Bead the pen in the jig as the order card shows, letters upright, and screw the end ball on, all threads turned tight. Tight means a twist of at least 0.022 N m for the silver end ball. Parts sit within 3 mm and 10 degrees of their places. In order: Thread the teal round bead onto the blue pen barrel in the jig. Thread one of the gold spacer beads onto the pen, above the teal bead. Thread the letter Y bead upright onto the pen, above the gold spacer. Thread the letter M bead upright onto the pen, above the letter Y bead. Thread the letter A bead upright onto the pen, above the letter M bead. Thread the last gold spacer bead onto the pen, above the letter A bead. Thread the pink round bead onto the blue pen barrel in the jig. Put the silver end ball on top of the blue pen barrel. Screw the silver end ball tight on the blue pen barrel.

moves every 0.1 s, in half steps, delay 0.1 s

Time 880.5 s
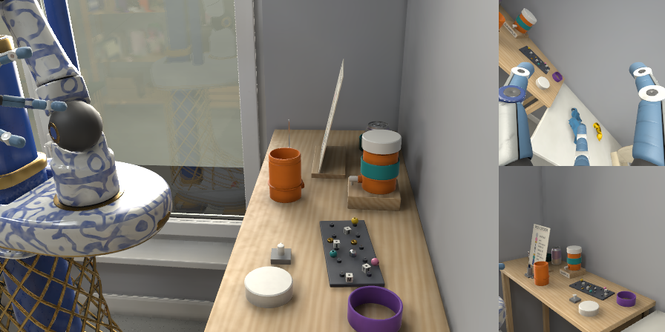C524 R407562456599507485489459410142t500418647i571541647m429541647e370516531

hold
B502500506
B507500521
B514500539
B519501552
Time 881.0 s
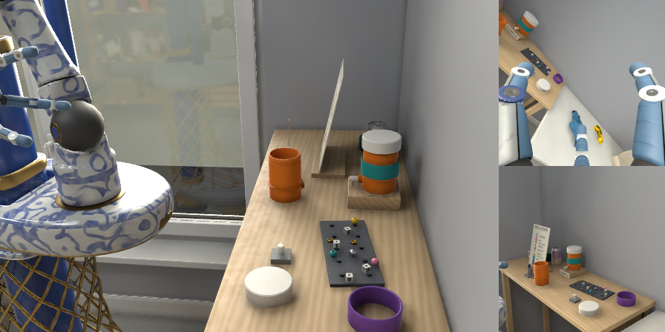C524 R411562457599507489493459409142t500418647i571541647m429541647e371516530

B520501555
B517501549
B511501533
B505500514
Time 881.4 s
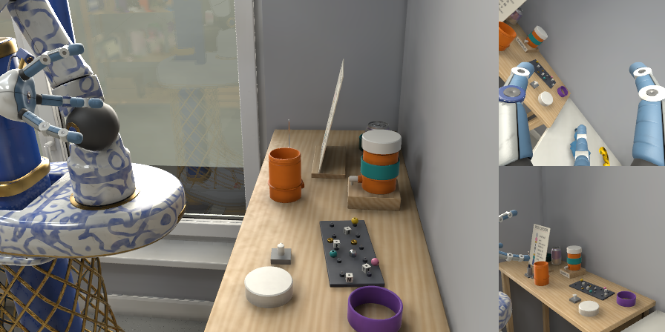C524 R429562459600507505507459409142t500418647i571541647m429541647e378516525

hold
hold
hold
hold
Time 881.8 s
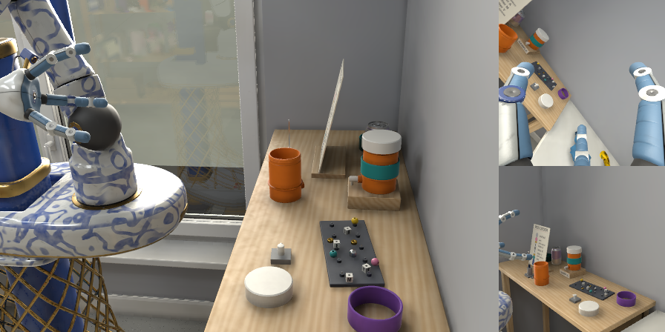C524 R429562459600507505507459409142t500418647i571541647m429541647e378516525

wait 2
R504500499502500500500
R512504492508500501500
R523508486515500505500
R537514478521500508500
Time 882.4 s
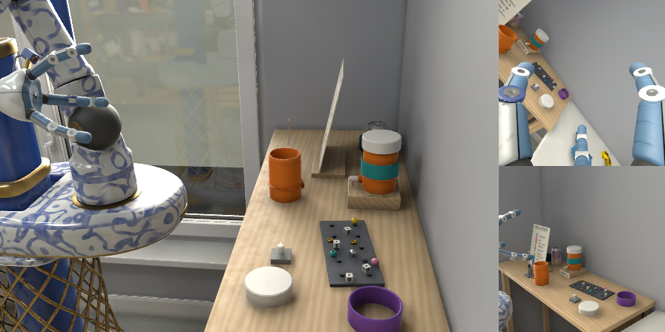C524 R431562458600507506508462408142t500418647i571541647m429541647e380515523

R548520474529502509500e548482458
R558526470534502512500e566478451
R571532468539504518500e579480448
R581540468543506520500e591484450
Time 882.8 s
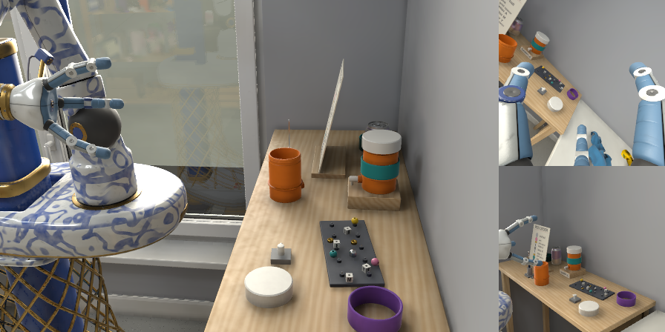C524 R442567453599514507510484402142t500418647i571541647m429541647e393511513

R591550472544508525500
R598560476544510528500e621498462
R603568483543514530500e637506473
R606574489540516534500e644518490
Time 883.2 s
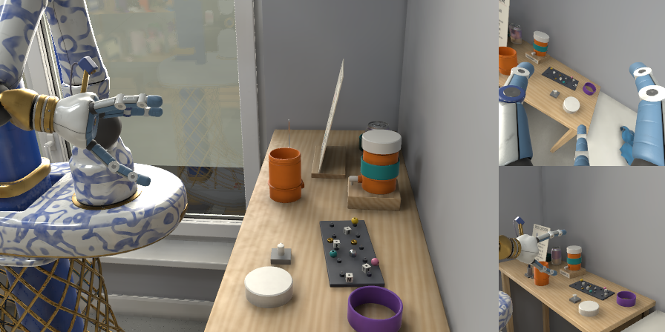C524 R458577448596528509505514401142t500418647i571541647m429541647e411510506

R604576497536520537500e646530511
R603578505532522536500e649542532
R599578512524524535500e643556553
R596576520518524534500e635570574
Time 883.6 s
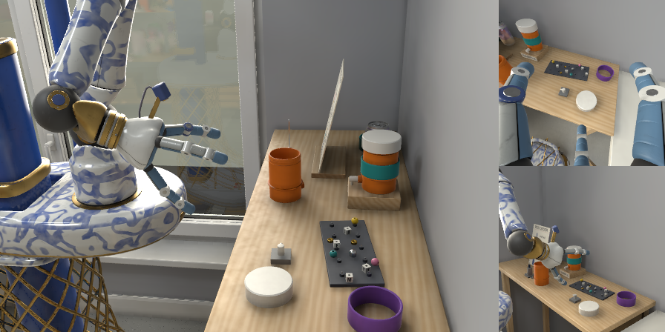C524 R483596448585552507483541410142t500418647i571541647m429541647e449519510

R589570527511524530500e621582592
R584562532503524525500e603590605
R579552535498524520500e582598615
R574544540493522515500e560602617
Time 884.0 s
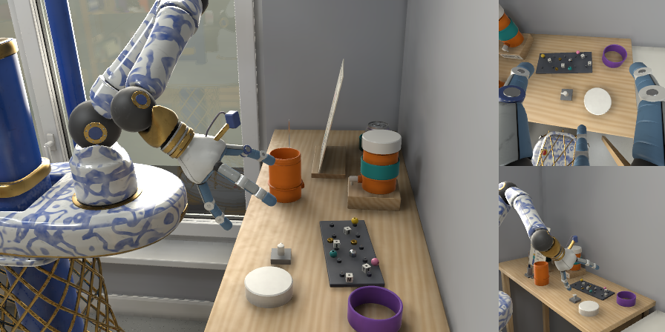C524 R499609452574567500462542417142t500418647i571541647m429541647e467532524

R568536541490518510500e542604616
R563526544489516504500e523602608
R557518545490512500500e510600598
R551512544489510496500e496588587
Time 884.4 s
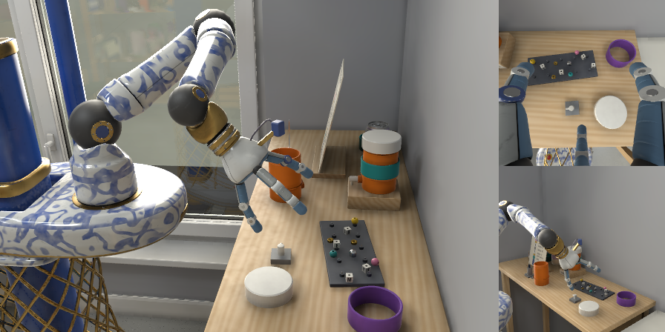C524 R515618462566573485446532422142t500418647i571541647m429541647e477559553

R545508541489508494500e488580573
R537504540491504492500e485570560
R528502534493502495500e485560546
R522500526495502495500e488548532
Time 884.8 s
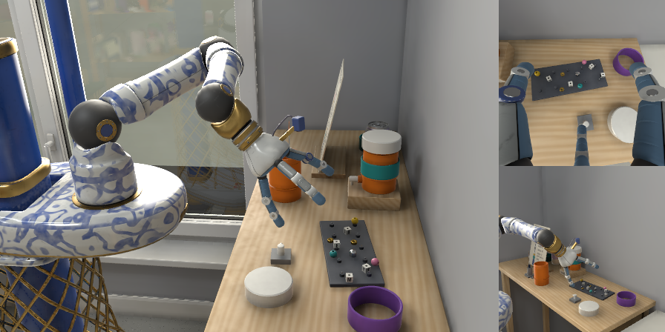C524 R523619470568569476444529422142t500418647i571541647m429541647e474574567

R515500519e489528524
R508500510498500498500e494512511
Re497502506
hold
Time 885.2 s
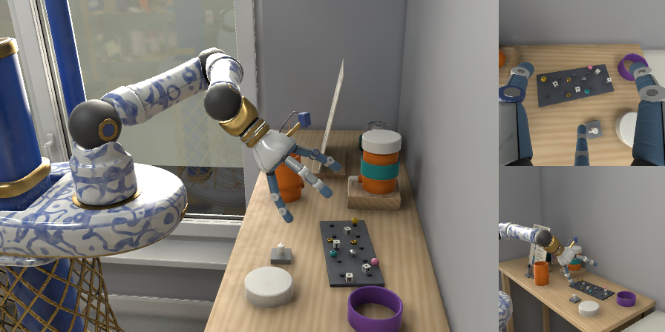C524 R526619473569568474444528422142t500418647i571541647m429541647e473578570

R498500500
hold
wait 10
R502500498502502500500t500502500i499499500m501499500
R503500494504502503500t500507500i494496500m506497500
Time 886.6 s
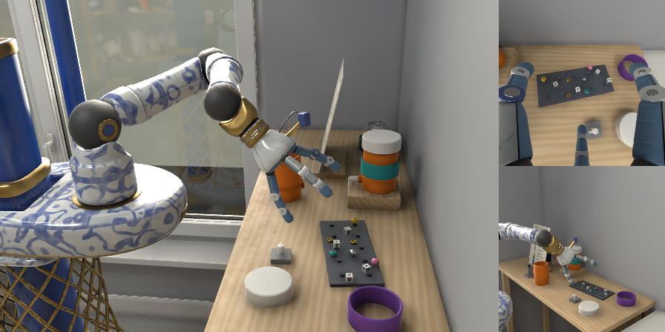C524 R526619473569568474444528422142t500418647i571541647m429541647e473578570

R506502489504504509500t500512500i490494500m510494500
R511504486508506512500t500511500i490495500m510495500
R511508484509510516500t500508500i491495500m509495500
R511512484511512518500t500506500i491495500m509495500
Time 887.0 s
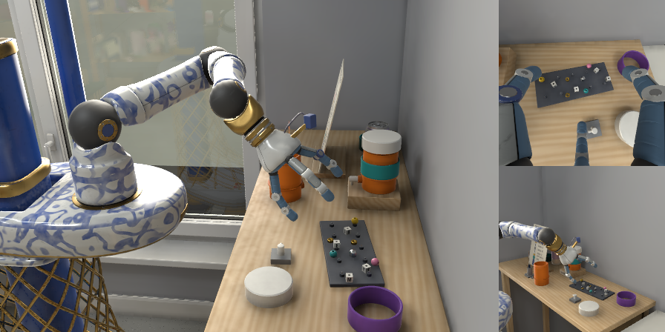C524 R528620471564573475439528426122t500431647i560534647m440535647e475575566

R511518486513512519500t500505500i491495500m509494500e519500475
R510520488513512519500t500505500i491495500m509495500
R508522489513512519500t500507500i491495500m509495500
R508522491513512519500t500508500i491494500m509495500
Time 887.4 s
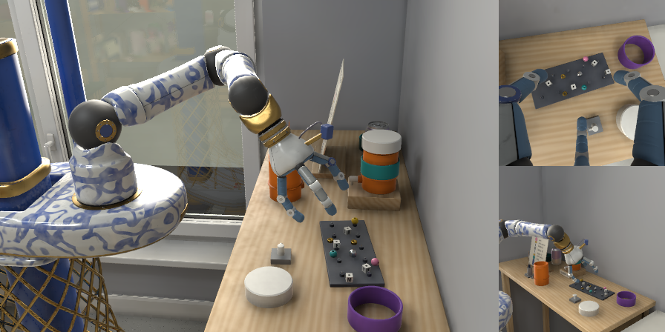C524 R530624468550583477429525434100t500438647i549528647m451528647e479575560

R506524491512512521500t500508499i490494499m510494499
R506524491510510520500t500508500i490494495m510494495
R505522493511510518500t500508500i489494491m510494491
R505524495513512519500t500508500i489494487m510494487
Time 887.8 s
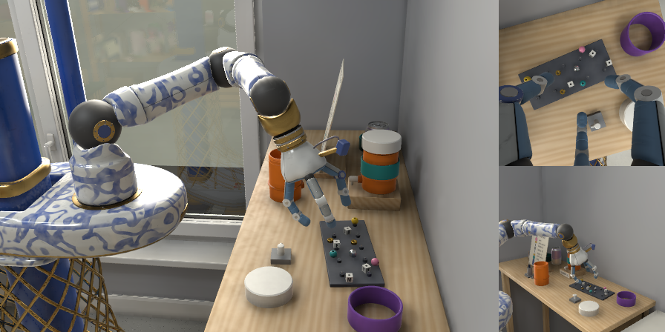C524 R530630466536591481421519442073t500449647i536521644m464521644e483575554

R505524493513512519500t500511494i490495490m510494490e521514465
R505526493513512519500t500512490i491495495m510494495
R505526493513512519500t500511488i491495499m509495499
R505524493513512519500t500511492i495497500m505497500
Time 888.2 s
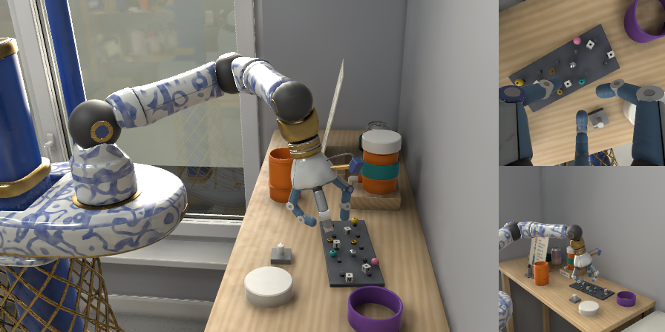C524 R531636465521597488414513451044t500463639i523514633m477513633e487578547

R505524493513510519500t500509496i496497500m504498500
R505524495513510519500t500507498
R505522495511510516500t500507499i499499500
R505520495508508514500t500503499i499499499m501499499
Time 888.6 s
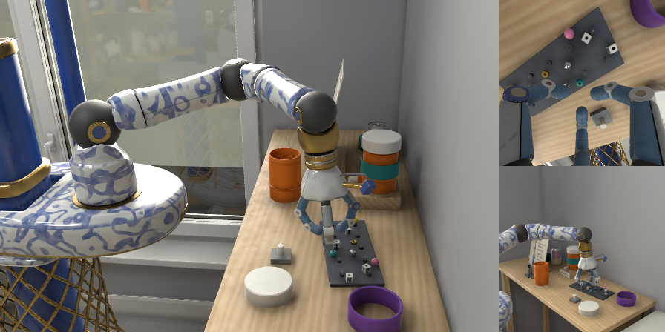C524 R532641464507600496409504459029t500474633i518510633m481511633e490580538

R503512496506506509500t500503499i496498498m504498498
R500506498t500499500i499500500m501500500
R500502498502502500500t500501500i498499499m502499499
Rt500502501i502501501m498501501
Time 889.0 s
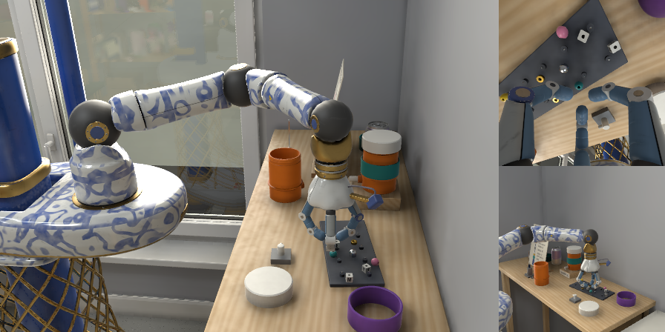C524 R532643464501600500407500463024t500477632i516509632m484510632e492581534

hold
Rt500501500
R500500500
R500504502
R502510502
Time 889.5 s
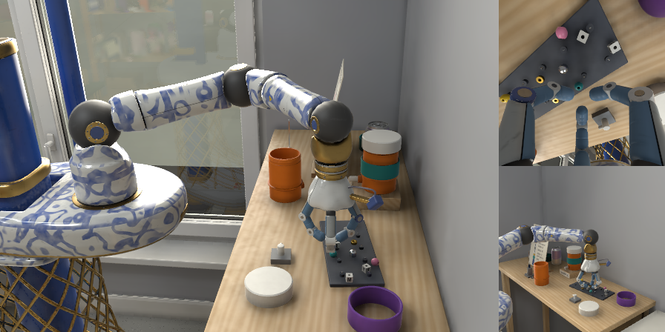C524 R532644464501600500407501463025t500479633i518510633m482511633e491581535

R503516505500500502500
R505524505e504520499
R504528503e501522504
R502528500e502518500
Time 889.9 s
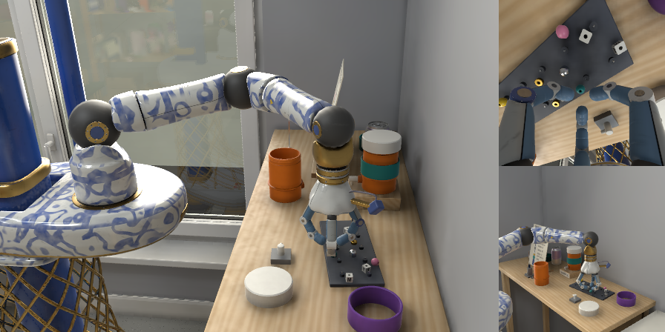C524 R533648465500600500407500463025t500479632i518510633m482511633e492584535

R500520500
R500512500
R500506500
hold
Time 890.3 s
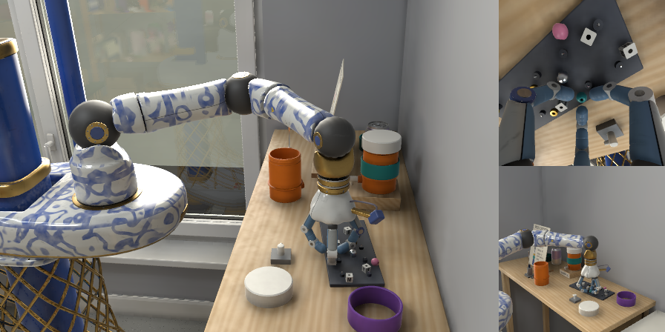C524 R533652465500600500407500463025t500479632i518510633m482511633e492586535

hold
hold
Rt500505500i496498500m504497500
hold
Rt500505500i495497500m504497500
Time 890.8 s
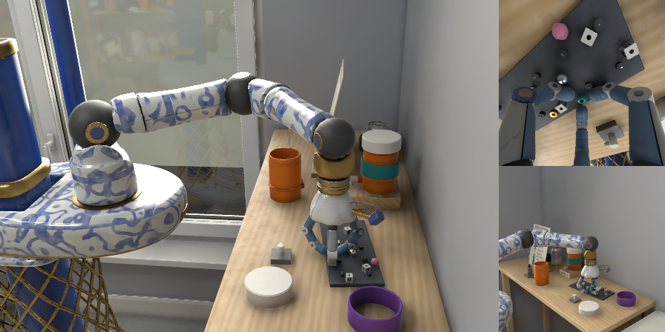C524 R533652465500600500407500463019t500483632i515509633m484509633e492586535

Rt500504500i496497500m505498500
Rt500504500i496497500m505498500
Rt500499500i498499500m505498500
Ri500500499m502498500
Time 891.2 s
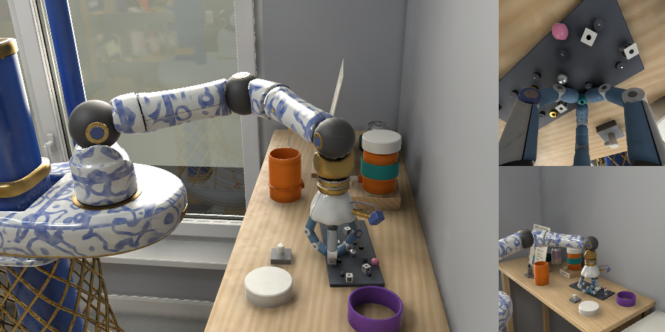C524 R533652465500600500407500463011t500486633i512507634m489507633e492586535

Rt500502498i496498497m502498497
Rt500505497i493496495m505497495
Rt500505498i494497496m505498496
R500494500i495497497
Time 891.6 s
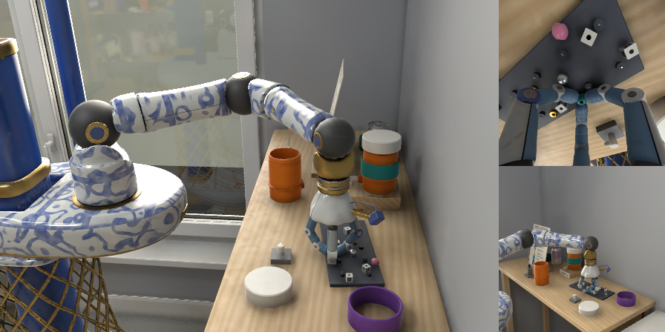C524 R533652465500600500407500463010t500486632i511507632m490505632e492586535

R500484500m504498498
R497472504499500496500
R496458509496498487500
R494448519492498478500e480472553
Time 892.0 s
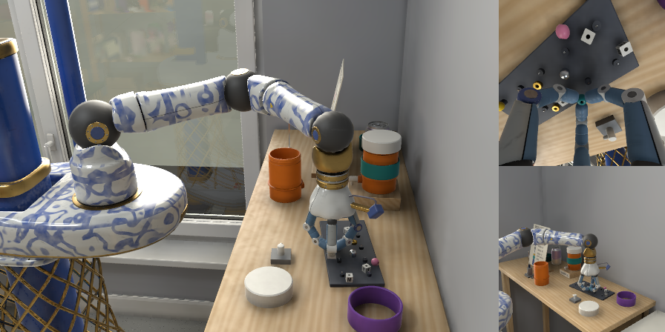C524 R533646465504600499407503463010t500486632i511507632m490506632e491582538

R492444531489496472500e470472574
R491448539488494467500e462472582
R490452545488490465500e456474583
R491456547488488465500
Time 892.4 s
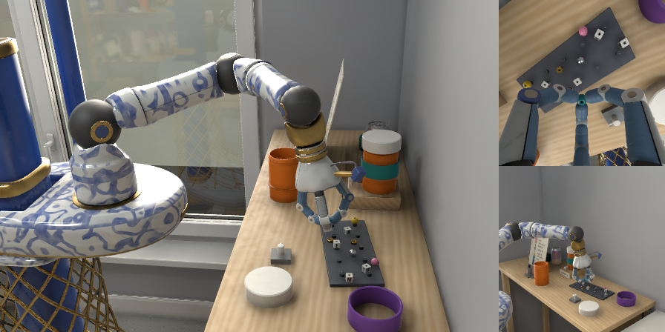C524 R532635473528596491412521458010t500486632i511507632m490506632e483576554

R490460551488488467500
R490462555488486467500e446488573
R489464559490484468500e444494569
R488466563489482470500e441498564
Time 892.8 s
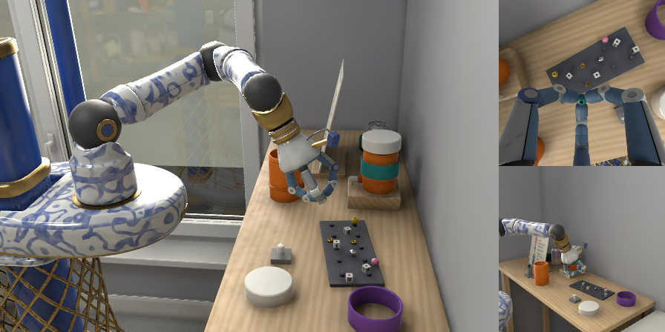C524 R531626484552585487424538446010t500486632i511507632m490506632e472573569

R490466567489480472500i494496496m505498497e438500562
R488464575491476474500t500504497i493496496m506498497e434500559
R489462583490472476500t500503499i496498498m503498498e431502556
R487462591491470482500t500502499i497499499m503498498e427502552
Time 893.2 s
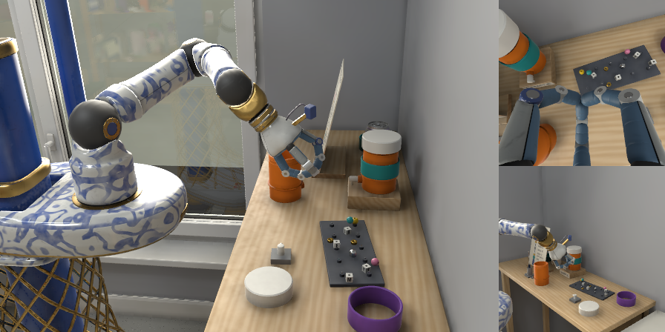C524 R529618500569571491443546432001t500490630i507504630m493504630e458573582

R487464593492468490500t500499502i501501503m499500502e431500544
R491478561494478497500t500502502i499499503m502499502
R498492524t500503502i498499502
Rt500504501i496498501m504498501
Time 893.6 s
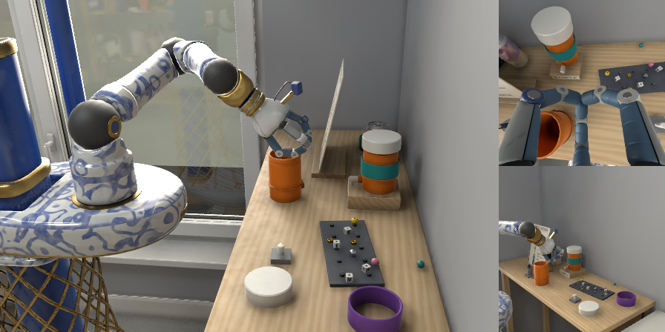C524 R527613513573568498457545422000t500491633i507504633m493503633e448573588

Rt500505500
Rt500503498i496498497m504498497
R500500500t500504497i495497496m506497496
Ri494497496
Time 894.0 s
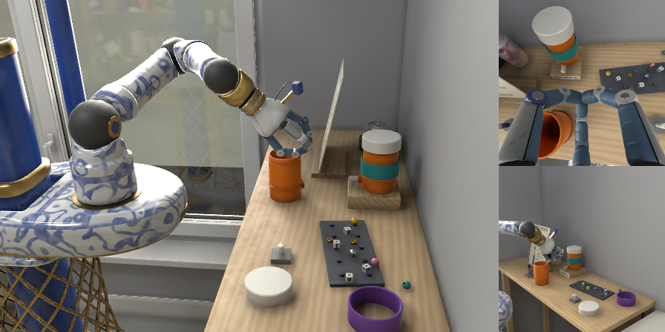C524 R527613513573568499456545422000t500492634i506504634m493504634e448573588

hold
Rt500503498i496497497m505498497
Rt500491507i506503506m494504506
Rt500467516i527516516m473516516
Rt500447516i549529516m451529516
Rt500443506i550529507m450529507
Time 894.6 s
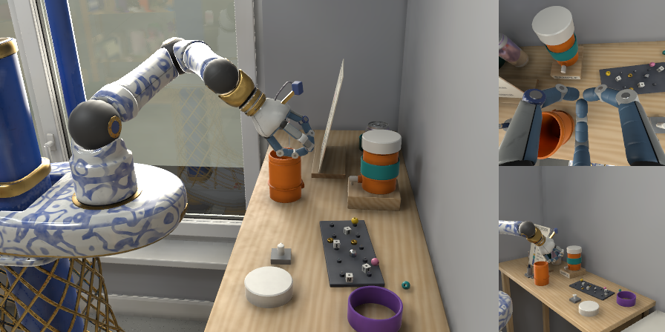C524 R527613513573568499456545422038t500471647i522513647m478513647e448573588

Ri534520498m466520498
Rt500478495i521512494m479512494
hold
hold
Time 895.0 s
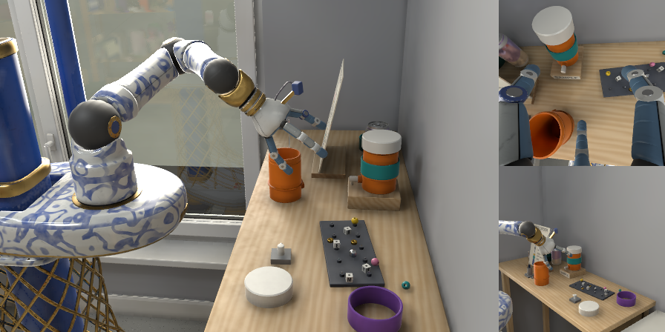C524 R527613513573568499456545422140t500421648i567539648m433539648e448573588

hold
hold
hold
R503498494498496500500t500506500i496498500m504498500
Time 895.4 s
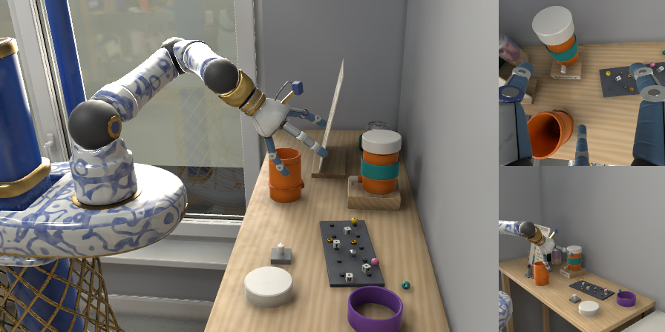C524 R527613513573568499456545422142t500418646i570541646m430541647e448573588

R506498487496492499500t500512500i491495500m508495500
R511500476492486499500t500512500i490494500m510494500
R516500466488482498500t500509500i490494500m510494500
R523500453486474497500t500506500i490494500m510495500e568496454
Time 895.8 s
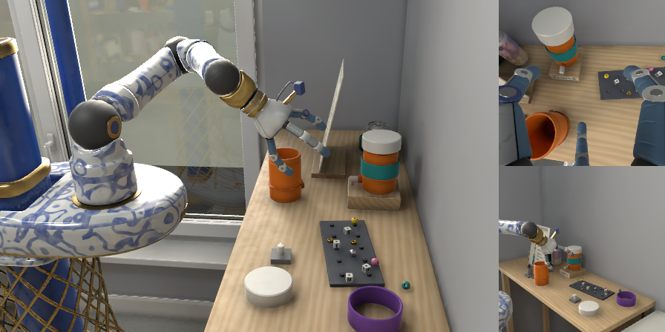C524 R529613510574568501463542417123t500431647i560535647m439535647e455572584

R526500446484468497500t500505500i490494500m510494500e581496436
R529500440482466497500t500505500i490494500m510494500e580496430
R529498440482466497500t500506500i490494500m510494500e572494428
R527500440482466497500t500507500i490494500m510494500e567498423
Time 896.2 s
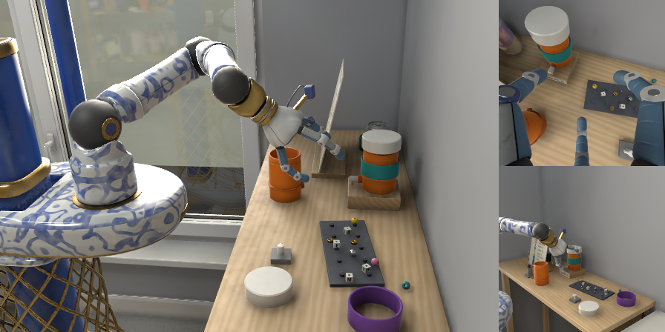C524 R535613499574567510484532407100t500438647i548528647m451528647e471571570

R527500440482466497500t500508500i490494500m510494500e561502422
R529500440480468496500t500509500i490494500m510494500e553504420
R529502440480468496500t500509500i490494500m511494500e543492421
R529508442482466497500t500509500i489494500m511494500e536482417
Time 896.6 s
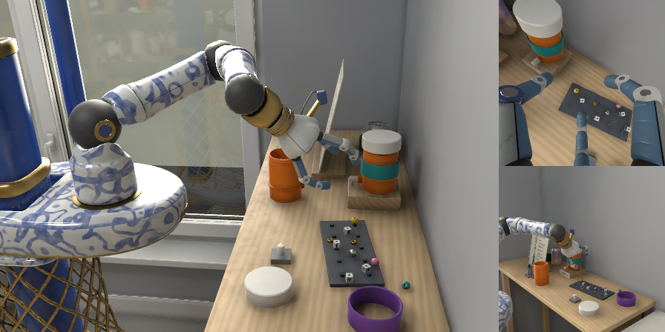C524 R541613487571567518508518402074t500448647i536521647m463521647e482571553

R527512442482466497500t500511500i489494500m511494500e530478416
R527516444480466496500t500512500i489494500m511494500e525486419
R526522446480468496500t500512500i489494500m511494500e521490420
R526526446480468496500t500513500i495497500m505497500e517494422
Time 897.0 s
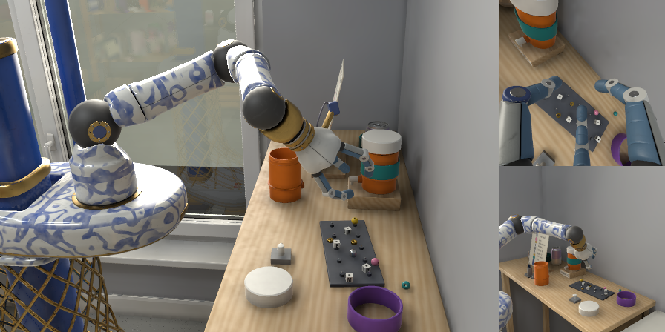C524 R547616475567569527533505406045t500462647i523513647m477514647e488568535

R526528448480466496500t500513500i496497500m504497500
R526530450482466497500i499499499m502499499
R526532450482468497500t500503499i493496498m507496498
R526532450480468496500t500503500i499500500m501499500
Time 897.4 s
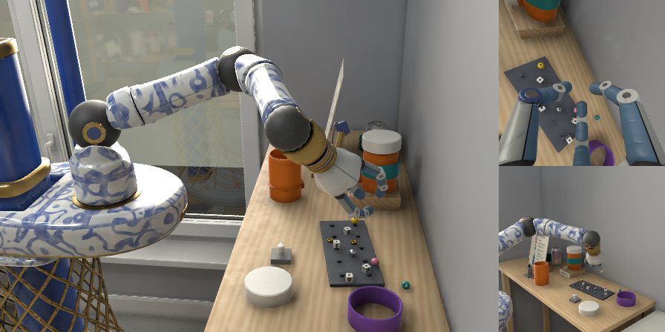C524 R552623464561571534555492417027t500476647i518510646m482510647e492571519

R525532452480468496500t500503499i499499499m502499499
R525532452480466496500t500506498i496498498m505497498e505542428
R526532450483466495500t500501500i501500500m499500500e500544425
R525536452483468495500t500500501i502501501m497502501
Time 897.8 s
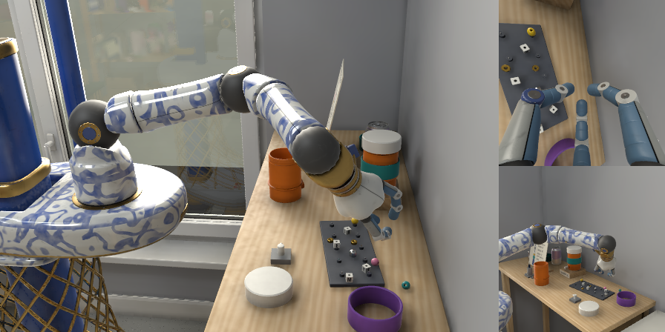C524 R557630454554575538574481435018t500481645i514508645m486508645e493580503

R523538455480470496500
R516538466482472497500
R512534478486478497500
R508524487491486496500
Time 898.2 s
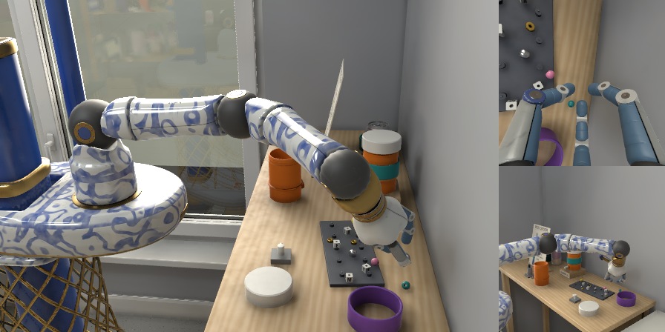C524 R561637447547579540585473454023t500480647i517509646m483510646e491585492

R503516494494492497500
R500508498498496500500
hold
hold
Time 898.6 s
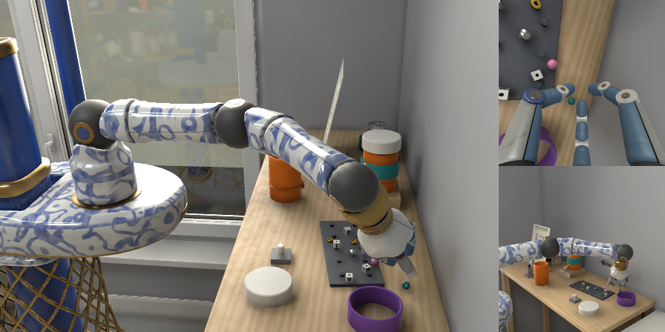C524 R562641445545580540588470462024t500480647i517509646m483510646e490588488

hold
R500500498
R503502494
R505508487
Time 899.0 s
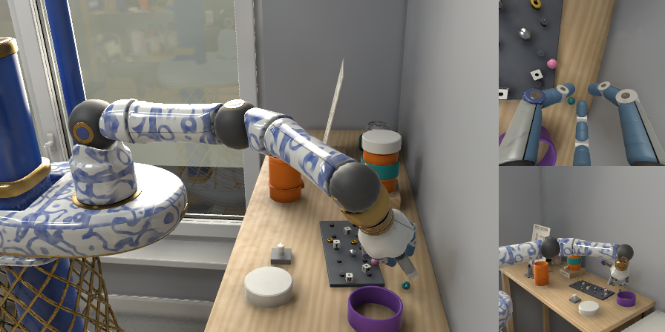C524 R562641444545580540588470462024t500480647i517509646m483510646e490588488

R505512483
R506516481
R505520485
R504522491
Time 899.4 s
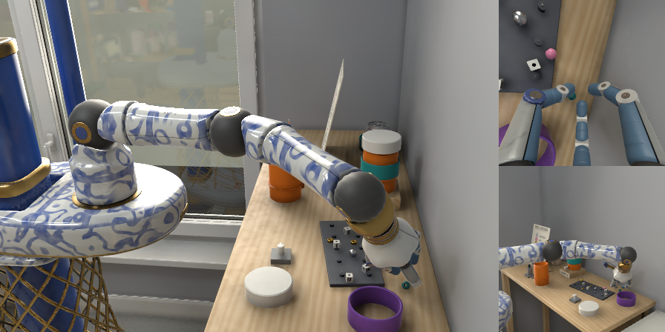C524 R564645441545580540588470462024t500480647i517509646m483510646e487590481

R501522496
R500518500
R500512500498500500500
hold
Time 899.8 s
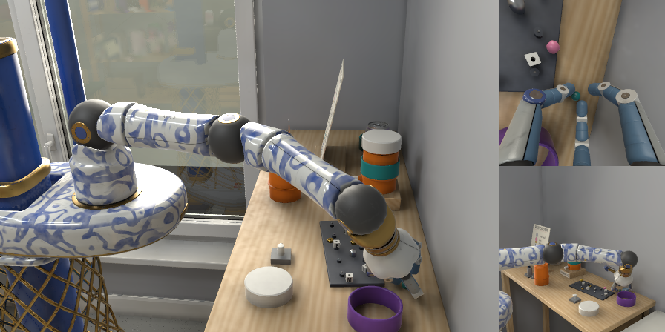C524 R564648440545580540587470462023t500480647i517509646m483510646e487592480

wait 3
R500500500
hold
hold
Rt500504500i497498500m504498500
hold
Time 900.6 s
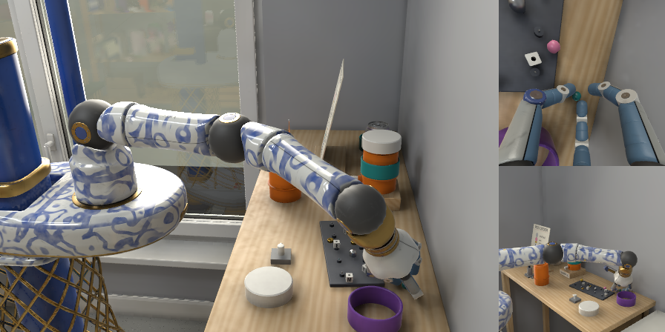C524 R564649440545580540587470462023t500481646i517509646m483510646e487592481

Rt500505500i496498500m504498500
Rt500505500i496498500m504498500
Rt500501500m502499500
Rt500499500i496498501m500499500
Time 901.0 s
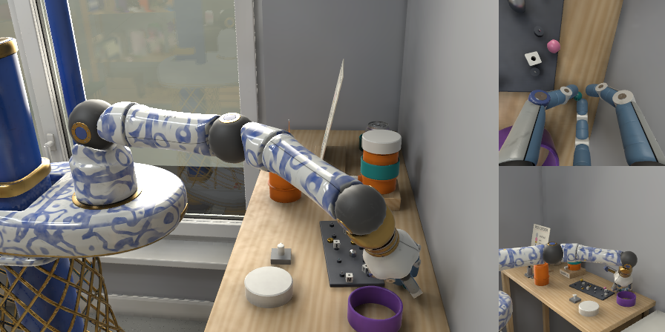C524 R564649440545580540587470462013t500486647i512507646m486509647e487592481

Ri496498500
Ri496498500
Ri495497500
Ri496497500
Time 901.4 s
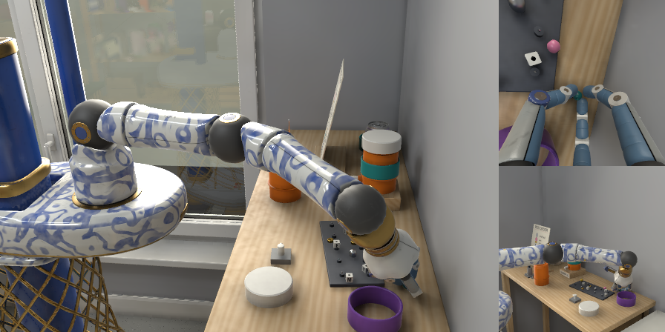C524 R564649440545580540587470462011t500484647i508505647m486509647e487592481

Rt500502499i498499499m503498499
Rt500506497i496498496m507495496
Rt500506497i495497496m508495496
Rt500506498
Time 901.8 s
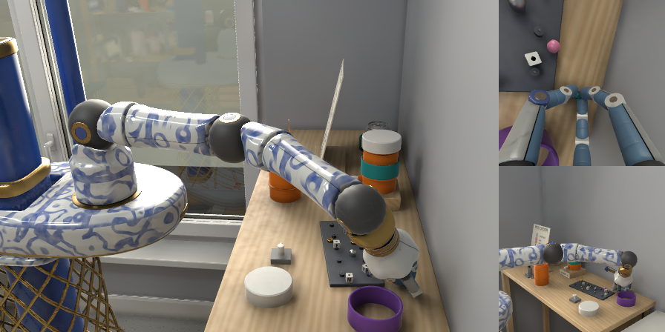C524 R564649440545580540587470462006t500486646i504502645m488508646e487592481

R500494500t500504499i498499499m505496498
R500486500t500503499i499500500m503496498
R497472504e504494509
R492456511e510484522
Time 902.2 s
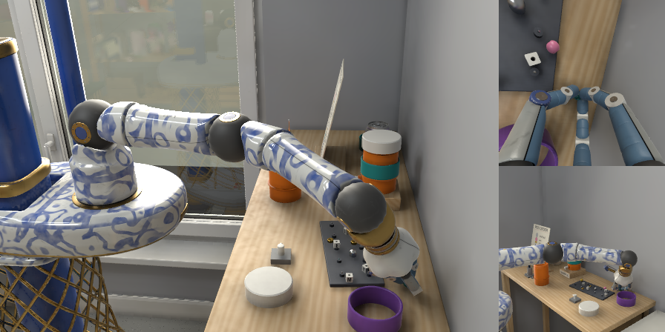C524 R564647440545580540587469462006t500486646i504502645m488508647e488591481

R478456529i498499499e520474555
R458468551497502504500
R446482571490504510500t500504498m504495497
R443490579483504517500t500505498i497499498m505495497
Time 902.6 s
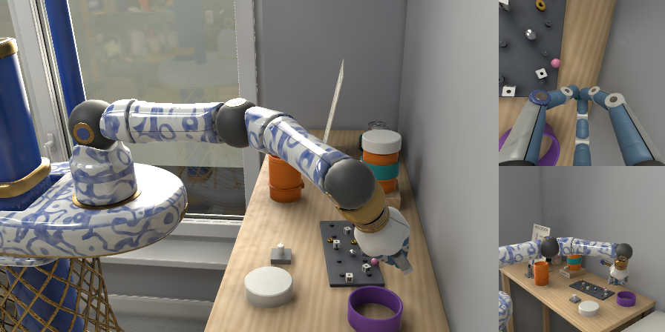C524 R558639448545581538587470462006t500486646i504502645m488508646e493585500

R445496575478504522500i496498498m506494497e508478630
R451500568475506526500e498484622
R454498563473506525500i497499498e491498614
R456498559473506525500e486514607
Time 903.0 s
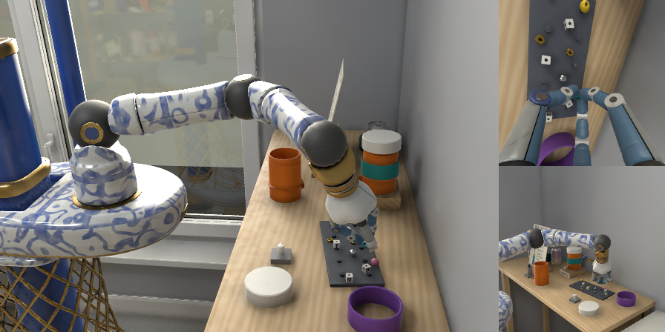C524 R546639462533592521590476462005t500486646i504502645m488508647e493583527

R457498557473506527500e481522600
R459500557473506527500e476528595
R458502561473508527500e471534592
R454500563473508525500e465536589
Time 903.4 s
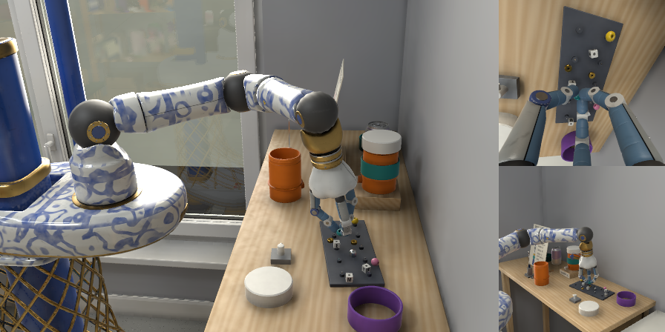C524 R538638472519598504591484462005t500486646i504502644m488508647e490586542

R451502568475506524500e459540588
R446508573478506522500e451544587
R452522562483504517500
R468542541492502511500
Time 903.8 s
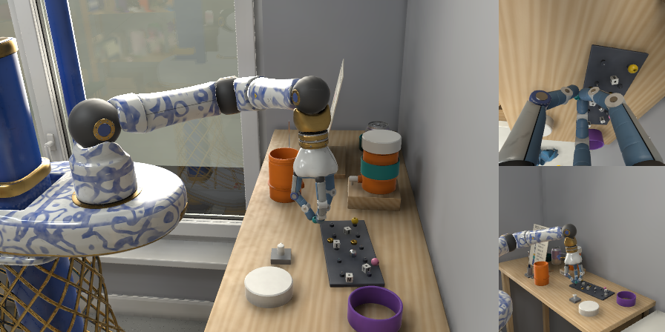C524 R527639486503599485591491460005t500486646i504502644m488508647e481594561

R484546519i498499499
R493536507500500502500t500504498i501501500m503495497
R498520502e498516502
Re500514498
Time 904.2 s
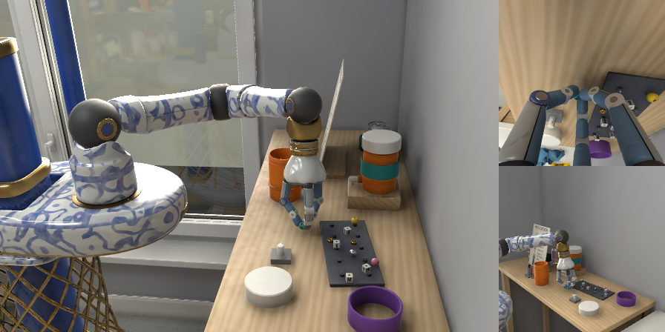C524 R522648492499598481591494459006t500486646i504502645m488508646e476601568

Ri499500500
Ri498499499
hold
R500502500
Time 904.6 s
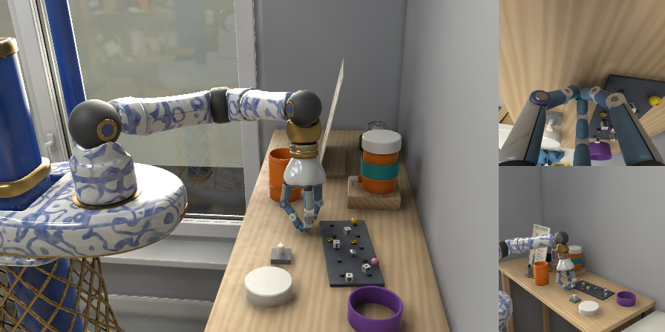C524 R522648492498598481591494460006t500486646i504503645m488508646e476602568

R500504500
R500506500
R500506500
R500506500
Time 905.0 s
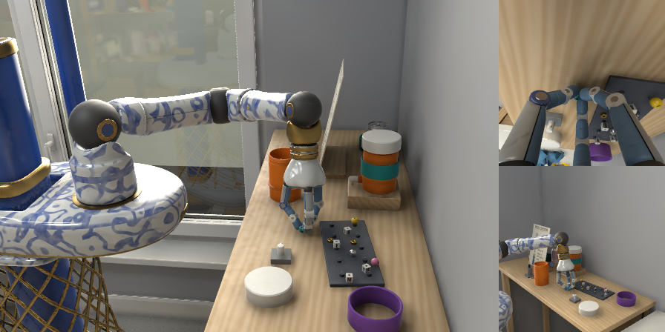C524 R522649492498598481591494460006t500486646i504503644m488508646e476602568

R500506500
R500506500
R500500500t500504498i497499499m505494497
hold
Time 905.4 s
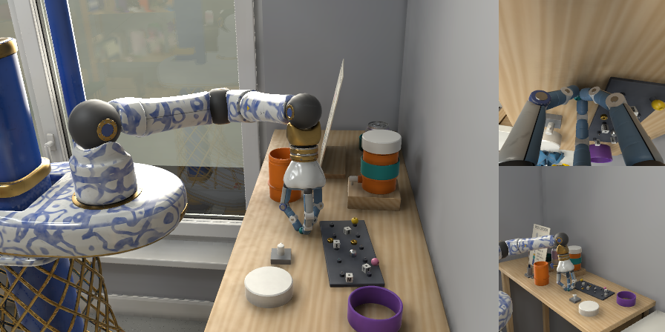C524 R522650492498598481591494460006t500487646i504503644m488508646e476602568

hold
hold
hold
hold
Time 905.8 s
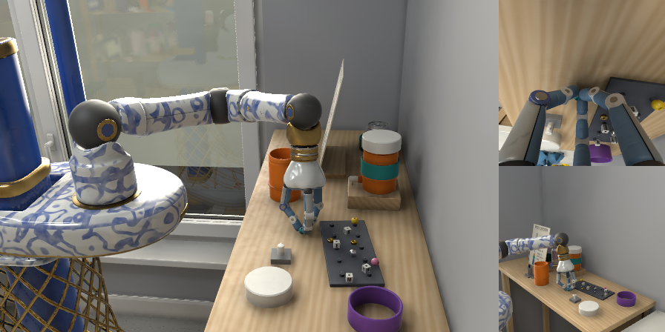C524 R522650492498598481591494460005t500487646i503502644m488508646e476602568

Rt500502499i499499499m503496498
Rt500501500i499500500m501499500
Rt500499500i501501500m499500500
Rt500498500i502501500m499501500
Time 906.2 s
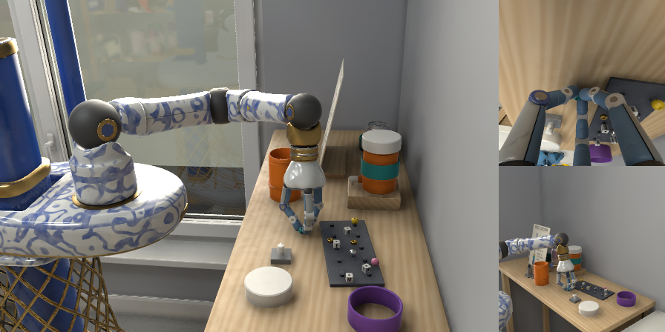C524 R522650492498598481591494460006t500486646i504503645m487508647e476602568

Rt500498500i502501500m498501500
Rt500497500i503501500m498501500
Rt500495500i503502500m496502499
Rt500495500m498501499
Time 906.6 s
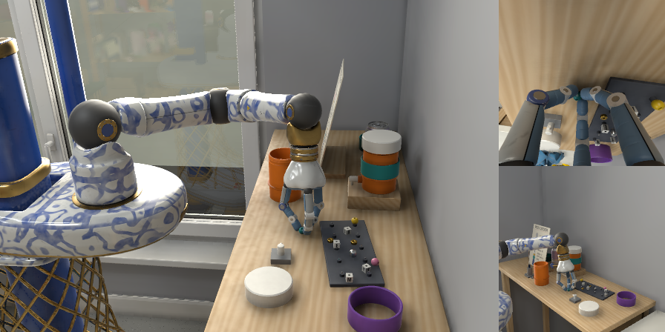C524 R522650492498598481591494460011t500484646i506504644m485510647e476602568

Rm500499500
Rm501499500
R500496500
R500486500
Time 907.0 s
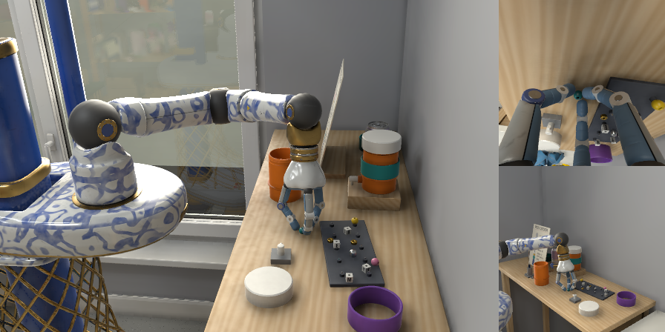C524 R522650492498598481591494460016t500480646i508505645m484510646e476602568

R500478498502502500500t500500501i504502501
R497472495510504500500t500502501i507504502
R495468493519506497500i507504502m500500501
R494468491523508498500t500501500m499500501
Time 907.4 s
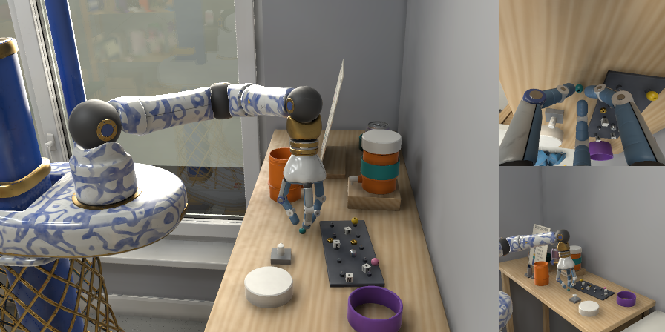C524 R522644491499599488590496457019t500481647i513508646m484510646e479596565

R494474489521508498500i503501500e520452471
R494482491514506499500e512454478
R495490495508504499500i501500500e504462489
Re501484496
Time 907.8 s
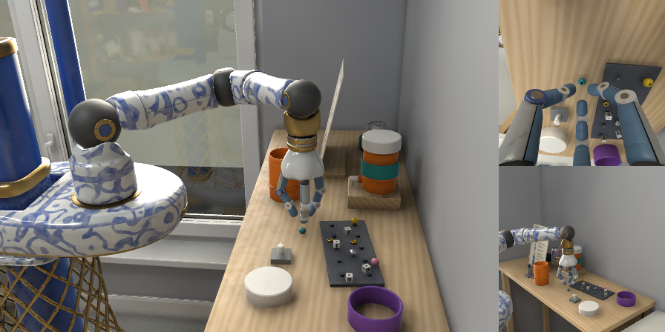C524 R521640490500600500588500453021t500481646i516509646m483510647e481587561

R500498500
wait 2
Rt500498501i502501501m499501501
Rt500486505i513507505m488507504
Rt500464506i531518506m469518505
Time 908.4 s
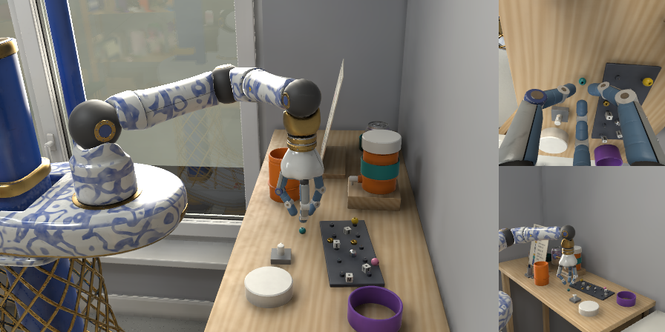C524 R521640490499600500588500452024t500480647i517510647m483510648e481586560

Rt500451502i544526501m455526501
Rt500455495i541524495m458524495
Rt500472494
Rt500487496
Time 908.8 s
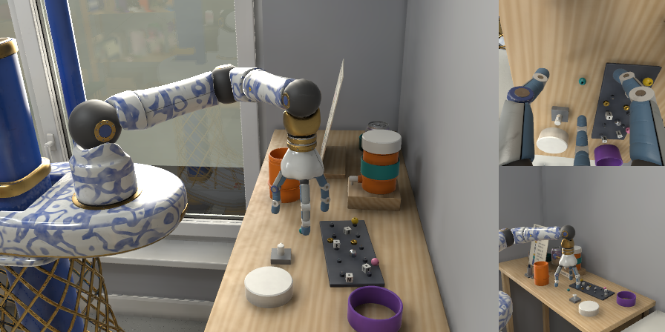C524 R521640490499600500588500452131t500426649i563537650m436537649e481586560

Rt500495498
hold
Rt500509500i497498500m504498500
Rt500514500i492495500m509495500
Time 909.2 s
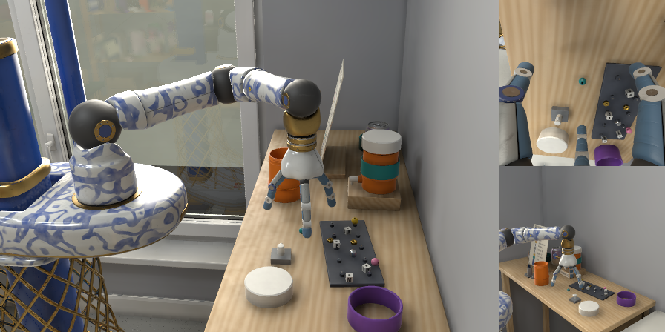C524 R521640490499600500588500452142t500418647i570541647m429541646e481586560

R500502500500498500500t500512500i490494500m510494500
R500504500500496500500t500508499i491495499m510494499
R500504500500496500500t500505500i491495500m510494500
R500506500500496500500t500504500i491495500m510494500
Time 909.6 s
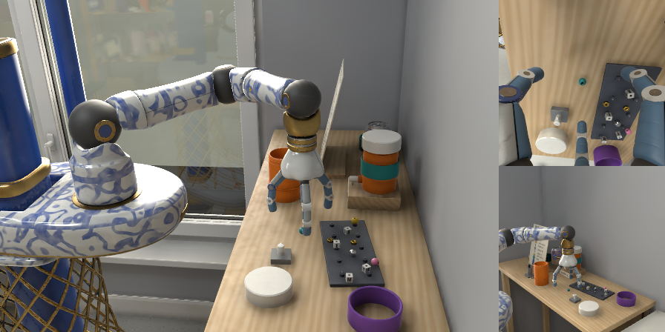C524 R521641490499600500589500454117t500434647i558534647m443533647e481586561

R500506500500494498500t500505500i490494500m511494500
R500506500500494498500t500506500i491494500m510494500
R500506500502494500500t500507500i490494500m510494500
R500508500502494500500t500508500i490494500m510494497
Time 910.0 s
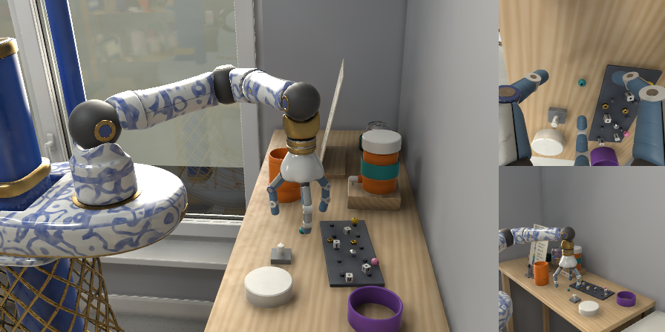C524 R521642490500600500590500457094t500441647i547527647m455526647e481587561

R500508500500494500500t500508500i490494496m510494493
R500508500500494500500t500509500i490494491m510494490
R502506500500494500500t500508500i489494487m511494489
R502506500t500511495i490495490m510494493
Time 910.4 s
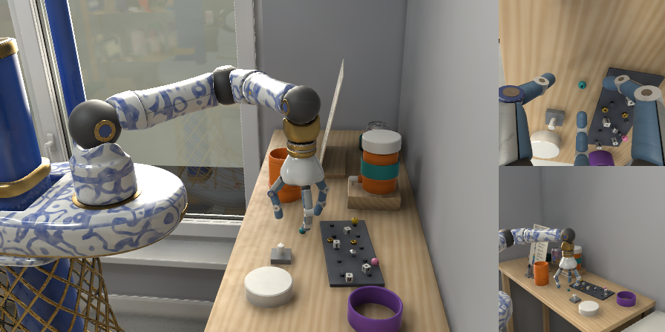C524 R521644490500600500592500461066t500451647i533519641m469518638e481587560

R500506500500496500500t500512490i490495494m509495496
R500506500500494500500t500511488i491495498
R500504500t500512491i495497500m505497500
R500502500t500509495i496497500m504498500
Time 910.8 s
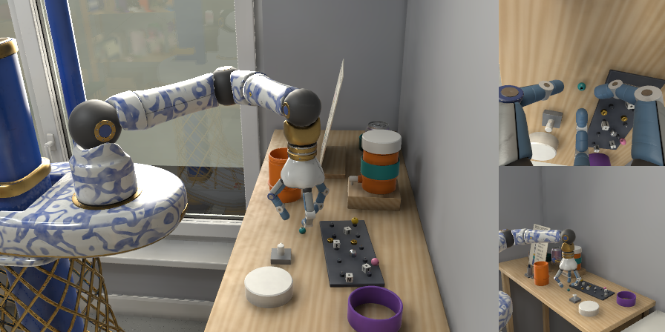C524 R521645490500600500594500465039t500466636i521512633m479512633e481587561

R498502500500498500500t500507498i496497500m504498500
Rt500505500
R500500500t500504500i498499500m502499500
Rt500506500e500508502
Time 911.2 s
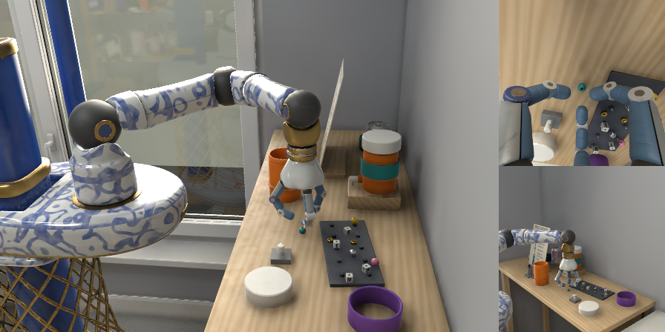C524 R521645490500600500594500466026t500476633i517510633m483510633e481588561

Rt500503499i497499499m502499499
Rt500501500i499500500m500499500
Rt500500499i499499499m501499499
R500504500t500502500i501500500m499500500
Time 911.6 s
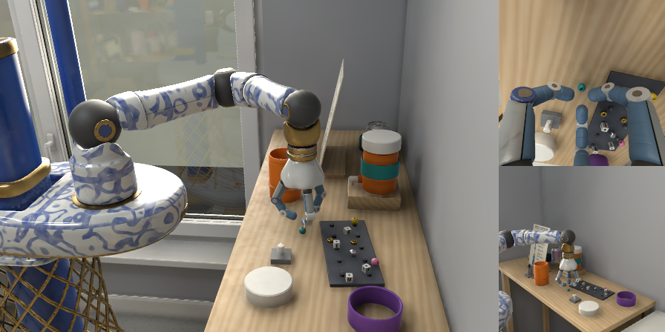C524 R521645490500600500594500466022t500479632i516509632m484509632e482589561

R500512500
R500522498
R500528498
R500528500
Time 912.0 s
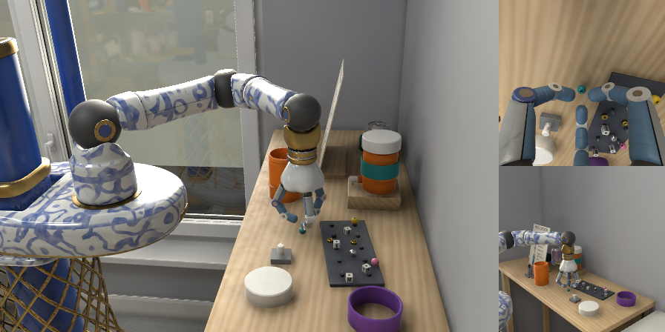C524 R521648490500600500594500466021t500481632i516509632m483509632e482590561

R500524500
R500518500e500518502
R500512500e497514506
hold
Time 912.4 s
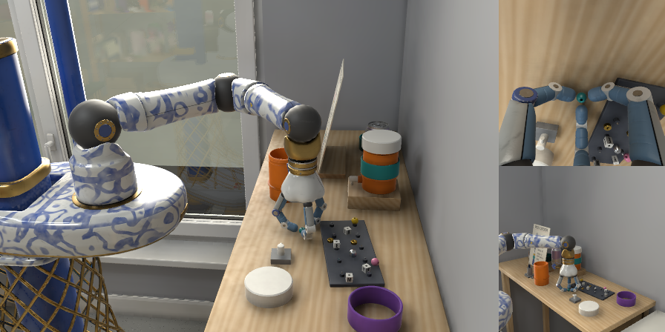C524 R521653490500600500594500466021t500481632i516509632m483509632e482593561

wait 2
Rt500501500i499500500m501500500
Rt500505500i496498500m504498500
hold
Rt500504500i496498500m504498500
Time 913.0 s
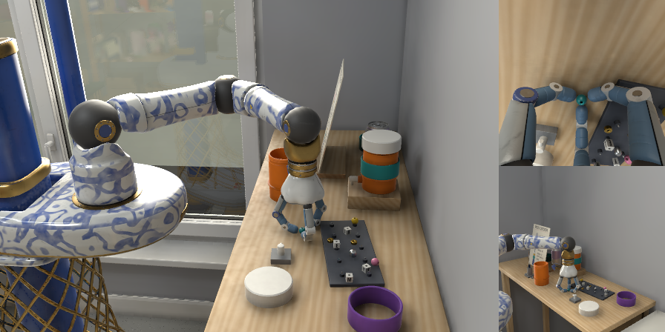C524 R521654490500600500594500466017t500484632i514508632m485508632e482593561

Rt500504500i496498500m504498500
Rt500504500i496498500m504498500
Rt500500499i498499498m502499498
R500500500500500500500t500501497i496497496m504498496
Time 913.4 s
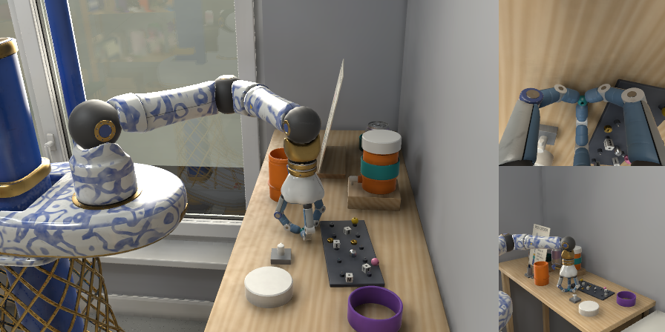C524 R521654490500600500594500466011t500487633i512507633m488507633e482593561

Rt500504496i493496494m507496494
R498492500m506497496
R498482500i494497496
R499466504498500491500t500503498
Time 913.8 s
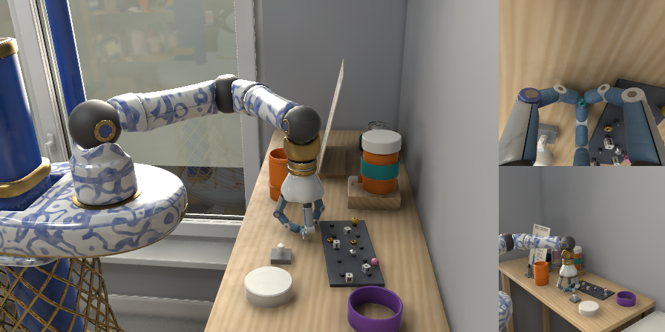C524 R521652490500600500594500466009t500488631i511506631m489506631e481592561

R499456508495500483500
R495448517495500473500e470478539
R496444524494500466500e460482550
R496444532494500464500e454480552
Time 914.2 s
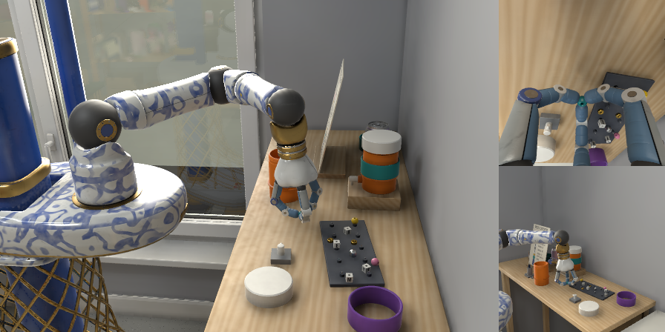C524 R521641493519598496592481466010t500487631i511506631m489506631e475587569

R495446538497502463500e447480555
R494448542499502461500e443484554
R495450548501500462500e439490554
R495448558503498464500
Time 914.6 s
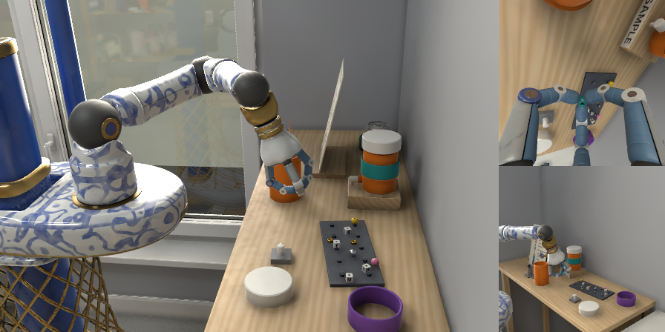C524 R521630502545589495583456466010t500487631i511506631m489506631e464584580

R495446568507498465500
R496444579512498470500
R496444587515498476500e421488540
R499444593516496491500e427480531
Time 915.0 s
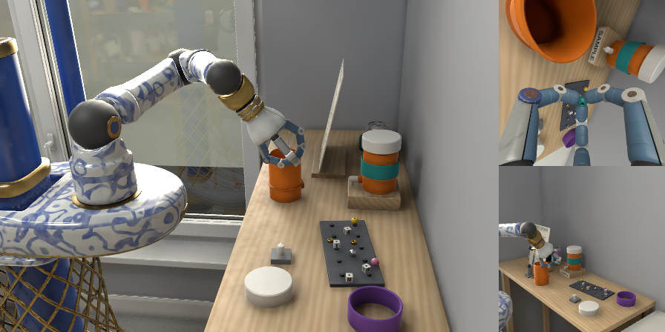C524 R520619516562578500573442464010t500487631i511506631m489506631e451581588

R498448597517496505500e439472519
R500452596515496519500e455468510
R501458592511498530500e473466501
R502466586505498538500e489466496
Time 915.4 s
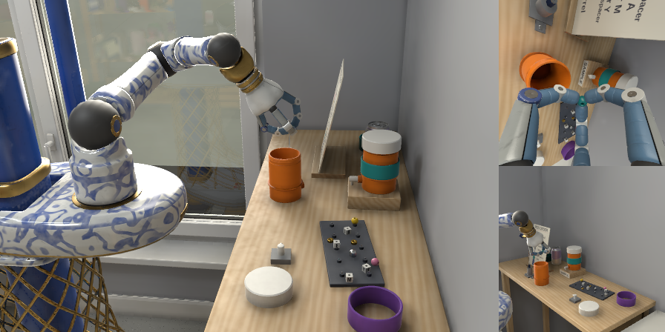C524 R520608539554583510579454459010t500487631i511506631m489506631e436574594

R502472578501498539500e502468490
R501478569497498538500e512476488
R502482564495500538500e515474486
R502488564493500537500e512456480
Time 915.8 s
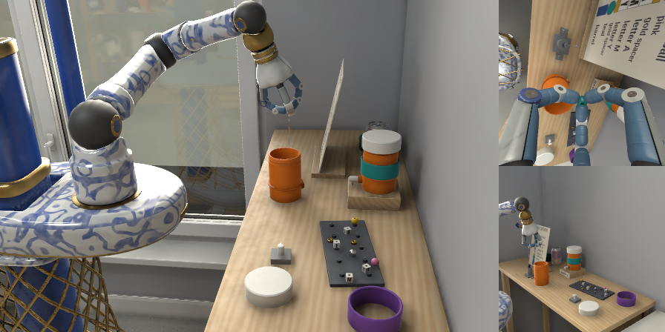C524 R520603554528595509589477460010t500487631i511506631m489506631e438569592

R505490562491500535500e511444476
R504494558490500531500e513452476
R503498549491500525500e514466478
R501502539495500517500e513478484
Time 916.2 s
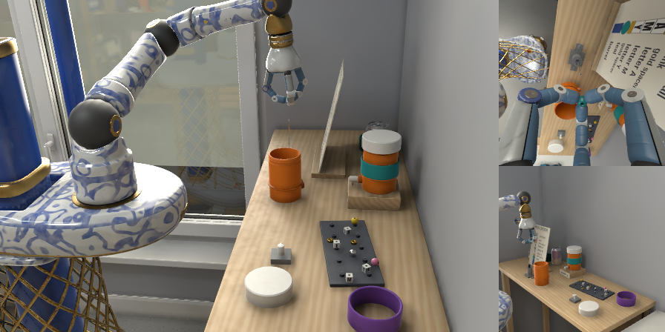C524 R519603567505600501592496461010t500487631i511506631m489506631e440560587

R501502527496500511500e508486489
R499502514
hold
hold
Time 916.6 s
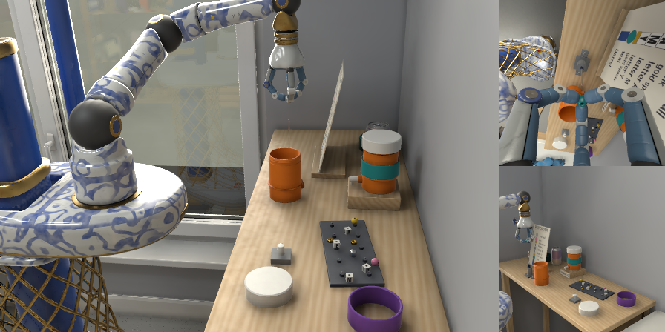C524 R519603570500600499592500461010t500487631i511506631m489506631e441558585

hold
R502500498500504500500
R502502498500510500500e497488493
R500504498502518500500e495482493
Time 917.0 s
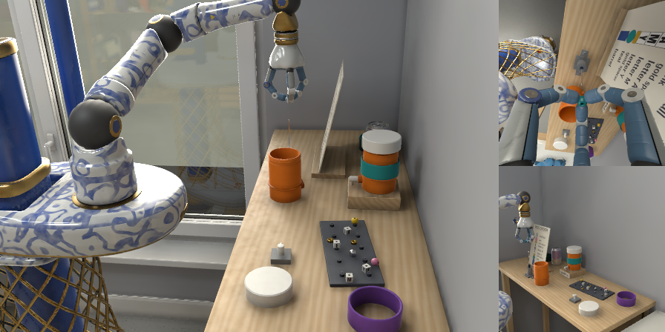C524 R520603570500600499591500458010t500487631i511506631m489506631e441557585

R498506498502526498500
R501508496500532500500
R501510496500534500500
R501508496500536500500
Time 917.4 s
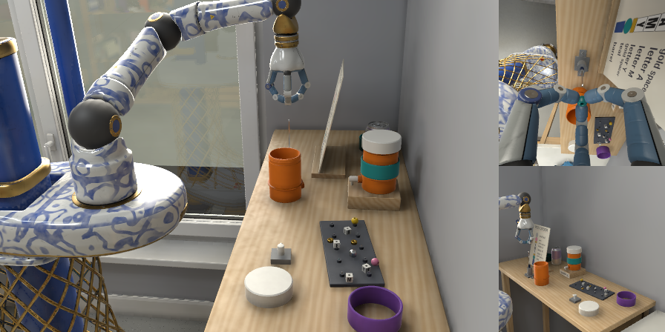C524 R520605569500600500579500439010t500487631i511506631m489506631e441557585

R501508496500536498500
R501510496500536498500
R501510496502534500500
R500508498502532500500e505516505
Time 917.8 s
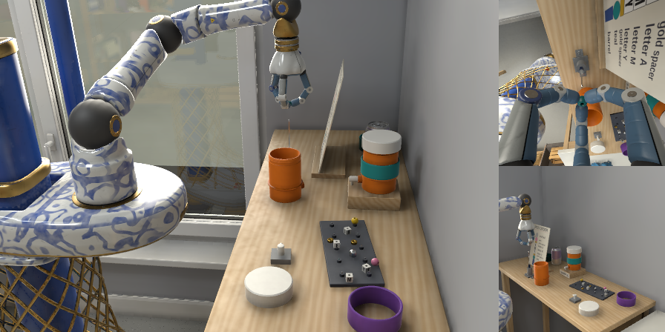C524 R520607569500600500561500421010t500487631i511506631m489506631e441559586

R500508498500530500500
R498506498500522500500
R498502498500514500500
R500500498
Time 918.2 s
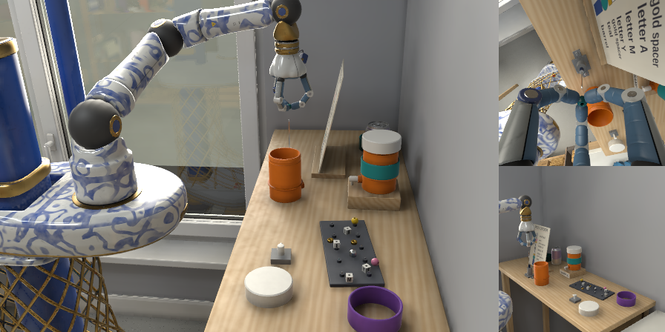C524 R520608568500600500547500411010t500487631i511506631m489506631e442561587

R500500500500502500500
Rm505496497
hold
hold
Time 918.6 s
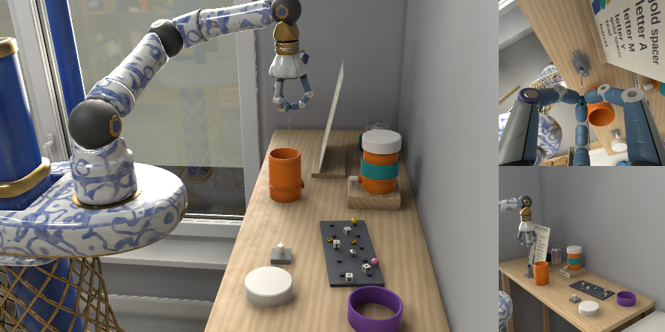C524 R520608568500600500546500411009t500487631i511506631m488506631e442561587

R500504500
R500506500
R500510500
R500510500
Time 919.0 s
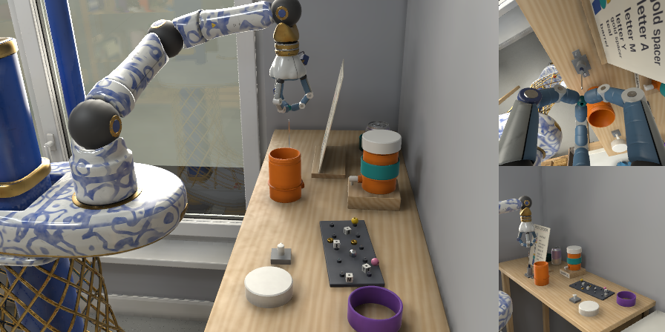C524 R520609568500600500546500411009t500487631i511506631m488505631e442561587

R500510500
R500510500
R500512500
R500512500
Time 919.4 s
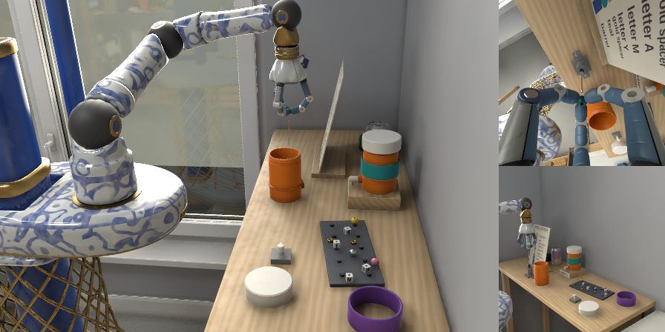C524 R520612568500600500546500411009t500487631i511506631m488505631e442562587

R500510500
R500510498
R500510498
R500510500
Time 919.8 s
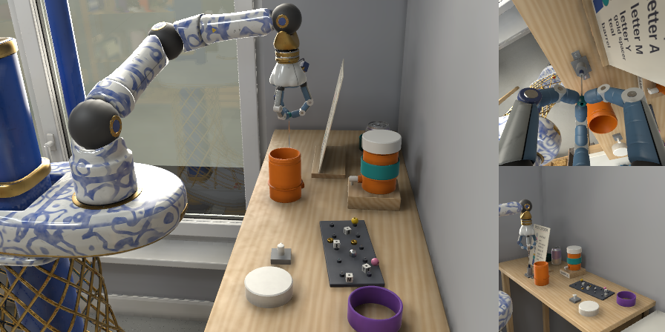C524 R520614568500600500546500411009t500487631i511506631m488505631e442563588

R500508500
R500506500
R500508500t500503499m506498497
R500510500
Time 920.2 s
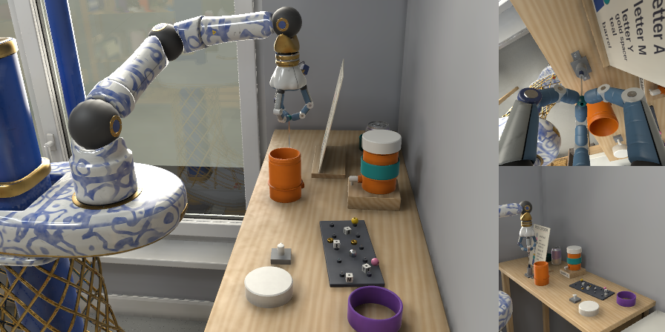C524 R520616568500600500546500411009t500487631i511506631m488506631e442564588

R498510500e501512504
R498510500
R500510500
R500512500
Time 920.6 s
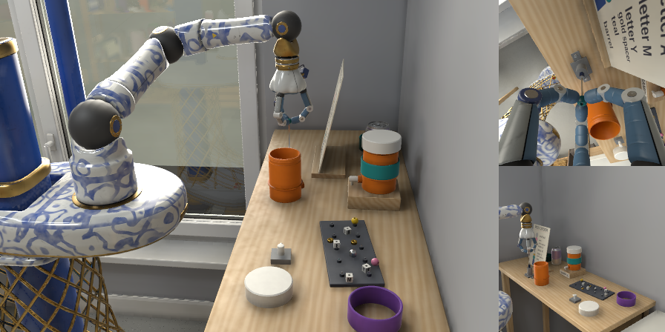C524 R520618568500600500546500411010t500487632i511506631m489506632e441566589

R500512500
R500510500
R500510500
R500510500
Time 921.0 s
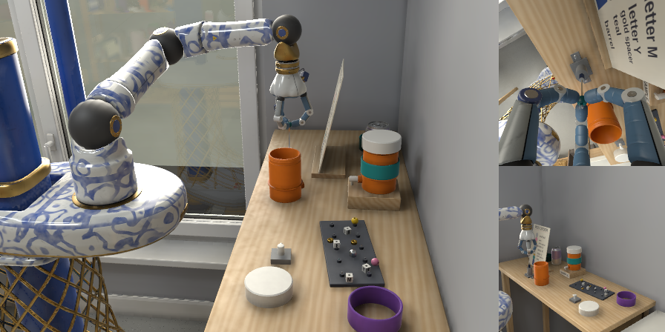C524 R520621568500600500546500411010t500487632i511506631m489506632e441567589

R500510500
R500510500
R500512500
R500512500
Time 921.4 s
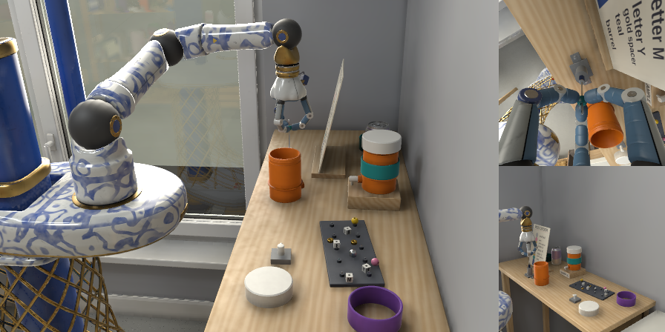C524 R520623568500600500546500411010t500487632i511506631m489506632e441567590

R500510500
R500510500
R500510500
R500512498
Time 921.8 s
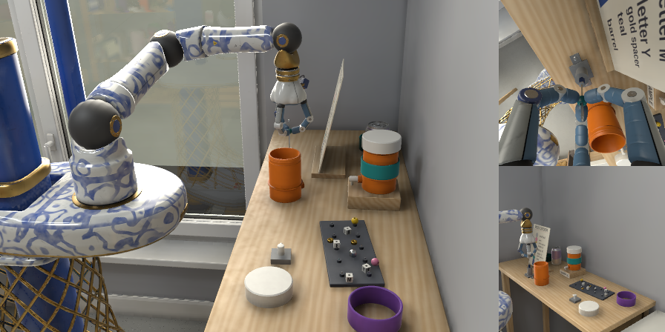C524 R520625568500600500546500411010t500487632i511506631m489506632e441568590

R500512498
R500510500
R500510500
R500510500
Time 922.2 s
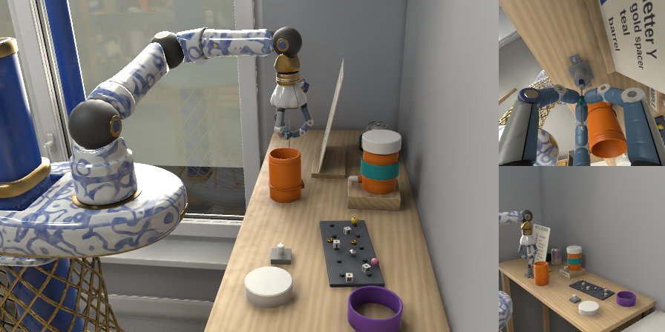C524 R520628568500600500546500411010t500487632i511506631m489506632e441570590

R500510500e502510502
R498510500e501514504
R498510500e499512504
R500512500e500506502
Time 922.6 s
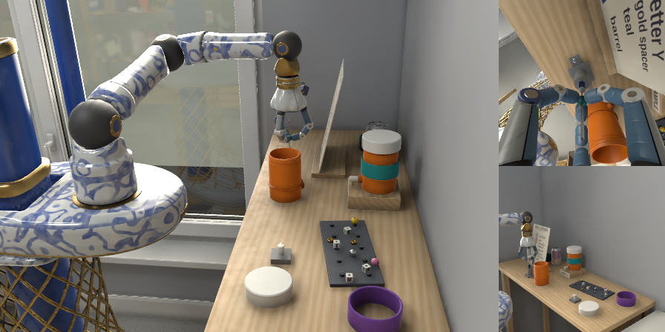C524 R520630568500600500546500411010t500487632i511506631m489506632e441572591

R500512500
R500510500
R500510500t500504498m505497497
R500510500
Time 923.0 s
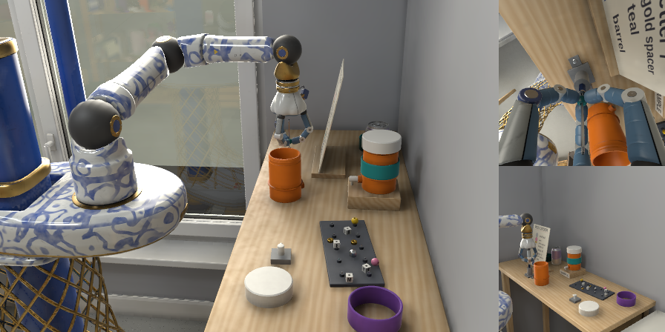C524 R520633568500600500546500411010t500487632i511506631m489506632e441573591

R500510500
R500508500
hold
R500502498
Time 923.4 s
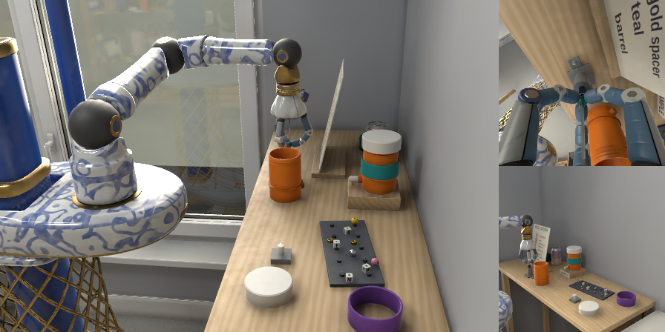C524 R520635568500600500546500411009t500487632i511506631m488506632e441573591

hold
R500500500
Rt500503498i496497498m504498497
Rt500501499i499499499m501499499
Rt500499500i500501500m499500500
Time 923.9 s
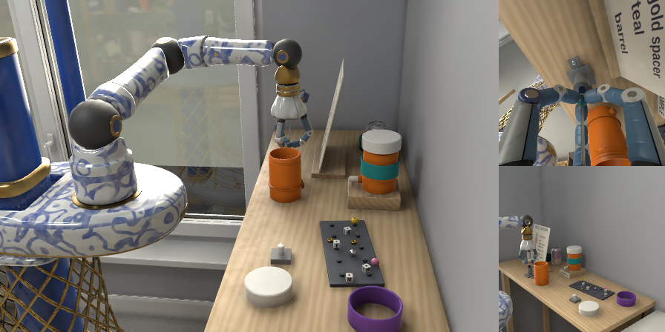C524 R520635568500600500546500411010t500487632i512506632m488506632e441573591

Rt500499500i501501500m499501500
Rt500498500i501501500m499501500
Rt500497500i502501500m498501500
hold
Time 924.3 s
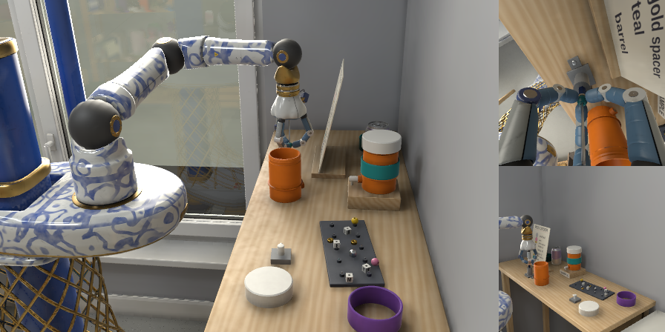C524 R520635568500600500546500411014t500485632i513507632m487507632e441573591

hold
R500498500t500499500i501501500m499501500
R500490500i501501500
R500478498
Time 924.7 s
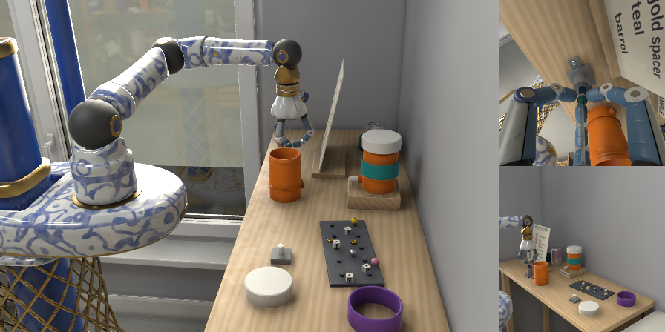C524 R520634568500600500546500411018t500483632i514508632m485508632e441573591

R500460498
R500444500e499480494
R498436500
R498432498
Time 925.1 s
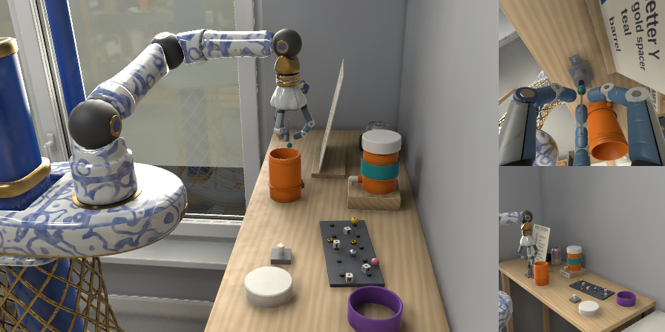C524 R520625568501600500546500411018t500483632i515509632m485508632e441568590

R500434490502500498500
R502444480507500495500m500501500
R501466460515500486500e494470489
R501486439522500478500e492472490
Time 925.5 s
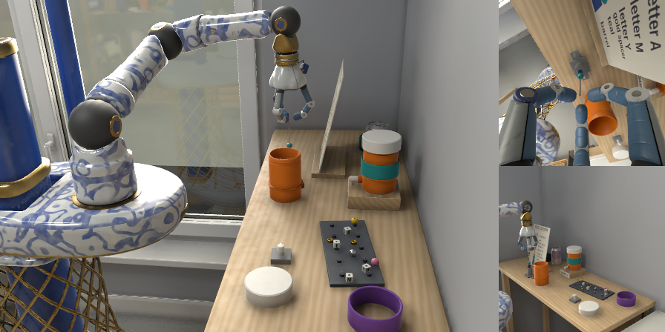C524 R520613566503600504546502411019t500483632i515509632m485509632e441561587

R499498429525498474500e492470488
R497506426524498472500e494468487
R494512426522498470500e499470486
R492514423520500467500e506470481
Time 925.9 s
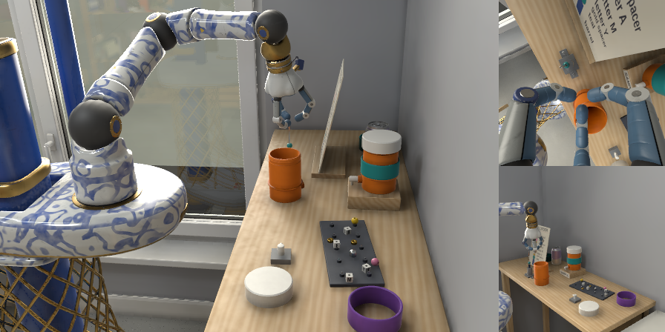C524 R520612551523595522548509413019t500483632i515509632m485509632e440554584

R491516417516500466500e515474476
R492520411511500465500e530478471
R496524404502500468500e545486466
R499528398495500473500e559492458
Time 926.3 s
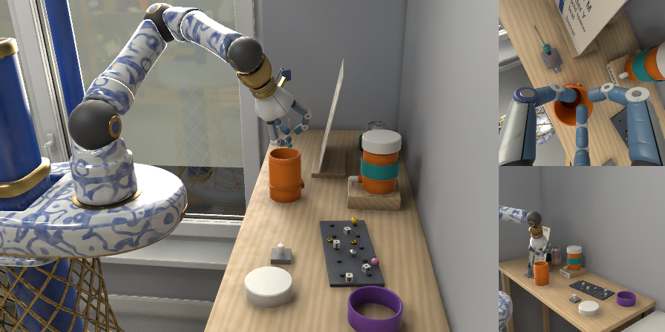C524 R519616534545583532550506413019t500483632i515509632m485509632e446549578

R507532396489500482500e569506456
R517532397481500492500e573520459
R527532401476500508500e572532463
R533534409474500518500e570540464
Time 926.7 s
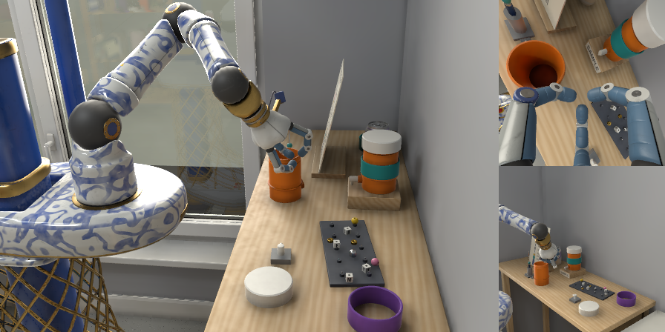C524 R521622514555580526550494414019t500483632i515509632m485509632e457550570

R536534417475500526500e563544467
R534532427478500530500e560546464
R531530434482500533500e556548462
R529532440483500536500
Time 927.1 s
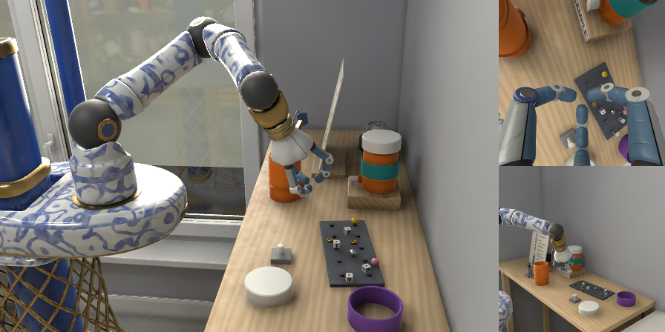C524 R529630494537592511553489416019t500483632i515509632m485509632e475561560

R525534444485500536500
R522536449488500534500
R518534457491500529500
R512534468494500523500
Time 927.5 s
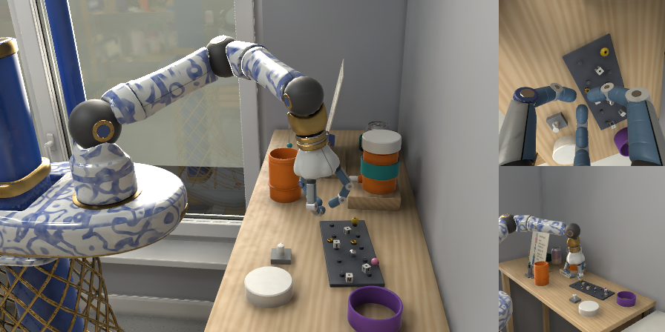C524 R533638482511599502555496417019t500483632i515509632m485509632e484571549

R508526479497500516500
R504520489498500510500e513524482
R501510494e507518493
Re502506498
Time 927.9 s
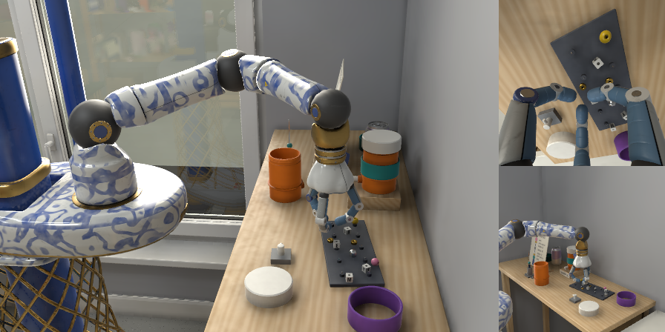C524 R534643478500600500555500417019t500483632i515509632m485509632e488576545

R500498500500500500500
hold
hold
hold
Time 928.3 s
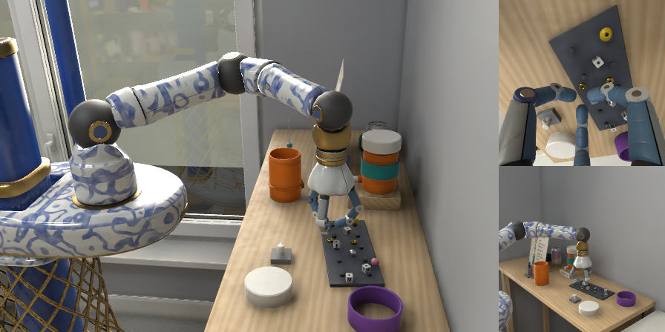C524 R534643478500600500555500417019t500483632i515509632m485509632e488576545

R500504500
R500508500
R500510500
R500510500
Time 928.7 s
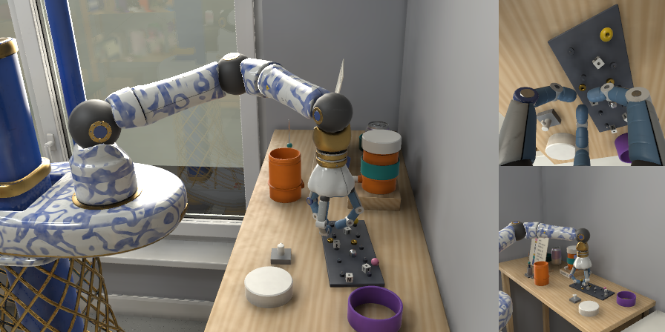C524 R534645478500600500555500417019t500483632i515509632m485509632e488576545

R500510500
R500510498
R500512498
R500512500
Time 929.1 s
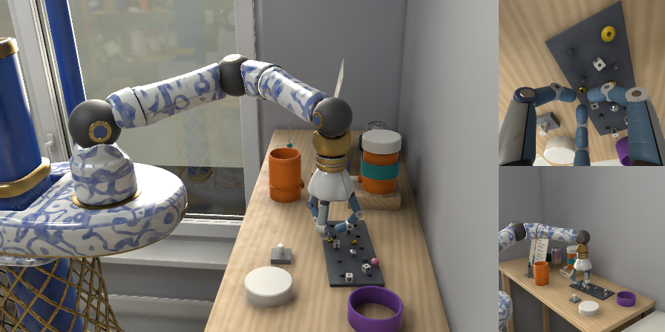C524 R534647478500600500555500417019t500483632i515509632m485509632e488577544

R500512500
R500510500
R500510500
R500512500
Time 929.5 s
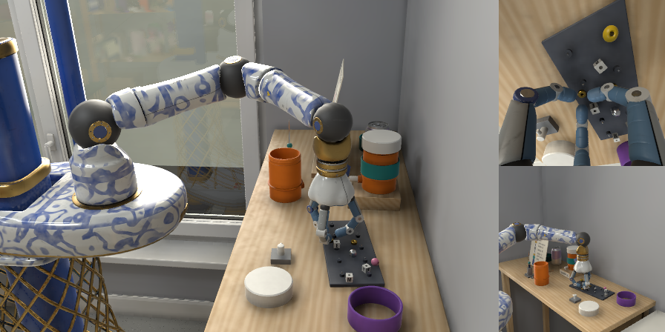C524 R534649478500600500555500417019t500483632i515509632m485509632e488578544

R500512500
R500510500
R500506500
R500506500
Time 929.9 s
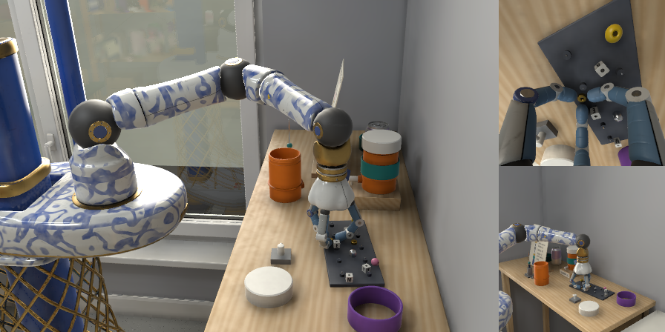C524 R534652478500600500555500417019t500483632i515509632m485509632e488579544

R500506500e502510500
R500504500
R500500500t500499501i501500501
Rm499500501
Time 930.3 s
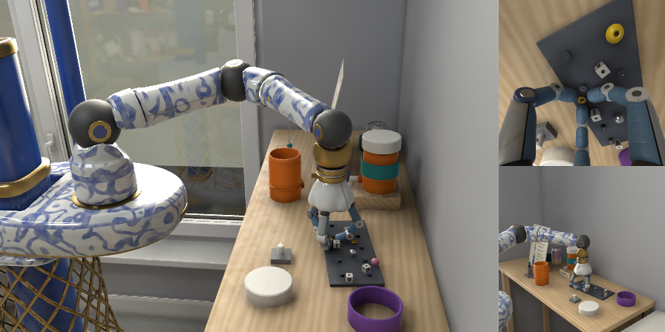C524 R534652478500600500555500417019t500482632i515509632m484509633e488580545

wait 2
Rt500499501
Ri501501501
Rt500503500i497499500m503498500
Rt500505500i496498500m504497500
Rm504497500
Rt500504500i496497500m504498500
Rt500504500i496497500m504498500
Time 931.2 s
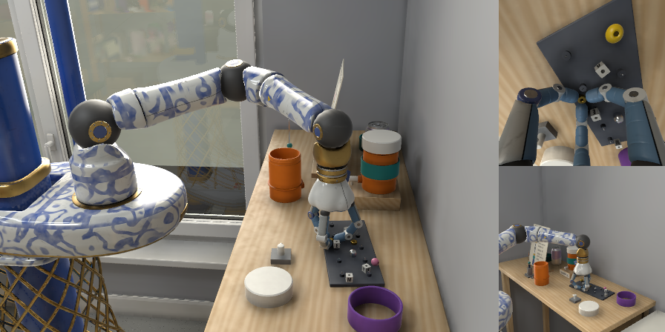C524 R534652478500600500555500417011t500487632i512507632m488507633e488580545

Rt500499500i499500500m501500500
Rt500501498i497499497m503498497
Rt500503497i495497495m506497495
R500498500t500505497i493496495m507496495
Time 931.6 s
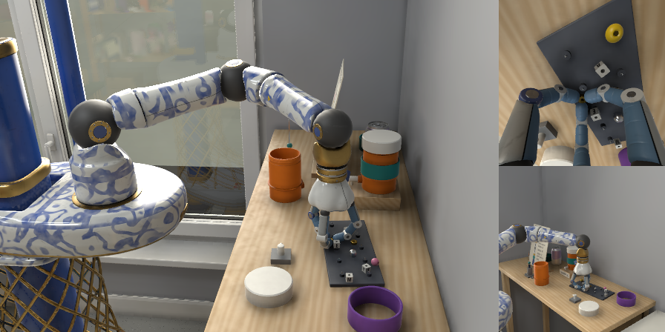C524 R534652478500600500555500417009t500488632i511506632m489506632e488580545

R500488500i494497496m506497496
R500476502501500496500
R497464506498500487500
R496456511493500480500
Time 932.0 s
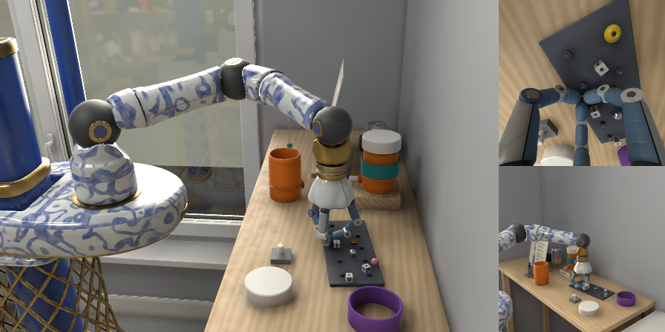C524 R534649478502600500555499417007t500488632i510506631m490506632e487577546

R494452519493500472500
R491450527492500466500
R488452532492500464500
R489456539492502464500e445470567
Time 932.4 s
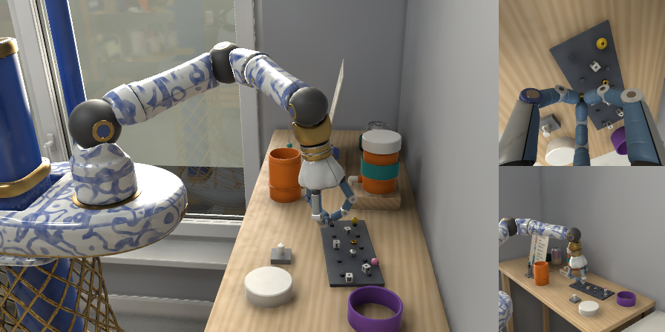C524 R534639483524597494553482417007t500488632i510506631m490506632e478568559

R492460543494502464500e443478565
R489462547497500463500e440480562
R488464553499500463500e434478559
R487464559503500464500e432484557
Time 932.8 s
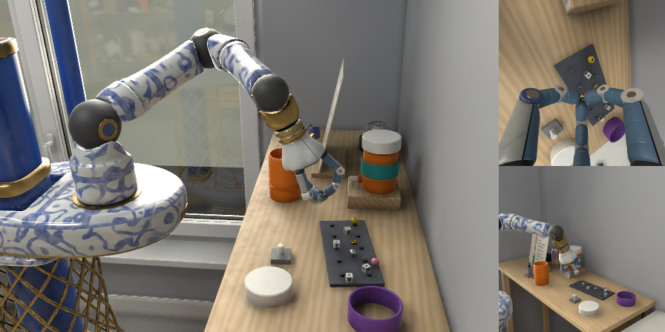C524 R532631490546588491547467418007t500488632i510506631m490506632e469564569

R486462566507500463500e429486554
R484462576511498465500e423488551
R484460587515498472500
R484460595520496481500
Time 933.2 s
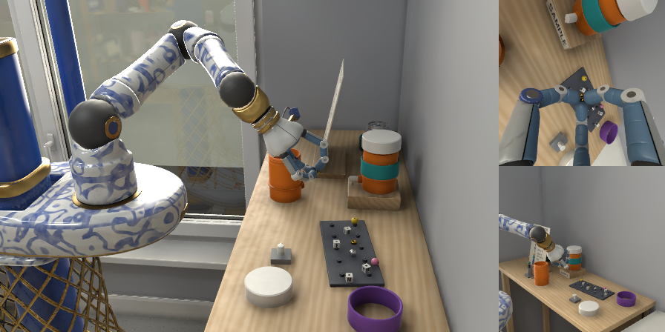C524 R530622504568573494537459416007t500488632i510506631m490506632e453561580

R484460599521496496500
R484464599521496510500e420464514
R486470595518496524500e434466504
R490474588514496533500e456472498
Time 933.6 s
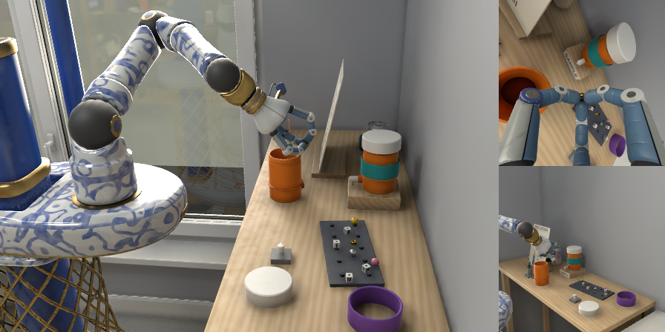C524 R526614525571570506537470412007t500488632i510506631m490506632e435555586

R492476578510498536500
R493480570503500537500
R492484564501500539500
R493488560499500538500t500504497i495496497m505497497
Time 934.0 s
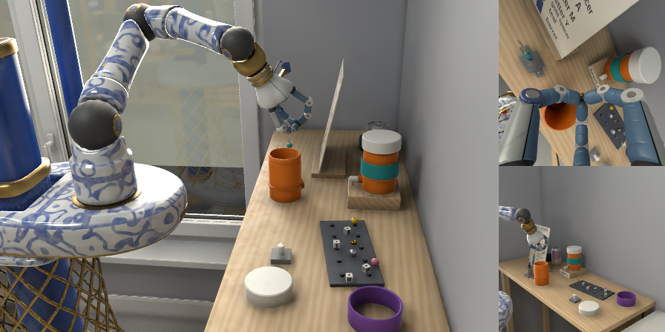C524 R523609545548587512544488411007t500489632i510506631m490506632e428550585

R495490558497500538500e525508498
R495492558493500537500
R495496558491500537500
R494498554492500533500
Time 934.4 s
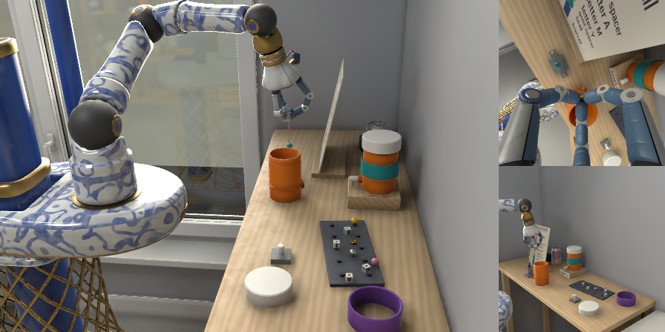C524 R521608557522597507546496411007t500488632i510506632m490505632e434552585

R495502548491500529500
R497502540492500523500
R498504530495500515500
R497502518499500508500
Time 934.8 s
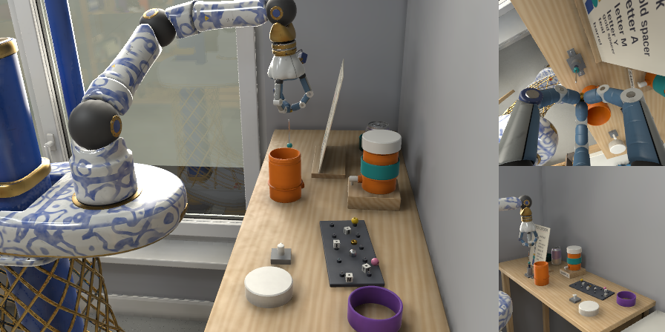C524 R520608567503600500546499411007t500488632i510506632m490505632e439555584

R499502508
hold
R500500500
hold
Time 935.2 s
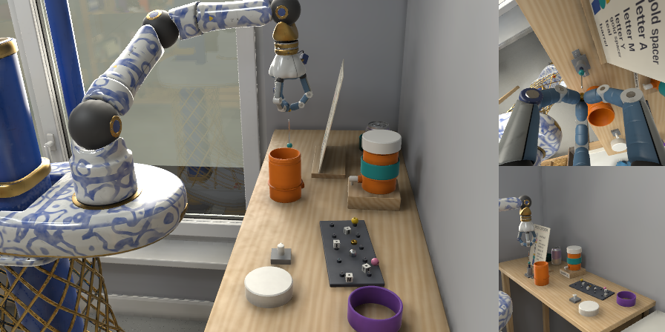C524 R519608568501600500546500411007t500488632i510506632m490505632e440555584

hold
R500504500
R500508500500500502500
R500510500
R500510500e503510505
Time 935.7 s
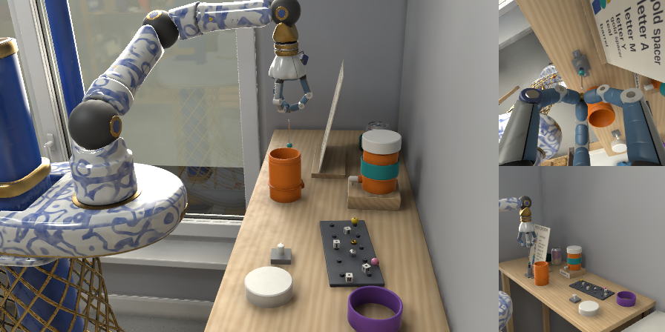C524 R519610568500600500546500411007t500488632i510506632m490505632e440555585

R500510500
R500510498
R500512498
R500512498
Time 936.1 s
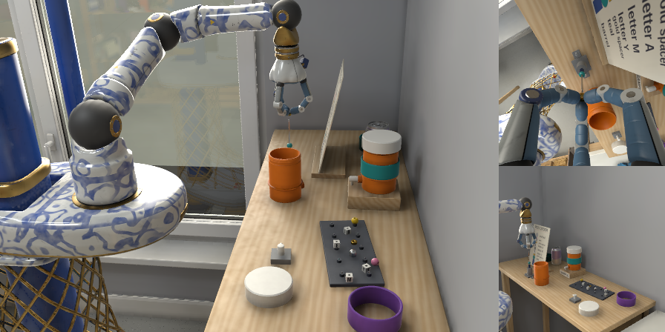C524 R519612568500600500546500411007t500488632i510506632m490505632e440557585

R500510500
R500510500
R500508500
R500508500
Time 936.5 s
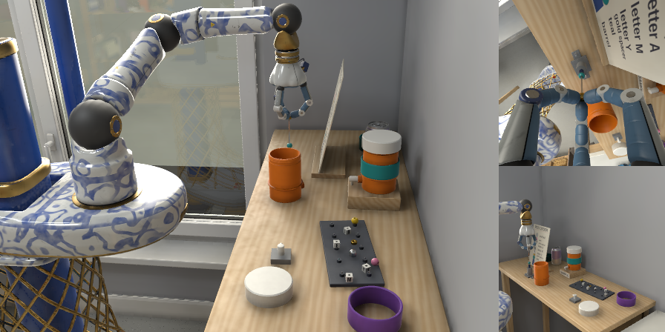C524 R519614568500600500546500411007t500488632i510506632m490505632e440558586

R500508500
R500508500
R500508500i495495495
R500510500
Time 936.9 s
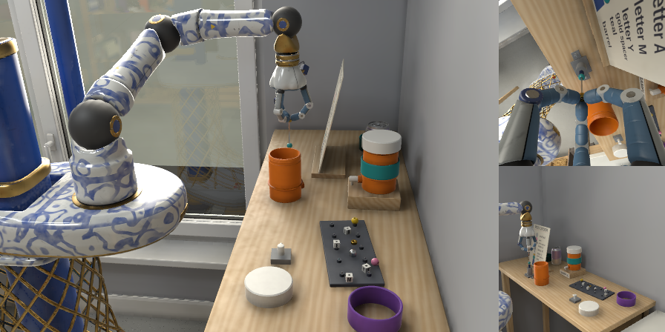C524 R520616568500600500546500411007t500488632i510506632m490505632e440558586

R500510500
R500510500
R500510500
R500512500
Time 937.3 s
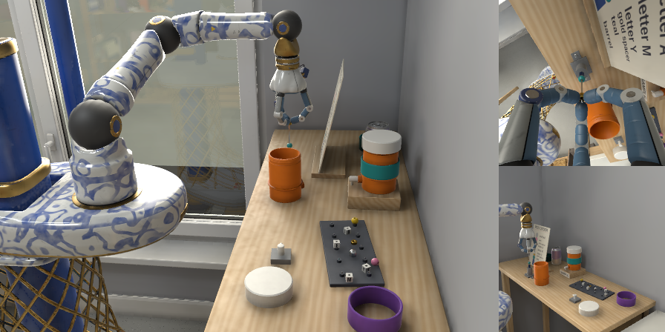C524 R520618568500600500546500411007t500488632i510506632m490505632e440559586

R498512500
R498510500
R500510500e503512505
R500510498
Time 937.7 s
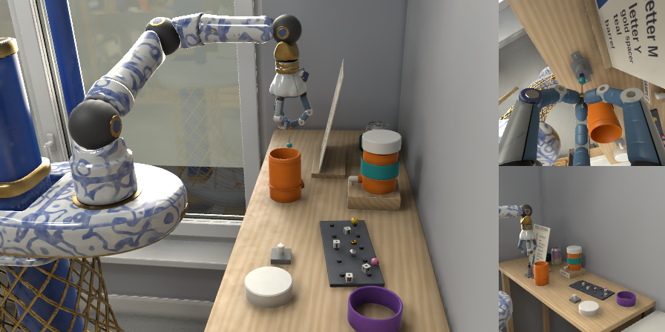C524 R519621568500600500546500411007t500488632i510506632m490505632e440561587

R500512500
R500512500
R500510500
R500510498
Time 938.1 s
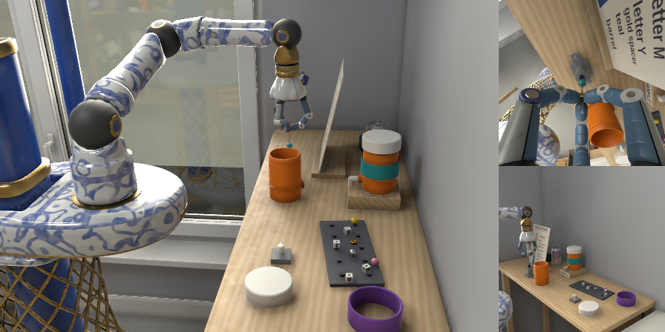C524 R519623568500600500546500411007t500488632i510506632m490505632e440562588

R500510500
R500510500
R500510500
R498510500
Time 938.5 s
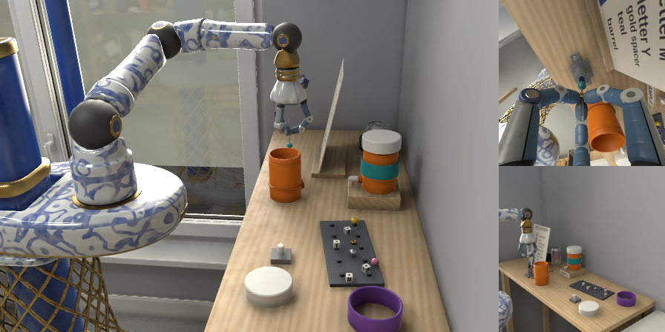C524 R519625568500600500546500411007t500488632i510506632m490505632e441562588

R500512500
R500512500
R500510500
R500510500
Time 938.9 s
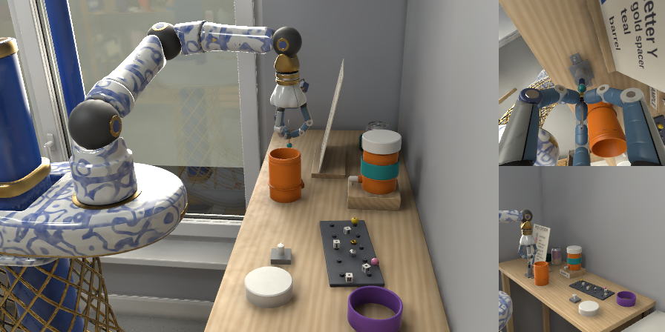C524 R519628568500600500546500411007t500488632i510506632m490505632e441563588

R500510500
R500510500
R500510500
R500508500
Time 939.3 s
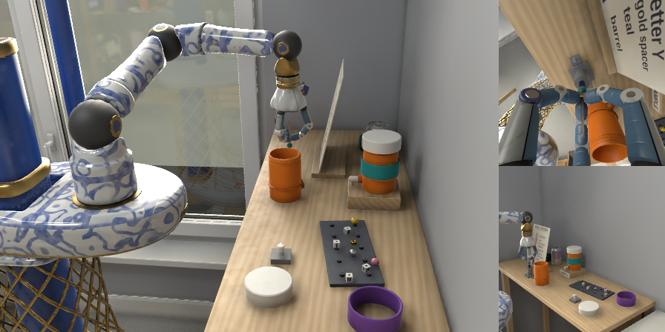C524 R519630568500600500546500411007t500488632i510506632m490505632e441564589

hold
hold
Ri496496497m504497498
Rt500502498i498498498m502499499
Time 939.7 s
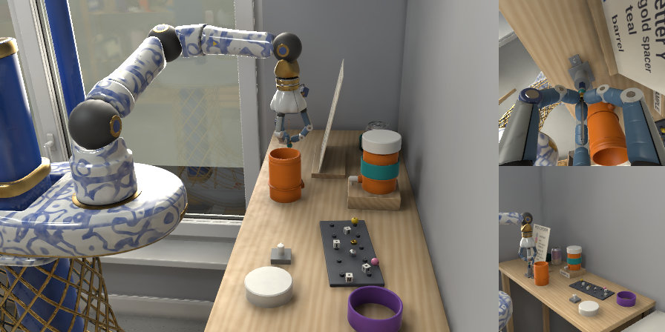C524 R519631568500600500546500411007t500488632i510506632m490505632e441565589

Rt500499500i501500500m499500500
Ri501501500m499501500
Rt500498500i502501500m498501500
Rt500494500i505503500m495503500
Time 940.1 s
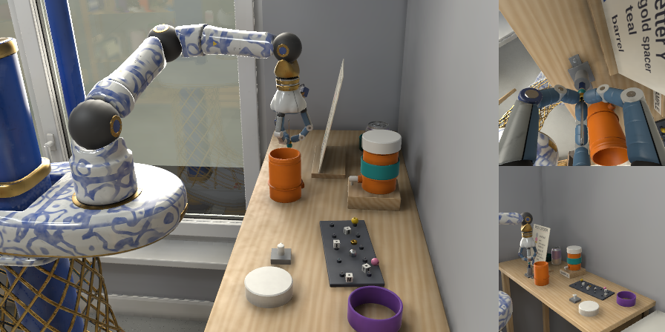C524 R519631568500600500546500411009t500487632i511506632m489506632e441565589

Rt500492501i507504501m493504501
Rm494504501
hold
Ri501501500
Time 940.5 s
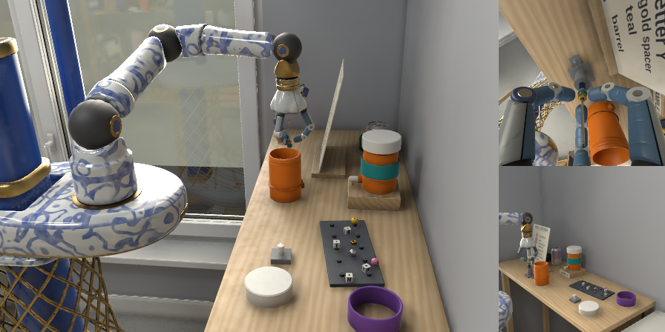C524 R519631568500600500546500411024t500480632i518510632m483510633e441565589

hold
R498494498
R498482498
R500464500e501490496
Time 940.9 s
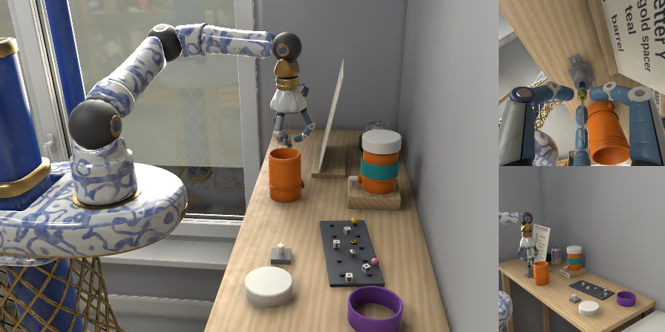C524 R519630568500600500546500411026t500479633i518510632m482510633e441564589

R500446500e501484492
R500436500e500474488
R500432498e501470486
R504444480503500493500e494470489
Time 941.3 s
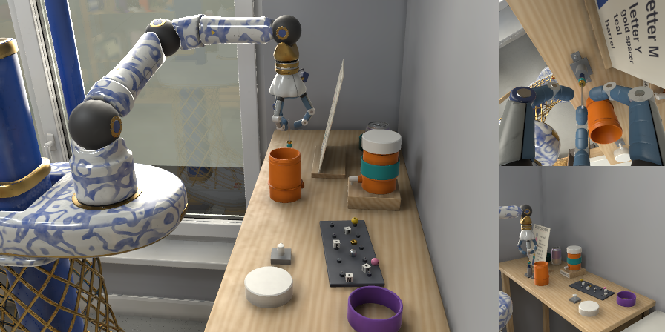C524 R519617568500600500546500411026t500479633i518510632m482510633e440559586

R506462454508500481500e483472493
R510482437512500470500e474474495
R511496429512500466500e474476497
R511502429509498463500e476480498
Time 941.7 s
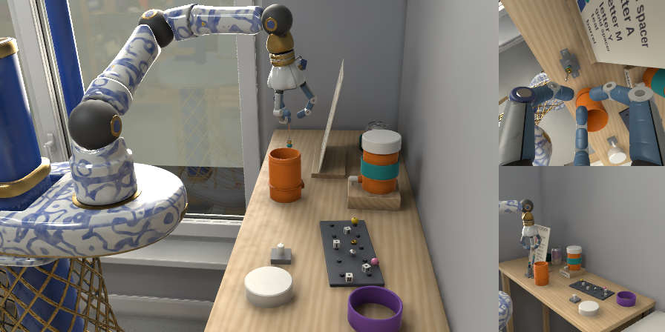C524 R522612557519598508546498411026t500479633i518510632m482510633e436553585

R513506429505498460500e478486498
R513508431503500460500e482490499
R513510429501502462500e492492499
R514512425497502461500e500496498
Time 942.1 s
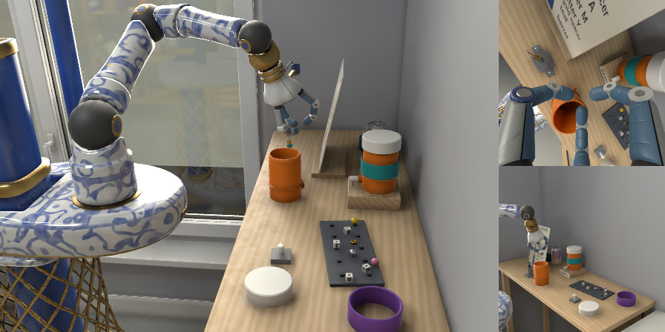C524 R526613542546588511544489411026t500479633i518510632m482510633e433550584

R515514419493502460500e513502496
R516516412489502463500e529512497
R520520404484502466500e550524495
R523522398481504472500e567536492
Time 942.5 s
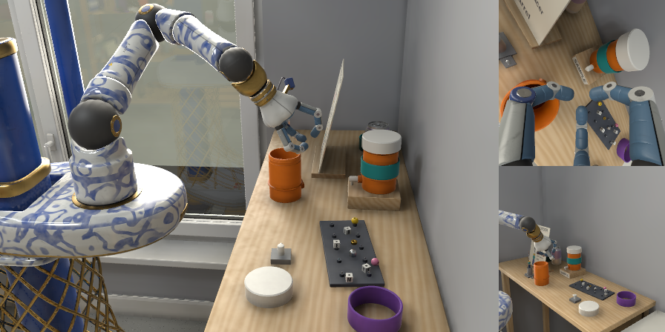C524 R530616523568573505538471412026t500479633i518510632m482510633e439552583

R524522395479506482500e578542486
R524524395477506494500e582542475
R526526395479504504500e584534463
R526526395483504517500e585524447
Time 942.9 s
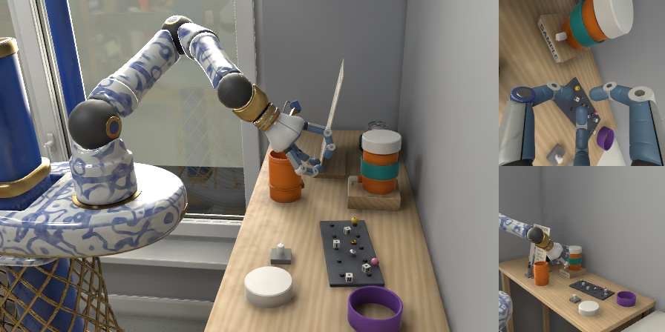C524 R535621500572569492533456417026t500479633i518510632m482510633e457560577

R526524395485504528500e583518434
R525524401489502535500e579514427
R523524409495502538500e573514422
R521522419499502538500e566516417
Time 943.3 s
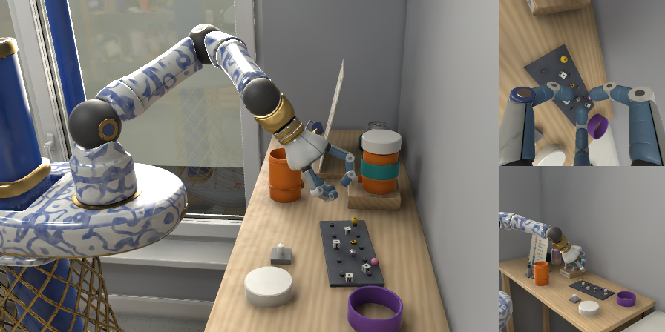C524 R540627479554583486542459419026t500479633i518510632m482510633e474563562

R520522424501500537500e561520414
R519522430505500538500e558524407
R519524432507500538500e553528400
R518528434510500536500e547530391
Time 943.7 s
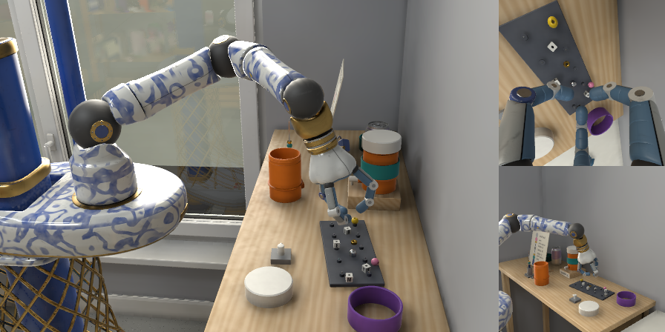C524 R544633464529595489551475418026t500479633i518510632m482510633e486568542

R518532436512500535500e540538383
R516532446513500531500
R512532456511498527500
R510528469509498518500
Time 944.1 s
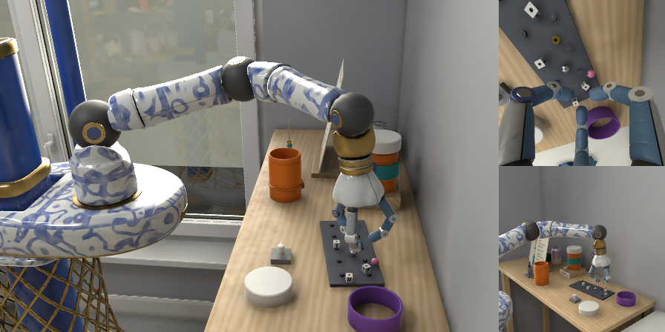C524 R546640453505600497555495417026t500479633i518510632m482510633e493576519

R506522481504500511500
R504512491501500504500
hold
R500500500
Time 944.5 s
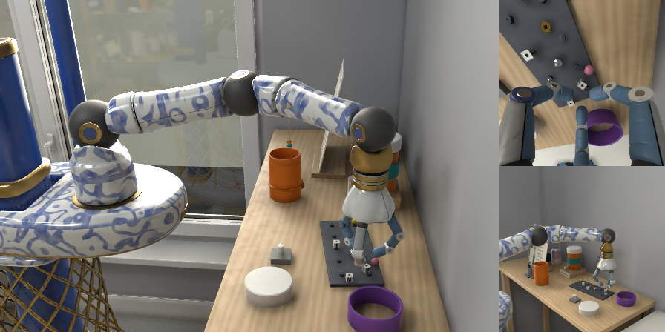C524 R547643450499600500555500417026t500479633i518510632m482510633e493579512

hold
hold
R500500500
R500502500
R500504500
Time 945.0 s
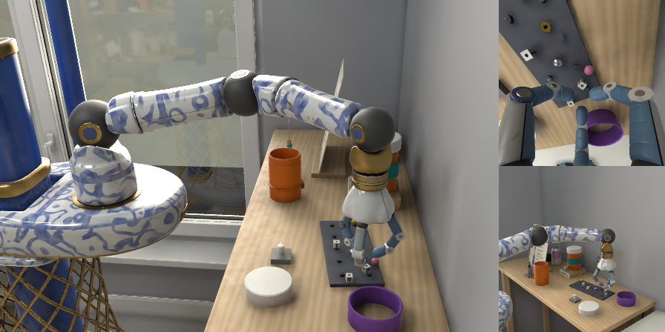C524 R547643450500600500556500417026t500479633i518510632m482510633e493579512

R502510502502500500500
R501518504
R501524504
R500526502
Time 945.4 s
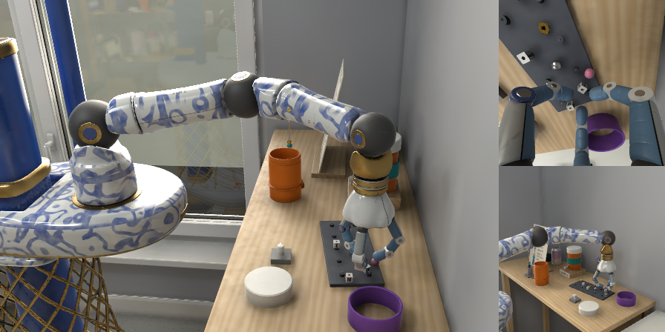C524 R547646451500600500556501417026t500479633i518510632m482510633e493580512

R500524500
R500518500
R500512500
hold
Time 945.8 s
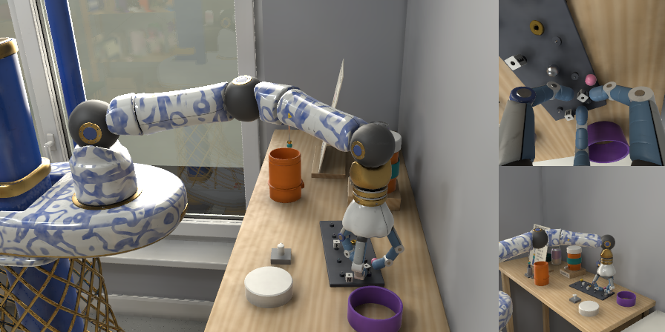C524 R547651451500600500555501417026t500479633i518510632m482510633e494582512

hold
hold
Rt500505500i497498500m504498500
Rt500506500i496498500m505497500
Ri496498500m505497500
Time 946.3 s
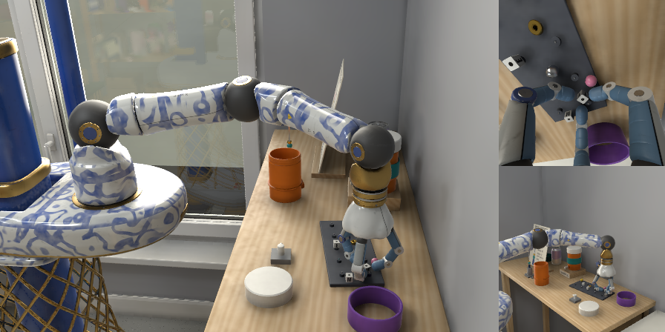C524 R547651451500600500556501417019t500483633i516509632m484509633e494582512

Rt500504500i496498500m505497500
Rt500504500i496498500m505497499
Rt500504500i496498500m505497499
Rt500500499i498499499m502499498
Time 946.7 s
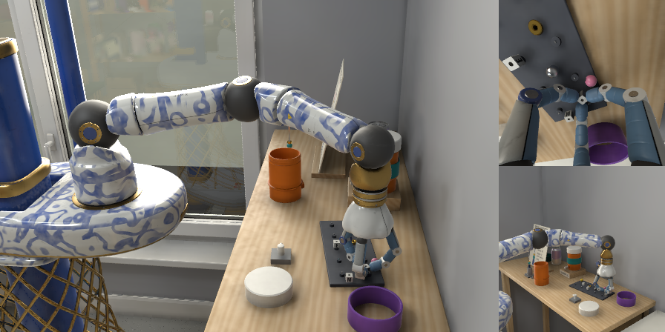C524 R547651451500600500556501417011t500487633i513507633m488506633e494582512

Rt500502497i495497496m505497496
Rt500504496i492496494m508496494
Rt500505496i492496494m508496494
R500496500
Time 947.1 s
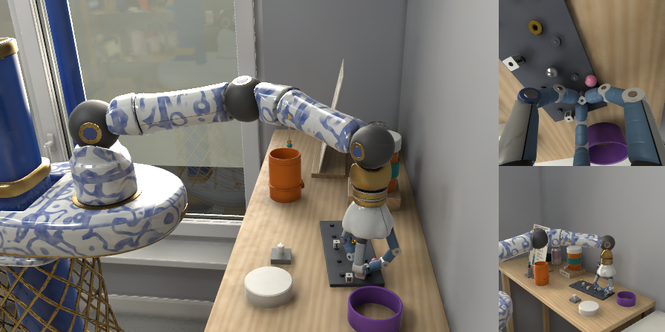C524 R547651451500600500556501417010t500487632i512507632m489506632e494582512

R500488500t500504498
R500476502498500498500e500496510
R498462510491500492500e499484540
R494452519484500487500e492468574
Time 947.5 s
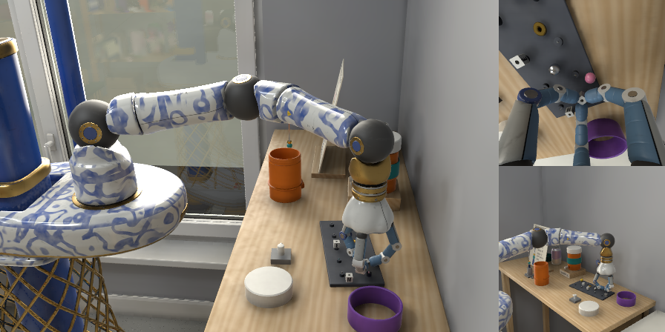C524 R547647452502600498555497417010t500487632i512507632m489506632e494580516

R489444535479500482500e485464603
R488446544476500477500e475470622
R486452552472500474500
R485456558472502474500
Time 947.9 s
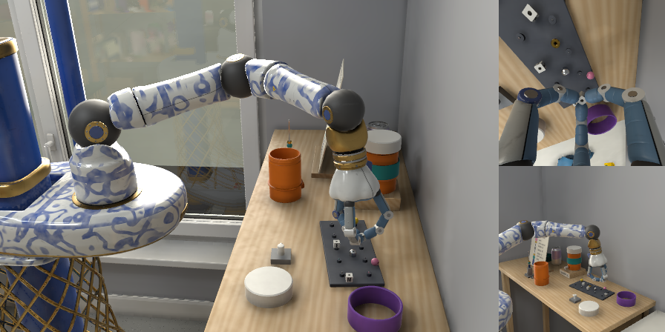C524 R545636460519596481553474419010t500487632i512507632m489506632e489573539

R484460562475502473500
R484464566477500471500e438500617
R481468572479500470500e430510613
R480468576482500468500e421514609
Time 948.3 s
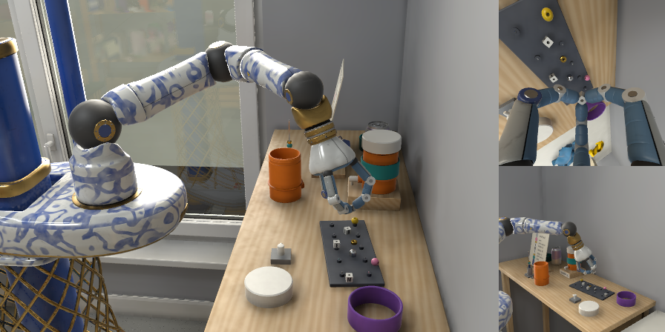C524 R542627473538586465544450426010t500487632i512507632m489506632e476572564

R478468583484500466500e412516602
R475468591488500467500e401518595
R474470597495498471500e399518583
R475470599501498474500
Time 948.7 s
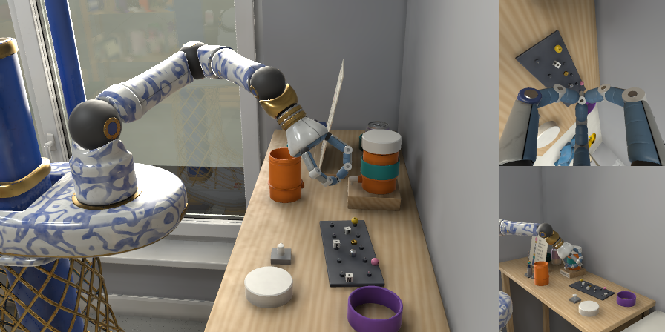C524 R537620492557571459530435431010t500487632i512507632m489506632e456576584

R475472601508496479500
R475472601516496489500
R475474599523496498500e423468522
R477476600525496507500e435462510
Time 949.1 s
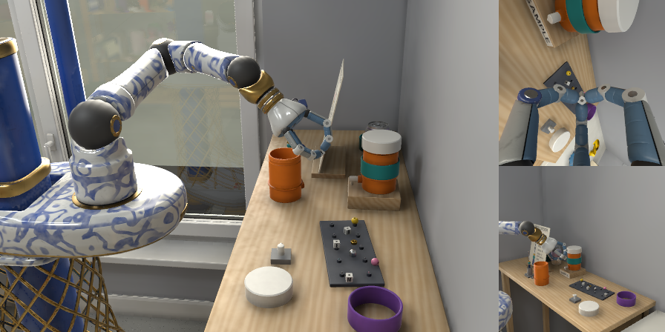C524 R532614513565568467526439425010t500487632i512507632m489506632e436572593

R480478598528496515500e451456501
R481478592528496524500e469452492
R482482584527498529500e486456487
R485484579525498531500e501460484
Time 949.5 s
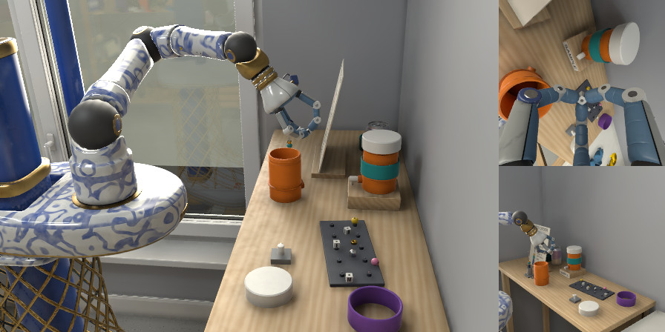C524 R528610534555582483535459416010t500487632i512507632m489506632e428564593

R486486573520498534500
R487488569518500536500
R488490567515500537500
R490492567513500537500
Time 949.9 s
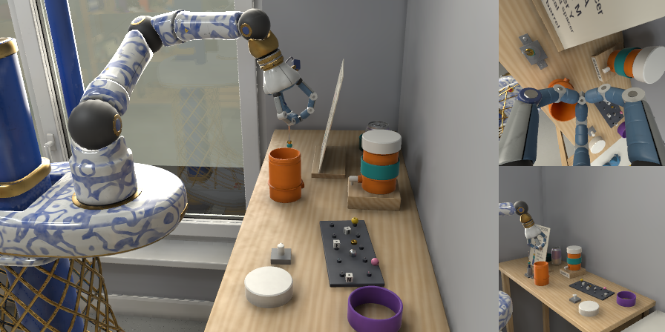C524 R524608548537593493542477412010t500487632i512507632m489506632e429559590

R490494565509500538500i492496494m507497496e540488481
R490496563508500536500e542496483
R490500555506500532500
R492502545503500525500
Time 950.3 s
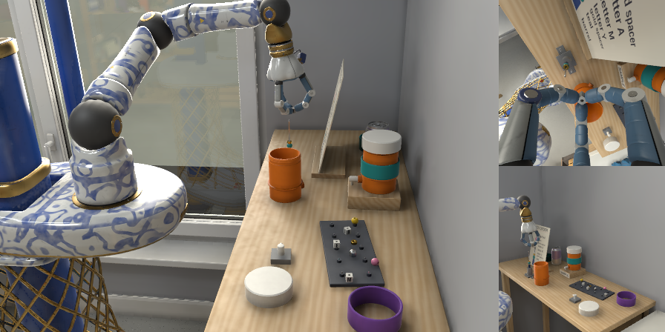C524 R521607563509600499545495411010t500487632i512506632m489506632e437556586

R494504533503500519500
R496504522502500511500
hold
hold
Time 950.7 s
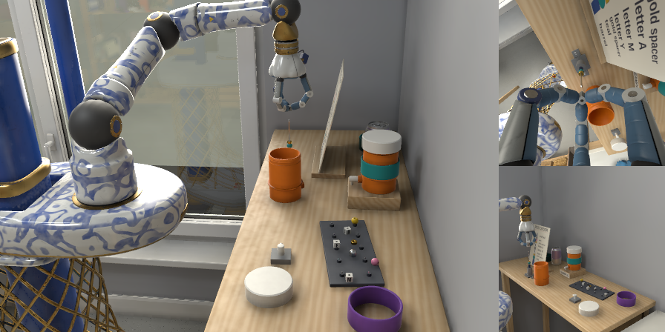C524 R519608568501600500546500411010t500487632i512506632m489506632e440556585

hold
hold
R500504500
R500508500
R500510498
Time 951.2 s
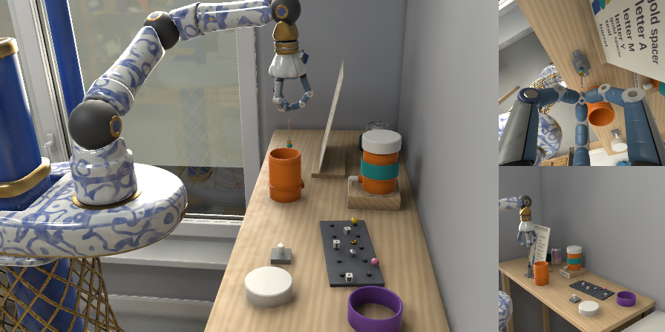C524 R519609568501600500546500411010t500487632i512506632m489506632e440556585

R500510498500500502500
R500512498
R500512498
R498510498
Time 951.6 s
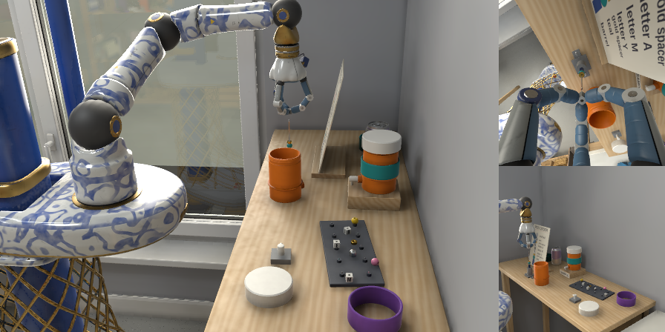C524 R520611568500600500546500411010t500487632i512506632m489506632e441557585

R498510498
R500510500
R500510500
R500508500
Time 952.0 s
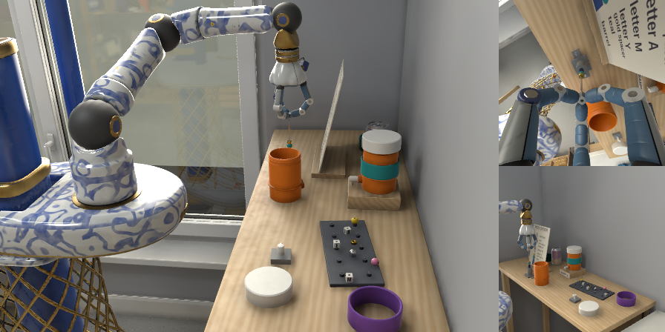C524 R519613568500600500546500411010t500487632i512506632m489506632e441557585

R500508500e501510504
R500508500
R500508500
R500508500
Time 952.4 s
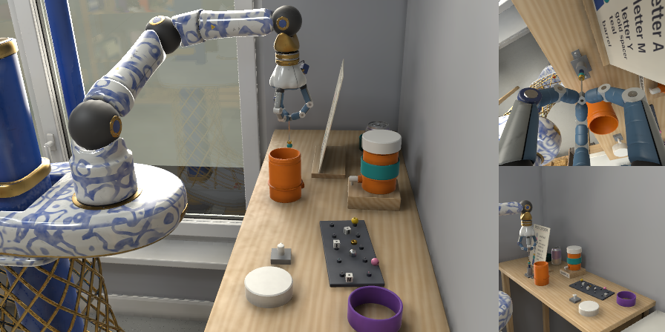C524 R519615568500600500546500411010t500487632i512506632m489506632e441559586

R500510500500502500500
R500512500500504500500
R498512500500506500500
R498510500500508500500
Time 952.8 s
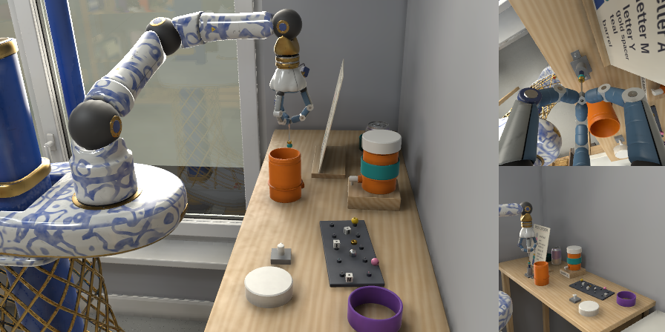C524 R519618568500600500544500410010t500487632i512506632m489506632e441560587

R500510500500510500500
R500510500500512500500
R500510500500512500500
R500510500500512500500
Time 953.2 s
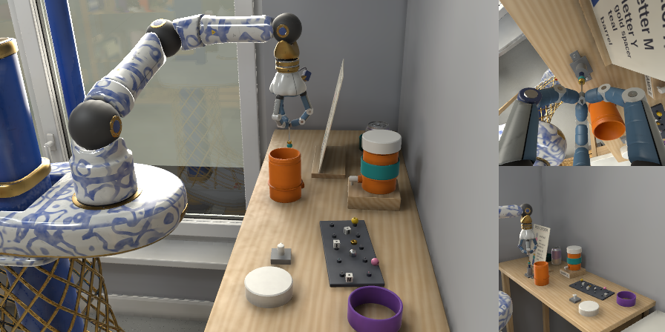C524 R519620568500600500537500407010t500487632i512506632m489506632e441561587

R500512500500514500500
R500512500500516500500
R500510500500516500500
R500510500500516500500e501514506
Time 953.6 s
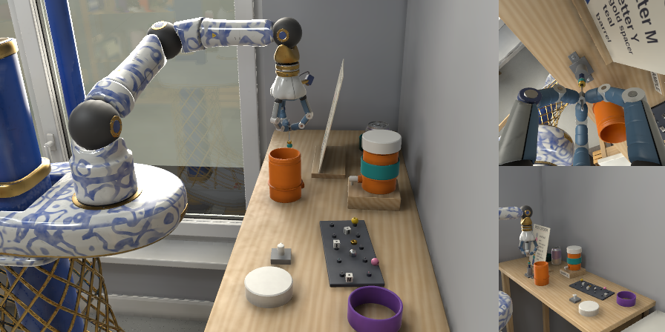C524 R519622568499600500527500404010t500487632i512506632m489506632e441563588

R500510500500516500500
R500512500500514500500
R500510500502514498500
R500510500500514498500
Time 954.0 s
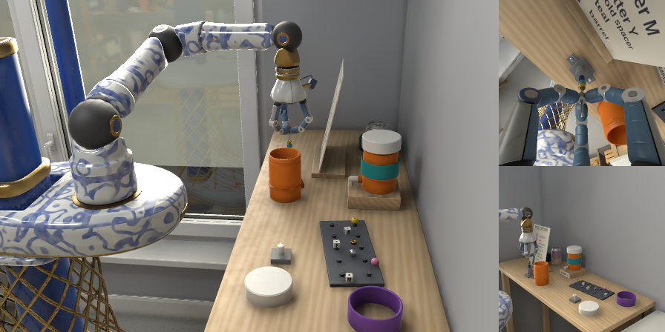C524 R519625568499600500516500401010t500487632i512506632m489506632e441565589

R500510500500514500500
R500512500500512500500
R500512500500510500500
R498510500500508500500
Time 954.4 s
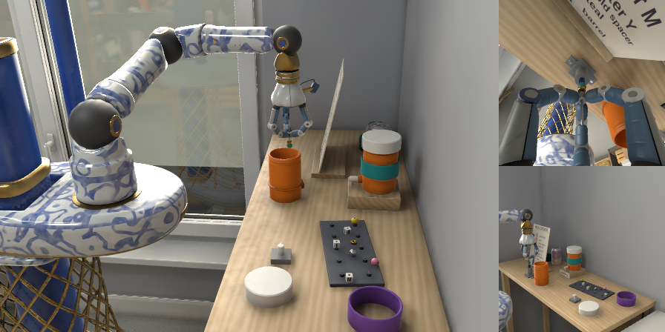C524 R519627568500600500506500400010t500487632i512506632m489506632e441567590

R498510500500506500500
R500510500500504500500
R500508500
hold
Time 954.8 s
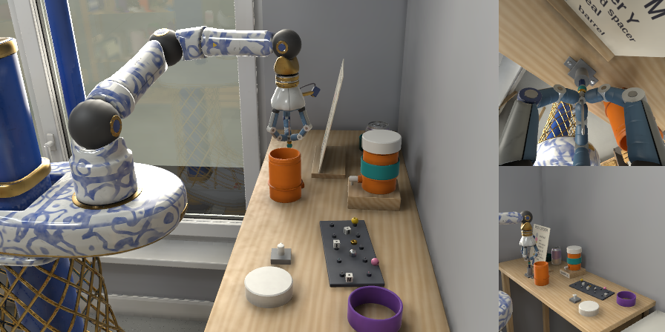C524 R519629568500600500502500400010t500487632i512506632m489506632e441568590

hold
hold
Rm506497497
Rt500502499i496498497m503499498
Rt500499500i501500500m501500500
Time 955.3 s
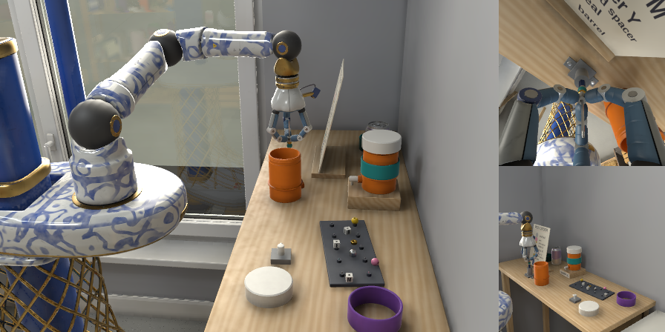C524 R519630568500600500502500400010t500487632i512507632m489506632e441568590

Rm499501500
Rt500498500i501501500m499501500
Rt500498500i502501500m498501500
Rt500496500i503502500m497502500
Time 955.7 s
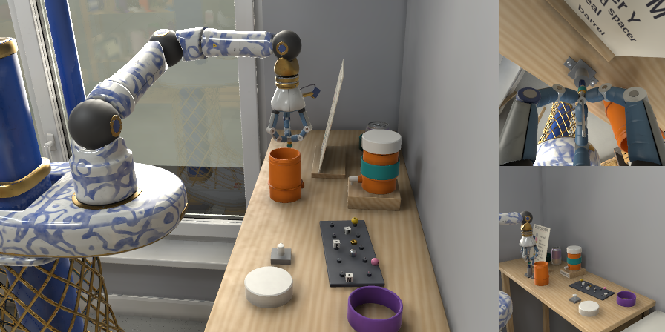C524 R519630568500600500502500400013t500485632i514507632m488507633e441568590

Rt500497500
Ri501501500m497502500
hold
hold
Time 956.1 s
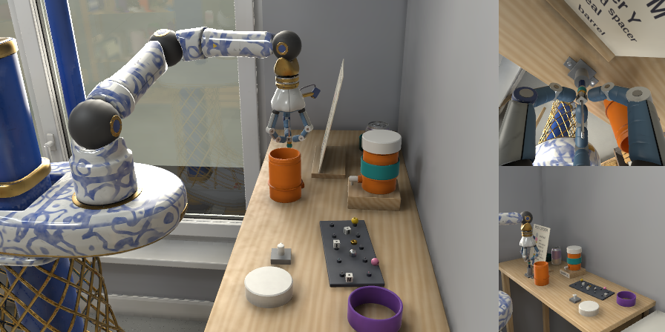C524 R519630568500600500502500400020t500482632i516509632m484509633e441568590

R500492500t500499501
R500482500i500501501e500496498
R500464498e501490496
R500448498e501480492
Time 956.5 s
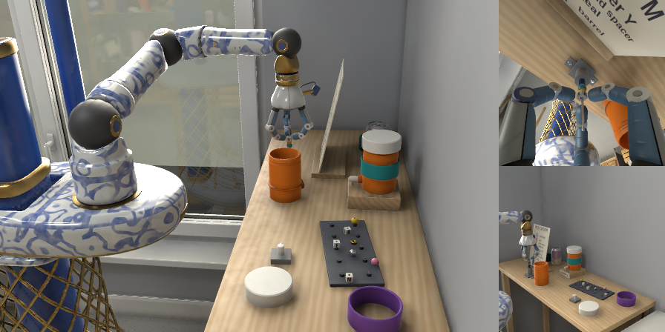C524 R519626568500600500502500400022t500481633i516509633m483509633e441567589

R500436498e500472488
R499434496500502498500e498470487
R501448474504502489500e489470492
R506470448510500478500e480474496
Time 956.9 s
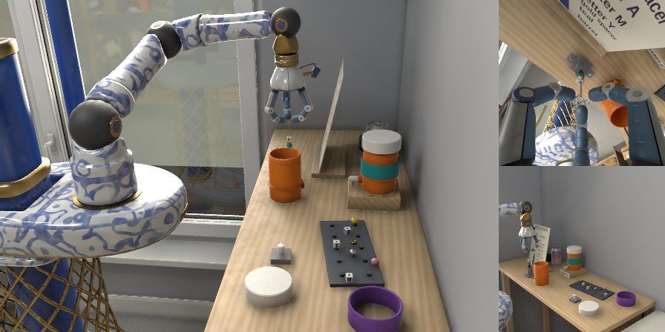C524 R519614567502600501502501400022t500481633i516510633m483509633e441562588

R507488430512500470500e476478500
R508498426511502465500e475484502
R508504426509502463500e477488502
R508508426507502463500e481492503
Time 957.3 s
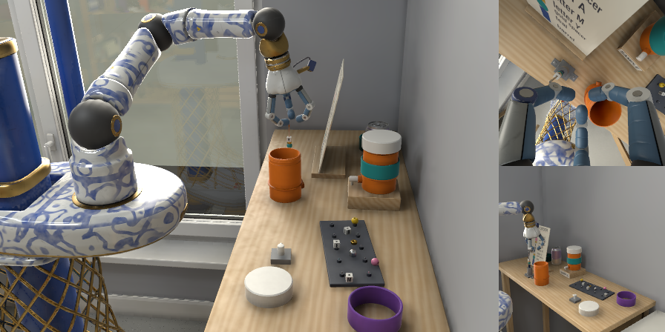C524 R522612551528596510502510400022t500481633i516510633m483509633e435556587

R506508426503504462500e485496503
R506510424501506462500e493500503
R509512420497508461500e504504501
R512514415495508462500e516508499
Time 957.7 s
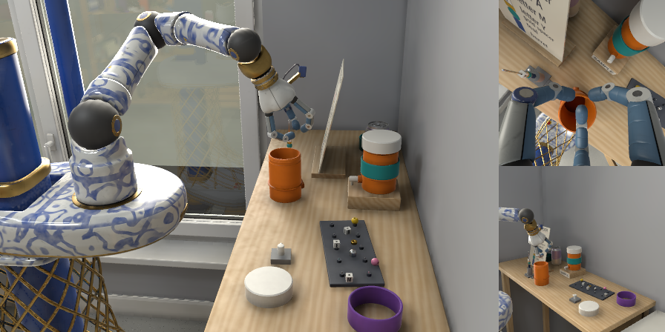C524 R524614535554584510502511401022t500481633i516510633m483509633e434556587

R511518406492510466500e535516496
R513520399489512470500e552526491
R515522395486514475500e566532484
R515524395485514485500e573532477
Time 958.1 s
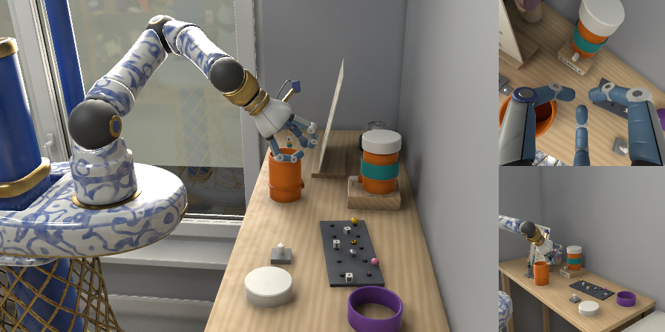C524 R527617516570571501496505400022t500481633i516510633m483509633e441558586

R515522395487514495500e578524466
R518522393489514506500e582522454
R520524394491512517500e584516442
R518526393493512525500e582510432
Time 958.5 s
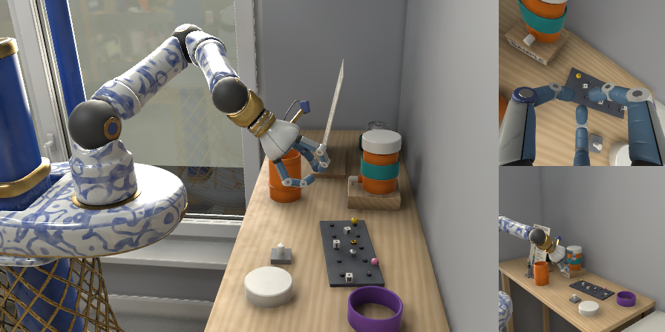C524 R531622494570570488487496401022t500481633i516510633m483509633e458564578

R517524399496510532500e575506423
R517522408501510537500e570506417
R516522415505508538500e565508414
R515522421507506538500e560512409
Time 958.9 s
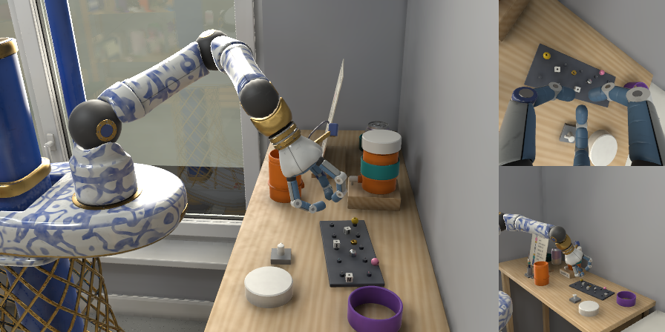C524 R535628471547587484481492402022t500481633i516510633m483509633e478566557

R514524425508504536500e554518406
R513524429510504536500e551528400
R512528433512504535500
R514532434514502535500
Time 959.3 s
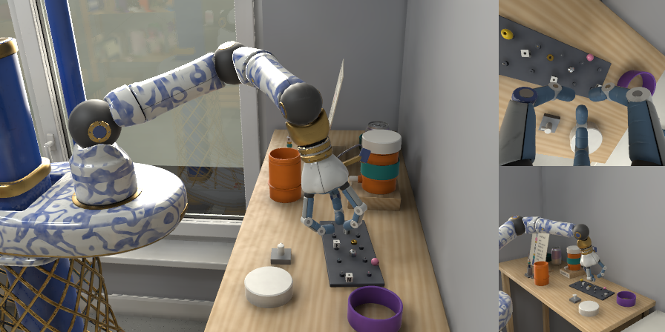C524 R537635456521597490480494402022t500481633i516510633m483509633e489571536

R513532441513500529500
R509532451512500525500
R506528469509500516500
R504522480506500509500
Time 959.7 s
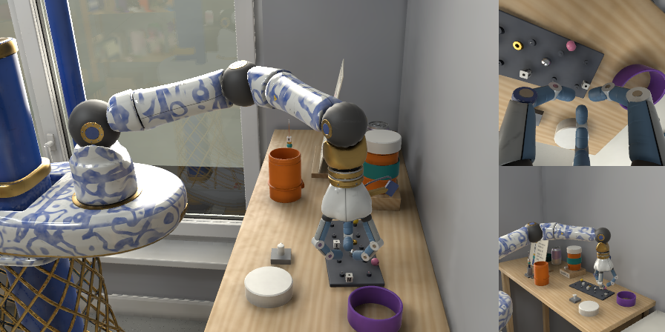C524 R538642446502600499481499402022t500481633i516510633m483509633e493577515

R503512493503500505500
hold
hold
R500500500
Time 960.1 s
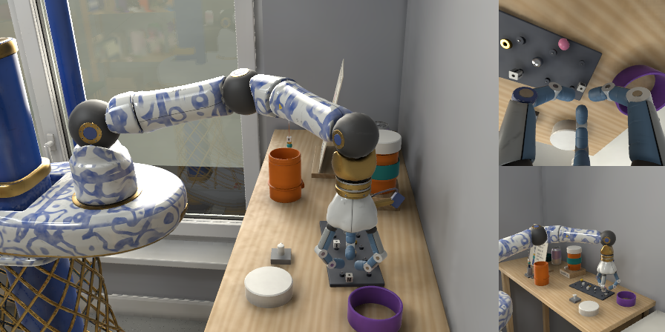C524 R538643445500600500481500402022t500481633i516510633m483509633e493578512

hold
R500502500
R500506500
R502514500
R502524500e504520501
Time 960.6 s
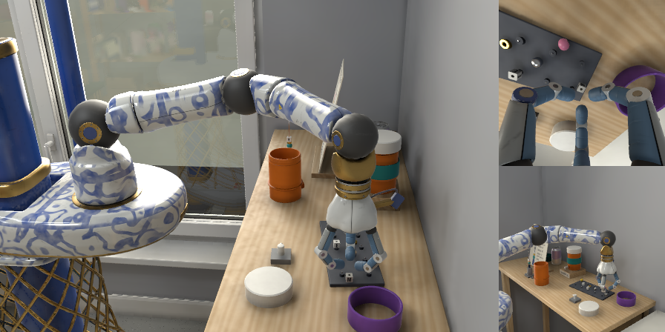C524 R538644445500600500481500402022t500481633i516510633m483509633e493579512

R500528500
R500528500
R500522500
R500516500
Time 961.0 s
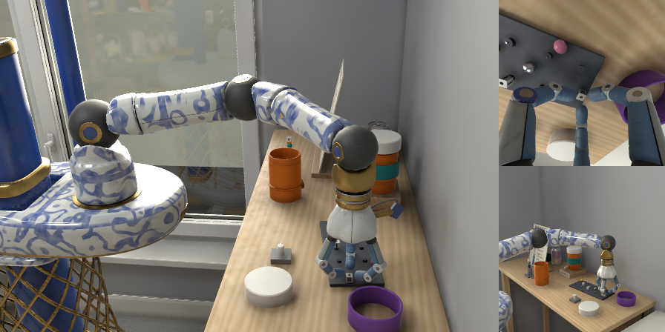C524 R539650445500600500481500402022t500481633i516510633m483509633e494582512

R500508500
hold
hold
Rt500504500i496497500m504498500
Rt500505500i495497500
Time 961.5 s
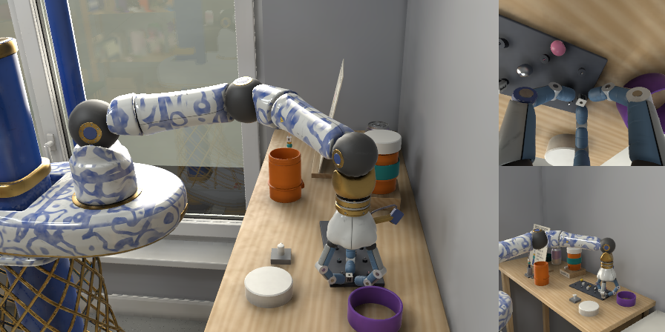C524 R539652445500600500481500402021t500481633i516510633m484509633e494583513

Rt500505500m504498500
Rt500504500i495497500m505498500
Rt500502500i499499500m501500500
Rt500501498i497498497m503498497
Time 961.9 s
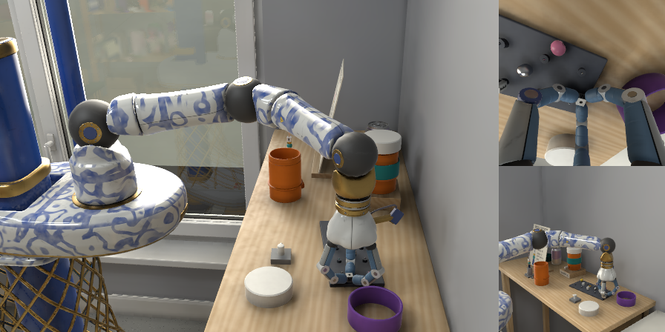C524 R539652445500600500481500402012t500486633i512507634m488507633e494583513

Rt500503496i493496494m506497495
Rt500505496i491495493m508495494
R500496500
R500488500
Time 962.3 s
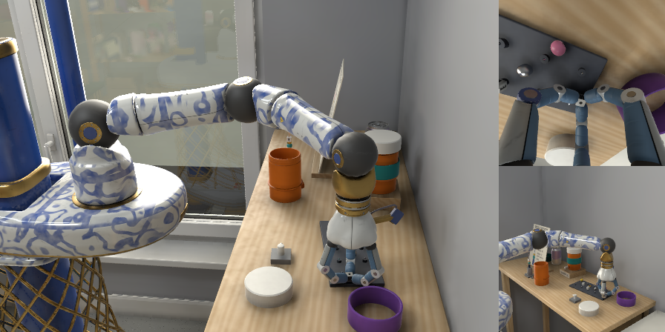C524 R539652445500600500481500402010t500487632i511506632m488506632e494583513

R498476502498500498500i493496495
R496458509494500489500
R494446521490498480500m507497495e492462566
R493444537487496473500e486460589
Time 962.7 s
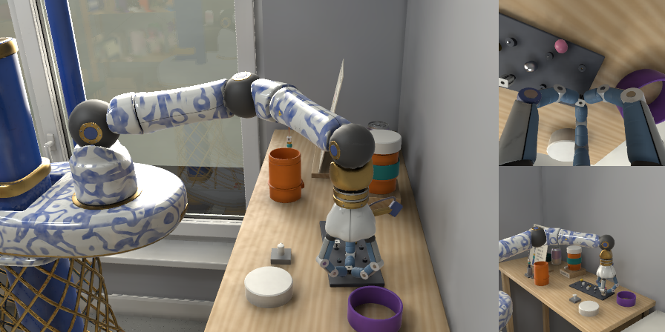C524 R538645446506600497481498402010t500487632i511506632m488506632e493577520

R491446549485496471500e477460603
R487452557484494468500e468460606
R486456563484492466500e460464604
R486462565486490467500
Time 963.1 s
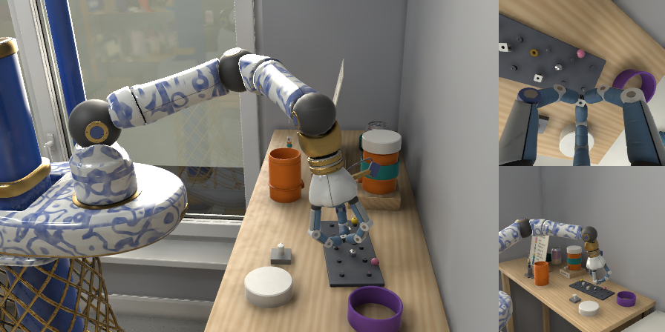C524 R537634456528595487483491402010t500487632i511506632m488506632e486569542

R487466569488488467500
R486468573488488467500e443476587
R484470576488486467500e439484586
R483470582487482469500e436490584
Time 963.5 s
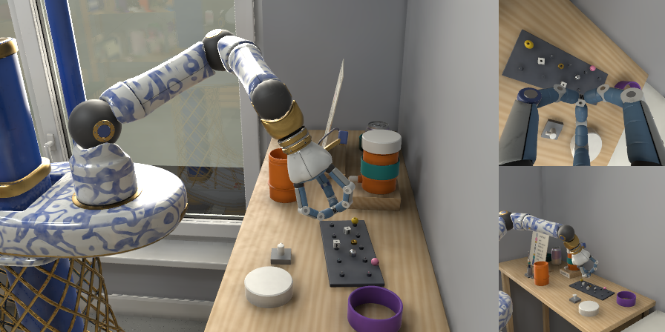C524 R535626471552583481489485402010t500487632i511506632m488506632e474563561

R483470590491480472500e430492579
R484470599492478476500e425496574
R483470603493476480500e422498567
R483470605496474489500e422494557
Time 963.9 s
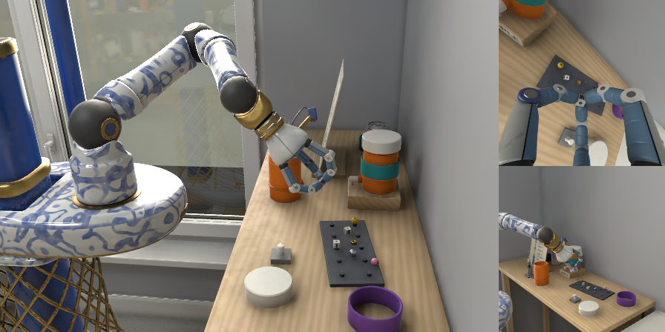C524 R532619490570570485500479402010t500487632i511506632m488506632e459562577

R485472605498472498500e424488545
R485474605501472508500e427482533
R485476603501474516500e428478525
R487478601502476525500e440478515
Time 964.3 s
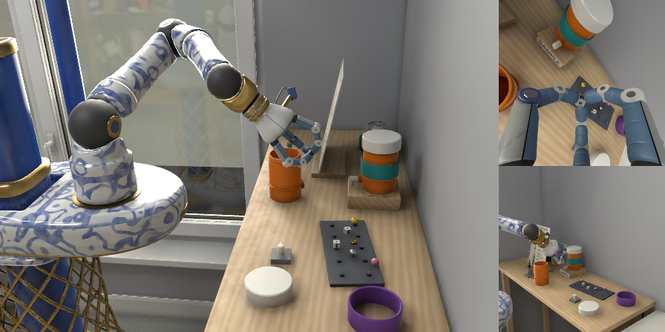C524 R528613513572570498519477404010t500487632i511506632m488506632e442559586

R488480597500476531500e453480510
R489482590500478535500e469484504
R491484584500482535500e482488501
R492486578497486536500e492492499
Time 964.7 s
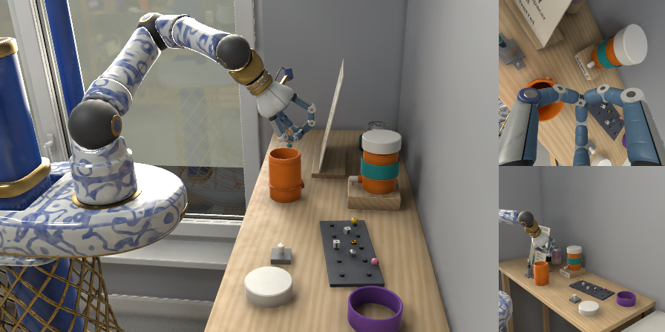C524 R525610534554583508539484409010t500487632i511506632m488506632e434556587

R492488574495486536500e503496496
R493490572495488538500e511500496
R493492572493490537500
R495494572491494537500
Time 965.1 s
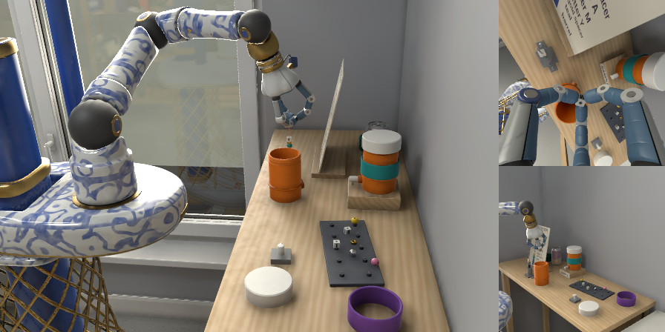C524 R522608550530595508550492414010t500487632i511506632m488506632e435556587

R493496570491494535500
R494500564493496529500
R494502552494498523500e520516500
R495504538495498515500
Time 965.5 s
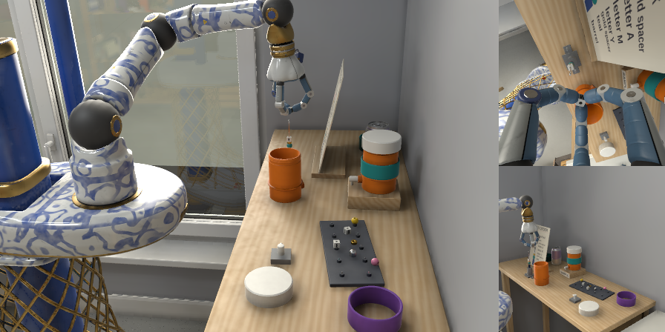C524 R520608564506600502554498416010t500487632i511506632m488506632e440558586

R498504524499500508500
R500502512499500504500
hold
hold
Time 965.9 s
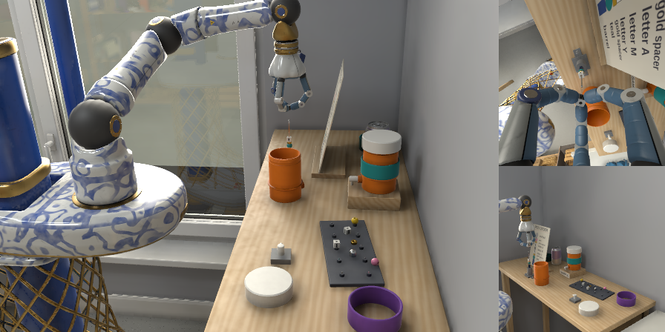C524 R519608568500600499554499416010t500487632i511506632m488506632e441559586

R498498498502500498500
hold
hold
R502502500
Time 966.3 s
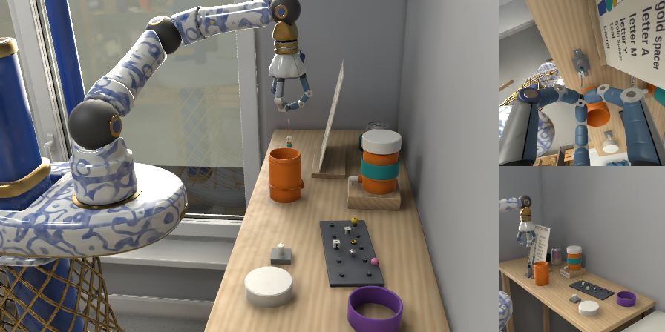C524 R519608568501600500554500416010t500487632i511506632m488506632e441559586

R502504500
R500508500
R500510500
R502510500
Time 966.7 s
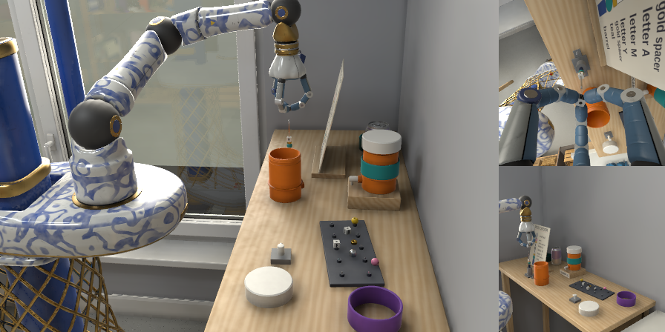C524 R519609568501600500554500416010t500487632i511506632m488506632e441559586

R502510500500500502500
R502510500
R502510498
R500510498
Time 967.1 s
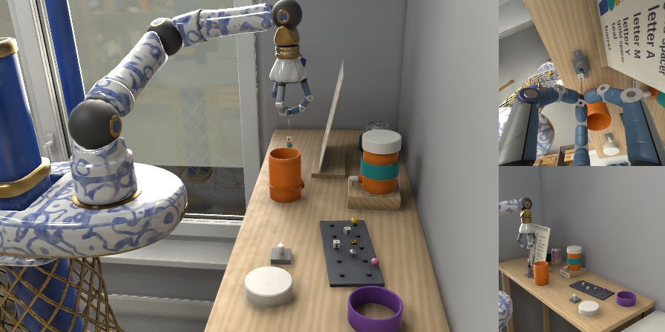C524 R520612568500600500554500416010t500487632i511506632m488506632e442560586

R500510500
R500510500
R500510500
R500510500
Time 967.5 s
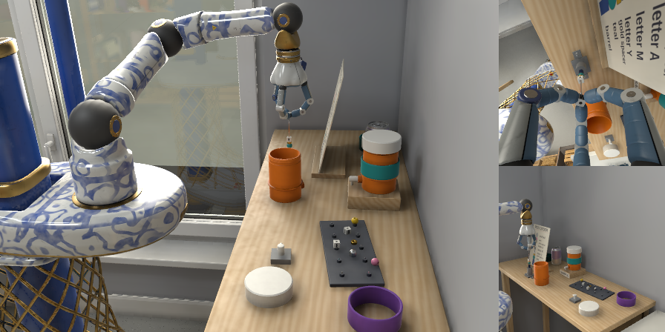C524 R520614568500600500554500416010t500487632i511506632m488506632e442561587

R500508500
R500506500
R500508500
R500510500500498500500
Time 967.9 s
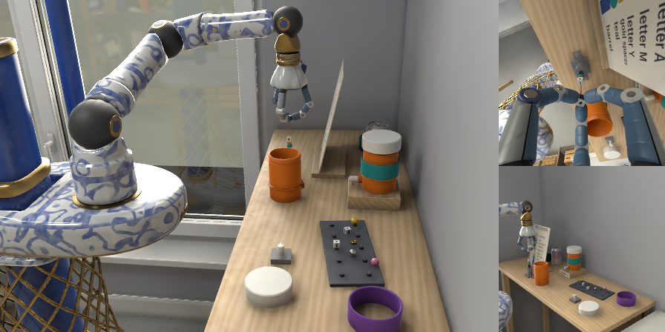C524 R520616568500600500554500416010t500487632i511506632m488506632e442562587

R500510500500494500500
R500510500500490500500
R500510500500484500500e499508504
R500510500500480500500
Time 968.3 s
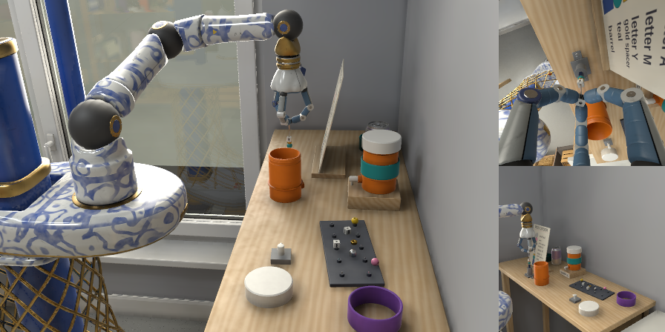C524 R520618568500600500559500419010t500487632i511506632m488506632e442563588

R500510500500476500500
R498510500500474500500
R500510500500472500500
R500510500500470500500
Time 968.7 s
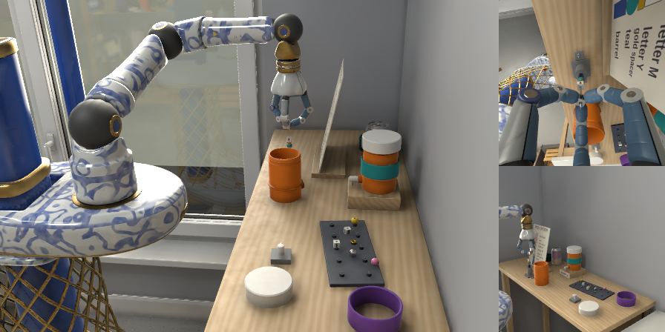C524 R520620568500600500572500431010t500487632i511506632m488506632e441562588

R500510500500468500500e498502502
R500510500500468500500
R500510500500470500500
R500510500500472500500
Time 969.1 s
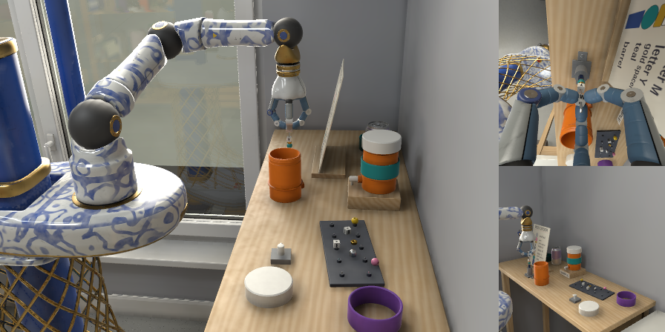C524 R520623568500600500586500449010t500487632i511506632m488506632e441562588

R500510500500474500500
R500510500498476500500
R500512500498480500500
R498512500500484500500e500506502
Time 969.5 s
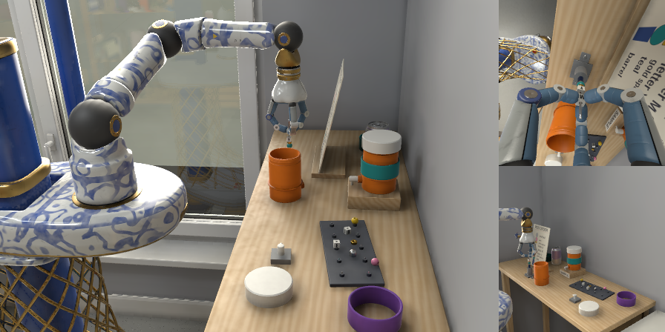C524 R520625568500600500594500466010t500487632i511506632m488506632e441562588

R500510500500490500500e500508502
R500508498500494500500e500506502
hold
hold
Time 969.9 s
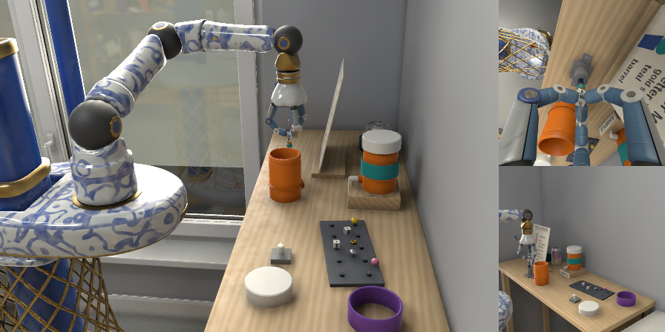C524 R520627568500600500596500473010t500487632i511506632m488506632e441563588

hold
Ri492497495m508497495
hold
hold
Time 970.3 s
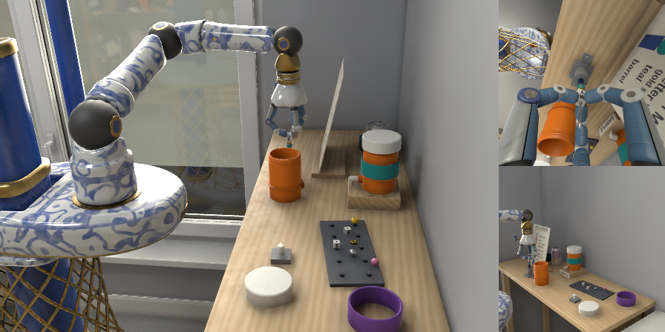C524 R520627568500600500596500473010t500487632i511506632m488506632e441563588

hold
Rt500503498i494498497m506497497
Rt500501499i498499499m502499499
Rt500499500i501500500m499500500
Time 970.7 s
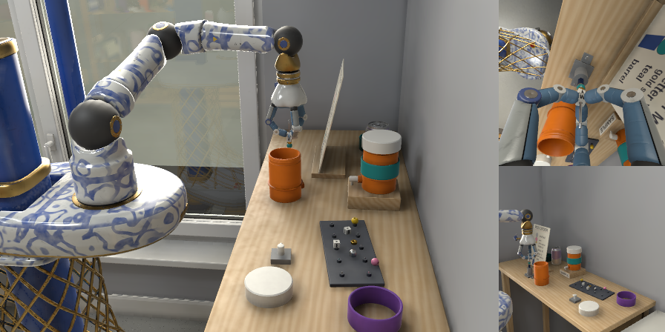C524 R520627568500600500596500473010t500487632i511506632m488506632e441563588

Rt500499500i501500500m499501500
Rt500498500i501501500m499501500
Rt500497500i502501500m498502500
Rt500497500i503502500m497502500
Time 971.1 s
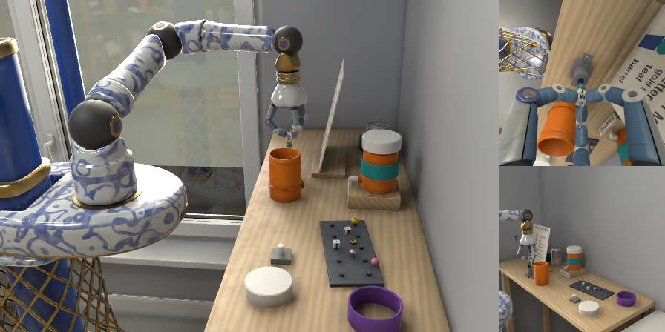C524 R520627568500600500596500473014t500485632i513507633m486507632e441563588

Ri503502500
Rt500499500m499501500
Rt500499500i502501500
R500498500
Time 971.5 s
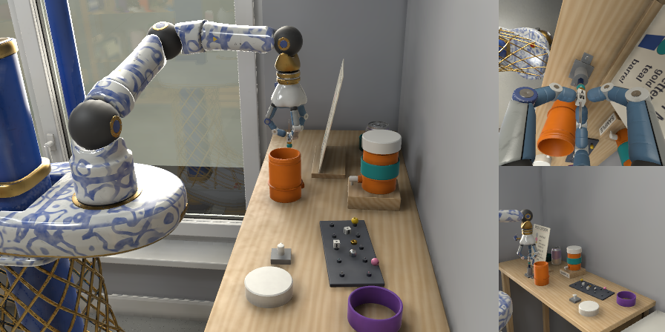C524 R520627568500600500596500473020t500482632i516509633m484509632e441563588

R500490500t500499501
R500478500
R500460500
R498446498
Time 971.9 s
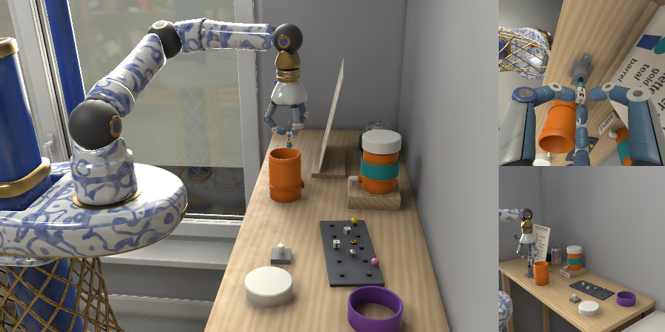C524 R520625568500600500596500473021t500481633i517509633m484509632e441562587

R499440496505500497500e496472489
R502440490509500494500e492470488
R503452474517500487500e489464484
R506468456522502480500
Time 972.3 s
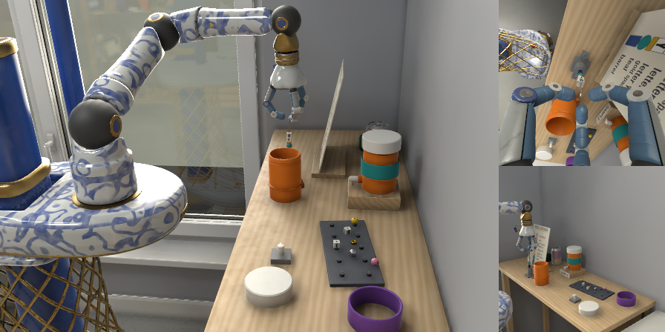C524 R520612567504600504596498473022t500481633i517509633m484509632e439554584

R506480446525504476500
R505490442525504474500
R503498440526504472500e490462478
R501502439524506472500e494466479
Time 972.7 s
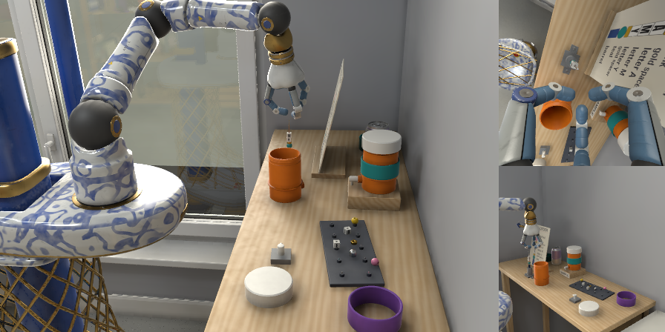C524 R522608556522595523594486469022t500481633i517509633m484509632e436545579

R499506439522506471500e498468475
R500508435520508471500e505470471
R501512429520510471500e514472468
R502516423518512471500e527476462
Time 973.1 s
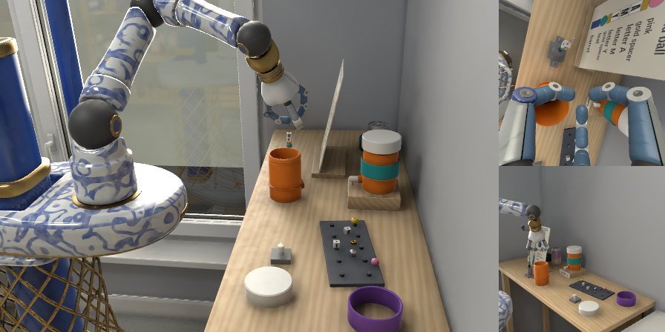C524 R523609543542583535588472461022t500481633i517509633m484509632e438538573

R508522414513516472500e544484459
R514528405509518475500e559494456
R520534402503520486500e569508460
R528534405496520499500e571522466
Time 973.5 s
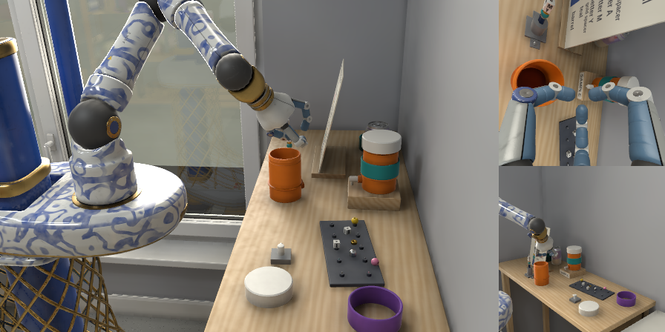C524 R526614525561570536576461448022t500481633i517509633m484509632e450536563

R537536413489518514500e570534476
R541538420485518524500e564542483
R539536432484516530500e557546486
R535534443484512534500
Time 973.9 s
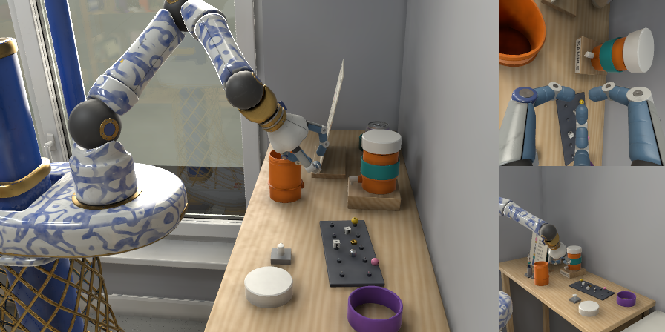C524 R532621508559577525573464442022t500481633i517509633m484509632e461542559

R533532451486510534500
R532532457486508534500
R530532461486506534500
R525534464488506534500
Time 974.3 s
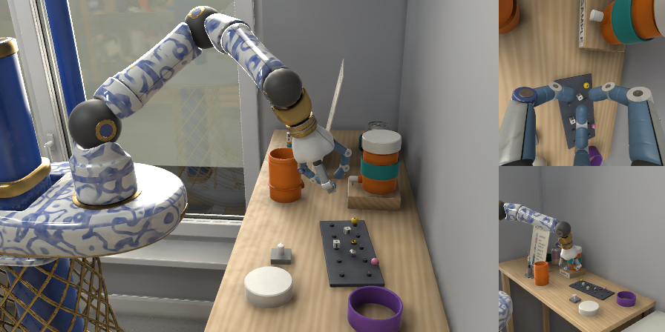C524 R540629496536593512577478439022t500481633i517509633m484509632e474555554

R523536466489506535500e549560468
R520538469489504535500
R517538475491502529500
R512534482492502523500
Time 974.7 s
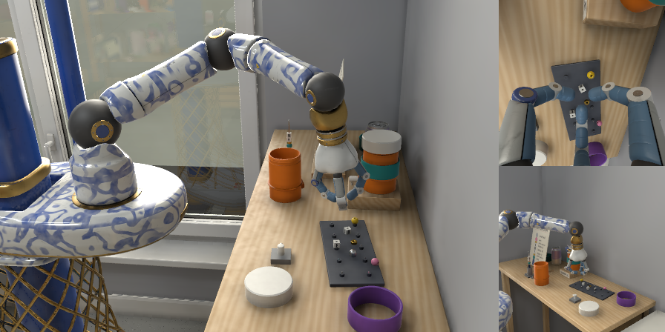C524 R543638489511599503578494438022t500481633i517509633m484509632e484567546

R506526489495500515500
R503518493498500510500
R501508496499500504500
hold
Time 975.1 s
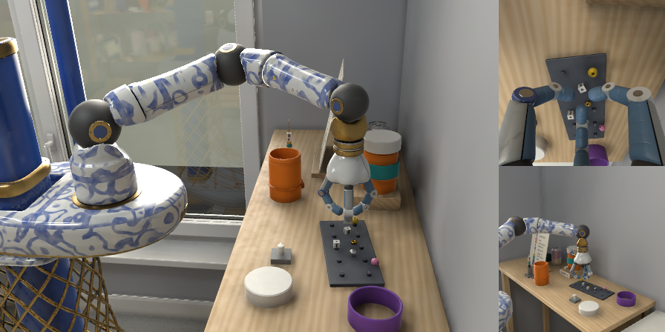C524 R544643486500600501578500438022t500481633i517509633m484509632e487571543

hold
hold
R500504500
R500510500
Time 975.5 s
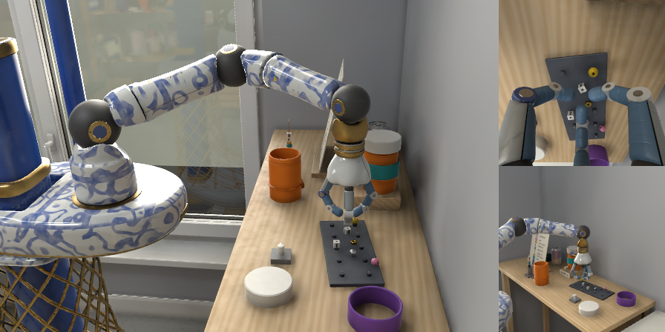C524 R544643486500600500578500438022t500481633i517509633m484509632e487571543

R500518498
R499526496
R499528496e504520503
R500528498
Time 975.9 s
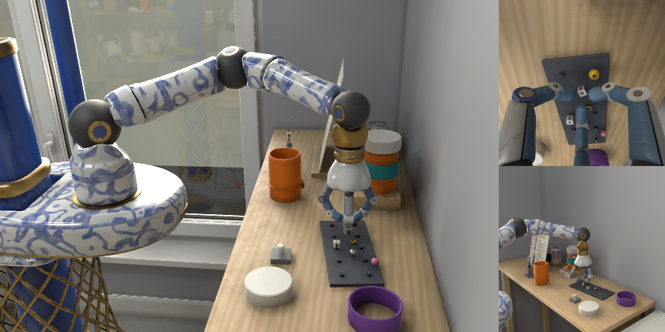C524 R544648486500600500578500438022t500481633i517509633m484509632e488574543

R500522500
R500514500
hold
hold
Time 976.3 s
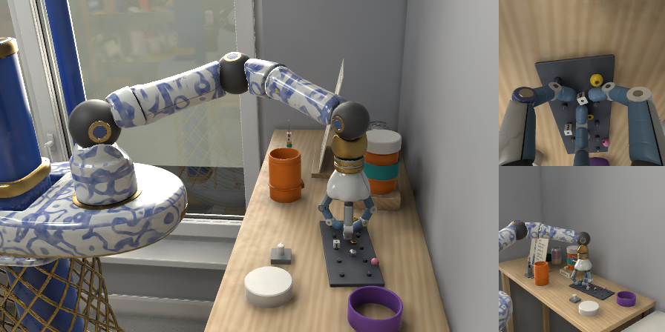C524 R544652486500600500578500438022t500481633i517509633m484509632e488576543

hold
Rt500505500i496498500m504498501
hold
Rt500505500i495498500m504498500
Rt500505500i495497500m505497500
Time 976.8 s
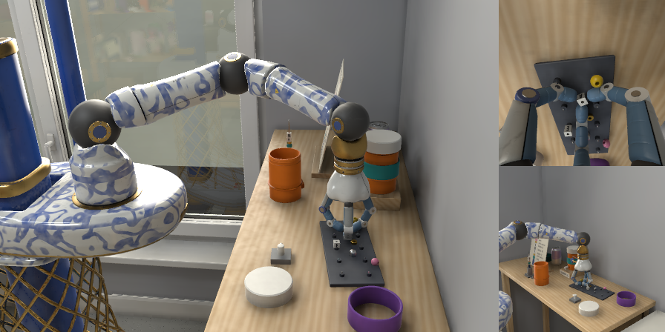C524 R544652486500600500578500438015t500485633i514508633m486508633e488576543

Rt500500499m501499500
Rt500501498i498498497m503498497
Rt500504497i495497495m506496495
Rt500505496i494497494m507496494
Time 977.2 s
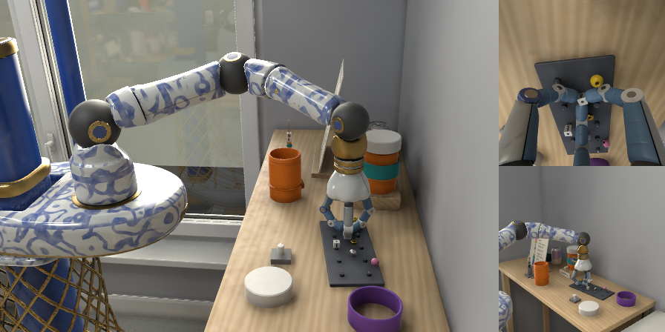C524 R544652486500600500578500438011t500486633i512507633m488507633e488576543

R500494500t500504498i496498497m505497497
R500484500i496497497m505497497
R500472502499500494500i495497497
R497460504497500485500
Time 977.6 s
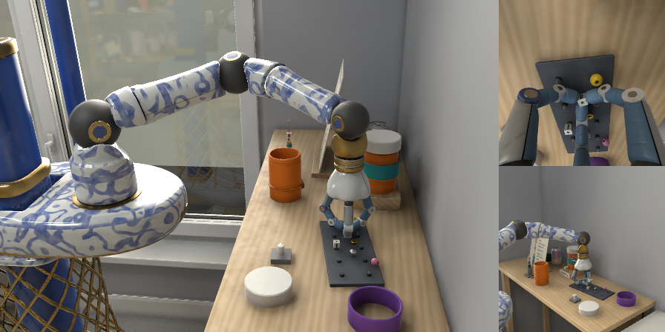C524 R544650486501600500578500438010t500486632i512507632m489506632e487574544

R492452509494502477500
R487446514494502468500t500504497m506497496e459456557
R482446521494502464500e449456564
R479448525494504464500m506496496
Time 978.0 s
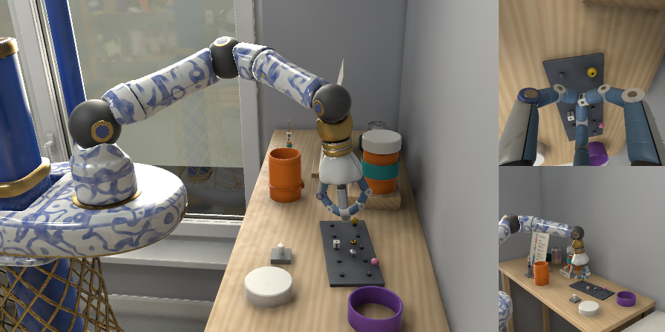C524 R543639488520598496576482438010t500487632i511507632m489507632e479564555

R476450528495506462500t500504498i494496496
R474452532497506463500
R471454537501506464500e431462554
R470456541503506464500e427468552
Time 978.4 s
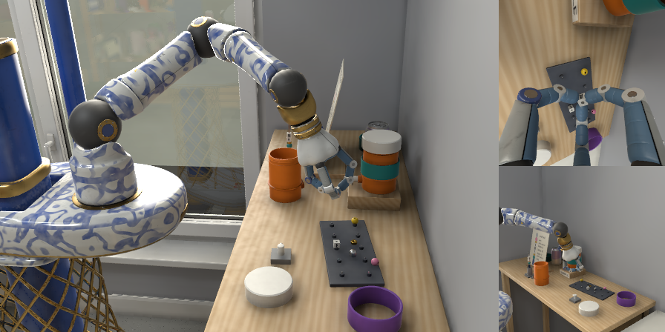C524 R539628494546589492565461435010t500487632i511507632m489506632e465554567

R467456549507506463500e422470549
R463454558511508463500t500505497m507496495
R463454568516508470500i493496495m507495495
R463454581522506478500
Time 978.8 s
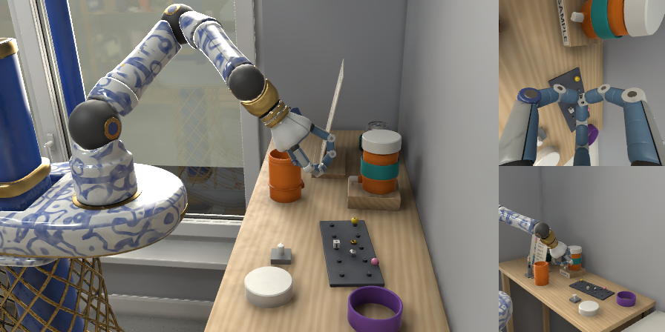C524 R532618505567574494549449430010t500487632i511507632m489506632e447548577

R465454589528506489500
R472458595530506502500
R482466594530506516500e425470500
R489472590523504527500e452480497
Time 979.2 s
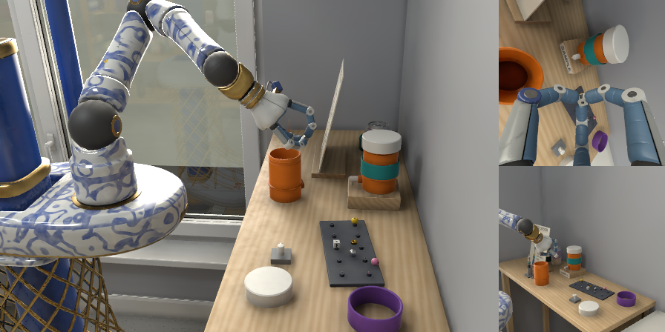C524 R526610522572569503543459420010t500487632i511507632m489506632e430542579

R495478582518504534500e474488497
R496482575511504537500e494498501
R497488569507506538500e511508504
R500490565503506537500e523514506
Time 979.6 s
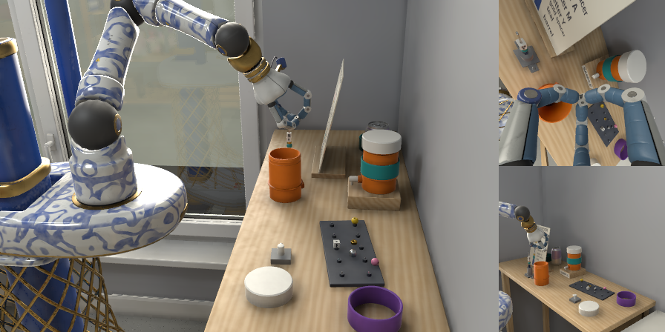C524 R523605542552584511547482414010t500487632i511507632m489506632e424541580

R501494561501506539500e531516506
R497498560499504538500e538518503
R495502558495504538500
R495506558491504537500
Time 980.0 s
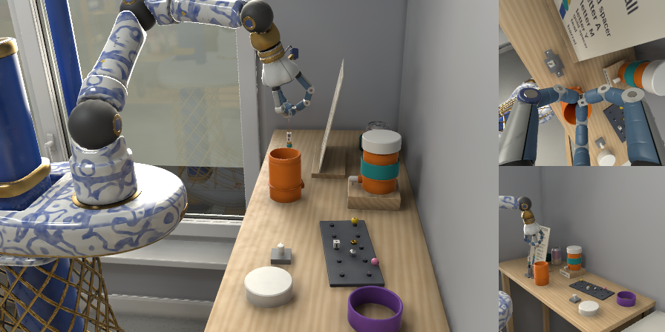C524 R522604555527596509547495412010t500487632i511507632m489506632e431545581

R496510554490502533500
R496514546493502527500
R493514535494502521500
R495510526495500513500
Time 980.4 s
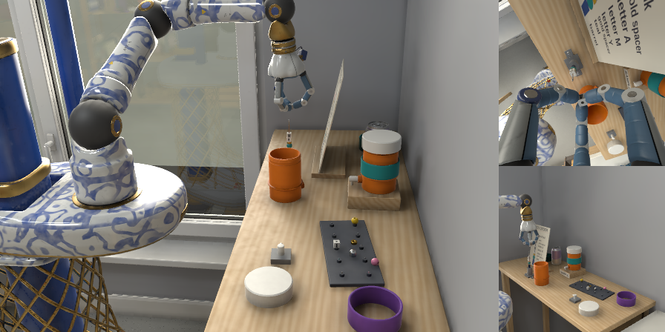C524 R520607566505600501545499411010t500487632i511507632m489506632e438549582

R497506514499500508500
hold
R500500500
hold
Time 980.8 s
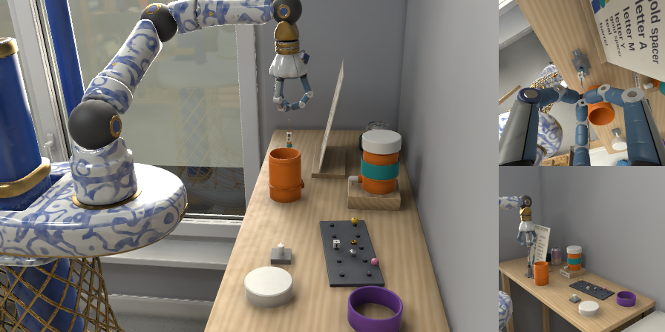C524 R519608568500600500545500411010t500487632i511507632m489506632e440550582

hold
R500502500
R500506500
R500510500
R498510500
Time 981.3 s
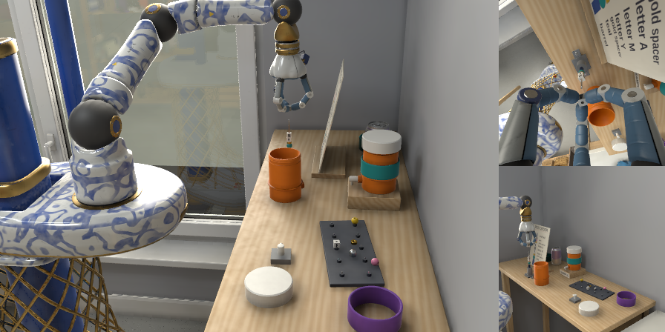C524 R520609568500600500545500411010t500487632i511507632m489506632e440551582

R498510500
R498510500
R500510500500498498500
R500510502e497510507
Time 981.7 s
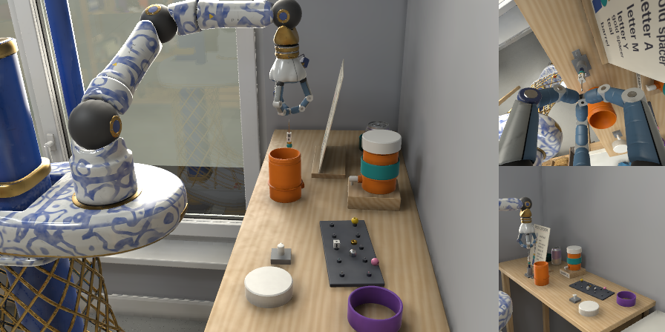C524 R519611568500600500545500411010t500487632i511507632m489506632e439551582

R500512502
R500512500
R500510498
R500508498
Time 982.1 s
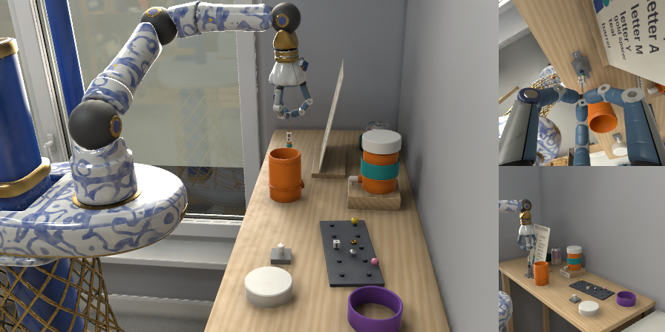C524 R519614569501600500546500411010t500487632i511507632m489506632e439553584

R500508500i494495495
R500508500
R500508500
R500508500
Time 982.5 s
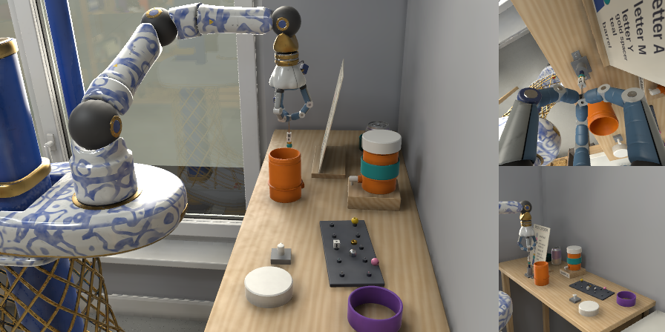C524 R519615568501600500546500411010t500487632i512506632m489506632e439553584

R500510500
R500510500500502500500
R500510500
R500512498
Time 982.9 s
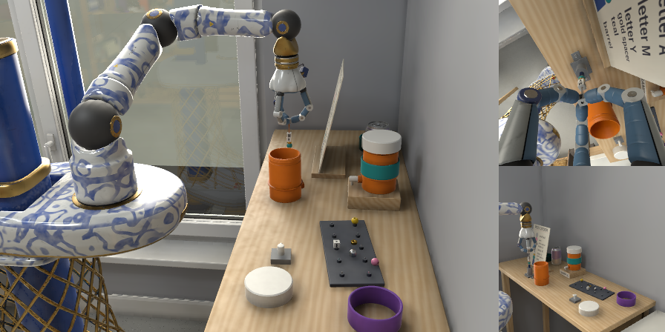C524 R519618569501600500545500411010t500487632i512506632m489506632e439554584

R498512500
R500510500
R500510500
R500512498500502500500
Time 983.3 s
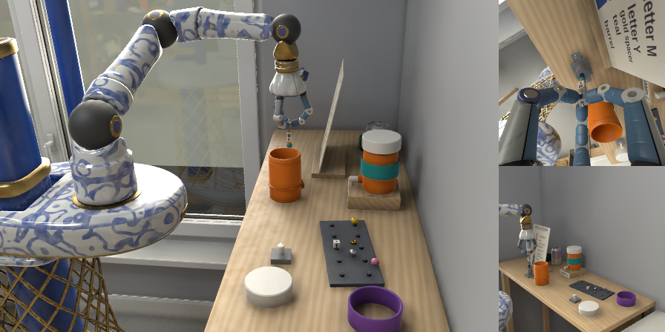C524 R519620569500600500545500411010t500487632i512506632m489506632e439555585

R500512500
R500510500
R500510500
R500510500
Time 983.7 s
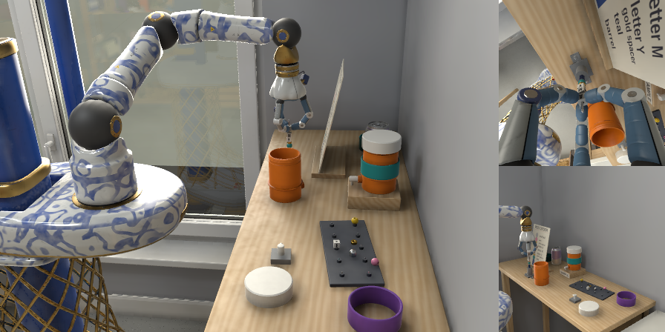C524 R519623568500600500544500410010t500487632i512506632m489506632e440556585

R500506500
hold
hold
R500500500t500504498i495496497m505496496
Rt500501499i498499499m502498499
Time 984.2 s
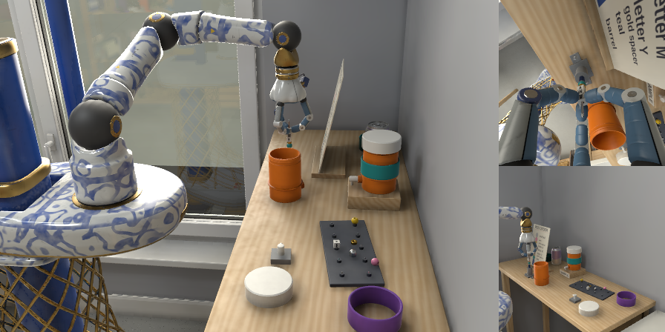C524 R519624568500600500544500410010t500487632i512506632m489506632e440556585

Rt500499500i501500500m499500500
Rt500499500i501501500m499501500
Rt500498500i502501500m498501500
Rt500498500i502501500m498501500
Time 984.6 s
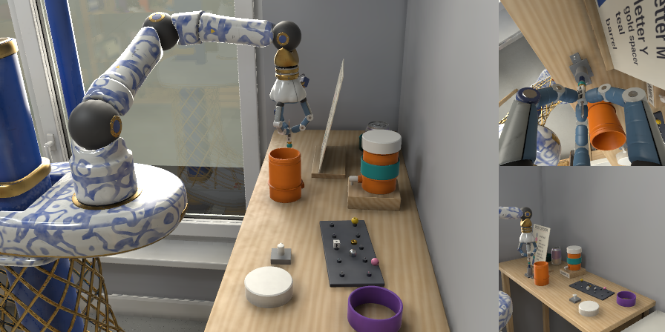C524 R519624568500600500544500410013t500485632i513507632m488507633e440556585

Rt500498500m498501500
Rm498501500
R500498500i501501500m498501500
R500490500i501501500
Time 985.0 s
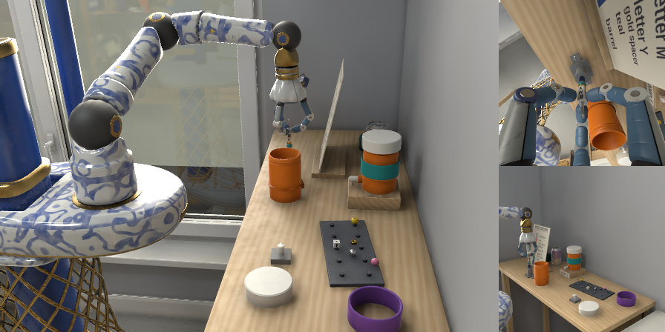C524 R519624569500600500544500410017t500483632i514508632m486508633e440556585

R500478498e498498500
R498460498
R499448496500500498500
R503452482506500491500
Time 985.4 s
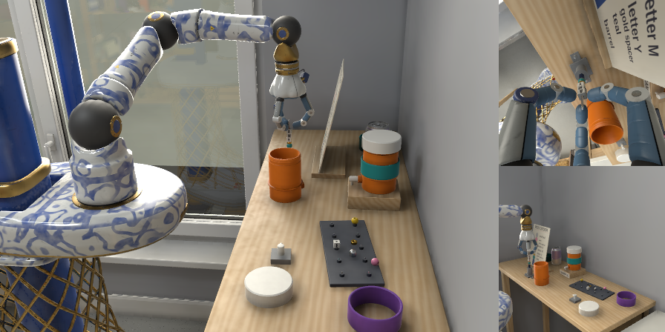C524 R519619568501600500544500410019t500483632i515509632m485509633e439555585

R508466467513500484500
R511482453519500477500e482468487
R512494445520500471500
R511502443520500469500
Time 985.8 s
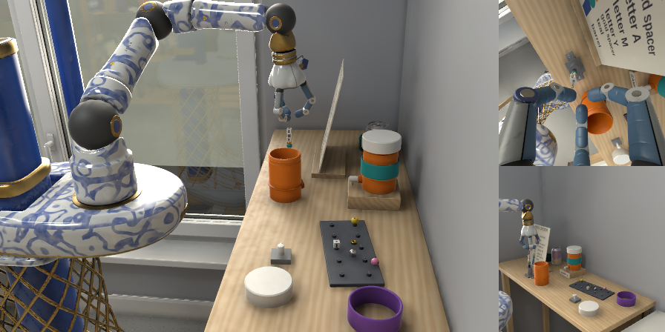C524 R522612561514598510544503410019t500483632i515509632m484509633e435546581

R511504443518500467500
R511508443514502466500e489472482
R513510443512502466500e495476481
R513512439511502463500e504478476
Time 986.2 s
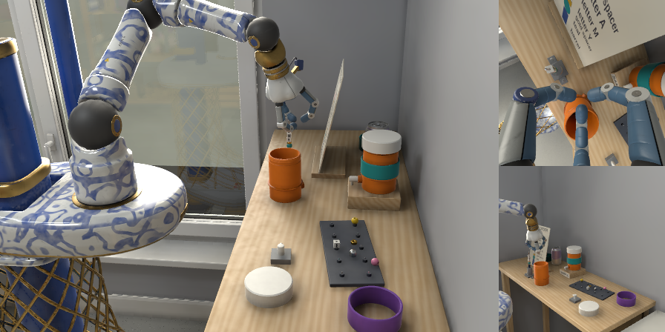C524 R525613550537590523545504411019t500483632i515509632m484509633e433540576

R514514435511502463500e515480474
R517516428507504463500e529488475
R521520420503506464500e545498476
R523524411496508469500e563514481
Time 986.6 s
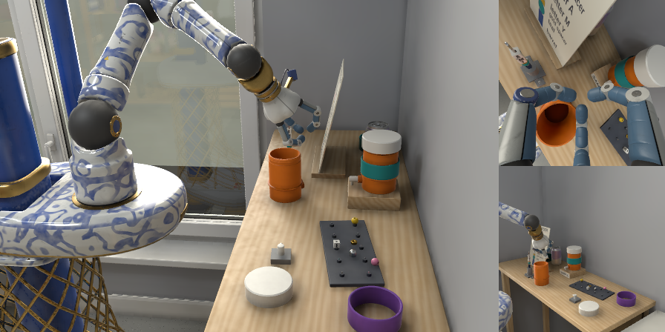C524 R529615535560575527543498410019t500483632i515509632m484509633e440537570

R526526403490508476500e575526481
R529530400486508489500e579534478
R529530402481508503500e572536475
R527528407480506519500e564532473
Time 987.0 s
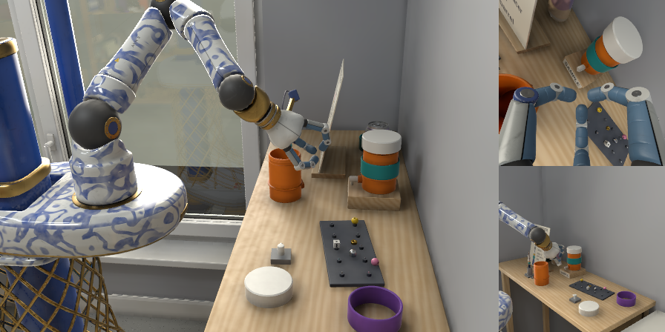C524 R535621514571568518537486408019t500483632i515509632m484509633e456543565

R526528415480506529500e560532471
R524526425484506534500e556532470
R522524435488504534500e553534469
R519522442489502537500e553538465
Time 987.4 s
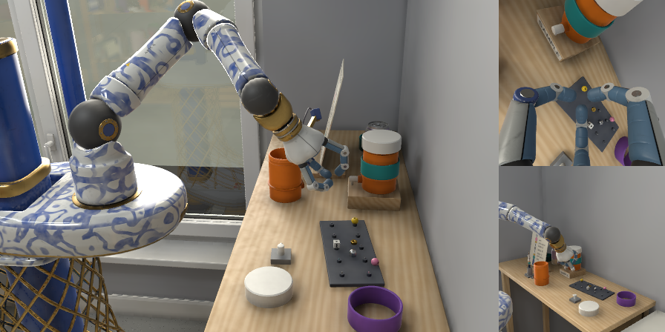C524 R540628497556583507537483409019t500483632i515509632m484509633e468550558

R518522446491502537500
R517524450493502537500
R517526452495502536500
R517528454495502536500
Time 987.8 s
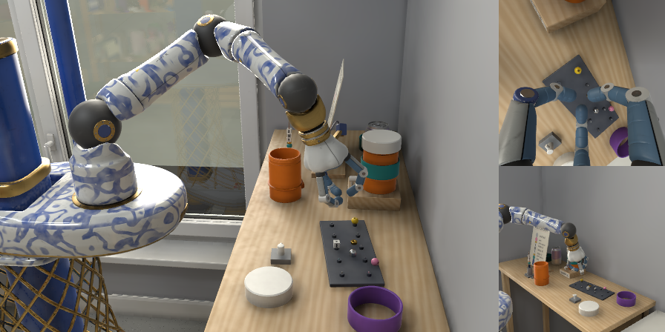C524 R543633487534594502540487409019t500483632i515509632m484509633e477556552

R516530456497500536500
R513530464498500530500
R509530471500500524500
R505522483499500516500
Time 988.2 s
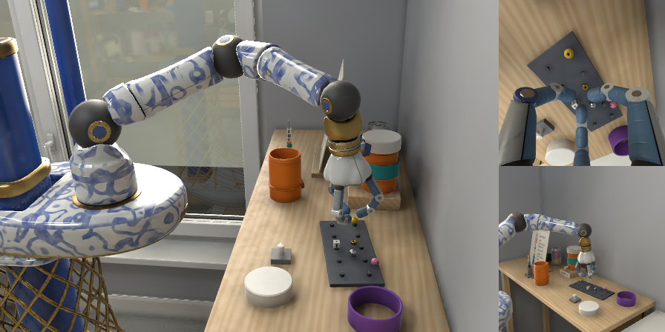C524 R545639478509600500542496409019t500483632i515509632m484509633e487566539

R504516491500500510500
R503508496
hold
hold
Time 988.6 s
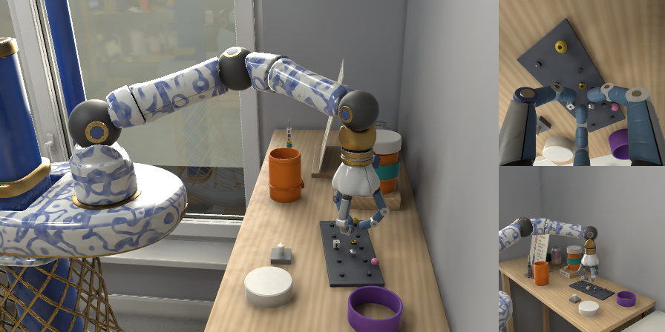C524 R546643476500600500542500409019t500483632i515509632m484509633e490571533

hold
R500504500e504512503
R500510500e504512503
R500520500
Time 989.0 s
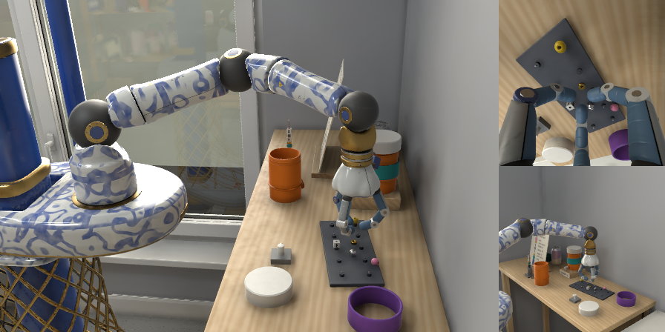C524 R546644475500600500542500409019t500483632i515509632m484509633e490572534

R500526500
R500530500
R500528500
R500522500
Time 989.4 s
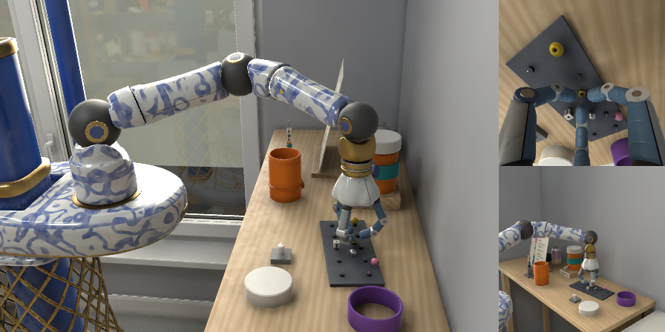C524 R546650475500600500542500409019t500483632i515509632m484509633e491575534

R500514500
R500506500
hold
hold
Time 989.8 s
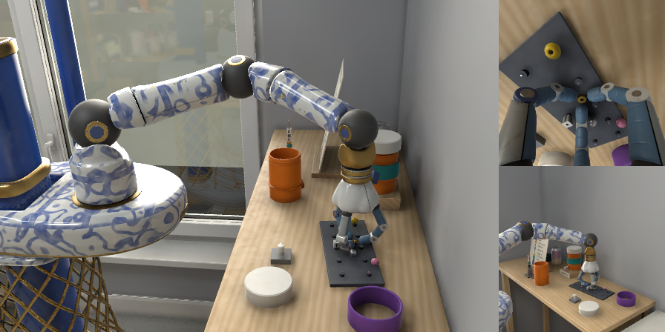C524 R546652476500600500542500409019t500483632i515509632m484509633e491575534

Rt500503500i498499500m503499500
Rt500505500i496498500m504498500
Ri496498500m504498500
Rt500504500i496498500m504497500
Rt500504500i496498500m504497500
Rt500499500i500499500m501500500
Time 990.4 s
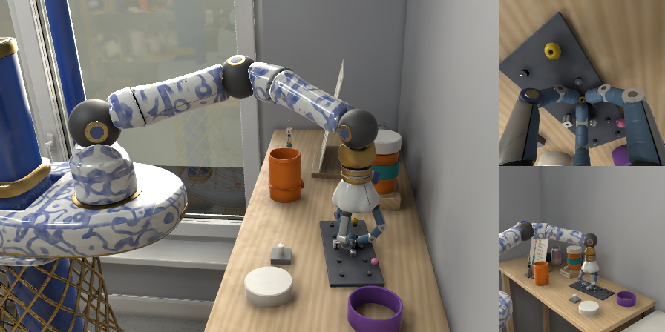C524 R546652475500600500542500409009t500488632i511507633m489506633e491575534

Rt500501498i497498497m503499497
Rt500503497i495497495m506497495
Rt500505497i493497495m507496495
R500492500t500503499i496498498m504498498
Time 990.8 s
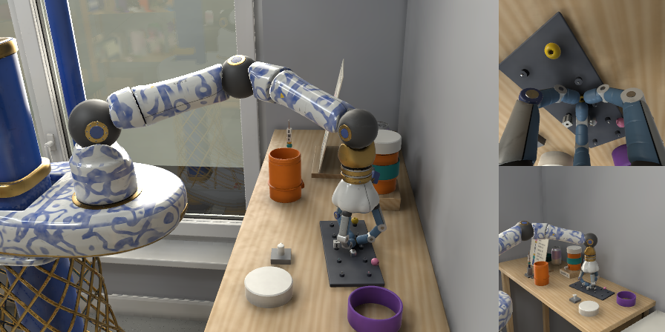C524 R546652475500600500542500409007t500488631i511506631m490506632e491575534

R500480502i495497497m505497497
R499466506495500493500t500504497m505497496
R496456511491500484500i494496496m506497496e479472549
R492450521486500475500e466466573
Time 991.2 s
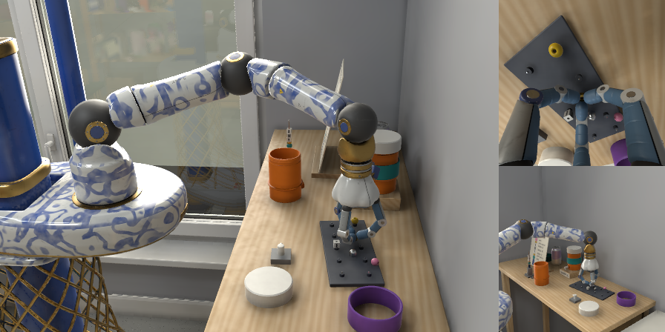C524 R546647476504600498542496409007t500488632i510506632m490506632e488571539

R489448528484500468500e453460587
R485450536482500466500e445460589
R484454542484498466500i495497496m505497496e437464588
R485460546484498466500i494496496
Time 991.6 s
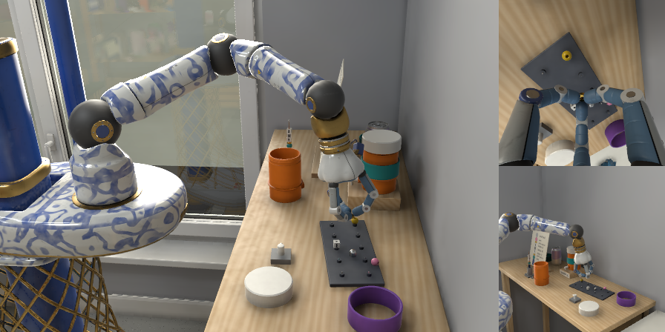C524 R544636482527595486539476411007t500488632i510506632m490506632e477563557

R483462550486500465500i495497496
R482464556489500463500t500503498i496498497m503498497
R478464561489498463500m503498498e417486574
R477464569492496464500i496497497e411494573
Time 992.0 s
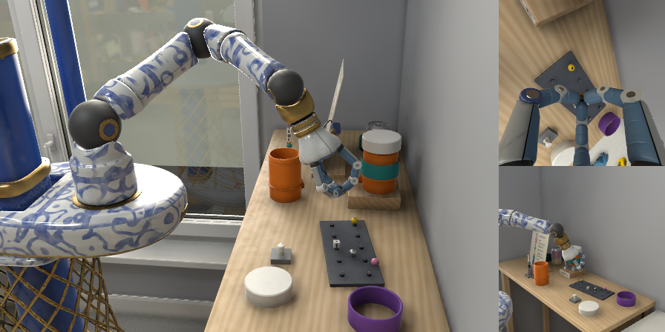C524 R541628493551583478531459414007t500488632i510506632m490506632e460557573

R475462579496496465500m504498498e406500568
R471460588502494470500m505497497e400496559
R470460596506492479500t500504497i495496496m505497496e400490544
R471464598514492490500e404472523
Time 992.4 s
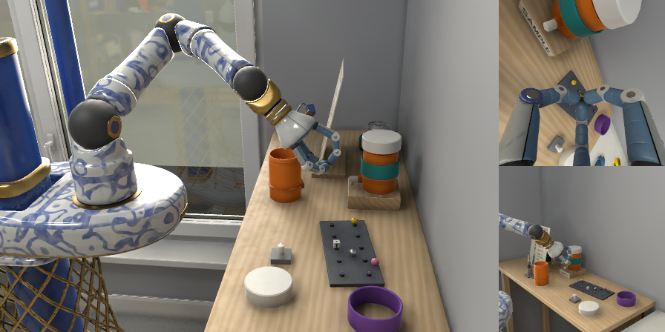C524 R536619510570569479523451416007t500488632i510506632m490505632e440556585

R473466599518492503500e414456502
R474468595519492518500e431446487
R477472591519492528500e455454481
R481478582516494534500e481470484
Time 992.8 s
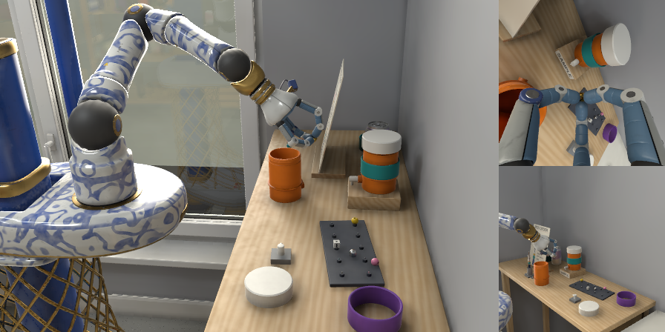C524 R530612531567574492530463412007t500488632i510506632m490505632e424547584

R483480572513496537500e500484490
R484484564509496540500e516492493
R487488559507498540500e528498491
R487490557505498540500e534500490
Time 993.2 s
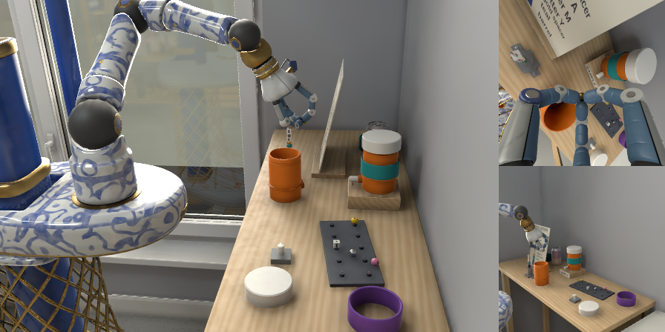C524 R526608547546589500540480411007t500488632i510506632m490505632e425545583

R488492555503498541500e540502491
R488494555501500541500e547506490
R488498555499500538500e547508490
R489500549498500534500e542512494
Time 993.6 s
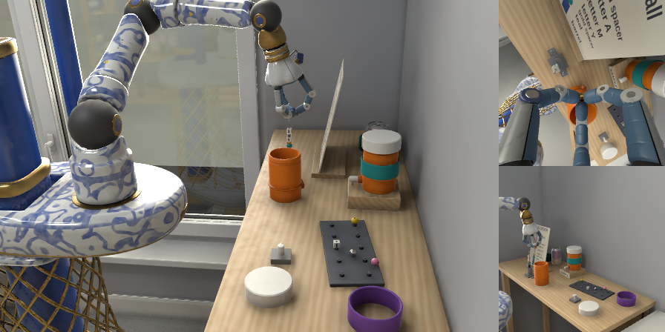C524 R522607559519598502545493411007t500488632i510506632m490505632e433546582

R490502541499500528500e538514495
R495504529498500520500
R496504520500500512500
R498500510
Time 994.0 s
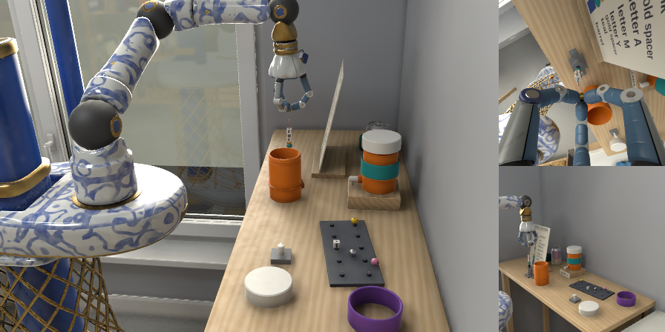C524 R520608567501600499545499411007t500488632i510506632m490505632e439549581

hold
hold
hold
R500502498
R500506500
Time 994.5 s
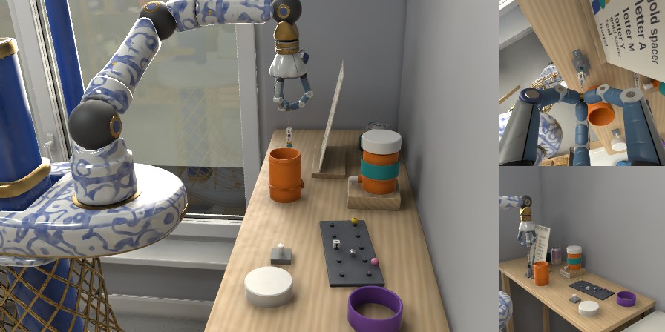C524 R520608568500600500545500411007t500488632i510506632m490505632e439549581

R500510500
R498512500
R498512498
R498510498
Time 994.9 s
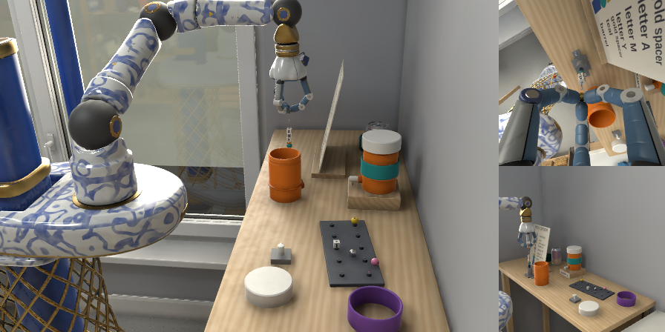C524 R519610568500600500545500411007t500488632i510506632m490505632e439550581

R500510500
R500510500
R500512500
R500512498t500505496m504497497
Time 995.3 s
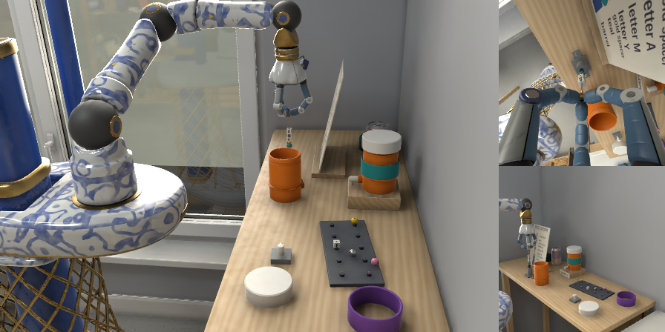C524 R519612568500600500545500411007t500488632i510506632m490505632e439550582

R500510500
R500508500
R498508500t500504497i497497498m502498499
R500508500
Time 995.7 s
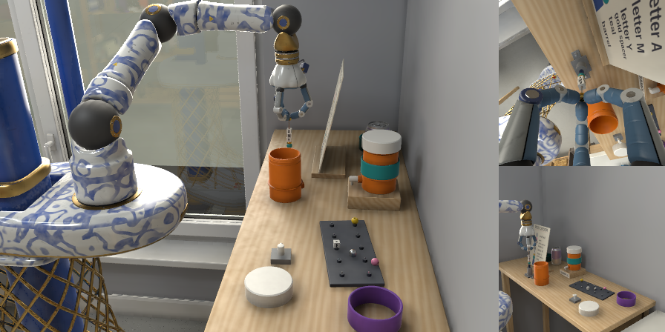C524 R519615568500600500545500411007t500488632i510506632m490505632e439551582

R500508500
R500510500t500503498m503498498
R500512500
R500512500
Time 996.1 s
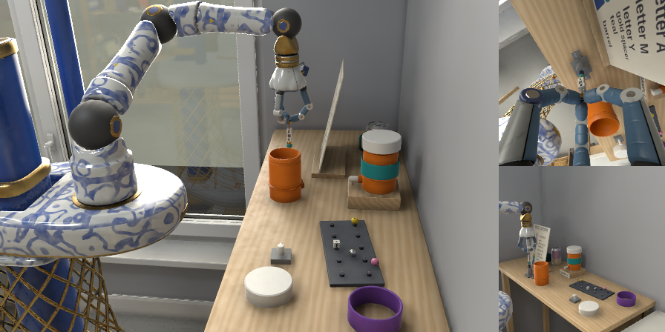C524 R519617568500600500545500411007t500489631i511505632m489506633e439552583

R500510500
R500510500
R502510500
R502510500m504497497
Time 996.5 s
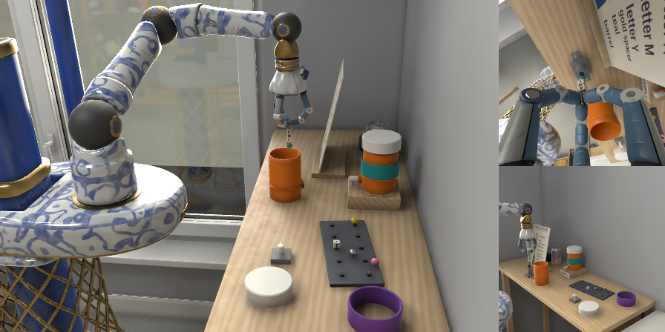C524 R519619568500600500545500411007t500489631i511505632m489506633e440552583

R500508500e501510506
hold
hold
Ri495498497m505498496
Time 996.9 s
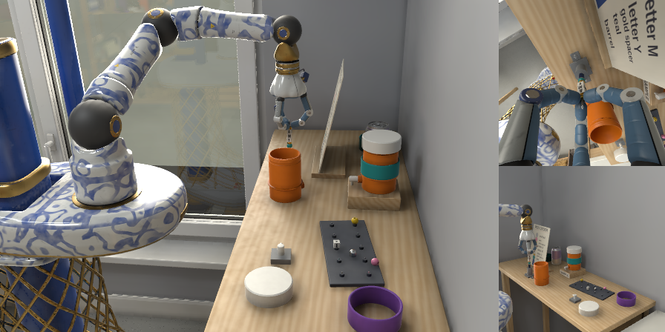C524 R519621568500600500545500411007t500489631i511505632m489505633e440554584

Ri494498496m506497496
Rt500504498
Ri494497496m506497496
hold
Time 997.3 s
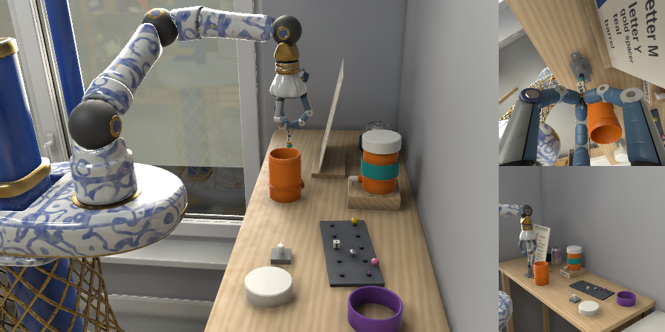C524 R519621568500600500545500411007t500489632i511506632m489505632e440554584

hold
hold
hold
hold
hold
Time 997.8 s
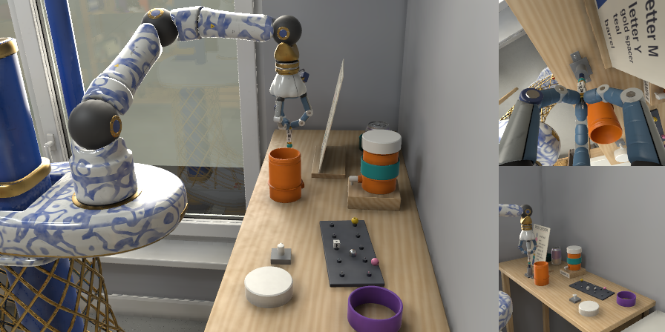C524 R519621568500600500545500411007t500489632i511506632m490505632e440554584

hold
hold
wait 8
Rt500503498i496498497m505498497
Rt500501499i498499499m502499499
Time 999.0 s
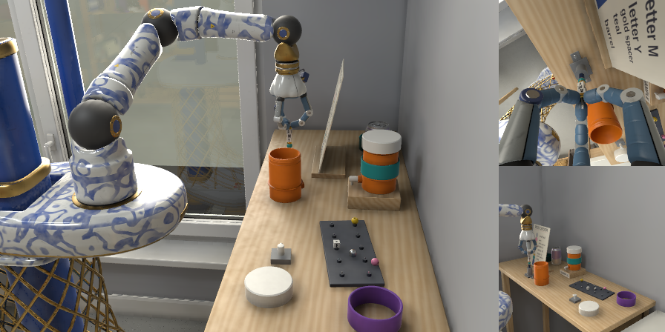C524 R519621568500600500545500411007t500489632i511506632m490505632e440554584

Rt500499500i501500500m499500500
Rt500498500i501501500m499501500
Rt500498500i502501500m498501500
Rt500497500i503502500m497502500
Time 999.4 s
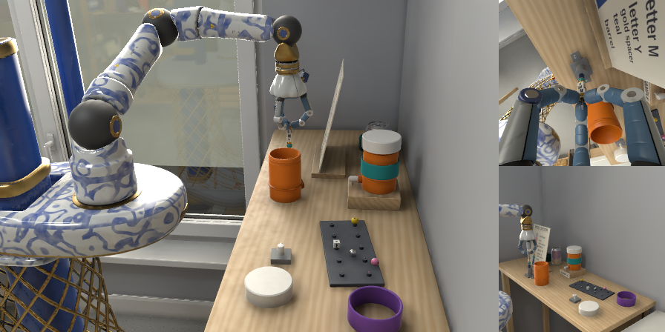C524 R519621568500600500545500411010t500487632i512506632m489506632e440554584

Rt500495500i504503500m495503500
Rt500496501
Rt500497501i502502501
hold
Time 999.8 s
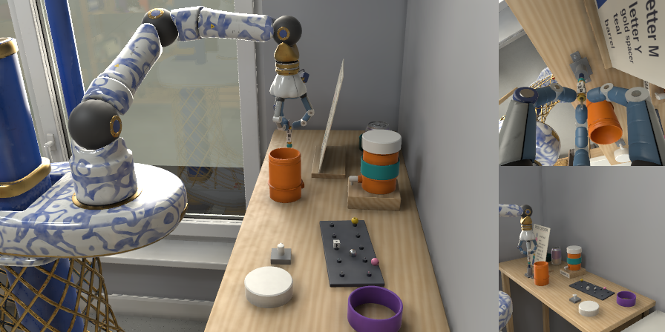C524 R519621568500600500545500411020t500482633i515509632m484509632e440554584

R500498500
R500490500
R500478498
R501462496502500498500
R502450490503500494500
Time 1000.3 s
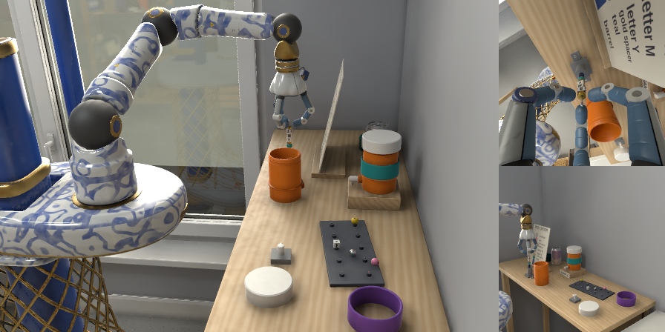C524 R519618568500600500545500411020t500482633i515509633m484509632e439551583

R505454471510502488500
R509468451516502479500e483464483
R514480437519504473500e479464482
R514490437520506469500e481466480
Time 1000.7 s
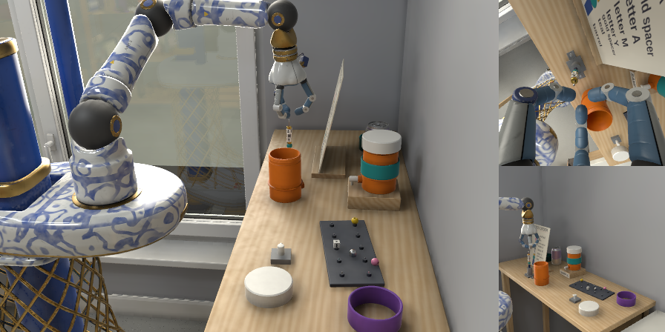C524 R522609561512599509545503410020t500482633i515509633m484509632e436544579

R514496437518508469500
R514498435516510468500
R516500436516510468500
R516502436516512468500e499474473
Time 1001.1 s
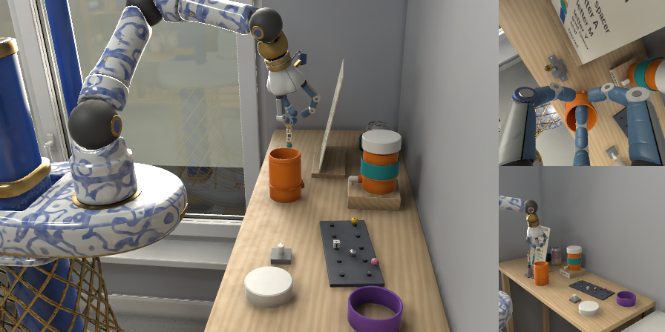C524 R525608548535591521540506408020t500482633i515509633m484509632e433536573

R516504434514514468500e505478474
R517506430512516470500e513480474
R518510424511520472500e524484470
R521512419511522474500e536492470
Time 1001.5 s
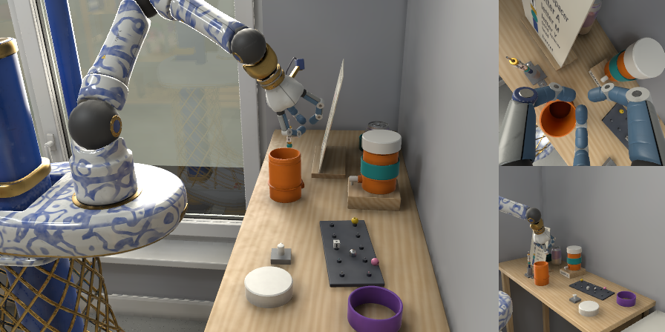C524 R530609534557579525531507405020t500482633i515509633m484509632e437532567

R524512413511524476500e548500470
R525512409508526481500e556506472
R522514417506524489500e551510475
R519512432505520497500e544512480
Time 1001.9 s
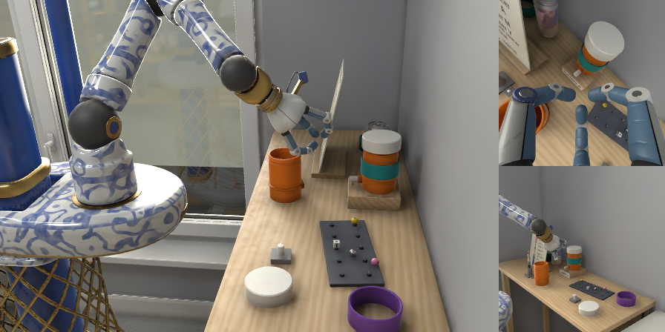C524 R535611515572567519516511402020t500482633i515509633m484509632e448533560

R515508454502514500500
R509504473500508500500
R502502488500504500500
hold
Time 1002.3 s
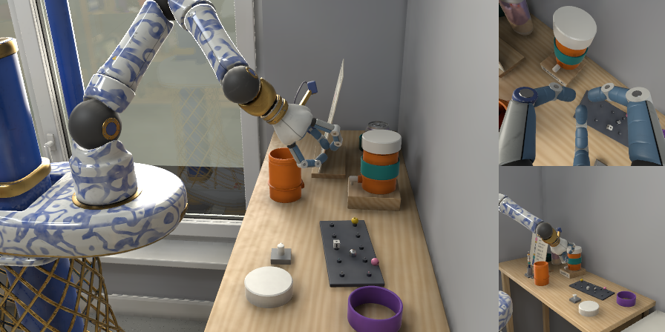C524 R538613506574566514507512401020t500482633i515509633m484509632e452534558

hold
hold
Rt500497502i503501502m498502502
Rt500485510i514508511m487508511
Rt500465516i534519517m467520517
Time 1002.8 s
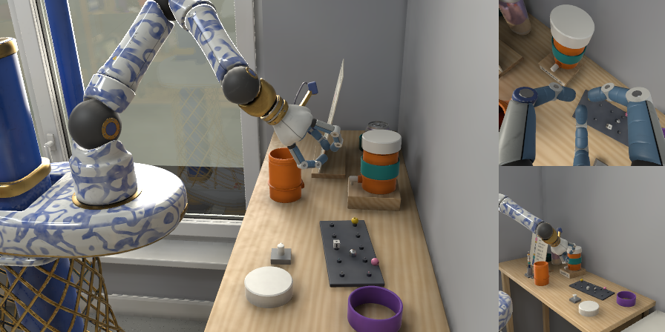C524 R538613506574566513507512401022t500481633i516510633m483509633e452534558

Rt500449511i547527511m454527511
Rt500458504i540523502m460523502
Rt500472498
hold
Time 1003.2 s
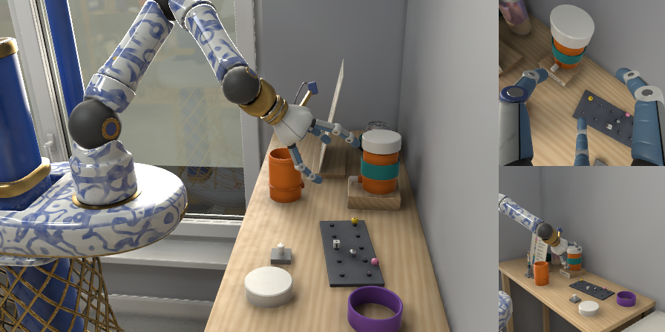C524 R538613506574566513507512401133t500426649i565538648m435538648e452534558

hold
hold
R503498494498502500500t500507500i496498500m505497500
R505498487496502501500t500512500i491495500m510494500
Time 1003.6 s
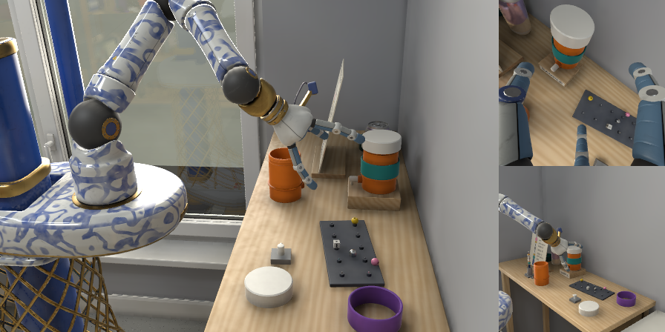C524 R538613506574566513507512401142t500418647i570540647m430540647e452534558

R509500475494506501500t500511500i491495500m510494500
R513500464490508500500t500508499i491495499m510495499
R519498453486510499500t500506499i491495499m510494499
R523500443484512501500t500505500i491495500m510494500
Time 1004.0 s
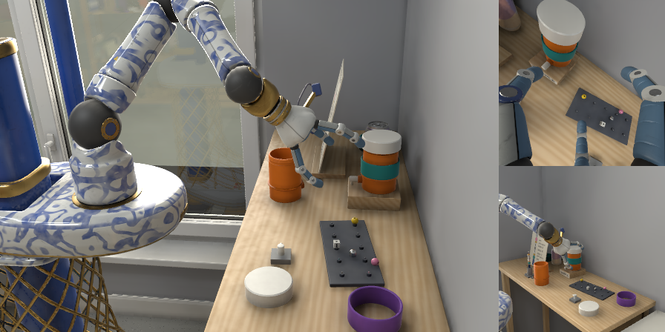C524 R540613500574567506502506400117t500433647i558534647m444533646e455536558

R524502439484514501500t500506500i490494500m511493500e532530504
R524504439484516501500t500507500i490494500m511493500
R524510439482516501500t500508500i490494500m511494500
R523516441482514501500t500508500i490494500m511494500
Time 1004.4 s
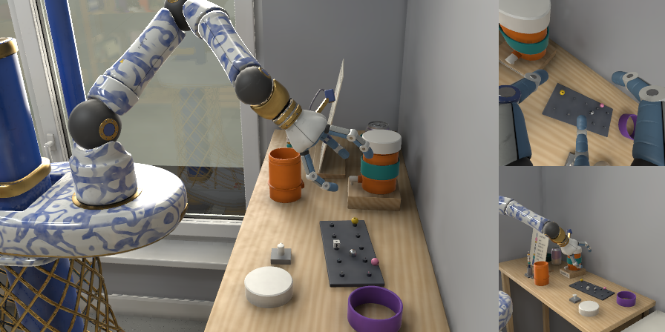C524 R545614487573568491492494400092t500441647i546527647m457525646e462543558

R521524443482514501500t500509500i490494500m510494500
R520530447482514501500t500509500i490494500m510494500
R521536451482514501500t500509500i490494500m510494500e537558507
R519540451482514501500t500511500i489494500m510494500e537564507
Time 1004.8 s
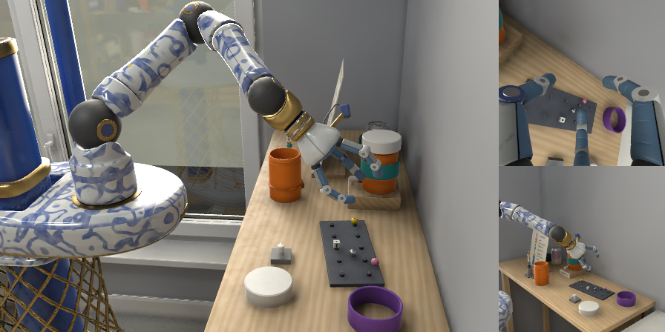C524 R550619474570566474482481403066t500452647i534520647m469518646e470552558

R519542453482514501500t500512500i489494500m510494500e536564505
R519542455482514499500t500512500i489494500m509495500e532564504
R518544457482514499500t500513500i495497500m504498500e530568504
R518546461484514501500t500513500i495497500m503498500e526570503
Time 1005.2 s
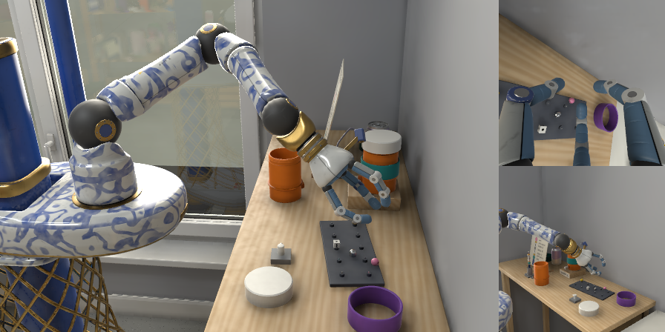C524 R553627465567563461474471408041t500465647i523513647m479512647e476562558

R514544470486512501500t500504499i498499499e520564504
R508540479488510500500t500503498i492495497m507496497e513554505
R504528491490506500500t500503500i498499500m501500500
R503518496494504499500
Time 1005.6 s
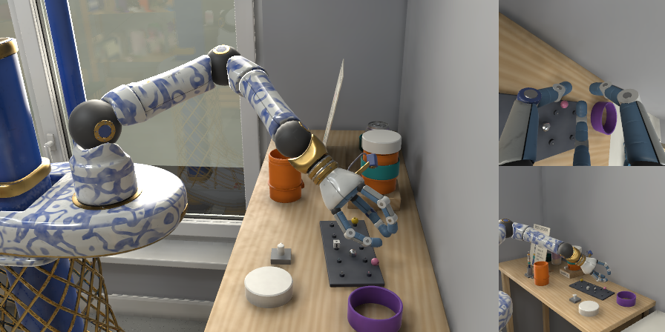C524 R556637457562558448466460415024t500475646i516509645m485509645e481577559

Rt500503501
R500502500t500501499i498499499m502499499
Rt500502500i501500500m499500500
hold
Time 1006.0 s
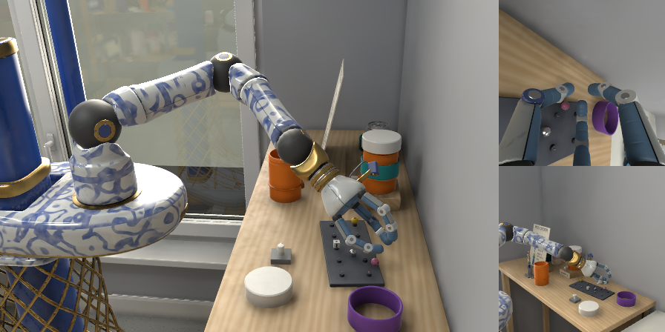C524 R556639457562557446465459416023t500479646i516509646m484509646e481579559

R500500500m499501501
R498502500
R494504499
R492506499500500502500
R492508499
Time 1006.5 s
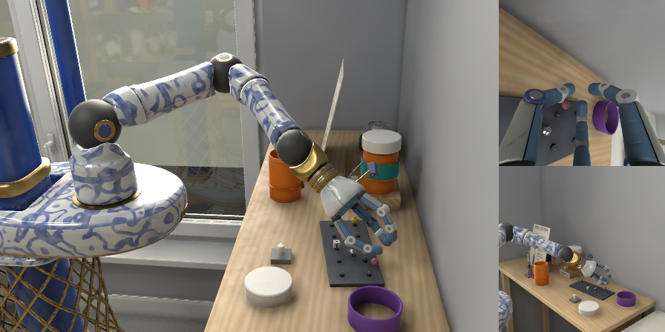C524 R555639457562557446465459416024t500480647i517510646m483510647e481579560

R490508498
R490506498
R490506498
R493508497
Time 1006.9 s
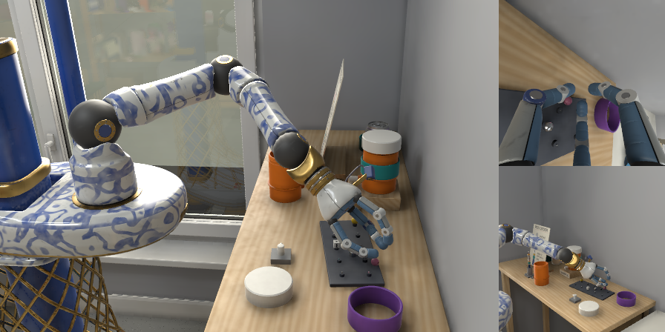C524 R554641456561558446465459416024t500480647i517510646m483510647e481581560

R494510499
R494510499
R496510499
R498510498
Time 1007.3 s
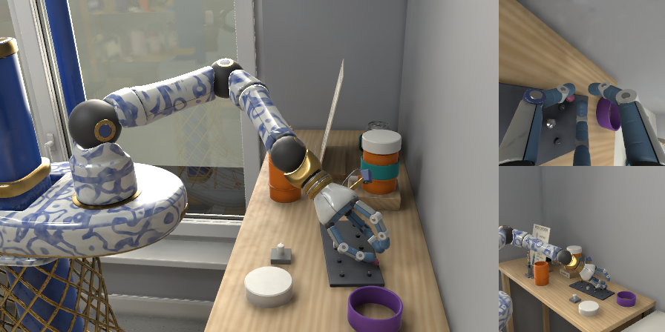C524 R552643456561558446465458416024t500480647i517510646m483510647e481583561

R498512500
R498512500
R500510500
R500508500
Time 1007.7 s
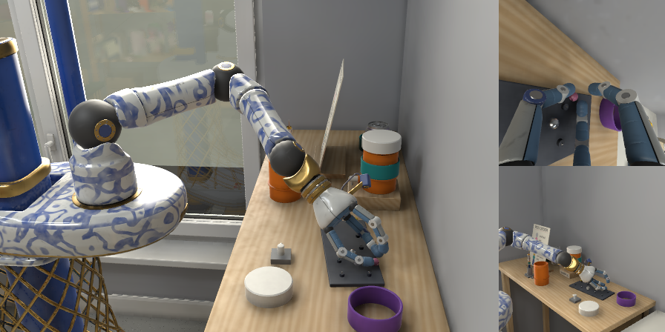C524 R552645456561558446465458416024t500480647i517510646m483510647e481586561

R500506500
R500504500
R500504500
R500506500
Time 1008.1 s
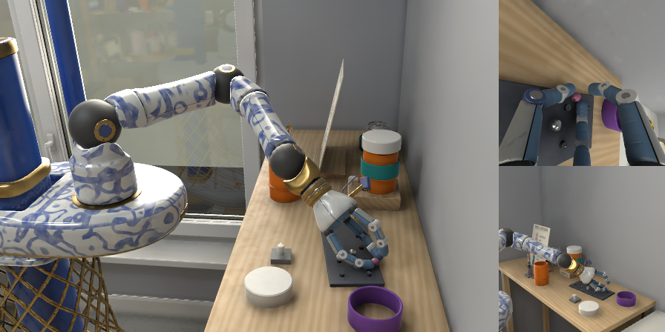C524 R552647456561558446465459416024t500480647i517510646m483510647e481587561

hold
R500500500
Rm499499500
hold
Rm498499500
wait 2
R500498500m498499500
hold
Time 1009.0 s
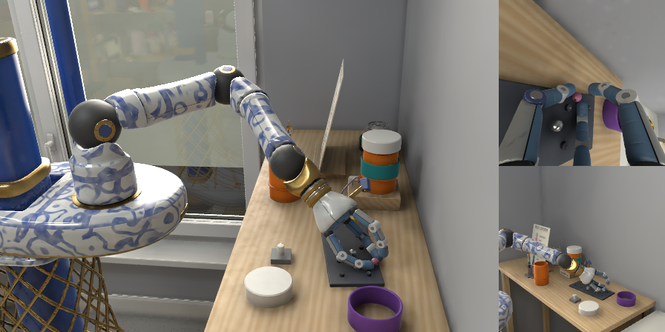C524 R552647456561558446465458416023t500480647i517510646m483510646e481587561

Rm498499500
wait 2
Rt500505500i496498500m503498500
hold
Rt500505500i496498500m504498500
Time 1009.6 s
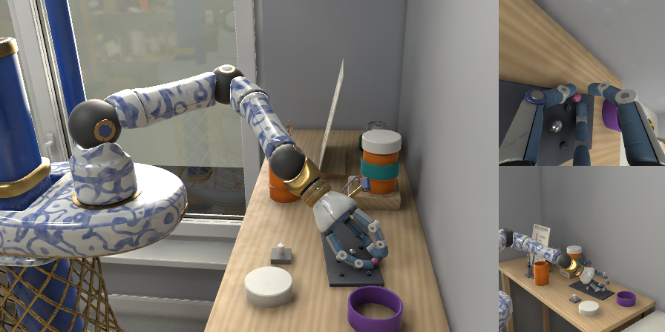C524 R552647456561558446465458416018t500484647i515508647m484509646e481587561

Rt500505500i496498500m504498500
Rt500501500i496498500m500501500
Rt500499500i496498500m499500500
Ri496497500
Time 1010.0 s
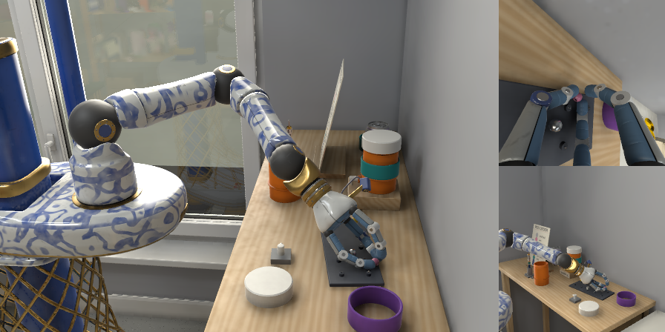C524 R552647456561558446465459416014t500485647i511506647m485510647e481587561

Ri496497500
Ri495497500
Ri495498500
Rt500505498i496498498m505497498
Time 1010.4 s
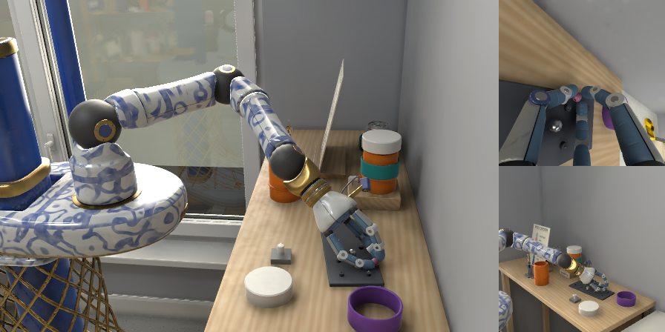C524 R552647456561558446465458416010t500485647i506503647m484509647e481587561

Rt500508497i494497495m509495496
R500494500
R500486500i496498497
R495474503502500502500m506494497
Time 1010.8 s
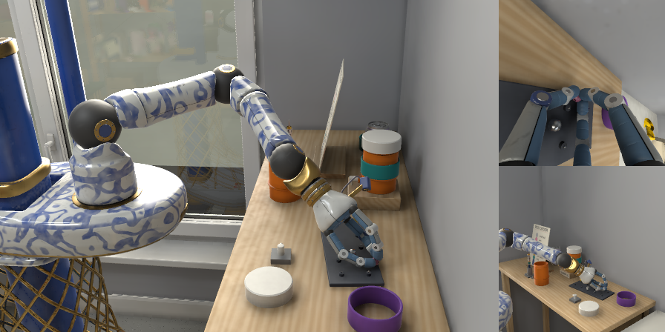C524 R552646456561558446465458416003t500488646i502502644m489508645e481586561

R488458512503498505500i499499499m502496498
R477458524508492510500t500502499i501500501m500497500
R471472535513486517500
R468486539516484521500m501497499
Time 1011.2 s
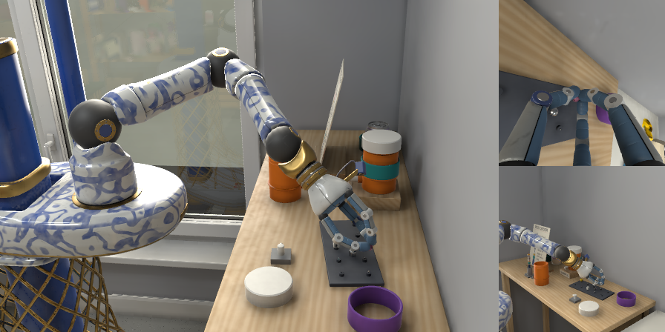C524 R548638461560564453473461412004t500488646i502502644m487508646e478572561

R471494535518482526500t500503499i500499500m503497499
R476498530519480528500t500504498i499499499m504497498
R479498527519480528500t500505498i498498499m504496498
R479498527517482528500m504496497
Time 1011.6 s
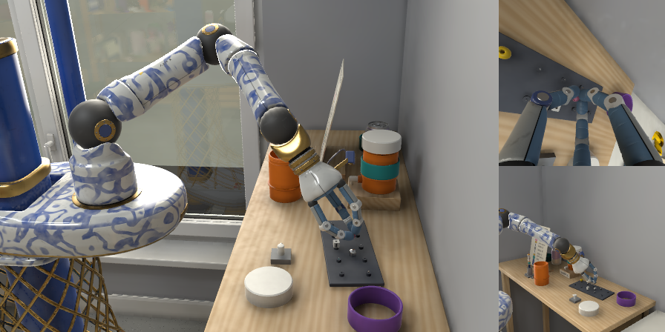C524 R543638469552580470492469405003t500488646i502502644m488507646e476558555

R479498525515482529500t500506497i498498498m505495497
R481498523513482529500e506490481
R484498521513482529500e507498483
R483498523513480529500t500505498i498498499m504495498e510500481
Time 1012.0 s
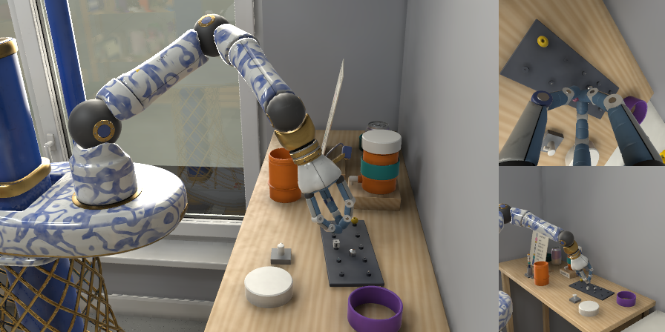C524 R538638474537591484510479403002t500489646i501501643m488507646e476555551

R483498523511480530500
R481500523511482530500
R483500525509482530500
R483500525509482530500t500504498i501499500m502497498
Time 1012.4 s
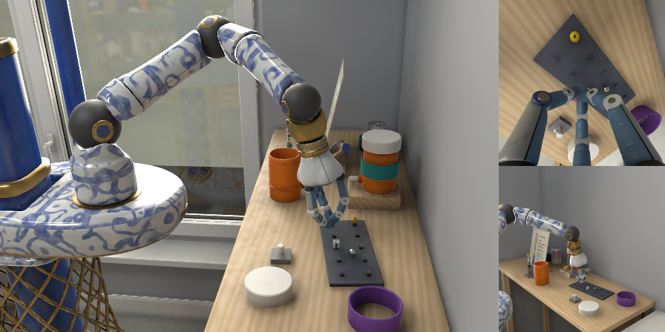C524 R534638480518598495527490404002t500488646i500501643m488507646e478555548

R483500527506482532500i501500501m501497499
R481500527506482532500
R480500529504482531500
R478504530502480531500i501499500
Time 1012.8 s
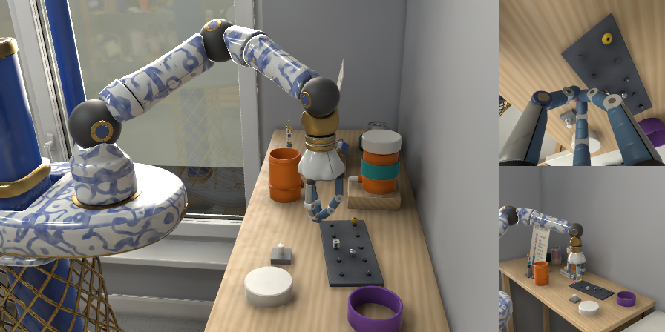C524 R529638486496600500540501409003t500488646i501502644m487507647e480558546

R477512536502482531500e508526510
R478526532503484527500e510532510
R486542522502488521500e513536506
R494544511501492514500
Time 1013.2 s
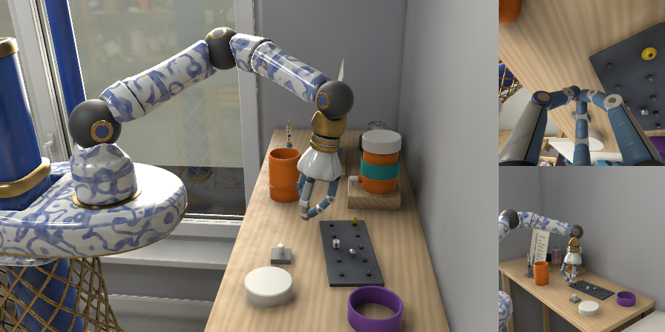C524 R524643492477597499550511414003t500488646i501502644m487507647e482564548

R497534506
R500518502
R498508500
hold
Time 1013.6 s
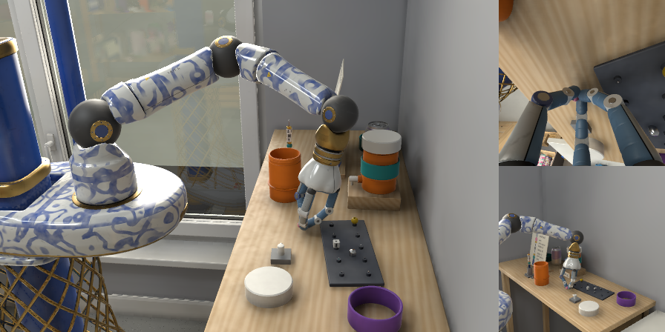C524 R524648493474597499551513415003t500488646i501502644m487507647e483567548

hold
hold
R502500500498500502500
R502502500497500506500
R502504500494500511500
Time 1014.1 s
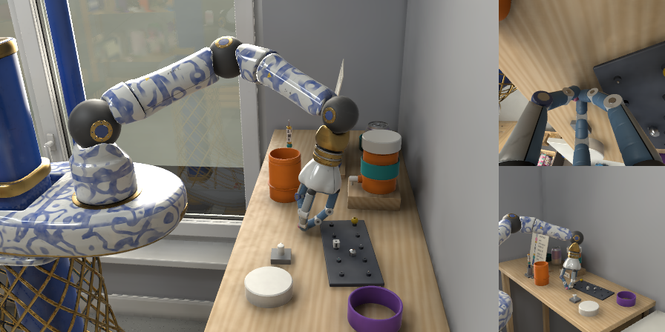C524 R524648493473596498551513415003t500488646i501502644m487507647e484567548

R502504500493500515500
R502504500494500513500
R500506500497500507500
R500506500
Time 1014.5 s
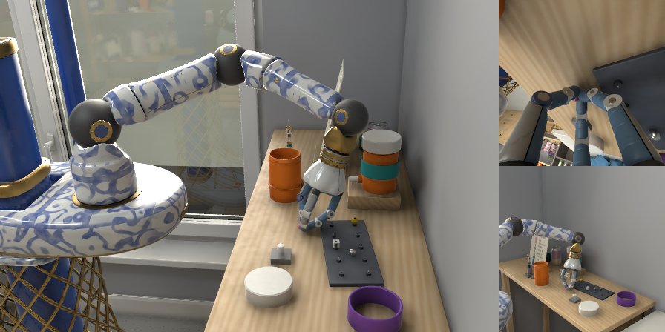C524 R524650493464593494549514414003t500488646i501502644m487507647e486572547

R500504500
R500504500
R500504500
R500504500
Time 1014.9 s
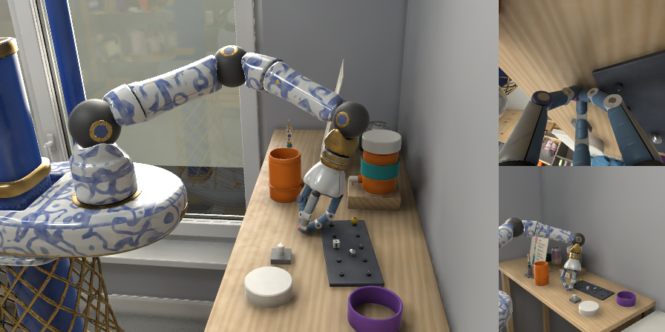C524 R524651493464593494549514414003t500488646i501502644m487507647e486572547

R500500500
hold
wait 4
Rm503498498
R500498500t500502499m501499499
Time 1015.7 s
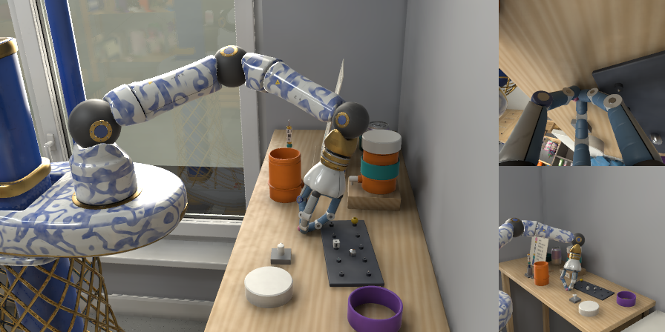C524 R524651493464593494549514414003t500489646i501502644m487507647e486572547

Rt500499500i501500500m499500500
R500496500i501501500m499500500
R500492500t500498500i502501500m498500500
R500490500t500498500i503501500m498501500
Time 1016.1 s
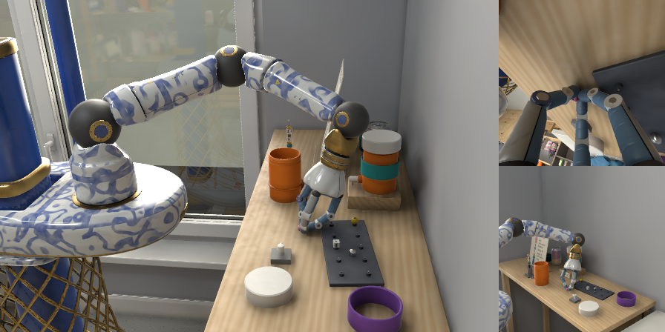C524 R524650493464593494549514414005t500487646i502502644m486508647e486572547

R500490500t500497500i504502500m497502500
R498486498t500496500i511506502m496502500
R498480498500500498500t500496500i511506502m498501500
R494478499500500488500i509504502m501500500
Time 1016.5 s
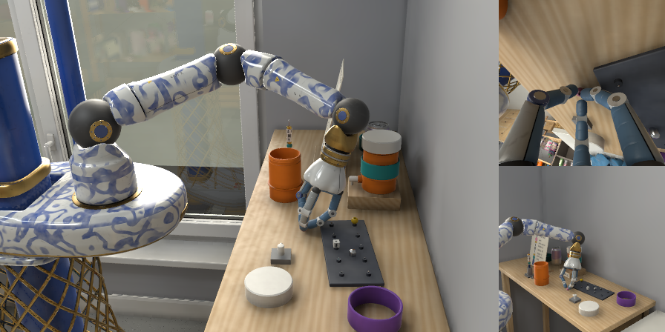C524 R524648493464593494549514414013t500484646i507505644m483509646e485571547

R492478501502502478500i505502501m501500500
R490478500505502471500
R488480498506502469500
R486482497504502470500e465454522
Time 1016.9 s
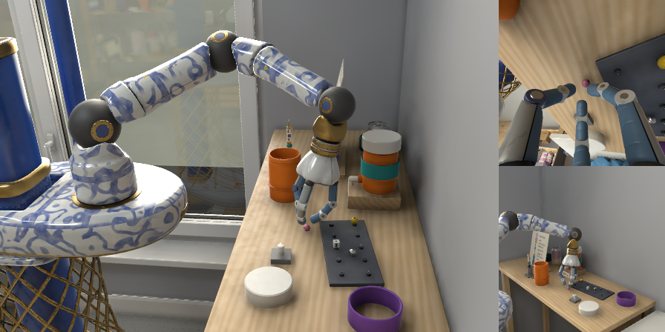C524 R523644493478597496550508414021t500481646i515509646m483510646e481562550

R486484499503502472500e468462518
R490488500504502480500
R494492499502502488500
hold
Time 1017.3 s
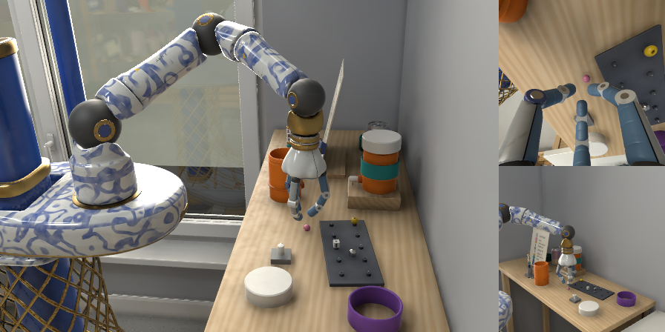C524 R521640493498600500550501413021t500481646i516509646m483510646e474553554

R500498500500500498500
hold
hold
R500500500501498496500t500498500i502501500m499501500
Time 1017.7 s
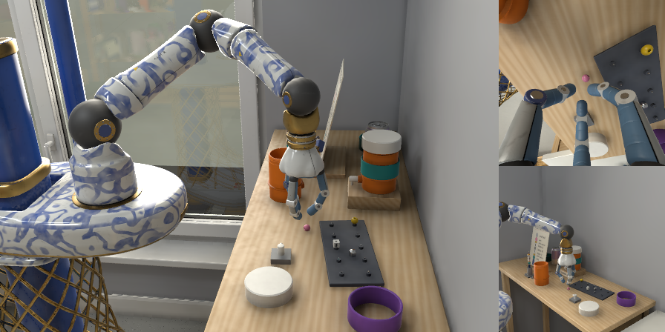C524 R521640493500600500549500413021t500481646i516509646m483510646e473552554

R500500500502496490500
R500500502501494482500
R499502504503494474500
R497502504506492469500
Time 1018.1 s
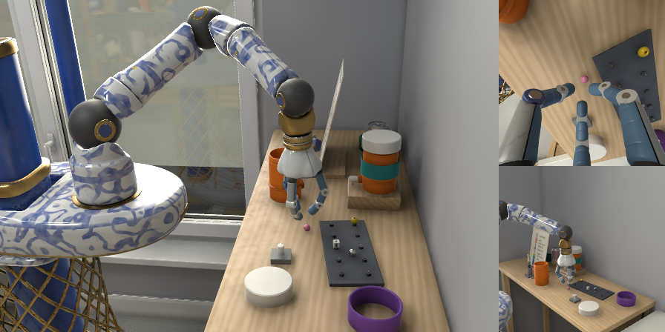C524 R521640493509600501552496415025t500479646i517510646m483510647e470548554

R498502502507490465500e474458487
R500502502507490463500
R499502504505492462500
R499502504505492462500e487468471
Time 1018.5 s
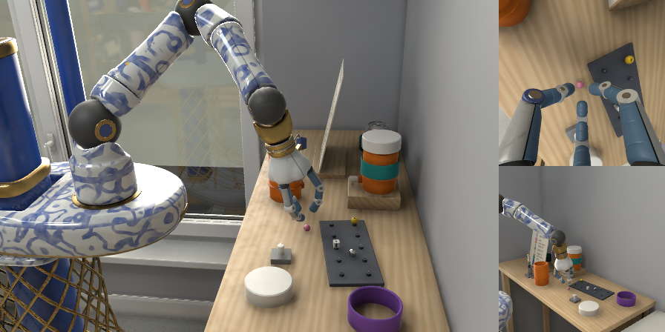C524 R522640494534594507555486418025t500479646i518510646m482511647e465539549

R499502504507490465500
R500504502507490465500
R500504502505490462500e519508475
R499502504505490462500
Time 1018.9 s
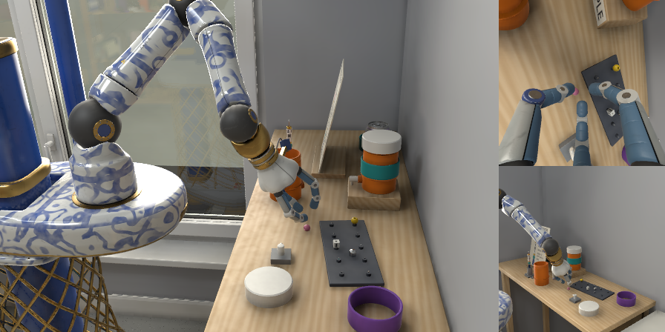C524 R522641494554583513555476420025t500479646i518510646m482511647e465536544

R501502504505490462500
R502504502507490463500
R502504500507490463500
R502504502505490464500
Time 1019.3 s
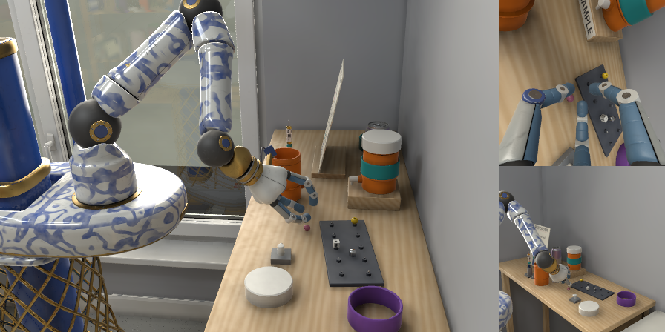C524 R523641495575562521552463423025t500479646i518510646m482511647e475543537

R500504502504490468500
R500502502504494478500e533540474
R500502500503496486500
R500500500501498492500
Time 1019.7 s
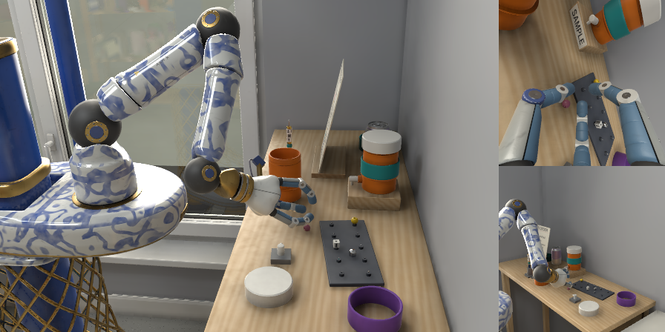C524 R524641496585546526547455424025t500479646i518510646m482511647e482551531

hold
hold
R500500502
hold
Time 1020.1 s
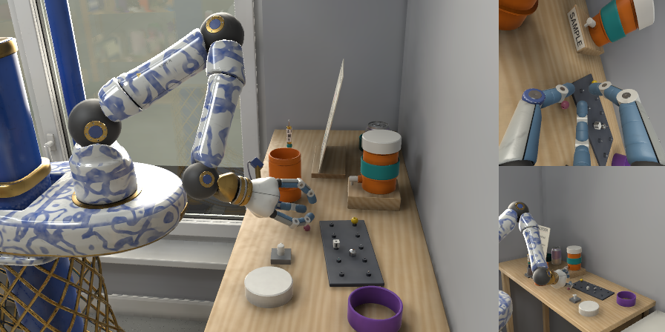C524 R523641496586544527547454424025t500479646i518510646m482511647e482551530

hold
R498502498
R499504496
R499506494
R497506493
R498508491502498502500
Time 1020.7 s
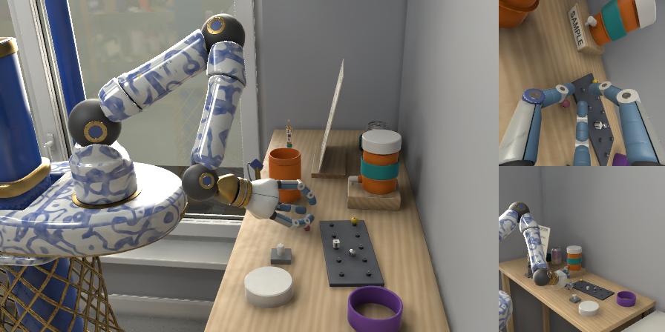C524 R523642495586544527547454424025t500479646i518510646m482511647e483552530

R498508491
R498506491500500500500
R497508493
R499508496
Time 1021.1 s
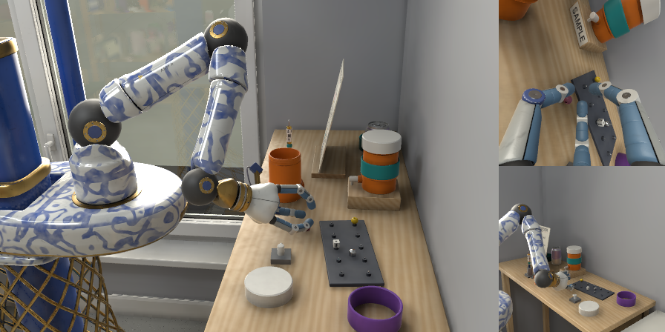C524 R523643493585544527548455424025t500479646i518510646m482511647e484555527

R499508496
R498510498
R498510498
R500510498
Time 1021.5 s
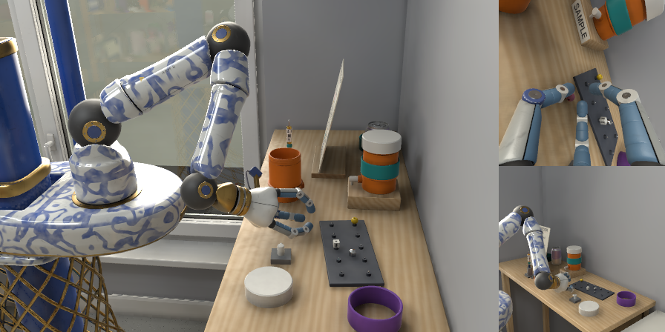C524 R522645493585544528548455424025t500479646i518510646m482511647e485556526

R500510498
R500510500
R500508500
R500506500
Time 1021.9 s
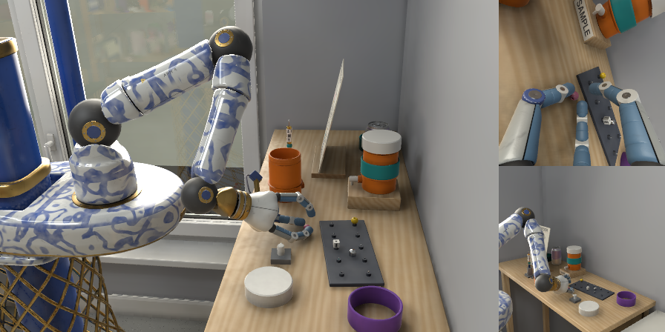C524 R522648492585544527547455424025t500479646i518510646m482511647e487559525

R500506500
R500506500
R500500500
R500498500m498499500
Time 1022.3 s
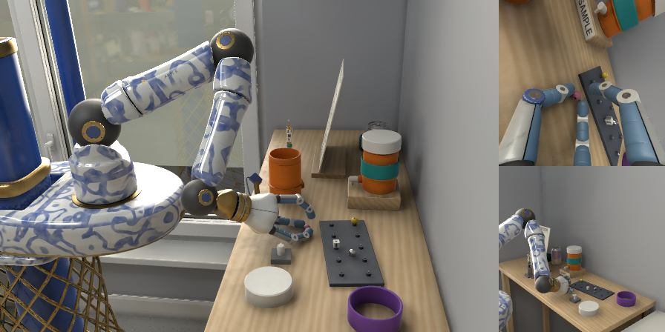C524 R522649492586544527547455424024t500480646i518510646m484512646e487559525

hold
Rm497499500
Rm498499501
hold
Rt500502500i499499500m499498501
R502502500t500501499m501498499
Rt500505498i494497497m506496497
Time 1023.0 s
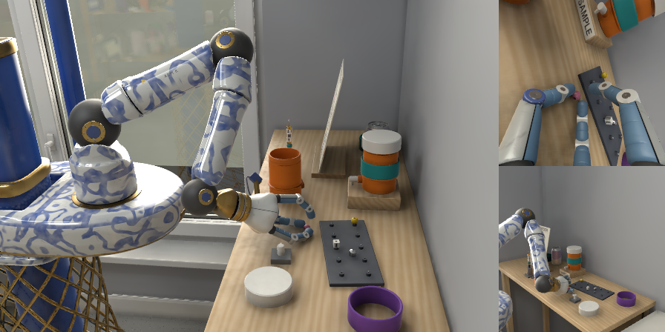C524 R522648492585544527547455424023t500481646i517510646m483510647e487559525

Rt500505498i493496497m507495497
hold
R500500500t500501500i498499500m502499499
Rt500502500m501499499
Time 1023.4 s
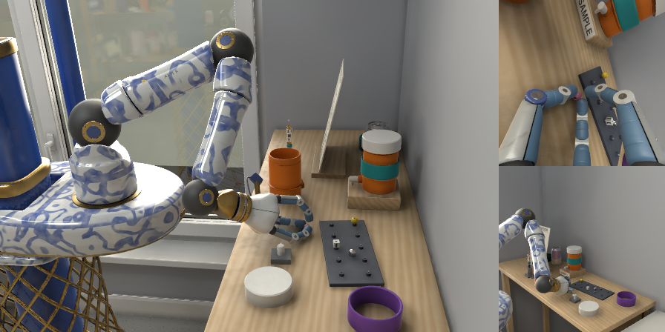C524 R523649492585544527547455424012t500484645i511506644m488508645e487559525

hold
Ri499499500m501498500
Rt500503499m502497499
R500496500i498499499m503497499
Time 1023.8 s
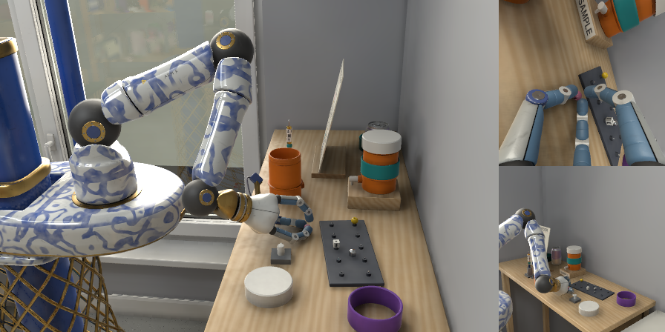C524 R523649492585544527547455424012t500485645i511506644m488508645e487559525

R500494500
R502488502499500508500t500503499
R502484502494502519500
R502482502491504527500m503497498
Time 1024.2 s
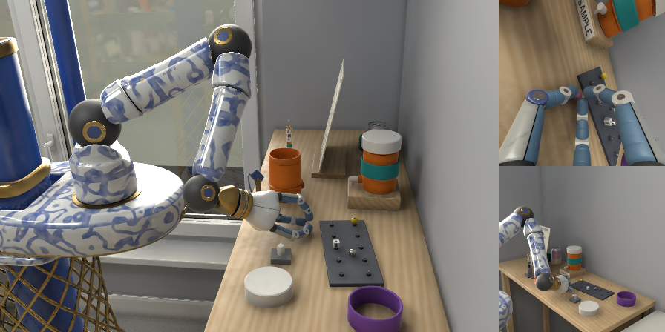C524 R523647493583550526550457425010t500485645i509505643m488508645e484554528

R504484503490504533500i499499500
R506486501489504537500m504496498
R506488501489506537500
R504490503489506537500t500503499
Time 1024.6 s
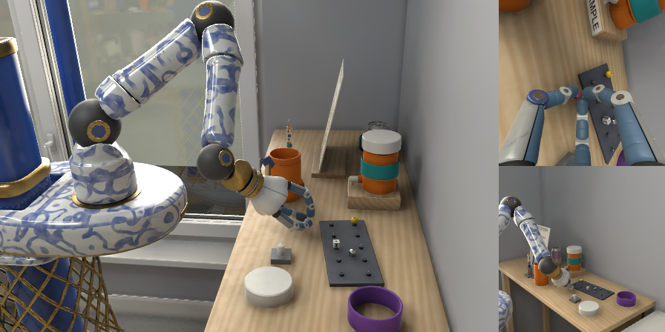C524 R523645493568570520558465426009t500485645i509505643m489508645e474543538

R504492503489506537500
R504492501489506537500i499500500m503498499
R504492503489504537500t500502500e482496533
R504496503491504537500t500500502i502501503m498502503
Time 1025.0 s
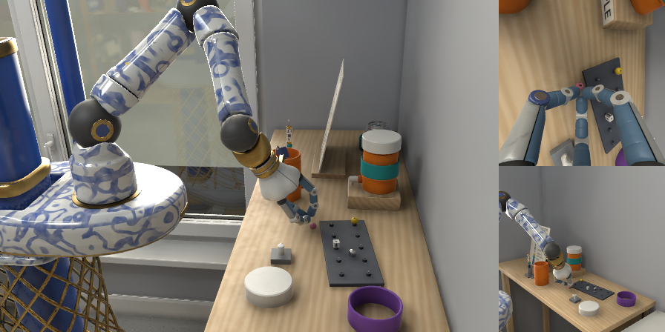C524 R523643493548587512563476426003t500488644i508505643m492504643e468539545

R502500502493504525500t500500502i501501503m499501503
Rt500502502
Rt500504501i497498501m502498501
Rt500505500i496498500m503498500
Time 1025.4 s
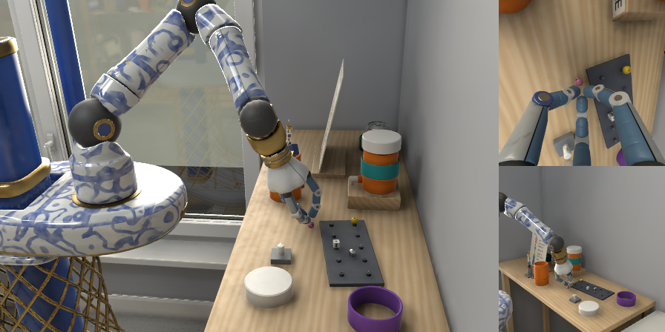C524 R523644493538592509564481426004t500490647i509505647m491505646e468541548

Rt500506500i496497500m504498500
Rt500502500i498499500m502499500
R502500500500498500500t500493499i505503499m495503499
R506500503500494498500t500487499i510505499m490505499
R507500505500488498500
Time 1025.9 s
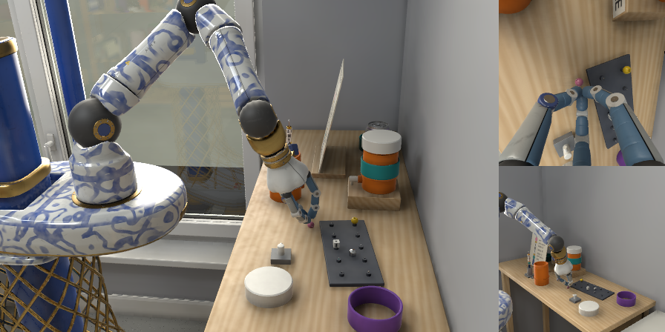C524 R524644494538592509565480427005t500489647i509506647m491506646e468541548

R507500507501482496500
R507502507501478494500
R507502505503478494500i501501500
R507502505503482496500
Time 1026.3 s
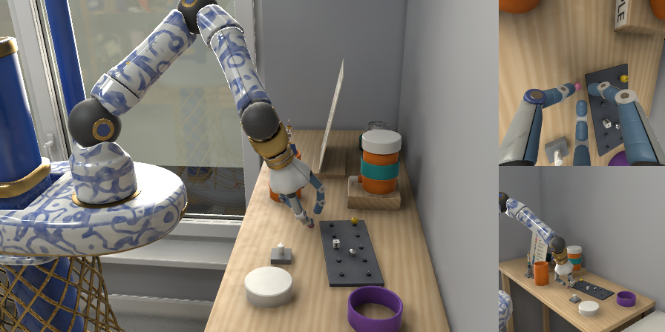C524 R525644495539591515574479436023t500480647i517510647m483510646e470540544

R507502505500486498500
R505504505500492498500
R503508505
R504510503
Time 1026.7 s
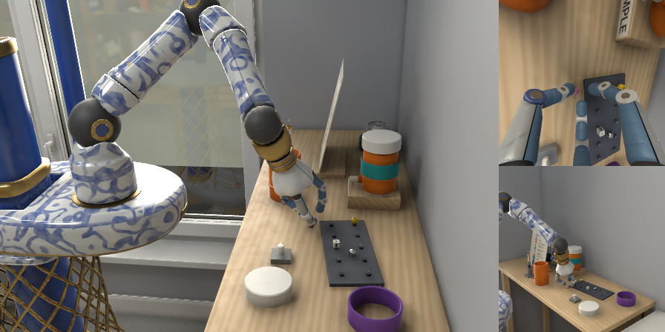C524 R527645496539590519578478442024t500480647i517510647m483510646e471541543

R502512502
R500510500
R500510500
R500508500
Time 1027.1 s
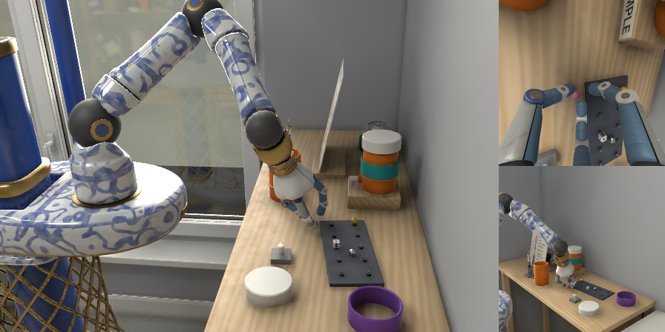C524 R527647497539590519578478442024t500480647i517510647m483510646e472542543

R500506500e505508505
R500504500
R500504500
R498504500
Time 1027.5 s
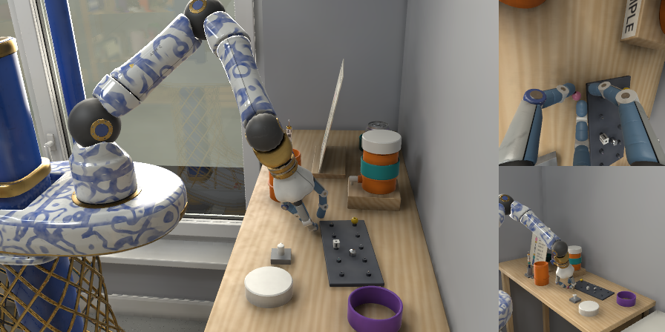C524 R527648497539590519578478442024t500480647i517510647m483510646e473543543

R498504500
R500500500
hold
hold
Rt500499500
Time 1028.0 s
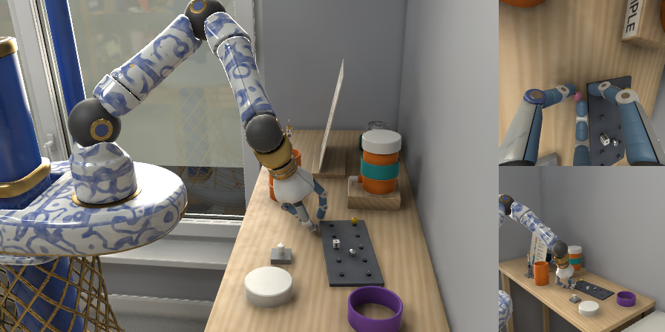C524 R527649497539590519578478442023t500480646i517510647m483510646e473544543

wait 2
Rt500503500i497498500m503499500
Rt500504500i496498500m504498500
Rt500505500i496498500m504498500
Rt500505500i496497500m504498500
Rt500505500i496497500m504497500
Rt500499500i496497500m500499500
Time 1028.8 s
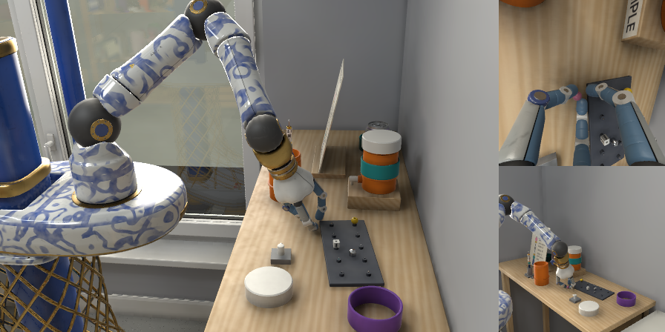C524 R527649497539590519578478442014t500486647i512507647m487508647e473544543

Ri495498500
Ri495498500
Ri495497500
Rt500502499i498499499m503498499
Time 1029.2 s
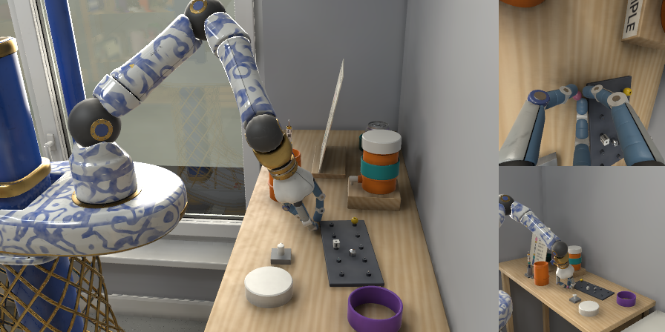C524 R527649497539590519578478442011t500484647i507504647m486508647e473544543

Rt500505498i495497497m507496497
Rt500505498i496498497
R500498500t500505498
R500496500m504495497
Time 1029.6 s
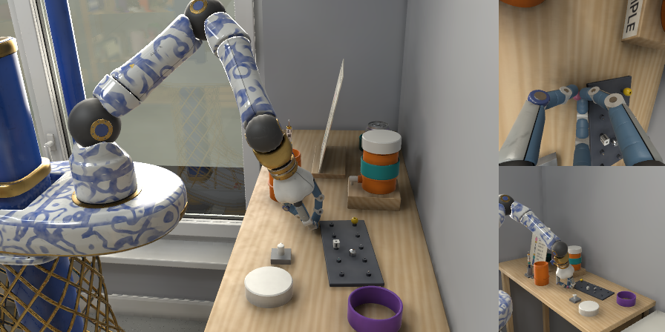C524 R527649497539590519578478442006t500485646i504502645m489508646e473544543

R498494500t500503499i500500499m502496498
R494494499500494500500
R490494500500488500500
R488496498500480500500
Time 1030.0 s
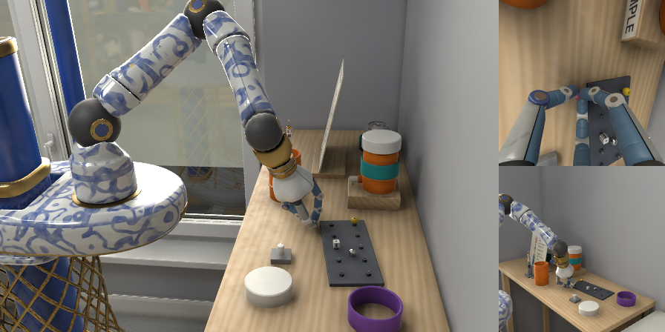C524 R526648497539590520580478444006t500485647i504502645m489508646e472543543

R488498500500472500500
R490500500500468500500
R490500500500468502500
R490500498500470502500e511508486
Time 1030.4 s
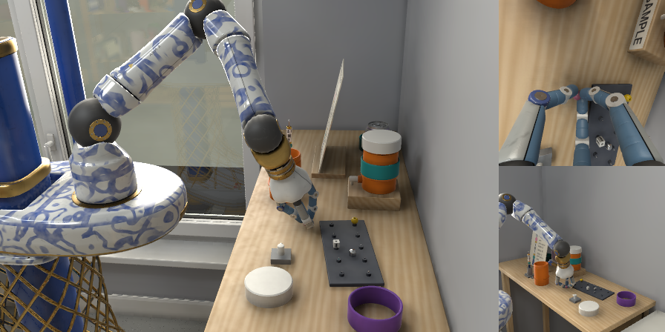C524 R524647497534590527589478461006t500485647i504502645m489508646e474543539

R488500498500472500500e510508488
R488502500502478500500
R488504500502484500500
R494506499500492500500
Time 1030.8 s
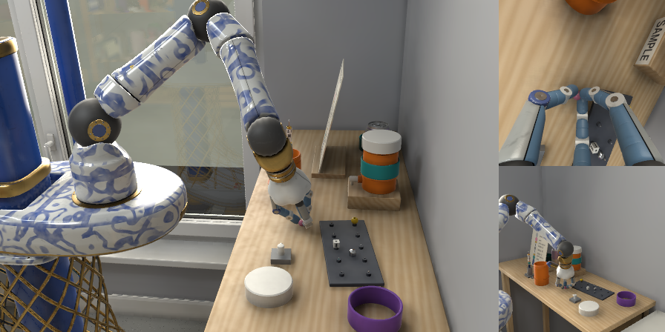C524 R521648497528590534595478478006t500485647i504502645m489508646e476544536

R498506500
Rt500504498i499499500m502495499
hold
hold
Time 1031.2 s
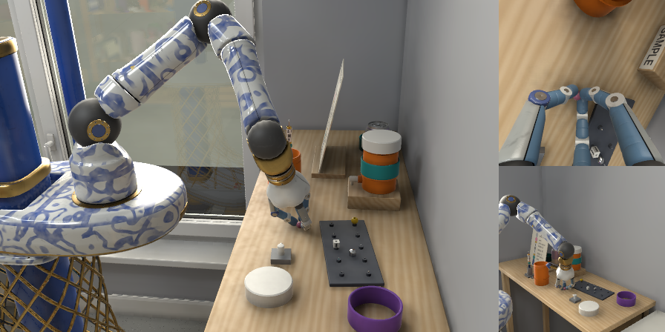C524 R521649497528590534596478480006t500485646i504502645m488507647e476544536

Rt500503499i499500500m502497499
Rt500501500i500500499m501499499
Rt500499500i501500500m500500499
Rt500498500i502501500m499501500
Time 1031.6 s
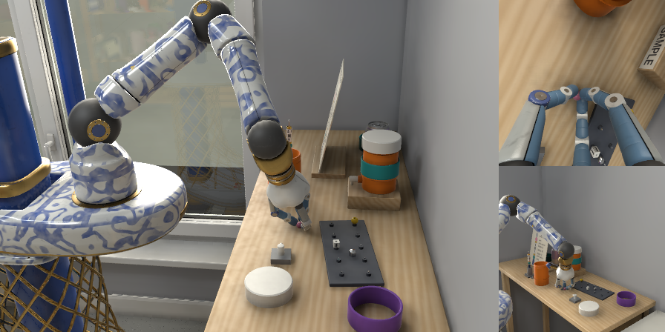C524 R521649497528590534596478480007t500485647i504502645m488508647e476544536

Rt500498500i503501501m498501500
Rt500497500i503502500m498501500
Rt500495500i507504501m496502500
Rt500497500i510506501
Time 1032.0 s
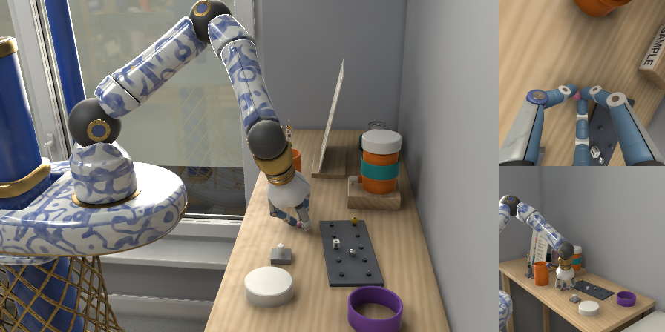C524 R521649497528590534596478480011t500482647i506503645m486509647e476544536

Rt500499500
Ri506503501m499500500
R500496500i503502501
R500484500
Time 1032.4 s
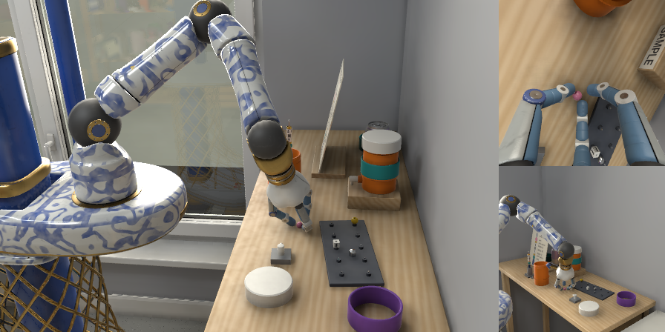C524 R520649497528590534596478480023t500480646i516509646m483510647e476544536

R498474500500504502500
R498478500499516506500
R500486500499528508500
R502492500498534510500e489500528
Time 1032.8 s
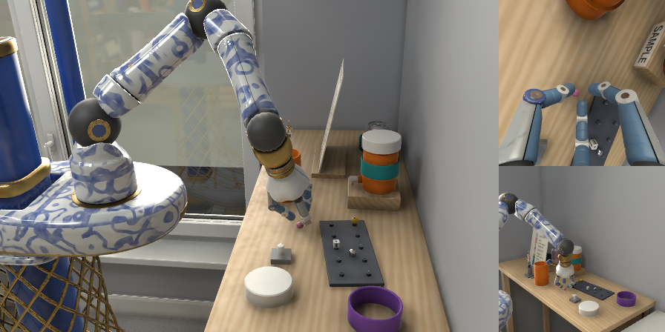C524 R520645497528591531594481473024t500480647i517510647m483510647e473541538

R502494500500538512500e490504531
R500496502500538512500
R500496500498538512500
R500496500498536512500
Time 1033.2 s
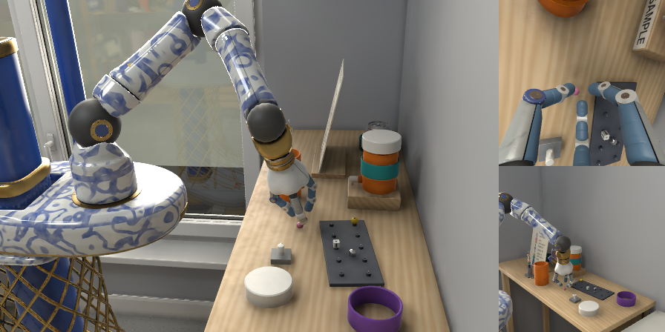C524 R520643497527593523585488449024t500480647i517510647m483510647e471542544

R502496500500536512500
R502496500500538512500e496512530
R502496500498538512500
R502496502498538512500
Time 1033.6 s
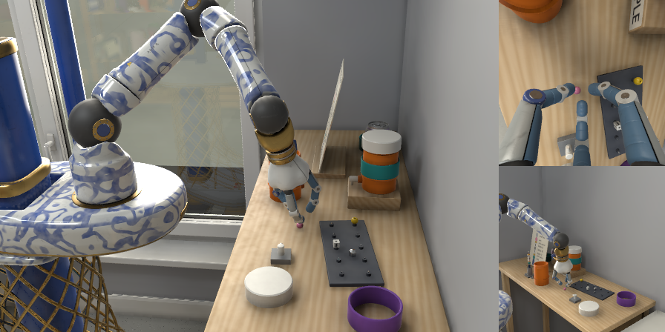C524 R521643497524596516571494430024t500480647i517510647m483510647e470543548

R500496500498538512500
R500496498500538512500
R500496498500536512500e504522521
R502496500498536512500
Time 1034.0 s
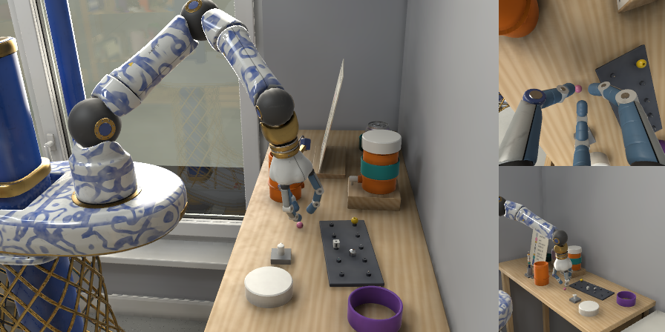C524 R521642496518598509546499411024t500480647i517510647m483510647e470547554

R502496500498538512500
R502496500500538512500
R502496498500538512500
R502496498498536512500
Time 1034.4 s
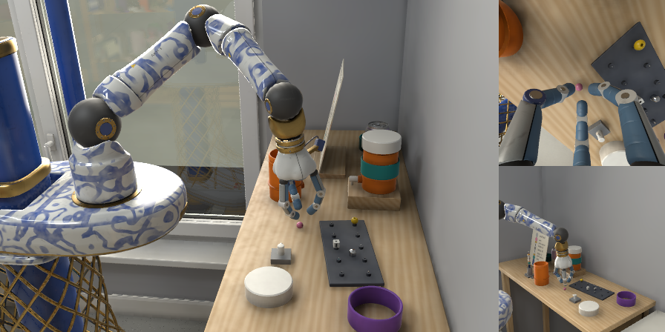C524 R521641496511599504521501402024t500480647i517510647m483510647e471551557

R500496498498536512500
R502496498498536510500e511526508
R503496496498534510500
R502494498501524508500
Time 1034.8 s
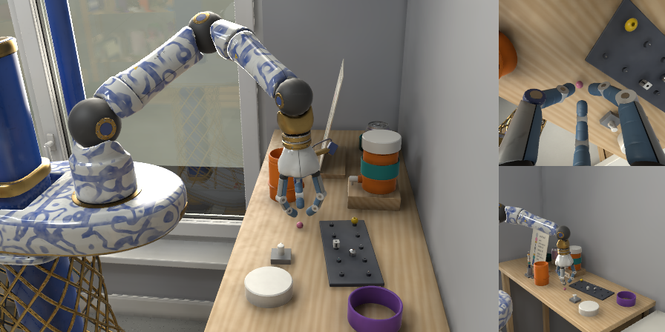C524 R521640496503600500494500400024t500480647i517510647m483510647e473556559

R501494496501514504500
R500496498500506502500
R500500500
R500500500500500500500
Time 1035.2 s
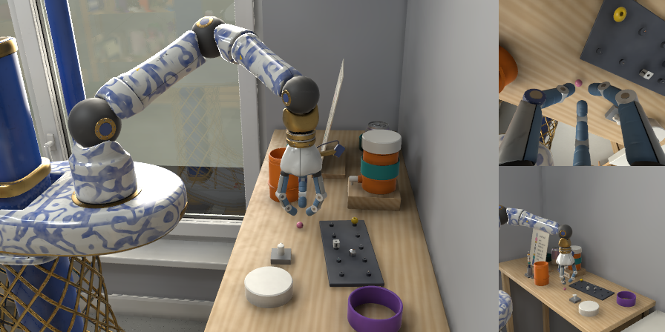C524 R521640495500600500485500401024t500480647i517510647m483510647e474557558

hold
hold
hold
R500502500
R500506500
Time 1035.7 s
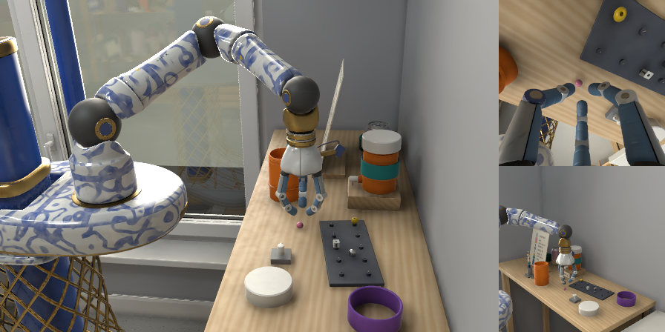C524 R521640495500600500485500401024t500480647i517510647m483510647e474557558

R500510500502498500500
R500510500502496502500
R502510500502496502500
R502510500502496502500
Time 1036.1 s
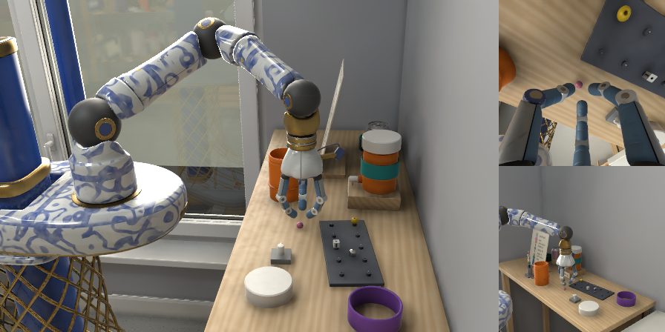C524 R521642495499600501487501401024t500480647i517510647m483510647e475558557

R502510500502496502500
R500510500502494502500
R500512500
R500512500502498502500
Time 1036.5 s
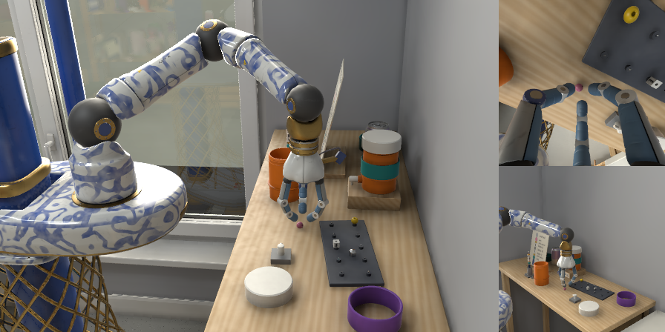C524 R521644495497600502490502401024t500480647i517510647m483510647e476559556

R502510500
R502510500500498500500
R500510500
R500510500
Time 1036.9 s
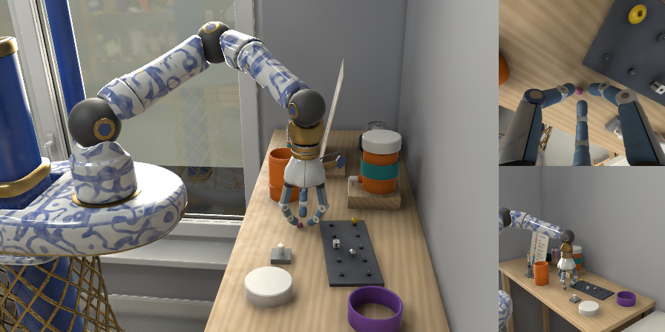C524 R522647496496600502491502400024t500480647i517510647m483510647e477560556

R500510500e504510503
R500510500e504512503
R500510500
R500506500
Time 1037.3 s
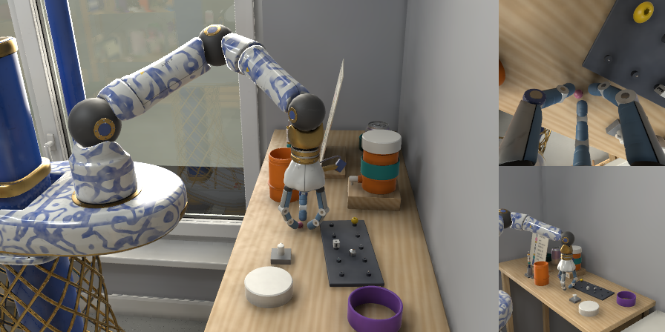C524 R522649496496600502491502400024t500480647i517510647m483510647e477562556

R500504500
R500504500
R500504500
R500504500
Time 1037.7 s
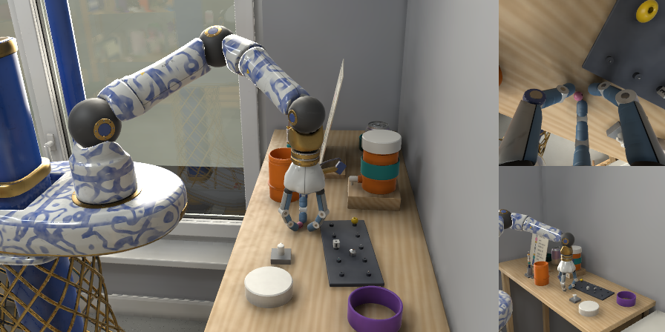C524 R522650496497600502491502400023t500480647i517510647m483510647e477562556

hold
R500500500
hold
hold
Ri501501501
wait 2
R498498500t500505500i497498500m504497500
Ri496497500m505497500
Rt500505500i495497500m505497500
Rt500505500i495497500m505497500
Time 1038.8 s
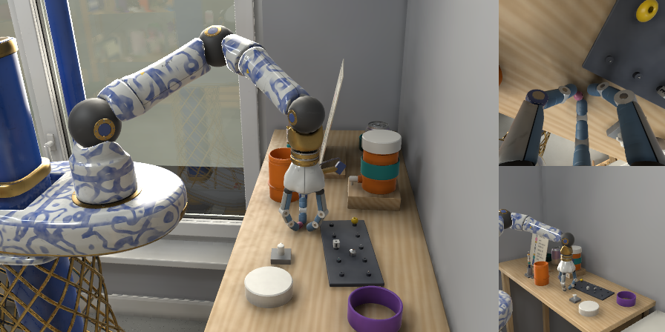C524 R521650496497600502491502400016t500484647i514508647m486508647e477562556

Rt500500499i495497500m500499500
Rt500499500i495497500m500499499
Ri495497500
Ri495497500
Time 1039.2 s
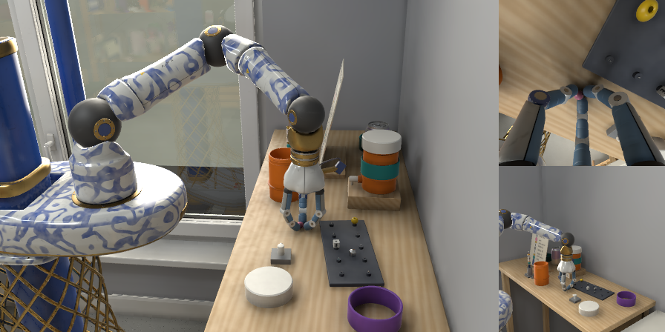C524 R521650496497600502491502400012t500484647i508505647m487508647e477562556

Rt500504498i497498498m504497498
Rt500506497i495497496m507496497
Rt500505498i497498497
Ri498499498
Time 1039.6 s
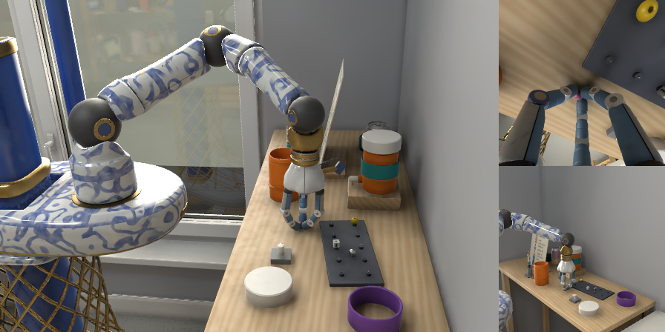C524 R521650496497600502491502400008t500485646i505503646m488508647e477562556

Rm505496498
Rm504496498
R500498500i498499499
R500494500
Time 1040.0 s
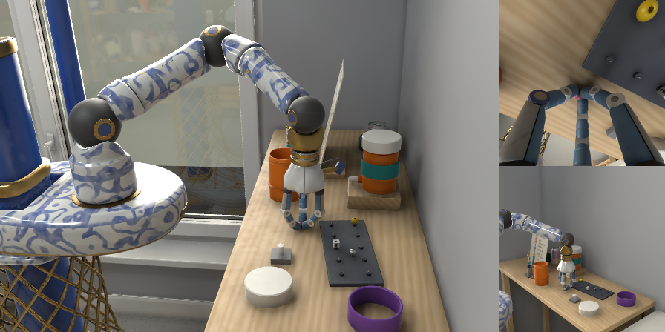C524 R521650496497600502491502400008t500485647i506503646m488508647e477562556

R500488500500496500500
R500488500498490498500
R500490502497484493500
R498490502496478491500
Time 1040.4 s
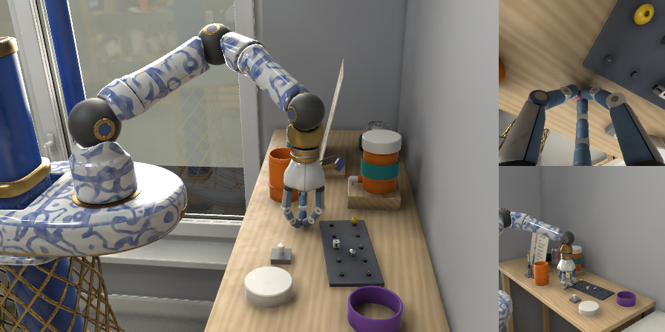C524 R522648496498600501496501400008t500485647i506503646m488508647e476560557

R498490502492474486500
R497492504491472482500
R497494504491472480500e472478519
R497494504494474479500
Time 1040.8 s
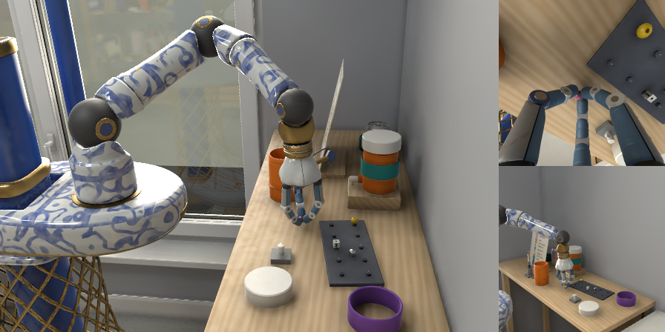C524 R522646496509600497515496401008t500485647i506503646m488508647e471555560

R497494504494476479500
R496494501494476477500
R496496501495476475500e478470500
R496496501495478475500
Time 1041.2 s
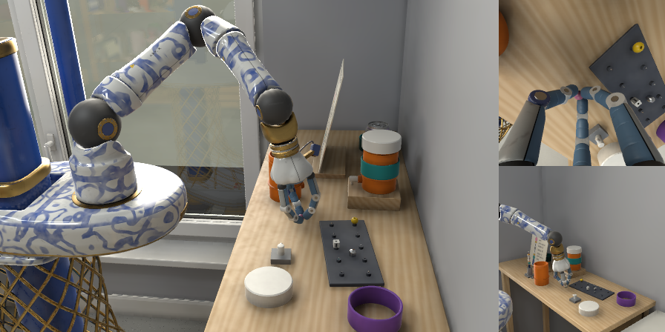C524 R521645496526596496531487406008t500485647i506503646m488508647e465548561

R495496503497478475500
R493496503499478473500
R496498501499478471500
R498500502499478471500e508500487
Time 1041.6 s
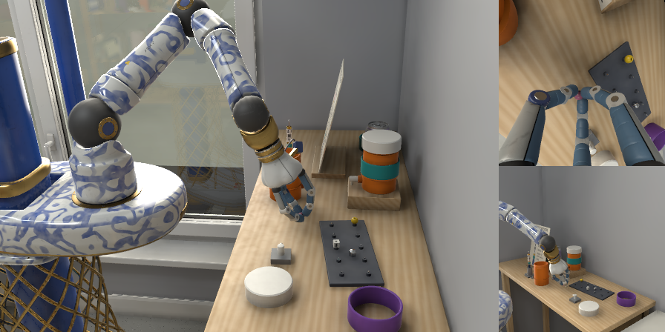C524 R521644497545589499542478412008t500485647i506503646m488508647e463543558

R497502504501478472500
R496502501503480472500
R496502499503480472500
R496506499503480472500
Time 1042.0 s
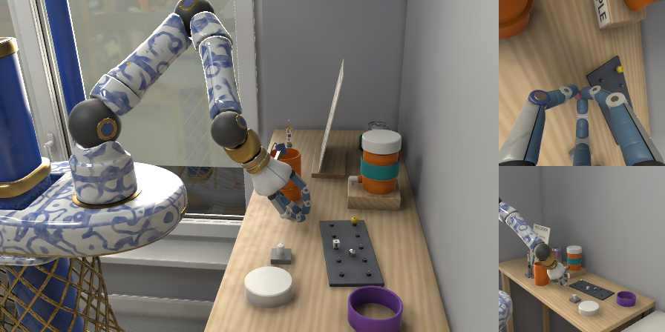C524 R521644498560580507549470418008t500485647i506503646m488508647e466544556

R496508499505480471500
R496506499507480471500m504495497
R496506497507480471500e555544445
R496508497509480471500
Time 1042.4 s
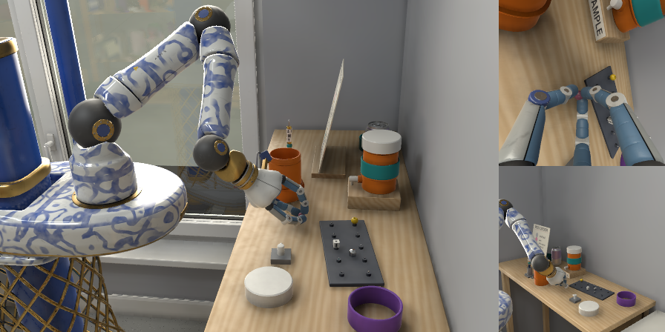C524 R520645498575563520553461425008t500485647i506503646m488508647e478553545

R496508497511482474500t500505498m505495497
R496508497510484478500e537534432
R496508497508488481500e525520429
R498510498505492487500t500504498m504495498e517510444
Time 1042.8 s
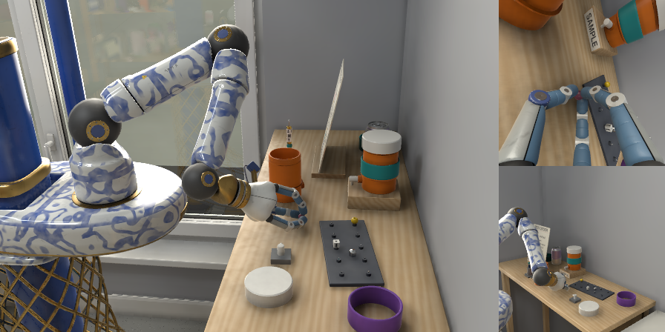C524 R520646498582547533554456428008t500485647i506503646m488508646e486560531

R500510498503496493500e509506463
Re504502480
R500502500500498500500
hold
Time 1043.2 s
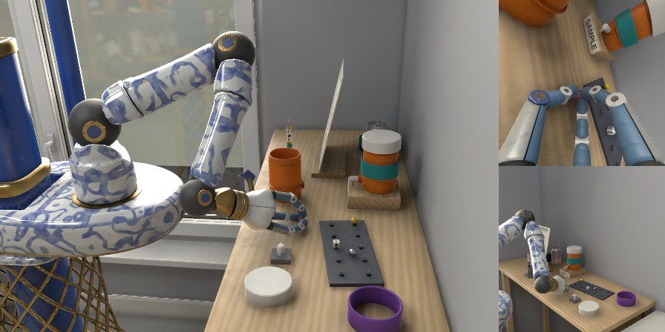C524 R520647497583542536554455429008t500485646i506503646m488508647e488561526

hold
hold
R500502500e499496494
R500506500e499492486
R500506500e497490483
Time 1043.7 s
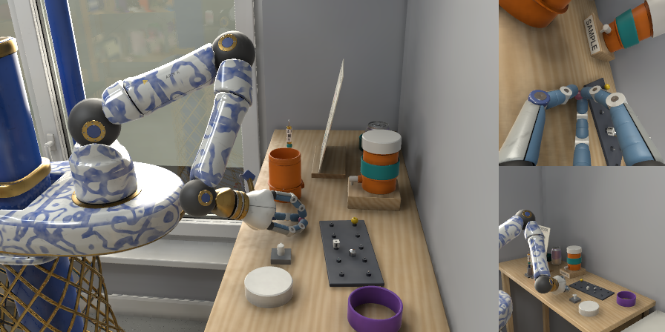C524 R520648497583542536554455429008t500485646i506503646m488508647e488560525

R500504500e497490483
R498504500e497490483
R500504500e497490483
R500504500e497490483
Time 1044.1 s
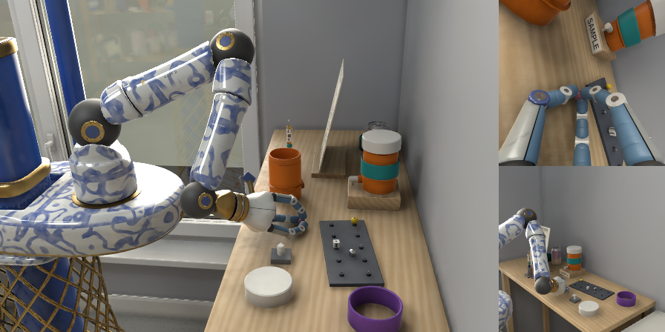C524 R520649497583542536554455429008t500485646i506503646m488508647e487558521

R500500500m504495497e501502504
hold
hold
hold
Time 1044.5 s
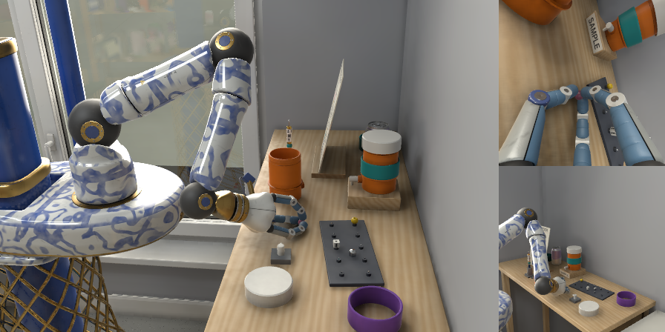C524 R520649498583543536554455429008t500485646i506503646m489508646e487558522

hold
hold
Rt500503499m502496499
Rt500501500i499500500m501499500
Rt500499500i501500500m499500500
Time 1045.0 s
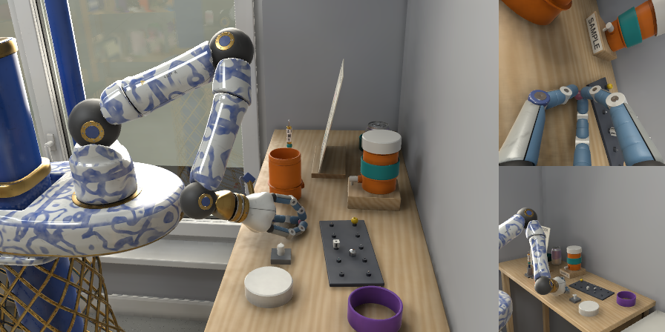C524 R520649498583543536554455429008t500485647i506503646m489508647e487558522

Rt500499500i502501500m499501500
Rt500498500m498501500
Rt500497500i502502500m497501500
Rt500493500i507505500m494502499
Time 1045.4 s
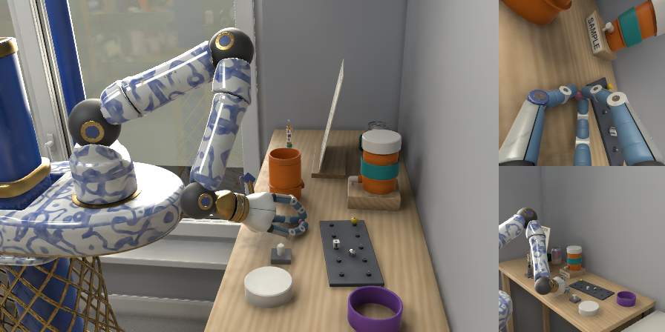C524 R520649497583543536554455429011t500484647i508504646m488510647e487558522

R500500500t500492500i509506500m493502499
R500500500t500492500m492502500
Rt500493501i505503501m492501501
hold
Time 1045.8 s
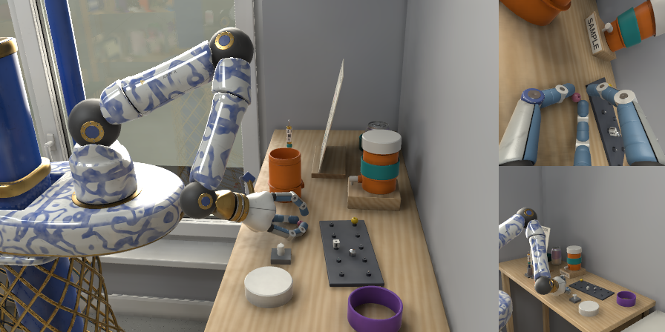C524 R520649497583542536554455429022t500479645i515509646m485511645e487558522

Rt500497501i499500500m497499501
Rt500502500i494497498m502496499
hold
hold
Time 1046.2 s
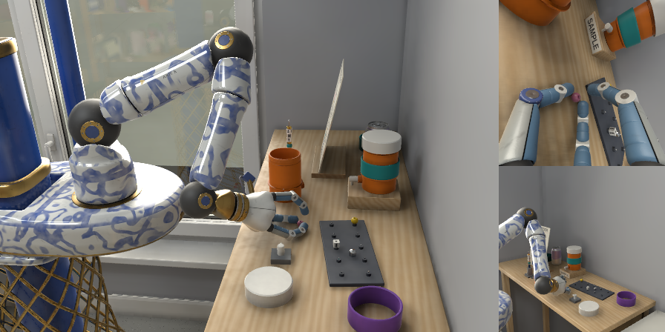C524 R520649497583542536554455429020t500480645i513508645m485511645e487558522

Rt500501500i499499499m501497500
Rt500501500
R500500500t500501500m501498500
R500496500t500501500
R500490500
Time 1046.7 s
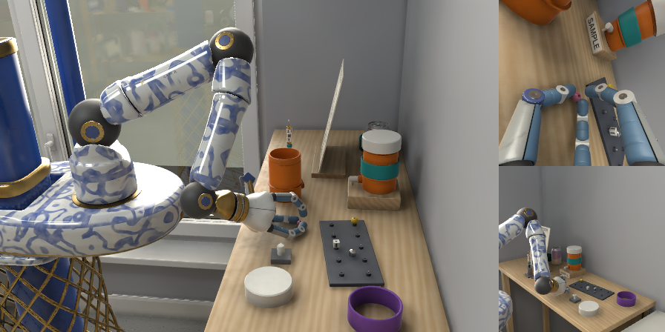C524 R520649497583543536554455429016t500481645i512507644m487508644e487558522

R500484500t500498501i506503502m495502502
R500482500500500502500
R500488500499500506500t500498501
Ri502501501
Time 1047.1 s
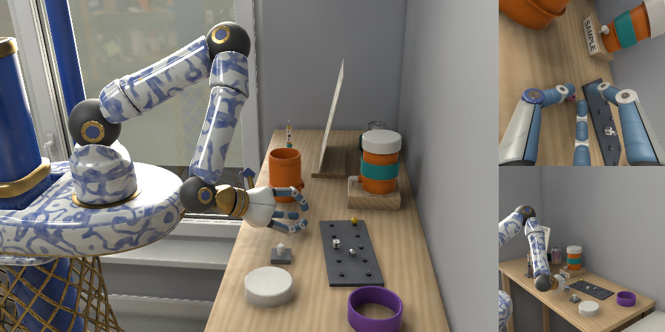C524 R520645497582544536555455429024t500480646i517510646m483510646e485554523

Rt500500501
R500500500
R500498500500500502500
R500494500499500504500
R500490500496502509500
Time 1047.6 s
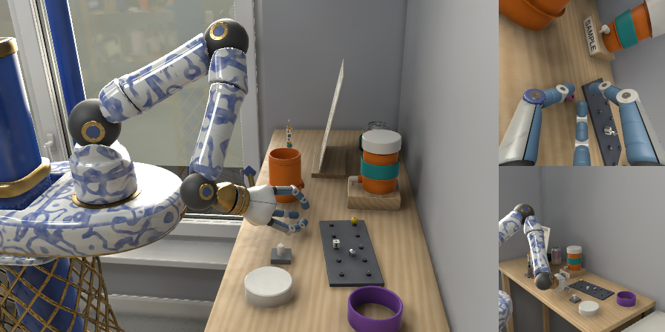C524 R520645497581546536556456430025t500479647i518510646m483510646e484553524

R500490500495504517500
R502490502493506525500
R502490500490506531500
R502490500487508536500
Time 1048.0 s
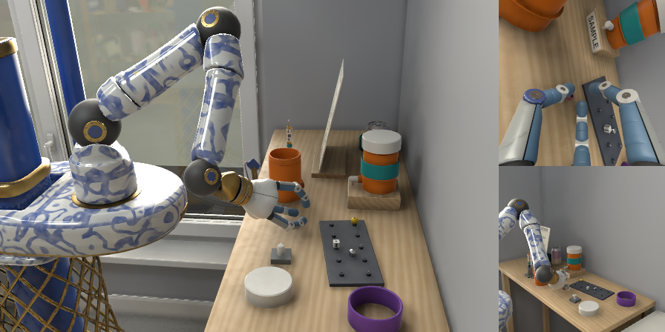C524 R520644497576556533559460430025t500479647i518510646m483510646e479547529

R502490502487508538500
R504490503489508539500
R504492501489508537500e461478544
R504492499487508536500e470490543
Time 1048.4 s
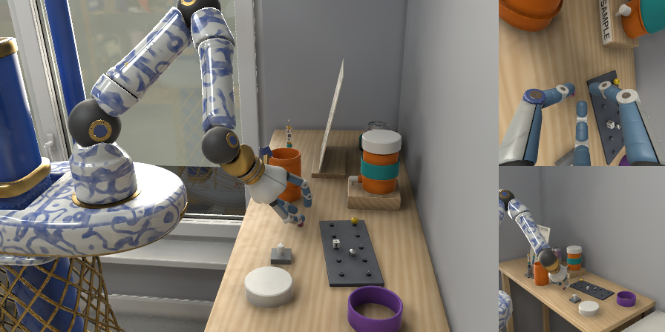C524 R520642498558578523565473429025t500479647i518510646m483510646e467536541

R504492501487508538500e478498541
R504492501487508538500e489508539
R506492501487508538500e501520539
R506492501487510536500e509532538
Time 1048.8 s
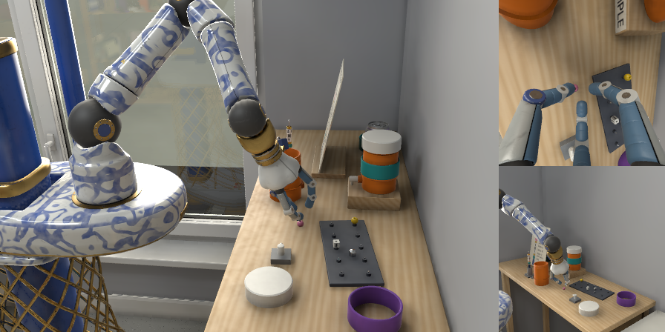C524 R520641498535593512567484428025t500480647i518510646m483510646e465538549

R504492501489510537500e516542535
R502494500489508535500
R502494500490506531500
R504494503493506525500
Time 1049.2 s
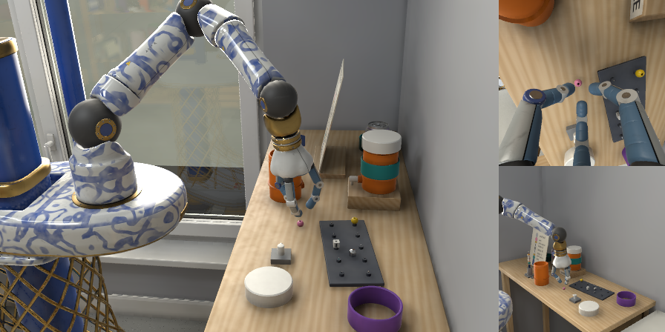C524 R520640497511599503566495425025t500480647i518510646m483510646e468546555

R502494502495504515500
R502494500497502507500
hold
hold
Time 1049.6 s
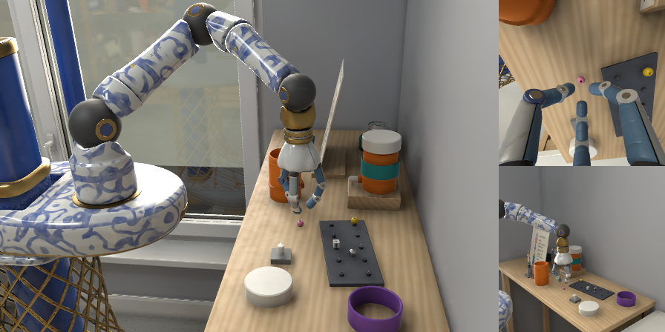C524 R520639498500600499564499423025t500480647i518510647m483510646e470549556

hold
Rt500498501i502501501m498501501
Rt500485505i513508505m486508505
Rt500466506i524514505m473515507
Rt500455502i537522503m458524501
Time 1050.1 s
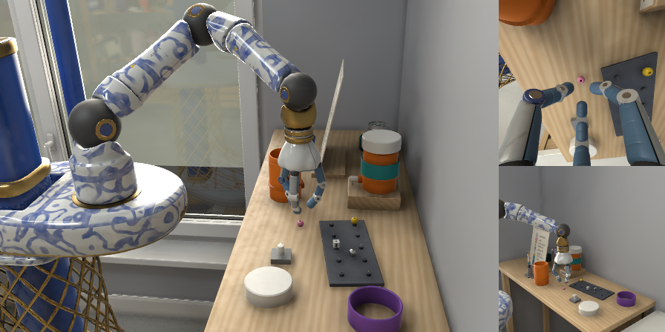C524 R520639498500600499564499423043t500470651i525515650m474515650e470549556

Rt500458496i535520499m461523496
Ri528516495
Rt500486495i517510494m487508495
Rt500495498
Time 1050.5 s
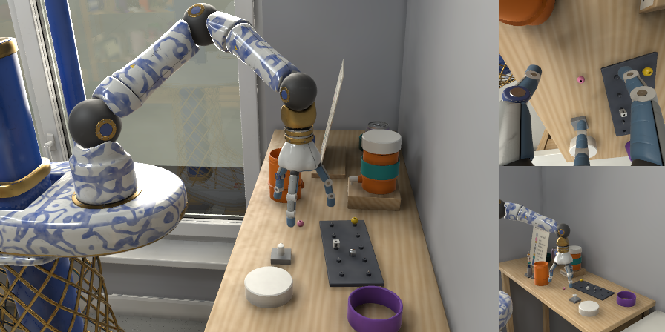C524 R520639498500600500564499423138t500422649i565537650m433539648e470549556

Rt500497499
hold
R500500500t500509500i496498500m504497500
R500502500t500512499i491495500m509494500
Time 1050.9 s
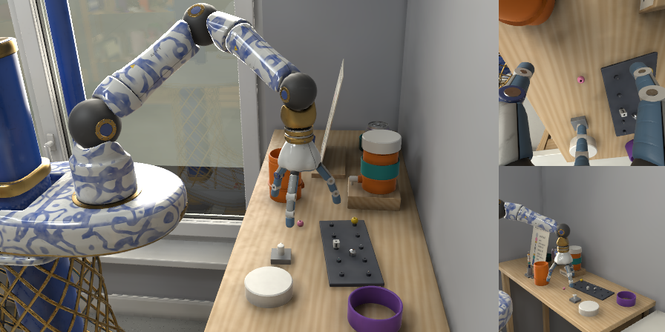C524 R520639498500600500564499423142t500418647i571541647m430541646e470549556

R500504502t500510499i490494500m510494500
R500508502502502500500t500507499i491495499m510495499
R500510502t500506500i491494500m510495500
R500514500500504502500t500505500i490494500m510494500
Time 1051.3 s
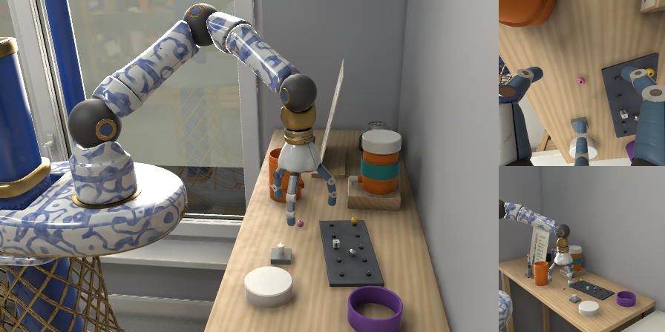C524 R520640498500600500563500423118t500433647i558534647m443533646e470549556

R500516502500504502500t500505500i490494500m511494500
R500516502500504500500t500506500i490494500m510494500
R500514500t500508500i490494500m510494500
R500512500500502500500t500508500i490494499m510494497
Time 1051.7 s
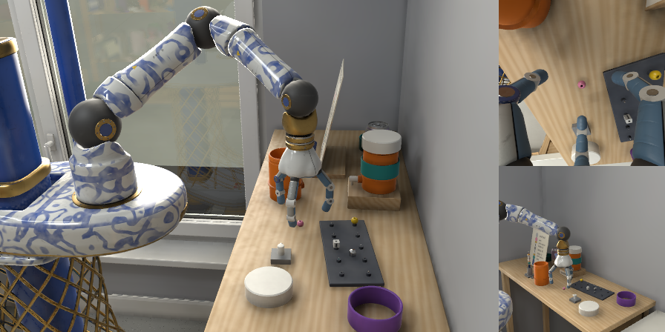C524 R520643498500600500561500421094t500440647i546526647m455526647e471551556

R500508500502502500500t500509500i490494495m510494493
R500506500t500509500i490494491m510494490
R500504500500502500500t500508500i489494487m511494489
Rt500511495i490494491m510494493
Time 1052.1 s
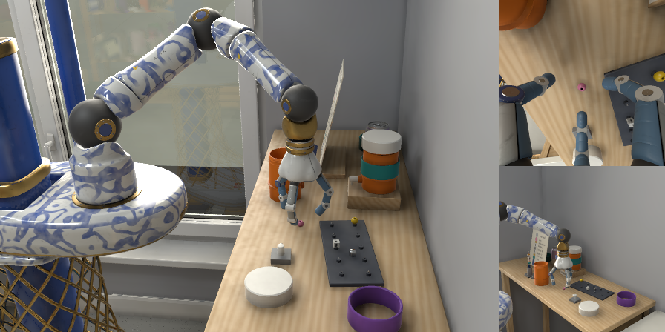C524 R520645498499600501560501420065t500451647i532518640m469518638e472552555

Rt500512490i490495495m509495496
Rt500512488i491495499
Rt500512491i495497500m505497500
Rt500509495i495497500m504497500
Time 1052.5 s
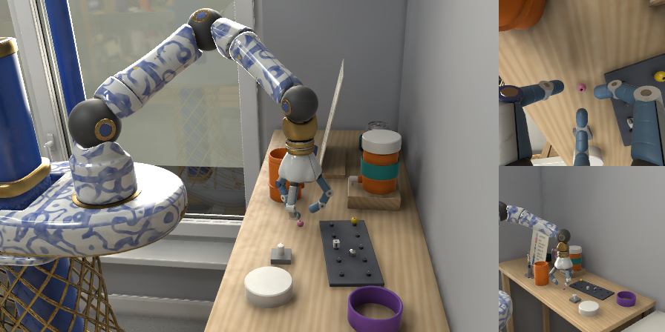C524 R520645498499600500560501420038t500467635i521512633m479512632e472552556

Rt500507498m504497500
Rt500505500
Rt500504500m502499500
Rt500506500m501500500
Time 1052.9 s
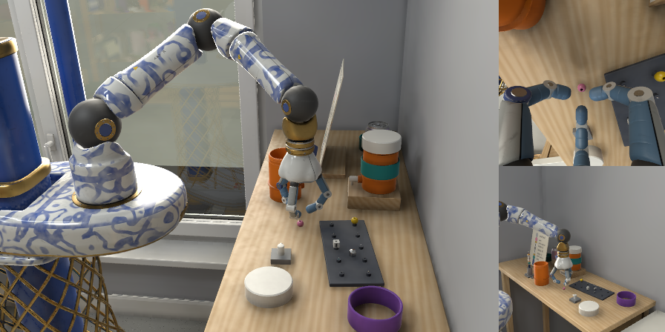C524 R520645498499600500560501420026t500476633i517510633m483509633e472552556

Rt500502499i497498498m503499498
Rt500503500i499500500m500501500
Rt500501499i497498499m502499499
Rt500501501i501501501m499500501
Rm499500501
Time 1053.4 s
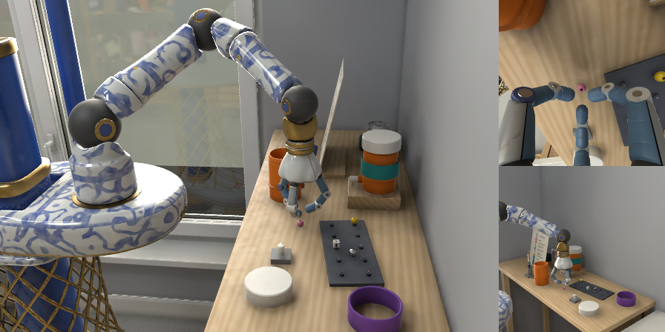C524 R520645498499600500560501420021t500481633i515509632m485509632e472552556

hold
Ri501500500
R498502500
R498506500
R500512500
R500520500
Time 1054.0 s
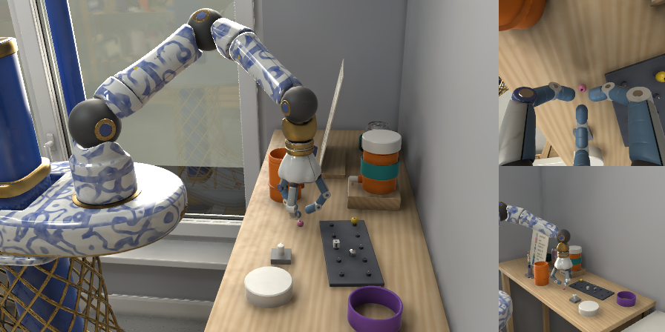C524 R520646498499600500560501420022t500481633i516509633m484509633e472552556

R498526500498500498500e507516505
R498528500
R500524500
R500518498
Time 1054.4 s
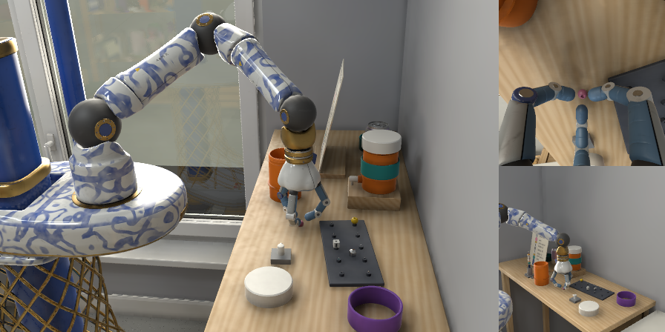C524 R520652498500600500560500420022t500481633i517509633m484509633e474555556

R500510500
R500504500
hold
hold
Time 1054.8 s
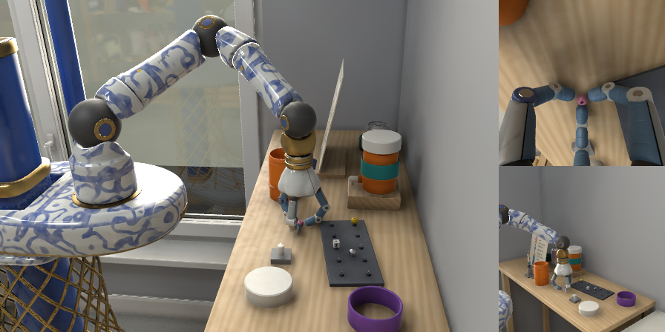C524 R520654498500600500560500420022t500481633i516509632m484509633e474556556

Rt500506499i496498500m504498500
hold
Rt500505500i496498500m505497500
Rt500504500i496498500m505497500
Rt500504500i496498500m502499500
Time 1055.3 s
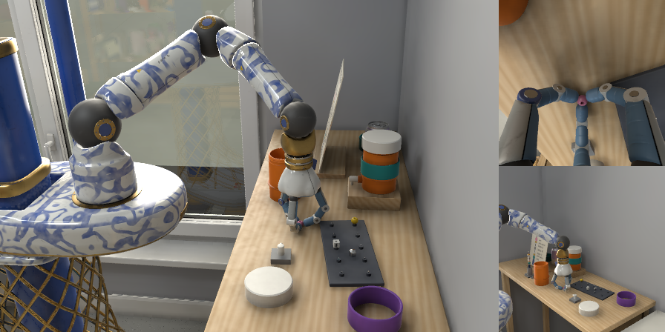C524 R520654498500600500560500420012t500486633i513507633m488507633e474556556

Rt500500499i498499498m502499498
Rt500502497i495497495m505497495
Rt500504496i493496494m508495493
R500496500i494497496m507496495
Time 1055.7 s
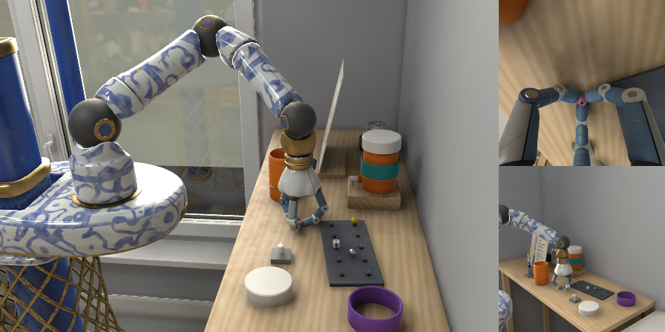C524 R520654498500600500560500420010t500487632i512506632m489506632e474556556

R500488500
R498474502501500496500
R497460504500500490500
R494448509497500481500e456458520
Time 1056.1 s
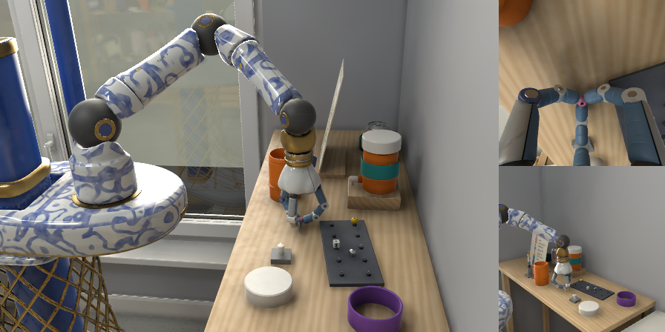C524 R520650498502600500560498420009t500488631i511506631m489506632e471552557

R491440515495500471500e438446527
R485436524496502467500e422436526
R480436529498502465500e410432522
R479438535501502464500e401436516
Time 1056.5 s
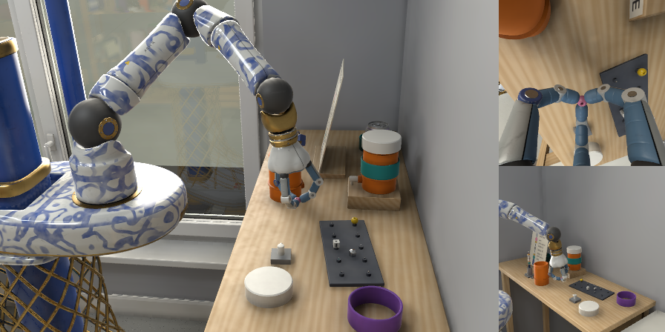C524 R519637502524597497557484420009t500488631i511506631m489506632e456539562

R477438545503504464500
R476438554506504467500
R476438565510504469500
R482438574515504476500e393476517
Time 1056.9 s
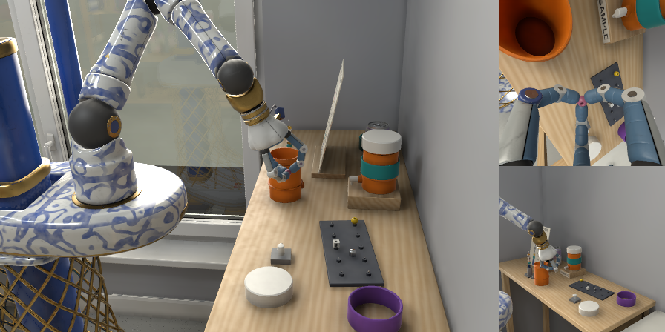C524 R514623512548588499549472418009t500488631i511506631m489506632e432527563

R489440583516504489500
R501444592518502501500
R511452594516502513500
R519458593512502525500
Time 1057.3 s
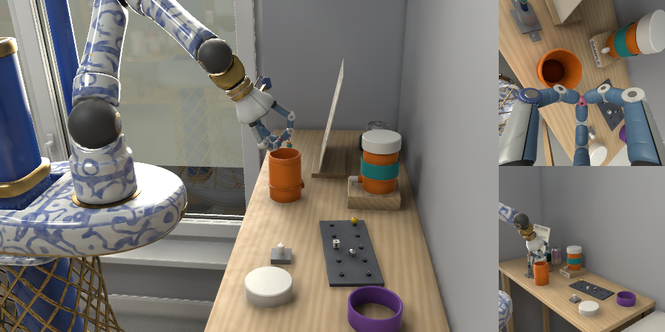C524 R513611530553584508546479413009t500488631i511506631m489506632e417528569

R524468590506504532500
R523478584504504535500
R522486577499502536500e555532522
R521492573495502538500e561536522
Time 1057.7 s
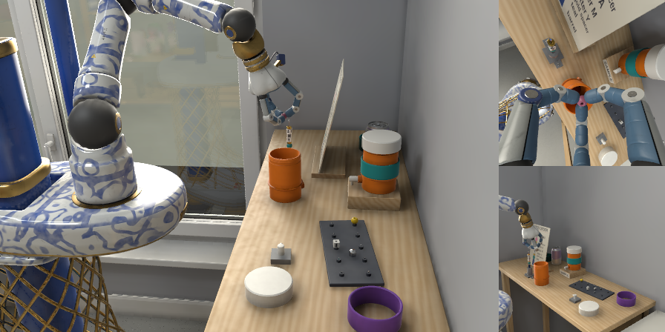C524 R517605549533594510546493412009t500488631i511506631m489506632e424535575

R517502570491502537500e562538516
R515508562492502533500e557536511
R511512553493500527500e549534509
R507514540494500519500
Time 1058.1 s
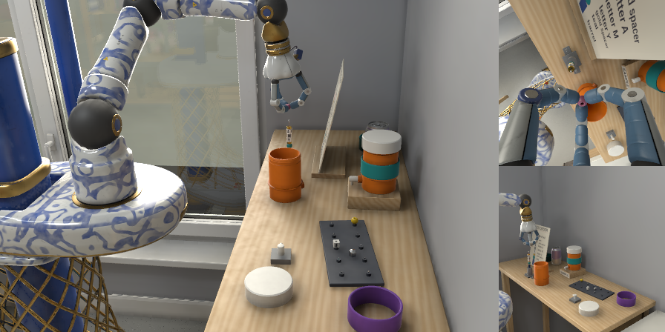C524 R519606563508600503546499411009t500488631i511506631m489506632e436543578

R503512527496500511500
R499508516499500508500
R499504506
hold
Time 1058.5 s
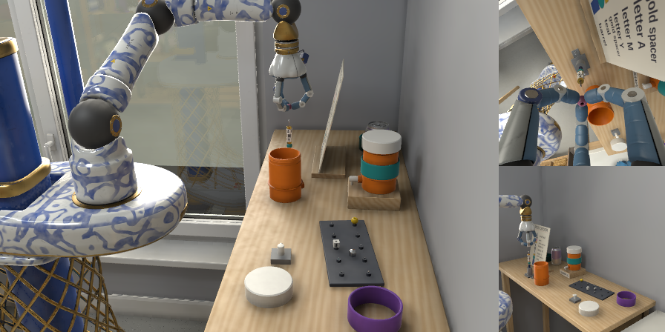C524 R519608568499600500546500411009t500488631i511506631m489506632e439545579

hold
hold
R500502500
R500504500
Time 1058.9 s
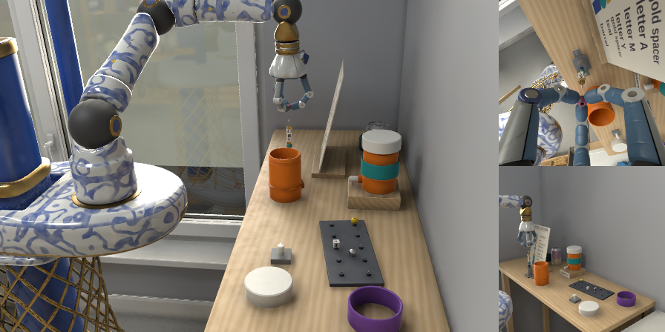C524 R519608568500600501546501411009t500488631i511506631m489506632e439545579

R500508500
R500510500
R500510500498500498500
R500510500
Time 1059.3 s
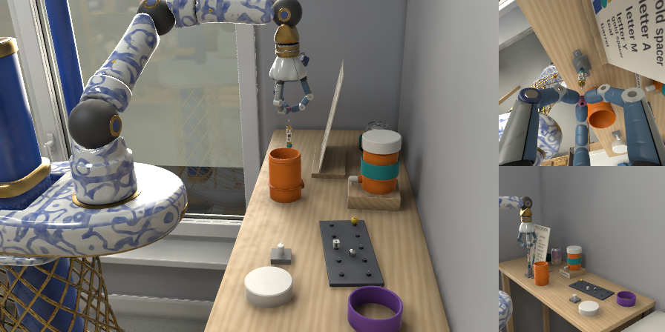C524 R519610568500600500546500411009t500488631i511506631m489506632e439546579

R500510500
R500510500
R500510500
R500510500
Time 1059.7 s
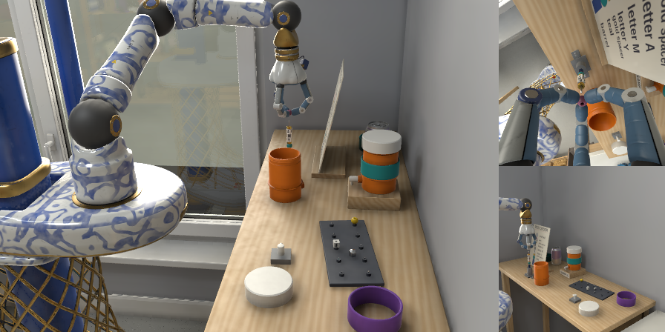C524 R519613568501600500546500411009t500488631i511506631m489506632e439547580

R500510500
R500510500
R500508500
R500508500
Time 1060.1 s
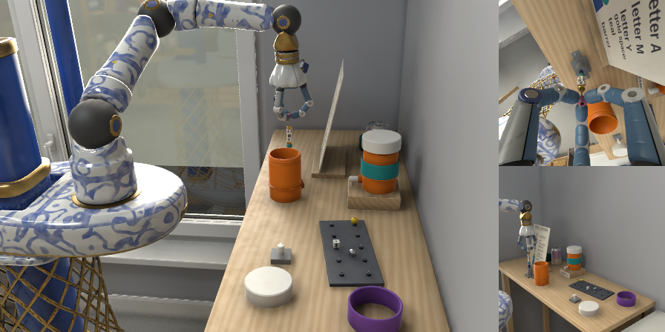C524 R519615568500600500546500411009t500488631i511506631m489506632e439547580

R500506500
R500506500
R500508500
R500510500
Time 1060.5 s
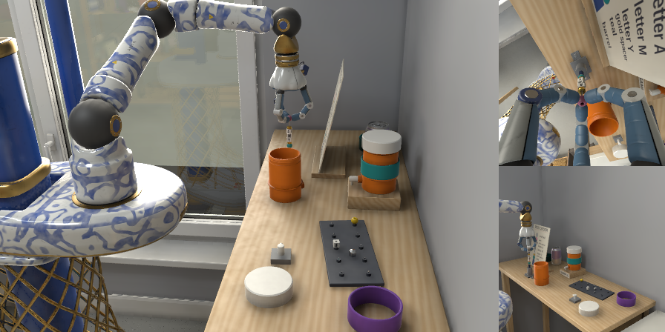C524 R520616568501600500546500411009t500488631i511506631m489506632e439548581

R500510500
R500510500
R500510500
R500510500
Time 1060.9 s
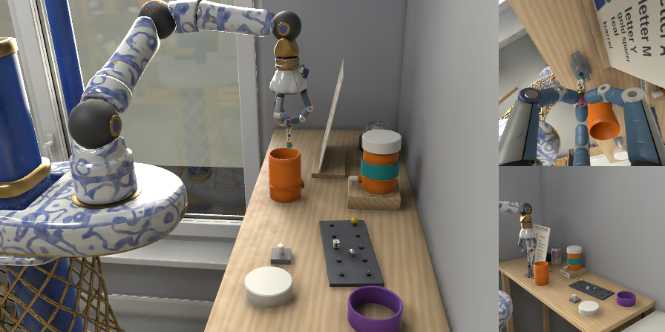C524 R520619569501600500546500411009t500488631i511506631m489506632e439548581

R500508500
hold
hold
hold
Rt500502499i497499499m504498498
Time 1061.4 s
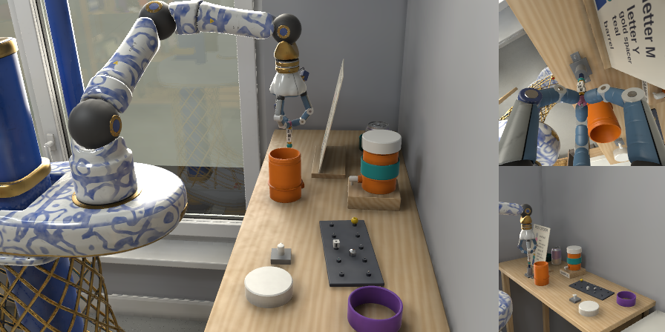C524 R520620569501600500546500411009t500488631i511506631m489506632e439549581

Rt500501500i499500500m501500500
Rt500499500i501500500m499500500
Rt500498499i501501499m499501499
Rt500497499i502501499m498501499
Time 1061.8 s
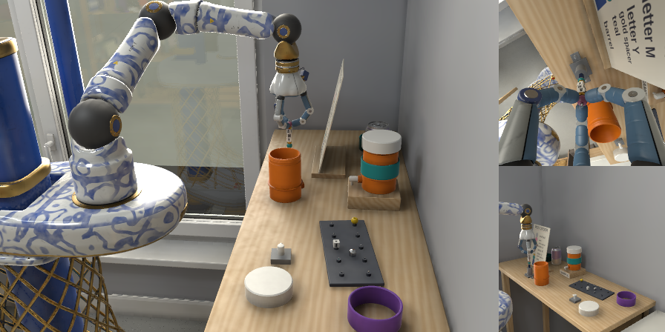C524 R520620569501600500546500411013t500486632i513507632m487507632e439549581

Rt500497500i502501500m498501500
Ri502501500m498501500
Rt500498501
R500494498i501501501m498501501
R500486498i501501501e500500502
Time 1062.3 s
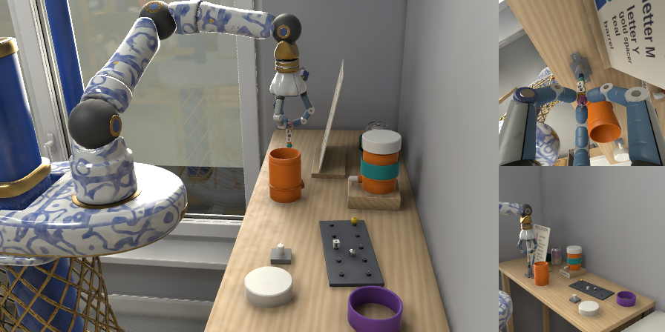C524 R520620569501600500546500411018t500483632i515508632m485508632e439549581

R501472496502500498500e496494497
R499456492505500497500
R500450476512500490500t500499500
R504460454519500483500
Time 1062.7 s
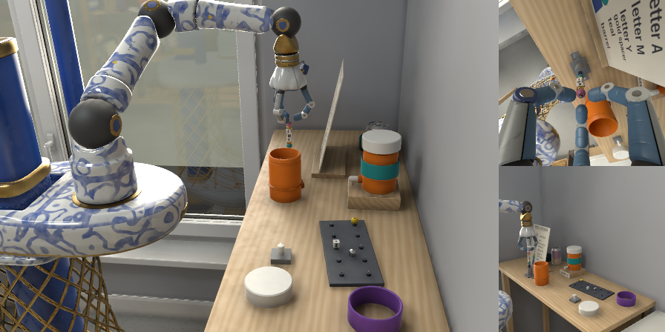C524 R520613567503600503546501411020t500482632i516509632m484509633e437544579

R506476436525502476500
R505488428525502474500e483450462
R502494425524502472500e485454461
R501500427522504470500e488454455
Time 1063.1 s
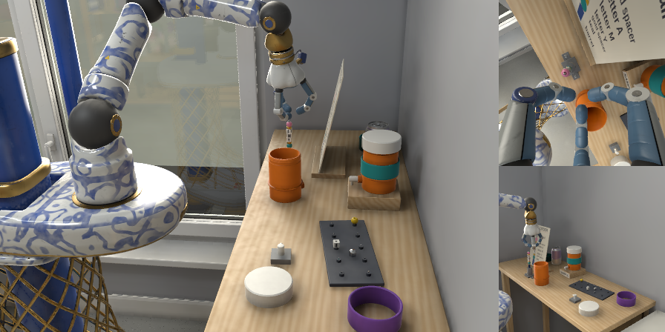C524 R521608555520596520546509412020t500481632i516509632m484509633e434533570

R500504425520504469500e491454450
R499508420518506469500e496458444
R500512414514508466500e505462440
R501514407511508465500e516468438
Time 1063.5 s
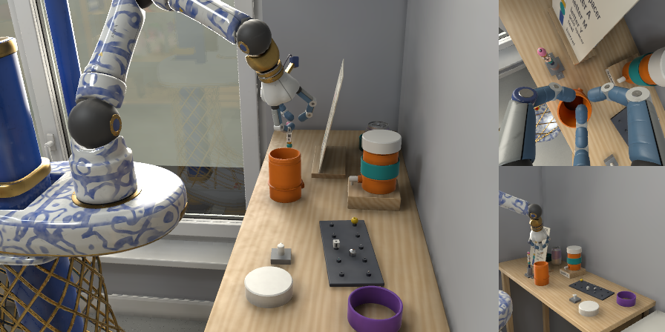C524 R522609539542585533545512411020t500481632i516509632m484509633e433524558

R503518399506510469500e531478441
R507522396501512474500e546494452
R515524397495512481500e560508464
R521526398490512490500e568522476
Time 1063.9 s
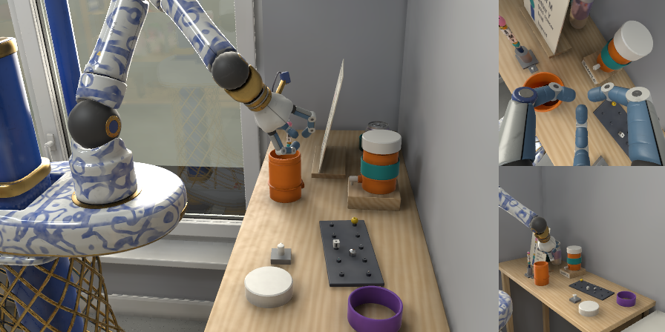C524 R524612517562572532540506408020t500481632i516509632m484509633e443522547

R527530399486512501500e572532485
R532532404483512513500e575542490
R538532407481512523500e577548492
R540532416482510529500e577556492
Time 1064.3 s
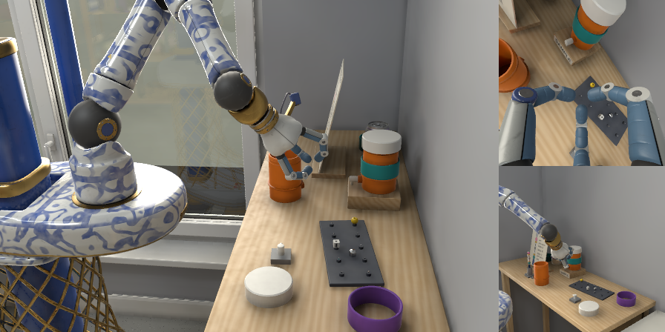C524 R530619496561577519532498405020t500481632i516509632m484509633e459530544

R539532424484508534500e574562487
R535532431485506536500e570566483
R532532439488506534500e567568478
R529534444489504535500
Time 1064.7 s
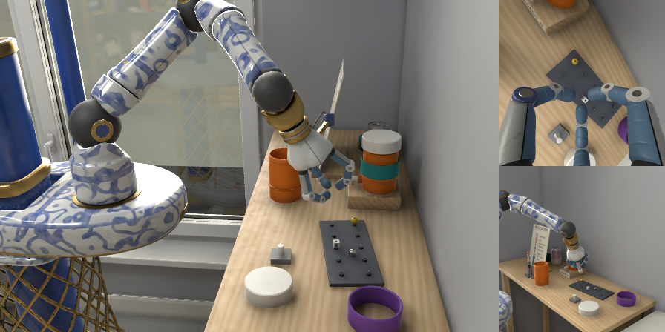C524 R537626480540591508529496404020t500481632i516509632m484509633e474544540

R528538448491504537500
R526540450493504535500
R521542455494502533500
R515540464495500528500
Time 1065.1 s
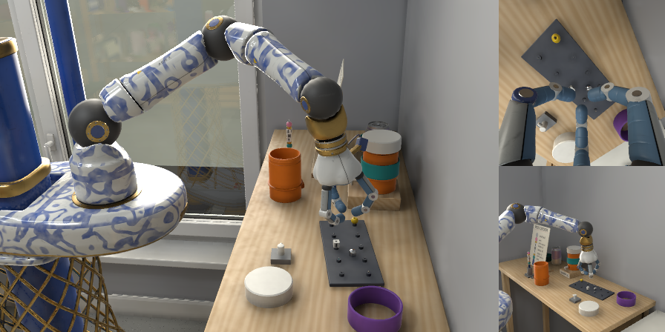C524 R542635469515599502527498404020t500481632i516509632m484509633e486559530

R511536476496500522500
R506528487497500514500
R503518494499500506500
R500508498500500502500
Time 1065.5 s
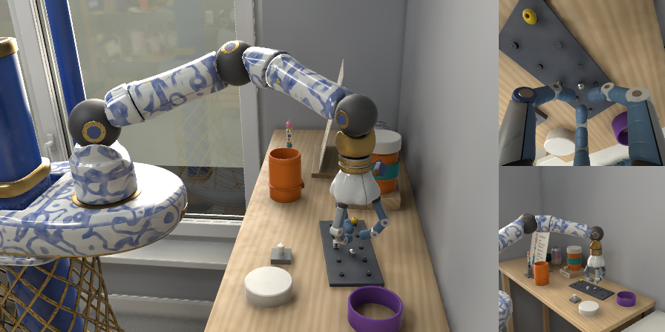C524 R544642464500600500527500404020t500481632i516509632m484509633e490567524

hold
hold
R500498500
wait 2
R500498500
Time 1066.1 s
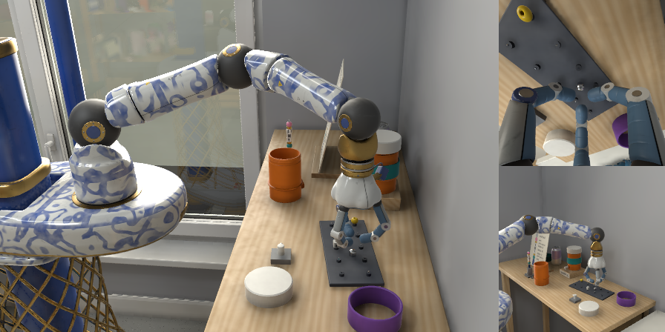C524 R544643464500600500527500404020t500481632i516509632m484509633e490567524

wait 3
R500504500
R500508500
R499518504
R497524506e504514509
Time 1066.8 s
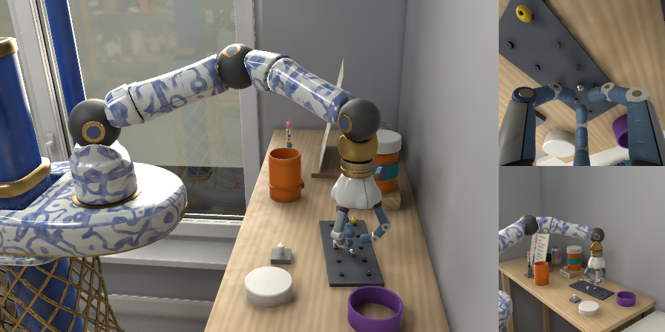C524 R544644464500600500527500404020t500481632i516509632m484509633e490568524

R497528504e505516507
R500528502e504514503
R500522500e502510500
R500512500500500498500e502506500
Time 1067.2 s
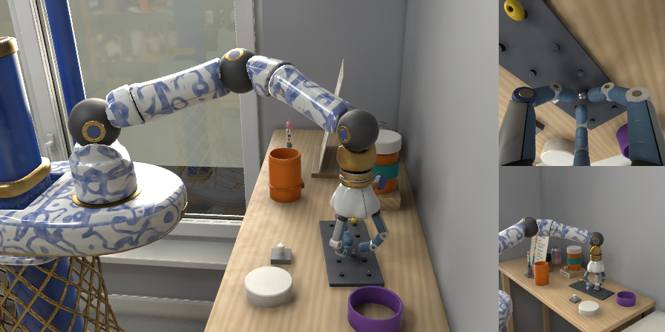C524 R543649465500600500527500404020t500481632i516509632m484509633e491570525

R500506500
hold
hold
hold
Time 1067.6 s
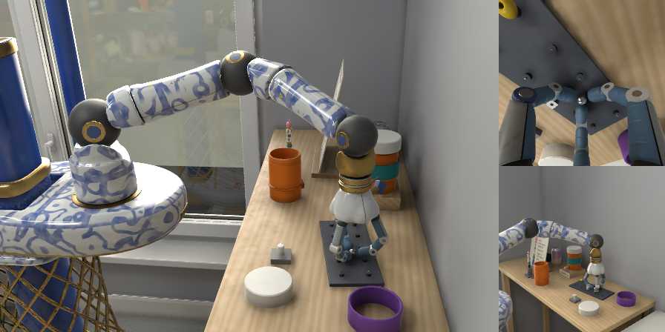C524 R543651465500600500527500404020t500481632i516509632m484509633e491571525

Rt500505501i496498501m505498500
Ri496498501
Rt500505500i495497500m505497500
Rt500505499i495497499m505497499
Rt500500499i499499499m501499499
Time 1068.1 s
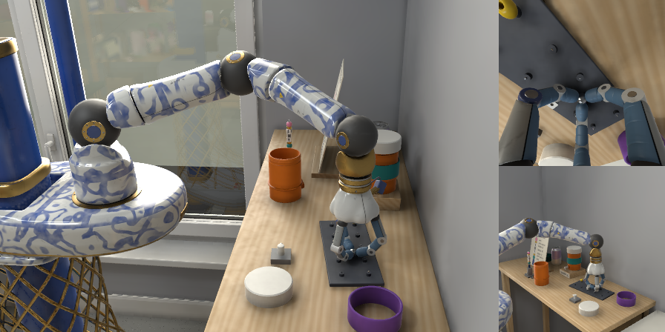C524 R543651465500600500527500404010t500487633i511507634m489507633e491571525

Rt500501498i496498497m503498497
Rt500504497i494496495m506497495
Rt500505497i493496495m507496495
R500494500
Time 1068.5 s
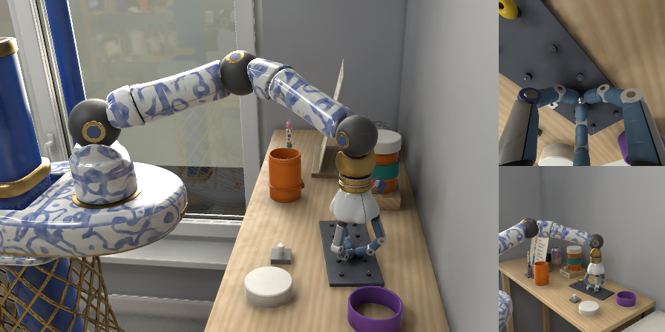C524 R543651465500600500527500404009t500487632i511506632m489506632e491571525

R500484500
R499472504499500496500
R496458509496500487500
R490448519492498478500
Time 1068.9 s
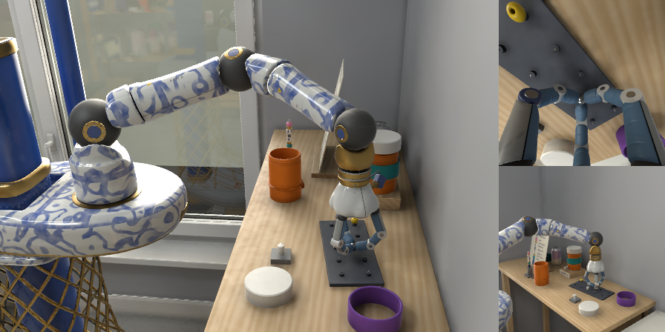C524 R543646465505600499527498404009t500487632i511506632m489506632e489567528

R486444530489496472500e460440572
R481446539490496468500e450438580
R477452545490496466500
R474456550488494465500
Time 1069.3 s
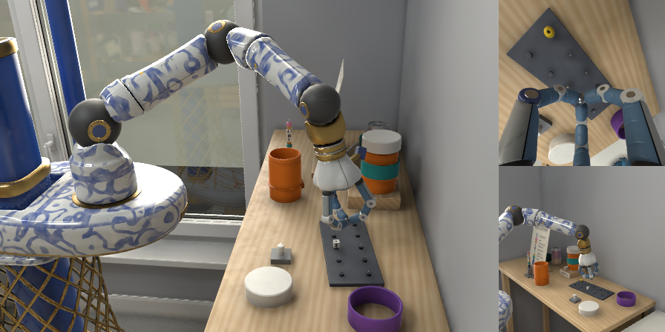C524 R541634473528596492527484405008t500487632i510506632m489506632e479553543

R471460556488492467500
R469462559490490466500
R466466563492490466500e414442547
R462466570494488468500e410452544
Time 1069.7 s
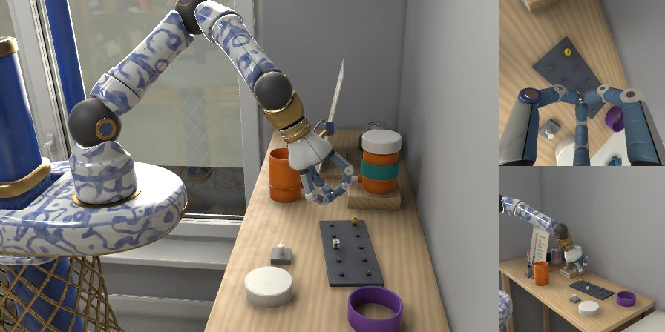C524 R536627483549586488528471408008t500487632i510506632m489506632e466542552

R460466582495484471500e406460546
R461466588497482473500e406468544
R466466593500480480500e409476540
R472468596502480490500
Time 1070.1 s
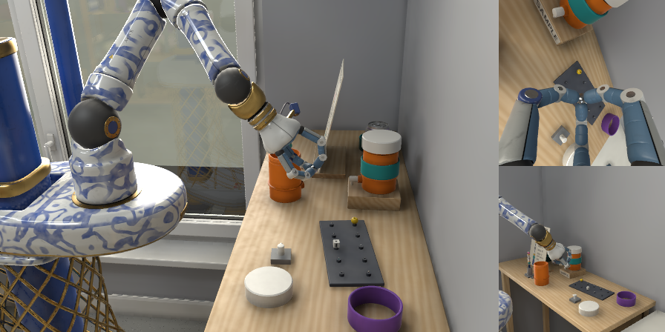C524 R527618503569572493532461413008t500487632i510506632m489506632e442532564

R477470600504478501500
R485472601504478513500
R493472602504478523500e442480497
R498474597503480529500e466498510
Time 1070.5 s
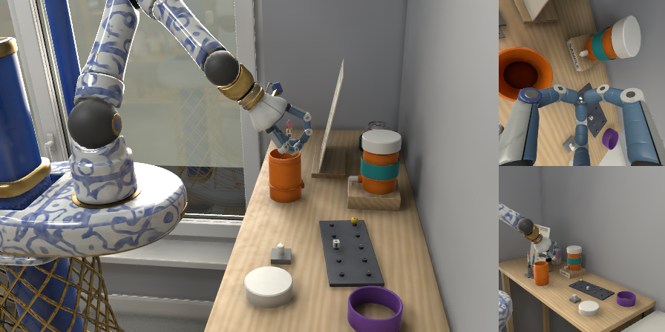C524 R523612525564577505547466419008t500487632i510506632m489506632e425527566

R500478589502484533500e488514522
R501482582500488535500e507524528
R502486576497488536500e520528526
R501490571495490538500e530530524
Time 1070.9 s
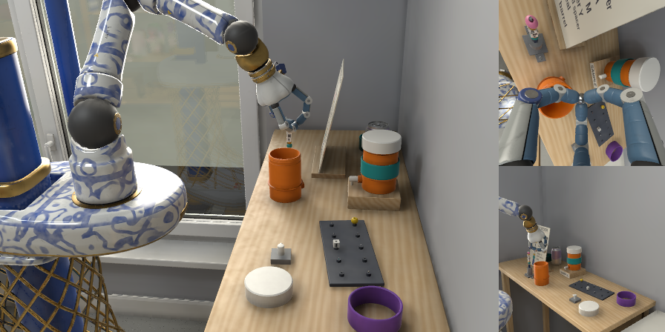C524 R523608543542590510562479424008t500487632i510506632m489506632e425531571

R499492569495492538500e537530521
R499492569493494535500
R499496569491494535500
R497498562490496533500
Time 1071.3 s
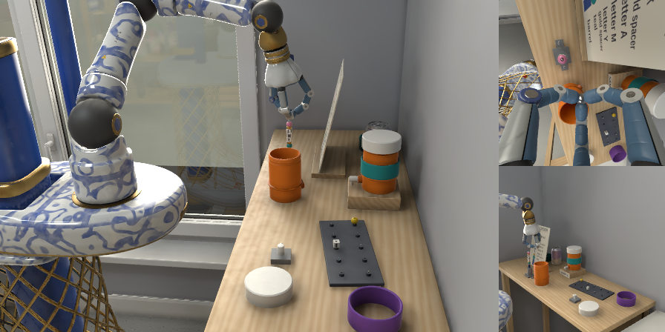C524 R521607558517598506569492428008t500487632i510506632m489506632e433538575

R494502554491498527500
R494504542494498521500
R496504530497500514500
R499502518499500508500
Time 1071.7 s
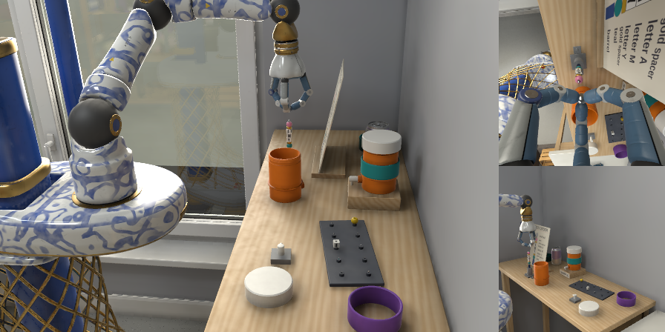C524 R520608567501600500571500429008t500487632i510506632m489506632e439543577

R499500508
hold
Ri494495495m507498496
hold
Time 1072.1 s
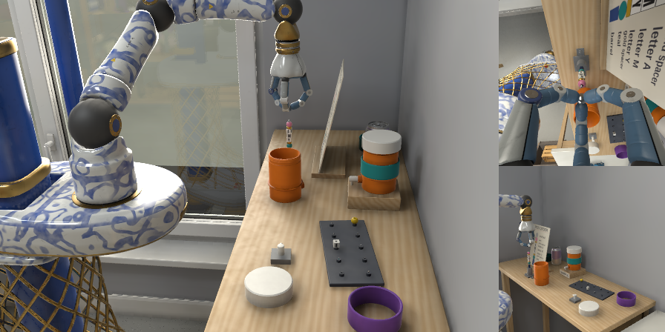C524 R520608568499600500571500429008t500487632i511506632m489506632e439543577

R500502500
R500506500
R500510500
R500510500500500498500
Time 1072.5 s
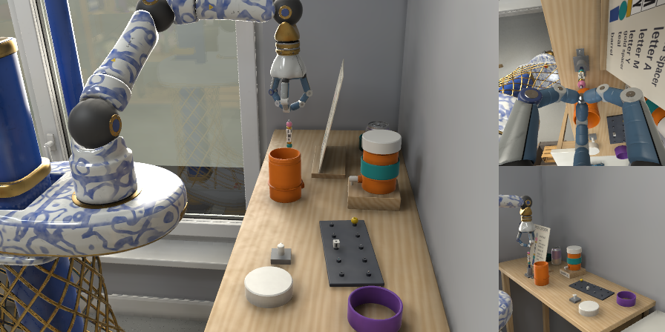C524 R520609568499600500571500429008t500487632i511505632m490506632e439543577

R498510500
R498510500
R500512498e501510506
R500512498
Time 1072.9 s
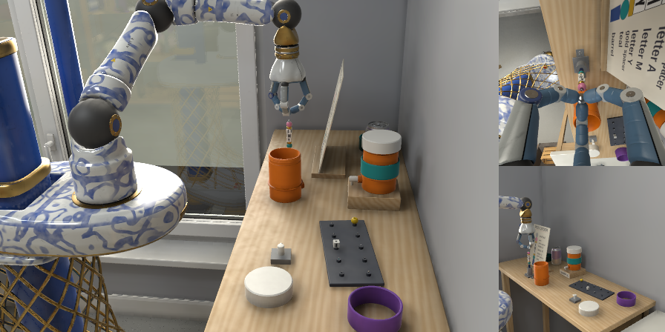C524 R519612568500600500571500429008t500487632i511505632m490506632e439544578

R500510500
R500510500i494497496m505497496
R500510500
R500508500
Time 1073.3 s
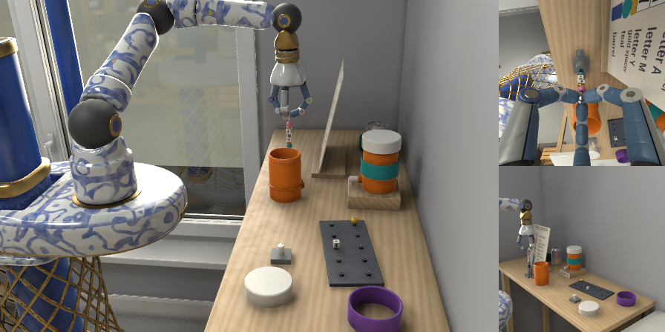C524 R520614568500600500571500429008t500487632i511505632m490506632e439545579

R500506500
R500506500
R500506500
R500498500
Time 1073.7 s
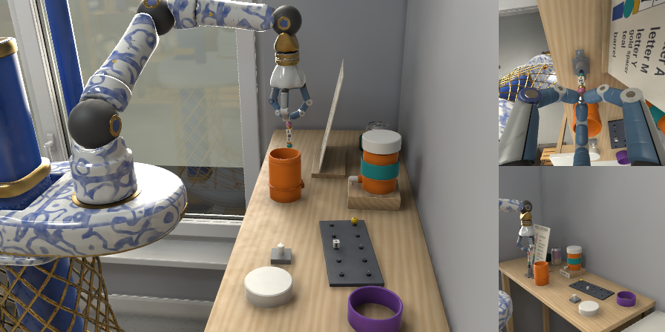C524 R519615568500600500571500429008t500487632i511506632m490506631e439546579

hold
hold
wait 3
R500500500500522500500m505497498
R500500500500548500500
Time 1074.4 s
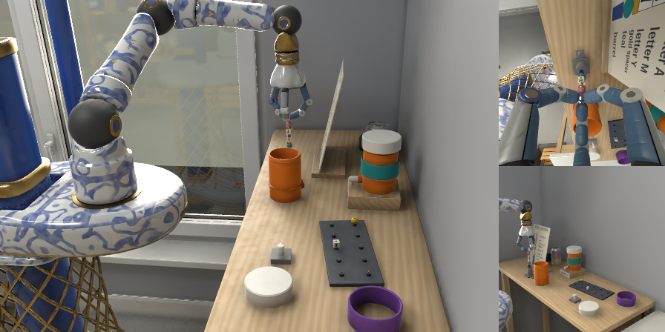C524 R519615568500600500570500428008t500487632i511506632m490506631e439546579

R500500500500576498500i495497497m504497498
R500502500502598498500e500530520
R500502500502608500500
R500500500500610500500
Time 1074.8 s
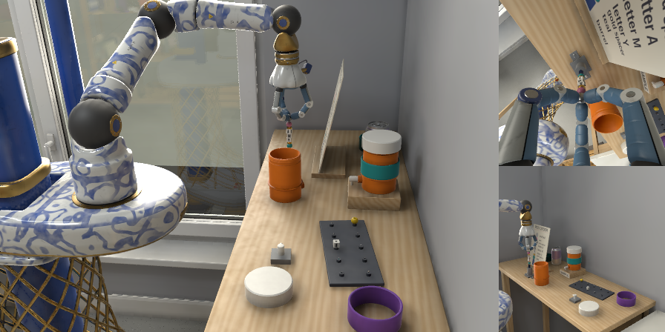C524 R520615568501600500517500401008t500487632i511506632m490506632e439551583

R500500500500610500500t500503498e503534519
R498502500500610500500i496497497
R500502500502610500500m503498498
R500502500502610498500e506530513
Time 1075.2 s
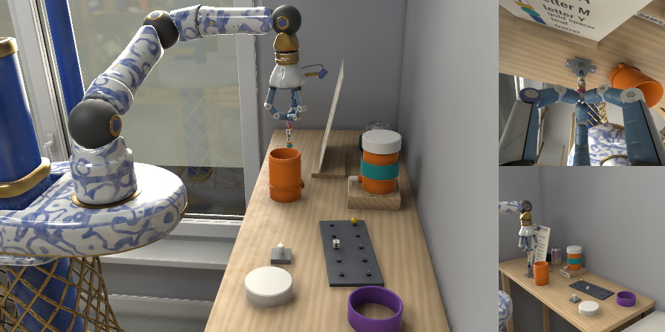C524 R519615568500600500441500419009t500487632i511506632m490506632e440557586

R500502500500610498500
R500502502500608500500
R500502500500588500500e507524507
R500500498500564500500
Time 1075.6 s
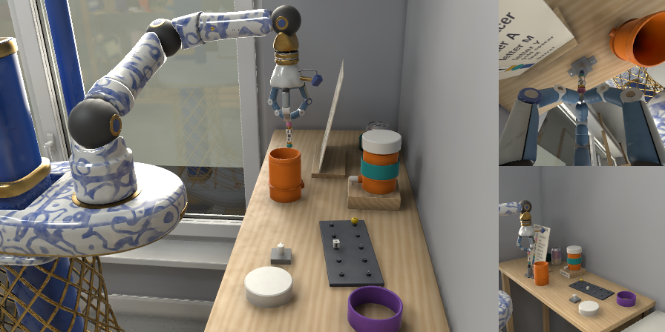C524 R519615568500600500401500484009t500487632i511505632m489506632e441563588

R500502500500534500500
R500500500500512500500
R500500500
hold
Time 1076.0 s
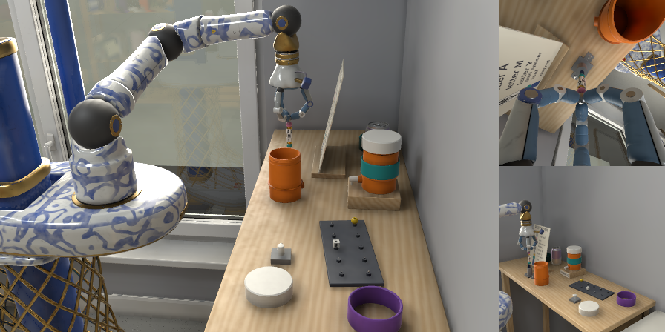C524 R519615568500600499400500506009t500487632i511505632m489506632e441564588

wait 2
Rt500502499i498499499m502499500
Rt500499500i499500500m501500500
Ri501500500m499500500
Rt500498500i501501500m498501500
Rt500498500i502501500m498501500
Rt500497500i503502500m497502500
hold
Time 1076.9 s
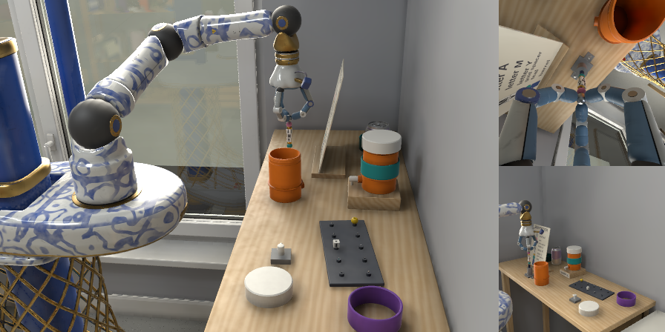C524 R520615568500600499400500506015t500484632i513507633m487507632e441564588

Ri503502500m498502500
Rt500499500m498501500
Ri501501500
Rm499501501
hold
R500500500500488500500
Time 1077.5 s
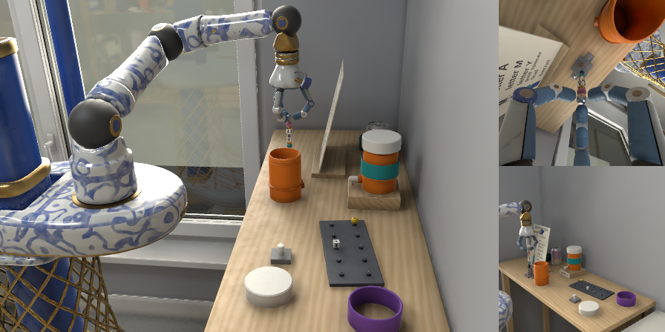C524 R520615568500600499400500506020t500482632i516509633m484509633e441564588

R500500500500468500500
R500500498500442500500e501490496
R500500500500414502500
R500500500500398502500e496478491
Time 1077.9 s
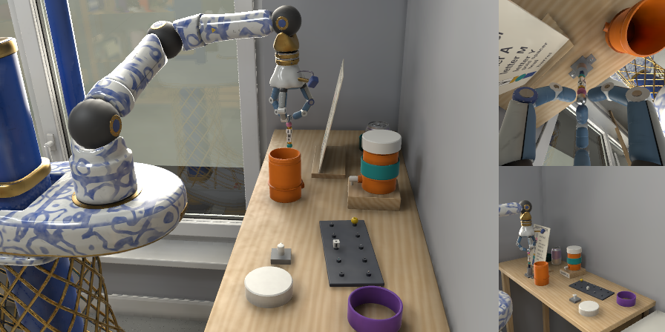C524 R520615568500600499406500466020t500482632i516509633m484509633e441561587

R500498500500394500500
R498498500500394500500e494474491
R500498498500394500500
R500500498498392500500
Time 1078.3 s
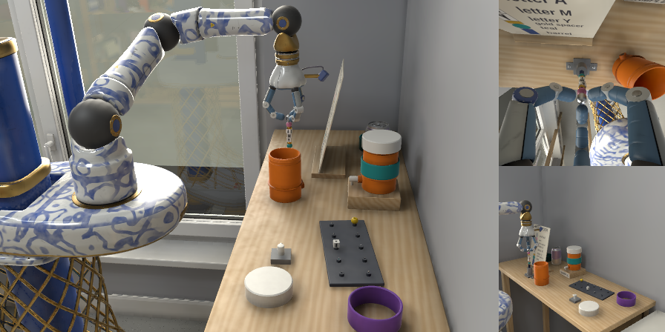C524 R520615568500600500456500410020t500482632i516509633m484509633e440555585

R500500500498392500500e494474487
R500500500500394500500
R500500498500394500500e499472484
R500498498500394500500
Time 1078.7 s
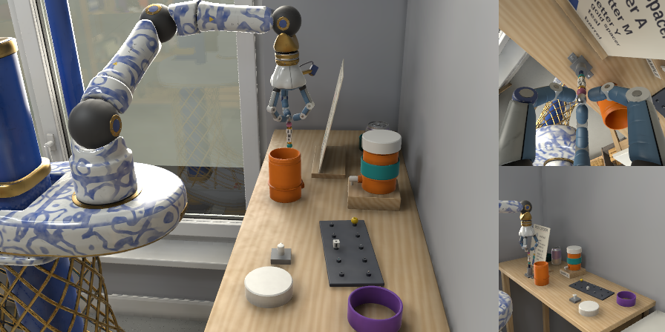C524 R520615568501600500533500405020t500482632i516509633m484510633e439549582

R500498500498394500500
R500500500498394500500e500472478
R500500500500392502500
R500500500500392502500e502474476
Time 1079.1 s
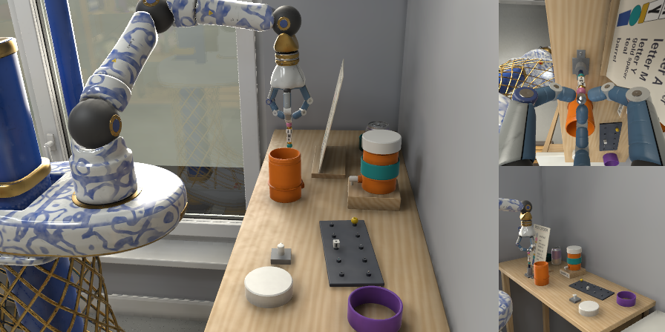C524 R519615568500600500590500456020t500482632i516509633m484510633e439543577

R500498498500394500500
R500498500498394500500e502474476
R500498500498394500500
R500500500500394500500e505476472
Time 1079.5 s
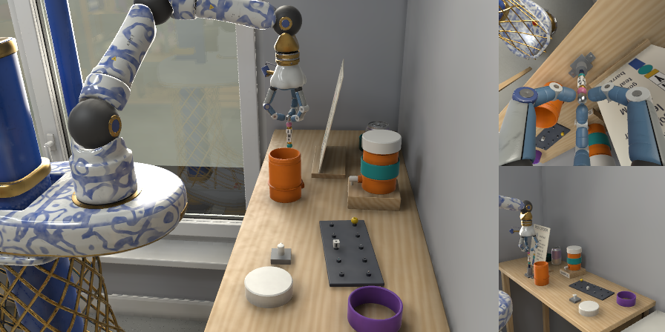C524 R520615568500600500595500532020t500482632i516509633m484510633e440537571

R500500498500392500500
R500498498498394500500
R500498500498394500500e507480475
R500498500498394502500
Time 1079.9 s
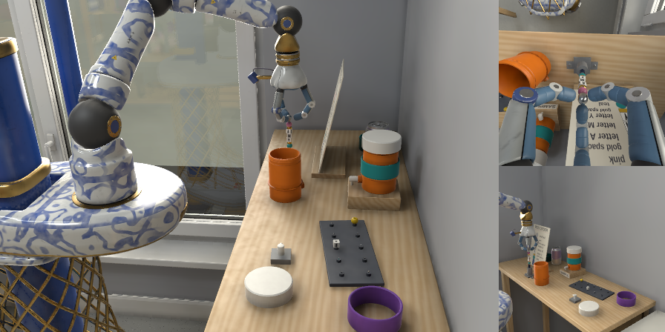C524 R519615568500600500553500585020t500482632i516509633m484510633e440533566

R502500500498392500500
R500500498500394500500e507484473
R500500500500394500500
R500500502498394500500
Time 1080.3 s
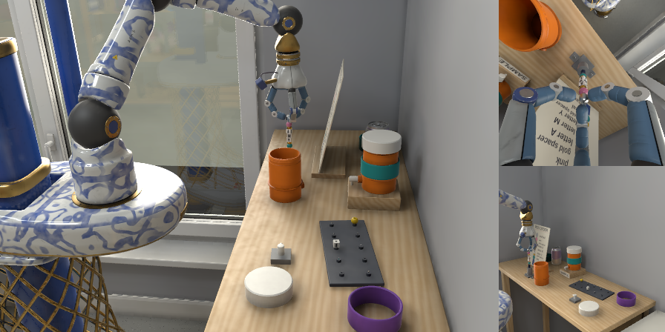C524 R519615568500600500469500595020t500482632i516509633m484510633e442528559

R500498498498394500500e507488475
R500498498498406500500
R500498500500426500500
R500500500500452500500
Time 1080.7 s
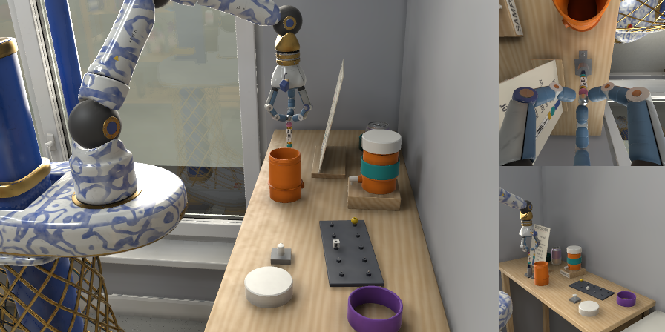C524 R520615568500600499419500559020t500482632i516509633m484510633e443526555

R500500498500478500500
hold
hold
Rt500503501i497499500m502498500
Rt500505501i495498500m504497500
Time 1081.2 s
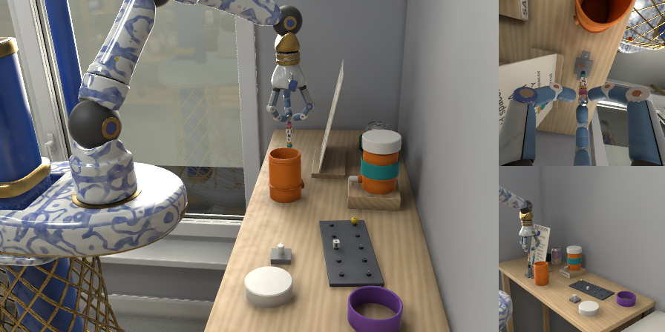C524 R520615568500600500411500546020t500482632i516509633m484509633e444525553

Rt500505500m504497500
Rt500505500i496497500m505497500
Rt500504500i500499500m500500499
Rt500500499i499499499m501500499
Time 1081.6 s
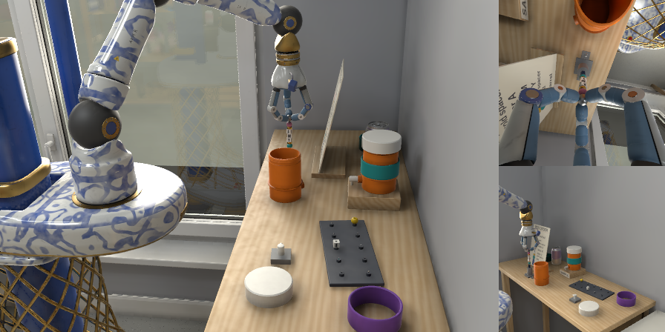C524 R520615568500600500411500546011t500488633i512507633m488507634e444525553

R500500500t500501498i496498497m504498497
Rt500503497i493496495m508496495
R500500500500504500500i493497496m507496496
R500498500500522500500
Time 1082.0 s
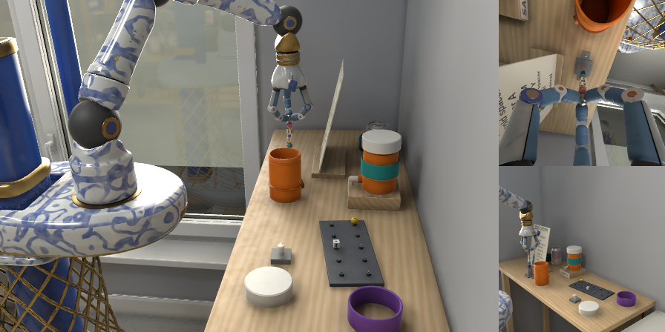C524 R520615568500600500411500547009t500488632i512506632m489506632e444526553

R500498500500544500500m505497497e495506515
R500500500500572500500
R498500500502594500500
R498500500502606500500e493514527
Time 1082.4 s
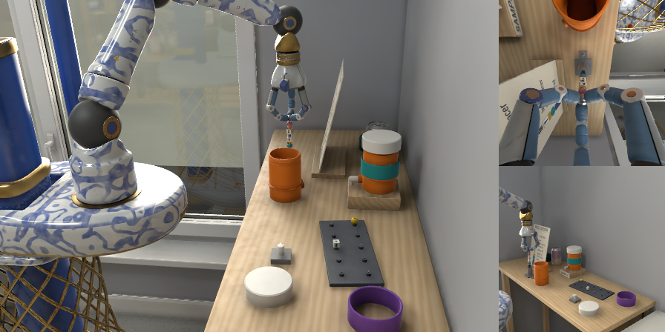C524 R520615568500600499430500571009t500488632i511506632m488506633e443527556

R500498500502608500500
R500498502500606500500e492518531
R500500498500606500500
R500500500500606500500e494520531
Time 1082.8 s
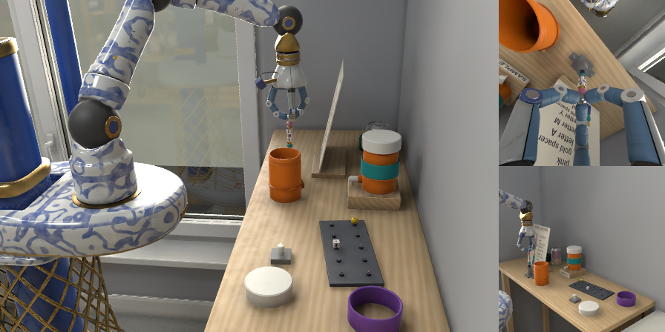C524 R519615568499600500509500600009t500488632i511506632m488506633e441531563

R500500500502606500500
R500500500502606500500e493522529
R498500500502606500500
R500500500500608500500e494526531
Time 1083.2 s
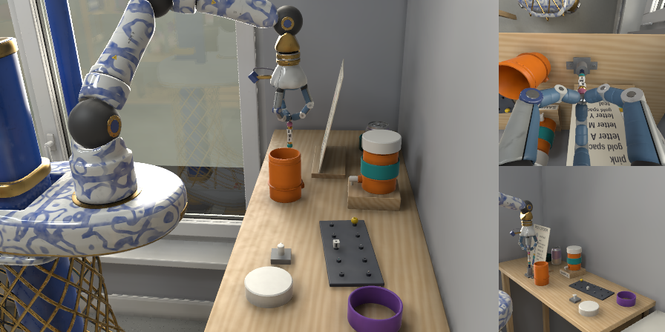C524 R520615568499600501577500564009t500488632i511506632m488506633e440535569

R500498500500608500500
R500500500500606498500e495528529
R498500500500606498500
R500500500502606500500e499530526
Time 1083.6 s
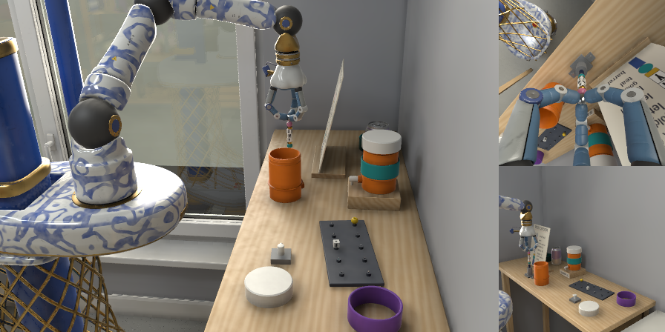C524 R520615568500600500600500492009t500488632i511506632m488506633e439541575

R500500500502606500500
R500500500500606500500
R498498500500608500500e500532524
R500500500502608498500
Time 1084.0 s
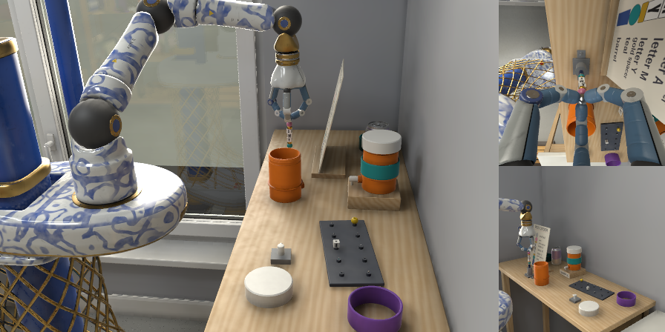C524 R519615568500600500565500424009t500488632i511506633m488506633e439547580

R500500500500606498500e502532521
R498500498500606500500
R500500500500606500500e505532517
R500500500502606500500
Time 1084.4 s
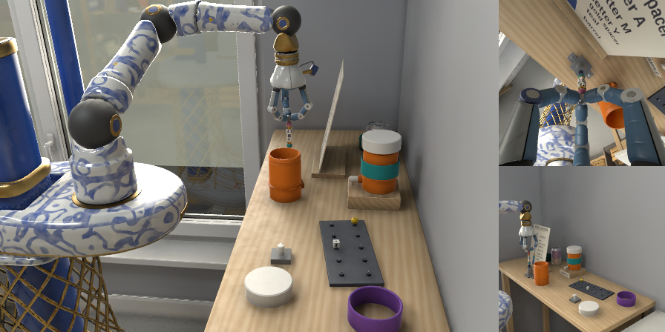C524 R519615568501600500502500400009t500488632i511506633m488506633e439552583

R500500500502606498500e505530515
R500500498500608498500
R498500500500608500500
R498500500502608500500e508528510
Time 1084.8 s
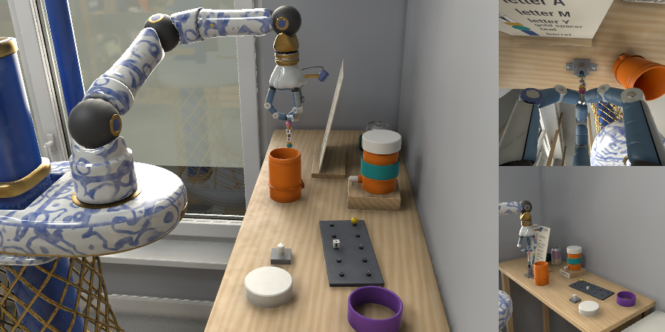C524 R520615568501600499424500435009t500488632i511506633m488506633e440559587

R500498500500602500500
R500500500500584500500
R500500500500562500500
R500500500500534500500
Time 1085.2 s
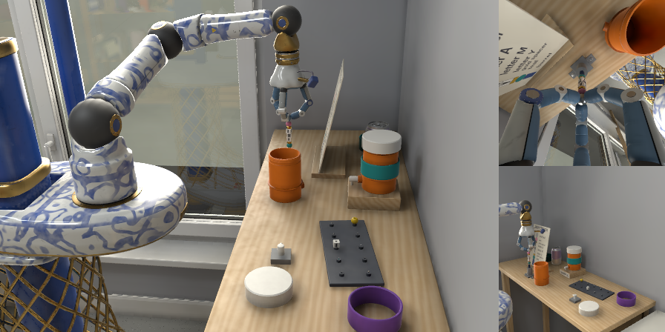C524 R520615568500600499400500496009t500488632i511506632m488506633e441563588

R500500500500512500500
hold
hold
Rt500502498i495499497m504498497
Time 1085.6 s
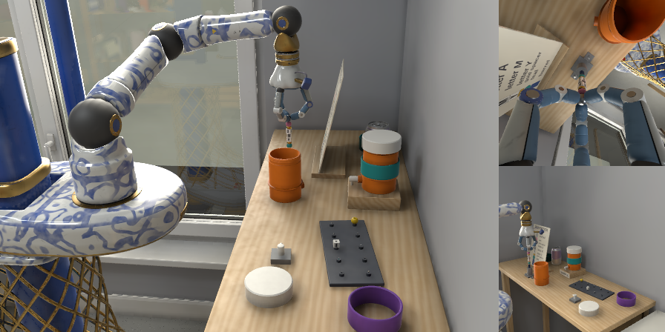C524 R520615568500600499400500506009t500488632i511506633m488506633e441563588

Rt500501499i498499499m502499499
Rt500499500i501500500m499500500
Rt500499500i501501500m499501500
Rt500498500i502501500m498501500
Rt500497500i502501500m498501500
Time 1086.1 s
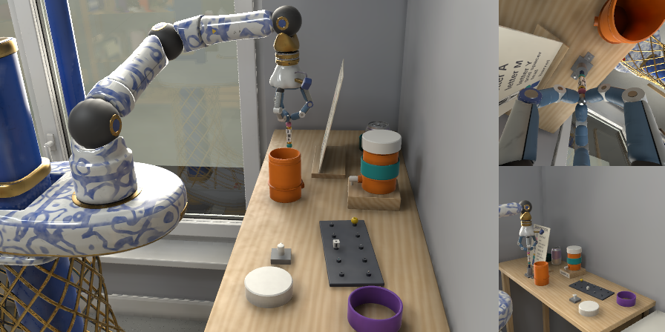C524 R520615568500600499400500506013t500486632i513507633m487507633e441563588

Rt500496500i503502500m497502500
hold
hold
Rt500499501
hold
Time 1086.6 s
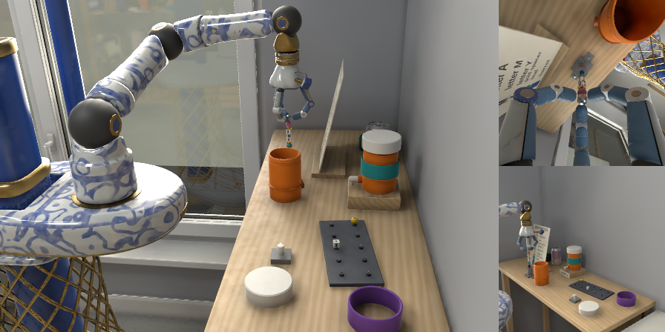C524 R520615568500600499400500506020t500482633i516509633m484509633e441563588

Rt500499500
R500498500500496500500e504506501
R500498500500478500500
R500500500500456500500
R500500498500428500500
R500500498500406500500e495480493
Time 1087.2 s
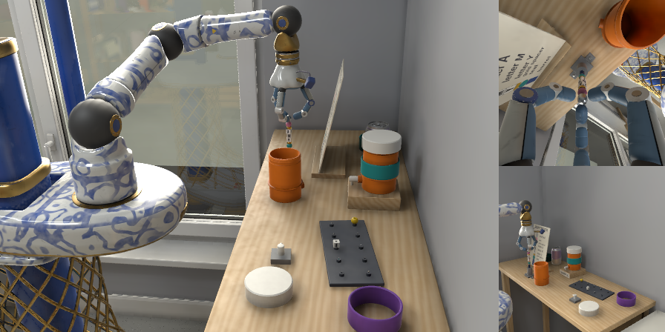C524 R520615568500600499401500483021t500481632i516509633m484509633e441561587

R500498500500396500500
R498500500498394502500e494476491
R500498500498392500500
R500500500500392500500e496474489
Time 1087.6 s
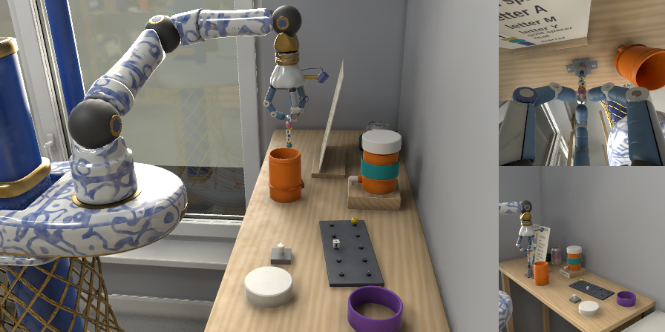C524 R519615568500600499440500420021t500481632i516509633m484509633e440556585

R500498500500392500500
R500500498500394500500e497474485
R500500500500394502500
R500500498498394500500
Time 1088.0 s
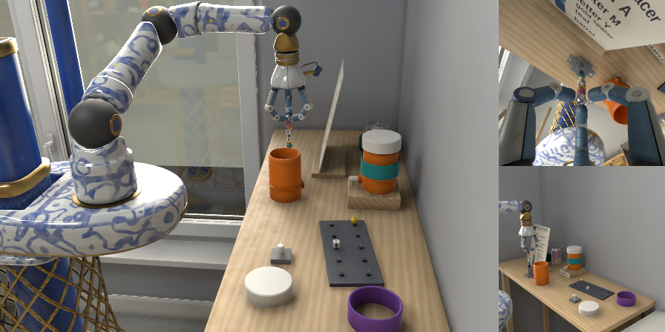C524 R520615568501600500504500400021t500481632i516509633m484509633e439552583

R500498500498394500500e497470481
R498498500500392500500
R500498500500392500500e502472480
R502498498500394500500
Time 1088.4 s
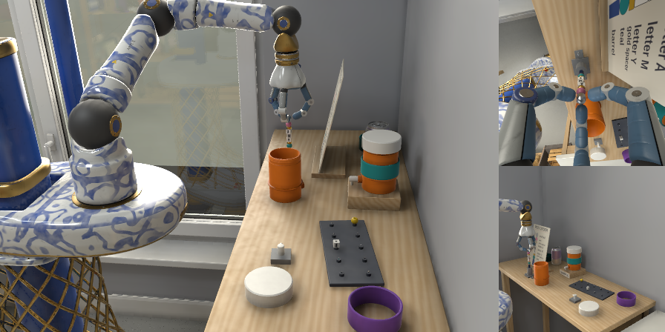C524 R519615568500600501580500440021t500481632i516509633m484509633e439544578

R500500498498394500500
R500500498498394500500e503474474
R500498500498394502500
R500498500498394502500e505476472
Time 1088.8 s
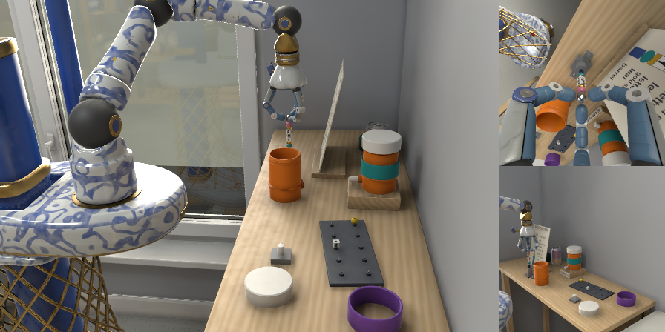C524 R519615568500600501600500503021t500481632i516509633m484509633e439539573

R500500500500392500500
R500500500500392500500e505476472
R500498500500394500500
R502500500498394500500e507482475
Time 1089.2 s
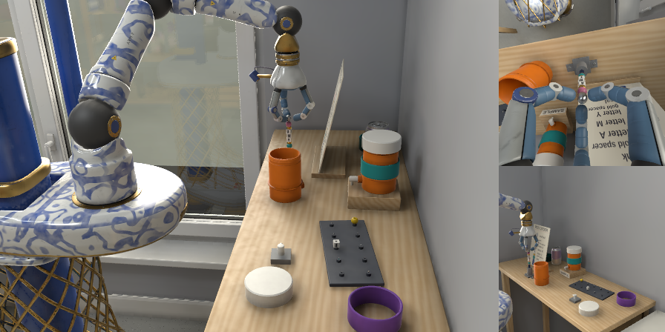C524 R519615568500600500561500579021t500481632i516509633m484509633e440532566

R500498498498394500500
R500498500498394500500
R500500500500394502500e507484473
R500500498500394502500
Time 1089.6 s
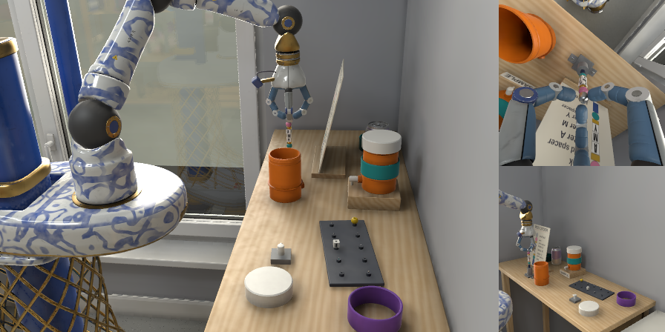C524 R519615568500600500498500600021t500481632i516509633m484509633e442529561

R500500500498392500500e506488477
R500498500498396500500
R500498500500416500500
R500500500500438500500
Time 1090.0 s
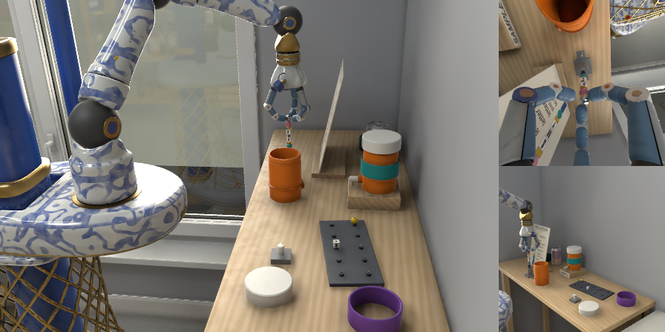C524 R520615568500600499423500564021t500481632i516509633m484509633e444526554

R498500500500466500500
hold
hold
hold
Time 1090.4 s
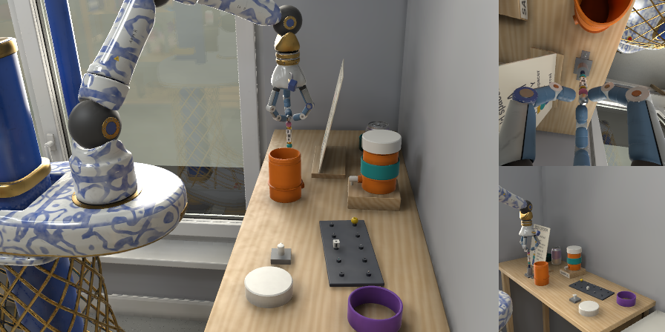C524 R519615568500600500411500546021t500481632i516509633m484509633e444526553

Rt500505500i495497500m505498500
hold
Rt500505500i495497499m505497499
Rt500504500i497499499
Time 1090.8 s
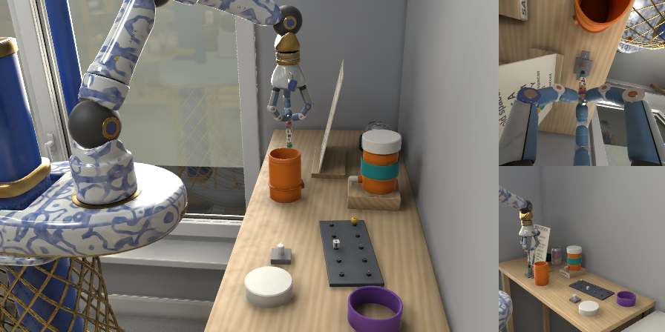C524 R519615568500600500411500546012t500486632i512506633m487507633e444526553

Rt500504500i499500499m500500499
Rt500499500i498500499m502500499
Rt500501498i495498497m505498497
Rt500502497i493496495m507496495
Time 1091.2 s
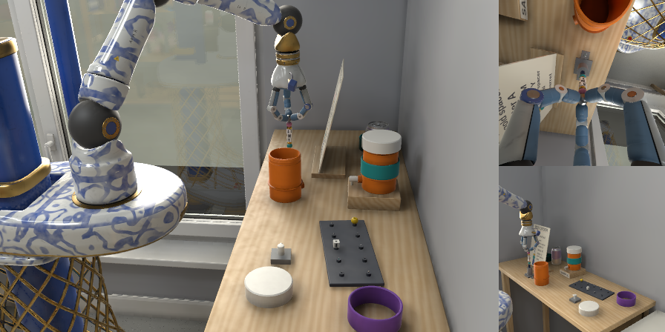C524 R519615568500600500411500546010t500488632i512506633m488507633e444526553

R500500500500512500500i494497496m507496496
R500500500500532500500m506497497e495506513
R500500500500558500500
R500500500502586500500
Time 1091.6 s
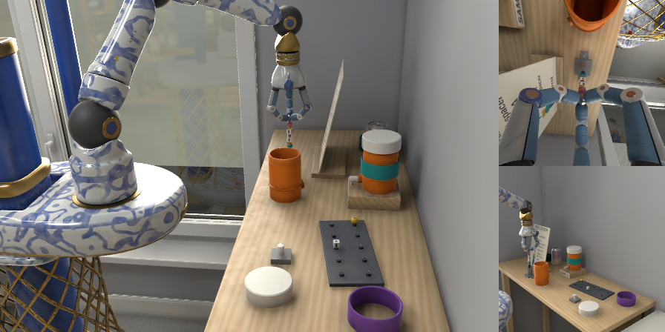C524 R519615568500600500424500565009t500488631i511505632m489506632e443527555

R500500498502602500500e493512527
R500500500500606500500
R500500502500606500500
R500500500500606500500t500502499e493518529
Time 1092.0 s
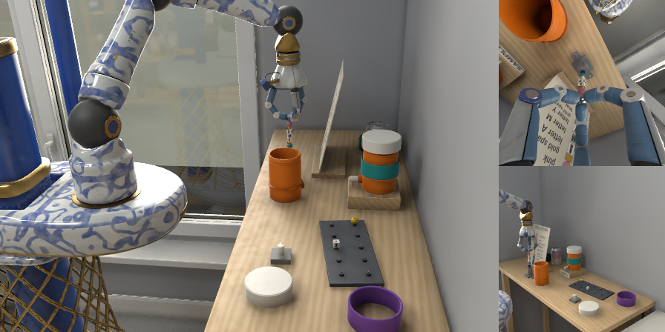C524 R520615568499600500480500598009t500488631i511505632m489506632e442529559

R500500498502606500500
R500500500502606500500e492522531
R498500500500606500500
R500500500500608500500
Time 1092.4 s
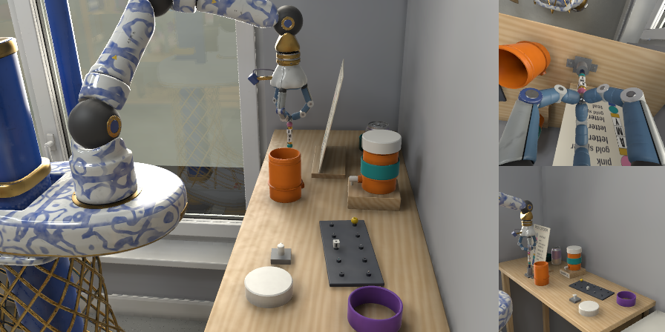C524 R519615568499600500563500578009t500488631i511505632m489506632e440534567

R500500500500608500500e495524529
R500500500502606500500
R500500500500606498500e495528529
R498500498500606498500
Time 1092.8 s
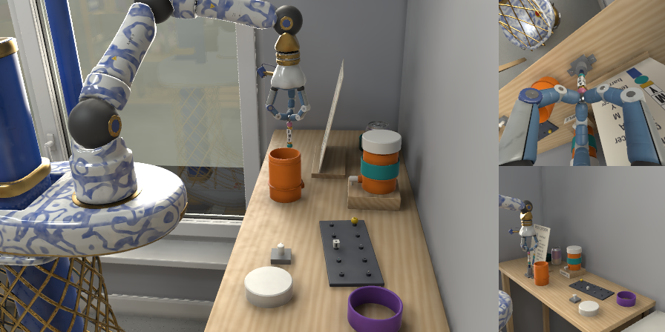C524 R520615568500600500599500511009t500488631i511505632m489506633e439539573

R498500500500606500500e497530528
R500500500502608500500
R500500500502608500500i495499498m504497497e499532526
R500500500500606500500
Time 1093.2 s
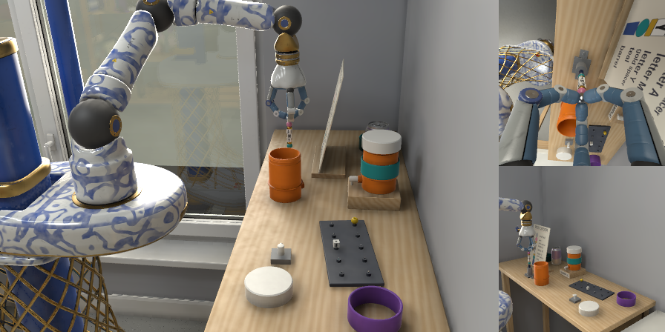C524 R520615568500600501578500438008t500488632i511505632m489506633e439545578

R500500500500606500500
R500500500500606498500e500530520
R498502500500608498500
R498502500502608500500e503534519
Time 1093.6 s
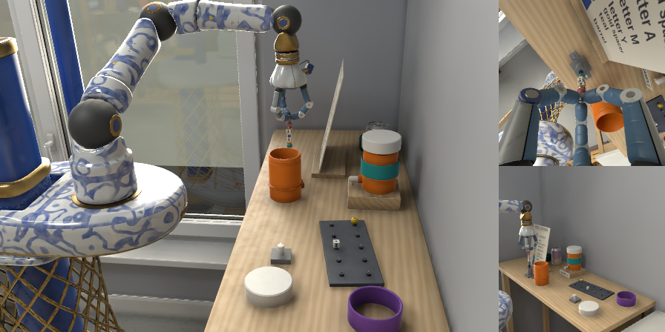C524 R520615568501600500512499401008t500488631i510506632m489505632e439551583

R500502500502606500500
R500502500500606500500
R500502500500606500500e505530515
R500502500500606500500
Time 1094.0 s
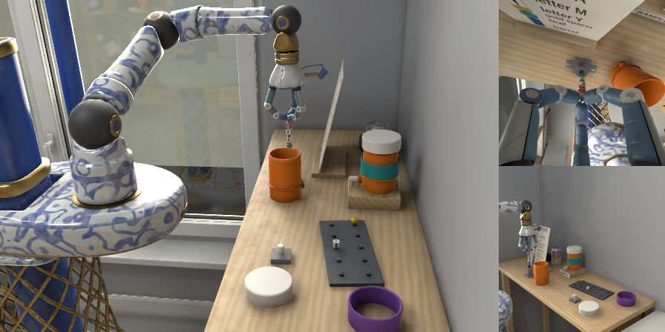C524 R519615568500600500439500421008t500488631i510506632m489505632e440557586

R500502498500608500500t500502499i497498497m504498497
R500502500500608498500e506528509
R500502500502596498500
R500500500500574500500
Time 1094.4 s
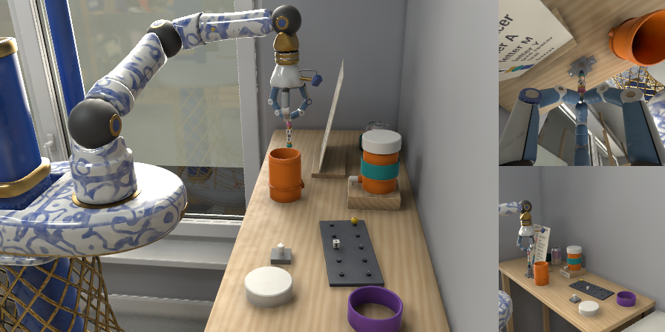C524 R520615568501600499401501485008t500488631i511505632m489506632e441563588

R500500500500548502500e506514503
hold
hold
hold
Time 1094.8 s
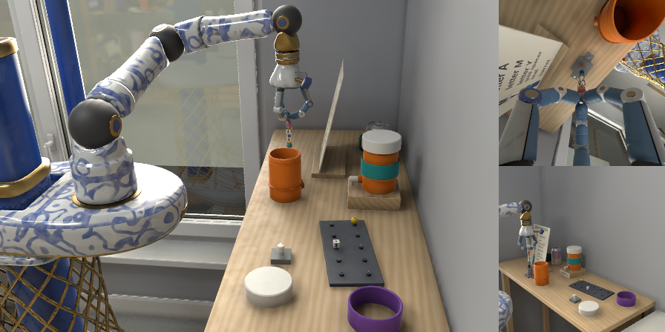C524 R520615568500600499400500506008t500488631i511505632m489506632e442564588

R500500498500500500500
hold
R500502498
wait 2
Rt500501500i498499499m502499499
Rt500500501i499500500m501500500
Rt500499500i501501500m499500500
Rt500498500i502501500m498501500
Rt500497500i503501500m497501500
Rt500496500i503502500m497502500
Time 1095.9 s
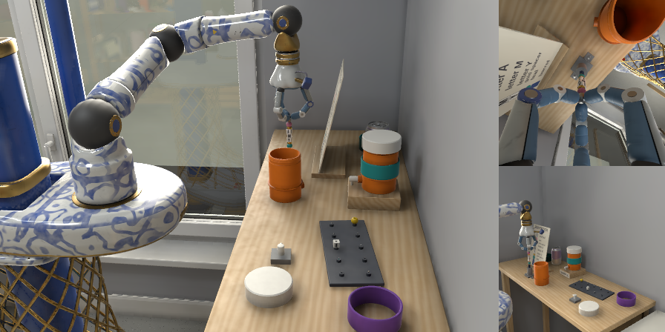C524 R520615568500600499400500506012t500486632i512506632m487506632e442564588

Ri503502500m497502500
Rt500498500
Rt500498501i502501501m499501501
Ri501501501m499501501
R498500500
R498502500
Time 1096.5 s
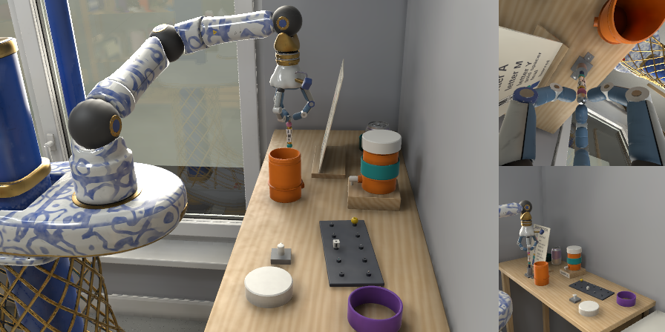C524 R520615568500600499400500506020t500482632i516508632m484509632e442564588

R500502500500488500500
R500502500500468500500
R500500498500442500500e496488497
R500500498500414500500
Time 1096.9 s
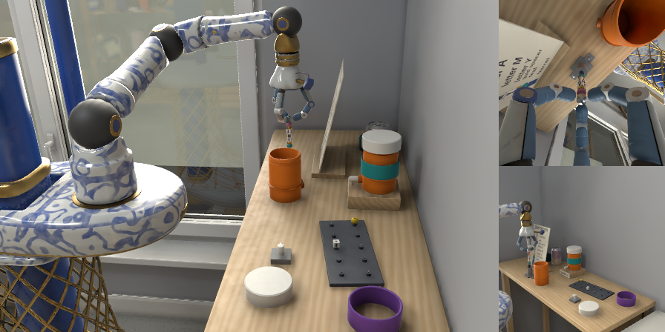C524 R519616568500600499400500490020t500482632i516509633m484509633e441563588

R500500500500398500500e495478493
R500498500500394500500
R500498500500394500500e494474489
R500498500500394500500
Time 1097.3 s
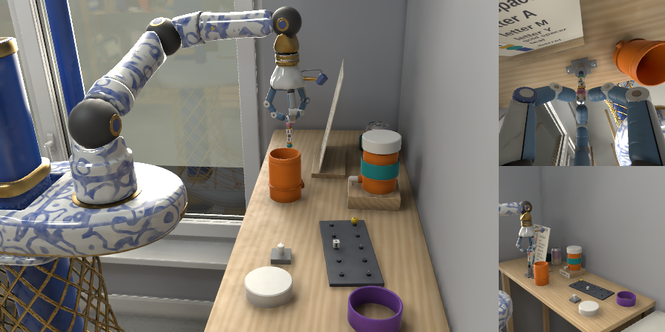C524 R519616568500600500426500433020t500482632i516509633m484509633e440559587

R500500500498394500500e496474489
R500500498498392500500
R500500498500392500500e497472485
R500500500500394502500
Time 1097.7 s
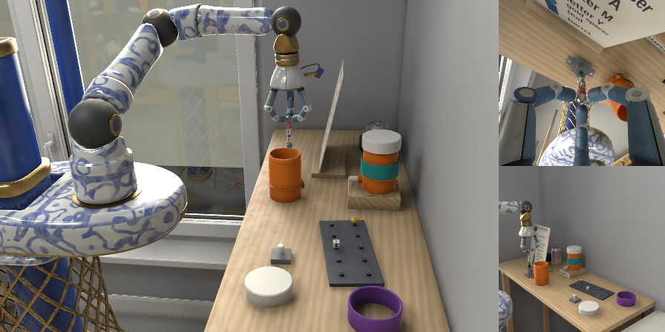C524 R520616568501600500504500400020t500482632i516509633m484509633e439552583

R500500500498394502500
R500498500500394500500e497470481
R500498498500392500500
R500498498500392500500e500472478
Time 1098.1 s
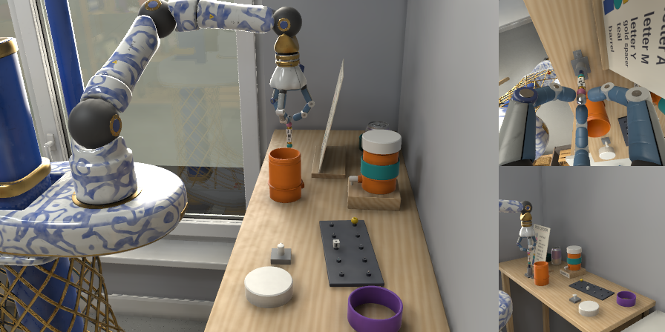C524 R519616568500600500573500432020t500482632i516509633m484509633e439545579

R500498498500394500500
R500500500500394500500
R500500500498394500500e502474476
R500500500498394500500
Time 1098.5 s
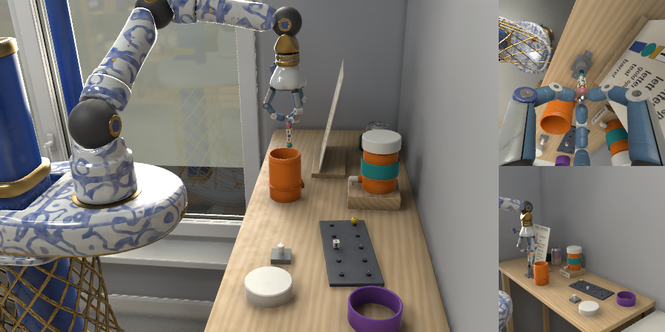C524 R519616568500600501600500503020t500482632i516509633m484509633e439539573

R500498500498394500500e505476474
R500498498500392500500
R500500500500392502500e507478473
R500500498498394502500
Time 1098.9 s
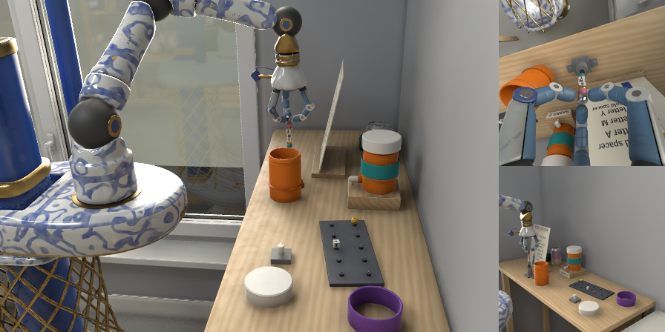C524 R519616568500600501569500573020t500482632i516509633m484509633e440534567

R502498500498394500500
R500498500500394500500e505482472
R500498500500394500500
R500500500498394500500
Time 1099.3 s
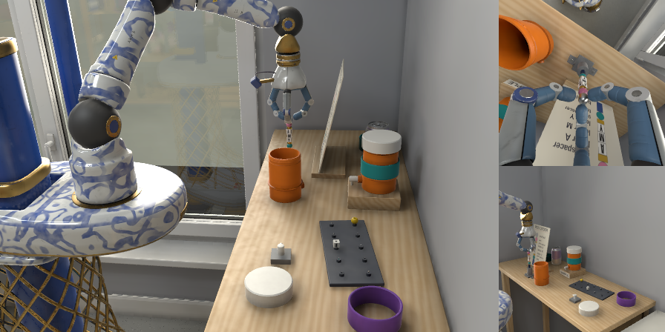C524 R519615568499600500507500600020t500482632i516509633m484509633e442530563

R500498498498392500500e507486473
R500500500500392500500
R500500500500406500500
R500498500500426500500e503492486
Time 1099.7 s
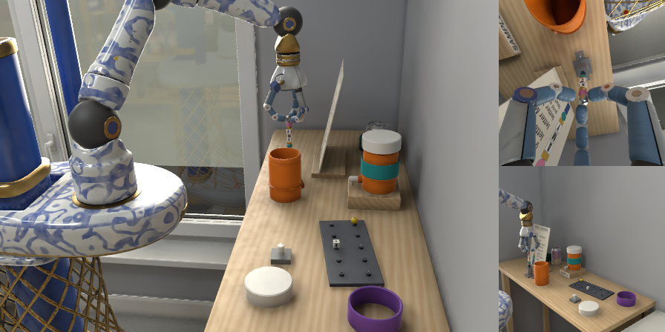C524 R520616568500600500428500570020t500482632i516509633m484509633e443527555

R500498500500452500500
hold
R500500498500496500500
hold
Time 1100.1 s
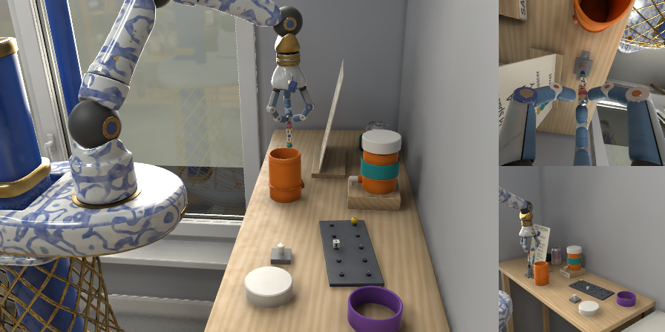C524 R520615568500600500411500546020t500482632i516509633m484509633e444526554

R500500500
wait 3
R500500502
hold
hold
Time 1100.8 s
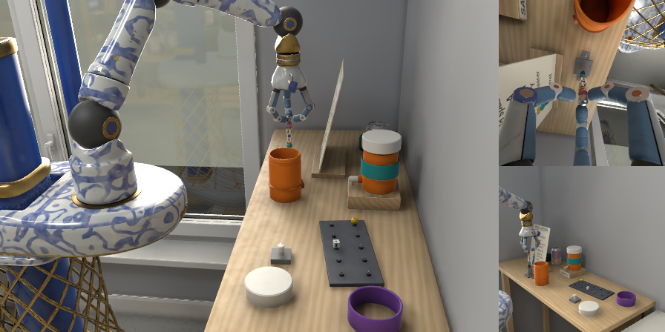C524 R519616568500600500411500546020t500482632i516509633m484509633e444526555

hold
Rt500503500i497499500m502499500
Rt500505500i496498500m504498500
Rt500505500i495498500m504498500
Rt500504500i496497500m504498500
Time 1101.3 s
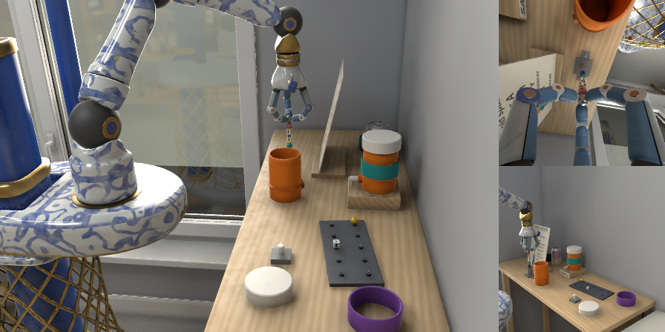C524 R519616568500600500411500546013t500486632i512507633m487507633e444526555

Rt500504500i498499500m505498500
Rt500500499i498499499m502499499
Rt500501498i495498496m504498496
Rt500503497i493496495m505497495
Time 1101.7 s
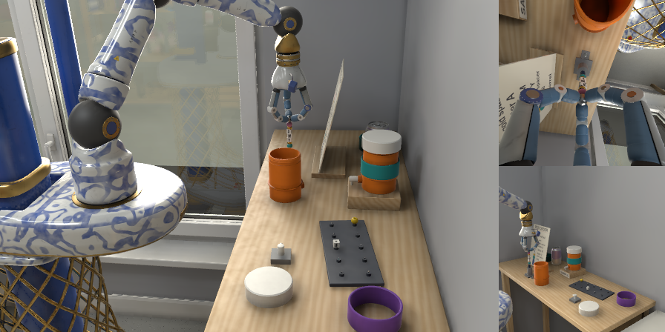C524 R519615568500600500411500546010t500487632i512506633m488507633e444526555

R500500498500504500500i494497496
R500498498500522500500
R500498500500544500500i495498497
R498500502500572500500
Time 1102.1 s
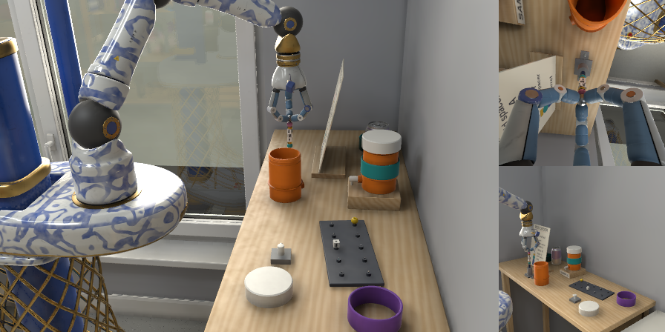C524 R520615568499600500420500560009t500487632i511506632m489506632e444527555

R498500500500594500500e491512525
R500500500500604500500
R500498500502606500500e492516531
R500498500502608498500
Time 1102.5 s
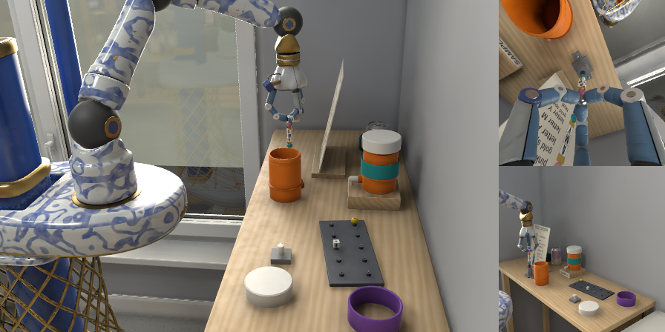C524 R519615568499600500480500598009t500488632i511506632m489506632e442529561

R500500500500608500500
R500500500500606500500e495522529
R500500500502606500500
R498500500502606500500e493522529
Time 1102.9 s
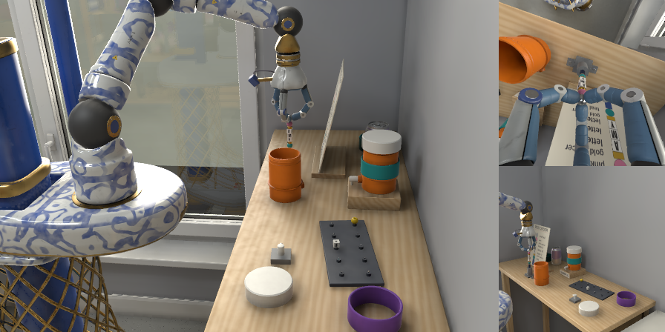C524 R520616568500600500555500584009t500488632i511506632m489506632e441533567

R498500498500608500500
R500500500500606500500
R500500500500606500500e496528530
R500500500500606498500
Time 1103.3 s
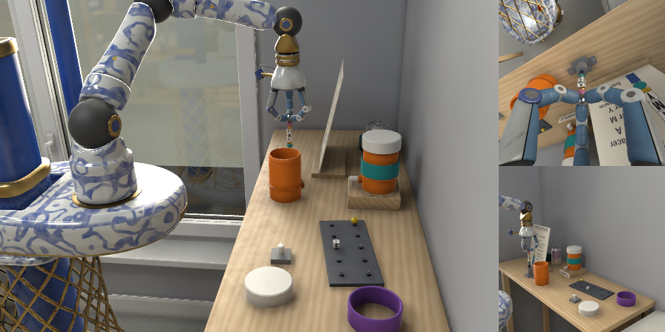C524 R519616568500600500598500521009t500488632i511506632m489506632e440539573

R500500500500608498500e495530529
R498498498502608500500
R500498500502606500500e500530524
R500500500500606500500
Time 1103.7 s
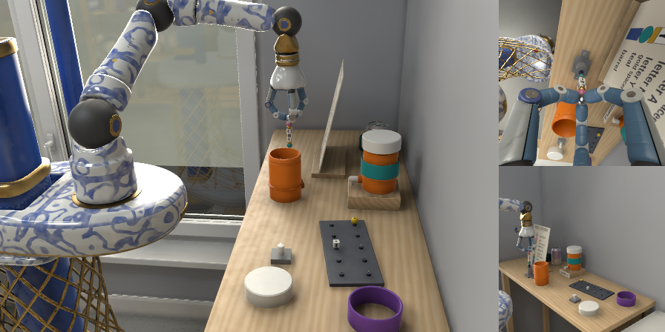C524 R520615568500600501584500446009t500488632i511506632m489506632e439545578

R500500500500606500500e500532522
R500500500500606498500
R500500500500606498500e500532520
R498500500502608500500
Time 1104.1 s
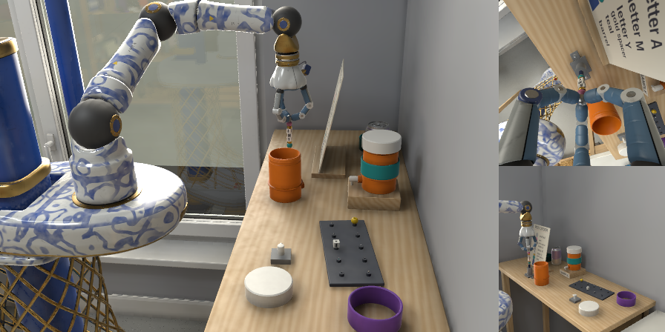C524 R520615568501600500522500402009t500488632i511506632m489506632e439551583

R500500500502608500500e505532517
R500500498500606500500
R498500500500606500500
R498500500500606498500e504530513
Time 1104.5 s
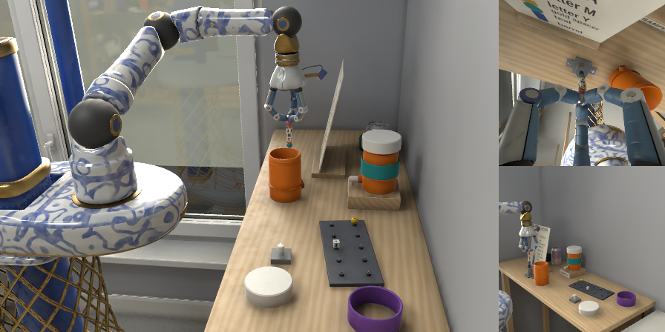C524 R520615568500600500446500416009t500488632i511506632m489507632e440557586

R500500500500606498500t500502499m504497498
R500500500500606500500
R500500500502604500500e509526508
R498500500502586500500i493500496m503495497
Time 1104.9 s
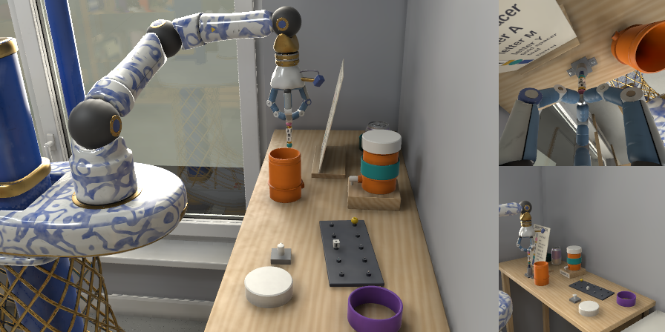C524 R520615568500600500403500476010t500487632i512504632m489508632e441563588

R500500500500564500500
R500500500500534500500
R500500500500512500500
Rt500503498i494502497m501493497
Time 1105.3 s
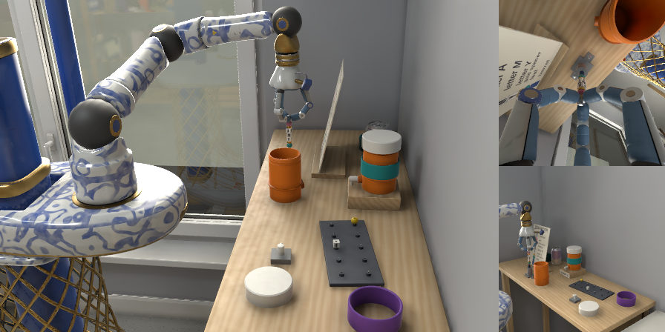C524 R519616568500600500400500506009t500487632i511504632m490508632e442565588

hold
Ri496501498m502496498
Rt500501500i499500500m501499500
Rt500499500i501499500m500501500
Rt500498500i501500500m499501500
Rt500498500i501501500m498501500
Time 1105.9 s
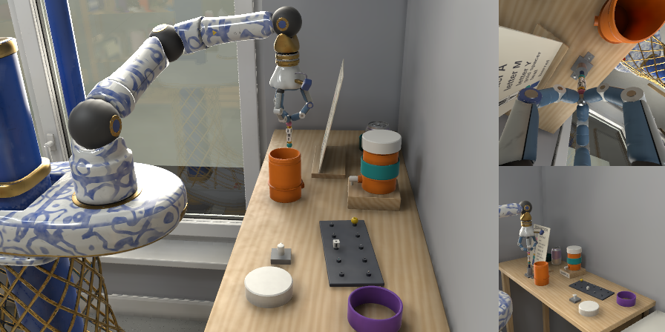C524 R519615568500600500400500506011t500486632i513504632m489508632e442564588

Rt500498500i502502500m498501500
Rt500495500i505504500m495503500
Rt500493500i507505500m493503500
Ri505505500
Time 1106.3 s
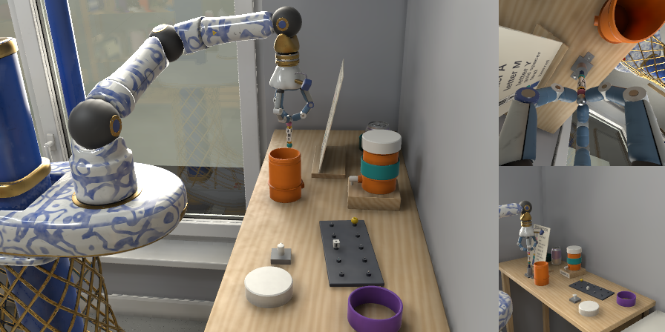C524 R519616568500600500400500506020t500482632i516507632m485510632e442565588

hold
hold
Rm499500500
hold
Re505518505
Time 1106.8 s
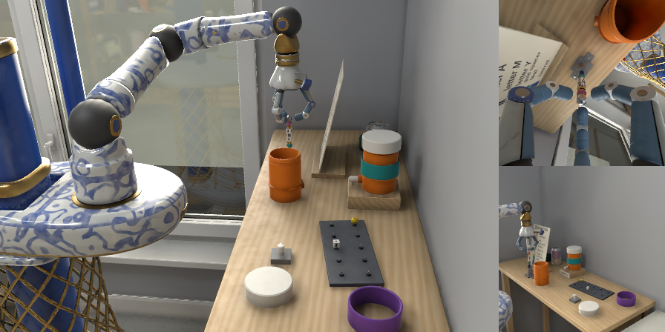C524 R519616568500600500400500506029t500477632i520511632m481512632e442565588

Re508536510
R500498500e511538508
R500490500e506512501
R498480500e501488496
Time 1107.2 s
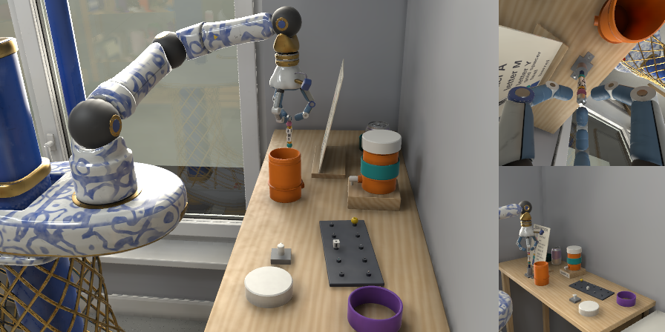C524 R520615568500600499400500506029t500477632i520511632m480512632e443570590

R496462497503500494500
R494450497506500489500
R489448494510500479500
R481454490513500472500
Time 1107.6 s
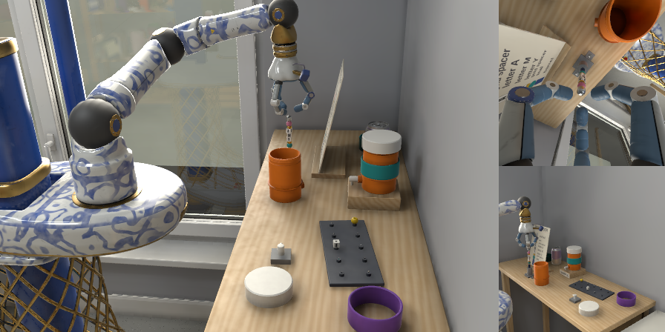C524 R519607568506600503400506506029t500477632i520511632m480512632e439564590

R476462489516500468500
R474468487516500468500e436492515
R474474487516500466500
R474478489514500466500
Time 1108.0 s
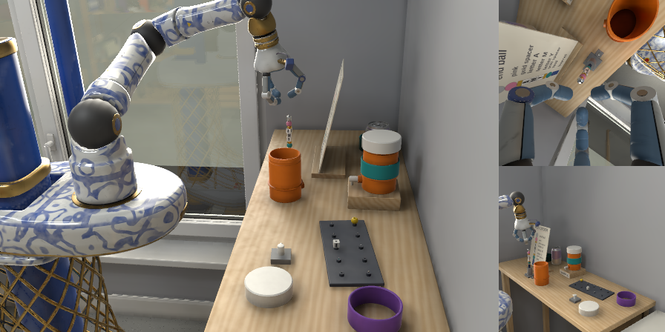C524 R515599566529595514404528508029t500477632i520511632m480512632e425561592

R474480489514500466500
R476484487516500466500
R476486487516500468500
R476486489514500470500e452514507
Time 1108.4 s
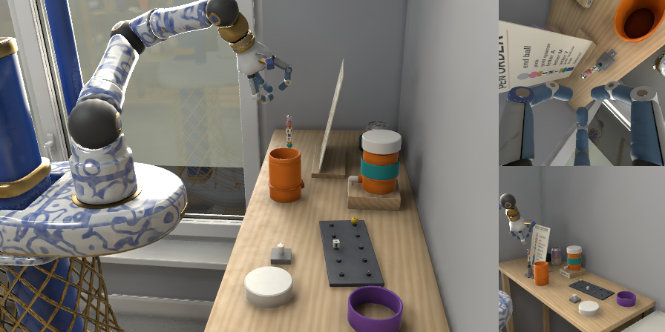C524 R510594564551582525414550513029t500477632i520511632m480512632e412562594

R479488490513500472500e460518507
R485492493510500478500
R491494494507500485500
R494496497504500491500
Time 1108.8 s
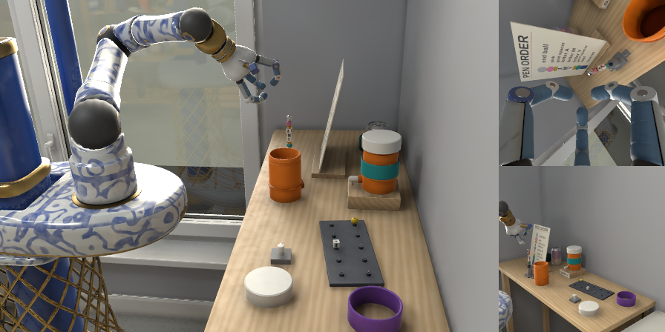C524 R506592562566569531425564518029t500477632i520511632m480512632e405564595

R496498499503500496500
hold
hold
hold
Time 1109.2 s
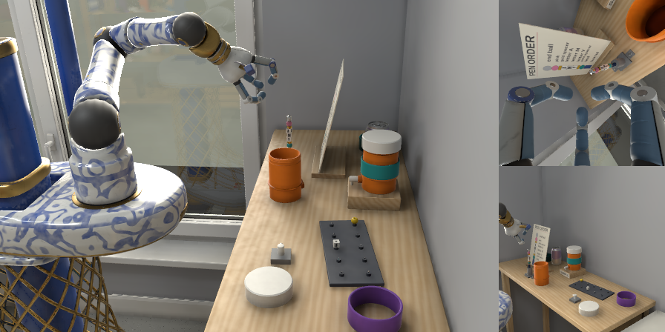C524 R506591562568566533427565519029t500477632i520511632m480512632e404565595

R507500503498500502500
R515502507497500506500
R521504508494498513500
R525504509490498519500
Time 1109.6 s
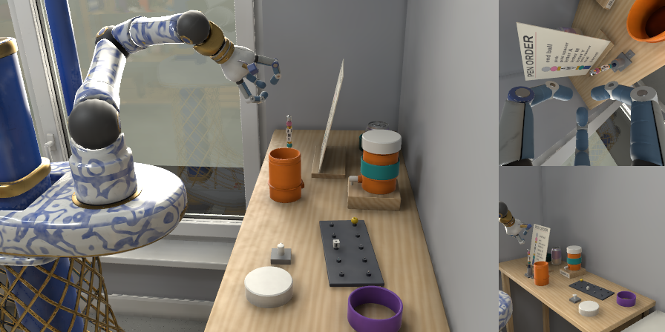C524 R508592563564570531424562517029t500477632i520511632m480512632e407564594

R524508511487498524500
R524510513484496530500
R524510511482496533500
R523512508482496533500
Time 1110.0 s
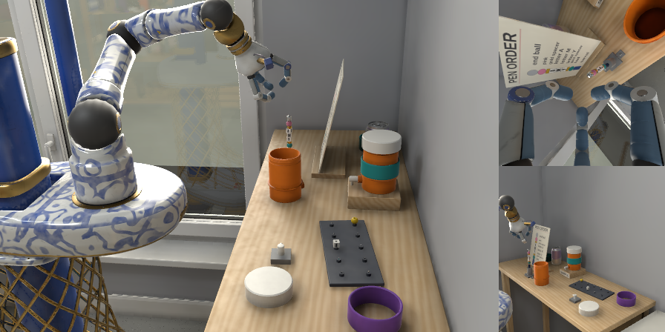C524 R513594565547585524412546509029t500477632i520511632m480512632e417560593

R521514508482496531500e561498491
R519516508482496531500e561502491
R519520508484496534500e563504487
R519522510484496534500
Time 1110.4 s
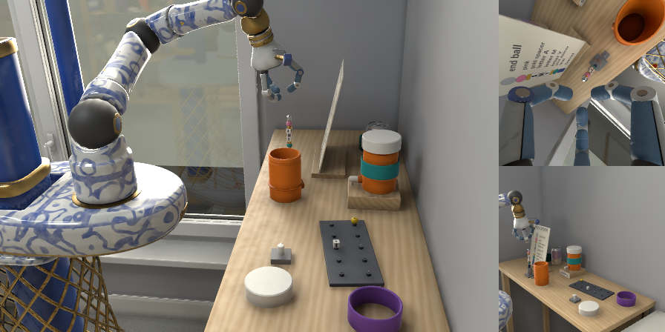C524 R516598567528595514404528502029t500477632i520511632m480512632e427560591

R519526508484496532500
R517532507484496530500
R511540506488498522500
R507544505493498515500
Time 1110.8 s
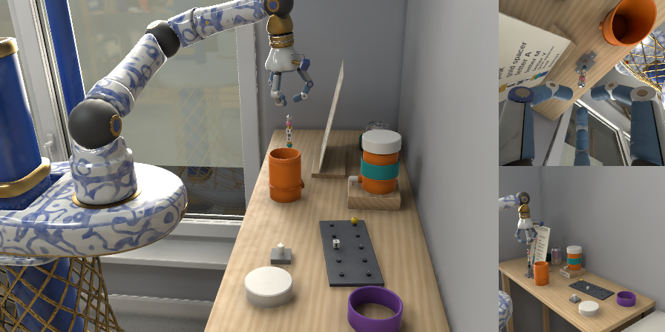C524 R519606568503600501400503497029t500477632i520511632m480512632e441563588

R504544503
R502540500500500502500
R500536500e498524510
R500532500
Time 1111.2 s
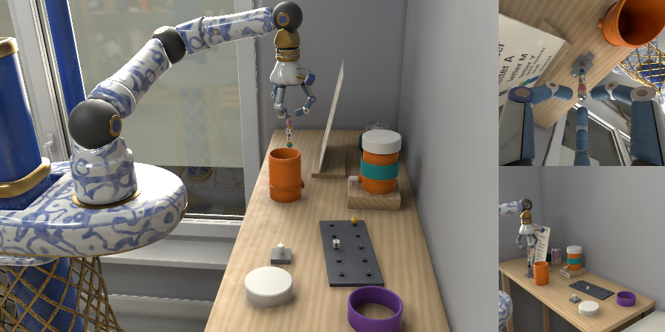C524 R520614568499600500400499497029t500477632i520511632m480512632e443567589

R500530500
R500528500
R500524500
R500522498
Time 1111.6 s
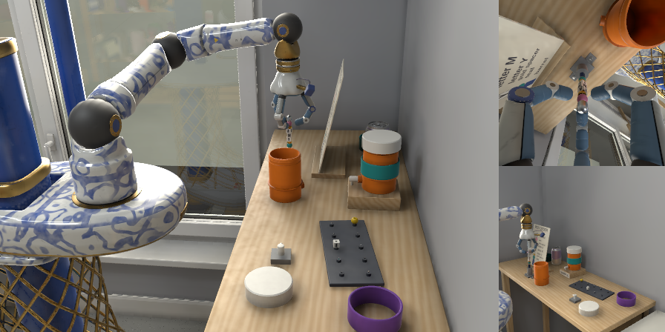C524 R520620568500600500400500497029t500477632i520511632m480512632e443570590

R500520500
R500516500
R500508500
hold
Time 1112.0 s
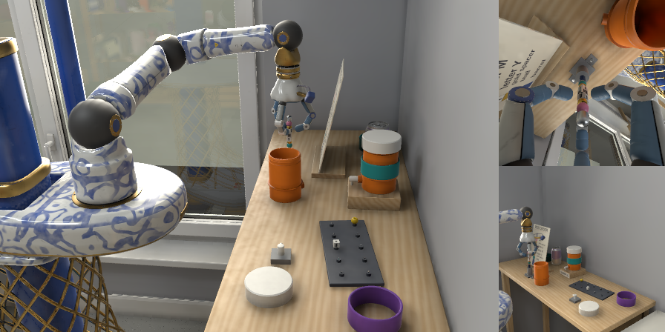C524 R520624568500600500400500497029t500477632i520511632m480512632e443571590

hold
Rt500505500i496498500m504497500
R498500500
Rt500504500i496498500
Rt500503500i496498500m504498500
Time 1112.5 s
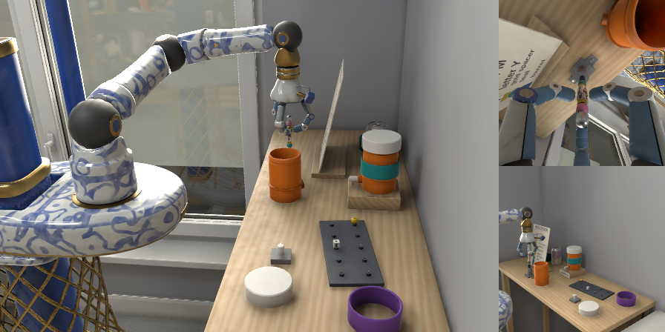C524 R519624568500600500400500497021t500482632i516509632m484509632e442571591

Rt500503500i496498500m504498500
Rt500503500i496498500m504498500
Rt500504500i496498500m504498500
Rt500504500i496497500m504498500
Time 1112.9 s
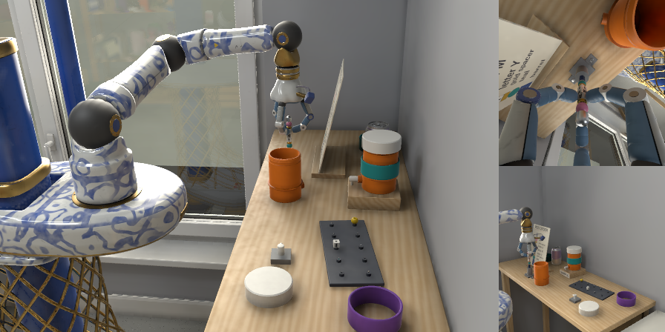C524 R520624568500600500400500497013t500485632i513507632m487507633e442571591

Rt500500499i499499499m501499499
Rt500501498i497498497m503498497
hold
hold
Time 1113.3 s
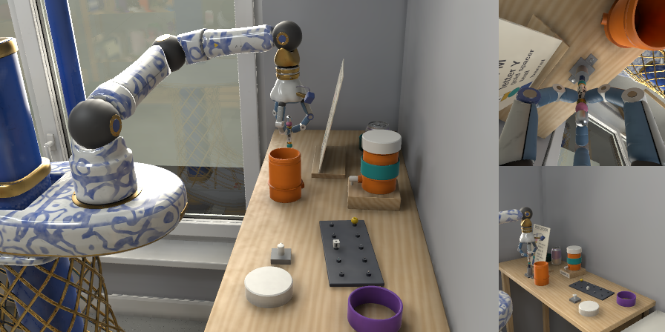C524 R520624568500600500400500497011t500485632i511507632m488507632e442571591

hold
hold
hold
hold
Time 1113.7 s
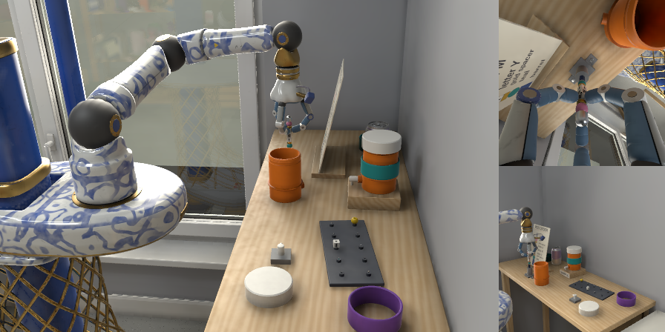C524 R520624568500600500400500497011t500485632i511507632m489507632e442571591

R500498498500494500500
R500498498500484500500
R500500500500474500500e498502502
R498500500500462500500
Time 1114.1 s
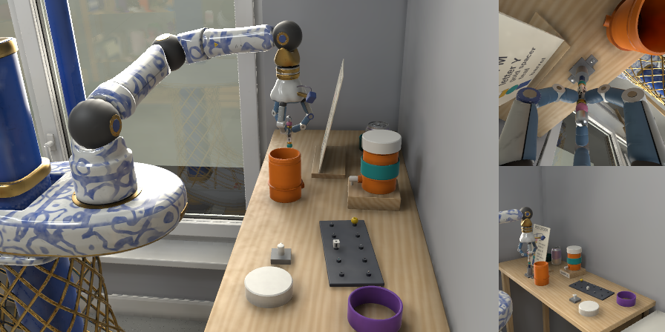C524 R520624568500600500401500487011t500485632i511507632m489507632e442571591

R498500500500460500500
R500498500500468500500
R500500500500480500500
R500500500500490500500
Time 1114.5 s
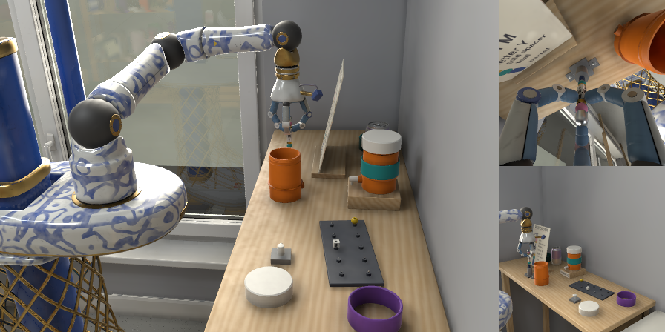C524 R519624568500600500407500464011t500485632i511507632m489507632e442570590

hold
hold
hold
Rt500501499i499499499m501499499
Rt500500501i499500500m501500500
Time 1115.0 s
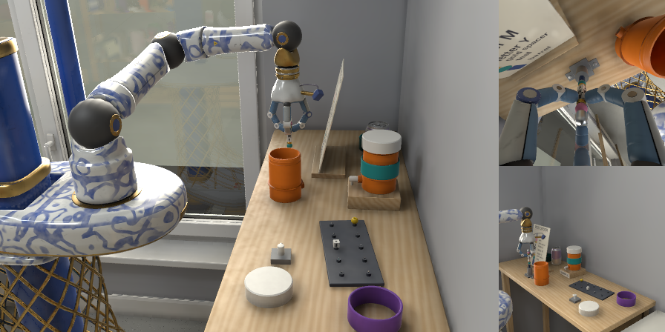C524 R519624568500600500407500463011t500485632i511507632m488507632e442570590

Rt500499500i501501500m499500500
Rt500498500i502501500m499501500
Rt500497500i502501500m498501500
Rt500497500i503501500m497502500
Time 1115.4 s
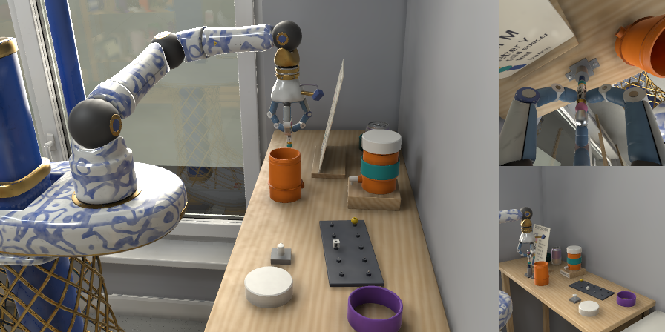C524 R519624568500600500407500463015t500483632i513508632m487507632e442570590

Rt500494500i506504500m493504500
hold
Ri504503500
hold
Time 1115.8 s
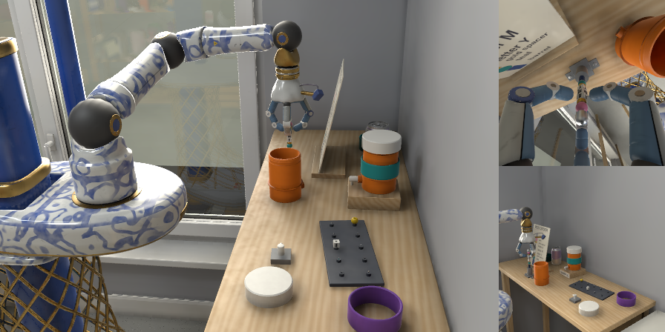C524 R519624568500600500407500463028t500477632i519511632m481511632e442570590

hold
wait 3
Re504516503
Re505532507
Re507540507
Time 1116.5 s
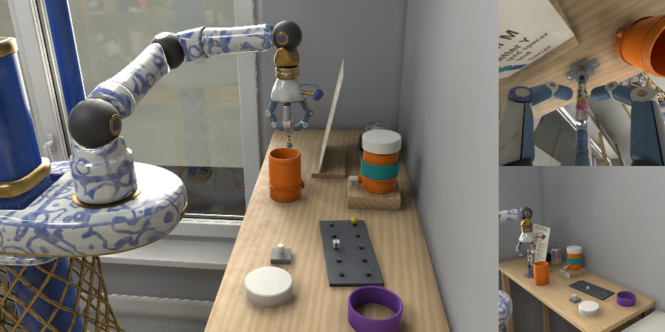C524 R519624568500600500407500463030t500477632i519512632m480511632e442573591

R500494500
R500486498
R500468498e497470493
R500454498e494448487
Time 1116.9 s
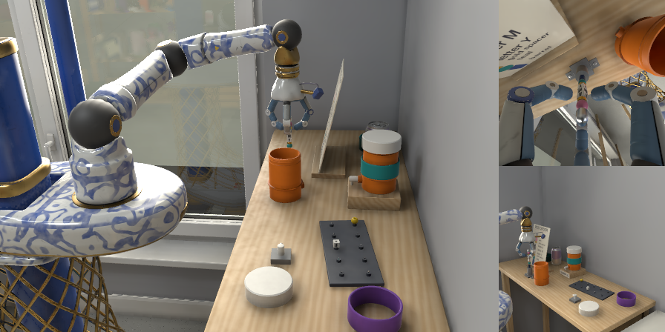C524 R519622568500600500407500463030t500477632i519512632m480511632e443575591

R498442500500500498500e491438484
R498438500501500496500e487436481
R494442497504500491500
R489446494510500479500
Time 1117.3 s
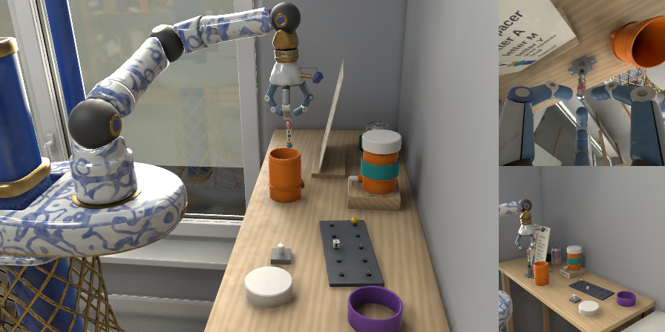C524 R519610568502600501407502463030t500477632i519512632m480511632e440561588

R481454490514500470500
R474462489516500466500
R472468487516500466500
R472472487517500464500
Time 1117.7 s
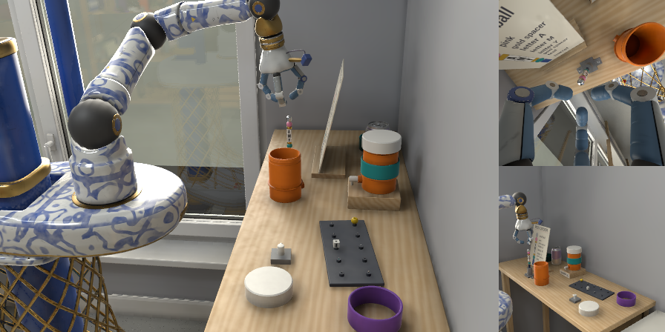C524 R516601567523597512410526464030t500477632i519512632m480511632e425555589

R472478487517500464500e429498509
R472482487516500466500e433504508
R476484487514500466500e436506506
R476484489516500466500e442514507
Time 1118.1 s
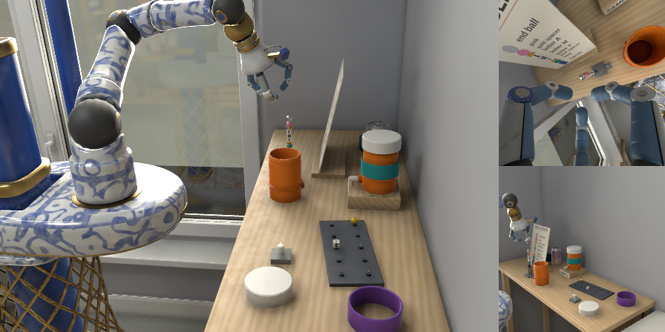C524 R511595564547585523421552469030t500477632i519512632m480511632e410554590

R476486489516500468500e461534515
R481490490513500474500e480546521
R487492494508500479500e490546519
R493496497506500487500e497536516
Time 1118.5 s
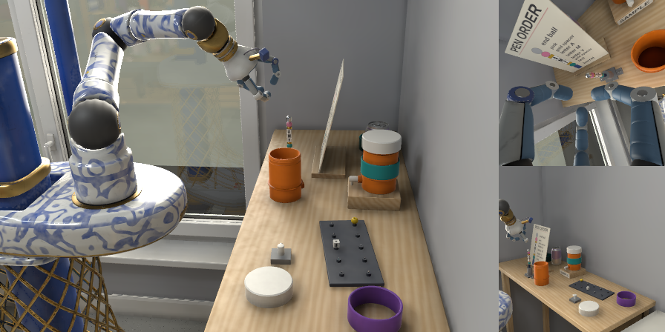C524 R507592562563571531433570475030t500477632i519512632m480511632e405560593

R494498499503500493500e502524509
hold
hold
hold
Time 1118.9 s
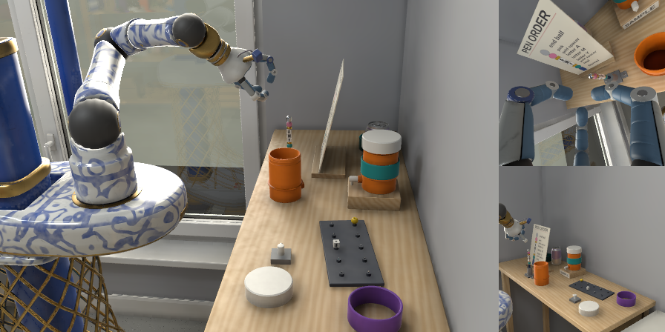C524 R506591562568566532438575477030t500477632i519512632m480511632e405566595

hold
hold
hold
hold
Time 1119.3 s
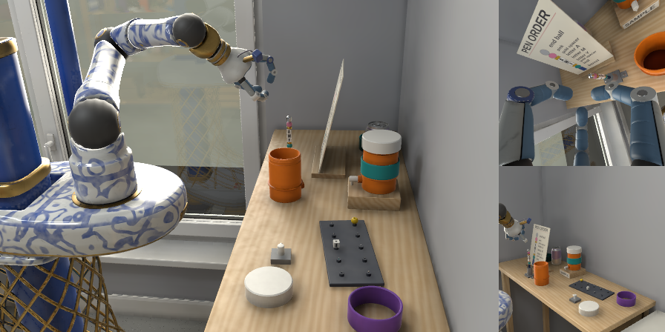C524 R506591562568566532438575477030t500477632i519512632m480511632e405565595

hold
R500498500
hold
hold
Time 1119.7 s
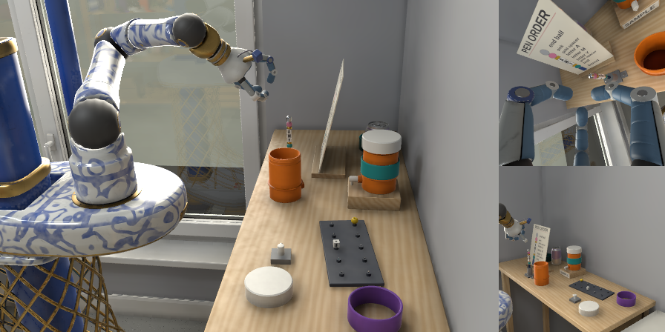C524 R506591562568566532438575477030t500477632i519512632m480511632e405565595

done
